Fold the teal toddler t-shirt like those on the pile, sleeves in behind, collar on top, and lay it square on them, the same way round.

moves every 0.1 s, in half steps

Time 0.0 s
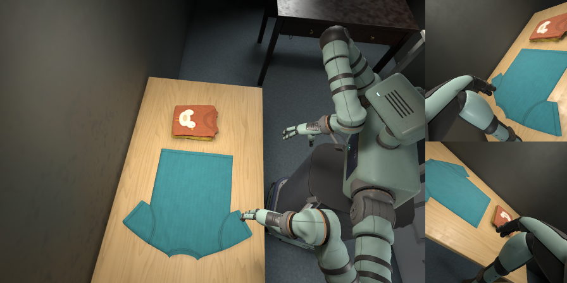C562 R584695359500600500404500529081t513490603i518589604m503590605e606637425 L542685284500600500596500471081t513510603i518411604m503410605e602677224

R503498500 L504496502
B504497504
L503496500 B514491514
B526483527
R494500512 B537477537
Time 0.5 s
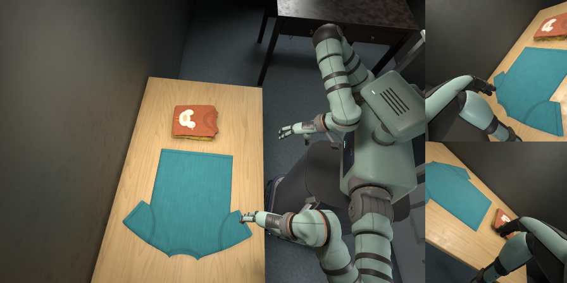C562 R578695360500600501403500524081t513490603i518589604m503590605e598637428 L540685283500600500597500476081t513510603i518411604m503411605e603676227

B544473544
B547471547
B544472545
B538476538
B528483528
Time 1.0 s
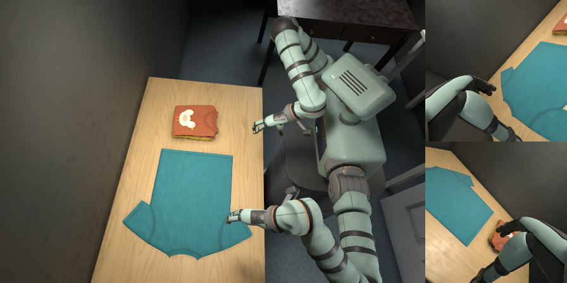C562 R556695367501600500400501508081t513490603i518589604m503590605e566637435 L531685285500600500600500492081t513510603i518411604m503411605e604677238

B515491516
hold
hold
hold
hold
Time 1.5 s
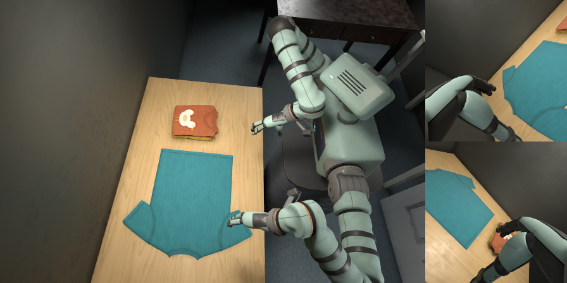C562 R556694365500600500400500506081t513490603i518589604m503590605e560637435 L532685283500600500600500494081t513510603i518411604m503411605e604677239

hold
hold
hold
hold
hold
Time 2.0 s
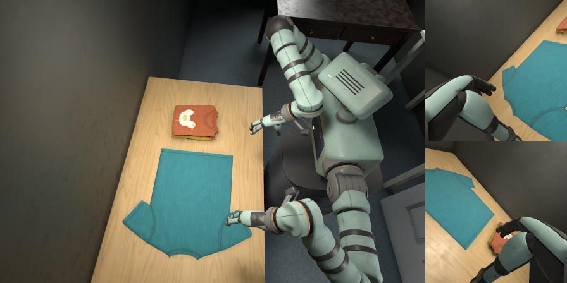C562 R555695366500600500400500506081t513490603i518589604m503590605e560637436 L531685283500600500600500494081t513510603i518411604m503411605e604677240

R504500502499500498500
R507504499495502494500e497504502
R513510494492504486500e495506504
R523514487485506478500e492510506
R534518481481508469500e489514509
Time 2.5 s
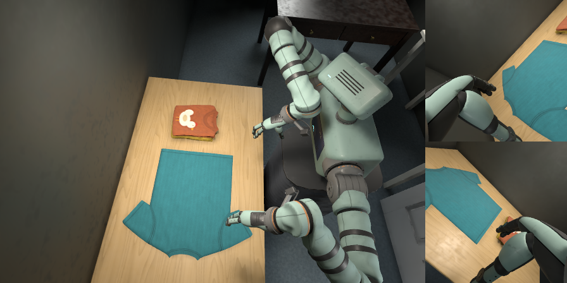C562 R559698363514599491401514509081t513490603i518589604m503590605e559638436 L531685283500600500600500494081t513510603i518411604m503411605e604677240

R544520478476512460500e489516509
R552518472471518454500e489518511
R560510466467526445500e487522513
R566500458462534433500e486524514
R570484450461542421500e484528515
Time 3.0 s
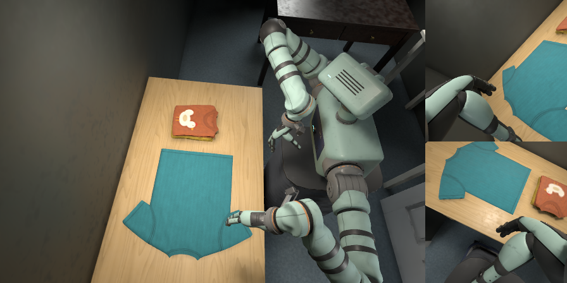C562 R576700352554572456427566518081t513490603i518589604m503590605e557643439 L531685284500600500600500494081t513510603i518411604m503411605e604676240

R567466442460552414500e482532516
R553446438463562404500e484532518
R532426437465570395500e484536518
R503414439470578384500e485538520
R468408444475584377500e484540525
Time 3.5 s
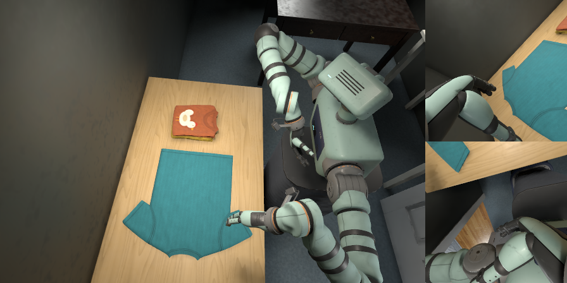C562 R584680333539497408527596508081t513490603i518589604m503590605e553650443 L531685283500600500600500494081t513510603i518411604m503411605e604677240

R430412450480588371500e485544522
R399428465483588366500e483544521
R372452483487588360500
R359480502488588359500
R356514521488588359500
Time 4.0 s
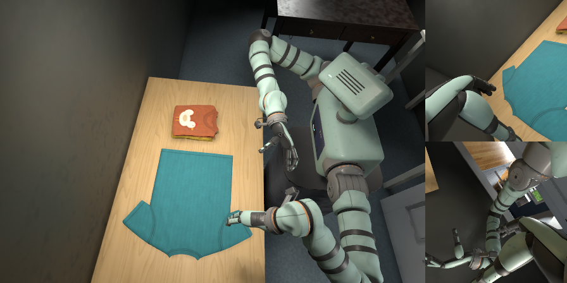C562 R552667326450494414585515450081t513490603i518589604m503590605e550660448 L531685283500600500600500494081t513510603i518411604m503411605e604676240

R366548540490586365500
R384576553493584371500e489554511
R408594565494580380500e491550512
R435602572499576392500e496538514
R460602575503572404500e497534510
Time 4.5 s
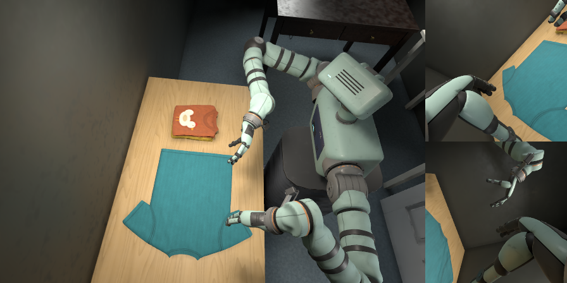C562 R521694344442575468487453413081t513490603i518589604m503590605e548673453 L531685283500600500600500494081t513510603i518411604m503410605e604677240

R481596573507566415500e497532510
R497586571510558429500e499526508
R508574565513552439500e498526504
R513560556512544450500e500522503
R517546545512534460500e500518503
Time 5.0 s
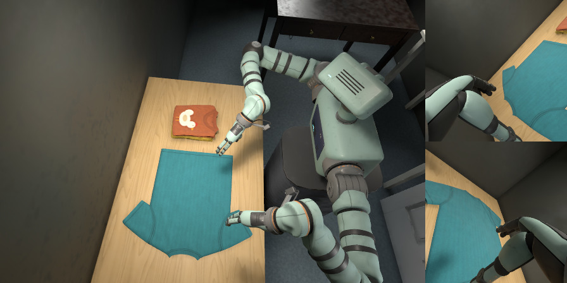C562 R523717362487599494428487432081t513490603i518589604m503590605e547680455 L531685283500600500600500494081t513510603i518411604m503411605e604677240

R517532538511526471500e500512503
R514522527508518481500e498510501
R510512515504510489500e499506498
Re500504500
R502496503502502499500
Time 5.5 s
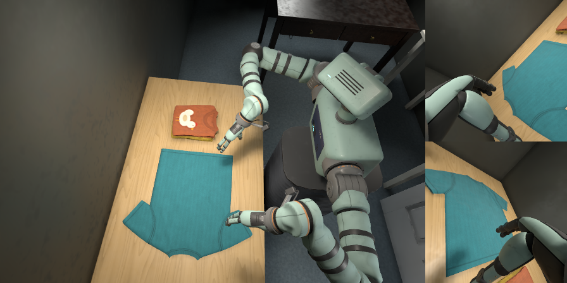C562 R526721367500600500419500441081t513490603i518589604m503590605e547683456 L531685283500600500600500494081t513510603i518411604m503410605e604677240

hold
hold
hold
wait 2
R504494502
hold
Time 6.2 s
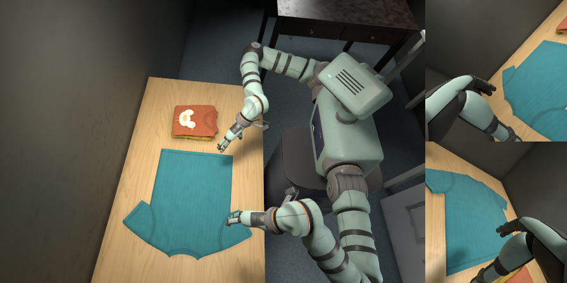C562 R526721367500600500419500441081t513490603i518589604m503590605e547682456 L531685283500600500600500494081t513510603i518411604m503411605e604677240

R502496503
hold
hold
R504504502t500505501i500495501m500495500 L505512503500502500500t500495501i500505501m500505500
R504512502t500510501i500490501m500489500 L509530505500504500500t500490501i500510501m500511500
R501516502t500511501i500487501m500488500 L511540504500506500500t500489501i500513501m500512500
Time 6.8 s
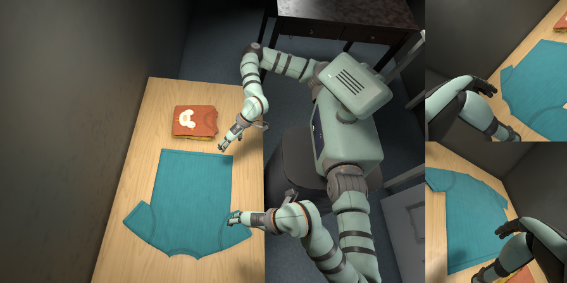C562 R526723367500600500419500441072t513497605i518581606m503582605e547683456 L532690284500600500600500492072t513503605i518419606m503418605e604680239

R501518502t500512500i500489500m500488500 L511546504500508500500t500488500i500511500m500512500
R503522500t500511500i500489500m500488500 L511552507500508500500t500489500i500511500m500512500
R503524500t500511500i500489500m500488500 L513556507500508500500t500489500i500510500m500512500
R502526503t500512500i500490500m500489500 L515560509500510500500t500489500i500510500m500511500
R502528503t500508499i500496499m500498499 L515562509500510500500t500492499i500504499m500502499
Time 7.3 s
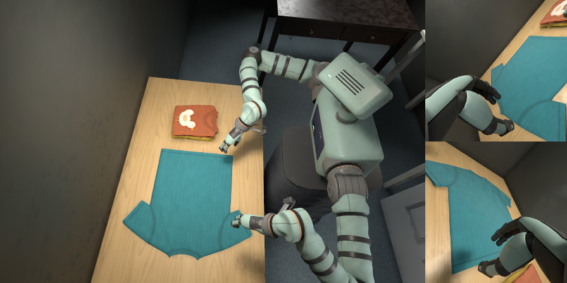C562 R526730367500600500419500441041t513512605i518565606m503565605e547688456 L534704285500600500599500484041t513488605i518434606m503435605e607693238

R501528502t500499500i500498500m500499500 L516566508500510500500t500501500i500502500m500501500e514566504
R501528502t500502500i500498500m500498500 L515568506500510500500t500498500i500502500m500502500e515572509
R501528502t500509499i500493499m500496500 L515568506500510500500t500491499i500507499m500504500e516570513
R501528502498498501500t500501500i500499500m500498500 L515566509500510500500t500498500i500502500m500502500
R504530502t500505499i500496499m500498499 L515566509500510500500t500494499i500504499m500502499
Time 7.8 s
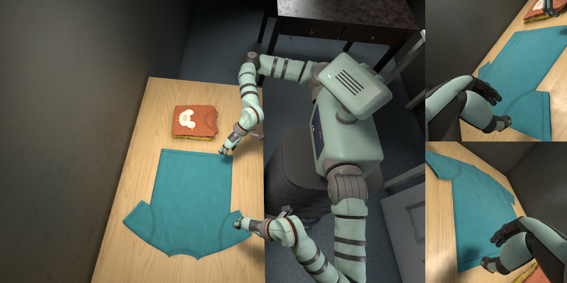C562 R526739367500600500419500441030t513519604i518560605m504562605e548695456 L538726287500600500597500474030t513481604i518440605m504438605e613713240

R504526502t500498500i500502500m500499500 L513564507500510500500t500502500i500498500m500500501
R504526502 L515562506500510500500m500500501e524564527
R501524502i500503501m500500501 L512558506500510500500e522560528
R501522502 L512554506500508500500e522550528
R501520502 L512548506497506500500e521544527
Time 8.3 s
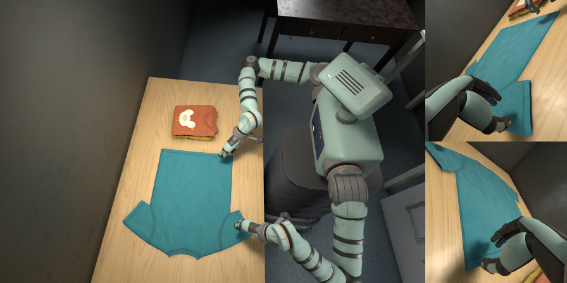C562 R526747367500600500419500441031t513518604i518562606m504561605e549700456 L541743288500600501594500466031t513482604i518439605m504438606e621729247

R504518502 L509540505497506500500
R504514502 L508532504500506500500
R501506502 L507518502
hold
hold
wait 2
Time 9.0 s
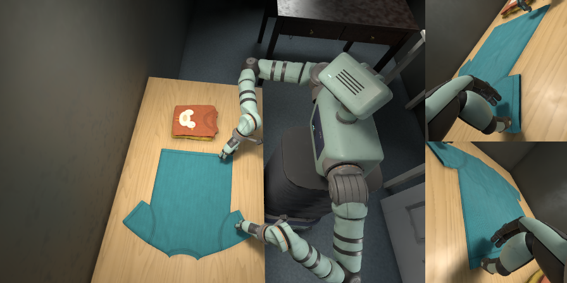C562 R526750367500600500419500441031t513518604i518562606m504561606e549703456 L542750289500600500593500463031t513482604i518439605m504438606e625735252

hold
L502494503
hold
L502494503
hold
hold
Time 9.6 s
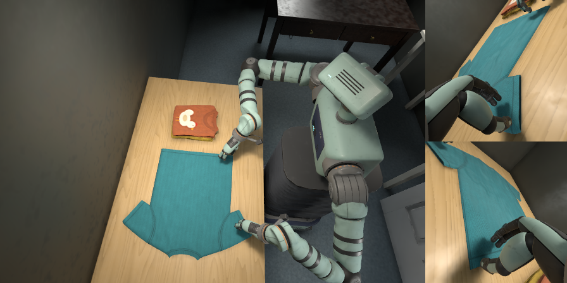C562 R526750367500600500419500441031t513518604i518562606m504561606e549703456 L543749289500600500593500463031t513482604i518439605m504438606e624735251

R503508500 L502508499
R504518502 L503518498
R504518502 L504518499
R503514500500500500500 L503514500
R501510502 L501510502
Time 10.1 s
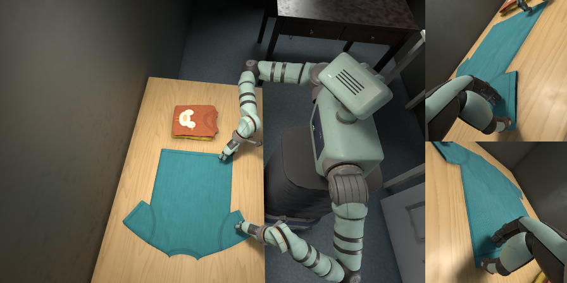C562 R526754367500600500419500441031t513518604i518562606m504561606e550706456 L543753289500600500593500463031t513482604i518439605m504438606e626737254

R501506502 L501508502
R502504503 L501504502
L501502502
R501498502
Lm500500499
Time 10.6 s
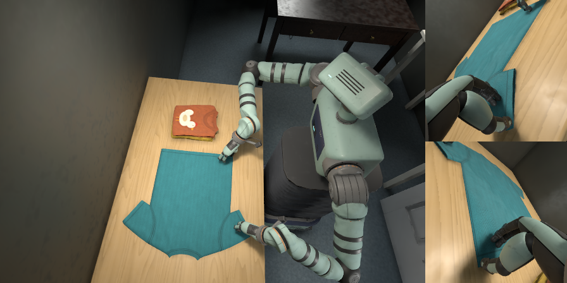C562 R526755367500600500419500441031t513518604i518562606m504561605e550707456 L542755289500600500593500463031t513482604i518439605m504439605e627739255

Rm500501500
Ri500499500
Rt500502501i500496500m500497500 Lt500498500i500501500m500503500
R500500500t500504501i500494500m500495500 L501498502t500496500i500503500m500504500
R499500498t500504500i500494500m500495500 L500500503m500504500
R499500498t500506500i500493500m500495500 L497498502t500497500i500503500m500504500
R499502498t500506500i500493500m500495500 L495498504t500497500i500503500m500504500e491508505
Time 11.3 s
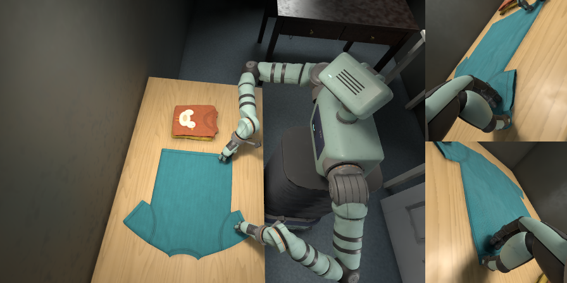C562 R525755367500600500419500441020t513522605i518555606m504555605e550707455 L542756289500600500593500463023t513479604i518442605m504443605e626739255

R499500498i500493500m500495500 L495498504t500497500i500503500m500504500
R499500498t500505500i500492499m500495500 L497498502t500497500i500503500m500504500
R499502498t500506500i500492499m500495500 L497498502t500497500i500503500m500504500
R499502498t500506500i500493500m500495500 L498498504t500497500m500504500
R497500500t500506500i500494500m500495500 L498498504t500496500i500503500m500504500
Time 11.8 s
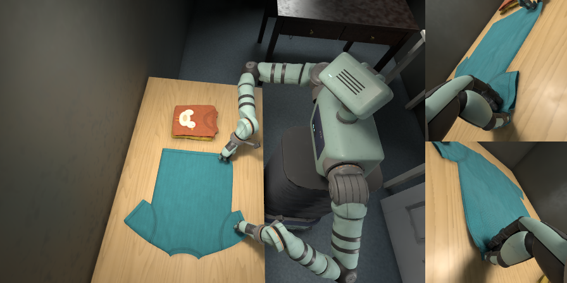C562 R524755366500600500419500441004t513530605i518545606m504547605e550707455 L541755289500600500593500463014t513475604i518447605m504449605e625739255

R496500498t500506500i500493499m500495500 L495498504m500504500
R498502497t500507500i500493498m500495500 L495498504t500496500i500502501m500504500
R499502498t500504499m500494500 L497498502t500496500i500502501m500504500
Rm500494499 Lt500496500i500503500m500504500
R500502500t501514496i499494498m500497498 L500498503t500496500i500505500m500505500
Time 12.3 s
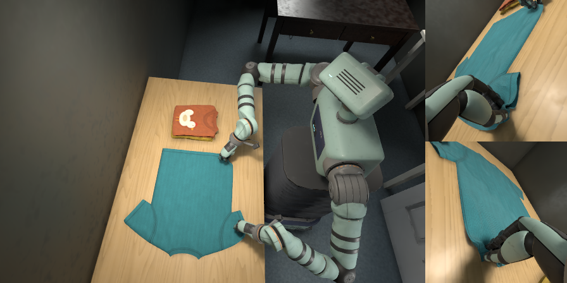C562 R523755365500600500419500441000t512529606i519541605m503542606e549707454 L540755290500600500593500463004t513470604i517452605m504455605e623739255

Rt502527491i498487494m501494496 Lt500496500m500505500
Rt504538484i497481490m501491494 Lt500496500i500504500m500505500
Rt505539481i497478488m501488493 Lt500495500i500505500m500505500
R501502502 Lt500494500
Lt500493499i500506498m500501499
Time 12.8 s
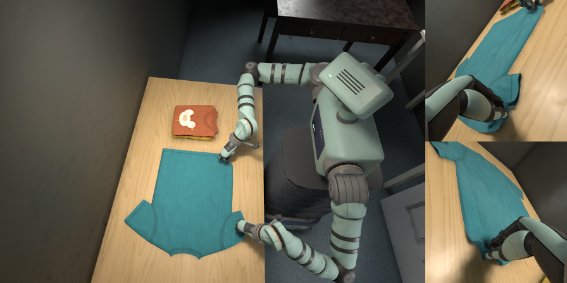C562 R523755365500600500419500441000t512532606i518543606m502544606e549707454 L539755290500600500593500463000t513468606i518456606m503459606e623739255

Rm502488493 Lt500490497i500507498m500504498
Lt502478491i498515494m501509496
Lt503469484i497521490m501513494
Lt504466481i495522488m501513492
hold
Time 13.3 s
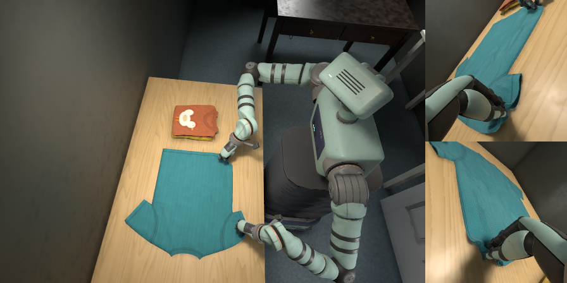C562 R523755365500600500419500441000t512532606i518543606m501544606e549707454 L539755290500600500593500463000t513467605i519458606m504460606e623739255

hold
Li496522488
R501498502500500497500 L500492500t505466482m502512493
R500490503499502493500 L496474501499498496500
R497482502498504491500 L488458501499498493500
R495478504498504491500 L487454503499498493500
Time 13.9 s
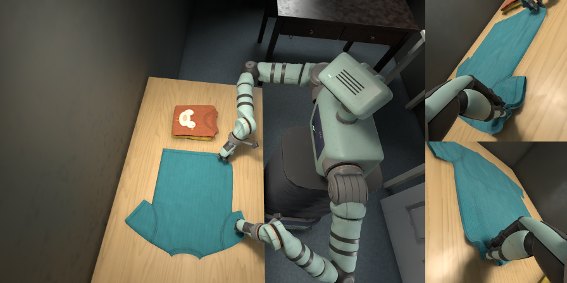C562 R523754365504600500419503442000t512532606i518543606m501544606e549705454 L538751290503600500593497464000t512466605i519457606m503461606e619734251

R497480502500504490500 L487456503499498493500e454462477
R496480501500504490500 L482458504499498493500
R494480502500504490500 L480458503499498493500
R494482502500504490500 L477460503499498493500
R494484502499504488500 L474462503499498493500
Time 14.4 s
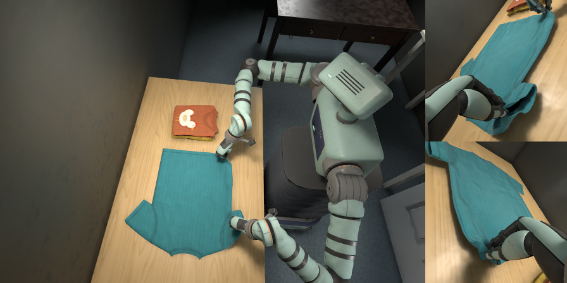C562 R521749365514599499417511445000t512532606i518543606m501544606e548701453 L533740290511599499593490465000t512466605i519457606m503461606e606722245

R491484502499504488500 L471466502499498493500
R490484503500504490500 L468468505501498494500
R491484502500502490500 L468470505499498496500e451470503
R491486502500504490500 L467472503498498494500e451474506
R490488503500504490500 L464474503499498493500
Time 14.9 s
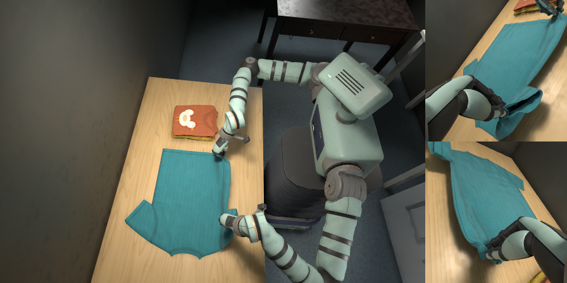C562 R519746365524597498417520448000t512532606i518543606m501544606e547698451 L523732291517598499593483467000t512466605i519457606m503461606e593711243

R490488503500504490500 L462478504499498493500
R490490503500504490500 L464482506498498494500
R490492503500502490500 L462484504498498494500
R490492503501502489500 L461488505501498494500
R488494501501504489500 L461492505501498494500
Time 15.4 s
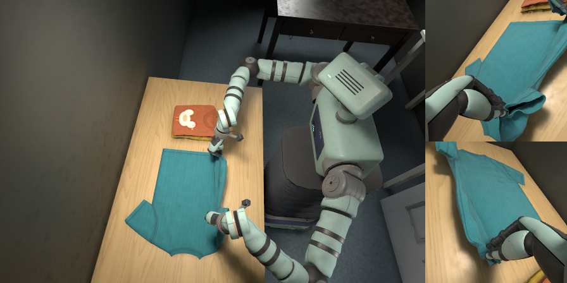C562 R515744366534594498418529450000t512532606i518543606m501544606e546696449 L512728291525597499592476469000t512466605i519457606m503461606e581706247

R490496500501504492500 L461494505498500494500
R492496503499504493500 L468496505498500494500e460510527
R497496502 L485496504e477510516
hold
L503496500
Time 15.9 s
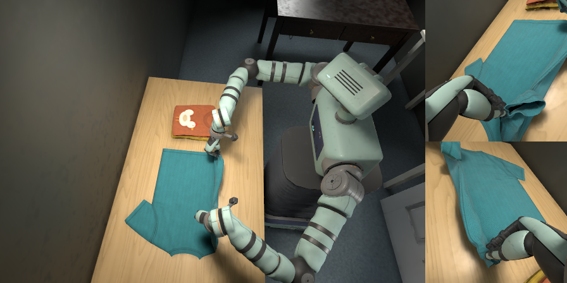C562 R513743366540592497419533453000t512532606i518543606m501544606e545696447 L506728292529596498591472470000t512466605i519457606m503461606e574706251

hold
hold
hold
hold
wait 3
R495498504501500494500 L482500504499498498500
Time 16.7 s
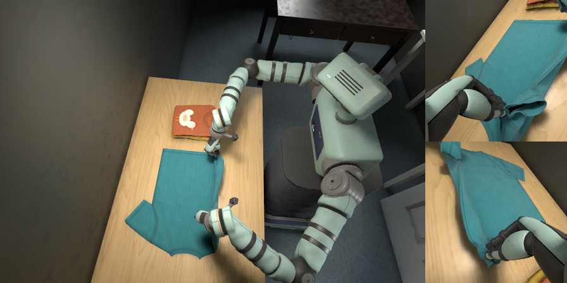C562 R513743366539592497418533453000t512532606i518543606m501544606e545695447 L506728292529596498591472470000t512466605i519457606m503461606e574706251

R487498506501502492500 L465504504498498494500
R481500505501504489500 L459508507498498491500
R481502505501504489500 L461510505499498493500
R485502504500504490500 L464514506498498494500
R488504501501504492500 L468516505498498494500
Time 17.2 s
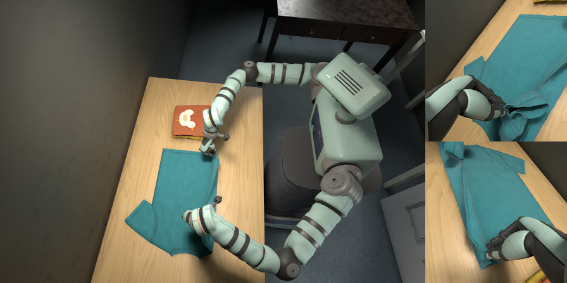C562 R509744366548587496421542455000t512532606i518543606m501544606e544696443 L495731293536593498589465472000t512466605i519457606m503461606e564706259

R487506503503502490500 L468518505498498494500
R487508503503502490500 L468522505498498494500
R488508501500504490500 L470524504498498494500
R491510502500504490500 L472526504498498494500
R492510503503504490500 L477528503498498494500
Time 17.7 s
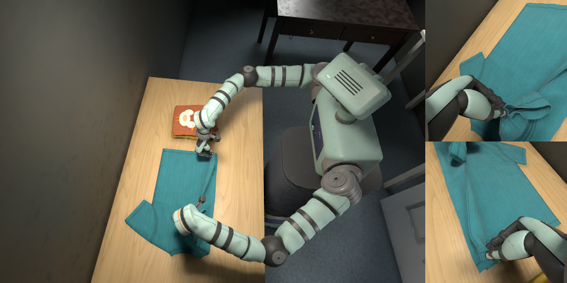C562 R505747366556583496424550458000t512533606i518543606m501544606e544697437 L486738293542591497587459474000t512466605i519457606m503461606e555708268

R495510504503502490500 L480530503498498494500
R497510502501502492500 L482532504498498494500
R497512502501504492500 L484532505498498494500
R498510504501504489500 L487534503498498494500
R501508502501502489500 L491532502499498496500
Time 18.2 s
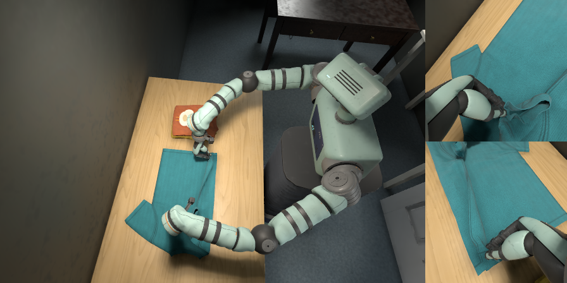C562 R503751367565576495429559461000t512533606i518543606m501544606e544699431 L480749294549587497584452476000t512466605i519457606m503461606e550709276

L497518502499500498500
R503498500
hold
hold
hold
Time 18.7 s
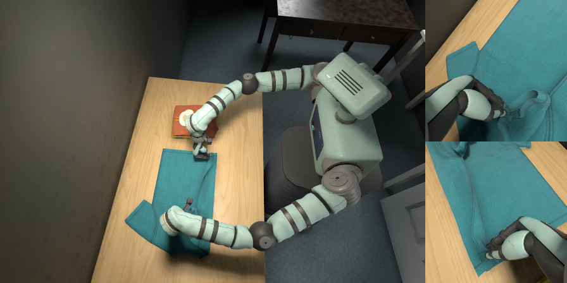C562 R503752367567574496430560462000t512533606i518543606m501544606e544700429 L479752294550587497584451476000t512466605i519457606m503461606e549710278

hold
hold
hold
hold
hold
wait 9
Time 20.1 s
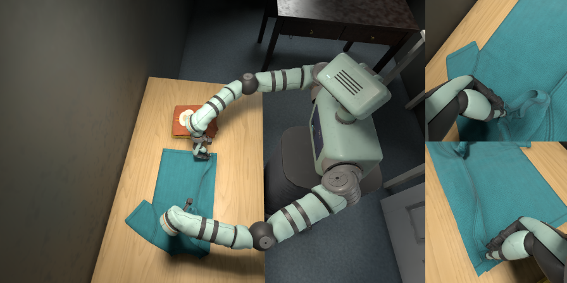C562 R503752367567574496430560462000t511532606i518543606m501544606e544700429 L479752294550587497584451477000t512466605i519457606m503461606e549710278

R501496504500502497500 L497496502
R498498504503504495500 L491496502498498501500
R498498504503504495500 L491496502
R498498504503502495500 L491494502500498503500
R498498504503502495500 L492494503
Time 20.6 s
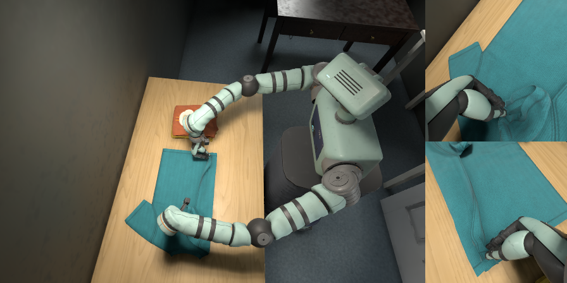C562 R502752367570571496432564465000t511532606i518542606m501544606e544699426 L477752294549587497585452478000t512466605i519457606m503461606e547709281

R498498504502504496500 L492496503500498503500
R499496506502504496500 L490496503498498504500
R498496504503502495500 L490494503
R498498504503502495500 L492494503
R501498504502504496500 L494496502498498501500
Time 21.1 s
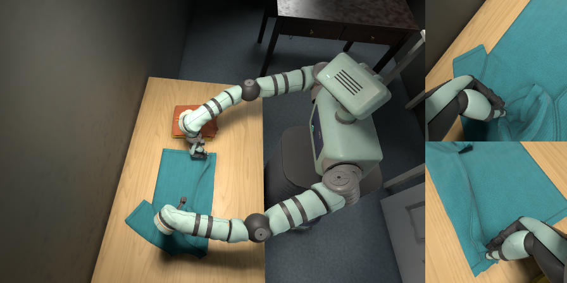C562 R501752368573568495435569469000t511532606i518542606m501544606e545699419 L473751294547588497586453479000t512466605i519457606m503461606e545707284

L497496502
R504496505502500499500
hold
L506496501
hold
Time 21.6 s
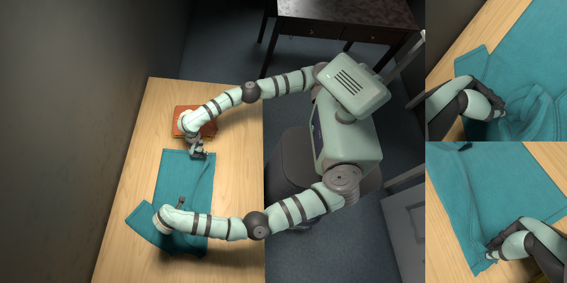C562 R500752368574567495435570470000t512532606i518542606m501544606e545698417 L472752294547588497586453480000t512466605i519457606m503461606e544706285

hold
R508496504
R509496505 L507494502
hold
R507496502 L505496503
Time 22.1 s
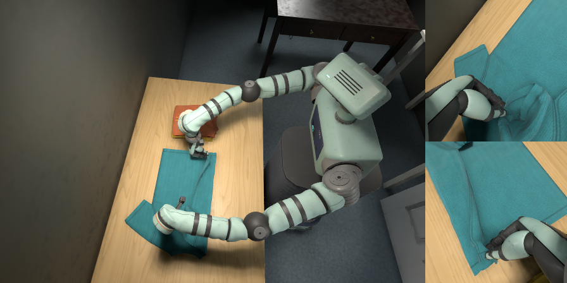C562 R501752368574567496435570470000t512532606i518542606m501544606e545698419 L472751294547588497586453480000t512466605i519457606m503461606e545706285

hold
hold
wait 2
R508490504 L511476501
R510484503498500501500 L517456502
R514478502498500504500 L526444500500500503500
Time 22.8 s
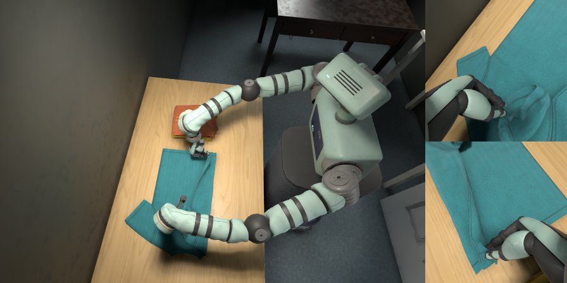C562 R501751368574567495435570470000t512532606i518542606m501544606e545698420 L473747294547588497586453480000t512466605i519457606m503461606e545706283

R520476502501500507500 L536438500501500504500
R522476503502500509500 L547438498502500506500
R524476501499500508500 L558440495501500507500
R526476500499500508500 L563448496501500507500
R528480501501500507500 L566458496502500509500
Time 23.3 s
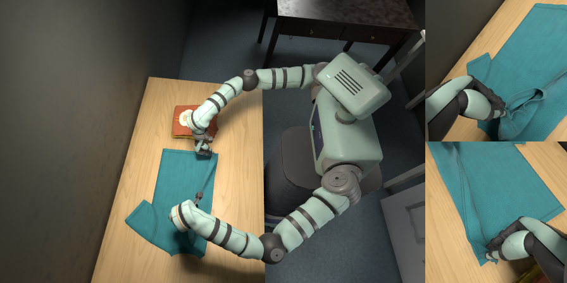C562 R506746368569572496430565470000t512532606i518542606m501544606e544695432 L484733293541591497589459480000t512466605i519457606m503461606e555705267

R527484502501500507500 L564468498502500509500e544500453
R524486501499500508500 L560476499502500506500e540502463
R518490501 L546484500
R516494500 L527492499
R505498503500500497500 L504504499500500497500
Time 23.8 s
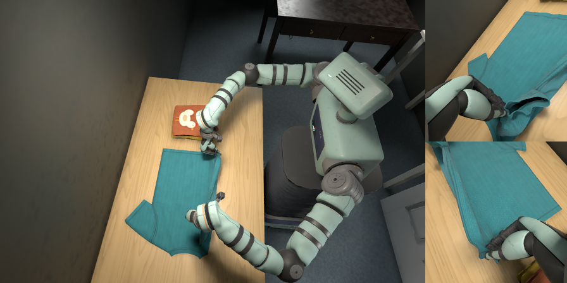C562 R512743367564577496426560470000t512532606i518542605m501544606e544694438 L499727292536593498591465480000t512466605i519457606m503461606e566704256

R497502502499500496500 L484510502499500496500
R491504502499500493500 L471518505499500493500
R488506501501500492500 L464524506499500493500
R488508501499500493500 L462530504499500493500
R490510503499500493500 L465536504498500491500
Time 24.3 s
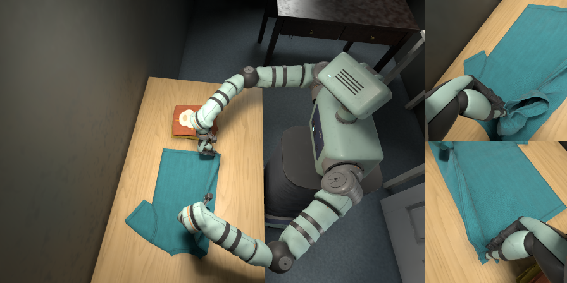C562 R509745367569572495430565470000t512532606i518542605m501544606e544695434 L491734293542591498589459480000t512466605i519457606m503461606e559706264

R490512503499500493500 L468538505498500491500
R491512502498500491500 L470540504499500493500
R492512503498500491500 L475540504499500493500
R494514502499500493500 L480538503497500492500
R497514502501500494500 L482532504497500492500
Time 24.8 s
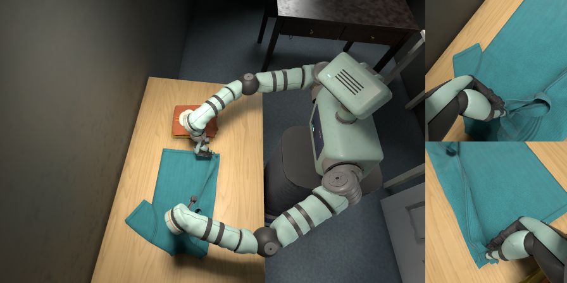C562 R506749368575566495436570469000t512532606i518542605m501544606e544698426 L483746293550586497584450480000t512466605i519457606m503461606e551709275

R498512504499500496500 L488528504499500493500
R500510503499500496500 L494520502499500496500
R502506503 L498512501498500497500
R504500502502500499500 L501504502
hold
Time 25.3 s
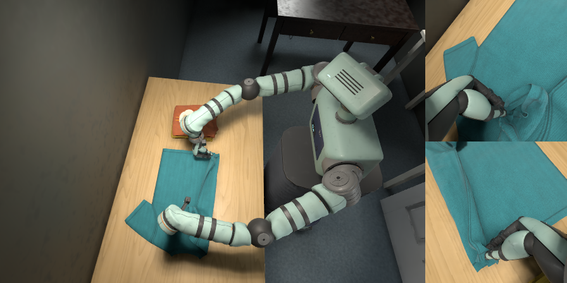C562 R505752368578563495439573470000t512532606i518542605m501544606e545699422 L480752294555584496582446480000t512466605i519457606m503461606e548709280

L504496502
hold
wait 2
R504498502
R503498500
R503496500
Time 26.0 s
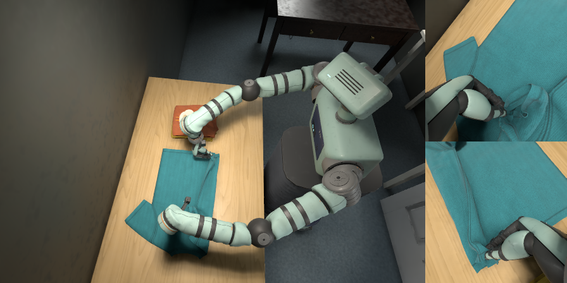C562 R505752367578563495439573470000t512532606i518542605m501544606e545699421 L480752294554584496582446480000t512466605i519457606m503461606e548709280

hold
hold
R501496504498500501500
R498496504
R498494504500500503500
R497494505501500504500
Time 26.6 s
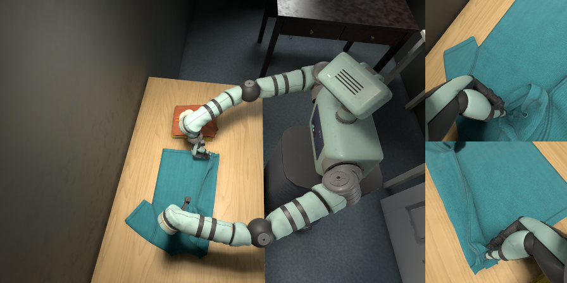C562 R503752368577563495438573469000t512532606i518542605m501544606e545699420 L480752294554584496582446480000t512466605i519457606m503461606e548709280

R497496505501500504500
R498496504
hold
R504496502
hold
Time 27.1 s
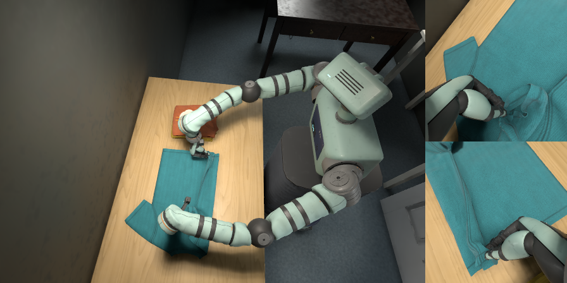C562 R502752368576565495437571470000t512532606i518542605m501544606e545698418 L480752293554584496582446480000t512466605i519457606m503461606e548709280

hold
hold
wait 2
R508496504
hold
hold
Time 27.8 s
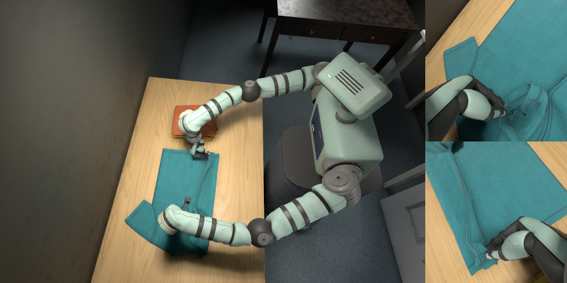C562 R502752368576565495437571470000t512532606i518542605m501544606e545699419 L480752294554584496582446480000t512466605i519457606m503461606e548709280

hold
Rt504533484i497481490m503490495 Lt504471485i497519490m502509494
R505494503t502516493i499496498m502499498 L501494502t502487493i499504497m501497498
R502492503t501496498i500511500m501510500 L500492503t501507499i499490500m500487500
R501490504498500501500t501488499i500516500m501511500 L500492503t501515500i499485500m500481501
R500488503500500503500t501485499i499516499m502514500 L498492501501500502500t501517500i499484499m501484499
R500488503501500504500t500490500i499509500m501508500 L497490502501500504500t500511500i500491499m501492499
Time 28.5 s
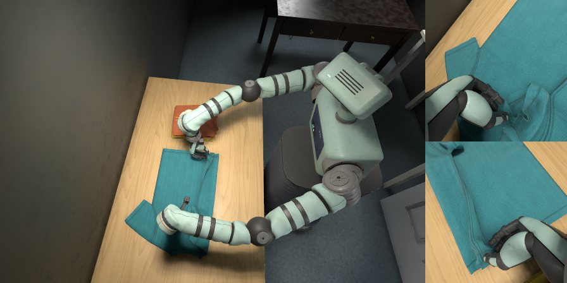C562 R501751368575566495436571470020t513523605i518556605m503555606e545698418 L479751294554584496582446480021t513477604i518444605m503443606e547708281

R500490503501500507500i500503500 L495490504499500506500t500504500i500497500
R498488504500500510500 L495490504499500506500
R494486505501500512500m500499500 L492486503501500507500t500499500
R492486503500500513500t500501500 L490484503502500509500t500499500i500501500
R490482503501500517500 L488480501500500510500
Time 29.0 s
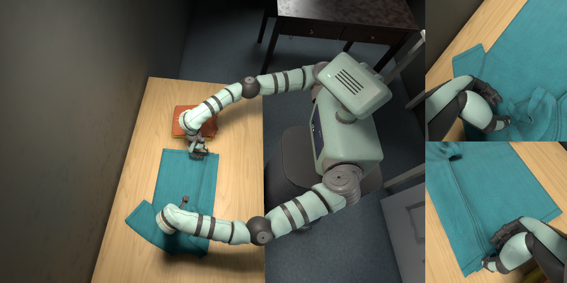C562 R498748368569572496430565470027t513519605i518559605m503559605e544696422 L476749294549587497585452480027t513480604i518441605m504441605e547707282

R488476504502500522500 L487474503500500513500
R485468504501500524500 L485466504501500517500
R485464504501500527500e495474527 L485462504502500519500
R485462504501500527500 L484460502502500519500
R485462504500500526500 L485460504501500517500
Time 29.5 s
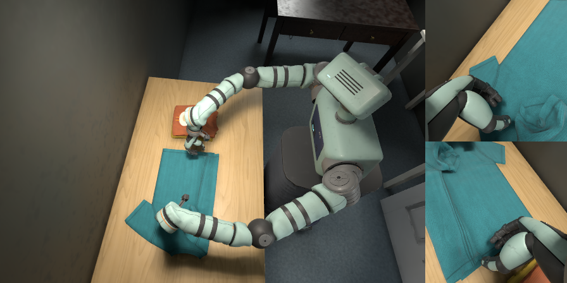C562 R493741369550587497417547471026t513520605i518559605m503558605e543690430 L470741294535594498592465479026t513480604i518441605m504441605e547706279

R492476503500500516500 L492472503
R500490503
hold
hold
hold
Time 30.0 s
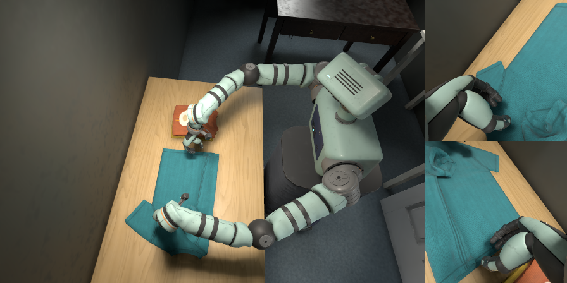C562 R491738369544590497414541471026t513520605i518559605m503558605e543688432 L468738294531595498593469479026t513480604i518441605m504441605e547705279

hold
hold
R501498502
hold
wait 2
L524496501503508510500
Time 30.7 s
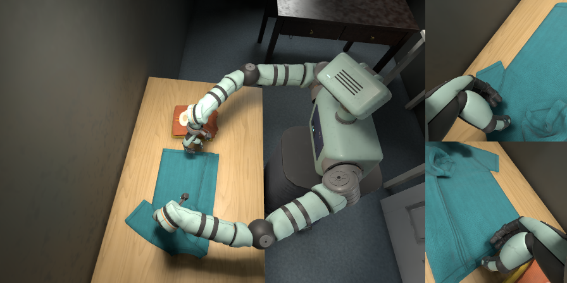C562 R491739369544590497414541471026t513520605i518559605m503558605e543688432 L469738294531595498593469479026t513480604i518441605m504441605e547705279

L547496498506518521500
L565500495509526524500
L572504497509530521500
L573510499506532521500e570546450
L573516499506532521500e572548459
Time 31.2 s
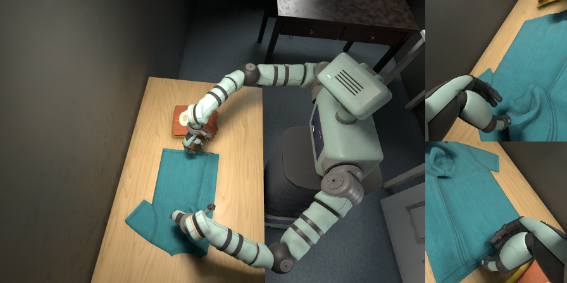C562 R491738369544590497414541471026t513520605i518559605m503558605e543688432 L484740294510599499589490456026t513480604i518441605m504441605e565716261

L568522500505530516500
L558526500503528513500
L546532500501526507500
L534536501501524502500
L520534502502518499500
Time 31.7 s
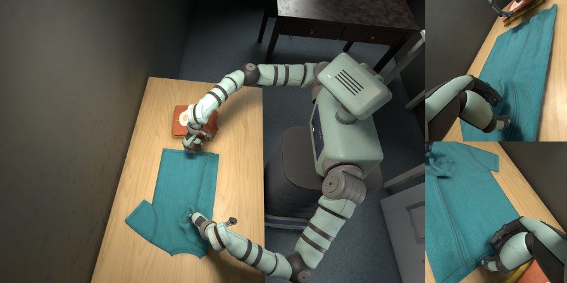C562 R491738369544590497414541471026t513520605i518559605m503558605e543688432 L497747293499600500577500436026t513480604i518441605m504441605e580725255

L508528501499510498500
L498516501499506498500
L491506502500502500500
L481500502
L476496501
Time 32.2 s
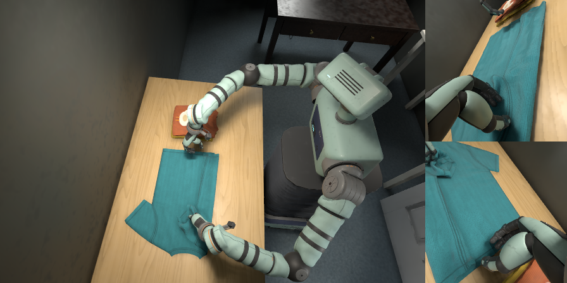C562 R491739369544590497414541471026t513520605i518559605m503558605e543688432 L496753293500600500572500431026t513480604i518441605m504441605e579727257

L474496503
L474496503
L473496501
L473496501
L474496503
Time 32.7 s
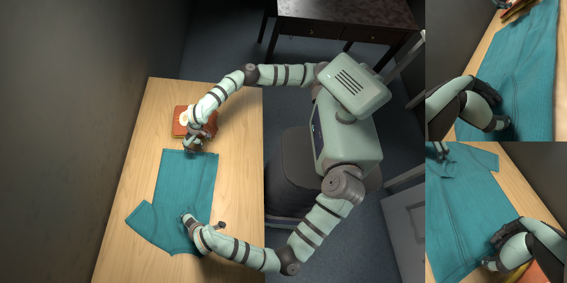C562 R491739369544590497414541471026t513520605i518559605m503558605e543688432 L487753293500600500572500431026t513480604i518441605m504441605e572726261

L474494503
L473494501
L473496501
L474496503
L473496501
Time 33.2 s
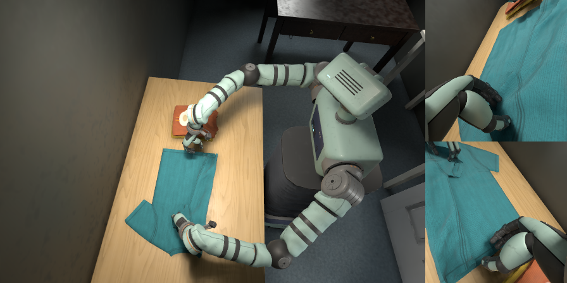C562 R491739369544590497414541471026t513520605i518559605m503558605e543688432 L479753293500600500572500431026t513480604i518441605m504441605e565724266

L474496500
L476496501
L477496503
L478494502
L481490502500496500500
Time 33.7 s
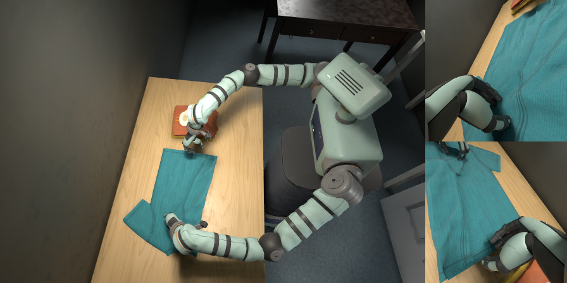C562 R491739369544590497414541471026t513520605i518559605m503558605e543688432 L472753293500600500572500431026t513480604i518441605m504441605e559722272

L484486502500492500500
L487476503498486501500
L487464503498482501500
L488452501498478501500
L492448503500476500500
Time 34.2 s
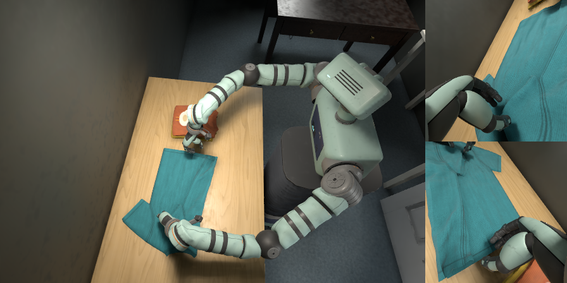C562 R491739369544590497414541471026t513520605i518559605m503558605e543688432 L467746293500600500581500442026t513480604i518441605m504441605e556718272

L497466502501484502500
L501488502
hold
hold
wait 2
L504494502
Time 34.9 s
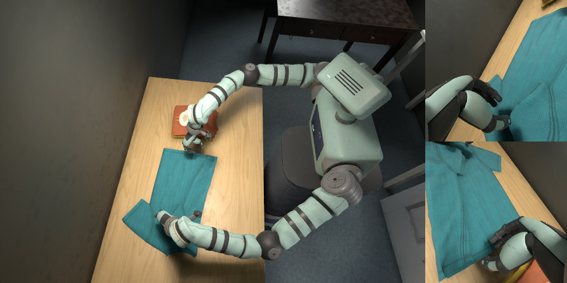C562 R491739369544590497414541471026t513520605i518559605m503558605e543688432 L466742294500600500585500447026t513480604i518441605m504441605e556716272

R507496502 L507496502 B502500500
R512496503 L511496501 B504501500
R514498504 L512496503 B505501500
R515498503 L515498503 B507502499
R519496505 L521496504 B509502499
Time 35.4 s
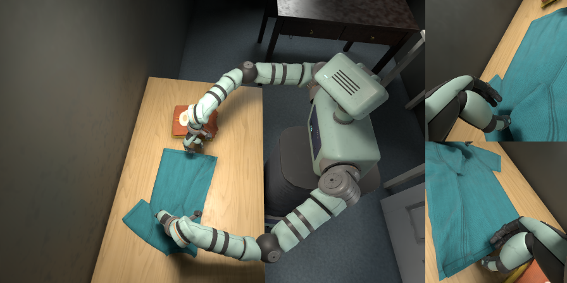C562 R491739369544590497414541471026t513520605i518559605m503558605e541688434 L467742294500600500585501447026t513480604i518441605m504441605e555717270

R522496503 L524496504e510512497 B510502500
R525496503 L527496505 B511502500
R528496506 L529496505 B513503499
R531498506 L531496504 B514503499
R529498505 L531496504 B514503499
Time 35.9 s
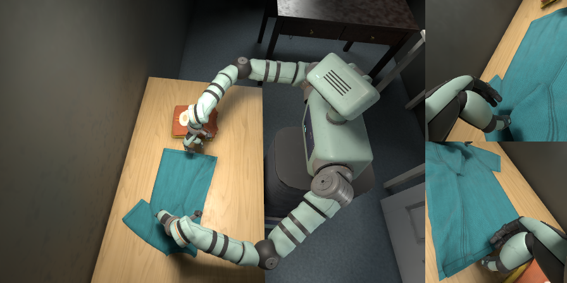C562 R491738369544590496413541471026t513520605i518559605m503558605e535687439 L467742294499600500585501447026t513480604i518441605m504441605e554720265

R532498505 L532498505 B515504499
R535496506 L534496504 B516504499
R534496504 L534496504 B516503500
R532498505 L535496506 B515503500
R533496507 L535496506 B515504499
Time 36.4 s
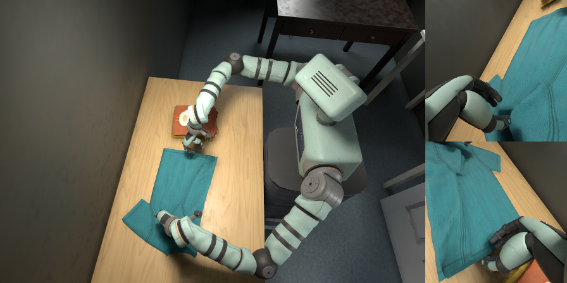C562 R491739369544590496413541472026t513520605i518559605m503558605e527686444 L467742294499600500585501447026t513480604i518441605m504441605e552722258

R532496505500498500500 L534496504 B515504499
R530496502 L530496502 B514503499
R527498505 L527496505 B512502499
R526496507 L527496505 B512502500
R525496506 L527496505499498498500 B511503500
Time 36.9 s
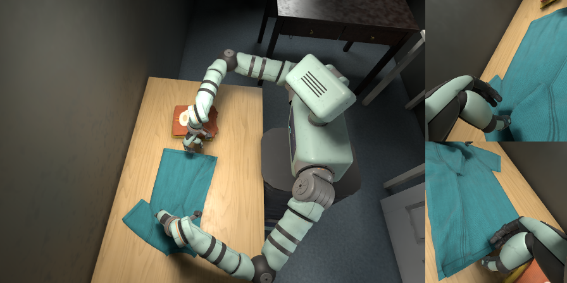C562 R491738369543590497413541471026t513520605i518559605m503558605e521685447 L466742294499600500585501447026t513480604i518441605m504441605e549722253

R520498502 L521496504 B509502499
R518498501 L517496502 B507502499
R515496503 L514496502 B506501500
R511496504 L511496501 B504501500
L507496502 B502501500
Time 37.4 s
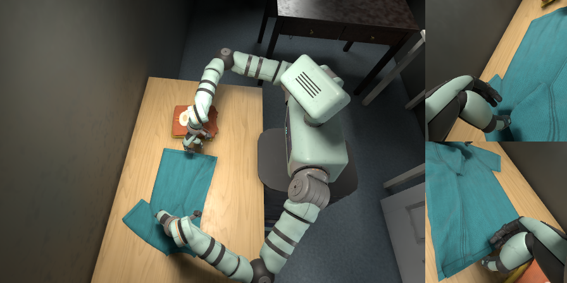C562 R491739369544590497413541471026t513520605i518559605m503558605e518684448 L466742294500600500585500447026t513480604i518441605m504441605e548722251

R504496502
hold
hold
hold
R501498489498494504500t500496500i500504500m500505500 L507496502500506500500t500505500i500495500m500495500
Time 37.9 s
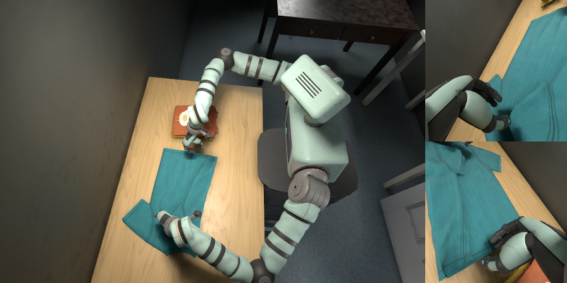C562 R491738369544590497414541471026t513520605i518559605m503558605e518684448 L466742293500600500585500447026t513480604i518441605m504441605e548722250

R501496476496490508500t500490500i500509500m500510500 L513496500500514500500t500511500i500489500m500489500
R502496470496486511500t500485500i500514500m500514500 L516498498500518500500t500514500i500486500m500486500
R502498468497484512500 L518498496500520500500
R502498463496484514500 L519496498500520500500m500495500
R502496463496482514500 L520496500500522500500
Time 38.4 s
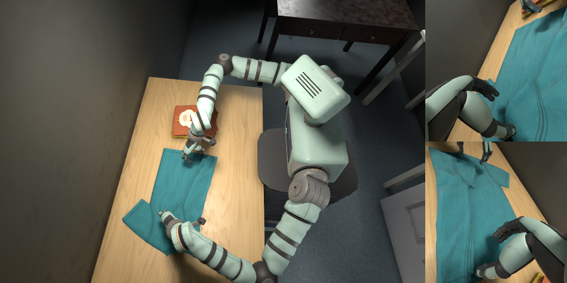C562 R490739359534594499415530457055t513505605i518573605m503573605e516686443 L471742293500600500574500432055t512494604i518427605m503426605e550721249

R503498462494482515500 L520498500500524500500
R502498460494482515500 L519500498500524500500
R503498459495480517500 L520500500500526500500
R505500461494478518500 L522498498500526500500
R503500462492478516500 L522500498500526500500
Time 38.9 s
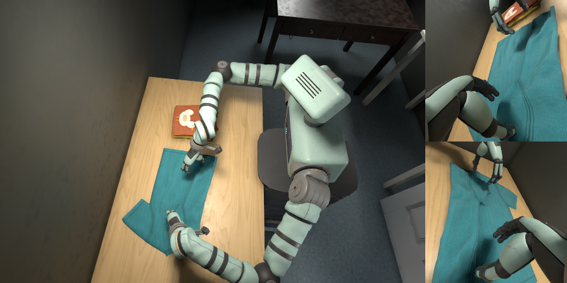C562 R490739348519598500422515440056t513505605i518574605m503573605e515690436 L476743292500600500555500416056t513495604i518426605m503426605e552721248

R505502461494478515500 L522502498500526500500
R505506461497480515500 L522502498500526500500
R505510458498480514500 L520502500500526500500
R506516459499478511500 L520506500500524500500e497508505
R507520464499478511500 L520510500499522498500e498512507
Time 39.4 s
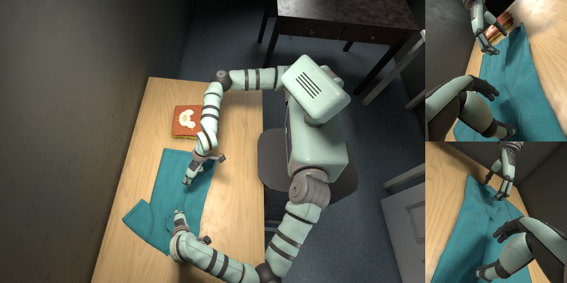C562 R491743336507600500435505424056t513505605i518574605m503573605e515695428 L481746291500600500533500406056t513495604i518426605m503426605e553722248

R508524471499480511500 L518512501499522498500
R507524479499482511500 L516514500500520500500
R506524488498488507500 L511516501500514500500
R506524495498494504500 L508518501500510500500
R504522499 L506520501
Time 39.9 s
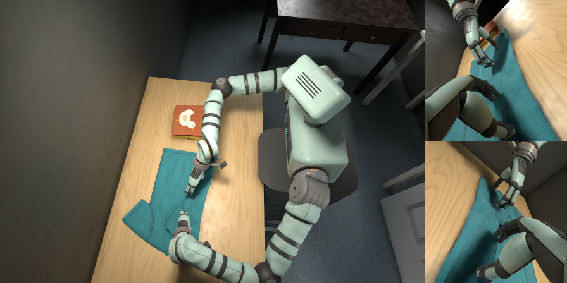C562 R491751331500600500444500417056t513505605i518574605m503573605e516702424 L484751291500600500519500402056t513495604i518426605m503426605e553724249

R503522500 L506518501
R508512501 L511510501
R514500502 L518500501
R516496500 L523496500
R516496500 L521496501
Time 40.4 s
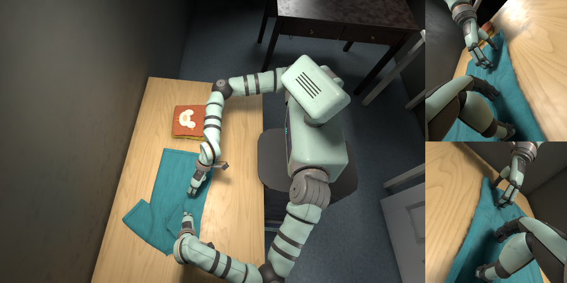C562 R494753331500600500444500417056t513505605i518574605m503573605e517704424 L488753291500600500519500402056t513495604i518426605m503426605e557726248

R516498500 L521498501
R516498500 L521496501
R517496502 L522496498
R517496502 L522496498
R516496500 L523496500
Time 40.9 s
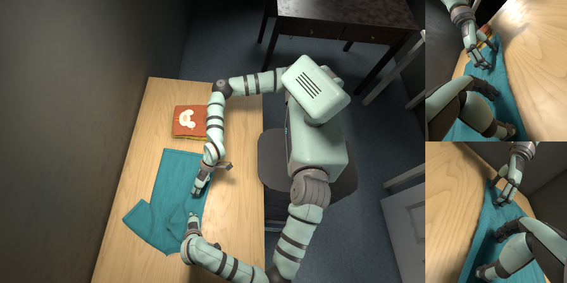C562 R498753331500600500444500417056t513505605i518574605m503573605e517704424 L493753290500600500519500402056t513495604i518426605m503426605e562726246

R516498500 L521498501
hold
L506496501
hold
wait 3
L501498502
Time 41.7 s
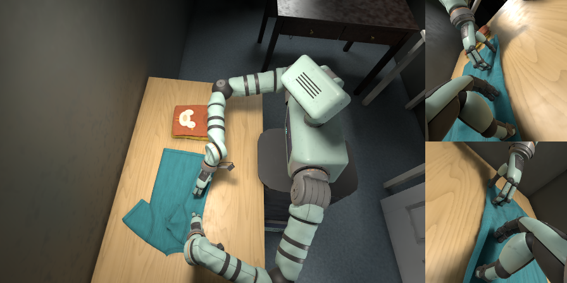C562 R499753331500600500444500417056t513505605i518574605m503573605e517705424 L495753290500600500519500402056t513495604i518426605m503426605e564725245

R501496502 L498498501
hold
R503496500
hold
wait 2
R500484503500502500500t500505500i500494500m500494500 L500486500500498500500t500493500i500506500m500506500
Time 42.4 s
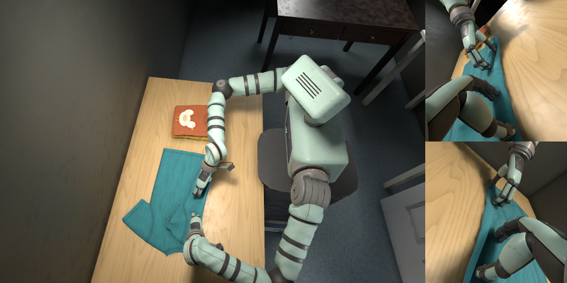C562 R499753330500600500444500417056t513505605i518574605m503573605e517704424 L495753290500600500519500402056t513495604i518426605m503426605e564726245

R495472504500504500500t500511500i500489500m500489500 L496474501500494500500t500487500i500512500m500511500
R494468505500504500500t500512500i500488500m500488500 L494470502500492500500i500512500m500512500
R492468506500508500500t500511500i500488500m500489500 L492474503500492500500t501489499i500507500m500503500e488494501
R489470511500514500500t500509500i500495500m500494500 L490478503498488501500t500501500i500501500m500501500e490498503
R484474515500520500500t500503500i500496500m500496500 L487480503498482501500t500499500i500502500m500501500e491498502
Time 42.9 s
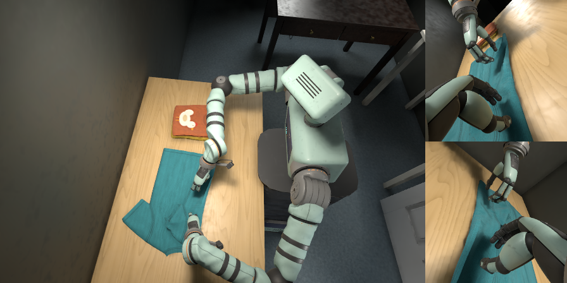C562 R497747331500600500439500420029t513518605i518559605m503559606e516699425 L493748290500600500525500403031t513481604i518439605m504437605e562723244

R480476520500524500500i500499500m500499500 L485480504500478500500t501489498i500510498m500506499
R477476529500526500500t500505499i500494499m500497499 L484482502500478500500t500499500i500501500m500502500
R473476537500528500500t500502500i500499500m500500499 L481482502500478500500
R471478541500528500500 L480484503500476500500i500495501
R469482545501530502500m500501500 L478486505500474500500
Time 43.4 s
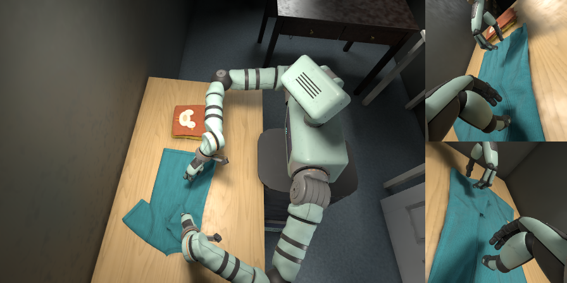C562 R490741339501600500422500437021t513522604i518555605m503556605e515694429 L487744290501600500545500411027t513480604i518441605m504439605e560721244

R466484544501530502500 L478488505501474502500
R465488543500530500500 L478490505500474503500t500501500
R465492543500530500500 L478492502498474501500
R467496542500530500500 L478494502500474500500
R464498541501530502500 L478496505500474500500e486508511
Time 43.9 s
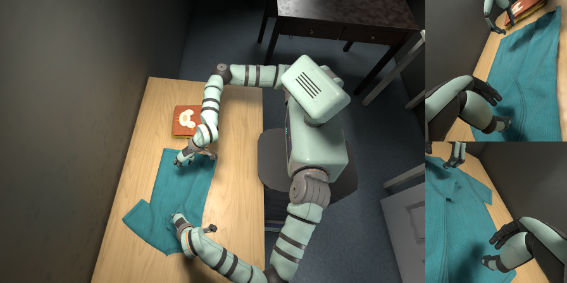C562 R480738350500600500407500462022t513522605i518556605m503557605e515691434 L481742291500600500566500425030t513482604i518439605m504439605e558720244

R463498540501530502500 L478496505500476503500
R461498538500528500500 L480496503500476503500
R461498538500528500500 L480498503500474500500
R464498538501528502500 L480498503500476500500
R466500537501528502500 L480498503500476500500
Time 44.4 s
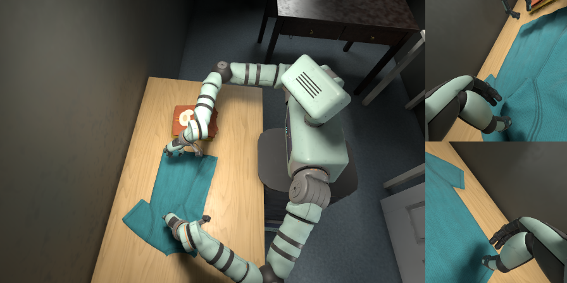C562 R469739361501600500401500489022t513522605i518556605m503557605e515690435 L474742291500600500582500443030t513482604i518439605m504439605e554720246

R469500535498528501500 L481498502498476501500
R474500531500526500500 L484498502498478501500
R477500529500524500500 L485498504501480502500
R481504525501520502500 L485504504500484500500
R485508522501516502500 L487508503498488501500
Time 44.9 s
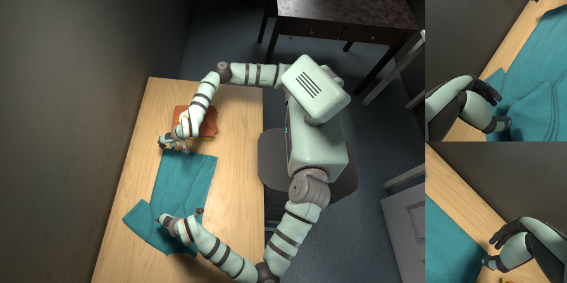C562 R460740369500600500401501514022t513522605i518556605m503557605e515690434 L468743292500600500592500461030t513482604i518439605m504439605e551721248

R488512520500514500500 L490512503498490501500
R491514515500512500500 L491514505500492500500
R496510508
R501502504 L501500502
hold
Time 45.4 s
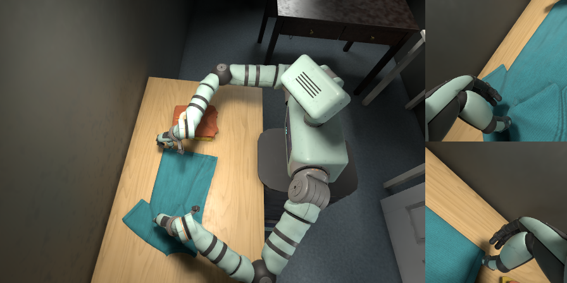C562 R457743373500600500403500524022t513522605i518556605m503557605e515692434 L466747292500600500595500468030t513482604i518439605m504439605e550722250

hold
L499496508500504500500t500498500i500503500m500502500
L496496514500508500500t500497500m500501500
L495498517500510500500t501487497i500509498m500504499
L495500517500512500500t500499500i500501500m500501500
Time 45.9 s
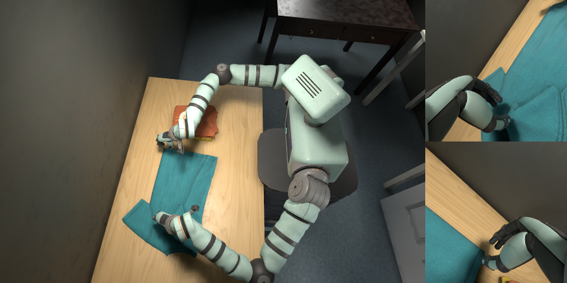C562 R457743373500600500403500524022t513522605i518556605m503557605e515692434 L465747294500600500593500463023t513477604i518444605m504441605e548723251

L497502515498512501500t501491498i500507498m500504499
L497504515500512503500t499504502i500498501m500501501
L497506512501512502500t500497500i500503500m500501500
L500508510500512500500t499505501i500496501m500500501
L501514507
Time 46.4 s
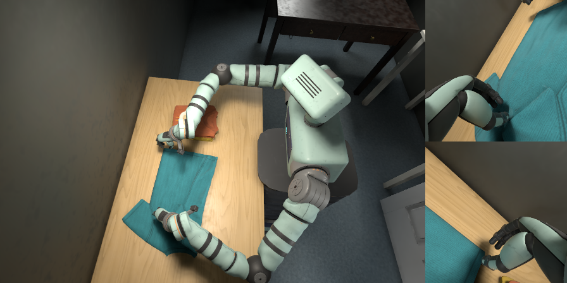C562 R457743373500600500403500524022t513522605i518556605m503557605e515692434 L463749297500600500588500453017t513474604i518447605m504443605e546725253

L501516507
L501516504e499518511
L503512500e500516510
L504510502
L504506502
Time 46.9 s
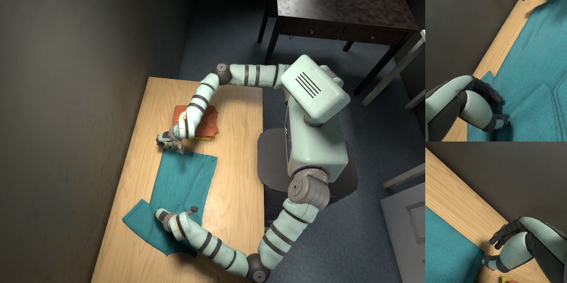C562 R457743373500600500403500524022t513522605i518556605m503557605e515692434 L463754298500600500588500452022t512478604i518443605m504443606e547728255

L503502500
hold
hold
L504498502498500494500t500497500i500503500m500503500
L507498499495500491500t500495500i500505500m500506500
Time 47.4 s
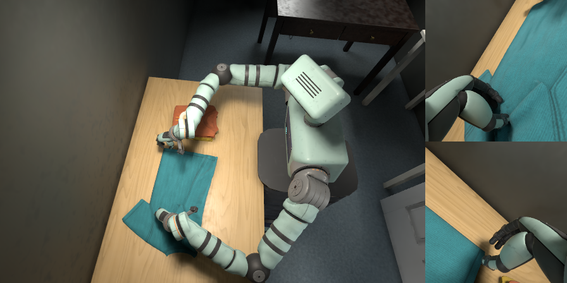C562 R457743373500600500403500524022t513522605i518556605m503557605e515692434 L464755298503600499588497452019t512476604i518445605m504445606e546728255

L508496497495500494500i500505500
L509496498t500496501i500505500m500506500
L507498499i500505500m500506500
L506496501t500496500i500505500m500506500
L506496501t500494500i500506500m500506500
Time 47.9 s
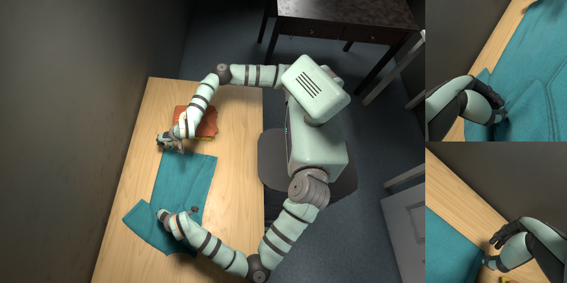C562 R457743373500600500403500524022t513522605i518556605m503557605e515692434 L465755297505600497587495452006t513471605i518452606m504453606e546726254

Lt500494500i500506500m500506500
Lt500494499i500506499m500506499
Lt500492499i500508498m500507499
L503498500t501490497i499507498m500505498
Lt502478491i498515494m501509495
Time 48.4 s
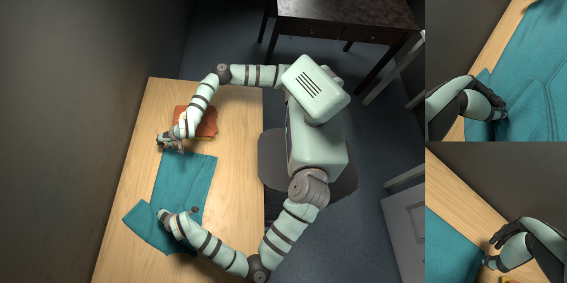C562 R457743373500600500403500524022t513522605i518556605m503557605e515692434 L465755297505600497587495452000t512469606i519456606m503457607e547726254

Lt504466483i497522489m502513492
Lt505464481i498524487m502514491
Lm502514492
hold
L501496502m502510494
L503490500501498502500i497524488
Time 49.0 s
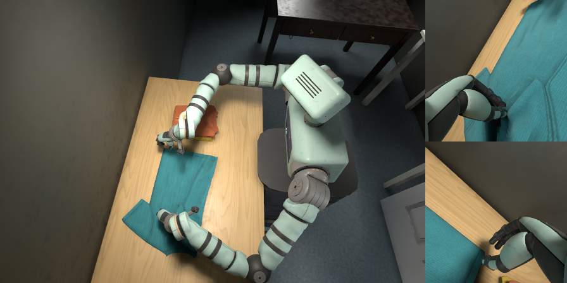C562 R457743373500600500403500524022t513522605i518556605m503557605e515692434 L465755297505600497587495452000t513468606i518456606m503461605e547726254

L504484499502498503500
L506480498501498504500
L506480498501496504500
L504480499
L504480499501496502500
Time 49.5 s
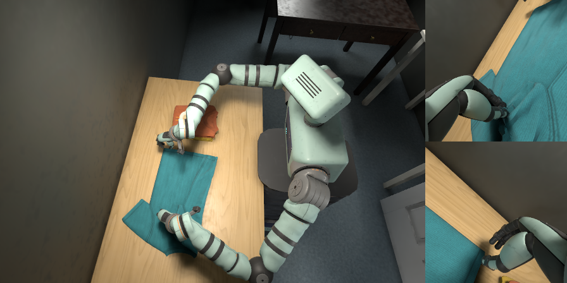C562 R457743373500600500403500524022t513522605i518556605m503557605e515692434 L466750296502600499589498454000t513468606i518457606m503461605e548725252

L504480499502496503500
L506482498
L504486499501498502500
hold
hold
hold
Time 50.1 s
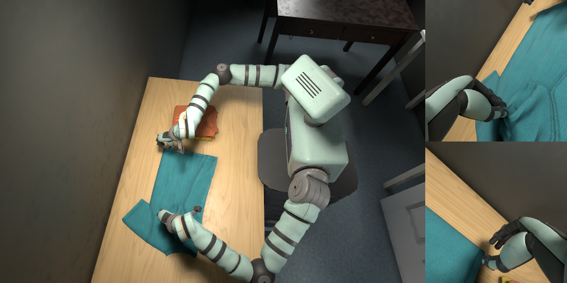C562 R457743373500600500403500524022t513522605i518556605m503557605e515692434 L466748296500600500590500456000t513468606i518457606m503461605e549724251

L503484500499498498500
L503472498499496496500
L508466497498496494500
L509464495499494493500
L509462495499494493500
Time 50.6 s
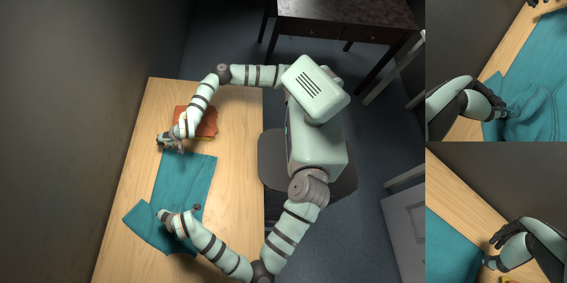C562 R457743373500600500403500524022t513522605i518556605m503557605e515692434 L467741295504600500591496460000t513468606i518457606m503461605e547718249

L511460494499494493500
L515458493499494493500e491474495
L521460494498494491500
L526460495498494491500
L531460494498494491500
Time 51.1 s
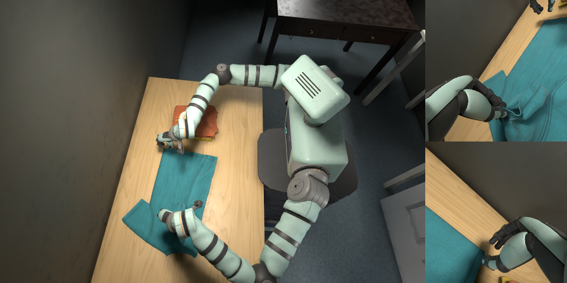C562 R457743373500600500403500524022t513522605i518556605m503557605e515692434 L471732293511599499593489465000t513468606i518457606m503461605e546709246

L535462493498494491500
L538464493498494491500
L539468495498494491500
L542472495499496493500
L545476495499496493500e519474488
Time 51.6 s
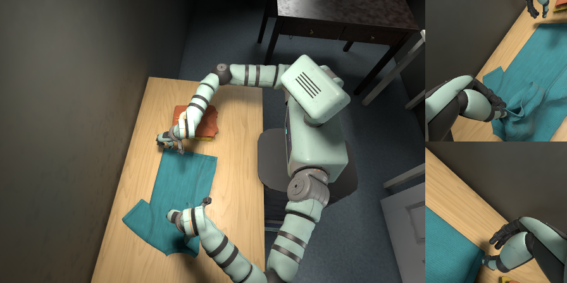C562 R457743373500600500403500524022t513522605i518556605m503557605e515692434 L482723291519598498594481470000t513468606i518457606m503461605e551698241

L546478497499496493500
L544482498499498493500
L544486498499498493500
L542490498
L542492498500500497500
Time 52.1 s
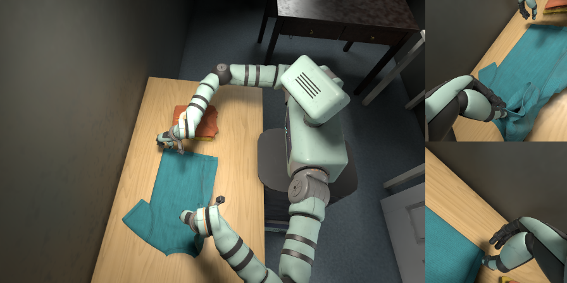C562 R457743373500600500403500524022t513522605i518556605m503557605e515692434 L494719290525597498593476473000t513468606i518457606m503461605e560690237

L540492499499500496500e524490491
Re500496497 L539494497e521494494
L534496498500500497500
L532494498
L520496500
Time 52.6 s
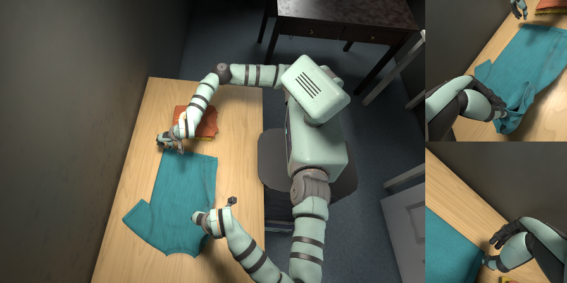C562 R457743373500600500403500524022t513522605i518556605m503557605e515691434 L503718289527596499593474473000t513468606i518457606m503461605e567688235

L507496499499500498500
hold
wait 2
L504496502
hold
hold
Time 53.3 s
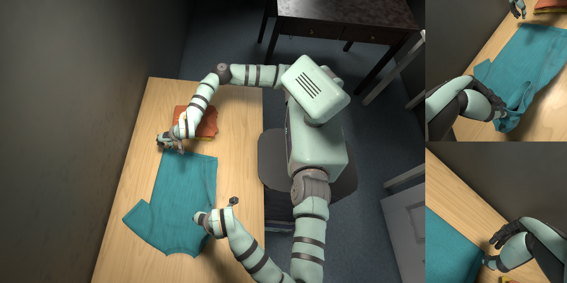C562 R457743373500600500403500524022t513522605i518556605m503557605e515691434 L504718289527596498592473473000t513468606i518457606m503461605e567687235

hold
hold
L512498499500500497500
L522502495499500496500
L526504495499500493500
L529506495498500491500
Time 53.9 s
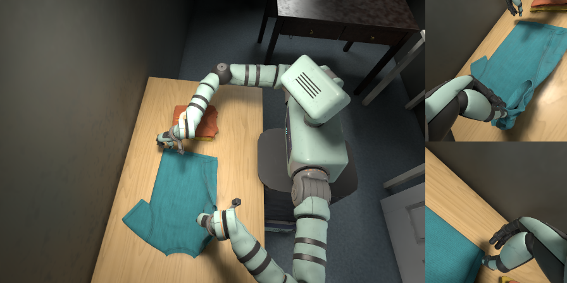C562 R457743373500600500403500524022t513522605i518556605m503557605e515691434 L507719288531595498592470473000t513468606i518457606m503461605e569688235

L529508495498500491500
L531510494498500491500
L532512495500500490500
L530512496500502490500
L528514496498500491500
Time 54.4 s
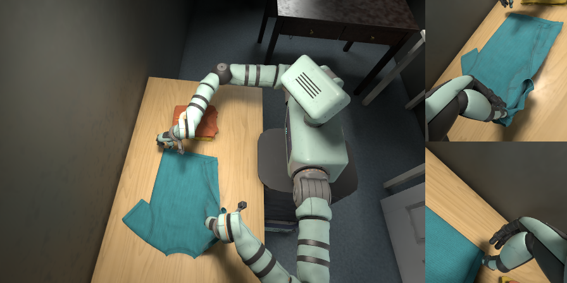C562 R457743373500600500403500524022t513522605i518556605m503557605e515691434 L516724286539592497588461473000t513468606i518457606m503461605e574690234

L528518496498500491500
L525520496499500493500
L523518497499500493500
L520516500499500493500
L516514500499500493500
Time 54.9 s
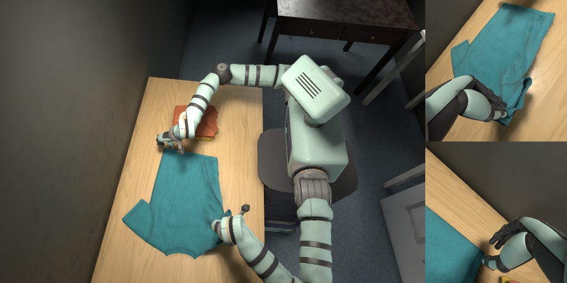C562 R457743373500600500403500524022t513522605i518556605m503557605e515691434 L521729285545589497586456473000t513468606i518457606m503461605e577693233

L510508500
L506500501
hold
hold
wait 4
L492492503
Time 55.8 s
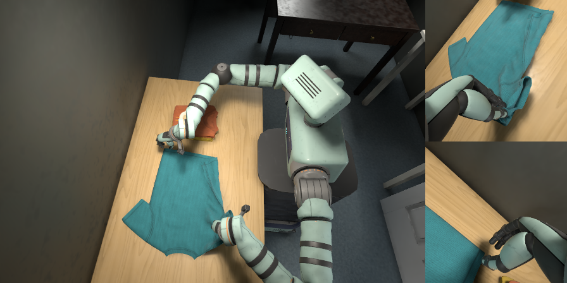C562 R457743373500600500403500524022t513522605i518556605m503557605e515691434 L522731285547588497585454474000t512468606i518457606m503461605e578694233

L479488506e472490504
L473486508500500503500e471486505
L471486508
L471486508
L467490510501500502500
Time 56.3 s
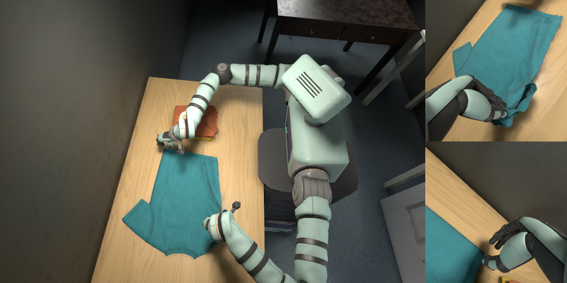C562 R457743373500600500403500524022t513522605i518556605m503557605e515691434 L514728287546589497585455473000t512468606i518457606m503461605e571688235

L462492510
L461494508500500503500
L461496508
L459500509
L457502511
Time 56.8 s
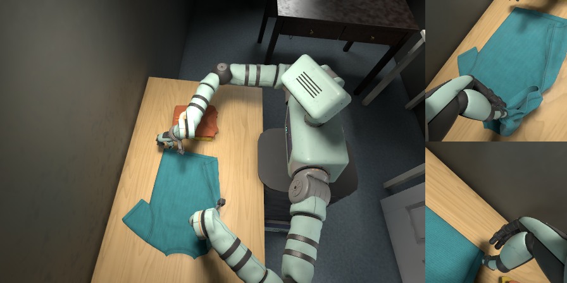C562 R457743373500600500403500524022t513522605i518556605m503557605e515691434 L502728289546589497585455473000t512468606i518457606m503461605e560689237

L456504512
L456506512
L457508511500500500500e455538523
L459514509
L459520509499500498500
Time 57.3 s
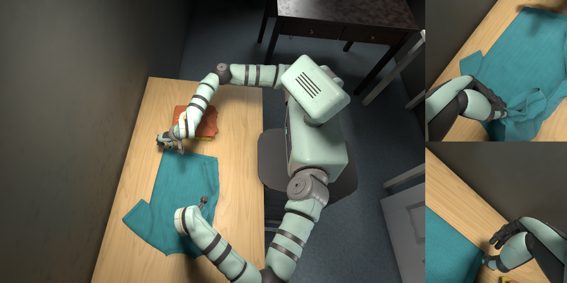C562 R457744373500600500403500524022t513522605i518556605m503557605e515691434 L490731291546589497585455473000t512468606i518457606m503461605e548697243

L461522508500500497500
L463524508500500497500
L467526506498500497500
L469526506498500497500
L472526507500500497500
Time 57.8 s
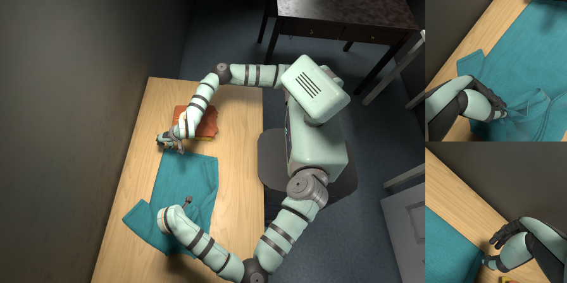C562 R457743373500600500403500524022t513522605i518556605m503557605e515691434 L479739293551586496583450473000t512468606i518457606m503461605e539704250

L475526507500500497500
L478526505499500496500
L482526504499500496500
L485524504499500496500
L488522504499500496500
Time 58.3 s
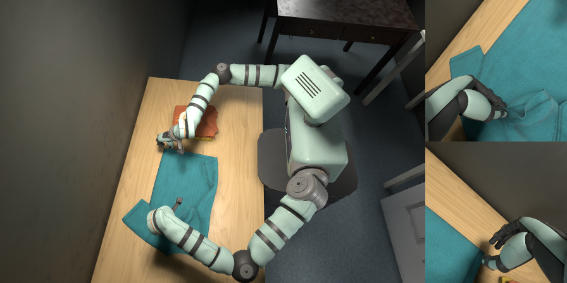C562 R457743373500600500403500524022t513522605i518556605m503557605e515691434 L473747294555583496580446473000t512468606i518457606m503461605e533708256

L491520505499500496500
L492518503499500496500
hold
hold
L504496502
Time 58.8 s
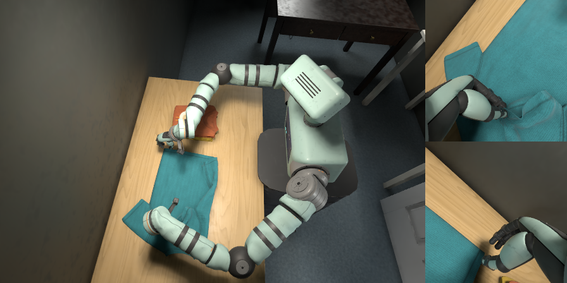C562 R457743373500600500403500524022t513522605i518556605m503557605e515691434 L471751294557582496578444474000t512468606i518457606m503462605e531710259

hold
hold
hold
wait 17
R516490498498496501500t500498500i500502500m500502501
R532486492498490501500
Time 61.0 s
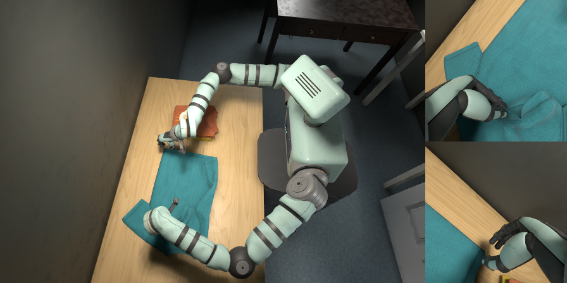C562 R459743372500600500402500522024t513521605i518557605m503558605e515691435 L471751294557582496579444474000t512468606i518457606m503462605e531710259

R538484490500486500500m500501500
R541484488500484500500
R546486487500484500500
R549486487500484500500
R552488485500482500500
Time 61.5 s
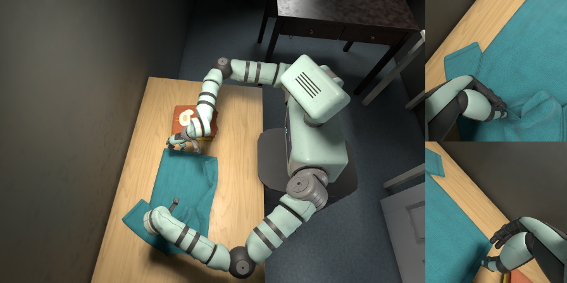C562 R471739368499600500400499506026t513520605i518558605m503558605e516689439 L471751294557582496579444474000t512468606i518457606m503462605e531710259

R552492482500480497500
R555494482500480497500
R556498481500482500500
R556502481500482500500
R556504481499480498500
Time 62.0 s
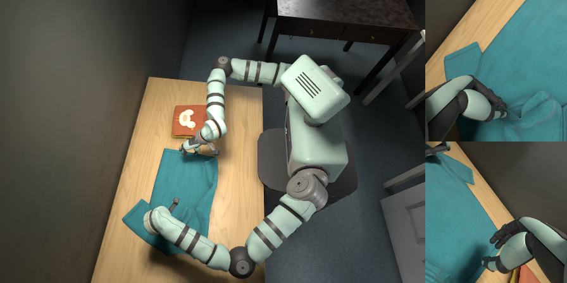C562 R486740363500600500401500488026t513520605i518558605m503558605e516688441 L471751294557582496579444474000t512468606i518458606m503462605e531710259

R553504484499482498500
R546506487500482500500
R535510490500486500500
R528512493499490498500
R518516496500492500500
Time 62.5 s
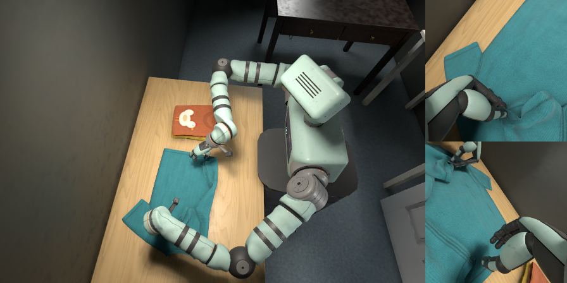C562 R495742360500600499403500475026t513520605i518558605m503558605e516691441 L471751294557582496579444474000t512468606i518458606m503462605e531710259

R512518499500494500500
R508510501
hold
hold
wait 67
R503498500
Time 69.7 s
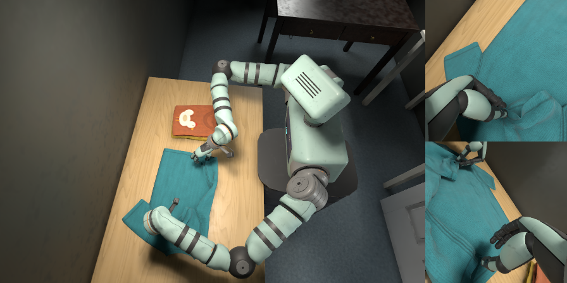C562 R497745359500600500404500472026t513520605i518558605m503558605e516693441 L471751294557582496579444474000t513468606i518457606m503462604e531710259

R503504498
R503510498
R505512496
R505514496
R505516496
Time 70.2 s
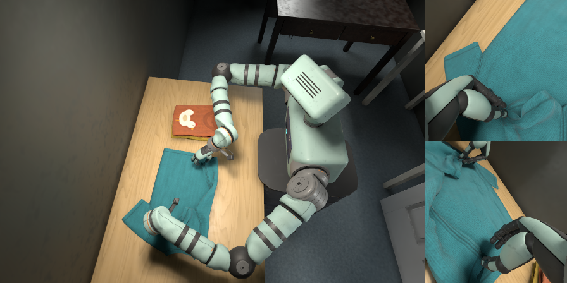C562 R497749358500600500404500472026t513520605i518558605m503558605e516695439 L471751294557582496579444474000t513468606i518457606m503462604e531710259

R504516499
R504514499
R503514500
R503514500
R503510500
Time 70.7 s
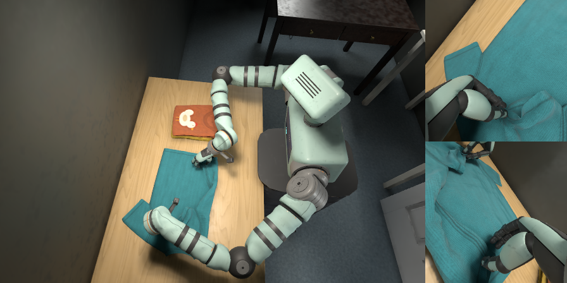C562 R498754357500600500404500472026t513520605i518558605m503558605e517699439 L471751294557582496579444474000t513468606i518457606m503462604e531710259

hold
R501498502
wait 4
R507498502t500506500i500495500m500496500
R510498503m500495500
R511496504t500506500i500494500m500495500
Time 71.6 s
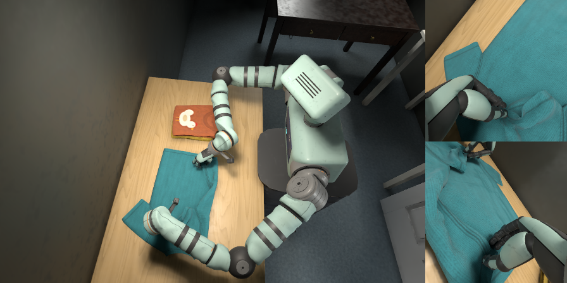C562 R498755357500600500404500472019t513524605i518555606m503555605e517700439 L471751294557582496579444474000t513468606i518457606m503462604e531710259

R509496505t500506500i500494500m500495500
R508498504t500505500i500494500m500495500
R507498502t500505500i500494500m500495500
R507496502t500506500i500494500m500495500
R507496502t500506500i500493500m500495500
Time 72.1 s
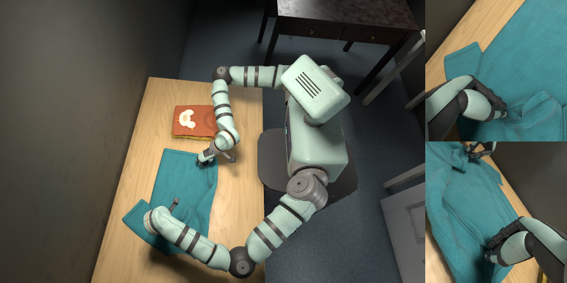C562 R500754358500600500404500472005t513530605i518547606m503549605e517700439 L471751294557582496579444474000t513468606i518457606m503462604e531710259

Rt500506500i500493499m500494500
Rt500507500i500493498m500494500
Rt500508499m500494499
Rm500497498
Rt501519494i498490496m501492497
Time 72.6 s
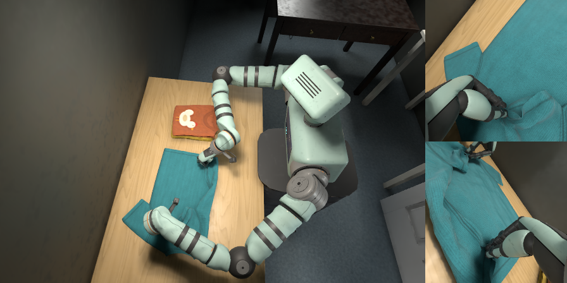C562 R500754358500600500404500472000t512534606i519541605m503543606e517700439 L471751294557582496579444474000t513468606i518457606m503462604e531710259

Rt503530487i497483491m501489494
Rt505536481i496479488m501486493
hold
Rm502486492
hold
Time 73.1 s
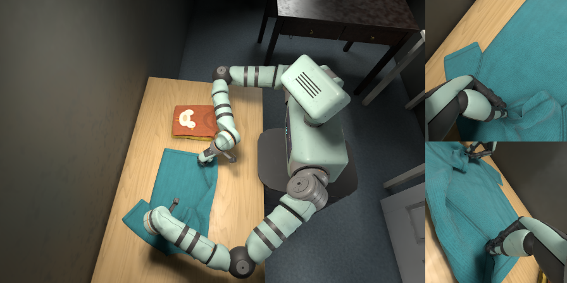C562 R500754358500600500404500472000t511542604i518539604m503544607e517700439 L471751294557582496579444474000t513468606i518457606m503462604e531710259

Rt506529483
R501492504500500497500t506528484
R499484506501502492500
R499480508500506487500
R500480510499506486500
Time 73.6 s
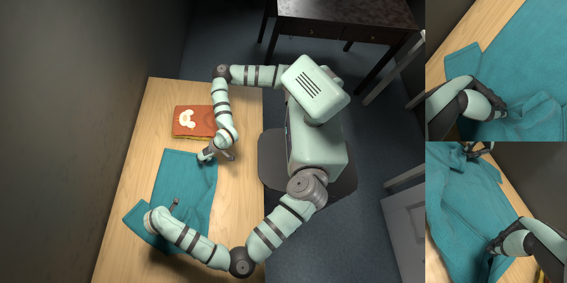C562 R500752359504600500404504474000t511543603i518539604m502543607e516697440 L471751294557582496579444474000t513468606i518457606m503462604e531710259

R500482513499508486500
R498486517500508484500
R499490518500508484500
R499492518500508487500
R500494513499504493500
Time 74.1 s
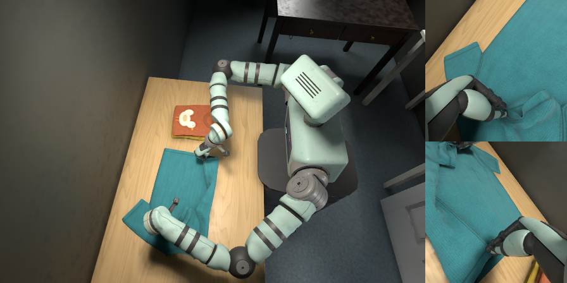C562 R500749363520598499404519482000t511543603i518538604m502543607e517694443 L471751294557582496579444474000t513468606i518457606m503462604e531710259

hold
hold
hold
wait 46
R501498507501502494500
R498498514500504490500
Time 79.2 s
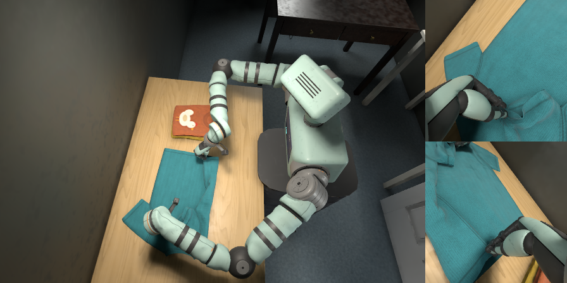C562 R500749364521598499404521482000t511543603i518538604m502543607e517694444 L471751294557582496579444474000t512468606i518458606m503462604e531710259

R496498518500504487500
R496500518500504484500
R497502515499504483500
R497502515499504483500
R498502514500504484500
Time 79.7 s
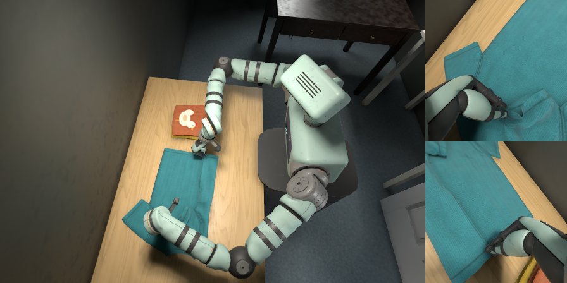C562 R498750368537593497408536486000t511543603i518538604m502543607e518694446 L471751294557582496579444474000t512469606i518458606m503462604e531710259

R499504511500504484500
R499504508500502487500
R501504507500502490500
R501502504499502493500
hold
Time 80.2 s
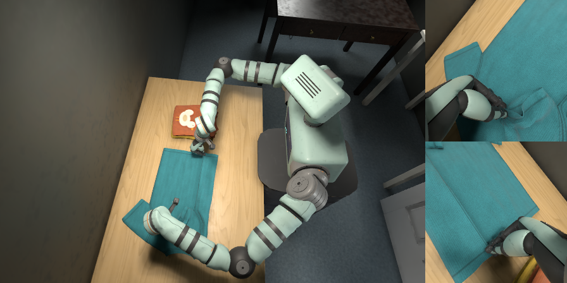C562 R498752370547588496412546488000t511543603i518537604m502544607e518695447 L471751294557582496579444474000t512469606i518458606m503462604e531710259

hold
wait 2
Rt506524487i497485492m502488493 L501498502t504468484i497519490m501507496
Rt503506496i499499498m501499496 L501500502t502484493i499506497m500496499e495510509
Rt502485501i501513501m500508497 Lt500504498i499490500m500483502e495510509
Rt501478501i500518501m500510498 L501496502t500511499i499486500m500482501
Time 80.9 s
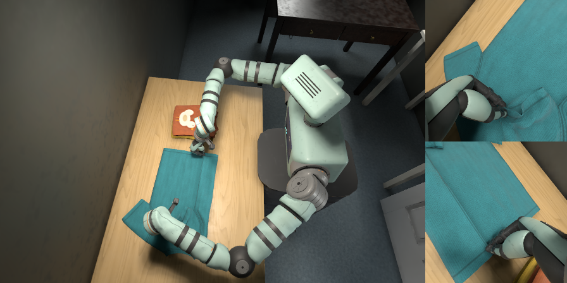C562 R498752370547588496412546488000t510542602i518539603m503547606e518695447 L471752294557582496579444474000t513467604i518455606m503456605e531712259

Rt503477502i501514502m500510500 Lt500514500i499484500m501484501
R502496503t502485501i499512501m500507500 L500494503t500510500i500491499m500493499
Rt501494500i499505500m500504500 L498494501500500503500t500503500i500497500m500498500
R501494502t500499500 L498494501i500501500
R498492501501500502500 L497492502501500504500
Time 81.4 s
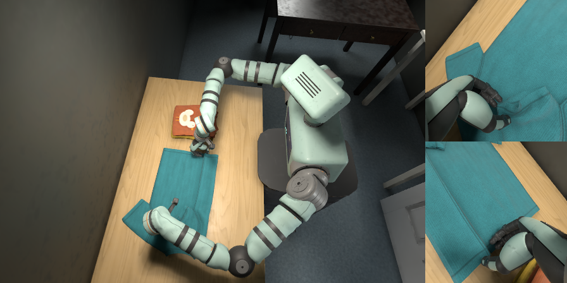C562 R498752370547588496412546488024t513521604i518557605m503557605e518695447 L470751294556583496579445474026t513480604i518441605m503442605e531711259

R497490502501500504500 L494488502499500506500
R496486501499500506500 L491484502501500507500
R492482503499500506500 L490480503502500509500
R488476504502500509500 L485476504500500510500
R484472502501500512500 L482472504500500513500
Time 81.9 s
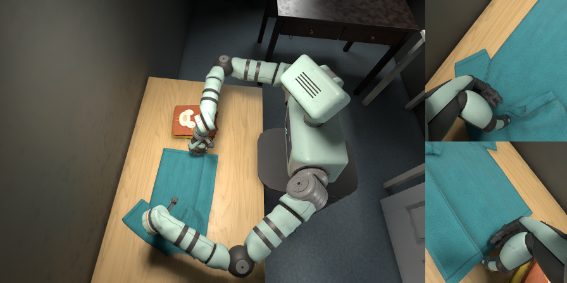C562 R496749370543590497410543489024t513521604i517558605m503558605e518692447 L467748294551586497582450473024t513479604i518442605m503442605e530711260

R480470503500500513500 L477470503501500517500
R477470503500500513500 L475470504501500517500
R486480501 L485478504500500510500
R497492502500500503500
hold
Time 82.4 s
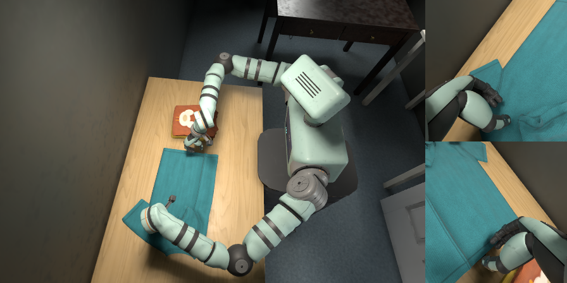C562 R490743370534594497407534489024t513521604i517558605m503558605e517689447 L461742295541591497588460473024t513479604i518442605m503442605e529709260

hold
R494494502502506503500 L491492502501498504500
R482490504504510505500 L480488503501498507500
R477488506503512508500 L475486504500498510500
R475488507505514509500 L472486504499498511500
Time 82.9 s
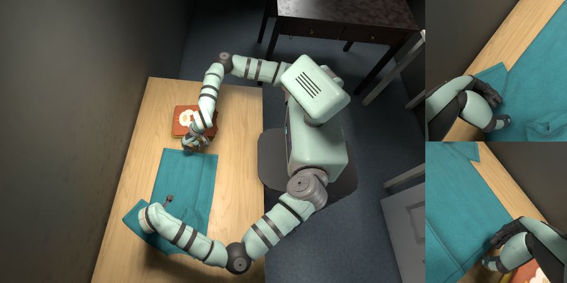C562 R487742371531595497405531495024t513521604i517558605m503558605e517687446 L457741295537593498590464474024t513479604i518442605m503442605e528709262

R474488505505518509500 L471488505499498511500
R471488505505518509500 L469490506500498513500
R469490506505518509500 L468490505500498513500
R469492509506520511500 L465490504500498513500
R468494508506520511500 L465492504500496513500
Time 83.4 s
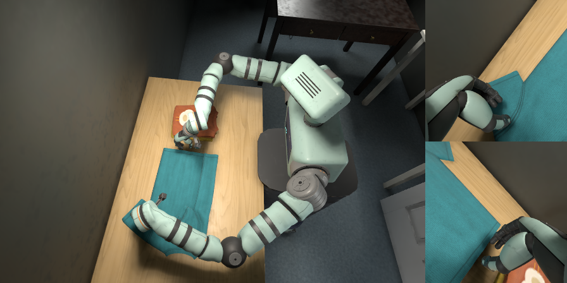C562 R478740372522597497404523514024t513521604i517558605m503558605e516684441 L447739296526596498593474476024t513479604i518442605m503442605e524709266

R468494508506520511500 L464494506500496516500
R468496508506520511500 L464494506500498516500
R466498509505522509500 L461496505500496513500
R465500510503522510500 L459500507500496513500
R465502510503522510500 L458504505500496513500
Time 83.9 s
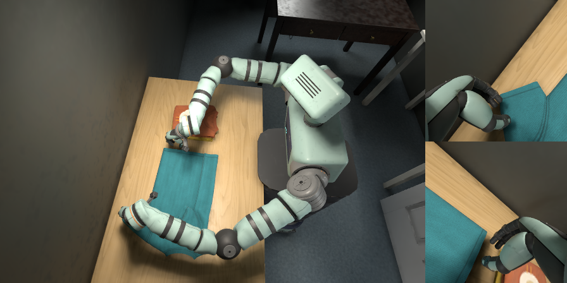C562 R468740374514599499406514532024t513521604i517558605m503558605e515683435 L436739296516599499597485479024t513479604i518442605m503442605e520709272

R465504510503522510500 L458506505500494513500
R466506509503522510500 L462508507500494513500
R471508508502520509500 L467510506499496511500
R475508507502520509500 L472510504499496511500
R481510508502518509500 L480512503500496510500
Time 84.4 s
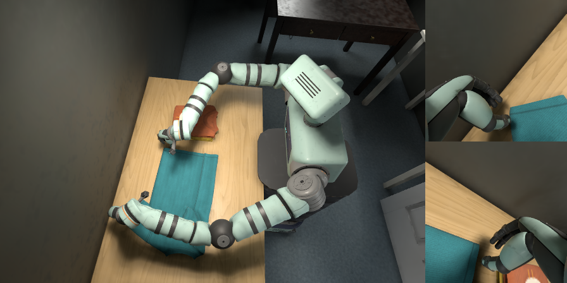C562 R457743376505600499415505553024t513521604i517558605m503558605e515685428 L424743298504600500599496483024t513479604i518442605m503442605e516709279

R487510506502516509500 L487514503501498507500
R490516503502512506500 L492516503
R492520503500508503500 L495518504500500503500
R494524505500506503500 L497518502500500503500
R495522504500506503500 L501516502
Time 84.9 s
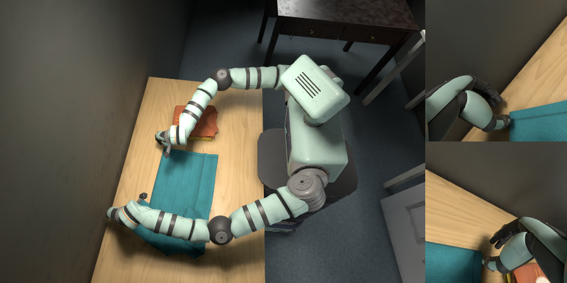C562 R453748377501600500421501562024t513521604i517558605m503558605e515688423 L420749298501600500599499484024t513479604i518442605m503442605e516711282

R501512502 L504508502
L504500502
hold
hold
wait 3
L505494503
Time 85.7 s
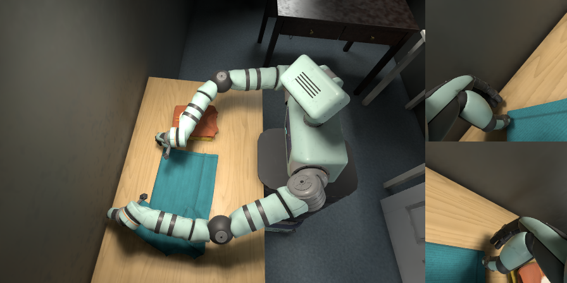C562 R453750377500600500422500563024t513521604i517558605m503558605e515690422 L420750298500600500599500484024t513479604i518442605m503442605e516711282

hold
hold
hold
R501502502 L503500500
R501506502 L503504500
R502506503499500498500 L504508499
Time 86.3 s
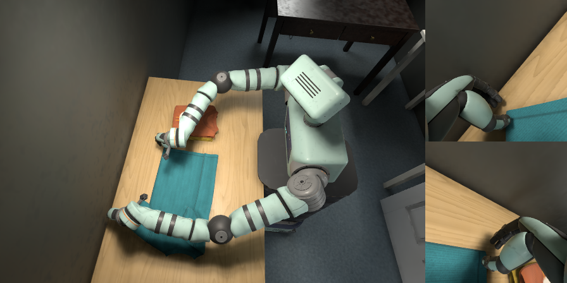C562 R453751377500600500422500563024t513521604i517558605m503558605e515690422 L420751298500600500599500484024t513479604i518442605m503442605e516711282

R502508503 L504508499
R501508502499500498500 L504508499
R501508502 L503508500
R502508503499500498500 L503508500499500498500
R504506502 L504506502
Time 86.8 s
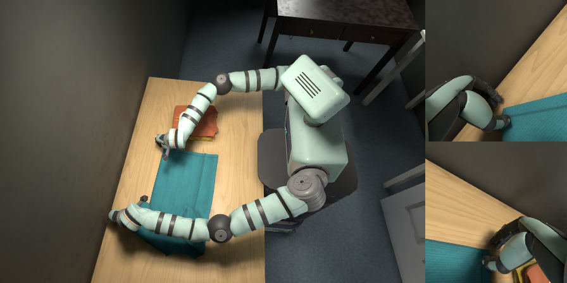C562 R452754377502600499422502563024t513521604i517558605m503558605e515692422 L420755297501600500599499484024t513479604i518442605m503442605e516712283

R504504502499500498500 L506504501
R502502503 L506502501
hold
hold
hold
R504498499t500505500i500496500m500495500 L507498499t500496500i500505500m500505500
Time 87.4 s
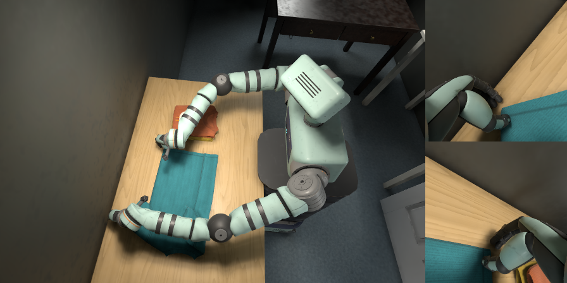C562 R453756377503600498422503563024t513521604i517558605m503558605e515693421 L420756297501600499599499484024t513478604i518442605m503442605e516713284

R508496497 L512498499
R510496497t500505500i500495500m500495500 L513498500t500496500i500506500m500505500
R510498497t500504500i500495500m500495500 L513498500t500497501i500506500m500505500
R509498495t500504500i500495500m500495500 L511498501t500498501i500506500m500505500
R508496497t500503500i500495500m500495500 L510498500t500498501i500506500m500506500
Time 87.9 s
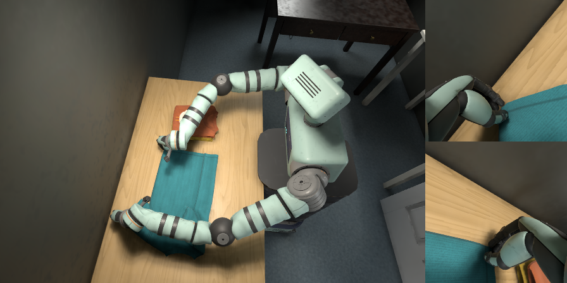C562 R454756376503600498422503563008t513529604i517550605m503549605e515693421 L422756297501600499599499484007t513470604i518452606m503451606e517714281

Rt500503500i500495500m500495500 L508498501t500497500i500506500m500506500
R506496501t500503500i500495500m500495500 Lt500496500i500506499m500506499
Rt500503500i500494500m500495500 Lt500496500i500507498m500506499
Rt500504500i500494499m500495500 Lt500496500i500506498m500505500
R501498502t500504500i500494498m500494499 Lt500495500m500505500
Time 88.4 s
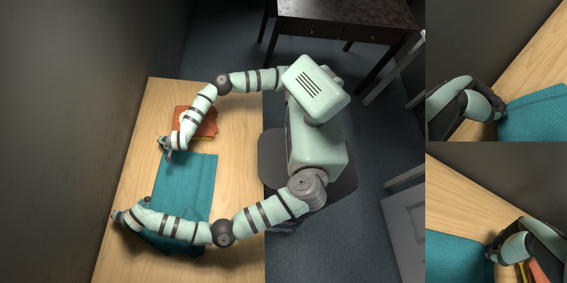C562 R455755375503600498422503563000t513533604i518543606m503543606e515693421 L423755297501600499599499484000t513467605i518459605m503459605e518715280

Rt500504500i500495498 Lt500494500
Rt500505500m500497500 Lt500493499
Rt500506499i500497499 Lt501491497i499503499m500503499
Rt500507499 Lt502478492i498512495m501507497
Rt501509497m501497499 L503500500t504468485i497519491m502511494
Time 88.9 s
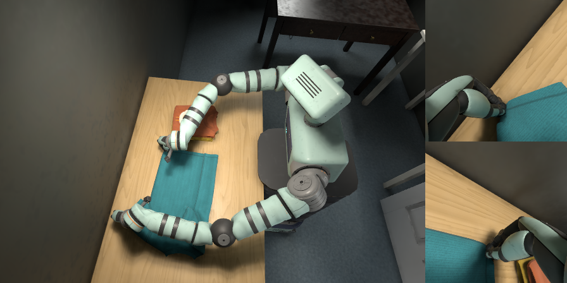C562 R455755375503600498422503563000t512535605i518542605m503539606e515693421 L423756297501600499599499484000t511462605i518459605m504463605e518715280

Rt502520491i498489495m501493496 Lt505468483i497521489m501510494
Rt504530484i497481491m501490494 Lt505469483i497520489m501509494
Rt504530483i497480489m501490493
Rt505527484i498479489
Rt505527485
Rt505526485
hold
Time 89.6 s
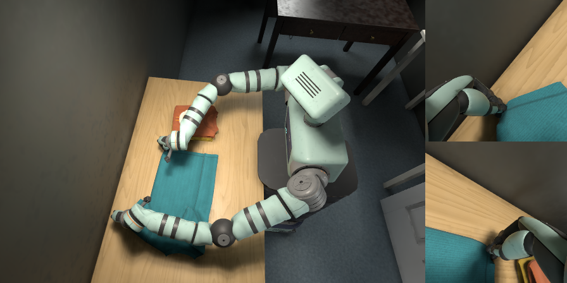C562 R455756375503600498422503563000t512542603i518540605m503537605e515693421 L423756297501600499599499484000t511459604i518462604m503463605e518715280

R504490502501498504500 L508482501501500502500
R506482501502494509500 L513464500501502504500
R510478500503494510500 L516456500501502507500
R511480501503494508500 L518454501501504507500t505471484
R510482503501494504500 L521456501
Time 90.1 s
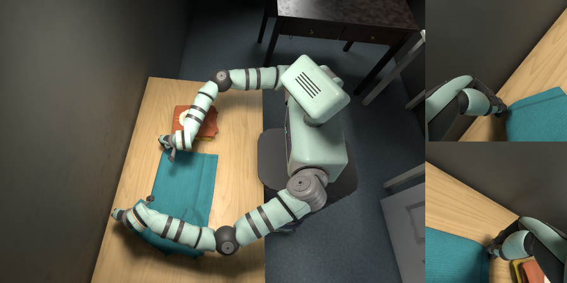C562 R456752375496600500419496559000t512542603i518540605m503537605e515690424 L426747296496600500598504482000t511459604i518461604m503463605e521715275

R510482500501494504500 L523458500500502503500
R511482501501494504500t501496502i500502501m500504501 L523458500501504504500t501504500i500497501m500496500
R511482501499494506500 L524460499501504504500
R508488501t501496501 L518474501
Lt501498499i499504499m500499500
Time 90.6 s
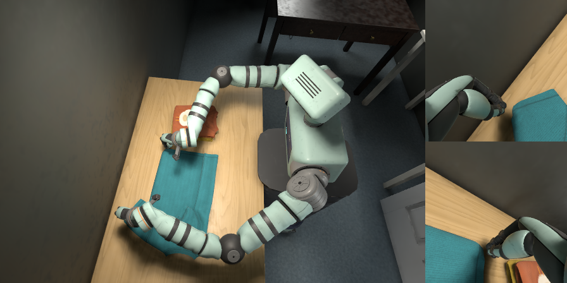C562 R458748375492600500417493555000t512539604i518544606m503539605e515688427 L431738296493600500598507480000t512461604i519457606m503460604e524714268

Rm500503501 Lt501495498i499506498m499500500
Rt500498500 L501496502t500500499i500502500m499498501
R504496502 Lt500503500i501500500
Rt500498500m499502501
Rt500499500i500497499 Lt500501500
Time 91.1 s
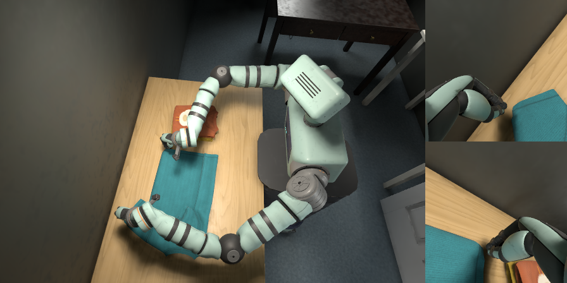C562 R458748375492600500417493555000t512539603i518544606m503540605e515688427 L431738296494600500598506480000t511461603i519459605m503460604e524713268

hold
Rt500499500
Rt500498500i500499500
Rm499503501
Rt500499500 Lt499501499
Rt500500499i500498499m500502500 Lm499498501
hold
R503496500m499501501 L501498502i501499500
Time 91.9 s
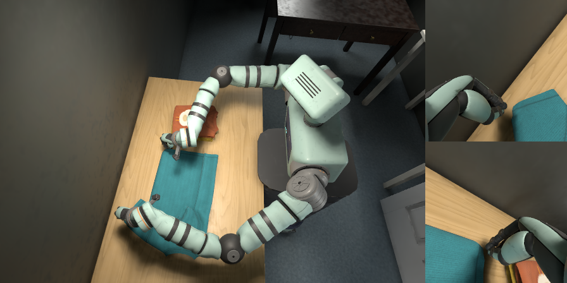C562 R458748375492600500417494555000t512538602i519543606m503541604e515688427 L431738296494600500598506480000t511462602i519459605m502460605e524713268

R502496496502502499500t500494501i500504501m499506502 L500504503499498498500t499506501i501494502m499493502
R502498493500506497500t499485502i500513502m499514502 L495510504500496497500t499515501i502486502m499486502
R504498492499508496500t500480501i500513500m499514500 L492514503500496497500t500519501i501481502m499485501
R505498491499508496500i500515500m500512499 L492518503499494496500i500488500m500488500
R504500492499508496500t501492500i499508499m501508499 L494518505499494496500i499489499m501492499
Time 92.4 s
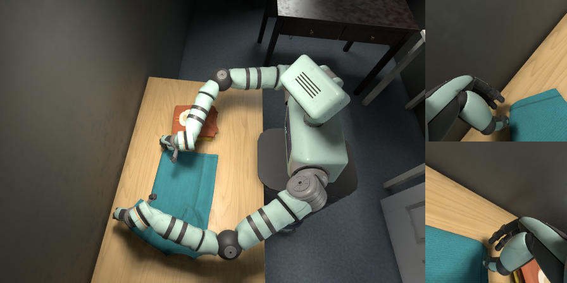C562 R458749373496600501420496560026t511519604i519559606m501557605e515688423 L428743296497600500599503484025t510480603i520444607m501443606e522714271

R505502493499510496500 L497518505499494496500t501503501i499495499
R505502493499510496500m501502500 L498520504500494497500i499498499m501498500
R505502496499510496500t500501500m501500500 L500520503500494497500t501500501i499500499m501500500
R503504500i500499500 L501520502t501499500i499500499
R503510500499504498500 L503520500t501499500i499500500
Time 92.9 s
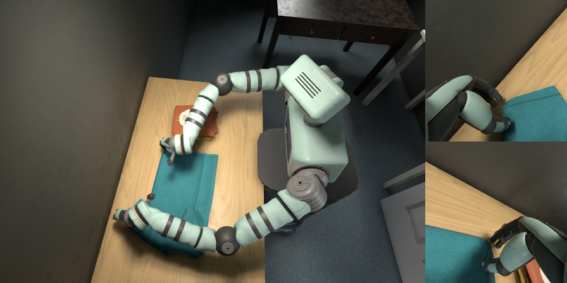C562 R458751371500600500425499566029t512519604i518560606m503560605e515689418 L427750297500600500599500488029t511482604i519440606m503440606e521715274

R503512500t501501501i499499500 L503520500t501499501i499501500m501501500
R503514500 L504518502
R504512502 L504514502t501499500
R504510502 L502512503
R504508502 L502510503
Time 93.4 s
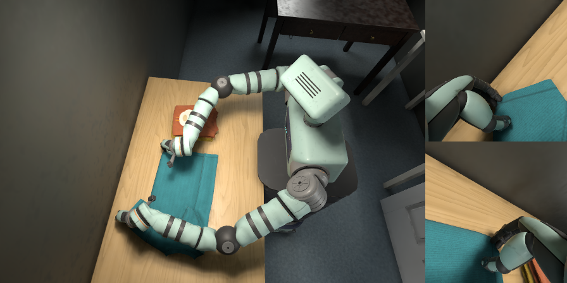C562 R459755371500600500426500567027t513520605i517559606m503560605e515692417 L427755297500600500599500488027t513480604i518441606m504441606e522718275

R502506503 L504506502
L504502502
L503502500m500500499
Ri500500499
hold
Rm501500500 Li500500499
R503500500t500504499i500497500m500497500 Lt500497500i500504499m500502500
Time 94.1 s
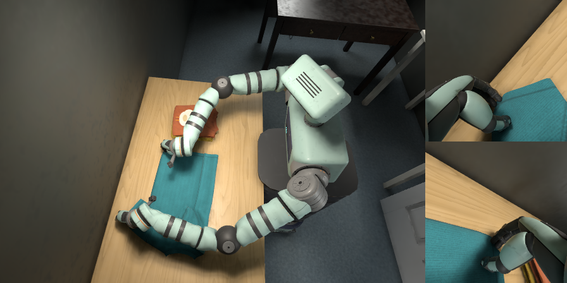C562 R459755371500600500426500567027t513520605i517559605m504559605e516693417 L427756297499600500599501488027t513480604i518441605m504441605e522718275

R506500498t500506499m500495500 L508502501t500496500i500505500m500504500
R509500495t500505500i500497500 L513500500i500503500
R511500494i500496500m500496500 L513500500t500496500i500504500m500504500
R511498494t500503500m500496500 L512500499t500497500i500504500m500504500
R509498495t500503500i500496500m500496500 L512500499t500497500m500504500
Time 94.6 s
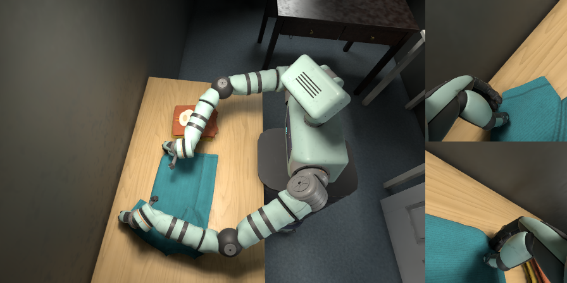C562 R460756369500600500426500567014t513527604i517554605m503552605e516693416 L430756297500600500599500488015t513474604i518447605m504447605e523719273

R508500497t500503500i500496500m500496500 L510500500t500498500i500504500m500504500
Rt500503500i500496500m500496500 L508500501t500498500i500504500m500504500
Rt500503500i500496500m500496500 Lt500497500i500504500m500504500
R504498502i500496500m500496500 L504502499i500505500m500504500
Rt500503500i500496500m500496500 Lt500497500i500505500m500504500
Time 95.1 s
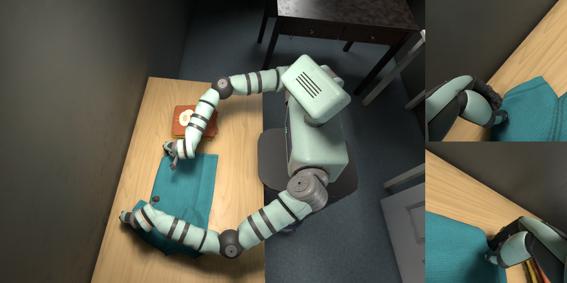C562 R461755369500600500426500567004t513531604i517548605m503546605e516693416 L430755296499600500599501488006t512470604i518452605m504453605e524719272

Rt500503500i500495500m500496500 Lt500497500i500505500m500504500
Rt499503500i500495500m500496500 Lt500497500i500505500m500505500
Rt499504500i500495499m500496500 Lt500496500i500506499m500505500
R501500502t500504500i500494499m500496500 Lt500496500i500506499m500505500
Rt500506500i500494499m500495500 Lt500495500i500506498m500506499
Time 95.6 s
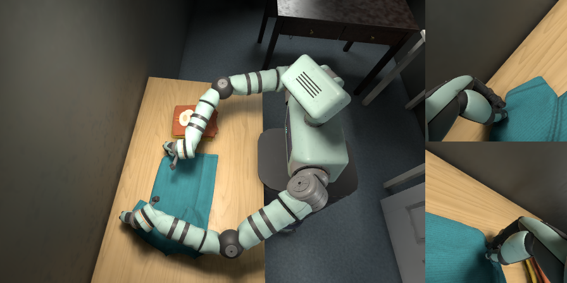C562 R461755369500600500426500567000t513532605i518544606m503542605e516693416 L430755296499600500599501488000t512469605i518457606m503457606e524719272

Rt500501499 Lt501492497i499506498m500504498
Rt501511496i499493497m501496498 Lt503479492i498513495m501507496
Rt502524491i498486494m501493496 L503502500t504469485i497520490m501511494
Rt504534483i497480489m501490493 Lt505467483i498522488m501512493
Rt504534482i497479489m501489493
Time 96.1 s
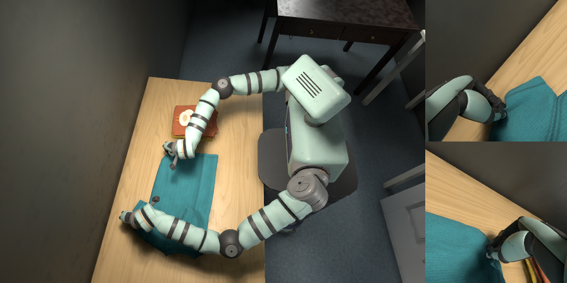C562 R461755369500600500426500567000t513535605i518541605m504540605e516693416 L431755296500600500599500488000t512468605i517459605m504459606e524719272

hold
hold
hold
Rt505528484
Rm502487493
hold
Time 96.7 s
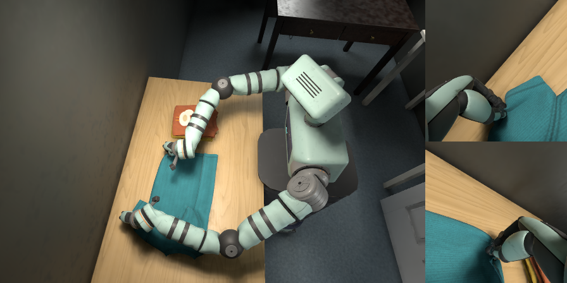C562 R461755369500600500426500567000t511540603i518537604m503542606e516693416 L431755296500600500599500488000t512468605i518459605m503459606e524719272

hold
hold
R504492502500498503500 L506484501500502503500
R504484502499496506500 L511466501500504503500
R507480502499494506500 L516458500501504504500
R508480501501494507500 L517458499499504506500
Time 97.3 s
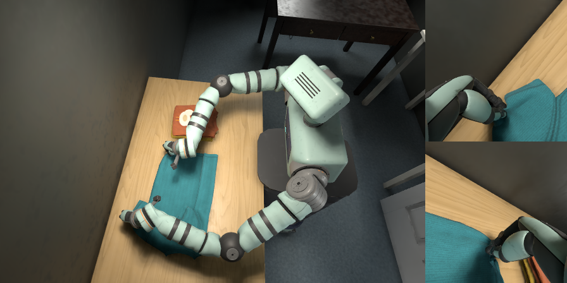C562 R461753369497600500424498565000t511540603i518536603m502542606e515691418 L432750296498600500599502486000t512468605i518459605m503459606e526718269

R508480501501494507500 L520460500499504506500
R508482501501494504500 L520460500501504504500
R507482502501496504500 L523464500501504504500
R507484502501496507500 L524464499501504504500
R508484501501496507500 L527466499501504504500
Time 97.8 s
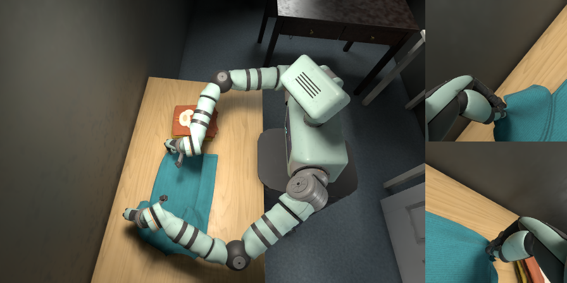C562 R463749369491600500421492561000t511540603i518536603m502542606e515688421 L437741296493600501598507482000t512468605i518459605m503459606e530716263

R511484501501494504500 L527468499499504506500
R511484501501494504500 L530468499499504506500
R510484503502496506500e500488503 L532470498501504504500
R510486503502496506500e501488504 L532474498501504504500
R510488500501494507500 L534476498500504503500
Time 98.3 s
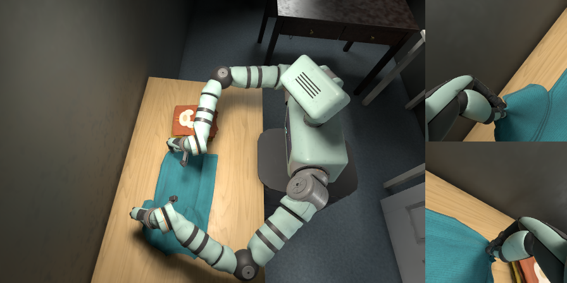C562 R465746369485599501419487557000t511540603i518536603m502542606e515684423 L445733295487599501597513479000t512468605i518459605m503459606e535715256

R510488500501494507500 L534476498498504504500
R511490501501496504500 L534480498499504506500
L523488500
R504496502
hold
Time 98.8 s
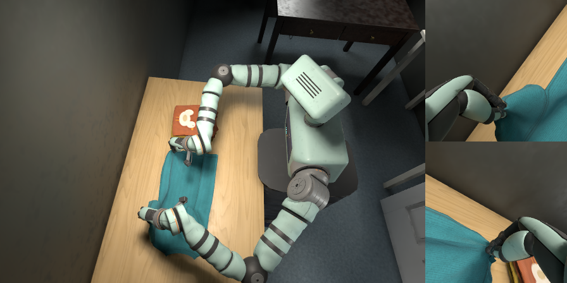C562 R466744368482598501417484554000t511540603i518536603m502542606e515683424 L451730294484599501596516476000t512468605i518459605m503459606e540713252

hold
hold
hold
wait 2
R507494502501496504500 L517490499500502503500
R511492501501494507500 L532486498
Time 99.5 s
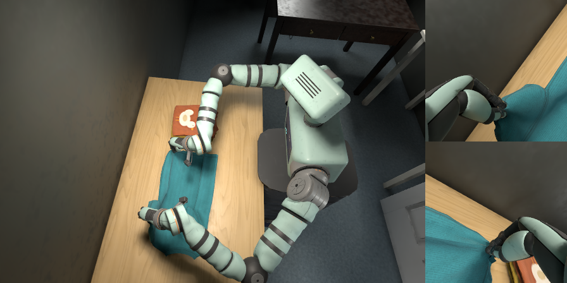C562 R466744368482598501417484554000t511540603i518536603m502542606e515683424 L451730294484599501596516476000t512468605i518459605m503459606e541713251

R513492500502496506500 L539486497501504504500
R511492501502496506500 L540488499499504506500
R511494501502494506500 L539494497498504504500
R511496501502494506500 L538496496499504506500
R511496501501496507500 L537498499501504504500
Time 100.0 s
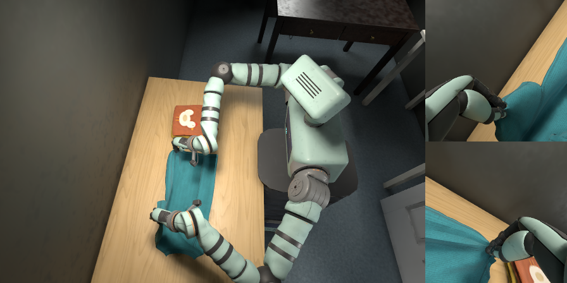C562 R469743368475597502416477549000t511540603i518536603m502542606e515682425 L462728293479598501594521472000t512468605i518459605m503459606e551712245

R511496501501496507500 L537500499500504503500
R511500501502496506500 L539504497498504504500e533510490
R513502500502494506500 L536506497499504506500
R513502500502494506500 L534510498499504506500
R511502501501496504500 L534512498500504503500
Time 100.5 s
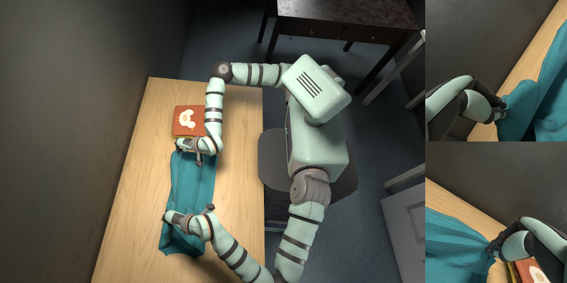C562 R471743368469595502415472545000t511540603i518536603m502542606e515682426 L471729292475597502592525469000t512468605i518459605m503459606e561713241

R510502503502496506500 L533514497500504503500
R510504503502494506500 L532516498499504506500
R510506500502494506500 L530518499499504506500
R508506501502496506500 L527520499498504504500
R508508501502496506500 L526524497498502504500
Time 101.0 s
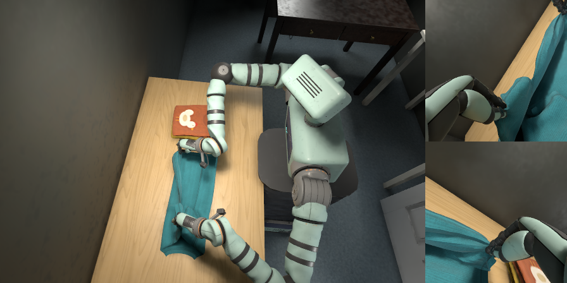C562 R473745368464593502415466540000t511540603i518536603m502542606e515683426 L480735291470595502589529465000t512468605i518459605m503459606e571717239

R508510501502496506500 L526524500499502506500
R508510501502496506500 L523526500499504506500
R507508502502494506500 L520526500498504504500
R507510502502494506500 L518528501498504504500
R507510502502496506500 L516530500499504506500
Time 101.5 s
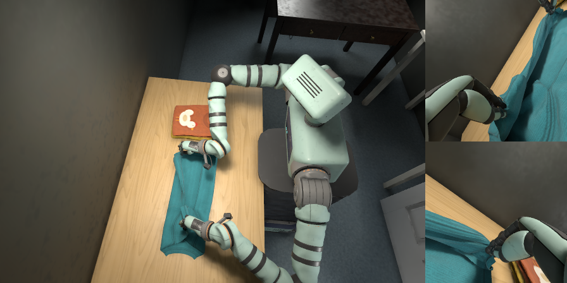C562 R474748368459591503415461535000t511540603i518536603m502542606e515685426 L485743290466594502587532462000t512468605i518459605m503459606e580724241

R506510501502496506500 L514530499499504506500
R506512501502496506500e500522500 L513528500498504504500e521528514
Re500518503 L507516502e510520510
Le500506503
L501498502
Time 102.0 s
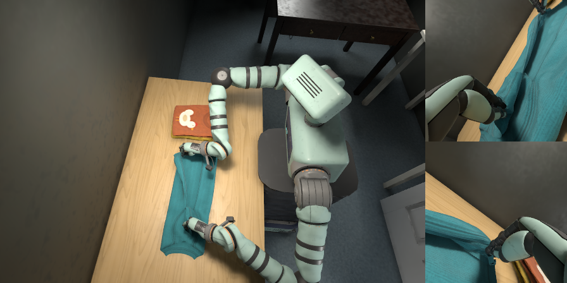C562 R475751368455589503416457532000t511540603i518536603m502542606e515689426 L487750290463593502585535460000t512468605i518459605m503459606e585729243

hold
L503496500
hold
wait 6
L501496502501500502500
R501498502500498500500t505525486i498486492m503487493 Lt505469484i497520489m501511493
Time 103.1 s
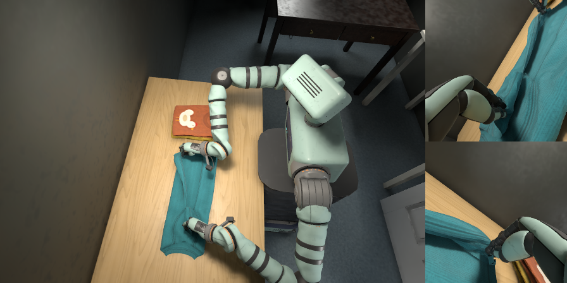C562 R475751368455589503416457532000t511540603i518536603m502542606e515689426 L487750290463593503584535460000t512468605i518459605m503459606e586729243

R502498503502496499500t504513493i499497498m502495496e499508506 L501496502499500498500t503480491i499509495m500503496
R502496503502496496500t502494500i500510502m501507499e500512513 L501496502499500496500t502498498i500493501m500491500
R500496503501496492500t502483502i501517502m501512500e501512514 L501496502499500493500t501509500i499491499m500489500
R500496503500496487500t502480503m501513500 L501496502498500491500t501512500i499486499m501487500
R502496503500496484500t503481502i500513501m502510499 L502496503499500488500i499488500
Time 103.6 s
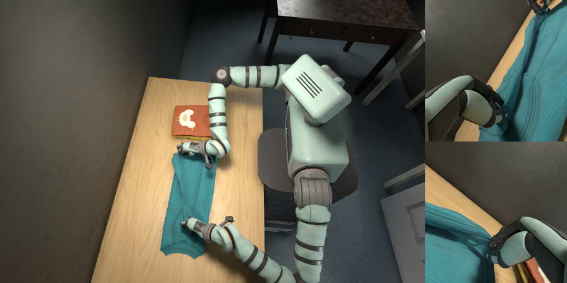C562 R475751368461592502412462529010t512528604i518550605m503553606e515690429 L487750290467594502586531460012t513473604i518450605m503448605e583727242

R504496502501496482500t501493500m501504499 L504496502500500487500t500504500i500494501m500496500
R504496502500494480500t500499500m500500501 L506496501499500486500
R506496501501492479500t500502500m499498500 L506496501499500483500i500501500
R510496500500490477500 L507496502498500481500
R513496500500490477500m500499500 L511496501498500481500
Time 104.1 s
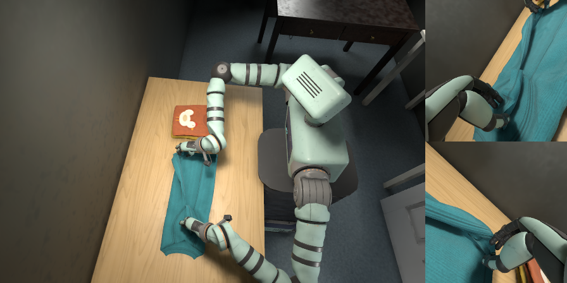C562 R476752368480598501405480522020t513523604i518555605m503556605e515688432 L488750290482598501590517459021t513477604i518444605m503444605e577719239

R514496502500492480500 L514492499498500484500
R518496501499492483500 L517494499499500486500
R521496501500492484500 L517494502500500490500
R518496501500492487500 L514494502499500493500
R513496500
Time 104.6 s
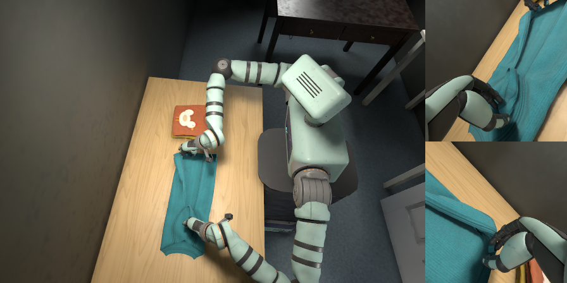C562 R481751368495600501401495515020t513523604i518555605m503555606e515686436 L492749290493600500591506459021t513477604i518444605m503444605e575712237

R506496501499498498500 L504496502
hold
hold
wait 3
L501498502
hold
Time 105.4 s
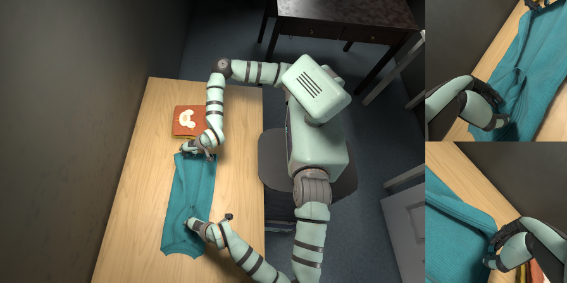C562 R482751367496600500401496513020t513523604i518555605m503555606e515686436 L492749290494600500591505459021t513477604i518444605m503444605e575712237

hold
R504494502499500498500 L507496499500500497500
R507490502500498497500 L514496499501500494500
R505486503500496497500 L519496498498500494500
R505482503499496496500 L520494500498500494500
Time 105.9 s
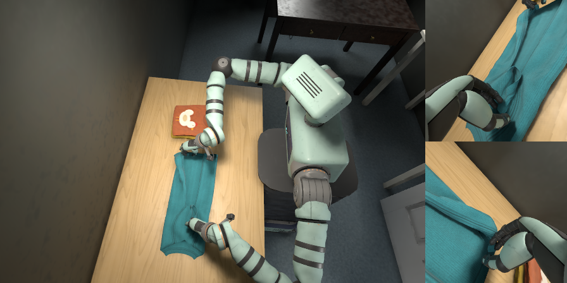C562 R482750368499600500401499512020t513523604i518555605m503555606e515685437 L495749289498600500591502459021t513477604i518444605m503444605e576710236

R504480505499494496500 L520490500499502493500
R501480504 L519488498499504493500
R498478507500496500500 L516484498499504496500
R496476508500496500500 L513478497499504496500
R497476505500496500500 L513476497501504494500
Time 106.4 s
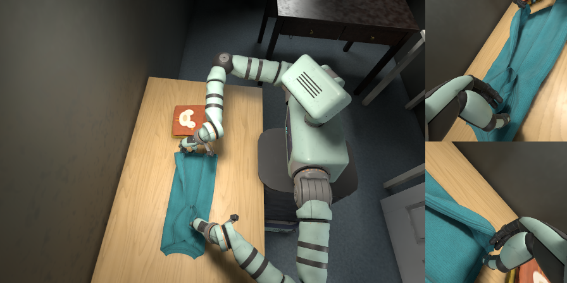C562 R482745369500600500400500508020t513523604i518555605m503555606e516682440 L499746289503600499590497457021t513477604i518444605m503444605e578704235

R494478505500496500500 L509474498500504497500
R492480506500496500500 L506474498500504497500
R492482506500496500500 L506474498499504496500
R492484506 L503472498
R492486506500498500500 L503474500499502498500
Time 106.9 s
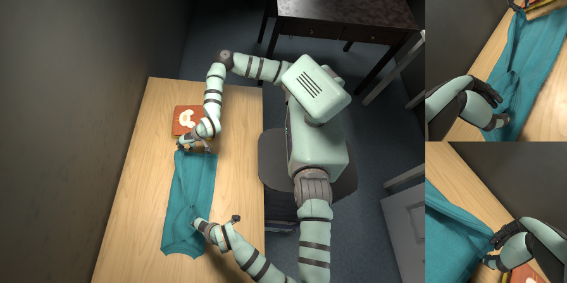C562 R479740370500600500400500504020t513523604i518555605m503555606e516680442 L500739288506600499588494454021t513477604i518444605m503444605e578698234

R495490504 L503484500
hold
R503496500
hold
hold
R510498503
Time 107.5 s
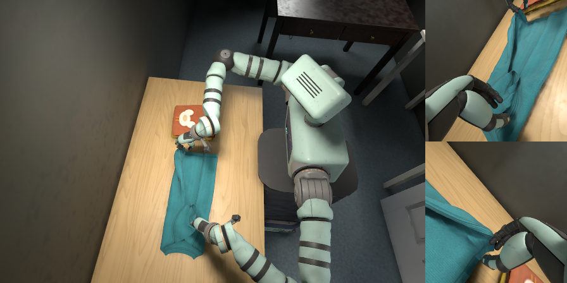C562 R479739370501600500400501503020t513523604i518555605m503555606e516680442 L500739288507600499588494453021t513477604i518444605m503444605e577697234

R514500502498498501500
R518500501
R521502501
R521504501500498500500
R521504501
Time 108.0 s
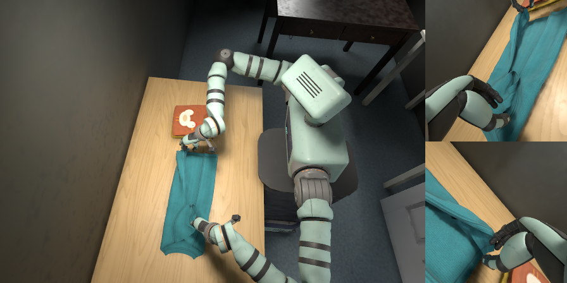C562 R483741370500600499400500502020t513523604i518555605m503555606e517680443 L500739288507600499588494453021t513477604i518444605m503444605e577697234

R520506502
R518508501500498500500
R518510501
R517512502
R514512502500498500500
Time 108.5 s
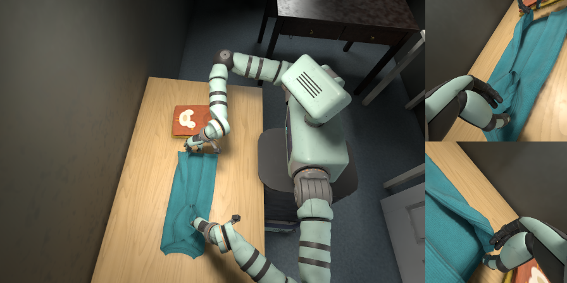C562 R488744370500600500400500500020t513523604i518555605m503555606e517682443 L500739288507600499588494453021t513477604i518444605m503444605e577697234

R511510501
hold
hold
hold
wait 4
R508500501500500497500t499496500i500504500m500504500
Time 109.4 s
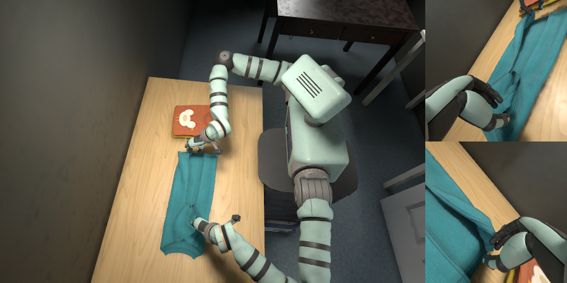C562 R489746370500600500400500500020t513523604i518556605m503556606e517683443 L500739288507600499588494453021t513477604i518444605m503444605e577697234

R514502502t499490500i500510500m500510500
R512502503500500497500t500486500i500515500m500514500
R510502503499500496500t500483500i500517500m500516500
R511500501t500482500i500517500m500517500
R511500501500500497500t500484500i500514500m500518499
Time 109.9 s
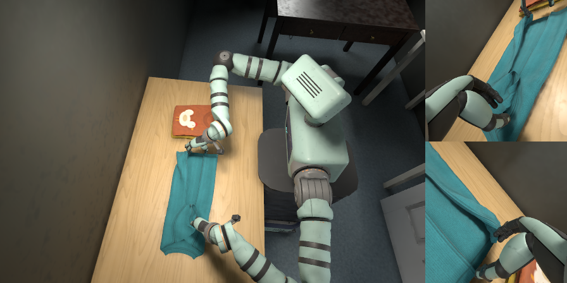C562 R492747370504600499400504500065t512501605i518579606m503578606e517683443 L500739288507600499588494453021t513477604i518444605m503444605e577697234

R511500501499500496500t500486498i500510499m500514499
R508500501499500496500i500507499
R508500501500500497500i500505499
R511502501500500497500
R511502501499500496500
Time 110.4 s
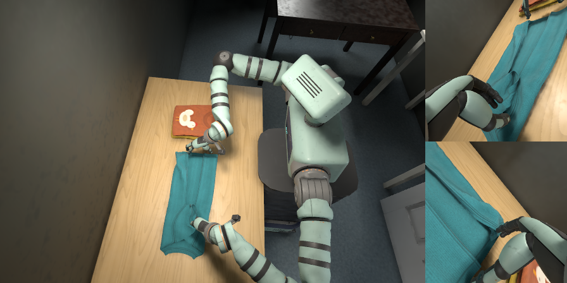C562 R494748370507600499400507500081t512490603i518589604m503589605e517683443 L500739288507600499588494453021t513477604i518444605m503444605e577697234

R511500501499500496500
R511500501499500496500
R511500501
R510500503500500497500
R510500503499500496500
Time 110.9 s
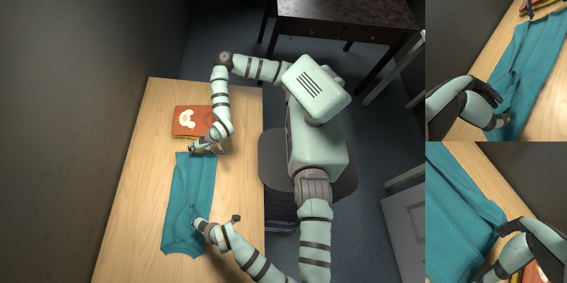C562 R497749370511599499401511500081t512490603i518589604m503589605e517683443 L500739288507600499588494453021t513477604i518444605m503444605e577697234

R510500500499500496500
R510500500500500497500
R510498503500500497500
R510498503499500496500
R511500501499500496500
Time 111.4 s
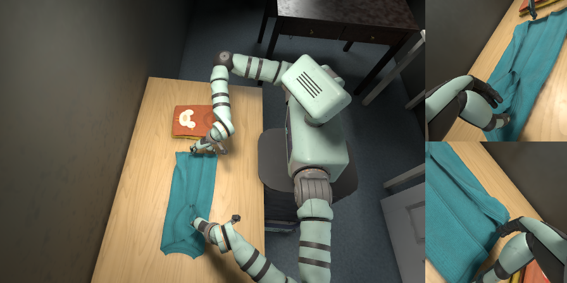C562 R499749370514599499401514500081t512490603i518589604m503589605e517684443 L500739288507600499588494453021t513477604i518444605m503444605e577697234

R511500501499500496500
R508500501
R506500501500500497500
hold
hold
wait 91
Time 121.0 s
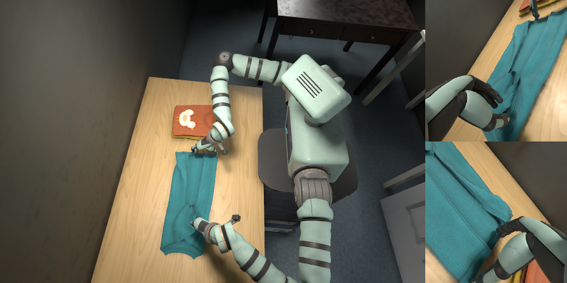C562 R500750370517598499402517500081t512490603i518589604m503589605e517684443 L500739288507600499588494453021t513477604i518444605m503444605e577697234

R507498502499500498500
R511498504
R514496504
R514496504500500497500
R515498503
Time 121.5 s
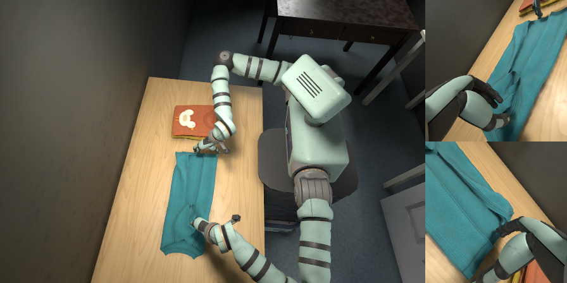C562 R503750370519598499402519500081t512490603i518589604m503589605e517683444 L500739288507600499588494453021t513477604i518444605m503444605e577697234

R515498503500500497500
R514498504
R511498504499500498500
hold
R504498502
hold
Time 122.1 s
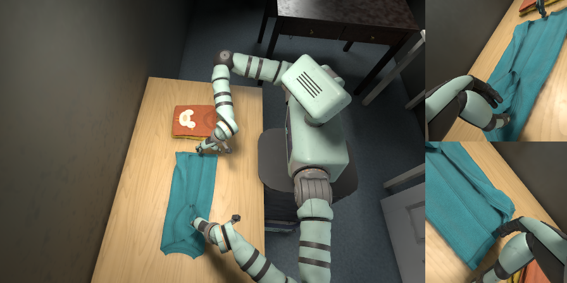C562 R506750371521598498402521500081t512490603i518589604m503589605e517683444 L500739288507600499588494453021t513477604i518444605m503444605e577697234

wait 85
R501494502t500502501i500498501m500499501
R498488501t500512501i500491501m500493500
R497482500t500517501i500486501m500488500
R494478499500500503500i500488500m500488500
R492478499t500512500i500490500m500488500
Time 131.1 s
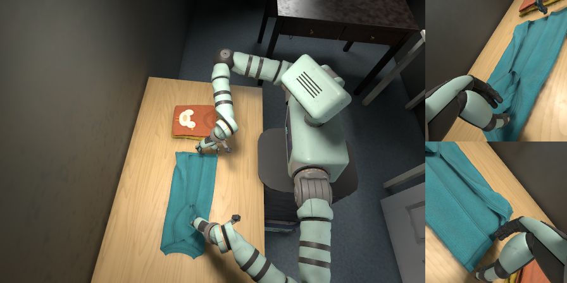C562 R505748370520598498402520500063t513503604i518577606m503580605e517681444 L500739288507600499588494453021t513477604i518444605m503444605e577697234

R490478497500500503500t500513500i500489500m500488500
R488480497501500504500t500511500i500489500m500488500
R486486498501500504500t500503500i500491500m500489500
R485490497501500504500t500502500m500495500
R481492495499500506500t500499500i500499500m500499500
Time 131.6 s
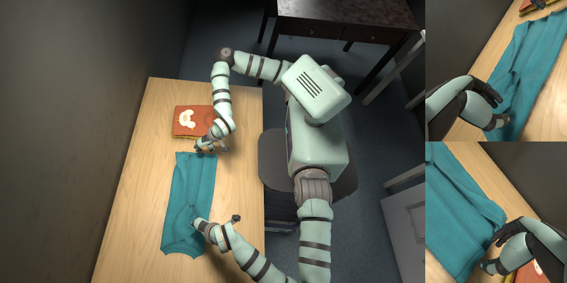C562 R501744369517599499401517500034t512516604i518562606m503562605e517679443 L500739288507600499588494453021t513477604i518444605m503444605e577697234

R475494494501498507500t501507499i500495499m500498499
R471494495501498507500t500501500i500499500m500498500
R469494494501498507500t500505499i500496499
R468496492499500508500t500500501i500501500
R467496493499500508500
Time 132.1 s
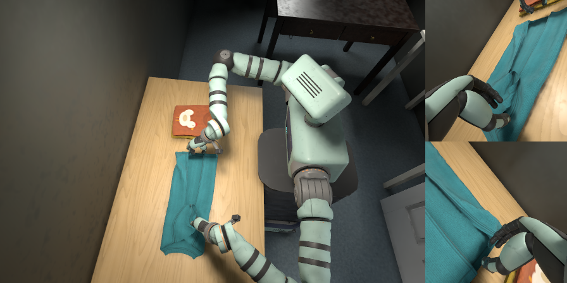C562 R492743367511599500401511499027t513520604i518558605m503560605e516680441 L500739288507600499588494453021t513477604i518444605m503444605e577697234

R468496495501500507500
R471496495501498507500t500499500
R473498495499498508500
R475502497499498508500
R476508499499498506500
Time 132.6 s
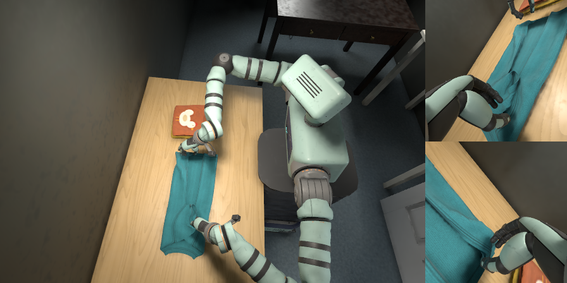C562 R482743365504600500400504497029t513518605i518560605m503560605e516683439 L500739288507600499588494453021t513477604i518444605m503444605e577697234

R479512499499498506500
R487514500
R493516501501500504500
R498516501
R501516502
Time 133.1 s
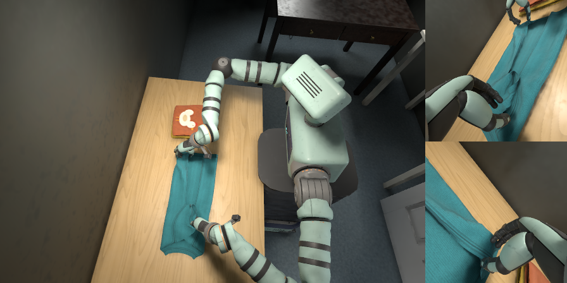C562 R478748365500600500400500497029t513518605i518560605m503560605e516687438 L500739288507600499588494453021t513477604i518444605m503444605e577697234

R501518502
R501518502
R502516503
R502514503
R501508502
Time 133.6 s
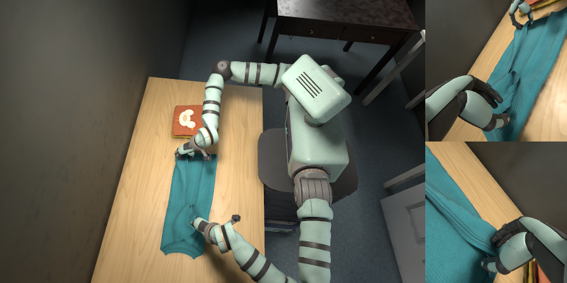C562 R478754365500600500400500497029t513518605i518560605m503560605e516690437 L500739288507600499588494453021t513477604i518444605m503444605e577697234

hold
hold
hold
R508496501t500506500i500496500m500495500
R511496501
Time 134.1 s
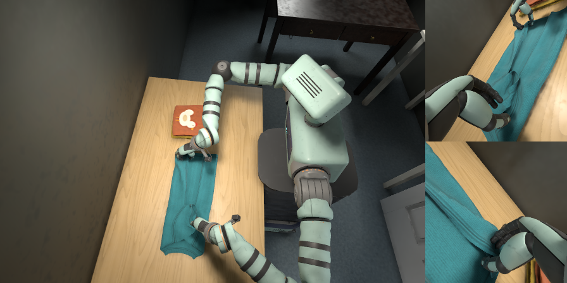C562 R479754365500600500400500497024t513521605i518558605m503557605e516691437 L500739288507600499588494453021t513477604i518444605m503444605e577697234

R512496503t500506500i500496500m500495500
R512496503t500505500i500496500m500495500
R510498503t500505500i500496500m500495500
R508498501t500505500i500495500m500495500
R508496501t500505500i500495500m500495500
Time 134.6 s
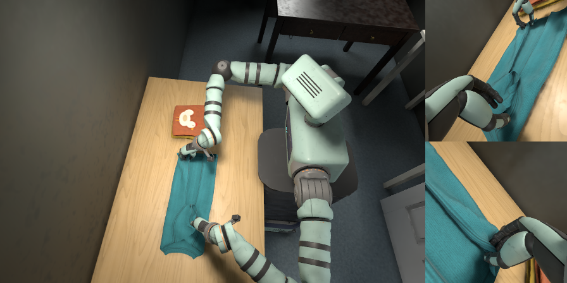C562 R481754365500600500400500497010t513529605i518552605m503550605e516691438 L500739288507600499588494453021t513477604i518444605m503444605e577697234

Rt500505500i500495500m500495500
R504498502t500505500i500495500m500494500
Rt500506500i500494500m500494500
Rt500506500i500494500m500494500
Rt500508499i500493499m500493499
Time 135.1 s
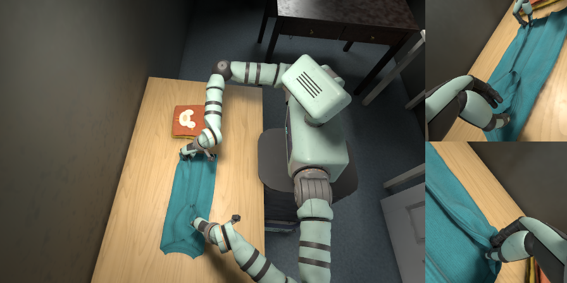C562 R482754365500600500400500497001t513532606i518547607m503544607e516691438 L500739288507600499588494453021t513477604i518444605m503444605e577697234

Rt500505499i500491498
Rt500510497i499493498m501495497
Rt501518495i498489496m501493496
Rt502524492i498486495m501491495
Rt502524491i498486494
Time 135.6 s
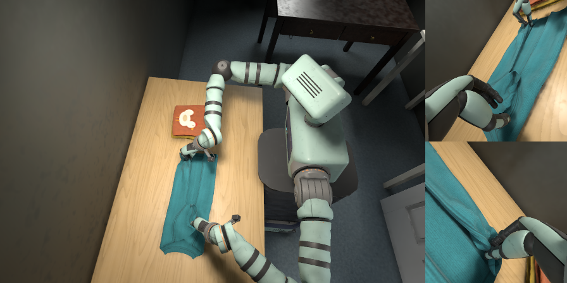C562 R482754365500600500400500497000t513532606i520542605m503543607e516691438 L500739288507600499588494453021t513477604i518444605m503444605e577697234

Rt502526491i497486494m501488495
hold
hold
hold
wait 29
R504496502t504526491m500490494
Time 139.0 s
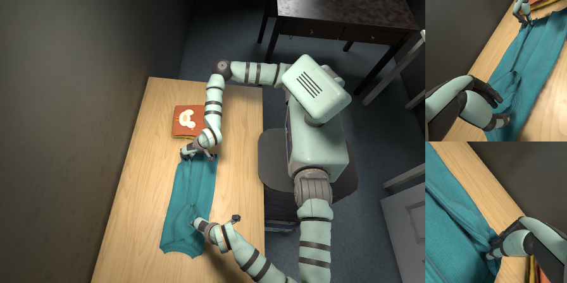C562 R482754365500600500400500497000t511531606i516541605m504543608e516691438 L500739288507600499588494453021t513477604i518444605m503444605e577697234

R506492501t503515495i501496498m499497496
R506490501t502499499i502509501m498508498
R506488501t502488499i501515501m499514499
R506488501t502485498i500517500m500513499
R506490501t500488499i500512499m500510499
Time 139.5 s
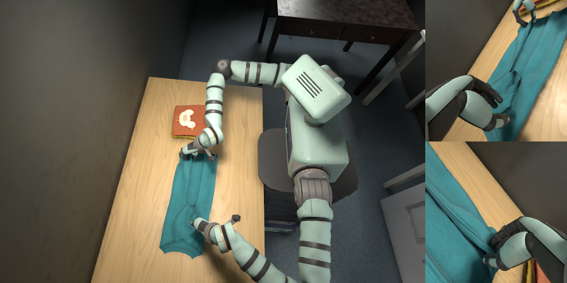C562 R483752365500600500400500497023t513522605i518557606m503556606e516689438 L500739288507600499588494453021t513477604i518444605m503444605e577697234

R506490501t500495499i500505499
R504490502
R504488502
R506486501
R504480502
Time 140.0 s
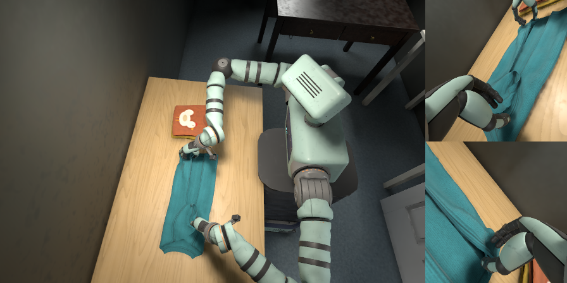C562 R483749365500600500400500497028t513519604i518560605m503560605e516688438 L500739288507600499588494453021t513477604i518444605m503444605e577697234

R502474503
R501468502
R500464503
R500462503
R498464501
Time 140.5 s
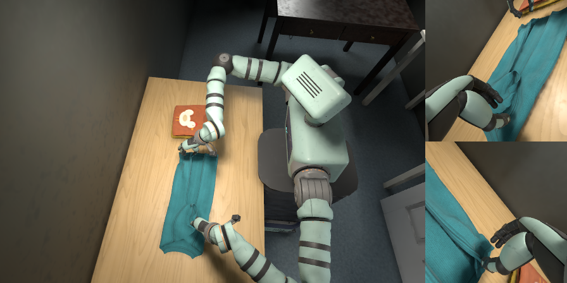C562 R483741365500600500400500497028t513519604i518560605m503560605e516682439 L500739288507600499588494453021t513477604i518444605m503444605e577697234

R500478500
R501490502
hold
hold
R500494503498492501500t500498500i500502500m500502500 L505490509501506502500t500503500i500497500m500497500e494508502
R495492504498484501500 L505482519501512502500t500506500i500494500m500494500
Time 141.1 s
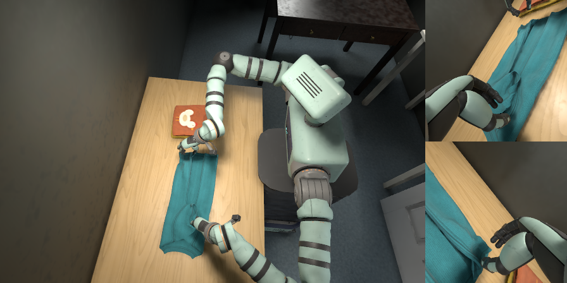C562 R482739365500600500400500494029t513519604i518560605m503560605e516681440 L500738288506600499587494452022t513478604i518444605m503443605e577698234

R494492505500482500500 L507480525500516503500m500495500
R495490507500482500500 L507480528500516503500
R495490507500480500500 L508478529502518503500
R494488505500478500500 L508478532502520503500
R494488505500476500500 L507480535501520504500
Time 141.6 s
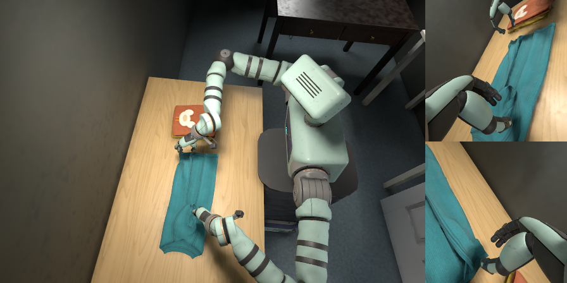C562 R480737366500600500403500475032t513517604i518562605m503562605e517683445 L502733296504600499578497438032t513483604i518438605m503438605e573696234

R492490506498476501500 L508480537501520504500
R492490506498476501500 L509482541501522504500
R494488505500474500500 L509486544502522503500
R494488505500472500500 L509488544501520502500e466510509
R494490505500472500500 L510490545501520502500
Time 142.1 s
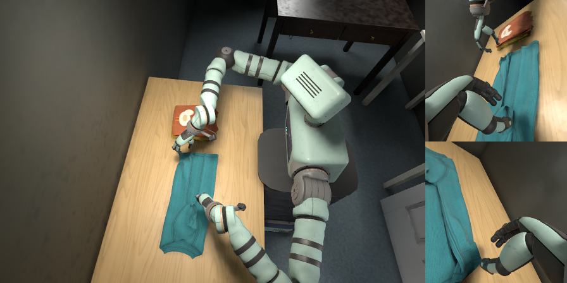C562 R478735367500600500411500455032t513517604i518562605m503562605e518684450 L503730306500600500566500425032t513483604i518438605m503438605e566695236

R494490505500472500500 L510490551501520502500
R495490507500472500500 L511490555500520500500
R497490505498472501500 L510490558500520500500
R497490502498470501500 L511492560500520500500
R495490504500470500500 L511494560502520499500
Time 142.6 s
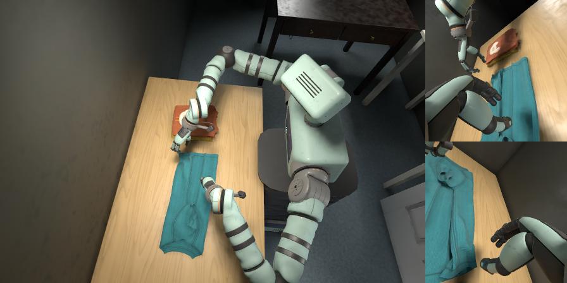C562 R476733367500600500429500430032t513517604i518562605m503562605e519686453 L505728322500600499548499412032t513483604i518438605m503438605e553699241

R498490504500472500500 L511494560502520499500
R498492504500472500500 L510492558500520500500
R498492504500472500500 L510494558501520502500e445528541
R498492504500472500500 L510496558501518502500e449528542
R497494502500472500500 L511496555500516500500e452522543
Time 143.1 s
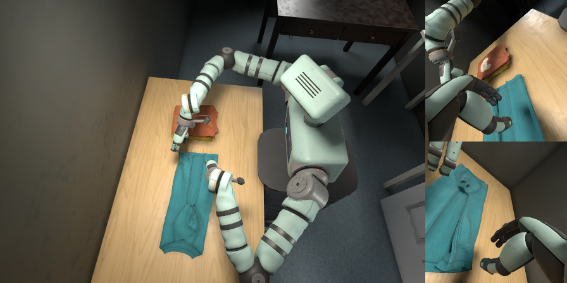C562 R475731368500600500448500415032t513517604i518562605m503562605e520689454 L507727336500600500532500405032t513483604i518438605m503438605e538705251

R498492501500474500500 L508496552500514500500
R501494502500474500500 L507500551500510500500
R501494502500474500500 L508500549502508499500
R500494503498476501500 L509500547503508500500
R500494503498478501500 L507500545501506502500
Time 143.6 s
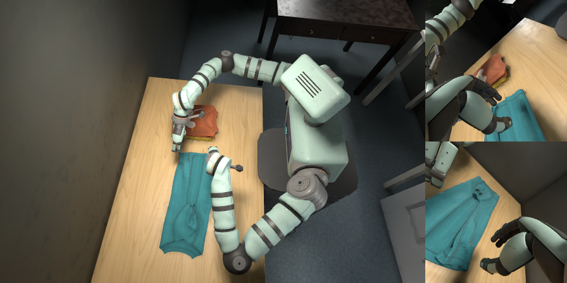C562 R473730368500600500473500404032t513517604i518562605m503562605e519691452 L509728352500600500521500402032t513483604i518438605m503438605e527708262

R501494502500478500500 L506502543500506500500
R501494502500478500500 L507502541500506500500
R501496502500480500500 L506502536501506502500
R503496500500482500500 L506502533501506502500
R503496500500486500500 L505502529500506500500
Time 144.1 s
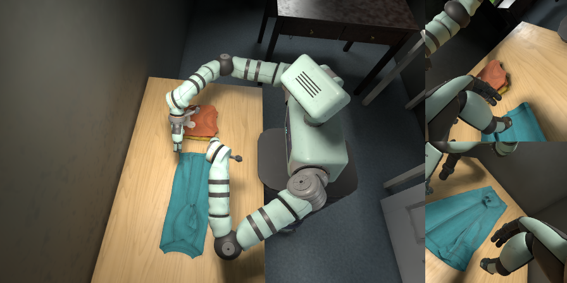C562 R473730369500600499493499400032t513517604i518562605m503562605e518693448 L510729362500600500515500401032t513483604i518438605m503438605e521710271

R503496500500492500500 L504500518
hold
hold
hold
hold
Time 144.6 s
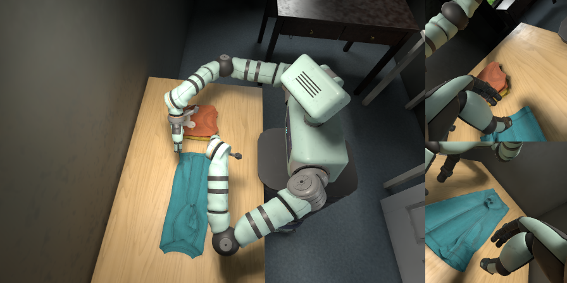C562 R473729368500600499497499400032t513517604i518562605m503562605e518693448 L510730365500600500514500401032t513483604i518438605m503438605e520710274

L501496502502508499500e501512504
L503496500500516497500e501514507
L503498500500522497500
L504498502502526496500
L506498501501528494500
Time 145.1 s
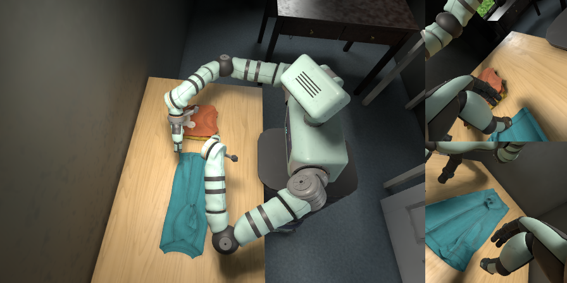C562 R473729368500600499497499400032t513517604i518562605m503562605e518693448 L511730365503600501498501400032t513483604i518438605m503438605e520712275

L506496501501530494500
L506496501501532494500
L504496502501530494500
L503498500502528496500
L504498499502528496500
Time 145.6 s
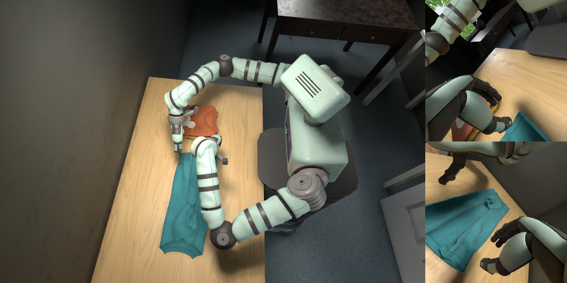C562 R473729369500600499497499400032t513517604i518562605m503562605e518693448 L512730365508600500469503405032t513483604i518438605m503438605e518712278

L506498501501524494500
L504496502500518497500
L503496500500510500500
L503498500
hold
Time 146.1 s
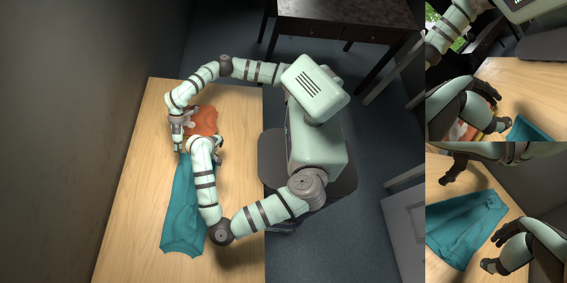C562 R473729369500600499497499400032t513517604i518562605m503562605e518693448 L512730365510599499456504410032t513483604i518438605m503438605e517712281

hold
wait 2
R503500500 L501500502498492501500
R503502500 L501502502498486501500
R502504499 L503504500500482503500
R503506498501502502500 L500506500499478506500
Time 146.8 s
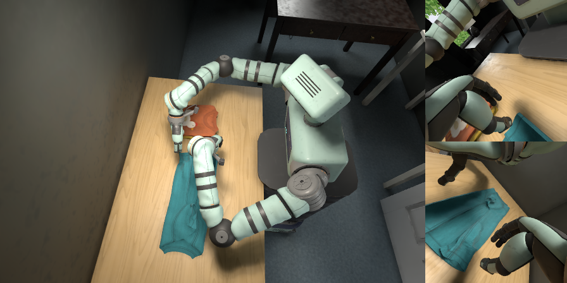C562 R473731368500600499497499400032t513517604i518562605m503562605e518694447 L512731365509600500465503407032t513483604i518438605m503438605e518713279

R504508499 L501508502499474506500
R503508500500502500500 L501508502500472503500e511516491
R503508500 L500508503500472503500
R503510500500502500500 L500510503499472506500
R502510499 L501510502499472506500
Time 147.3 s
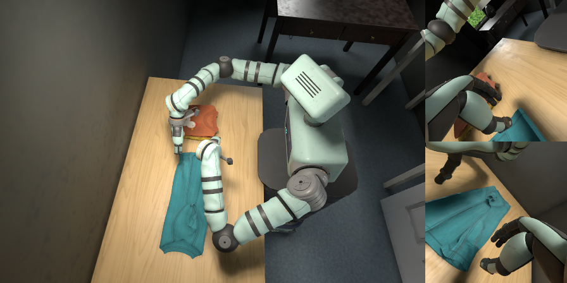C562 R473734368500600500495500400032t513517604i518562605m503562605e518696448 L511734365505600501490501400032t513483604i518438605m503438605e520715276

R503508498 L501508502499474506500
R504506499500502500500 L501506502498476504500
R503506500 L501506502498476504500
R503506500 L502506503500480503500
R503504500 L501504502500484503500
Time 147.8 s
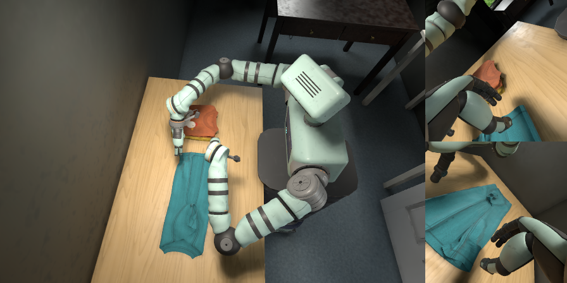C562 R473737368500600500494500400032t513517604i518562605m503562605e518697447 L511737366501600500513500401032t513483604i518438605m503438605e522716274

L501500502500490503500
hold
hold
hold
R498498501 L498498501 B499500500
R493498501 L491498502 B496500500
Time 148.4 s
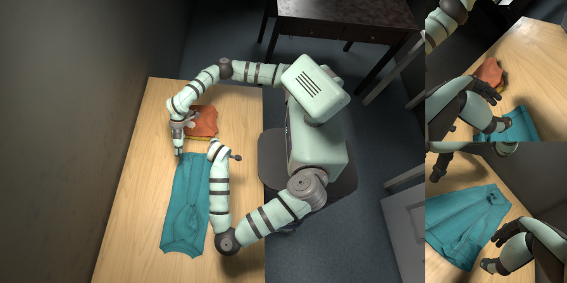C562 R473737368500600500494500400032t513517604i518562605m503562605e518698447 L510737366500600500518500402032t513483604i518438605m503438605e522716274

R488496501 L487496503 B492500500
R484494502 L484496502 B490501500
R481494505 L481496502 B488501500
R477496503 L477498503 B486501500
R475498504 L474498505e496508514 B486500501
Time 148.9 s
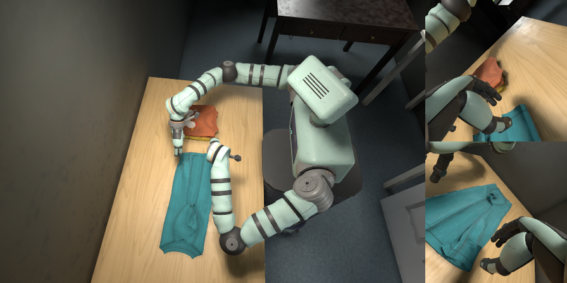C562 R473737367501600500494500400032t513517604i518562605m503562605e523697443 L510737366500600500518500402032t513483604i518438605m503438605e527716275

R475496504 L475496504 B487500501
R477498506 L477498503 B488501500
R481498505 L480498503 B489501500
R486496501 L485496504 B491500500
R493496501 L492496503 B494500500
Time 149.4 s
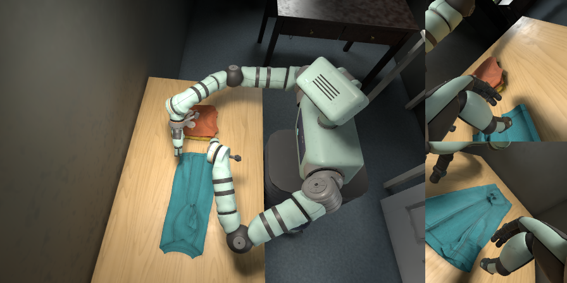C562 R473737367500600500494500400032t513517604i518562605m503562605e528697437 L511737365500600500518500402032t513483604i518438605m503438605e532716276

R498498504
R501498504500502500500 L500498503
R502498506 L501498504500502500500 B501500502
R503496510500502500500 L503496508 B500501504
R506496513 L505496509500502500500 B500501505
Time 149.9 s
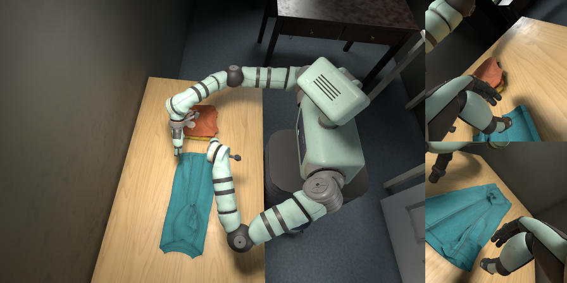C562 R473737368501600500493500400032t513517604i518562605m503562605e529697437 L510737366500600500517500402032t513483604i518438605m503438605e533716277

R508496517501502502500 L507496512500502500500 B500501506
R506496521500504500500 L505498516500504500500 B501501508
R503498526500506500500e503496520 L503498520500504500500 B501501510
R502498529 L502498522500504500500 B500502511
R505496532500504500500 L501496524500506500500 B500502512
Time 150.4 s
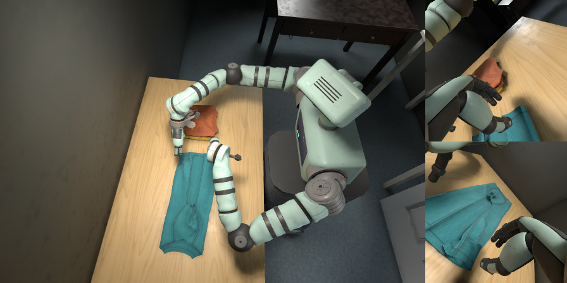C562 R473737368500600500493500400032t513517604i518562605m503562605e527697440 L510738366500600500517500402032t513483604i518438605m503438605e533716277

R508496532500506500500 L505496526500506500500 B501502514
R506496536500506500500 L505496529500506500500 B501502515
R504498540500508500500 L505498532501506502500 B500502516
R506498543500508500500 L506498533501506502500 B500503517
R507496545500508500500 L507496535500508500500 B501503519
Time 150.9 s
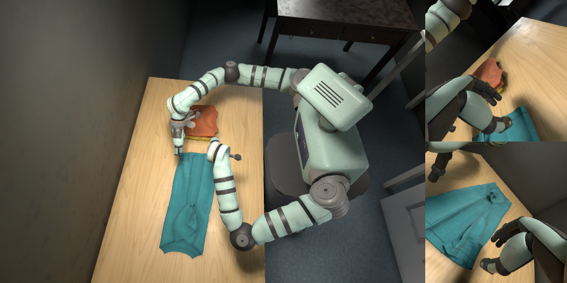C562 R474737369500600500492500400032t513517604i518562605m503562605e525697443 L511737367500600500517500401032t513483604i518438605m503438605e535716278

R506496546500508500500 L506496536500508500500 B501503520
R506498549500508500500 L504498538500508500500e491506540 B501503520
R508496552500508500500 L505496539501510502500 B501503521
R509496554499508498500 L507496541501510502500 B501503522
R508498555499508498500 L505498542498508501500 B501503522
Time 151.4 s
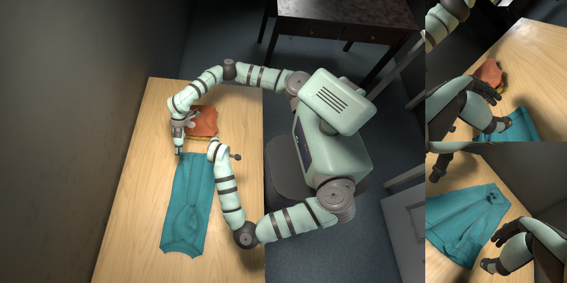C562 R474737369500600499492499400032t513517604i518562605m503562605e523697446 L511737367500600500516500401032t513483604i518438605m503438605e538716279

R506496556500510500500 L506498543500508500500 B501503523
R506496556502510499500 L506496543500510500500 B501504523
R508496555502510499500 L506496543501510502500 B501504523
R509498557500510500500 L507496545501510502500 B501504524
R509498557500510500500e525490544 L507498545500510500500 B501503525
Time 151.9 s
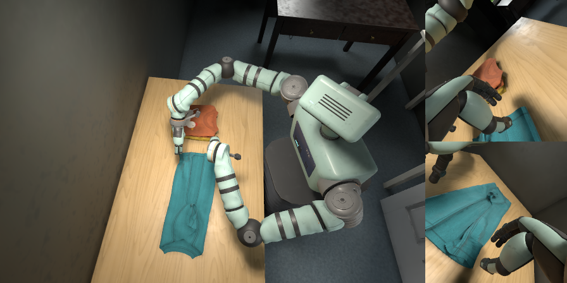C562 R473737369500600499492499400032t513517604i518562605m503562605e521696448 L511737367500600500516500401032t513483604i518438605m503438605e541715281

R507496558500510500500 L507496545500510500500 B501503524
R507496558500510500500 L507496545501510502500 B501504524
R509498557502510499500 L506496543501510502500 B501504524
R508496555502508499500 L507496541501510502500 B501503523
R508496555500508500500 L508498542500508500500 B501503523
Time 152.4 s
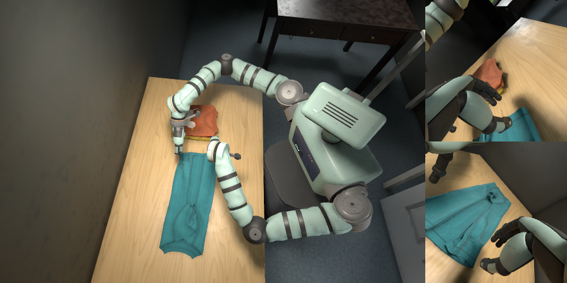C562 R473737370500600499492500400032t513517604i518562605m503562605e520693449 L511737367500600500515500401032t513483604i518438605m503438605e546714283

R508498555500510500500 L508498542500508500500 B501504523
R508496552500510500500 L507496541501510502500 B501504522
R508496549500508500500 L507496538501510502500 B501503521
R507496548502508499500 L507496538500508500500e497502541 B501503521
R507498548502508499500 L507496538500508500500 B501503520
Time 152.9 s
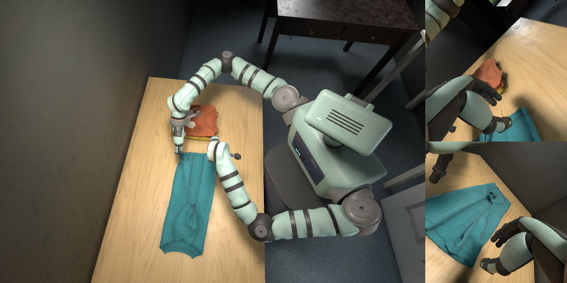C562 R474737370500600499491499400032t513517604i518562605m503562605e520689449 L511737368500600499515499401032t513483604i518438605m503438605e550712286

R507498545500508500500 L506496533500506500500 B500503519
R508496542500506500500 L506496531501506502500 B500502518
R508494539501506502500 L508496529501508502500 B501502517
R506496536501506502500 L505496529500506500500 B501502515
R503498533500506500500 L504498528500506500500 B501503514
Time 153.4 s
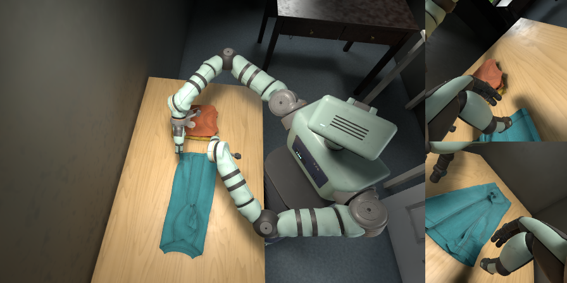C562 R474737370500600500492500400032t513517604i518562605m503562605e521685449 L511737368500600500516500401032t513483604i518438605m503438605e554711288

R504496530500506500500 L506498523 B501502513
R505496526502506499500 L505496519501504502500 B500502512
R506496523 L505496519501506502500 B500502510
R507496522500502500500 L505496516 B500501509
R504496518500504500500 L504496512500502500500 B500501508
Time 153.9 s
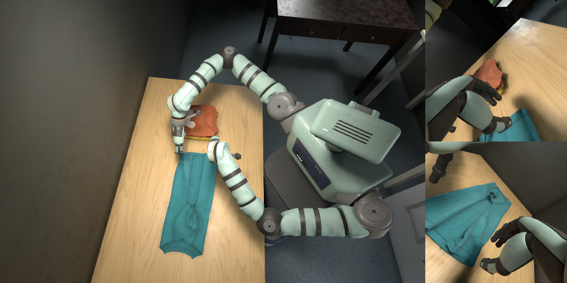C562 R474737370500600500491500400032t513517604i518562605m503562605e521681448 L511737368500600500515500401032t513483604i518438605m503438605e557710289

R503498513 L503498510500502500500 B500501506
R505498509 L502498506500502500500 B501500504
R504496505 L504496505
R502496503 L504496502 B500500501
hold
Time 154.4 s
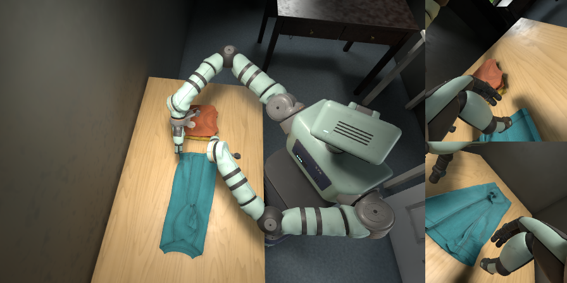C562 R473737370500600500492500400032t513517604i518562605m503562605e521679447 L510737368500600500515500401032t513483604i518438605m503438605e557709290

R504496499
hold
hold
R502506496 L502506496
R503518490 L502518493501500502500e503506490
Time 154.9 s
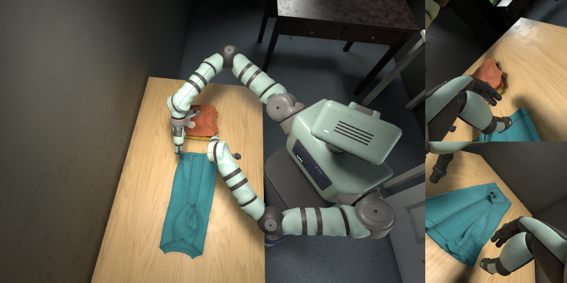C562 R474737370500600500492500400032t513517604i518562605m503562605e521680447 L511738368500600500515500401032t513483604i518438605m503438605e557710290

R503528488498500501500 L501528489503500500500e502504483
R503534485 L502532486503500500500e502504480
R503536485498500501500 L503534488503500500500e502504483
R501534489 L501536489e502504486
R502530493498500501500 L501532492e501500492
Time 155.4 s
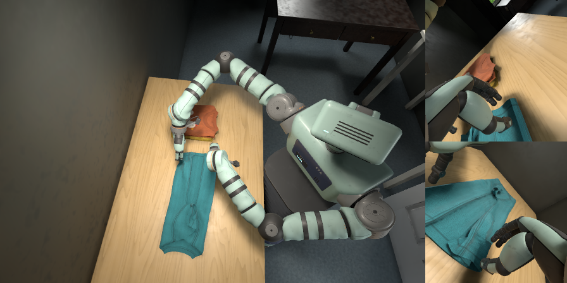C562 R474748367500600499492499400032t513517604i518562605m503562605e518686445 L510748365500600502515502401032t513483604i518438605m503438605e558711284

R503526495 L502526493e499496493
R503522498 L503520498501500502500e500496497
R503516498 L504516499
R504510499 L504510499
R503508500 L503508500
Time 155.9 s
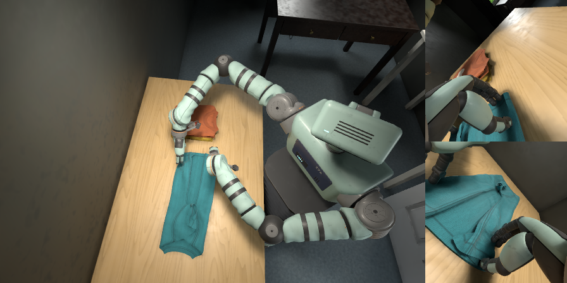C562 R474754366500600498492498400032t513517604i518562605m503562605e518690444 L510754364499600503516503401032t513483604i518438605m503438605e558711283

R502504499 L503504500e497494502
R502502499 L503502500e496488501
L502502499
hold
hold
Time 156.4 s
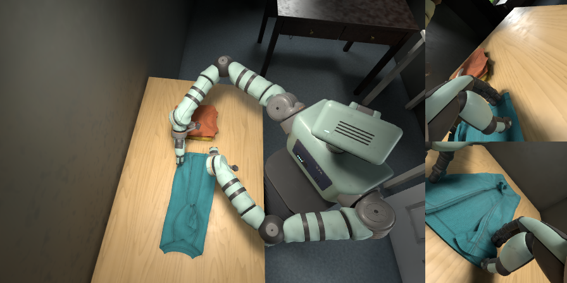C562 R474755366500600498492498400032t513517604i518562605m503562605e518690444 L510755364499600503516503401032t513483604i518439605m503439605e558710283

hold
hold
R503498498 Lt500499501
R502498496 Lm500499501
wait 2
Ri500500501
hold
Rt500503500i500498500m500497500 L503502498t500495500i500502501m500503500
R502500496t500505500i500494500m500495500 L502502493t500493499i500504500m500505499
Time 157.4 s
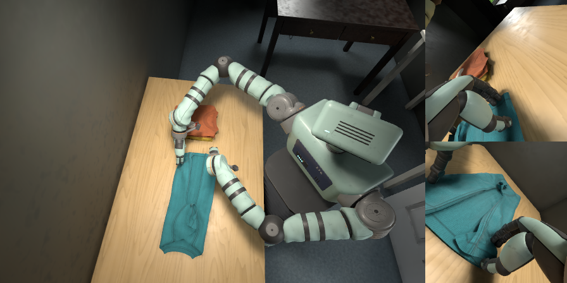C562 R474755365500600498492498400031t513518604i518561606m503561605e517691444 L510755364499600503516503401031t513482605i518439605m503439606e558710283

R501500492 L504502489t500493500i500506500m500506500
R501500492t500504500i500494500m500495500 L504502489t500494500i500507500m500505500
R502500493t500503500i500493499m500495500 L504500489t500495500i500506500m500505500
R502500493t500503500i500494500m500495500 L503502490t500494500i500506500m500505500
R501500494t500503500i500494500m500495500 L503502490t500494500i500507500m500505500
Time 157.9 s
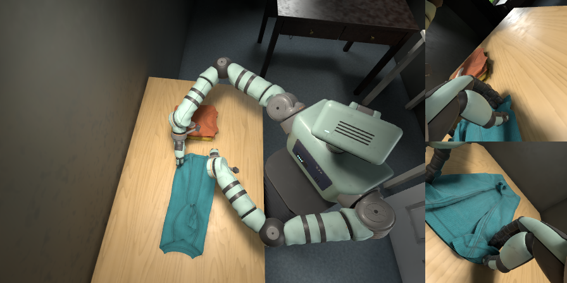C562 R474755363500600498492498400018t513523604i518553605m503554605e516692443 L511755362499600503516503401016t512474605i518446606m503446605e558710281

R502500496t500504500i500495500m500495500 Lt500494500i500507500m500505500
R502500496i500494500m500495500 L502502493t500494499i500508499m500506499
Rt499504500i500494500m500495500 L502502493t501493500i500509499m500506500
R502502499t499504500i500493499m500495500 Li500508499m500505500
R502502499t500505500i500492498m500495500 L502502496t501493500i500508498m500506500
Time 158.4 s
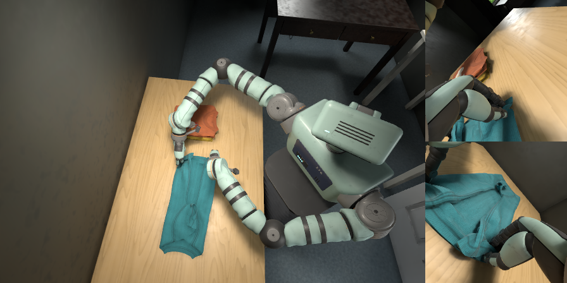C562 R473755362500600498492498400005t513528605i518545606m503546605e516692442 L511755361499600503516503401003t512468606i519454607m503452606e558710280

Rt500505500m500495500 Lt501496499i499504499m500505499
Rt500506500m500494500 Lt502483494i498511496m501506497
Rt500505499m500498499 Lt503469488i497520491m501512494
Rt501513496i499491496m501495497 Lt505461481i496526486m501515492
Rt502519493i498487494m501493496 Li497525487
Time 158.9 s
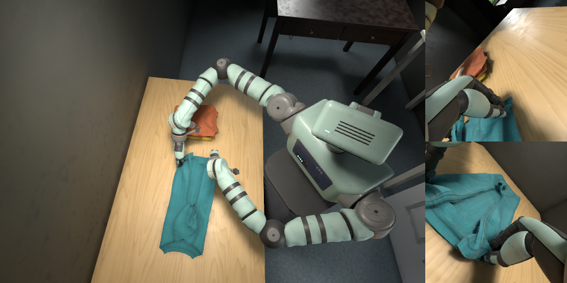C562 R473755362500600498492498400001t513528605i518542605m503542606e516692442 L511755361499600503516503401000t512467606i518456606m503453607e558710279

Rt502521492i498486494m501492496
Ri497486494 Li496525487
hold
hold
hold
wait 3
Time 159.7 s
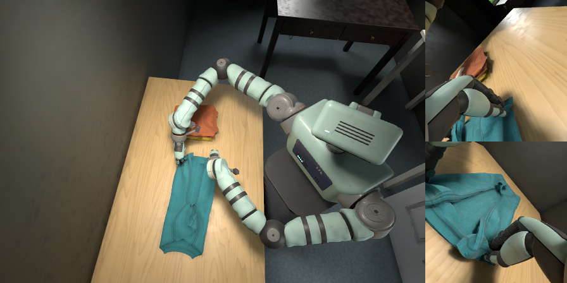C562 R473755362500600498492498400000t513528605i519541605m504542606e516692442 L511755361499600503516503401000t512467606i519456606m504452607e558710279

R502488496503500500500 L502492493496500498500
R501476492504500499500 L501482489494498499500
R501470489 L501474489497498500500
R502468486 L502470486
R503468485500502500500 L503468485
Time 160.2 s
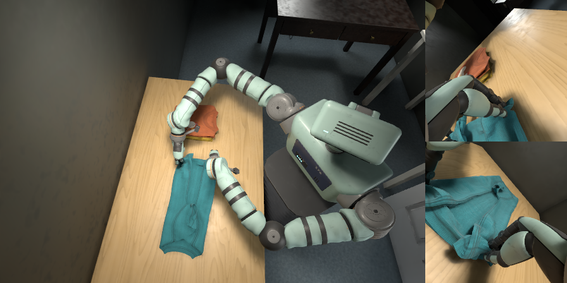C562 R473750360500600500492500400000t513528605i519541605m504542606e515690441 L510750358500600500517500401000t512467606i519456606m504452607e557707277

R502468486 L502468486
R500468484 L500468484
R499468483 L499468483
R500466480 L500466480500498500500
R501468482500502500500 L500468480
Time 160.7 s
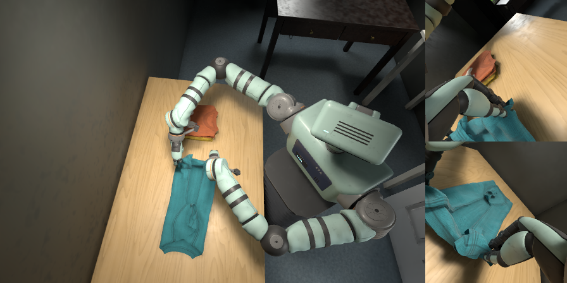C562 R472742356500600500491500400000t513528605i519541605m504542606e513688439 L510742353500600500517500401000t512467606i519456606m504452607e557702273

R503480488 L503480488
hold
R503496500 L502496499
hold
hold
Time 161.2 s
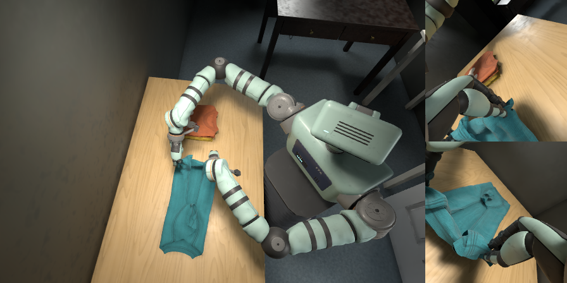C562 R472740354500600500490500401000t513528605i519541605m504542606e513687438 L510740352500600500517500402000t512467606i519456606m504452607e557701272

hold
L503498498
L505498496
L505498496
hold
hold
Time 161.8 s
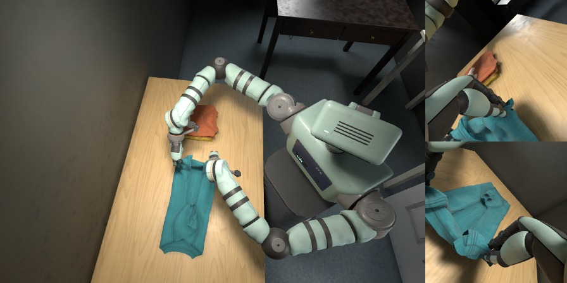C562 R472740354500600500490500401000t513528605i519541605m504542606e513687438 L510740351500600500517500402000t512467606i519456606m504452607e557701271

R501484489 L503484490
R500470480 L501470479
R499464476 L500464474500498500500
R500464474501502502500 L499464473
R501464472 L499464473
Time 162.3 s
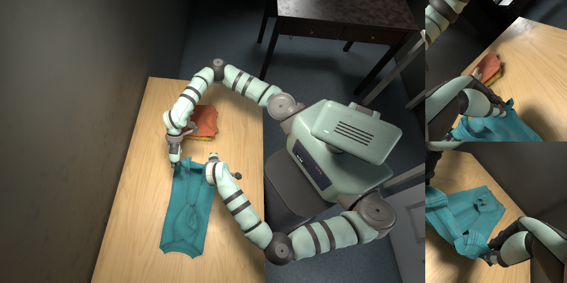C562 R472733349500600500489500401000t513528605i519541605m504542606e510686435 L509733346500600500518500402000t512467606i519456606m504452607e558697268

R499464470 L498466471500498500500
R498466468500502500500 L498468468
R500468467 L498468466500498500500
R500468464498502501500 L497468464
R499470463 L497470461500498500500
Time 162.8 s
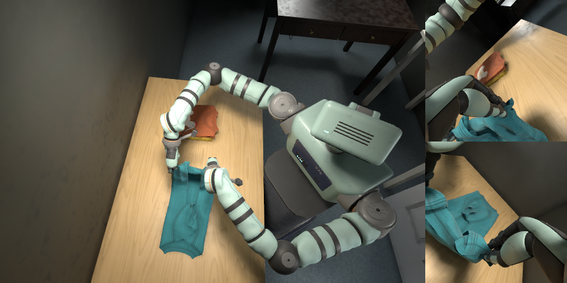C562 R471724339500600500488500401000t513528605i519541605m504542606e506685428 L508724336500600500520500402000t512467606i519456606m504452607e559693262

R497472461500502500500 L497472461
R499474460500502500500 L496474460500498500500
R498476458498502501500 L497478457
R497478457498502501500 L498480456499498498500
R498482456 L498484456
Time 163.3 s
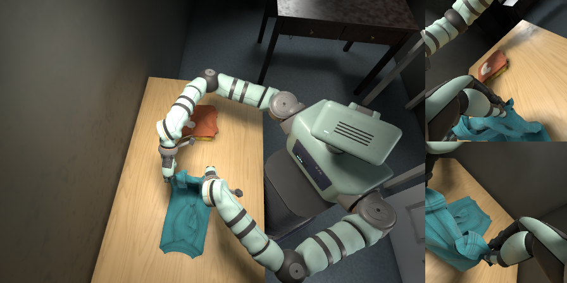C562 R469718328500600500486500401000t513528605i519541605m504542606e502685418 L506718325500600500522500402000t512467606i519456606m505452607e562690255

R498486456500502500500 L497486454500498500500
R498490456501504502500 L494490454500496500500
R498494456 L494496454
R498500456498502501500 L497500454498498501500
R498502456498502501500 L498502456500498500500
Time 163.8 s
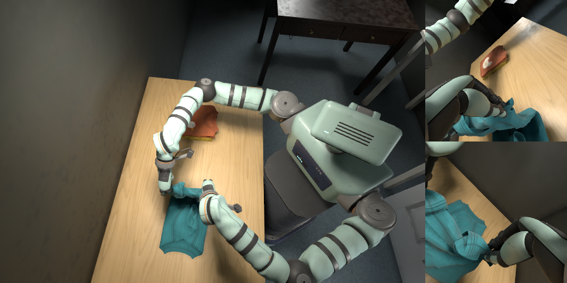C562 R468718317500600500484500401000t513528605i519541605m504542606e499685406 L504718313500600500524500403000t512467606i519456606m505452607e565689249

R497506457500502500500e493502455 L497506454500496500500
R498510458500502500500 L497510457
R499512460 L498512458
R497514461500502503500 L496514460500498500500
R499516463 L496518462
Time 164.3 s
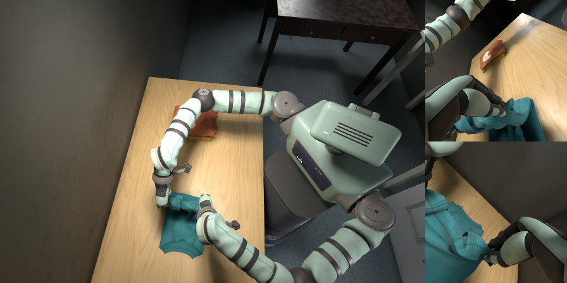C562 R466721305500600500482500402000t513528605i519541605m504542606e497686395 L503721301500600500526500404000t512467606i519456606m505452607e569692244

R498518466498502501500 L498518466498498501500e510508490
R500520467 L498520466498498501500
R499520470500502500500 L498522468500498500500
R499520473 L499522470500498500500
R499522473498502501500 L499520473
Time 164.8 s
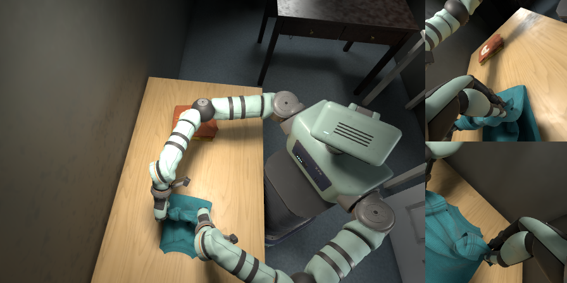C562 R465728296500600500481500402000t513528605i519541605m504542606e497690386 L501728292500600500528500404000t512467606i519456606m505452607e572696241

R500522474 L499522476500498500500
R500520477500502500500 L499522476
R501520479 L500520477
R501520479 L500520480
R501520482500502503500 L501520482498498501500
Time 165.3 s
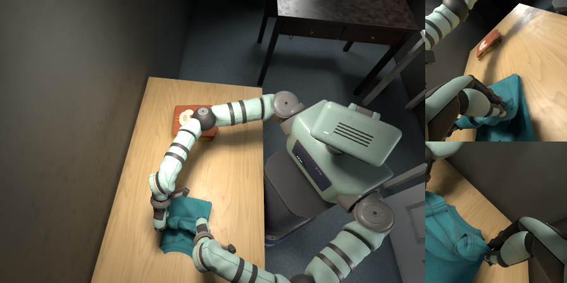C562 R465735289500600500480500402000t513528605i519541605m504542606e499693379 L500735285500600500529500404000t512467606i519456606m505452607e573699240

R500520484 L499520483
R502518486 L500518484
R501514489 L500514487
R502506493 L501508492
R502500499
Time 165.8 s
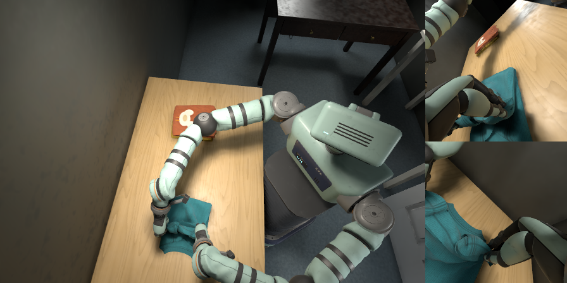C562 R464740285500600500479500402000t513528605i519541605m504542606e500696375 L500740281500600500530500404000t512467606i519456606m505452607e574702240

hold
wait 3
R504496502 L502496503
hold
L502496503
R502496503
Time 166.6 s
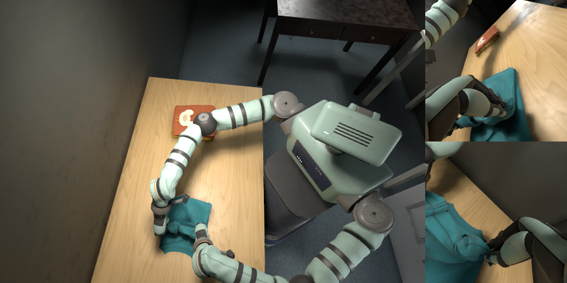C562 R464740286500600500479500402000t513528605i519541605m504542606e500696375 L500740282500600500530500405000t512467606i519456606m505452607e574702240

hold
hold
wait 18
R502502499 L503502500
R502506496 L502506499
R502510493 L503510498
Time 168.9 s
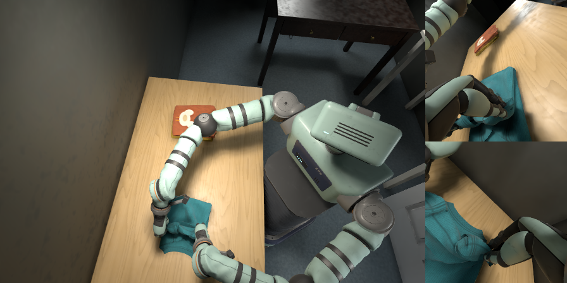C562 R464741285500600500479500402000t513528605i519541605m504542606e500697374 L500741281500600500530500404000t512467606i519457606m505452607e574703240

R501512492 L503512498
R499514493 L503512498
R499514493500500500500 L503514498
R501512492 L502514499
R499512493 L502512499
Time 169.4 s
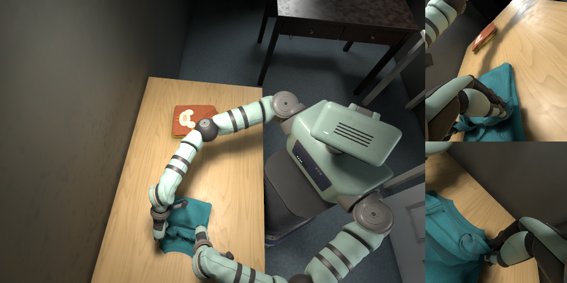C562 R463746282500600500479500402000t513528605i519541605m504542606e501699370 L500746281500600500530500404000t512467606i519457606m505452607e575705240

R501510494 L504510499
R502506496 L504508499
R502502499
hold
hold
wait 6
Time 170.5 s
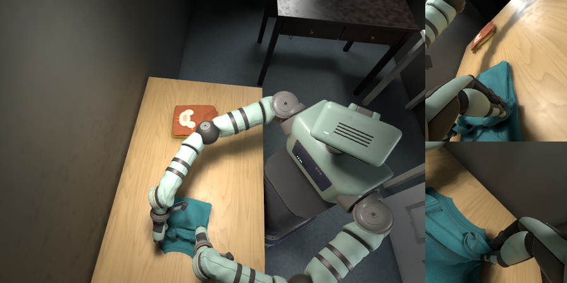C562 R463748281500600500479500402000t513528605i519541605m504542606e502700368 L500748280500600500530500405000t512467606i519457606m505452607e575707240

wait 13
Rt501517494i498492496m500497497 Lt504468485i497519490m499512493
R503494500t500502498i499507501m499510500 Lt502490496i499501499m499498498
Rt500486499i499523501m500521500 L503494500t501515499i500480501m500483499
R503494500t500481499i499524500m500523500 L502494499t502522499i499479500m501481499
R504492499t500482500i499517499 L502494499t501525499i499481499m501484499
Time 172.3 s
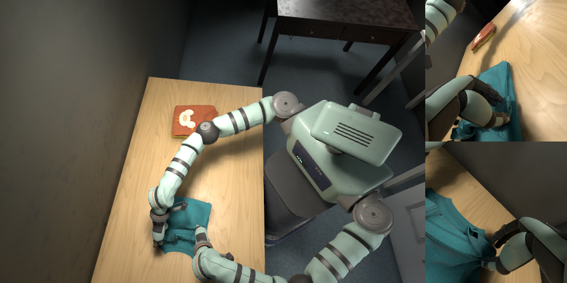C562 R463747281500600500479500402034t513515604i518561606m503563606e502700368 L500747280500600500530500405031t513481605i518439607m503436606e575706240

R503492498t500491500i499511499m500509500 L502492496t500515499i499489498
R502490496m500504500 L502490496t500506499
R502490496 L502490496t500501500m500499500
R503488495i500501500 L502488493
R503484495 L501484492
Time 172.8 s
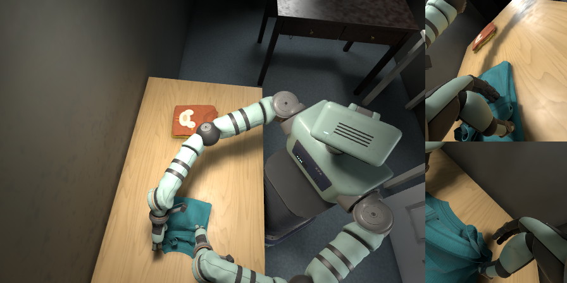C562 R463745279500600500479500402047t513510605i517569605m503569606e503699366 L500745278500600500530500405047t513490605i517431605m504431605e575705240

R502478493 L501478492
R502474493 L502474493
R503472495 L503472495
R503468495 L503470495
R502466496 L501468494
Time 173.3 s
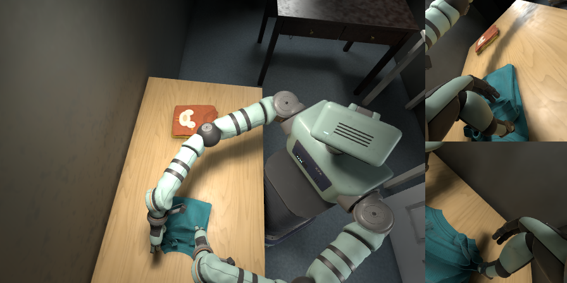C562 R462739277500600500479500402047t513510605i517569605m503569606e503696363 L500739276500600500530500405046t513490605i517431605m504431605e575702239

R503466498 L502466496
R504466499 L502468499
R503470500 L502470499
R504482502 L503480500
R504492502
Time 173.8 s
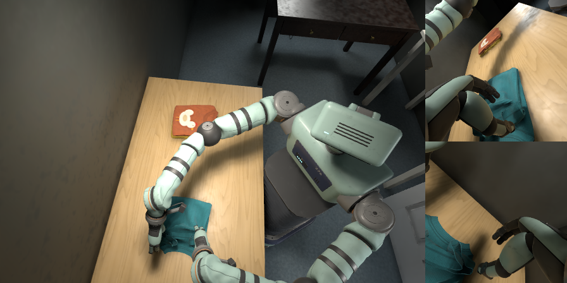C562 R463732276500600500479500402047t513510605i517569605m503569606e503692362 L500732275500600500530500405046t513490605i517431605m504431605e575698238

hold
hold
R504496515497498500500t500503500i500497500m500497500 L499498511497504500500t500497500i500503500m500503500
R507498528493496501500t500509500i500492500m500491500 L495498522494508499500t500491500i500509500m500508500
R509500534490496500500t500512500i500488500m500488500e484510548 L492498529492510499500t500488500i500512501m500512500
R509500534490496500500t500511500i500488500m500487500 L494498531492510499500t500489500i501512500m500512500
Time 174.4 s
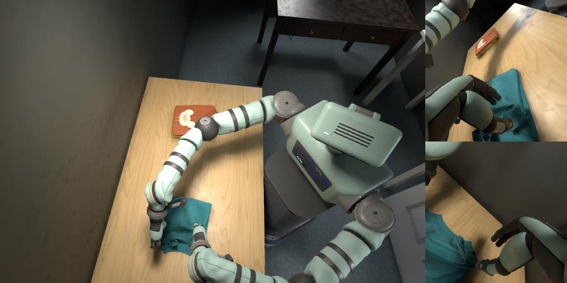C562 R463732280500600495481495402032t513517605i517561605m503561606e501693370 L498732279500600496525496403032t513483605i517439605m504439605e572697242

R509502534488496501500t500509500i500495500m500494500 L495500529490510500500t500497500i500502500m500501500
R508504532488494501500t500504500i500495500m500496500 L494502528490512500500t501487497i500508498m500504499
R506506531488494501500t500499500i500499500 L495504527490512500500t500496500i500503500m500504500
R507508528487494500500t500504499i500495499m500497499 L497506525490512500500t500494498i500505499m500503499
R506510523487494500500t500502500i500499500m500499500 L497506525488514501500t501485495i500511497m500507498
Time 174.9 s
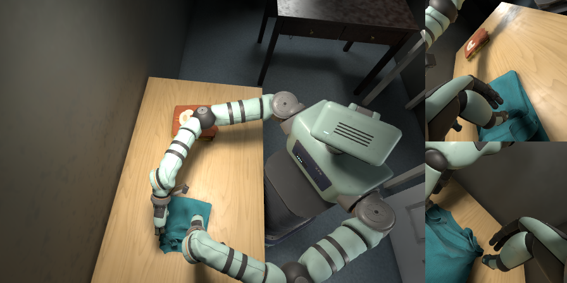C562 R465735288499599484486484402016t513524605i517553605m503553606e498699384 L496734286500599487514487402013t513472604i518448605m504447605e566695249

R505510519490496500500t500505499i500497499m500498499 L499508521487514500500t500499500i500501500m500501500
R504516515t500501500i500501500m500501500 L501510517492510499500t501494498i500503499m500503499
R504522512498500501500t500499500 L502514516494506499500t499509503i500494502m500498501
R505526509m500501500 L504524512
R503528508t500499500 L506530511
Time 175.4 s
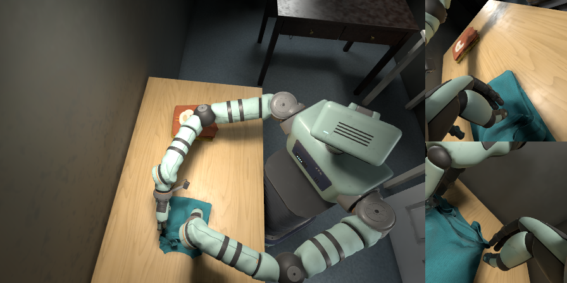C562 R465741292498598479488479403014t513526604i517553605m503553605e499704390 L495739291499598479506479402010t513471604i518449605m504448605e563696254

R504528505 L503530508
R504526502 L504530505e499514508
R503522500 L504530502e499512506
R503522500 L504526499
R504522499 L504524499
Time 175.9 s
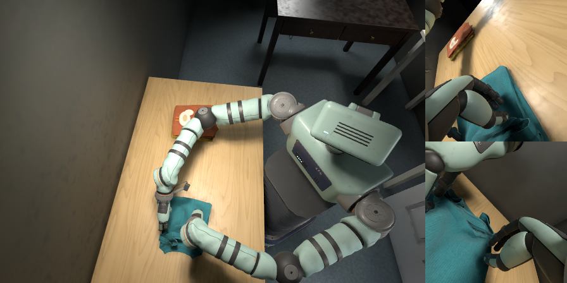C562 R465748293498598479488479403014t513526604i517553605m503553605e500708390 L495747292499598479506479402013t512474605i518448605m504448605e563700255

R503518498 L503522500
R503516498 L502520499
R502514499500500500500 L503516498
R503508500
hold
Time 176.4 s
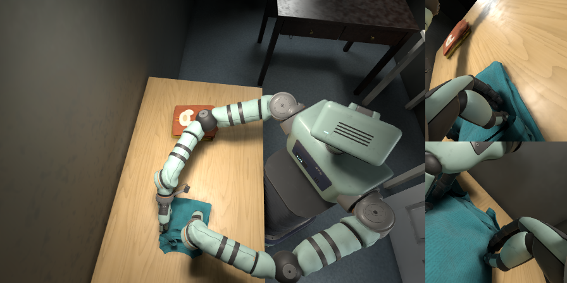C562 R465753292499598479488479403014t513526604i517553605m503553605e501711389 L496753292499598479506480402013t512474605i518448605m504448605e564703256

L503500498m499499501
hold
Rt500499501
hold
Li500499500
Lm500498501
hold
Rt500498500 Lm501498501
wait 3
R502500493t500492500i500505500m500505500 L502498493t500505500i500495501m500493501
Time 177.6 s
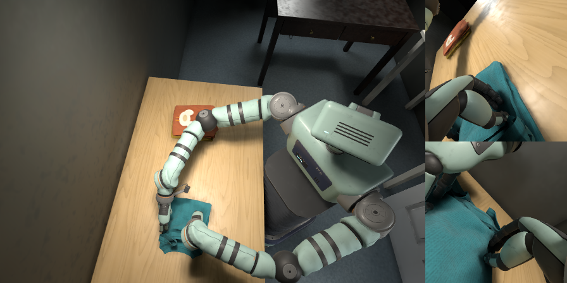C562 R465753292499598479488479403014t513526604i517553605m503553605e501711389 L496753291499598480506480402014t513474605i518447605m504448605e564703256

R501500489t500485500i500510500m500511500 L503498488t500510500i500488501m500486501
R503500490t500478499i500515500m500514500 L504498489t500515500i500481500m500480500
R502500493t501473498i500517500m500516500 L504498492t500518500i500475498m500476499
R501500494t501468497i500518500m500518500 L502500493t500522499i500471496m500471497
R500502497t501466494i500518500m500518500 L503500495t500520499i500470494m500469495
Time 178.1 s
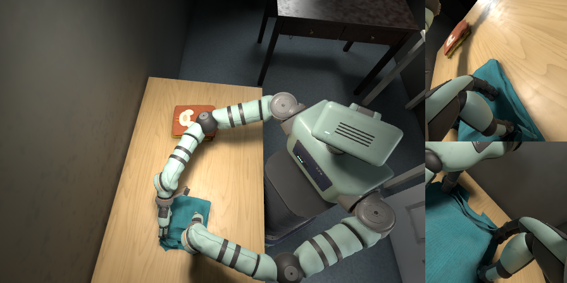C562 R465753290499598480488480403059t513502604i518574605m503573605e501711386 L496752289499598480506480402060t512494605i518422605m504423604e564703255

R500504497t501470491i500513500m500516500 L502502496t501517499i500474492m500471494
R499504496t501479491m500510500 L502502496i500484493m500478495
R499502496i500504499 L502500496m500488497
R502498496t501497497 L502500496i500505503m500497500
R502496496t500501500 L503498495i500512507m499503503
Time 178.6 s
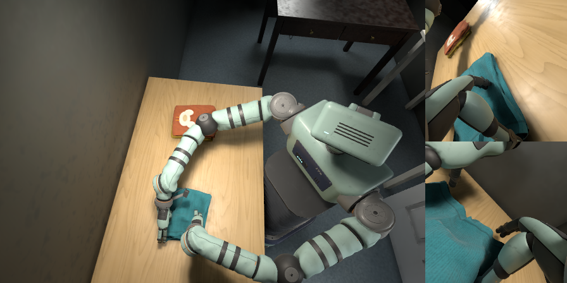C562 R464753288499598480488480403081t514475596i518588605m503589605e501711384 L496752288499598480506480402081t513511603i517396597m504393598e565703254

R502496496t500505502 L503498495i500513507m499507505
R502496496t501508505 L502498493i500511505m499510506
R502496493t501510505 L504500492i501508503m499513505
R501496492t501510505 L503500490i501506502m500514504
R501498492t499510504 L503500490m500514503
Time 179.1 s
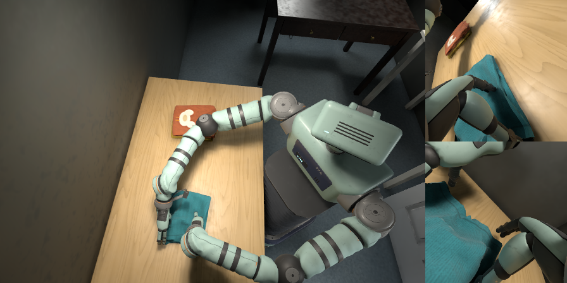C562 R464753287499598480488480403081t514482600i518589604m503589605e501710382 L496752286499598481506481402081t513511603i518413605m503402603e565703253

R502498493t498510503 L503502490m500513503
R502498493t498510503 L504500492m500511502
R501498494t499509503 L504500492497500500500i500499500m500510502
R501498494t500508502 L503500490i500498500
R502498493t500508502 L503500490i500498499
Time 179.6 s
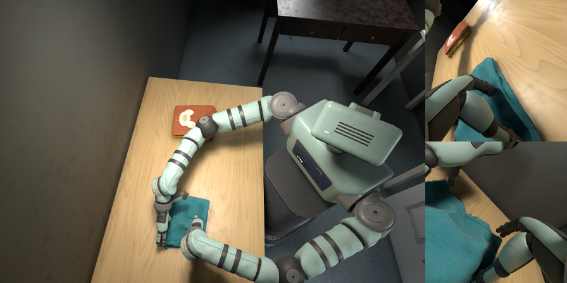C562 R464752286499598480488480403081t513490603i518589604m503589605e502710380 L496752285499598480506480402081t513511603i518414605m503412605e565703252

R502498493 L504500492i500498499m500504501
R502498493 L504498492t499500500i500496498m500503501
R502498493 L504498492m500502501
Rt500502500 Li500494498m500501501
R503498498t500501500 Li500494498
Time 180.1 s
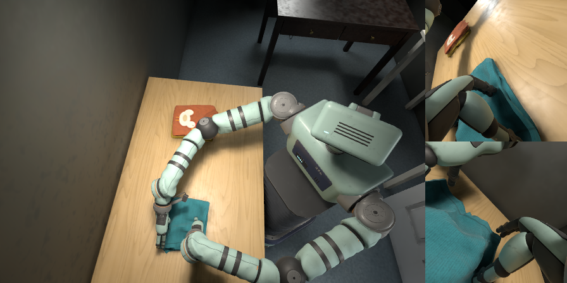C562 R464752284499598480488480403081t513495604i518589604m503589605e502710379 L496751283499598480506480402081t513511603i518414605m503413606e566703252

R502498499t500500499 L503500498i500494497m500501500
Rt501500500 Li500498499
Rt501499500 Li500501500m500500499
Rt501500500
Rt501500499
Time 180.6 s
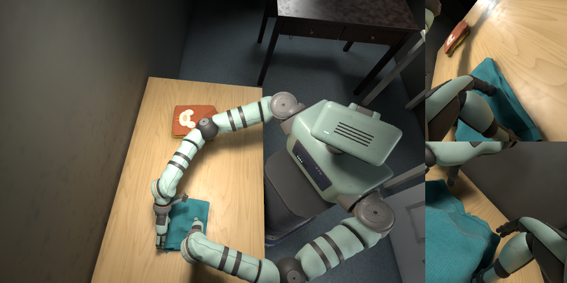C562 R464752283499598480488480403081t513494604i518589604m503589605e502710378 L496752283499598480506480402081t512511603i518413605m503412605e566703252

Lm500500501
Li500497499m500499501
Li500496499
hold
Li500497499
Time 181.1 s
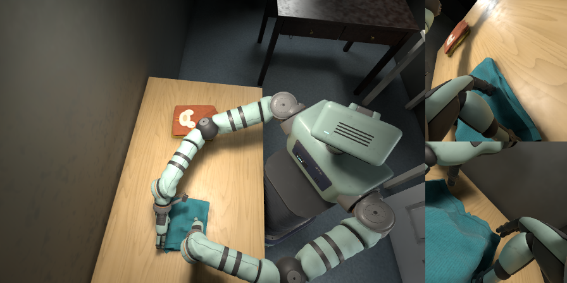C562 R464752283499598480488480403081t513494603i518589604m503589605e502710378 L496751282499598480506480402081t512511603i518411604m503411606e566703252

Li500499500m501499500
Li500501500
hold
hold
hold
Lm500498500
hold
hold
hold
Lm500498499
hold
hold
L503498500
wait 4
Li500501500m501498500
Lm501498501
hold
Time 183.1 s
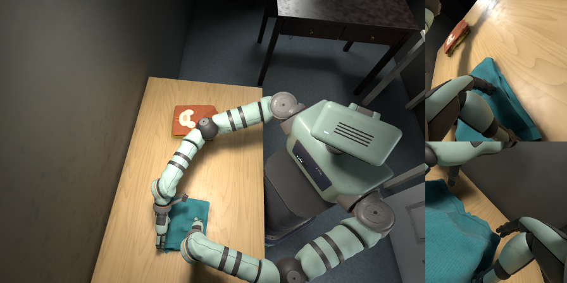C562 R464752283499598480488480403081t513494603i518589604m503589605e502710378 L496751282499598480506480402081t512511603i518411604m504410606e566703252

hold
Lm500499500
hold
Li500499501
hold
hold
hold
hold
hold
hold
hold
R503498500 Lm500499499
hold
hold
hold
hold
hold
hold
hold
Lm500499501
hold
hold
hold
hold
hold
hold
hold
hold
Rt501500500
hold
hold
hold
hold
hold
Lm499498499
hold
hold
Lm500499500
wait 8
Li501501500
Lm501499501
hold
Li500501500
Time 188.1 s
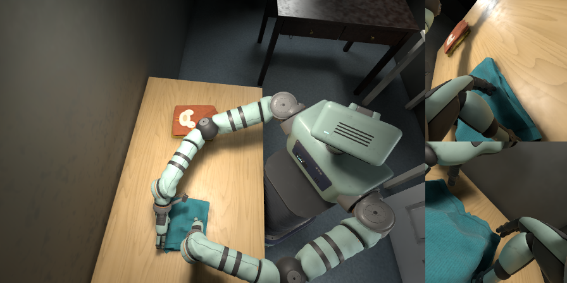C562 R464752283499598480488480403081t514493603i518589604m503589605e502710378 L496751282499598480506480402081t512511603i518411604m504410606e566703252

Rt502500500
Li499499500m500499500
hold
Li500499500
hold
hold
Lm500499499
Rt501500500
hold
hold
hold
hold
hold
hold
Lm500499501
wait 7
Lm500499499
hold
hold
Rt500501500 Lm500499500
hold
hold
hold
hold
Lm500499501
Rt501500500
hold
hold
hold
hold
hold
hold
Lm500499499
hold
hold
hold
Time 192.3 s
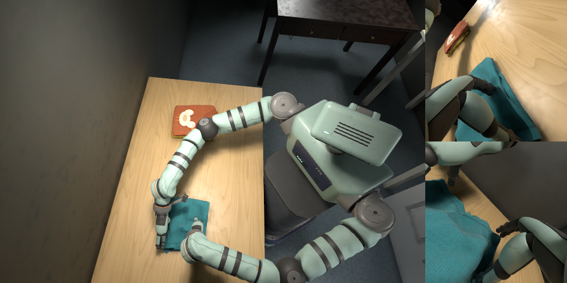C562 R464752283499598480488480403081t514494602i518589604m503589605e502710378 L496751282499598480506480402081t512511603i518411604m503410605e566703252

hold
hold
hold
hold
Lm500499501
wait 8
Lm500499499
hold
hold
hold
hold
hold
hold
R503490500 L503490500
R503482500 L503482500m500499501
R503474500 L503474500
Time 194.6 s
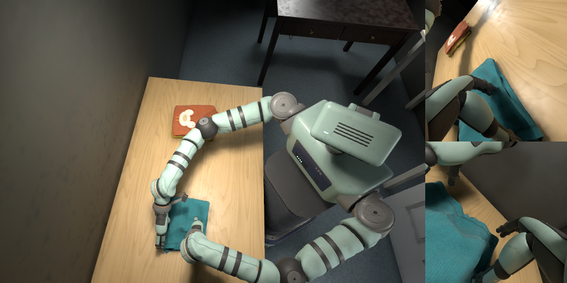C562 R464750283499598480488480403081t514494602i518589604m503589605e502709379 L496749282499598480506480402081t512511603i518411604m503409605e566702251

R504466502t499497501 L504466502
R505456506t499496501 L505458503501494502500m500501500
R504452512 L505454506502488503500
R503458513t499499500 L506458508502484503500
R503466510e495480504 L507466509504480502500
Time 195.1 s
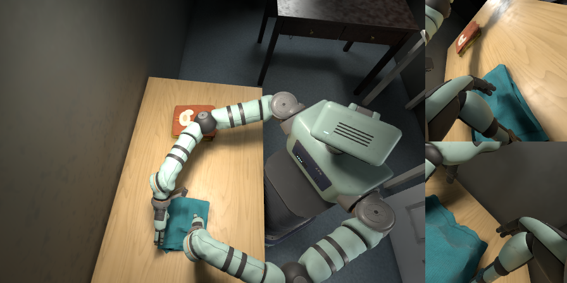C562 R464740285498598479488479403081t513489603i518589604m503589605e500704382 L497739284499598481516481403081t512511603i518411604m503410605e567697248

R501472512 L507474509505474503500
R503476513 L509478511507470505500
R502478516500498500500 L508480514507468505500
R502480516502496499500 L508482514505468503500
R502484516503496500500 L508484514505468503500
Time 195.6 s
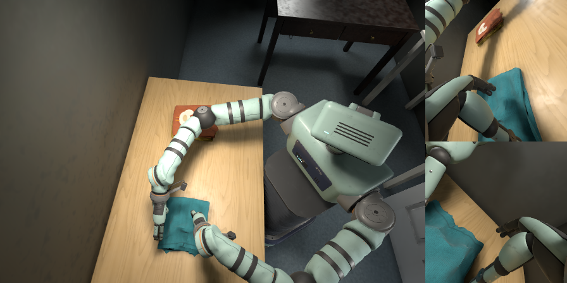C562 R464734289499598480490480403081t513489603i518589604m503589605e499701385 L498734287500599485544487411081t512511603i518411604m503410605e571695242

R501486517503494500500 L508486514507466505500
R501488517503494500500 L510488515507466505500
R501490517503494500500 L508490517507468505500
R501492517503494500500 L508494517504468505500e507488492
R501494517503494500500 L508496517504466502500
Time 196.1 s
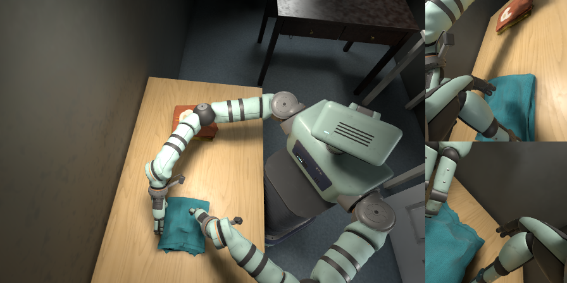C562 R463733293500598482495482402081t513489603i518589604m503589605e498699388 L499732291499599490568493427081t512511603i518411604m503410605e575693237

R504494518504494502500 L508494517504466502500
R504496518503494500500 L510494515504466502500
R502496519503494500500 L510496515504466502500
R502496519503492500500 L509496518504466502500
R502494519503492500500 L509496518504466502500
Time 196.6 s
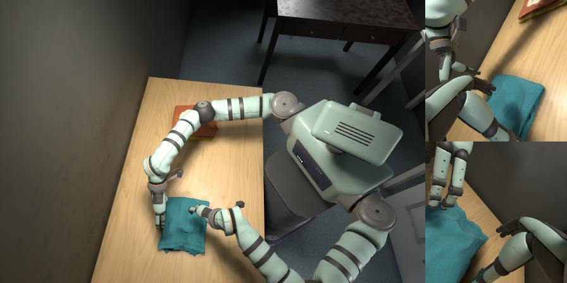C562 R463732298500599485502485401081t513489603i518589604m503589605e498699390 L501732296500600494588497453081t512511603i518411604m503410605e575689237

R502494519500492500500 L509496518504466502500
R503496520500492500500 L508496519506466501500
R503496520503492500500 L506496518506468501500
R502496519503492500500 L508496517504468502500
R504496518503492500500 L508496517503466500500
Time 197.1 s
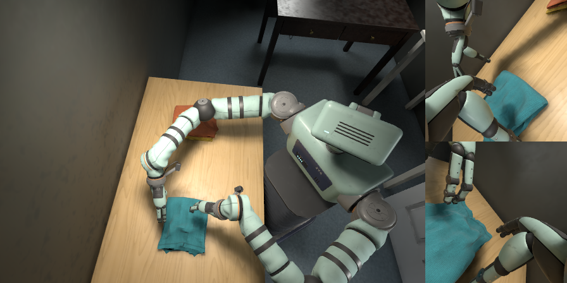C562 R463732304501599487510487401081t513489603i518589604m503589605e498699393 L503731301500600498599499486081t512511603i518411604m503410605e573686239

R504496518502492499500 L506496518503466500500
R504496518500492500500 L504496518502468503500
R504498518501494502500 L502498516501468504500
R504498518503494500500 L505498516500468503500
R505498516502494499500 L505500516498468501500
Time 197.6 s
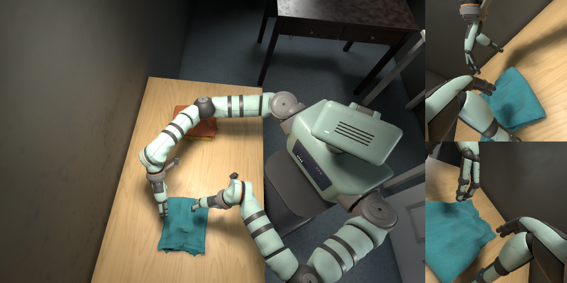C562 R463732309502599488516488402081t513489603i518589604m503589605e498699396 L503732306499600499598501518081t512511603i518411604m503410605e568682246

R505500516500494500500 L504500518500468503500
R504500515501494502500 L504500518498470504500
R506500513503494500500 L505502516497470502500
R507502515502494499500 L504502515498470501500
R505502516500494500500 L504502515500470503500
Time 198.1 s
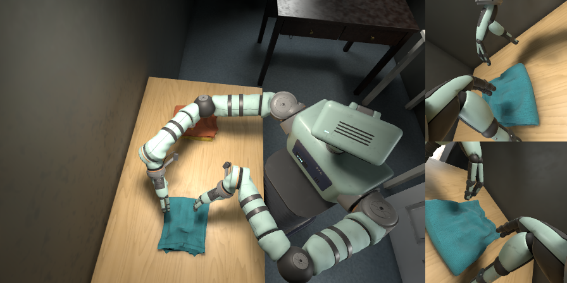C562 R464733314503599489522489403081t513489603i518589604m503589605e499700398 L503733311497600497589504546081t512511603i518411604m503410605e562678256

R504502515500494500500 L504502515498472504500
R506502513501494502500 L503504513498472504500
R507504512501494502500 L503504513500472503500
R507504512500494500500 L503502513500474503500
R506504513500496500500 L504504512498474501500
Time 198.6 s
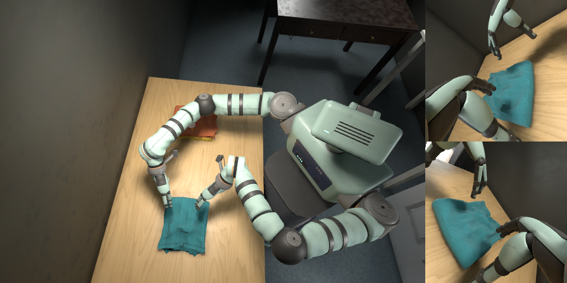C562 R465735317503599489527489404081t513489603i518589604m503589605e499701401 L504735314495600495575507566081t512511603i518411604m503410605e558674267

R506504513502496499500 L504504515498474501500
R506502513502494499500 L503504513500476503500
R506502511501496502500 L503502510500478503500
R505500506501498502500 L504500505498486501500
R504498502
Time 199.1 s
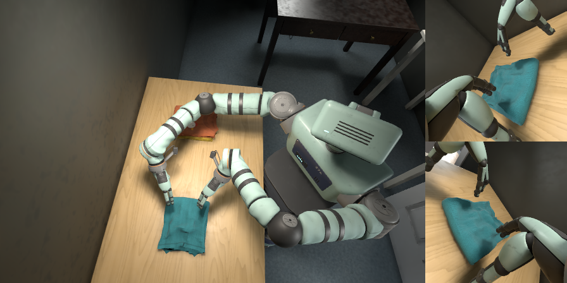C562 R465736321503599490531490405081t513489603i518589604m503589605e499702403 L504736317495600493560509580081t512511603i518411604m503410605e556672277

hold
hold
L503498500
hold
hold
R503496498
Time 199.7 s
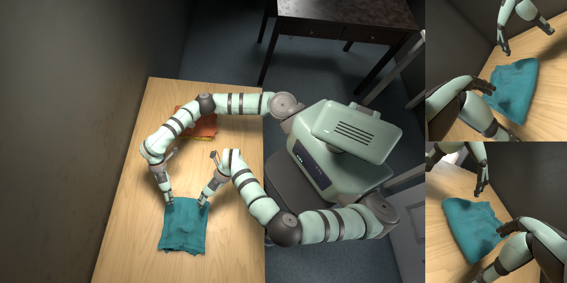C562 R465736320503599490531490405081t513489603i518589604m503589605e499702402 L504736317495600493560509580081t512511603i518411604m503410605e556672277

hold
hold
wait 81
R503498500t500502501i500498501m500498500 L502498499t500492502i500506502m500502500
R503502500t500508501i500493501m500493500 L502502499t500486502i500512502m500508500
R504504499t500511501i500489501m500489500 L504504499t500484501i500515501m500512500
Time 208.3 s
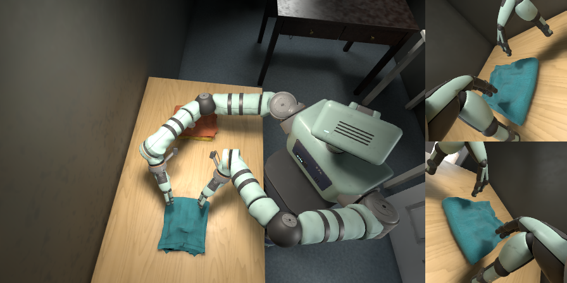C562 R465737320503599490531490405081t513492604i518586605m503587605e499702402 L503737317495600493560509580077t512504604i518417606m503413605e556672277

R504504499t500512500i500488500m500489500 L504504499t500488500i500511500m500511500
R504504499t500512500i500489500m500488500 L502506499t500490500i500509500m500512500
R504506499t500512500i500489500m500488500 L502508499498500501500t500493500i500510500m500512500
R504508499i500489500m500488500 L503508500t500494500i500509500m500512500
R504508499t500506500i500496500m500495500 L503506500500502503500t500495500i500504500m500505500
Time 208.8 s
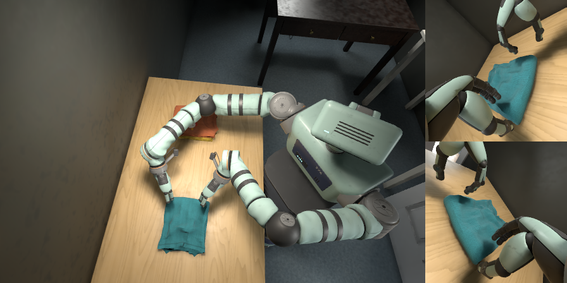C562 R466740320503599490531490405044t513510605i518567606m503568606e500703402 L503740317495600492560509580042t512488605i518435606m503433606e555674278

R504508499t500504500i500496500m500495500 L502508499i500503500m500505500
R504510499t500503500 L502510499t500501500m500501500
R504512499t500501500m500499500 L502512499t501494499i500506499m500504499
R504512499t500506499i500495499m500497499 L502512499498502501500t500498500i500500499m500501500
R503512498t500501500i500498500m500499500 L502512499i500499500
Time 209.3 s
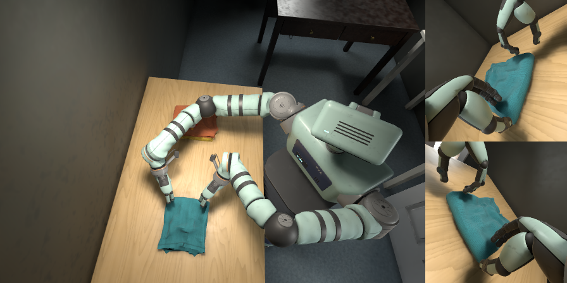C562 R466744320503599490531490405035t513515604i517562605m503563605e500705402 L503743317494599492561510579032t513483604i518440605m504438605e555677278

R505512496501500502500t500501500i500501500 L502512499
R504514499i500502500m500501500 L504514499
R503516500 L504518499
R503518500 L503518500
R503518500 L503518500
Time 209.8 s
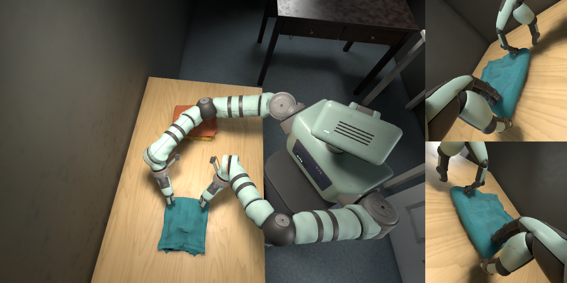C562 R466750320503600491531491405034t513516604i517563605m503563605e501708402 L503749317493599492561511578034t513484605i518438606m504437605e555680279

R504516499 L502518499
R504516499 L503516498
R503516500 L504514499
R503512500e499504493 L503512500
R503508500e498500494 L503508500
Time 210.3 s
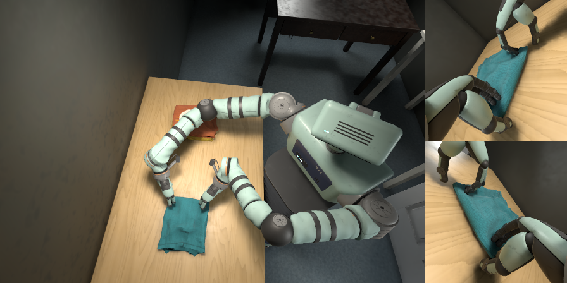C562 R466754320503600491531490405034t513516604i517563605m503563605e501710401 L503754317493599491561511578034t513484605i518438606m504437605e554684279

R503506500 L503506500
R502504499 L502504499
R502504499 L502502499500500500500
Rm500500501 L502502499
hold
Li500500499
Ri501500501m500501501
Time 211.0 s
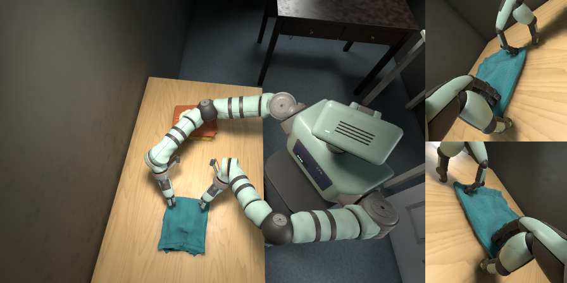C562 R466755320503599490531490405034t513516604i518562605m503562605e501711401 L503755317493599491561512578034t513484605i518437605m503437605e554685279

Rt500503500i500498501m500498501 Lt500497500i500504500m500503500
R502502496t500505500i500495500m500496500 L499500496t500495500m500505500
R504500492i500494500m500495500 L497500492t500495500
R505500491t500504500i500494500m500495500 L495500491t500495500i500505500m500505500
R505502491t500504500i500494500m500496500 L495500491t500495500i500505500m500504500
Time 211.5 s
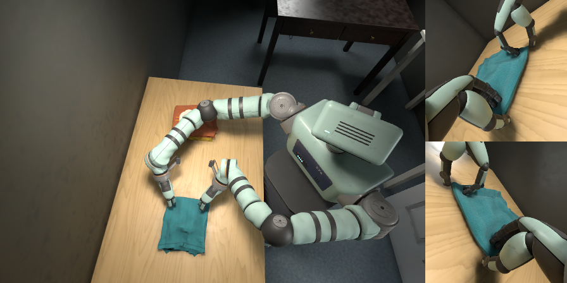C562 R467754318503599490531490405022t513521604i518555606m504556605e501710400 L502755315493599491561511578022t513478605i518444605m503444605e554685279

R504502492i500494500m500496501 L497500492t500495500i500504500m500504501
R505502493t499504500i500494500m500497501 L498500494t500496500i500504500m500503501
R505502493t499504500i500494500m500496501 L498500494t500495500i500504501m500503501
R505502493t500504500i500494500m500496501 L497500492t500495500m500504501
R503502495t500505500i500493500m500496501 Lt500494499i500505500m500504500
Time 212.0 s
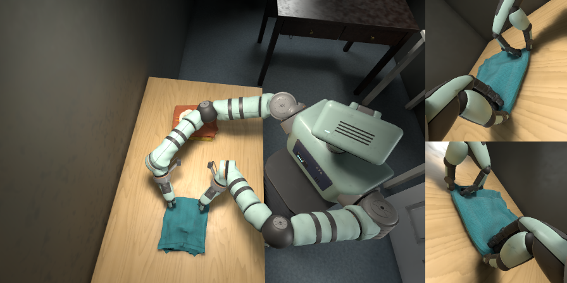C562 R467754316503600490531490405011t512525605i518548606m504549605e501710399 L501754314493599491561511578011t513473605i517450606m503450605e555685278

R503504495t500506500i500493499m500495500 L499502496t500494500i500506500m500504501
Rt500507500i500492498m500495500 L499502496t499493499i500506500m500505500
Rt500505499i500493498m500495500 Lt499493499i500506499m500505500
Rt500503499m500495500 Lt499497499i500507498m500506500
Rt500510497i499497499m500499499 Li500507498m500501500
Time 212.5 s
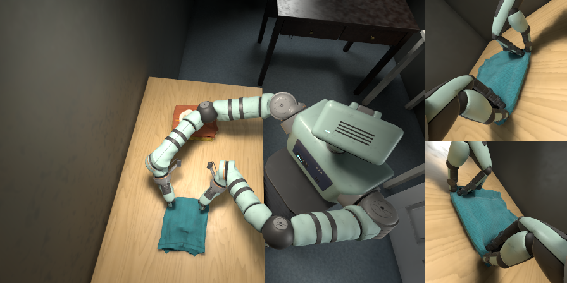C562 R467754316503600490531490405003t513526606i518540605m504543605e501710398 L500754314493599491561511578003t514470606i518457606m503454606e555685277

Rt501517495i499494497m500497498 Li500505499
Rt502523493i498491496m500496498 Lt500490497i500503499m500504498
Rt502522492i498490495m500495498 Lt501478492i499509495m501508497
Lt503469485i498516491m501511495
R502502499i501488495 Lt503466483i497518490m501511495
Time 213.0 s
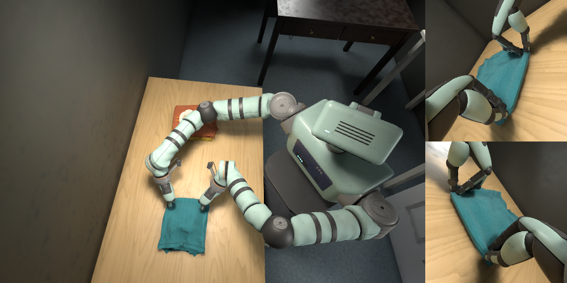C562 R467754316503600491531490405000t512530605i514541605m503543605e501711398 L500754314493599491561511578000t514469605i518459605m504459604e555685277

Li497519490
hold
Lm499509495
hold
hold
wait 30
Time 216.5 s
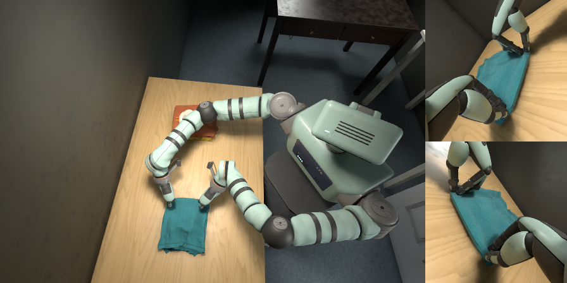C562 R467754316503600491531490405000t512529605i514541605m503542604e501710398 L500754314493599491561511578000t514469605i518459605m507459604e555685277

R502496499t502517494i502493497m500500499 L502496499t502472487i498514493m497506497
R502490499t501501499i502506501m500512502 L502490499t499493496i499497499m497492500
R503486500t501485499i502524501m500523501 L503486498t498516500i500477501m498476502
R504480502t500479500i502525501m500519501 L504480499t499524500i500476501m500473501
R504476502499500498500t500480499i501519499m501516499 L506478501498500501500i500481500m500480500
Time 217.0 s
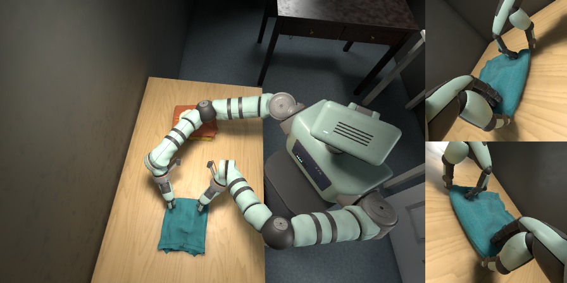C562 R467752316503600491531491405029t513519605i517559606m503561606e501709399 L500752314493599491561511578027t513479605i518442606m503439606e555683277

R504478505t500490500i501511499m500509500 L507478502t500512499i500488499m500491499
R502480506497500500500i500505499m500505500 L507478505498502501500i500494499
R502480506 L507480505
R502484506497500500500 L507484505
R502486506497500500500 L505486503498500501500
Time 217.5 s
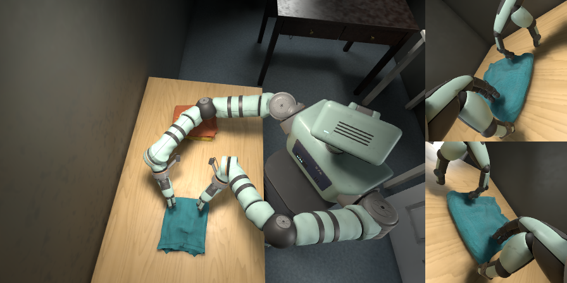C562 R467747317504599488531488406049t513508605i517570605m503569605e500707401 L501747315492599490562513578048t513491604i518431605m503430605e555679277

R502488506497500500500 L505490503
R501490504 L507492502498502501500
R502494503499500498500 L507492502
R501494502
hold
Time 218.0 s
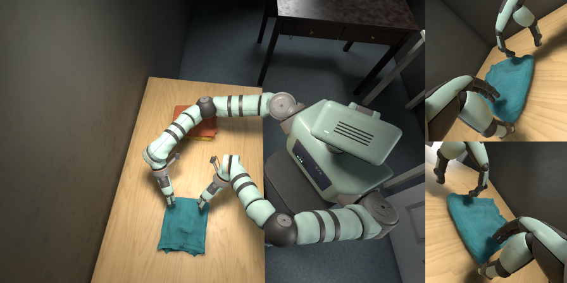C562 R467746319505599487531486406049t513508605i517570605m503569605e500707402 L502746316491599489562514577049t513491604i518430605m503430605e555678278

R503496500
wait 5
L503498498
hold
hold
hold
R503504498 L502504499
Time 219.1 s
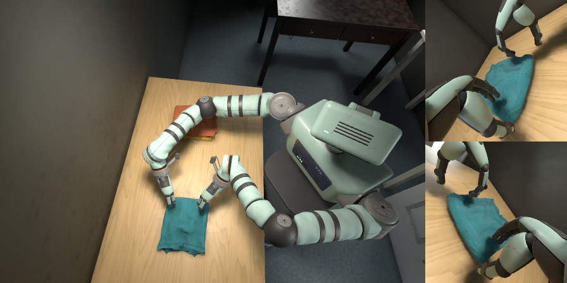C562 R467746319504599487531486406049t513508605i517570605m503569605e500707402 L502746315491599489562514577049t513491604i518430605m503430605e555678278

R503512498 L500512497
R503518498501500502500 L500518497
R505520496 L499520496
R505520496 L500520497
R504518499 L502518499
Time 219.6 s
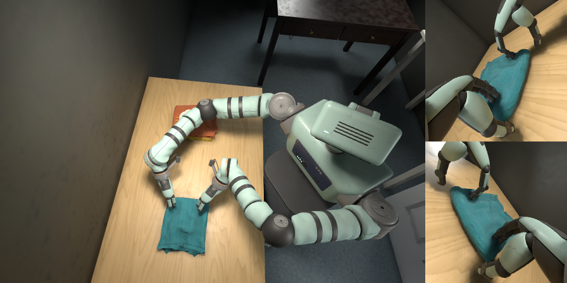C562 R467752318504599487531487406049t513508605i517570605m503569605e501710401 L501752315492599489562514577049t513491604i518430605m503430605e555682278

R503514500 L503516500
R503512500 L504512499
R503508500 L503508498
R503506500 L502506499
L503504500
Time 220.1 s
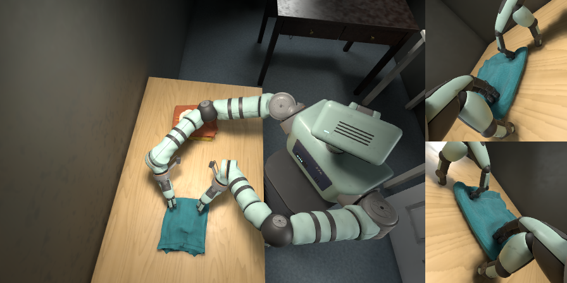C562 R467755318504599487531487406049t512508605i517570605m503570605e502712401 L501755315491599489562514577048t512491604i518430605m503430605e554685278

R502502499
Lm500501500
Rt500501499 L502504499t500500501
Lt500501501
Lm500501501
Rt500501500 L502504499498500501500
Rt500504500i500497500m500497500 Lt500498500i500503500m500503500
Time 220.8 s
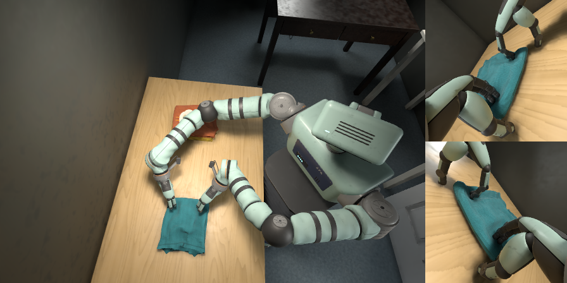C562 R467755318504599487531486406048t513509604i517570605m503570605e502712400 L501755315491599489562514577048t512491605i518430605m503430606e555685278

R503500498499500498500t500506500i500495500m500495500 L500504497t500496500i500505500m500506500
R505500493496500498500i500495500 L498504494497500502500i500505500
R504500492493500498500t500504500i500495500m500495500 L497504492494500505500i500505500m500505500
R504500492493500498500t500504500i500495500m500495500 L495504491494500505500i500505500m500506500
R504502492493500498500i500496500m500495500 L497504490492500506500t501495500i500505500m500506500
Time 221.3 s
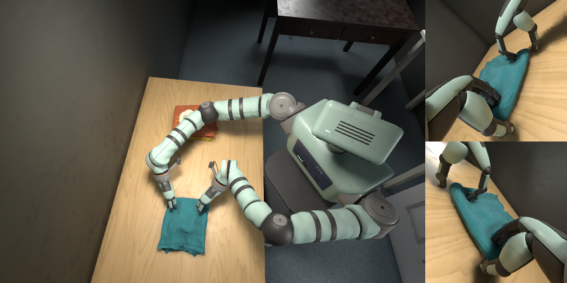C562 R468755316506598482530481407035t513515604i517563605m503563605e502714400 L500754314489598486562518576041t512491605i518438605m503438606e554685279

R504502492492500496500i500495500m500495500 L497506490491500507500t501495500i500505500m500506500
R504502492490500497500t500503500i500496500m500496500 L497506492491500507500i500504500m500506500
R504502492490500497500t500503500i500496500m500496500 L495506491491498507500t500494500i500504500m500506500
R505502491493500498500t500503500i500496500m500496500 L495506491i500504500m500506499
R504502489t500503500i500496500m500496500 L497506490495500504500t501494500i500504500m500506499
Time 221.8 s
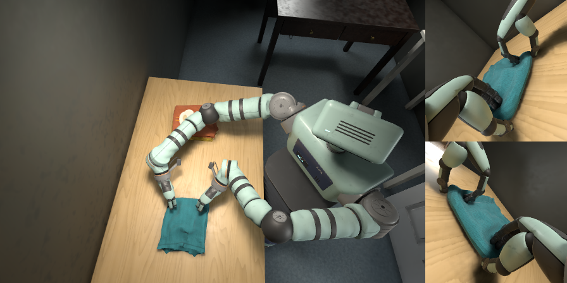C562 R468755315508597475530474408026t513518604i517557605m503557605e503716400 L499754312484597481561525575031t512488604i518444605m503446606e554685281

R504502489499500498500t500503500i500496500m500496500 L497506490t501494500i500504500m500506500
R504500492t500503500i500496500m500496500 L497506490t501494500i500504500m500505500
R505500493t500503500i500496500m500496500 L497504490t500494500i500504500m500505500
R505498493t500504500i500496500m500496500 L497502492t500494500i500504500m500506500
R503498495i500496500m500496500 L498502494t500494500i500504500m500505500
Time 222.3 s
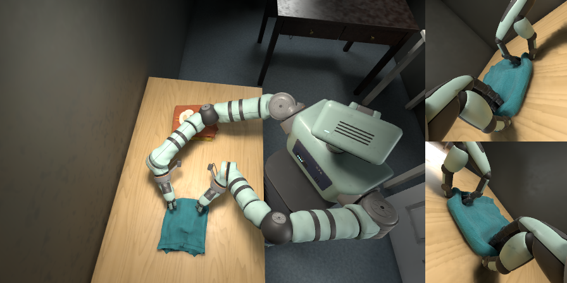C562 R469755313508596475530473408017t513521604i517551605m503551605e503716399 L498754311483597480561526575017t513481604i517450605m503454605e554685280

Rt499504500i500496500m500496500 Lt500494500i500504500m500505500
R503498498t499504500i500495500m500496500 Lt500494500i500504500m500506500
Rt499505500i500495500m500496500 Lt500493500i500505500m500502500
Rt499505500i500494500m500495500 Lt500493500i500505500m500500499
Rt500506500i500493499m500495500 Lt500492499i500506499
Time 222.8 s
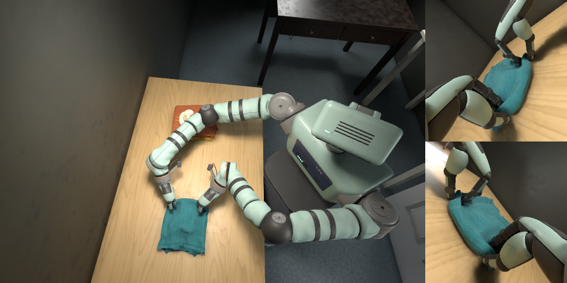C562 R469754312508596474530473408011t513523605i517546606m503547606e503716399 L498754310483596479561527575008t513477605i518455606m503456606e554685280

Rt500507500i500492498m500494500 L503502498t500496499i500507498
Rt500507499i500495499m501497499 Lt501485496i499509497m501506498
Rt500514496i499491496m501495497 Lt502474490i498515493m501510496
Rt501521493i498487494m501492496 Lt504465484i497520489m501513494
Rt501522492i499487494
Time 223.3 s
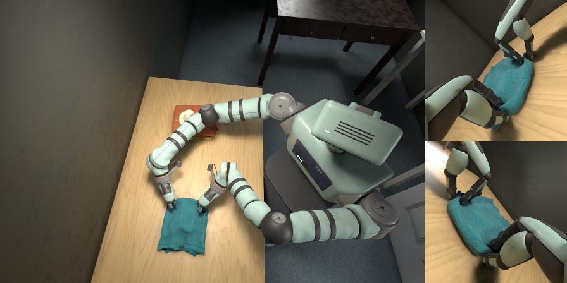C562 R469754312508596474530473408004t514524606i520538604m504543605e503716399 L498754310483596479560527575004t513474605i518459605m504457606e554685280

hold
hold
Lt504466484i497520489m501513493
hold
hold
hold
Lt504465484
hold
hold
hold
Lm501514493
hold
hold
Lt503465483
Lm500514492
hold
hold
Li497521488
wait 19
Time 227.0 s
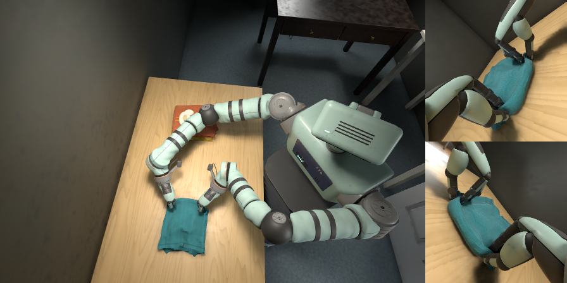C562 R469754313508596474530473408003t512524605i515538604m504541604e503716399 L498754310483596479561527575003t513474605i518459605m504458606e554685280

R502492496501500502500 L502492496502500499500
R501482492504500502500 L501482492503500498500
R501472489 L500472487503500498500
R503464488504500502500 L503466488503500498500
R503462488504500502500 L504462489503500498500
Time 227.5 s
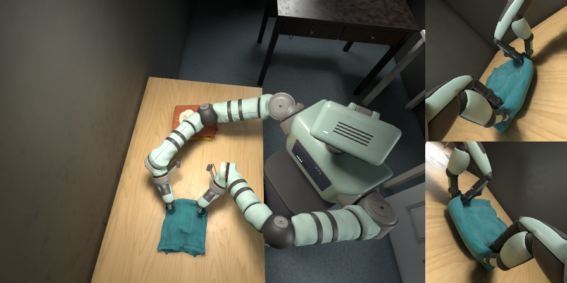C562 R468749310507597477530476408002t512524605i515538604m504541604e502713398 L497749308485597481561524576003t513474605i518459605m504458606e555681277

R503462488504500502500 L504462489503500498500
R501462489506500501500e491470482 L502462486503500498500
R501460489506500501500 L503462488505500496500
R503462490504500502500 L501464489505500496500
R503466490504500502500 L501466489503500498500
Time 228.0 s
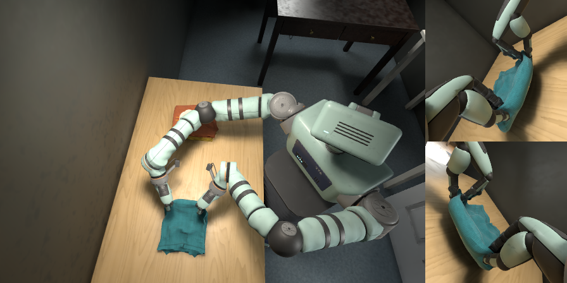C562 R468740308506598481530480407002t512524605i515538604m504541604e499706395 L498741305487598485562520576003t513474605i518459605m504458606e557674272

R503468490504500502500 L504468492503500498500
R504472492 L502474493
R503484498 L502484496
hold
L503496500
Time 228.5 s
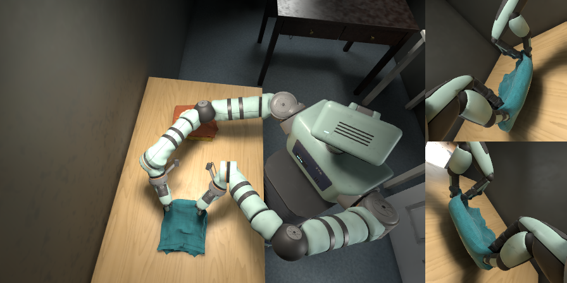C562 R468735306505598483530482406002t512524605i515538604m504541604e499702393 L497735304489598487562517576003t513474605i518459605m504458606e558671270

hold
hold
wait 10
R503490498503500500500 L503490498502500499500
R503484495 L503484495
R504480492501500502500 L502480493502500499500
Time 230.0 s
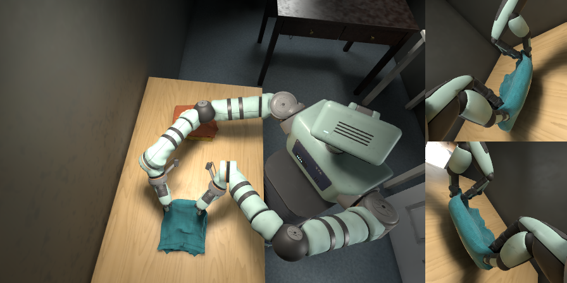C562 R468733306506599484530483406002t512525605i515539604m504541604e499701392 L497733303489599487562517577003t513474605i518459605m504458606e558670269

R504478492502500503500 L502478493503500498500
R503474495504500502500 L504476492
R503474495 L504474492502500499500
R504472492504500502500 L505472493503500498500
R505470493 L505470493503502498500e504498486
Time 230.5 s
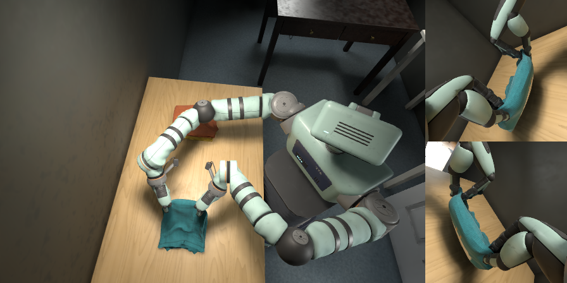C562 R468727304504599487530487406002t512525605i515538604m504541604e498697390 L498727302492599490562513577003t513474605i518459605m504458606e560667266

R505468493504502502500 L504468492503502498500i497520489
R505466496506502501500 L503468495505500496500
R505464496506502501500 L503466495503500498500
R506464498504502502500 L506464495503502498500
R507462499504502502500 L508462497505504496500
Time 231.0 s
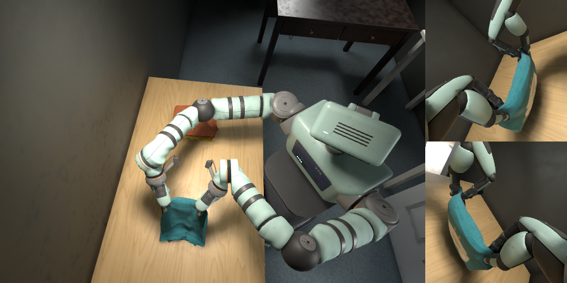C562 R468719303503600491529491405002t512525605i515538604m504541604e497692388 L498719300494600493564509576003t513474605i518460605m504458606e562663264

R508460501507504502500 L508462497505504496500
R511460504507508502500 L509460495505506496500
R514458504505512503500 L512458493505508496500
R516458508504512502500 L514458492505508496500
R518460506506514501500e502470509 L515462493502510496500
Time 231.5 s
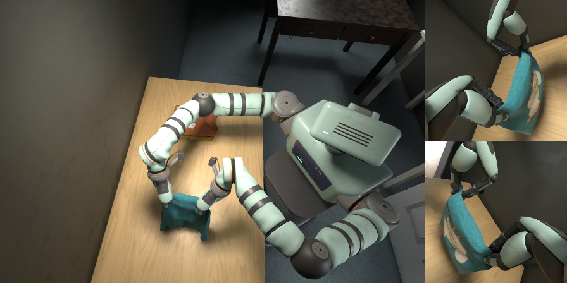C562 R470710304500600496522496403002t512525605i515538604m504541604e497684390 L500710299497600497568504573003t513474605i518460605m504458606e565658259

R519466508504516499500e501472512 L513466494502512496500
R519468511503514500500 L515468493503510498500
R520472512501516502500t503522493 L518472496502512499500
R522472515500518500500 L519472498500514500500
R525474521502520499500 L518474501502514499500
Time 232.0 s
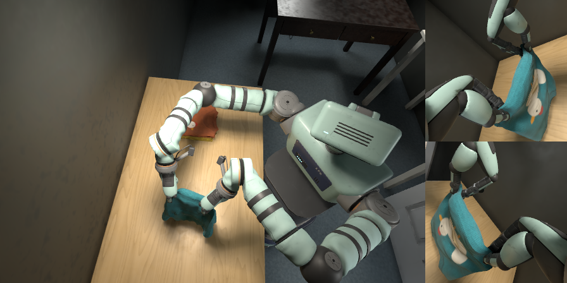C562 R475701308500600499505499400002t511525605i515538604m504541604e498678396 L504701298499600499577501564002t514474605i518460605m504459606e569655254

R527474522502520499500 L518476501502514499500
R527478522502520499500 L518478501500516500500
R527482522502520499500 L518482501500516500500
R528484519500520500500 L518484501500516500500
R526486517500520500500 L517486502500516500500e505516481
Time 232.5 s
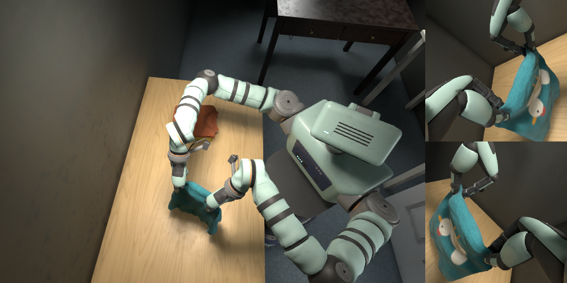C562 R482696314500600500486500401002t511525605i515538604m504541604e500672406 L508696299500600500586500552002t514474605i518460605m504459606e573655250

R526488517500518500500 L517488502502514499500
R526490517500516500500 L517490502502514499500
R525490516502516499500 L515492503500514500500
R525490516502516499500 L515492503500514500500
R524492514500516500500 L517492502500514500500
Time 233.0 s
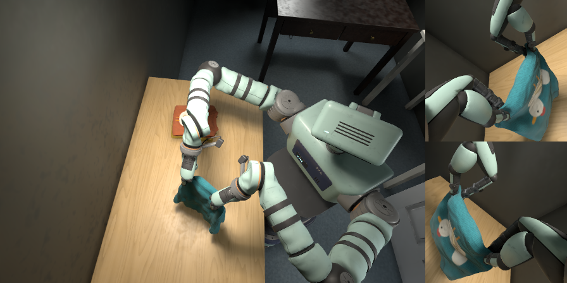C562 R489694319500600500469500405002t511525605i515538604m504541604e502668412 L512694299500600500592500540002t514474605i518460605m504459606e575657246

R524494514500514500500 L515494503500512500500
R523494513500512500500 L512494503500512500500
R521494511501512502500 L512494503500512500500
R519494511503512500500 L511494501500510500500
R517494509502510499500 L511496501500508500500
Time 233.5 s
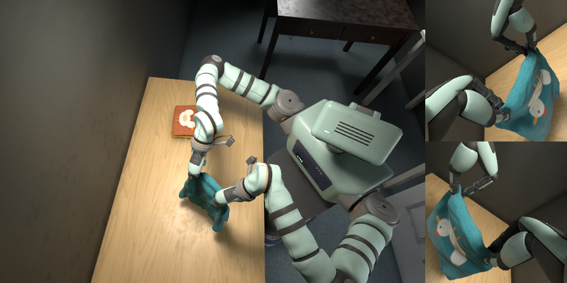C562 R494693322500600500457500410002t511525605i515538604m504541604e504665416 L515693300500600500596500529002t515474605i518460605m504459606e576659243

R517496509500508500500 L511498501500508500500
R516496508500506500500 L510496503500508500500
R511496504500504500500
hold
hold
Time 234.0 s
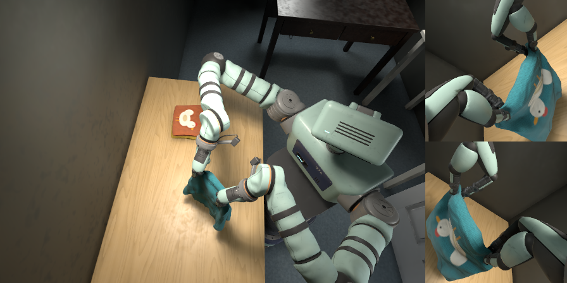C562 R497693324500600500453500412002t511525605i515538604m504541605e505664417 L516693301500600500597500524002t515474605i518460605m504459606e577659242

hold
hold
hold
hold
hold
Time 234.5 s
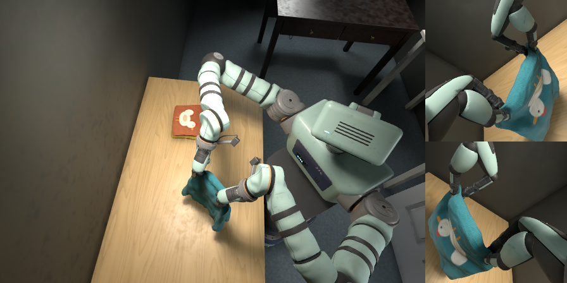C562 R497693324500600500453500412002t511525605i515538604m504541605e505664417 L516693301500600500597500524002t515474605i518460605m504459606e577659242

hold
hold
hold
hold
hold
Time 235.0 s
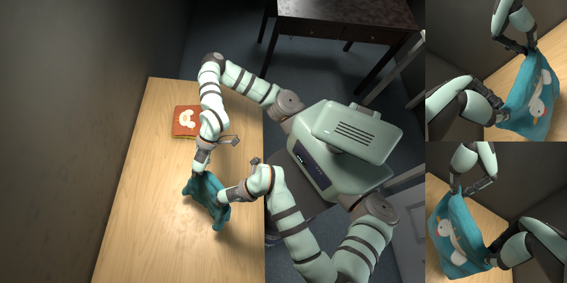C562 R496693324500600500453500412002t511525605i515538604m504541605e505664417 L516693301500600500597500524002t515474605i518460605m504459606e577659242

hold
hold
B500499495
B499496485
B497493472
B495490460
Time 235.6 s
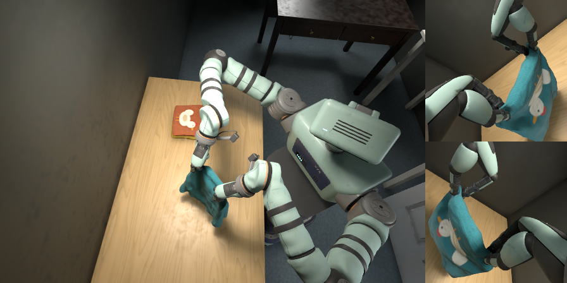C562 R496693328500600500450500413002t511525605i515538604m504541605e508664424 L514693304500600501598500521002t515474605i518460605m504459606e571659246

B495488449
B494486440
B493484434
B492482429
R503496500 B492482426
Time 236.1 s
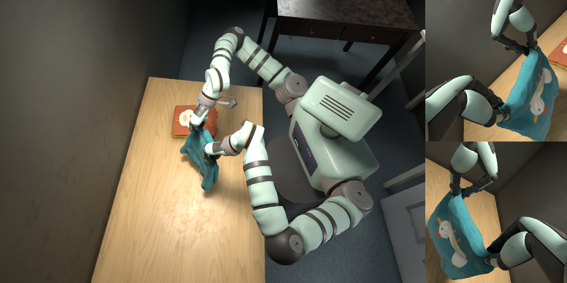C562 R493693365500600500432500426002t510525605i515538604m504541605e528664458 L506693338500600500600500499002t515474605i518459605m504460606e548659270

B492482425
B492483428
B492484432
B493485438
B495487447
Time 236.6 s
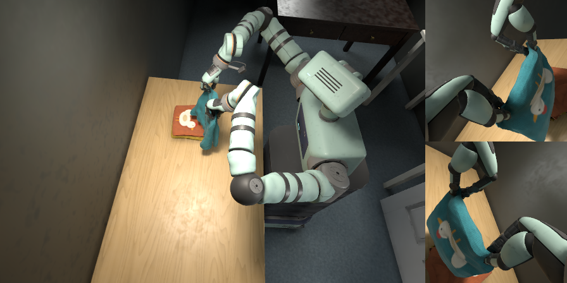C562 R503693415500600500414500449002t510525605i515538604m504541605e559664490 L508693385500600500595500470002t516474605i518459605m504460606e528659303

B496489457
B497492469
B498495481
hold
hold
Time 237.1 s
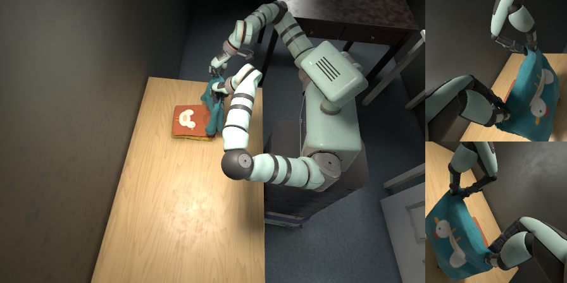C562 R509693432500600500409500459002t510525605i515538604m504541605e573664500 L511693401500600500592500460002t516474605i518459605m504460605e523659317

hold
hold
hold
hold
hold
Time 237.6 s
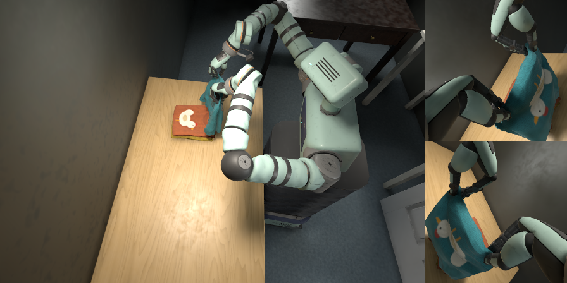C562 R509693431500600500409500459002t510525605i515538604m504541605e573664500 L511693401500600500592500460002t516474605i518459605m504460605e523659317

hold
hold
hold
hold
hold
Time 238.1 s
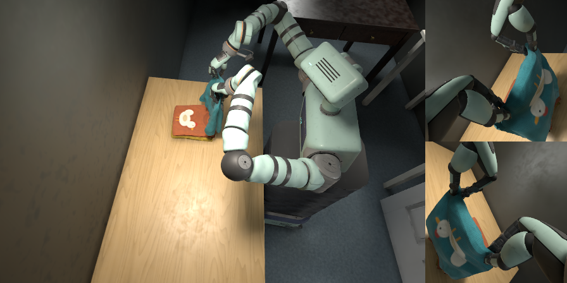C562 R509693431500600500409500459002t510525605i515538604m504541605e573664500 L511693401500600500592500460002t516474605i518459605m504460605e523659317

hold
hold
hold
hold
hold
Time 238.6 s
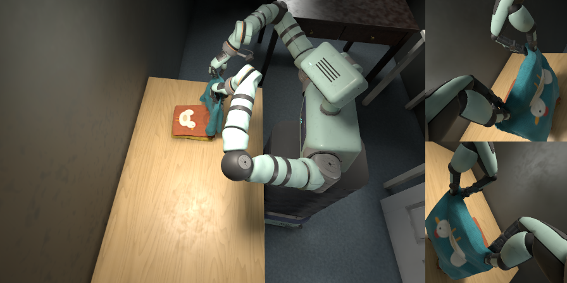C562 R509693431500600500409500459002t510525605i515538604m504541605e573664500 L511693401500600500592500460002t516474605i518459605m504460605e523659317

hold
hold
hold
R506502498 L505502496
R510508497500502500500 L508508497500502500500
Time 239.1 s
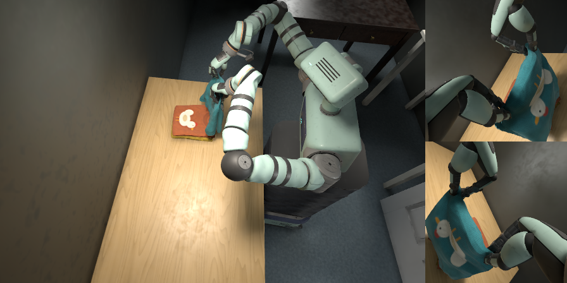C562 R509693431500600500409500459002t510525605i515538604m504541605e573664500 L511693401500600500592500460002t516474605i518459605m504460605e523660317

R511512494 L509512495
R509514495500502500500 L508514494500502500500
R508514497500502500500 L506514495500502500500
R505514496 L503516498
R502516496 L500518497500502500500
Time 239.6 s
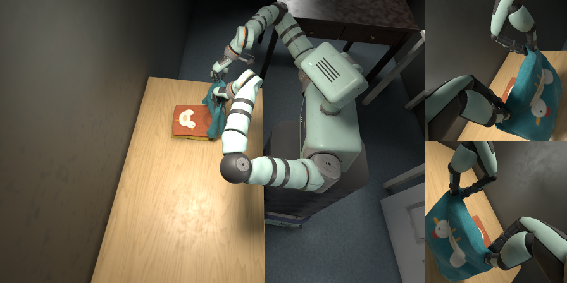C562 R511698430500600500408500460002t510525605i515538604m504541605e574665501 L512698400500600500591500459002t516474605i518459605m504460605e522662316

R500520497500502500500 L499518496
R496520498 L496518495
R495518497 L495520497
R493518498 L493518498
R492516499502500499500 L492516499
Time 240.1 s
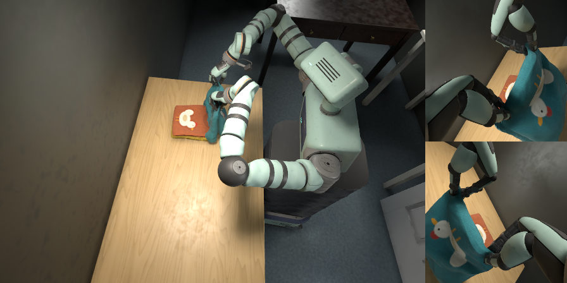C562 R510704430500600500408500461002t510525605i515538604m504541605e572668501 L511704400500600500591500458002t516474605i518459605m504460605e521667316

R488514497500500497500 L486514498500500497500
R483514498500500497500 L483514498501500494500
R480512498501500494500 L480512498501500494500
R478512497501500494500 L479512496501500494500
R478512497501500494500 L478512497
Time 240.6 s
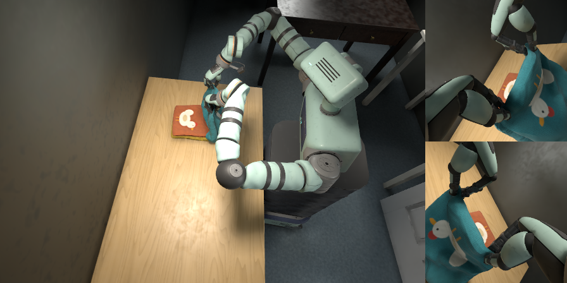C562 R504709430505600500408504461002t510525605i515538604m504541605e568671498 L505709400505600500591495458002t516474605i518459605m504460605e520671315

R479512499 L478514497500500497500
R480512498500500497500 L480512498501500494500t501464483
R482512496500500497500 L483512498
R482510496500500497500 L482512496500502497500
R482510499500500497500 L482510496500500497500
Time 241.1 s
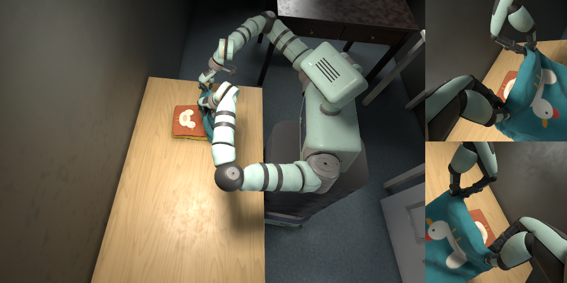C562 R498713429509600500408508461002t510525605i515538604m504541605e563673496 L499713399509600500590492458001t516474606i518459605m504460605e519676314

R482512499500500497500 L483512498500500497500
R483512498500500497500 L483512498500500497500i497521488
R483510498500500497500 L483510498500500497500
R483508498500502497500 L483508498500500497500
R486508498500502497500 L486508498500500497500
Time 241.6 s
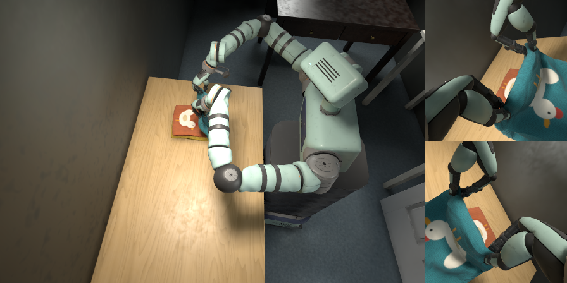C562 R493717429512599500409511461002t510525605i515538604m504541605e560676493 L494717399512599500590489458001t516474606i518459605m504460605e519680315

R488508497500500497500 L486508498500500497500
R486506498500500497500 L486508498500500497500
R486506498 L488506497
R489506499502500499500 L488506497500500497500
R492504499 L490504497
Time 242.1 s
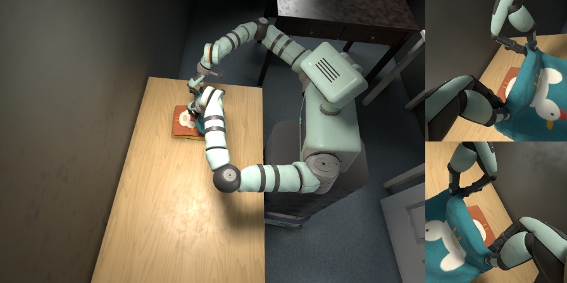C562 R489720429515599501409514461002t510525605i515538604m504541605e557678490 L490720399515599500590486458001t516474606i518459605m504461605e519682316

R496502498 L496502498
R500498497500500500500 L500498500
hold
R503496500
hold
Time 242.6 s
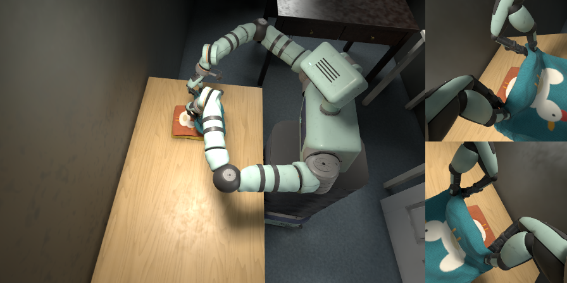C562 R488720429515599501409514461002t510525605i515538604m504541605e556678489 L489720399516599500590486458001t516474606i518459605m504461605e519683316

hold
hold
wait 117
R497500500499500498500 L499500498
R493504501 L493504498
R489506499500500497500 L490506497500500497500e499518506
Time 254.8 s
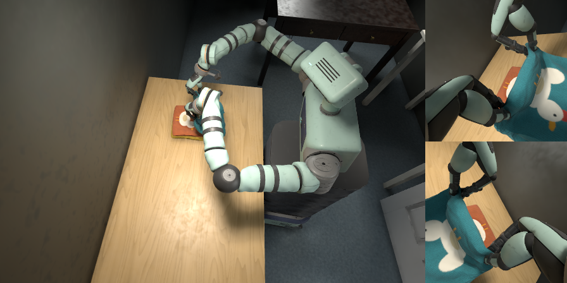C562 R487721429516599500409515461002t510525605i515538604m504541605e556679489 L488721399516599500590486458001t516474606i518459605m504461605e519684316

R488506497 L489506499
R488508497502500499500 L486508498500500497500
R486510498502500499500 L483510498500500497500
R482510499500500497500 L483510498500500497500
R482512499500500497500 L483512498500500497500
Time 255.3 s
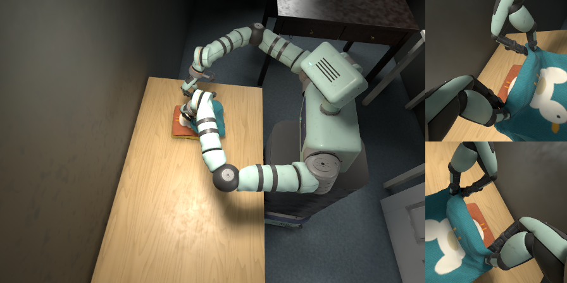C562 R482725429519598501410518461002t510525605i515538604m504541605e552681485 L483725399519598501589483458001t516474606i518459605m504461605e519687318

R480512498500500497500 L480514498500500497500
R480512498500500497500 L479514496500500497500
R480514498500500497500 L480514498500500497500
R479514499500500497500 L479514499500500497500
R479514499500500497500 L479514499500500497500
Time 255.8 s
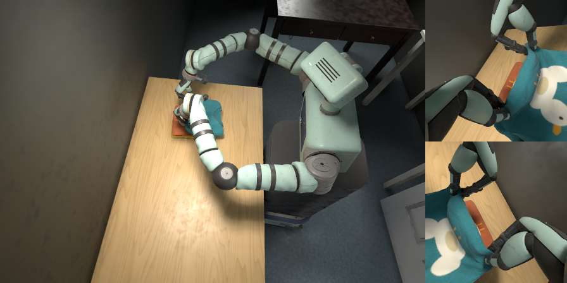C562 R475729429523597501410521461002t510525605i515538604m504541605e548684480 L476730399523597501588480458001t516474606i518460605m504461605e519690320

R480516498500500497500 L480514498499500496500
R480516498501500494500 L480516498501500494500
R482514499 L480516498502500496500
R483514498500500497500 L482514499500500497500
R483514498500502497500 L484512500500500497500
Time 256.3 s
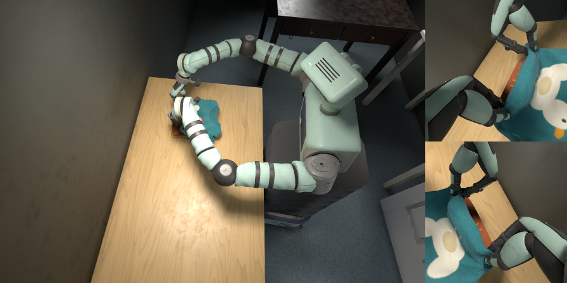C562 R470735429527596501412525461002t510525605i515538604m504541605e544687473 L470735399527596501587475458001t516474606i518460605m504461605e519693325

R484512500500502497500 L486512498500500497500
R486510498500500497500 L486512498500500497500
R488510497500500497500 L488510497500500497500
R489510499502500499500 L490510497
R492508499502500499500 L492508499
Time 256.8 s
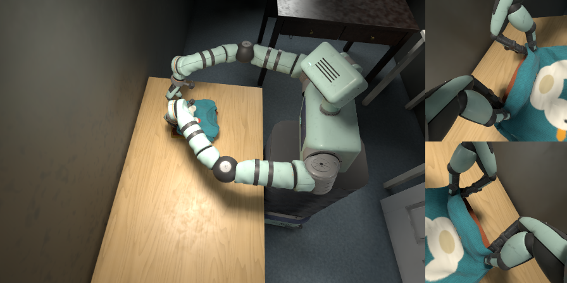C562 R465739429530595501412528461002t510525605i515538604m504541605e541689466 L466739398530595501587473458001t516474606i518460605m504461605e519695328

R496504498 L493504498499500498500
R500500500
L502498499
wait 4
L504496499
hold
hold
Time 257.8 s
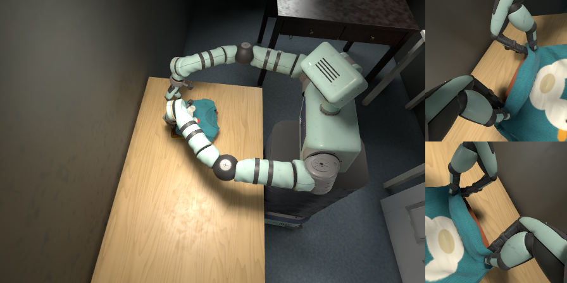C562 R465739429530595501412528461002t510525605i515538604m504541605e540690464 L465739398531595500586472458001t516474606i518460605m504461605e519695330

hold
R502498499 L502496499
R499500498 L500500500
R497502500 L497502500501500502500
R496502501 L496502498
R497502500 L497504500
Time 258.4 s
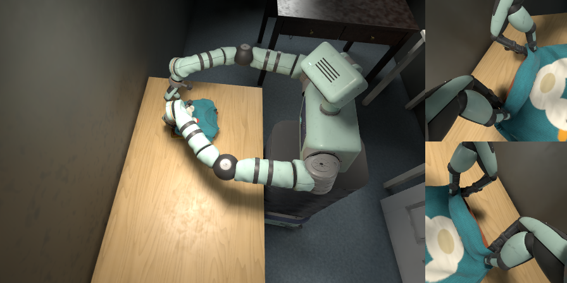C562 R463740429530595501412528461002t510525605i515538604m504541605e540691462 L464740399530595501587473458001t516474606i518460605m504461605e519696331

R497504500500500503500 L497504500
R498504501 L497502500500500503500
R500500500 L499500498
R502498499 L502500499
hold
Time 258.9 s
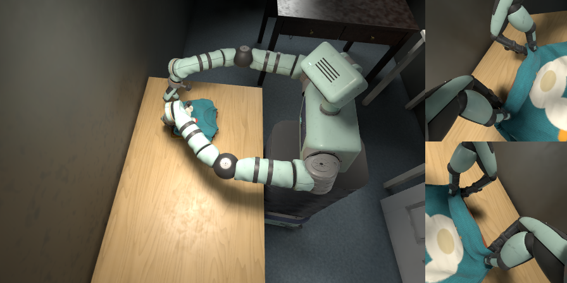C562 R462742429529596501412527461002t510525605i515538604m504541605e539692461 L463742399529596501587474458001t516474606i518460605m504461605e520696332

hold
hold
hold
hold
R506496501
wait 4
R503498498500500503500t504520493i501491496m500496498 L500496500t501466484i497519489m501509494
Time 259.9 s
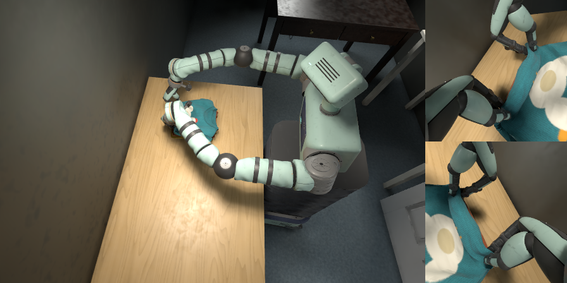C562 R462742429529596501412527461002t510525605i515538604m504541605e539692461 L463742399529596501587474458001t516474606i518460605m504461605e520696332

R500498497501500504500t503509497i502501500m499506501 L498496501500500503500t499481493i499505497m500497499
R499498498501500504500t502493500i502521503m499519502 L498498501499500506500t497505499i500483502m500481501
R498498497499500506500t502483500i500531501m500528501 L497498500501500507500t497518499i500474501m499472502
R498498497501500507500t501480500m500521500 L496498498501500507500t497522499i500473499m501477500
R499496498501500507500t500487500m500512499 L497496500501500507500t498515499i500483498m501486499
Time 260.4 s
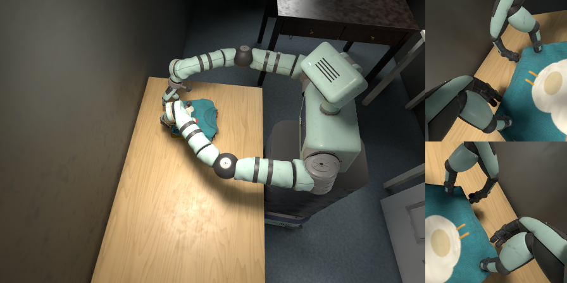C562 R461742428525597501411524461034t513516605i518561607m503563606e540692462 L461742399525597501588477458031t514483605i518440607m503439607e520696332

R499496498499500508500t500495499 L497496500499500508500t499506500i500493499m501493499
R496496498500500510500 L497496500500500510500t500501500i500499500
R494494499500500510500 L497496500500500510500m500499500
R496492498500500510500 L496496498500500510500
R496492498500500510500 L494492499500500510500
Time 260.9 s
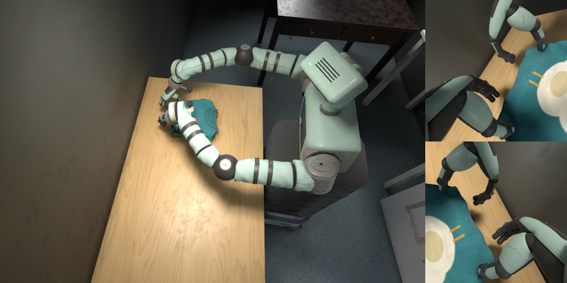C562 R458742428517598501409516461050t513508604i518570606m503570606e541692464 L459742399517599500589485458050t513492604i518429605m504429605e519697331

R496492498499500508500 L496490501499500508500
R497488500499500508500 L497488500499500508500
R497486500500498510500 L496486498500500510500
R497484500500500510500 L498484497502500509500
R501480502499500508500 L502480496501500507500
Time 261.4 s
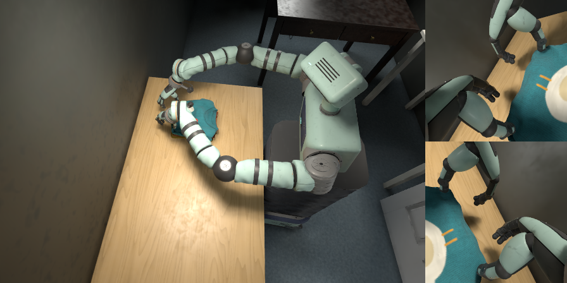C562 R456740428508600501408508461050t513508604i518570606m503570606e542692467 L457740400508600500590493458050t513492604i518429605m504429605e519696329

R504474502499500508500 L503474495501500507500
R505470503499500506500 L505470493499500506500
R508464504501500504500e505480509 L508466494499500506500
R511460507501500504500 L509460493499500506500
R513458507498500504500 L513456490
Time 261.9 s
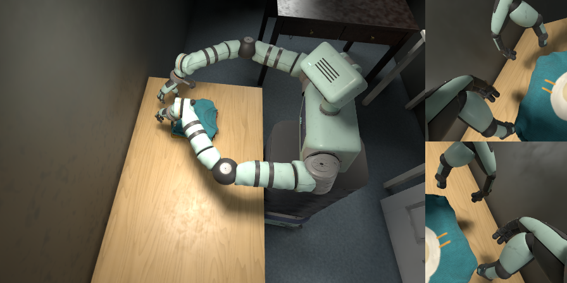C562 R457732430502600501408502461050t513508604i518570606m503570606e543688472 L457732398502600500591498458050t513492604i518429605m504429605e519693325

R518456506498500504500 L518456491500500503500
R523458510 L523458490
R529460511 L530460489
R534464511 L534464488
R539468510 L539470487
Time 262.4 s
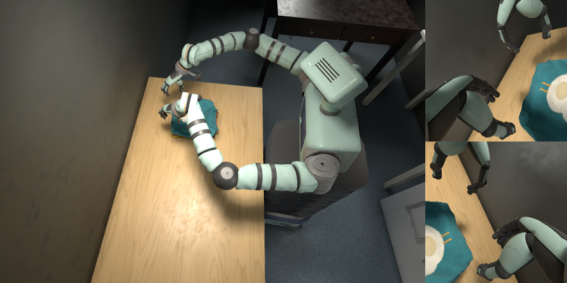C562 R463721433500600500408500461050t513508604i518570606m503570606e548682479 L464721396500600500591500458050t513492604i518429605m504429605e518688319

R541474511 L543474489500500500500
R543478509 L544478491
R542482508 L542482492e502484483
R538486506 L538486493
R529488505 L529488495
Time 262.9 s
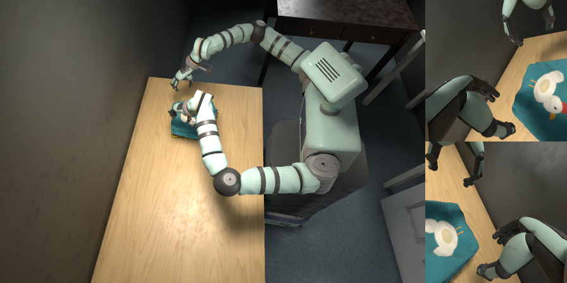C562 R474716435500600500408500461050t513508604i518570606m503570606e555679488 L475716393500600500591500458050t513492604i518429605m504429605e519683313

R522492503 L522492495
hold
R504496499 L504496499
hold
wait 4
R500496497
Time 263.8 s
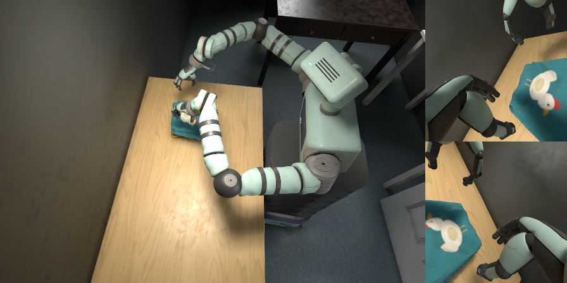C562 R476715436500600500408500461050t513508604i518570606m503570606e556678490 L477715393500600500591500458050t513492604i518429605m504429605e519682312

hold
hold
hold
R515496503 L516496498
R531494506501498502500 L529494495
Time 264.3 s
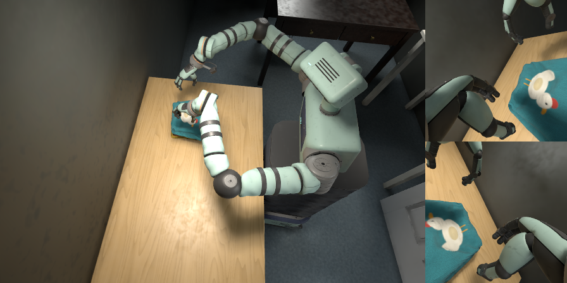C562 R478715436500600500408500461050t513508604i518570606m503570606e557678490 L479715393500600500591500458050t513492604i518429605m504429605e519682311

R539492507 L539492492
R545492508500498500500 L545490493500502500500
R549492510499496498500 L549490492
R553490512 L551490490
R553490512500498500500 L552490492
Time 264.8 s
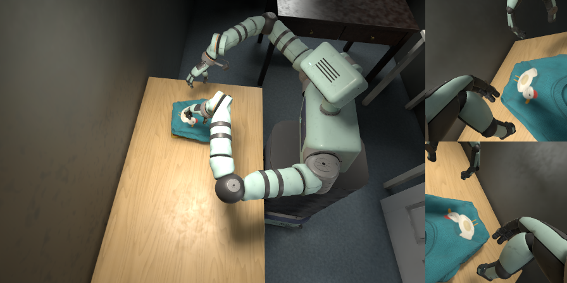C562 R489714439500600500409499459050t513508604i518570606m503570606e566676498 L491714391500600500590500457050t513492604i518429605m504429605e520679307

R551490510502496499500 L552490492500502500500
R550490512 L549492492
R546492510500498500500 L544492491
R539494507500498500500 L538492493
R531494506 L532492495
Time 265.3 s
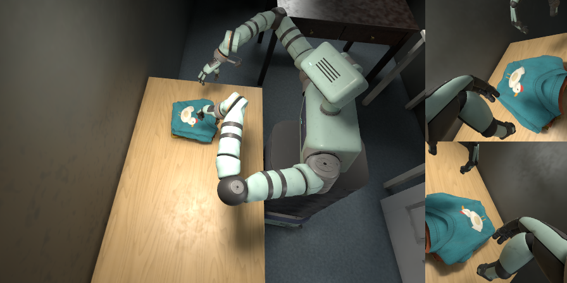C562 R502712443499600500410499456050t513508604i518570606m503570606e576673504 L504712389499600500590500456050t513492604i518429605m504429605e522675304

R518494504499498498500 L519494495
hold
hold
hold
R500502503497504500500t500504501i500498500m500497500 L499500493504496499500t500496500i500503500m500503500
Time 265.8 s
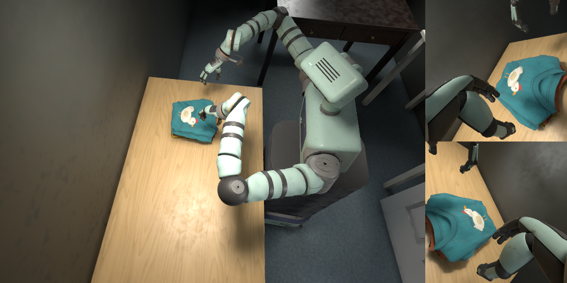C562 R504712443500600500410500456050t513508604i518570606m503570606e578673505 L505712389500600500590500456050t513492604i518429605m504429605e522674304

R499506508492508499500t500506501i500492500m500495500 L496504485509492498500t500495500i500502500m500501500
R499508511489510499500i500494500m500495500 L494508479510490497500t501486499i500508499m500504499
R498510514489510499500t500504500i500495500m500494500 L494512477512490496500t500498500i500502500m500501500
R497512515489510499500t500504500i500496500m500495500 L493514478513488497500t500489498i500508499m500506499
R496516514487512500500t500504500 L493516478513486497500t499505500i500498500m500501500
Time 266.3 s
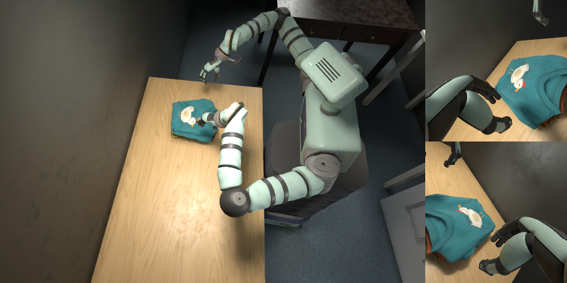C562 R502716447501599489406497465034t513515605i518562606m503562606e581675507 L503716384502599512594502467032t513481603i518437605m504435605e524678297

R496518514486514498500t500503499i500497499m500498499 L491518479515486496500
R497520512486514498500t500509498i500494499m500496499 L492520481515486496500t500507501
R496522511484514500500t500501500i501500500m500499500e509508505 L492522481515484496500
R496524511483514498500i500502500m500501500 L492526481515484496500
R496526511483514498500 L492528483515484496500
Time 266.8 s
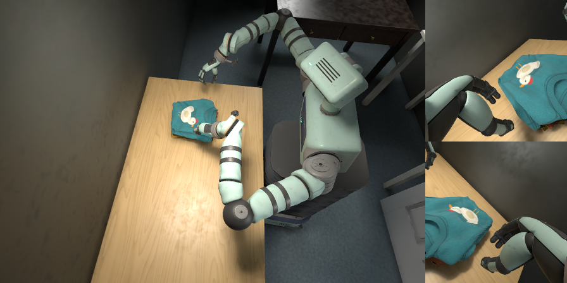C562 R501722450500597475403494478028t513519604i518559605m503560605e584677509 L500722380503597525598502479042t513488604i518433605m504434605e526685289

R496530508484516500500i500501500 L492528486515484496500
R495530507484516500500 L491530489516484495500
R495530504483514498500 L493532491516484495500
R496534501485512497500 L492534493515486496500
R493536501488512497500 L491536495512488496500
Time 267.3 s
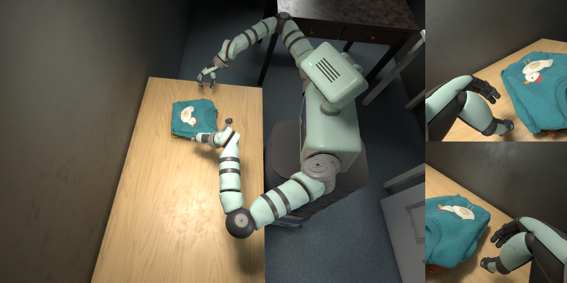C562 R499733451498591459400494493030t513518605i518560605m503561605e585682510 L497732377503591540600499495042t513488604i518433605m504434605e529694284

R492538499488510497500 L492540496512488493500
R493538498488508497500 L493540498513488494500
R497536500489508496500 L495538497512490496500
R500532497490508497500 L498534497509492495500
R500526497494506499500 L500530500506494498500
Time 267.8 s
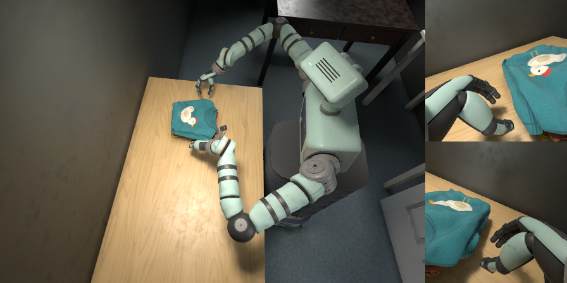C562 R497743451497587450400497502030t513518605i518560605m503561605e584688509 L495743377504587550600493504042t513488604i518433605m504434605e532703283

R502522496 L501524502
R502520493 L502520503
R502516493 L502516503
R502506496 L502506503
L503500500
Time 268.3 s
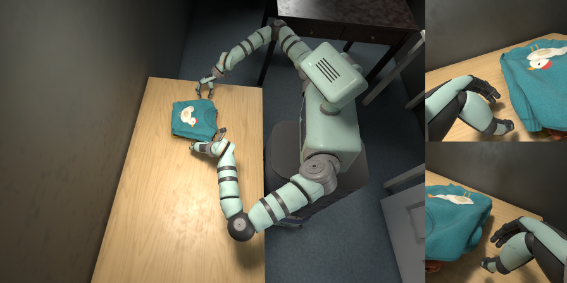C562 R497748450497587450400497502030t513518605i518560605m503561605e583692509 L495748378503586550600493505042t513488604i518433605m504434605e532707284

hold
hold
R500500497 L502500499
R499504496 L502502499500500503500
R501504494 L503504500499498506500
R501504494 L501504502499498506500
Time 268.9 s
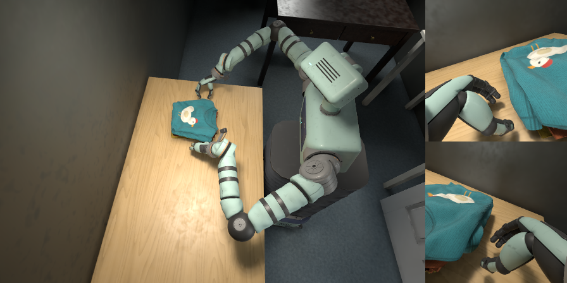C562 R496749449497587450400497502030t513518605i518560605m503561605e582692508 L495749378501587550600496506042t513488604i518433605m504434605e532708284

R499504493 L502504503499500506500
R499502493 L502504503501500507500
R499502493 L502502503501498507500
R500500490 L504502505499498506500
R501498489 L504500505499498506500
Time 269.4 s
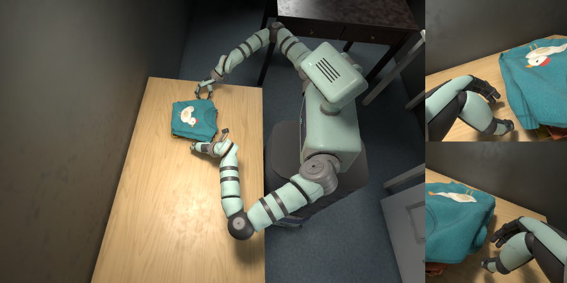C562 R496750447497587450400497502030t513518605i518560605m503561605e581694508 L495751380495587549600502507042t513488604i518433605m504434605e532711285

R500496487 L502498506499498506500
R500494487 L502498509500500503500
R500492487 L503496510502502499500
R499492486 L503492513
R500494484 L504492515500502497500
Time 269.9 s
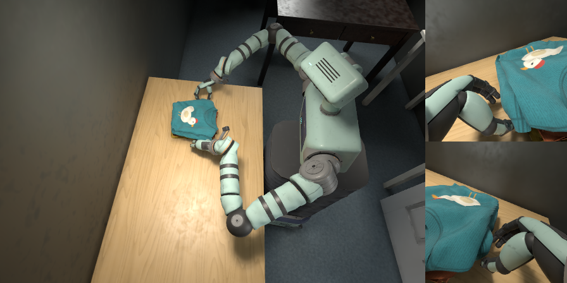C562 R495749444497587450400497502030t513518605i518560605m503561605e579695507 L495750383495587550600502506042t513488604i518433605m504434605e532713288

R500494484 L505492516
R500492487 L504492515500502497500
R500492487 L503490513
R500492487 L504490512500502497500
R501490489 L504490512
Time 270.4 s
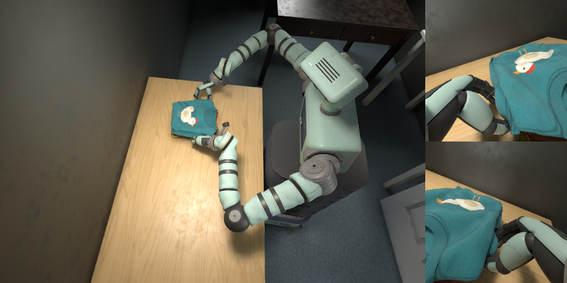C562 R495748440497587450400497502030t513518605i518560605m503561605e578695506 L496749387498587550600499505042t513488604i518433605m504434605e530712291

R501490489 L503490510
R501492489 L505490509500502497500
R501494489 L505490509
R500494490 L503492508500502497500
R501494492 L503494508
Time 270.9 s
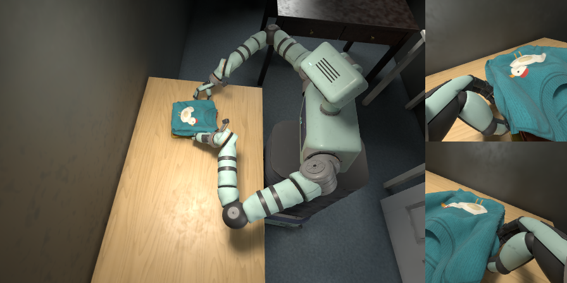C562 R494747438497587450400497502030t513518605i518560605m503561605e576696505 L497747390501587550600497503042t513488604i518433605m504434605e528711294

R501494492 L503494508500500497500
R501494492 L502494506500502497500
R502494493 L502494506500502497500
R501494494 L502494503
hold
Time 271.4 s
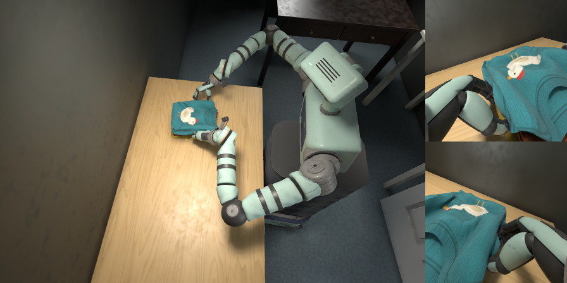C562 R494746437497587450400497502030t513518605i518560605m503561605e576696505 L497747391503587550600495502042t513488604i518433605m504434605e527711295

L503496500
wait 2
R504500502 L501500494
R504500505 L501502492
R503502508 L501502489
R503502510 L500502487
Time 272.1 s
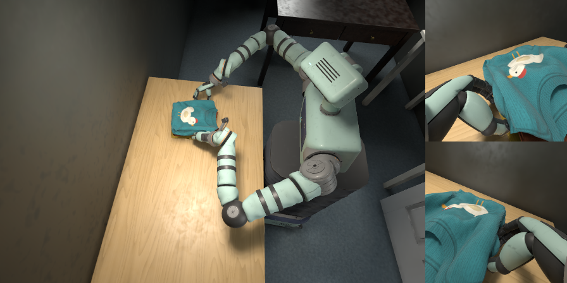C562 R494747437497587450400497502030t513518605i518560605m503561605e576696505 L497747391503587550600495502042t513488604i518433605m504434605e528711294

R504502512 L499502486e503494488
R504502515 L500502484
R505504516e504492502 L499502483
R505504516 L500504480
R505502519 L500504477
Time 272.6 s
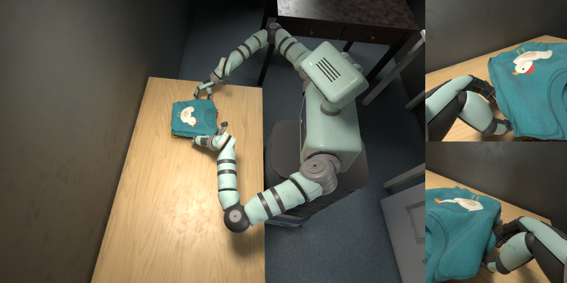C562 R495748442497587450400497502030t513518605i518560605m503561605e578694506 L496748386503587550600495502042t513488604i518433605m504434605e530710290

R506502521 L500504477
R505500519 L500502480
R505496519503498500500 L500498480498502501500
R506490521504498502500 L501492476496502501500
R506484521504498502500 L503486475496502501500
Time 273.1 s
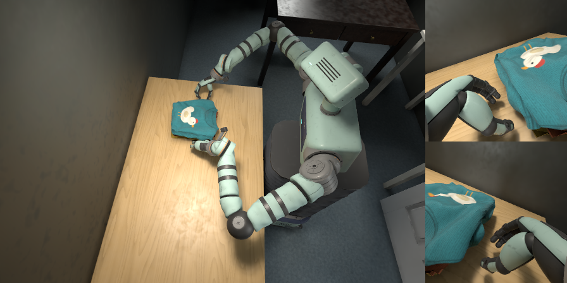C562 R496749448497587451400497501030t513518605i518560605m503561605e581692508 L496749380503587549600495501042t513488604i518433605m504434605e532709285

R506480518506498501500 L504480479496504501500
R508478514507496502500 L505478483494504502500
R508478507508494501500 L503478490492504503500
R506478501510494500500 L503478495490504503500
R505476496511494501500 L504476499490506503500
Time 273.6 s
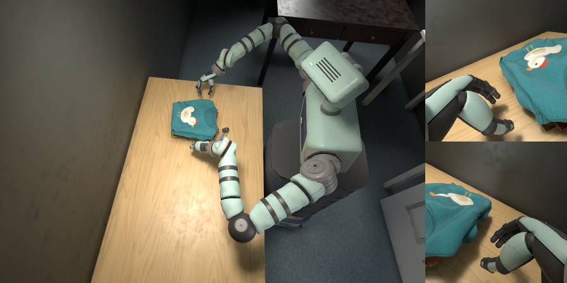C562 R497744452497590457400496497030t513518605i518560605m503561605e583688509 L496745376503590544600497498042t513488604i518433605m504434605e532703283

R505476496512494503500 L506474501490508503500
R505474496511492501500 L506474501490506503500
R506472495511492501500 L506474501490506503500
R505472496511494501500 L507472502488506501500
R506472498511494501500 L506470501490506503500
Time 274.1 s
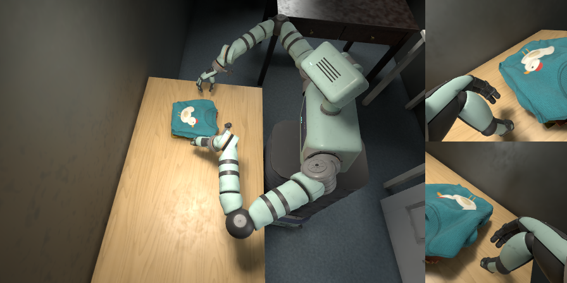C562 R498738451499595468401495490030t513518605i518560605m503561605e583684509 L497738376503594533600500492042t513488604i518433605m504434605e529697285

R505472496510494503500 L506472501490506503500
R506472495510494503500 L506472501490506503500
R506472495511494501500 L507470502490506503500
R505472496510494500500 L507470502491506502500
R503474495508494501500 L506472501491504502500
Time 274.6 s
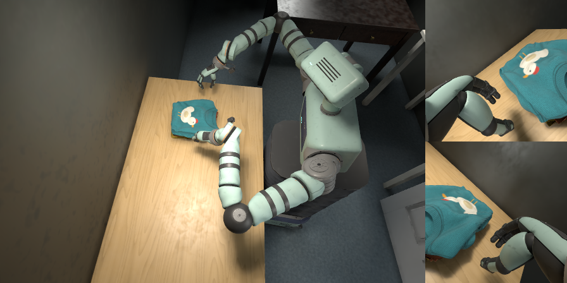C562 R499731451499597477402495483030t513518605i518560605m503561605e583680508 L499731377502597524599501486042t513488604i518433605m504434605e527691288

R503474495508494501500 L506474501492504503500
R503474495507496502500 L506476501494504502500
R505478496506496501500 L504476502494504502500
R505486496 L503484500496502501500
hold
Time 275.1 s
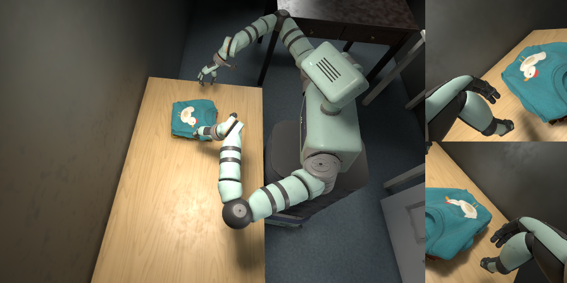C562 R500726450499598482402495479030t513518605i518560605m503561605e582678508 L499726377501598518598502483042t513488604i518433605m504434605e526686290

hold
hold
hold
R502502499498502501500 L499502498503498500500t500504500i500496500m500495500
R503508500497504500500 L493508498504498499500
R503510500496504498500 L492510499504496499500
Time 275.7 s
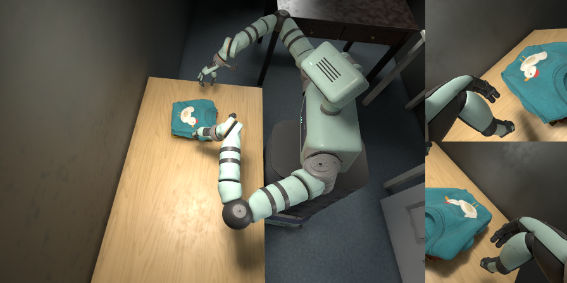C562 R500727450499598482402495480030t513518605i518560605m503561605e582679508 L499726377501598519599502484046t513490604i518431605m504431605e526687289

R502510499494504499500 L490508500504496499500
R502510499494504499500 L490510500504496499500
R503512500494504499500 L490510500506496498500
R504512499494504499500 L490512500506496498500
R504512499494504499500 L492512499506496498500
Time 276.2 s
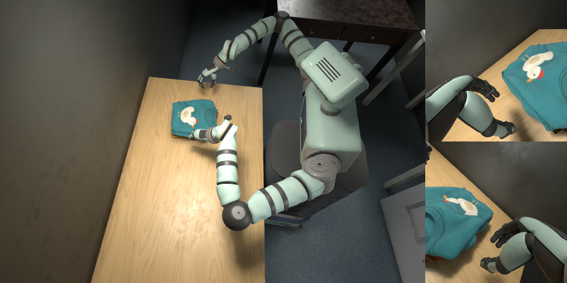C562 R500731450499597476401495485030t513518605i518560605m503561605e583680508 L495730377502597524599500488050t513492604i518429605m504429605e526691289

R503514500494504499500 L492512499507494499500
R503514500493504501500 L492514499507494499500
R503514500493506501500 L492514499506494498500
R502514499493506501500 L492514499506494498500
R502516499492506499500 L492514499507494499500
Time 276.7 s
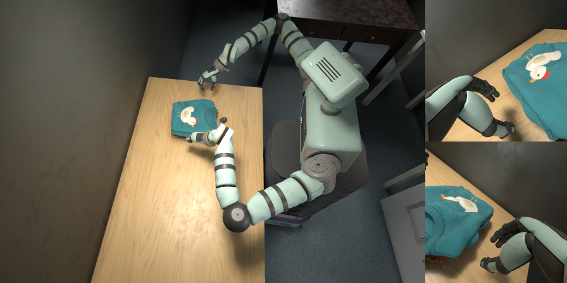C562 R500736450498595470401494490030t513518605i518560605m503561605e584683509 L492735378503595530600499493050t513492604i518429605m504429605e527695289

R503516500493506498500 L492514499507494499500
R503514500493504498500 L493516501507494499500
R502516499492504499500 L494516499508494497500
R503518498493506501500 L497516500508496497500
R503518498496504501500 L498518501506496498500
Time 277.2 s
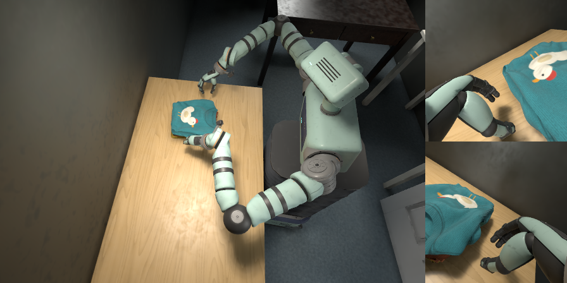C562 R500741450497593463400495495030t513518605i518560605m503561605e585686509 L490740378503593536600497498050t513492604i518429605m504429605e528700288

R502518496497504500500 L497518502504496499500
R501520494496504498500 L497520502504498499500
R501522492 L500522503504498499500
R501520492497502500500 L501520504
R501516492497504500500 L499518506503498500500
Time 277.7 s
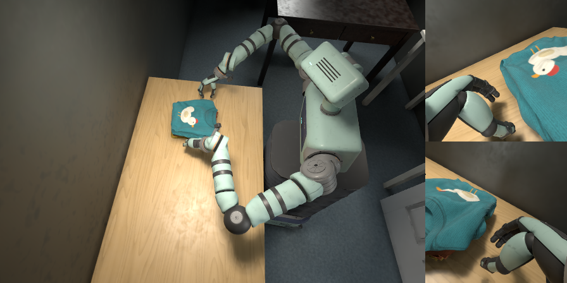C562 R500747449497591460400496498030t513518605i518560605m503561605e583690509 L489746379503592540600496501050t513492604i518429605m504429605e529705289

R500512490497504500500e489508496 L501514507504498499500
R500506487497502500500 L502508509504498499500
R500500487 L502504509503498500500
R500496484 L503498513e493498513
R499494483 L505496516
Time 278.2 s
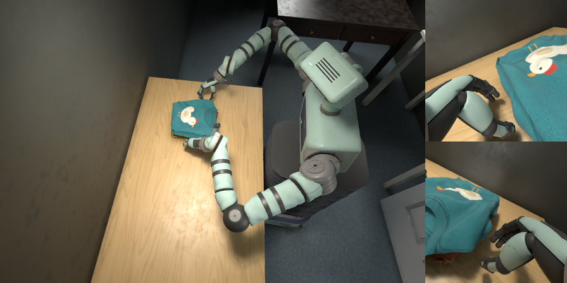C562 R499749446497591458400497500030t513518605i518560605m503561605e581692508 L489749382503591542600496502050t513492604i518429605m504429605e528707291

R499494483 L505494516
R498492481 L505494516
R498492481 L504494515
R499492483 L504492512
R500490484 L504490512
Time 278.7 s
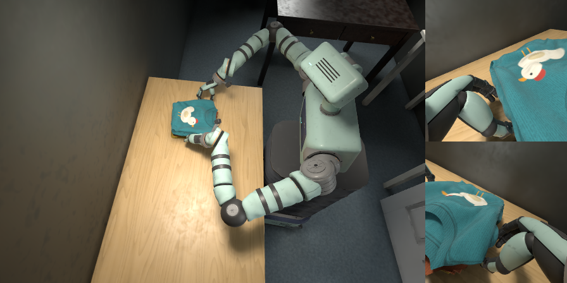C562 R498748441497591458400497500030t513518605i518560605m503561605e579693507 L489748387503591542600496502050t513492604i518429605m504429605e526707295

R502488486 L504488512
R502490486 L504488512
R502490486 L504488512
R500490487 L503490510
R500492487 L503492510
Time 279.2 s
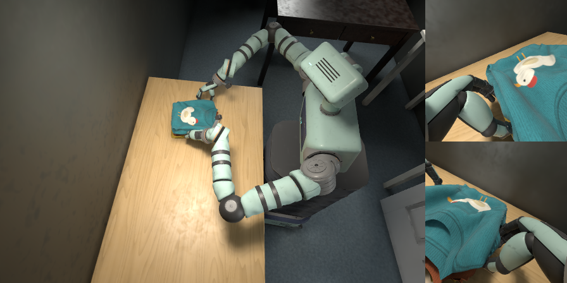C562 R498746438497591458400497500030t513518605i518560605m503561605e577693506 L490746390503591542600496502050t513492604i518429605m504429605e525706298

R499494486 L504494512
R497494487 L506494511
R499492488 L505492509
R501492489 L503492510
R501494489 L503494510
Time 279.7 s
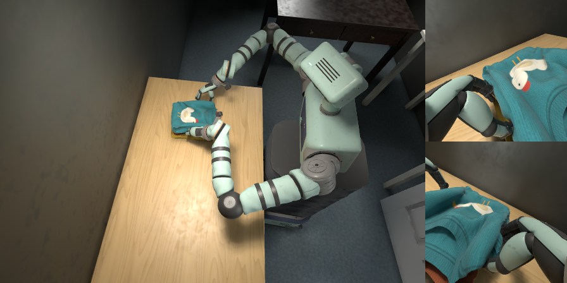C562 R497745435497591458400497500030t513518605i518560605m503561605e575693505 L490745393503591542600496502050t513492604i518429605m504429605e524706301

R500496487 L505496509
R501496489 L505496509i500500501
R501496489 L503496508
R500496490 L503496508
R501496492 L503496508
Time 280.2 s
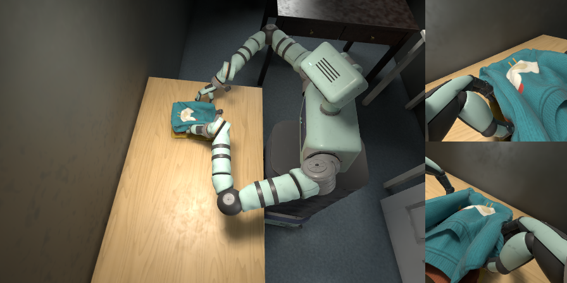C562 R497745432497591458400497500030t513518605i518560605m503561605e573694504 L491745396503591542600496502050t513492604i518429606m504429605e523706304

R502496493 L504496505
R502496496
hold
hold
Li501501499
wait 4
R502498503 L501498494t500501500i500499500
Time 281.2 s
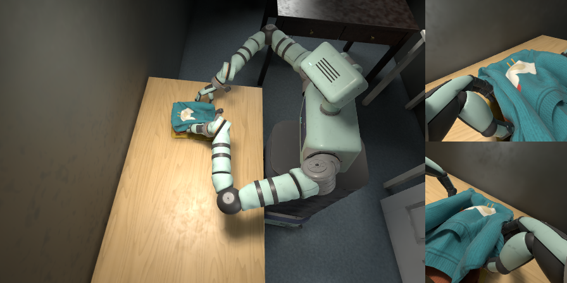C562 R497745431497591458400497500030t513518605i518560605m503561605e573694503 L491745397503591542600496502050t513492604i518430605m504429605e523706304

R502498509 L501498489
R503500510 L499498486i499499501
R504500512 L499500486
R504500512 L500502484t501500500
R504500512 L499502483t500499500
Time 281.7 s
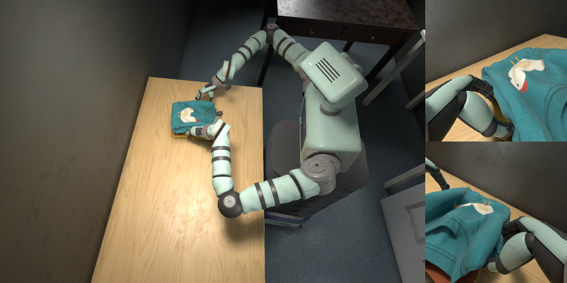C562 R497746435497591458400497500030t513518605i518560605m503561605e575694505 L491745394503591542600496502051t513492604i517429606m504429605e524707301

R504502512 L499502483
R504502512 L500502484
R506504513 L499504483
R507504515 L499504483
R505504516 L500506480
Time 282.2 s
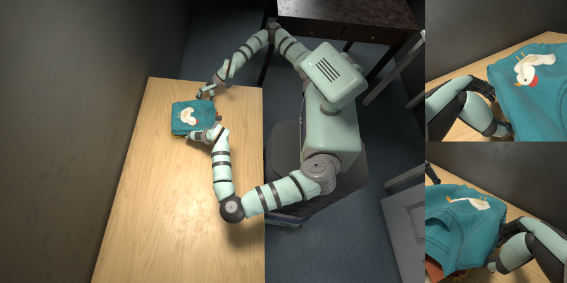C562 R498747438497591458400497500030t513518605i518560605m503561605e578693506 L490747390503591542600496502050t513492604i517429606m504429605e526707297

R504504518 L500506477
R505504519 L500504477
R505504519 L500504477
R505502519 L500502477
R505500519 L501498479498500501500
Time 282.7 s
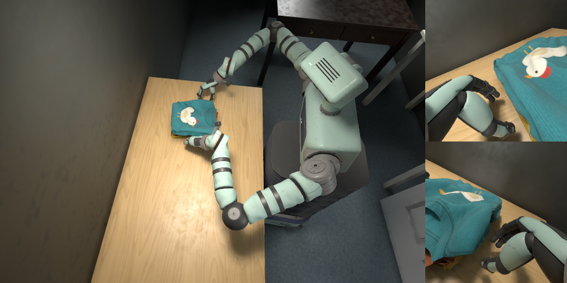C562 R499749444497591458400497500030t513518605i518560605m503561605e581693508 L489749383503591542600496502050t513492604i517429606m504429605e528708292

R506494521503498500500 L503490478496502501500
R508486519506496501500 L504482476496504501500
R506480518506496501500 L507478479494504502500
R506476513507496502500 L509476485494504502500e498474491
R505474509507494502500 L509474493494506502500
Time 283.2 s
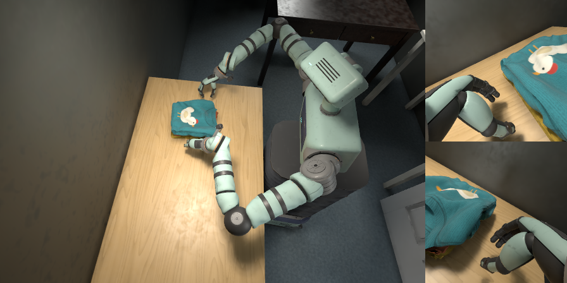C562 R500746450497592462400496497030t513518605i518560605m503561605e584689509 L490745378502592538600498499050t513492604i517429606m504429605e529703287

R504474502507492502500 L510474497491508502500
R506474498508492501500 L510472500490508503500
R505472496511490501500 L511472501490508503500
R505472496510490503500 L513472500491510502500
R505472496510492503500 L513472500491510502500
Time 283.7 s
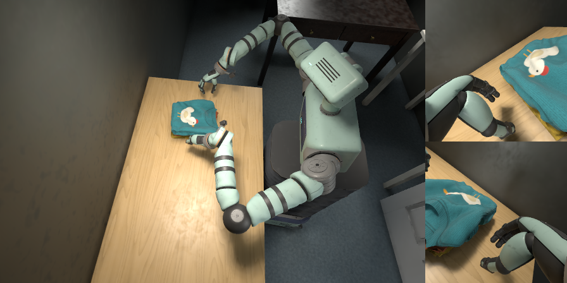C562 R501739450498595470401495488030t513518605i518560605m503561605e584684509 L493738378503595530600499491050t513492604i517429606m504429605e527697288

R505470496510492500500 L514472502490508503500
R505468496510490500500 L514470502491510505500
R505470496510490503500 L514470502492510503500
R505470493510492503500 L514470504491508502500
R505470493508492501500 L515470506491508502500
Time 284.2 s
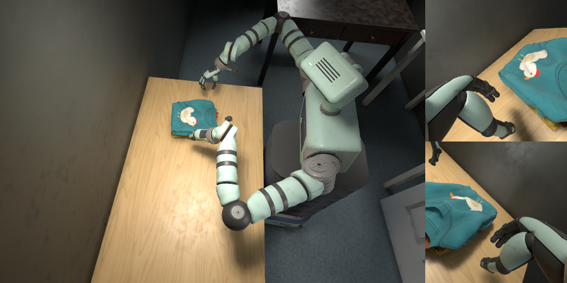C562 R502733450499598478402495480030t513518605i518560605m503561605e584681509 L496732378502598522599501484050t513492604i517429606m504429605e526691290

R505468493508492501500 L515470506491508502500
R505468493508492501500 L515470506492508503500
R504468492508492501500 L515470506494508502500
R504470492508494501500e489482493 L516472508493508501500
R504470492508494501500 L516472508492508503500
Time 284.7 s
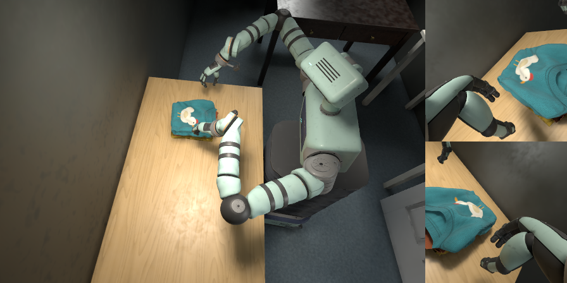C562 R503724448500599487404496472030t513518605i518560605m503561605e583676508 L500724380502599513597501475050t513492604i517429606m504429605e524684293

R504470492507492502500 L515472509494506502500
R504472492506494501500 L515472509494506502500
R504474492506494501500 L515474509494506502500
R505476493506494501500 L513478507496504501500
R503484495 L508486504497502500500
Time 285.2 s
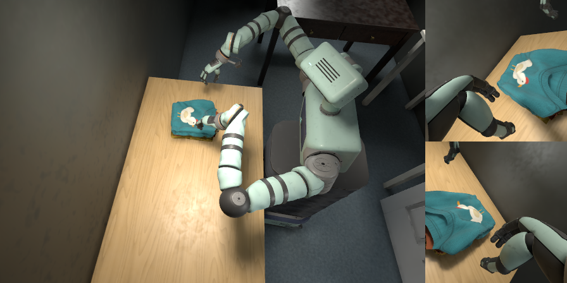C562 R503718447499600492406497466030t513518605i518560605m503561605e582673507 L503718382500600508595502470050t513492604i517429606m504429605e523679297

hold
hold
R502496499
hold
hold
R510492500t500494500i500505500m500505500 L510492497t500506500i500494499m500494500
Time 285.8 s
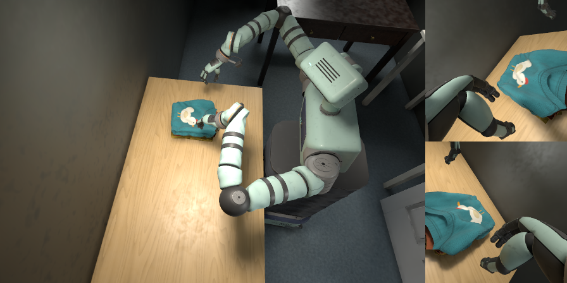C562 R503717447500600493406497465030t513518605i518561605m503561605e582673507 L504717383501600507595501469051t513492604i517429606m504429605e523678297

R518488501503500500500t500489500i500511500m500511500 L516488495498502501500t500512500i500489499m500489500
R524484501t500484500i500516500m500515500 L521484494t500516500i500487500m500484501
R525482503503500500500t500483500i500516500m500517500 L524482491t500514499i500490500m500487500
R528482503t500483499i500516500m500517500 L527482492497500500500i500493499
R532480505502500499500t500487498i500512499m500513500 L528480491497502500500
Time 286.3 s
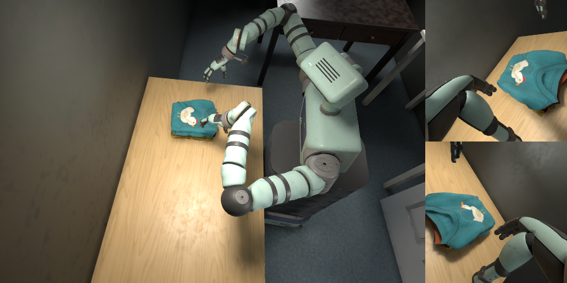C562 R510713448499600495406497465078t513495605i518585605m503585605e587671508 L510713381500600505595502468081t512510603i518412605m504411605e524674297

R534478504503500498500 L528478491497502500500
R534478504504500499500i500502499 L530478489497502500500
R534478504 L531478491497502500500
R535478503503500500500 L531478491497502500500
R534478504 L530478489497500500500
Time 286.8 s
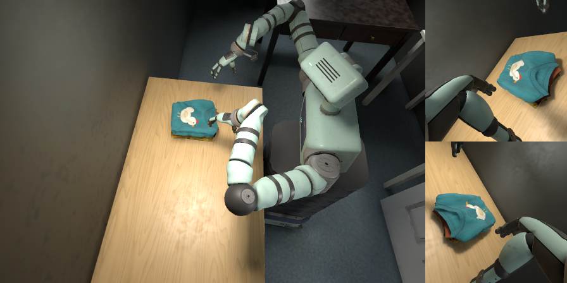C562 R518708450499600498406498466081t512490603i518586605m503589605e595667510 L517708379500600503594501467081t512511603i518411604m504411605e526667296

R532480505502500499500 L528480491497500500500
R529482505502500499500 L527482492497502500500
R527482502502500499500 L524484491497502500500
R522484503503500500500 L521484491
R520486502 L518486494498500501500
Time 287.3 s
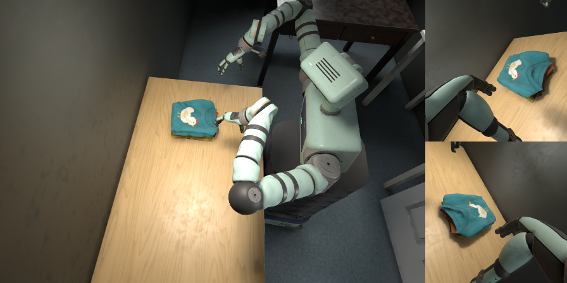C562 R526704451499600500406499466081t512490603i518585605m503589605e602664510 L524704377500600501594500466081t512511603i518411604m504411605e528661295

R513492500502500499500
R504496499 L504496499
hold
hold
hold
R503496498
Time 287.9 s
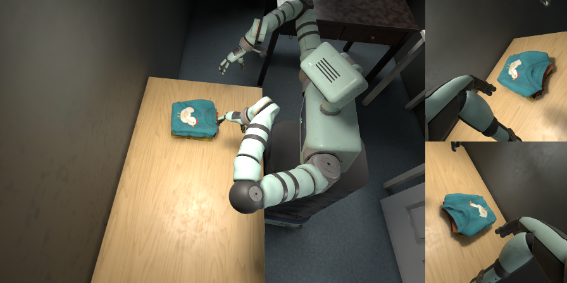C562 R527703452500600500406500466081t512490603i518585605m503589605e603664510 L524703377500600500594500466081t512511603i518411604m504411605e529660295

hold
hold
hold
hold
hold
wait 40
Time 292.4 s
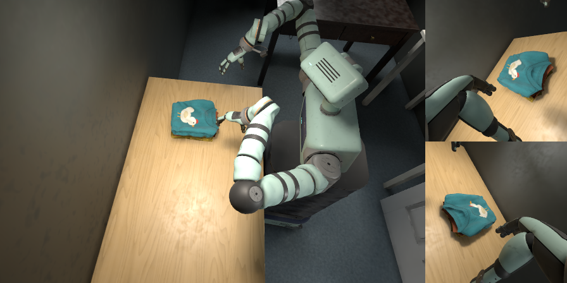C562 R527703451500600500406500466081t512490603i518587605m503589605e603664510 L524703377500600500594500466081t512511603i518411604m504411605e529660295

R491500495500502500500t500509501i500496500m501496500
R480504490498504501500t500514501i500491500m501491500
R474506487497504500500t500515501i500490500m500488500
R473508485499506498500t500513500i500492499m500488500
R470510485498506501500t500506500i500491499m500488500
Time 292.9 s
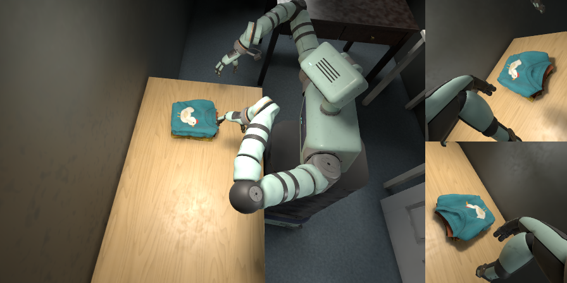C562 R521705449501600499405500469058t513506605i518576606m503577605e596666509 L524703377500600500594500466081t512511603i518411604m504411605e529660295

R470510485498506501500t500505500i500496500m500495500
R470510485498506501500i500495500m500495500
R469512484498508501500t500504500i500498500m500499500
R469514484497508500500t500508500i500495500m500498500
R469516484497508500500t500501500i500499500
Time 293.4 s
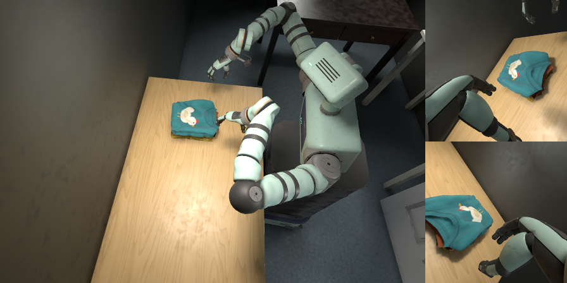C562 R512710445501600497403500475044t513513604i518568605m504570605e585669507 L524703376500600500594500466081t512511603i518411604m504411605e529660295

R468518485497508502500t500498500i500499500m500498500
R469518484497508502500
R471520482498508501500
R469522484498508501500
R470522485497508500500
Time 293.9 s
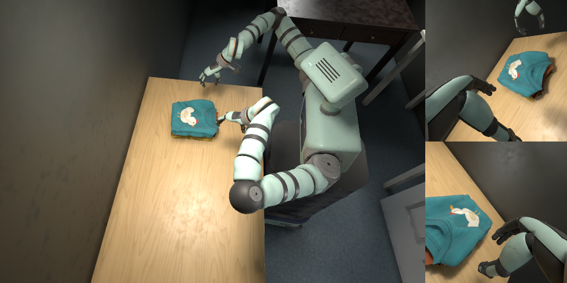C562 R502717441500600494401499484044t512511604i518568605m504568605e575673504 L524703376500600500594500466081t512511603i518411604m504411605e529660295

R472522484497508500500
R472524484498506501500e468512482
R470526485498506501500
R470526485497506502500
R472528484497506502500
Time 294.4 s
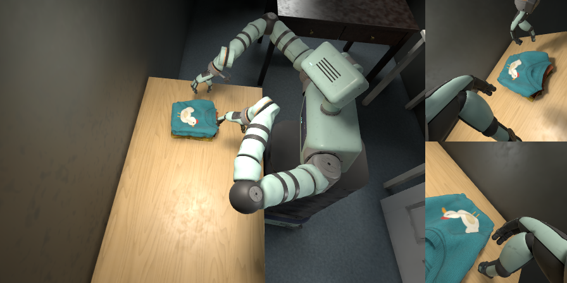C562 R493725436499600491401499490044t512511604i518568605m504568605e567677499 L524703376500600500594500466081t512511603i518411604m504411605e529660295

R478528485497506500500
R482530486497506500500
R489530489
R495528491498504501500
R499528493
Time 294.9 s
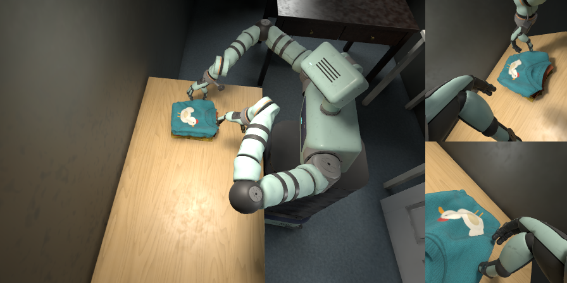C562 R489734433499599489400499495044t512511604i518568605m504568605e562683496 L524703376500600500594500466081t512511603i518411604m504411605e529660295

R501526494
R501524494
R501524494
R502520496
R502518496
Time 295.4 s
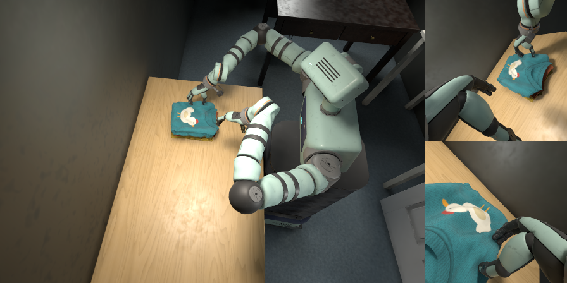C562 R489741432499599489400499495044t512511604i518568605m504568605e561687495 L524703376500600500594500466081t512511603i518411604m504411605e529660295

R502516496
R502512496
hold
R502500499
hold
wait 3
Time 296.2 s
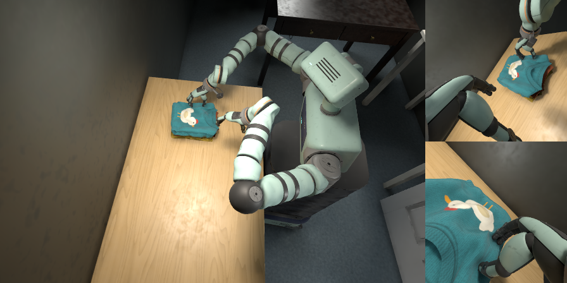C562 R489744432499599489400499495044t512511604i518567605m504568605e561689494 L524703376500600500594500466081t512511603i518411604m504411605e529660295

R503490500
R503480500
R502474499t501499500
R502472499
R503470500
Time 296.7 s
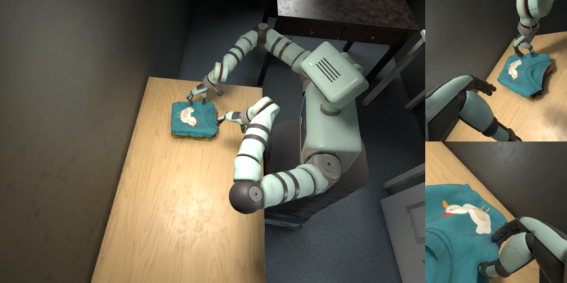C562 R489739432499599489400499495044t513511604i518567605m504568605e561687495 L524703376500600500594500466081t512511603i518411604m504411605e529660295

R504468502t499500500
R505466503t499500500
R507462505
R509462508
R510462510
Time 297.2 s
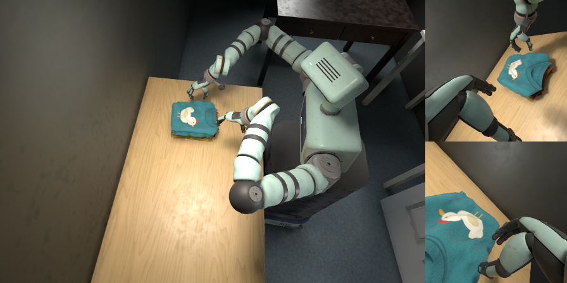C562 R490731433499599489400498495044t512511604i518567605m504568605e563682496 L524703376500600500594500466081t512511603i518411604m504411605e529660295

R513464510503496500500
R516466510504492499500
R519466511504492499500
R520466512506490501500
R524468514506490501500
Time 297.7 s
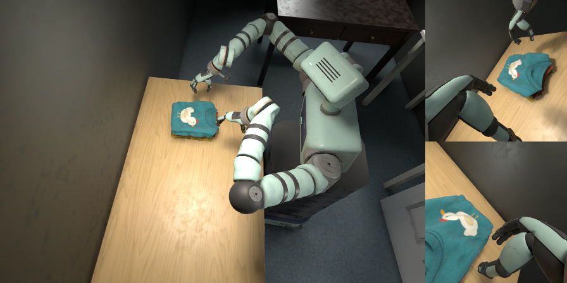C562 R494721437499600493401499488044t512511604i518567605m504568605e567677499 L524703376500600500594500466081t512511603i518411604m504411605e529660295

R527468515504490499500
R530470515504490499500
R532472515504490499500
R532476515503492500500
R532476515503492500500
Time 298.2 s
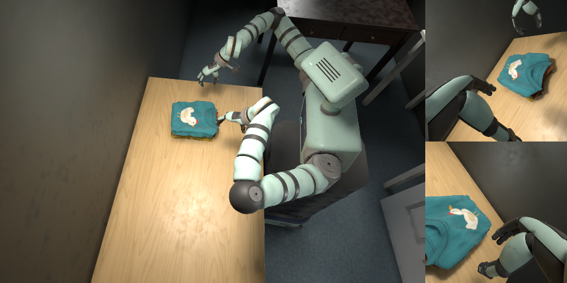C562 R502714442500600497402499479044t512511604i518567605m504568605e575672503 L524703376500600500594500466081t512511603i518411604m504411605e529660295

R532478515504492499500
R532480515504492499500
R530482515503494500500
R527486512503494500500
R518490506
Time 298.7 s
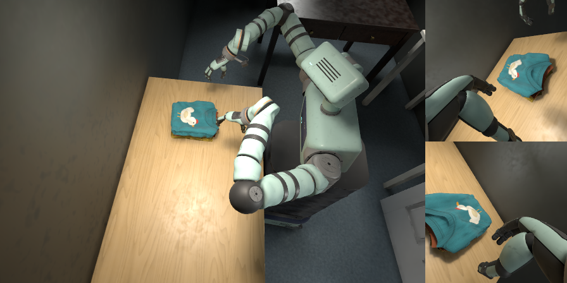C562 R509710446499600499404499473044t512511604i518567605m504568605e584669507 L524703376500600500594500466081t512511603i518411604m504411605e529660295

hold
hold
hold
hold
hold
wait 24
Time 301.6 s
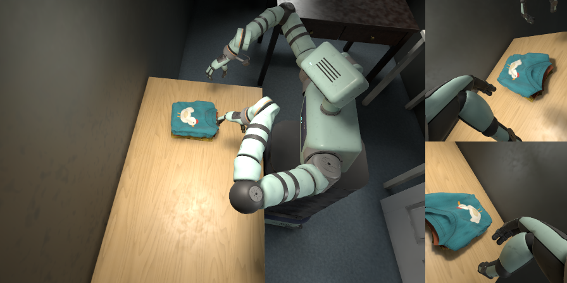C562 R510710446500600500404500472044t512511604i518567605m504568605e584669507 L524703376500600500594500466081t512511603i518411604m504411605e529660295

R508494501t500497500i500503500m500503500
R518492504500498500500t500492500i500509500m500508500
R525488506t500487500i500514500m500513500
R528486506500496500500t500484500i500516500m500516500
R531486506t500486499i500512499m500514500
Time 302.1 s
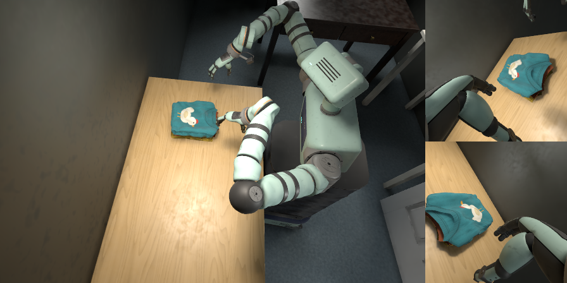C562 R515708448499600500405499470071t512498605i518582606m504581606e589668508 L524703376500600500594500466081t512511603i518411604m504411605e529660295

R532486508500496500500i500507499
R532486508
R532486508502496499500
R531486506
R528486506500496500500
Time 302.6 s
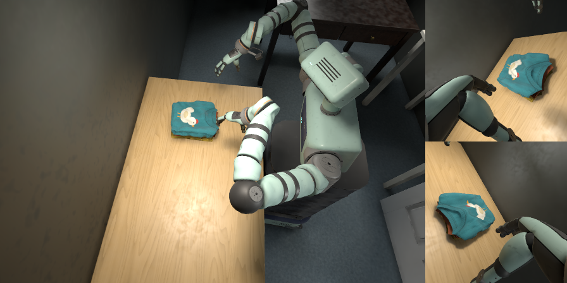C562 R523705450500600500405500467081t512490603i518588605m503589606e598665510 L524703377500600500594500466081t512511603i518411604m504411605e529660295

R524488504
R521492504499498498500
R512494503
hold
hold
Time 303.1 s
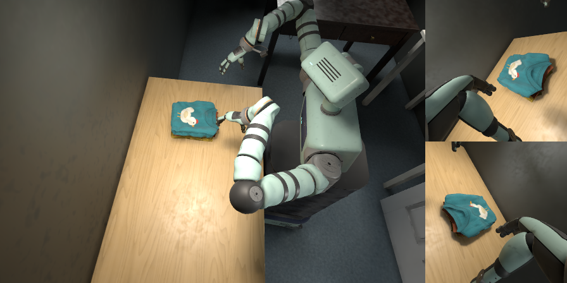C562 R527703452500600500406500466081t512490603i518588605m503589606e603664510 L524703377500600500594500466081t512511603i518411604m504411605e529660295

hold
hold
hold
hold
hold
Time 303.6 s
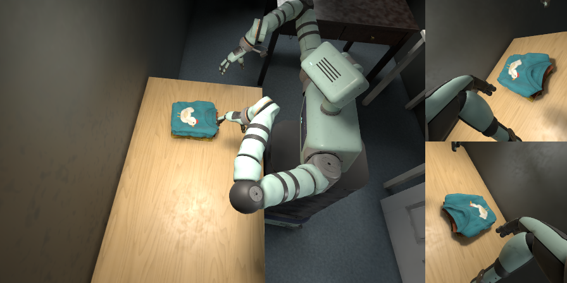C562 R527703452500600500406500466081t512490603i518588605m503589606e603664510 L524703377500600500594500466081t512511603i518411604m504411605e529660295

hold
hold
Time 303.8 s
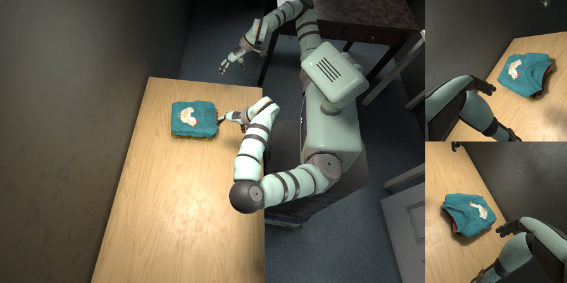C562 R527703452500600500406500466081t512490603i518588605m503589606e603664510 L524703377500600500594500466081t512511603i518411604m504411605e529660295

hold
hold
hold
hold
hold
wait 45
done
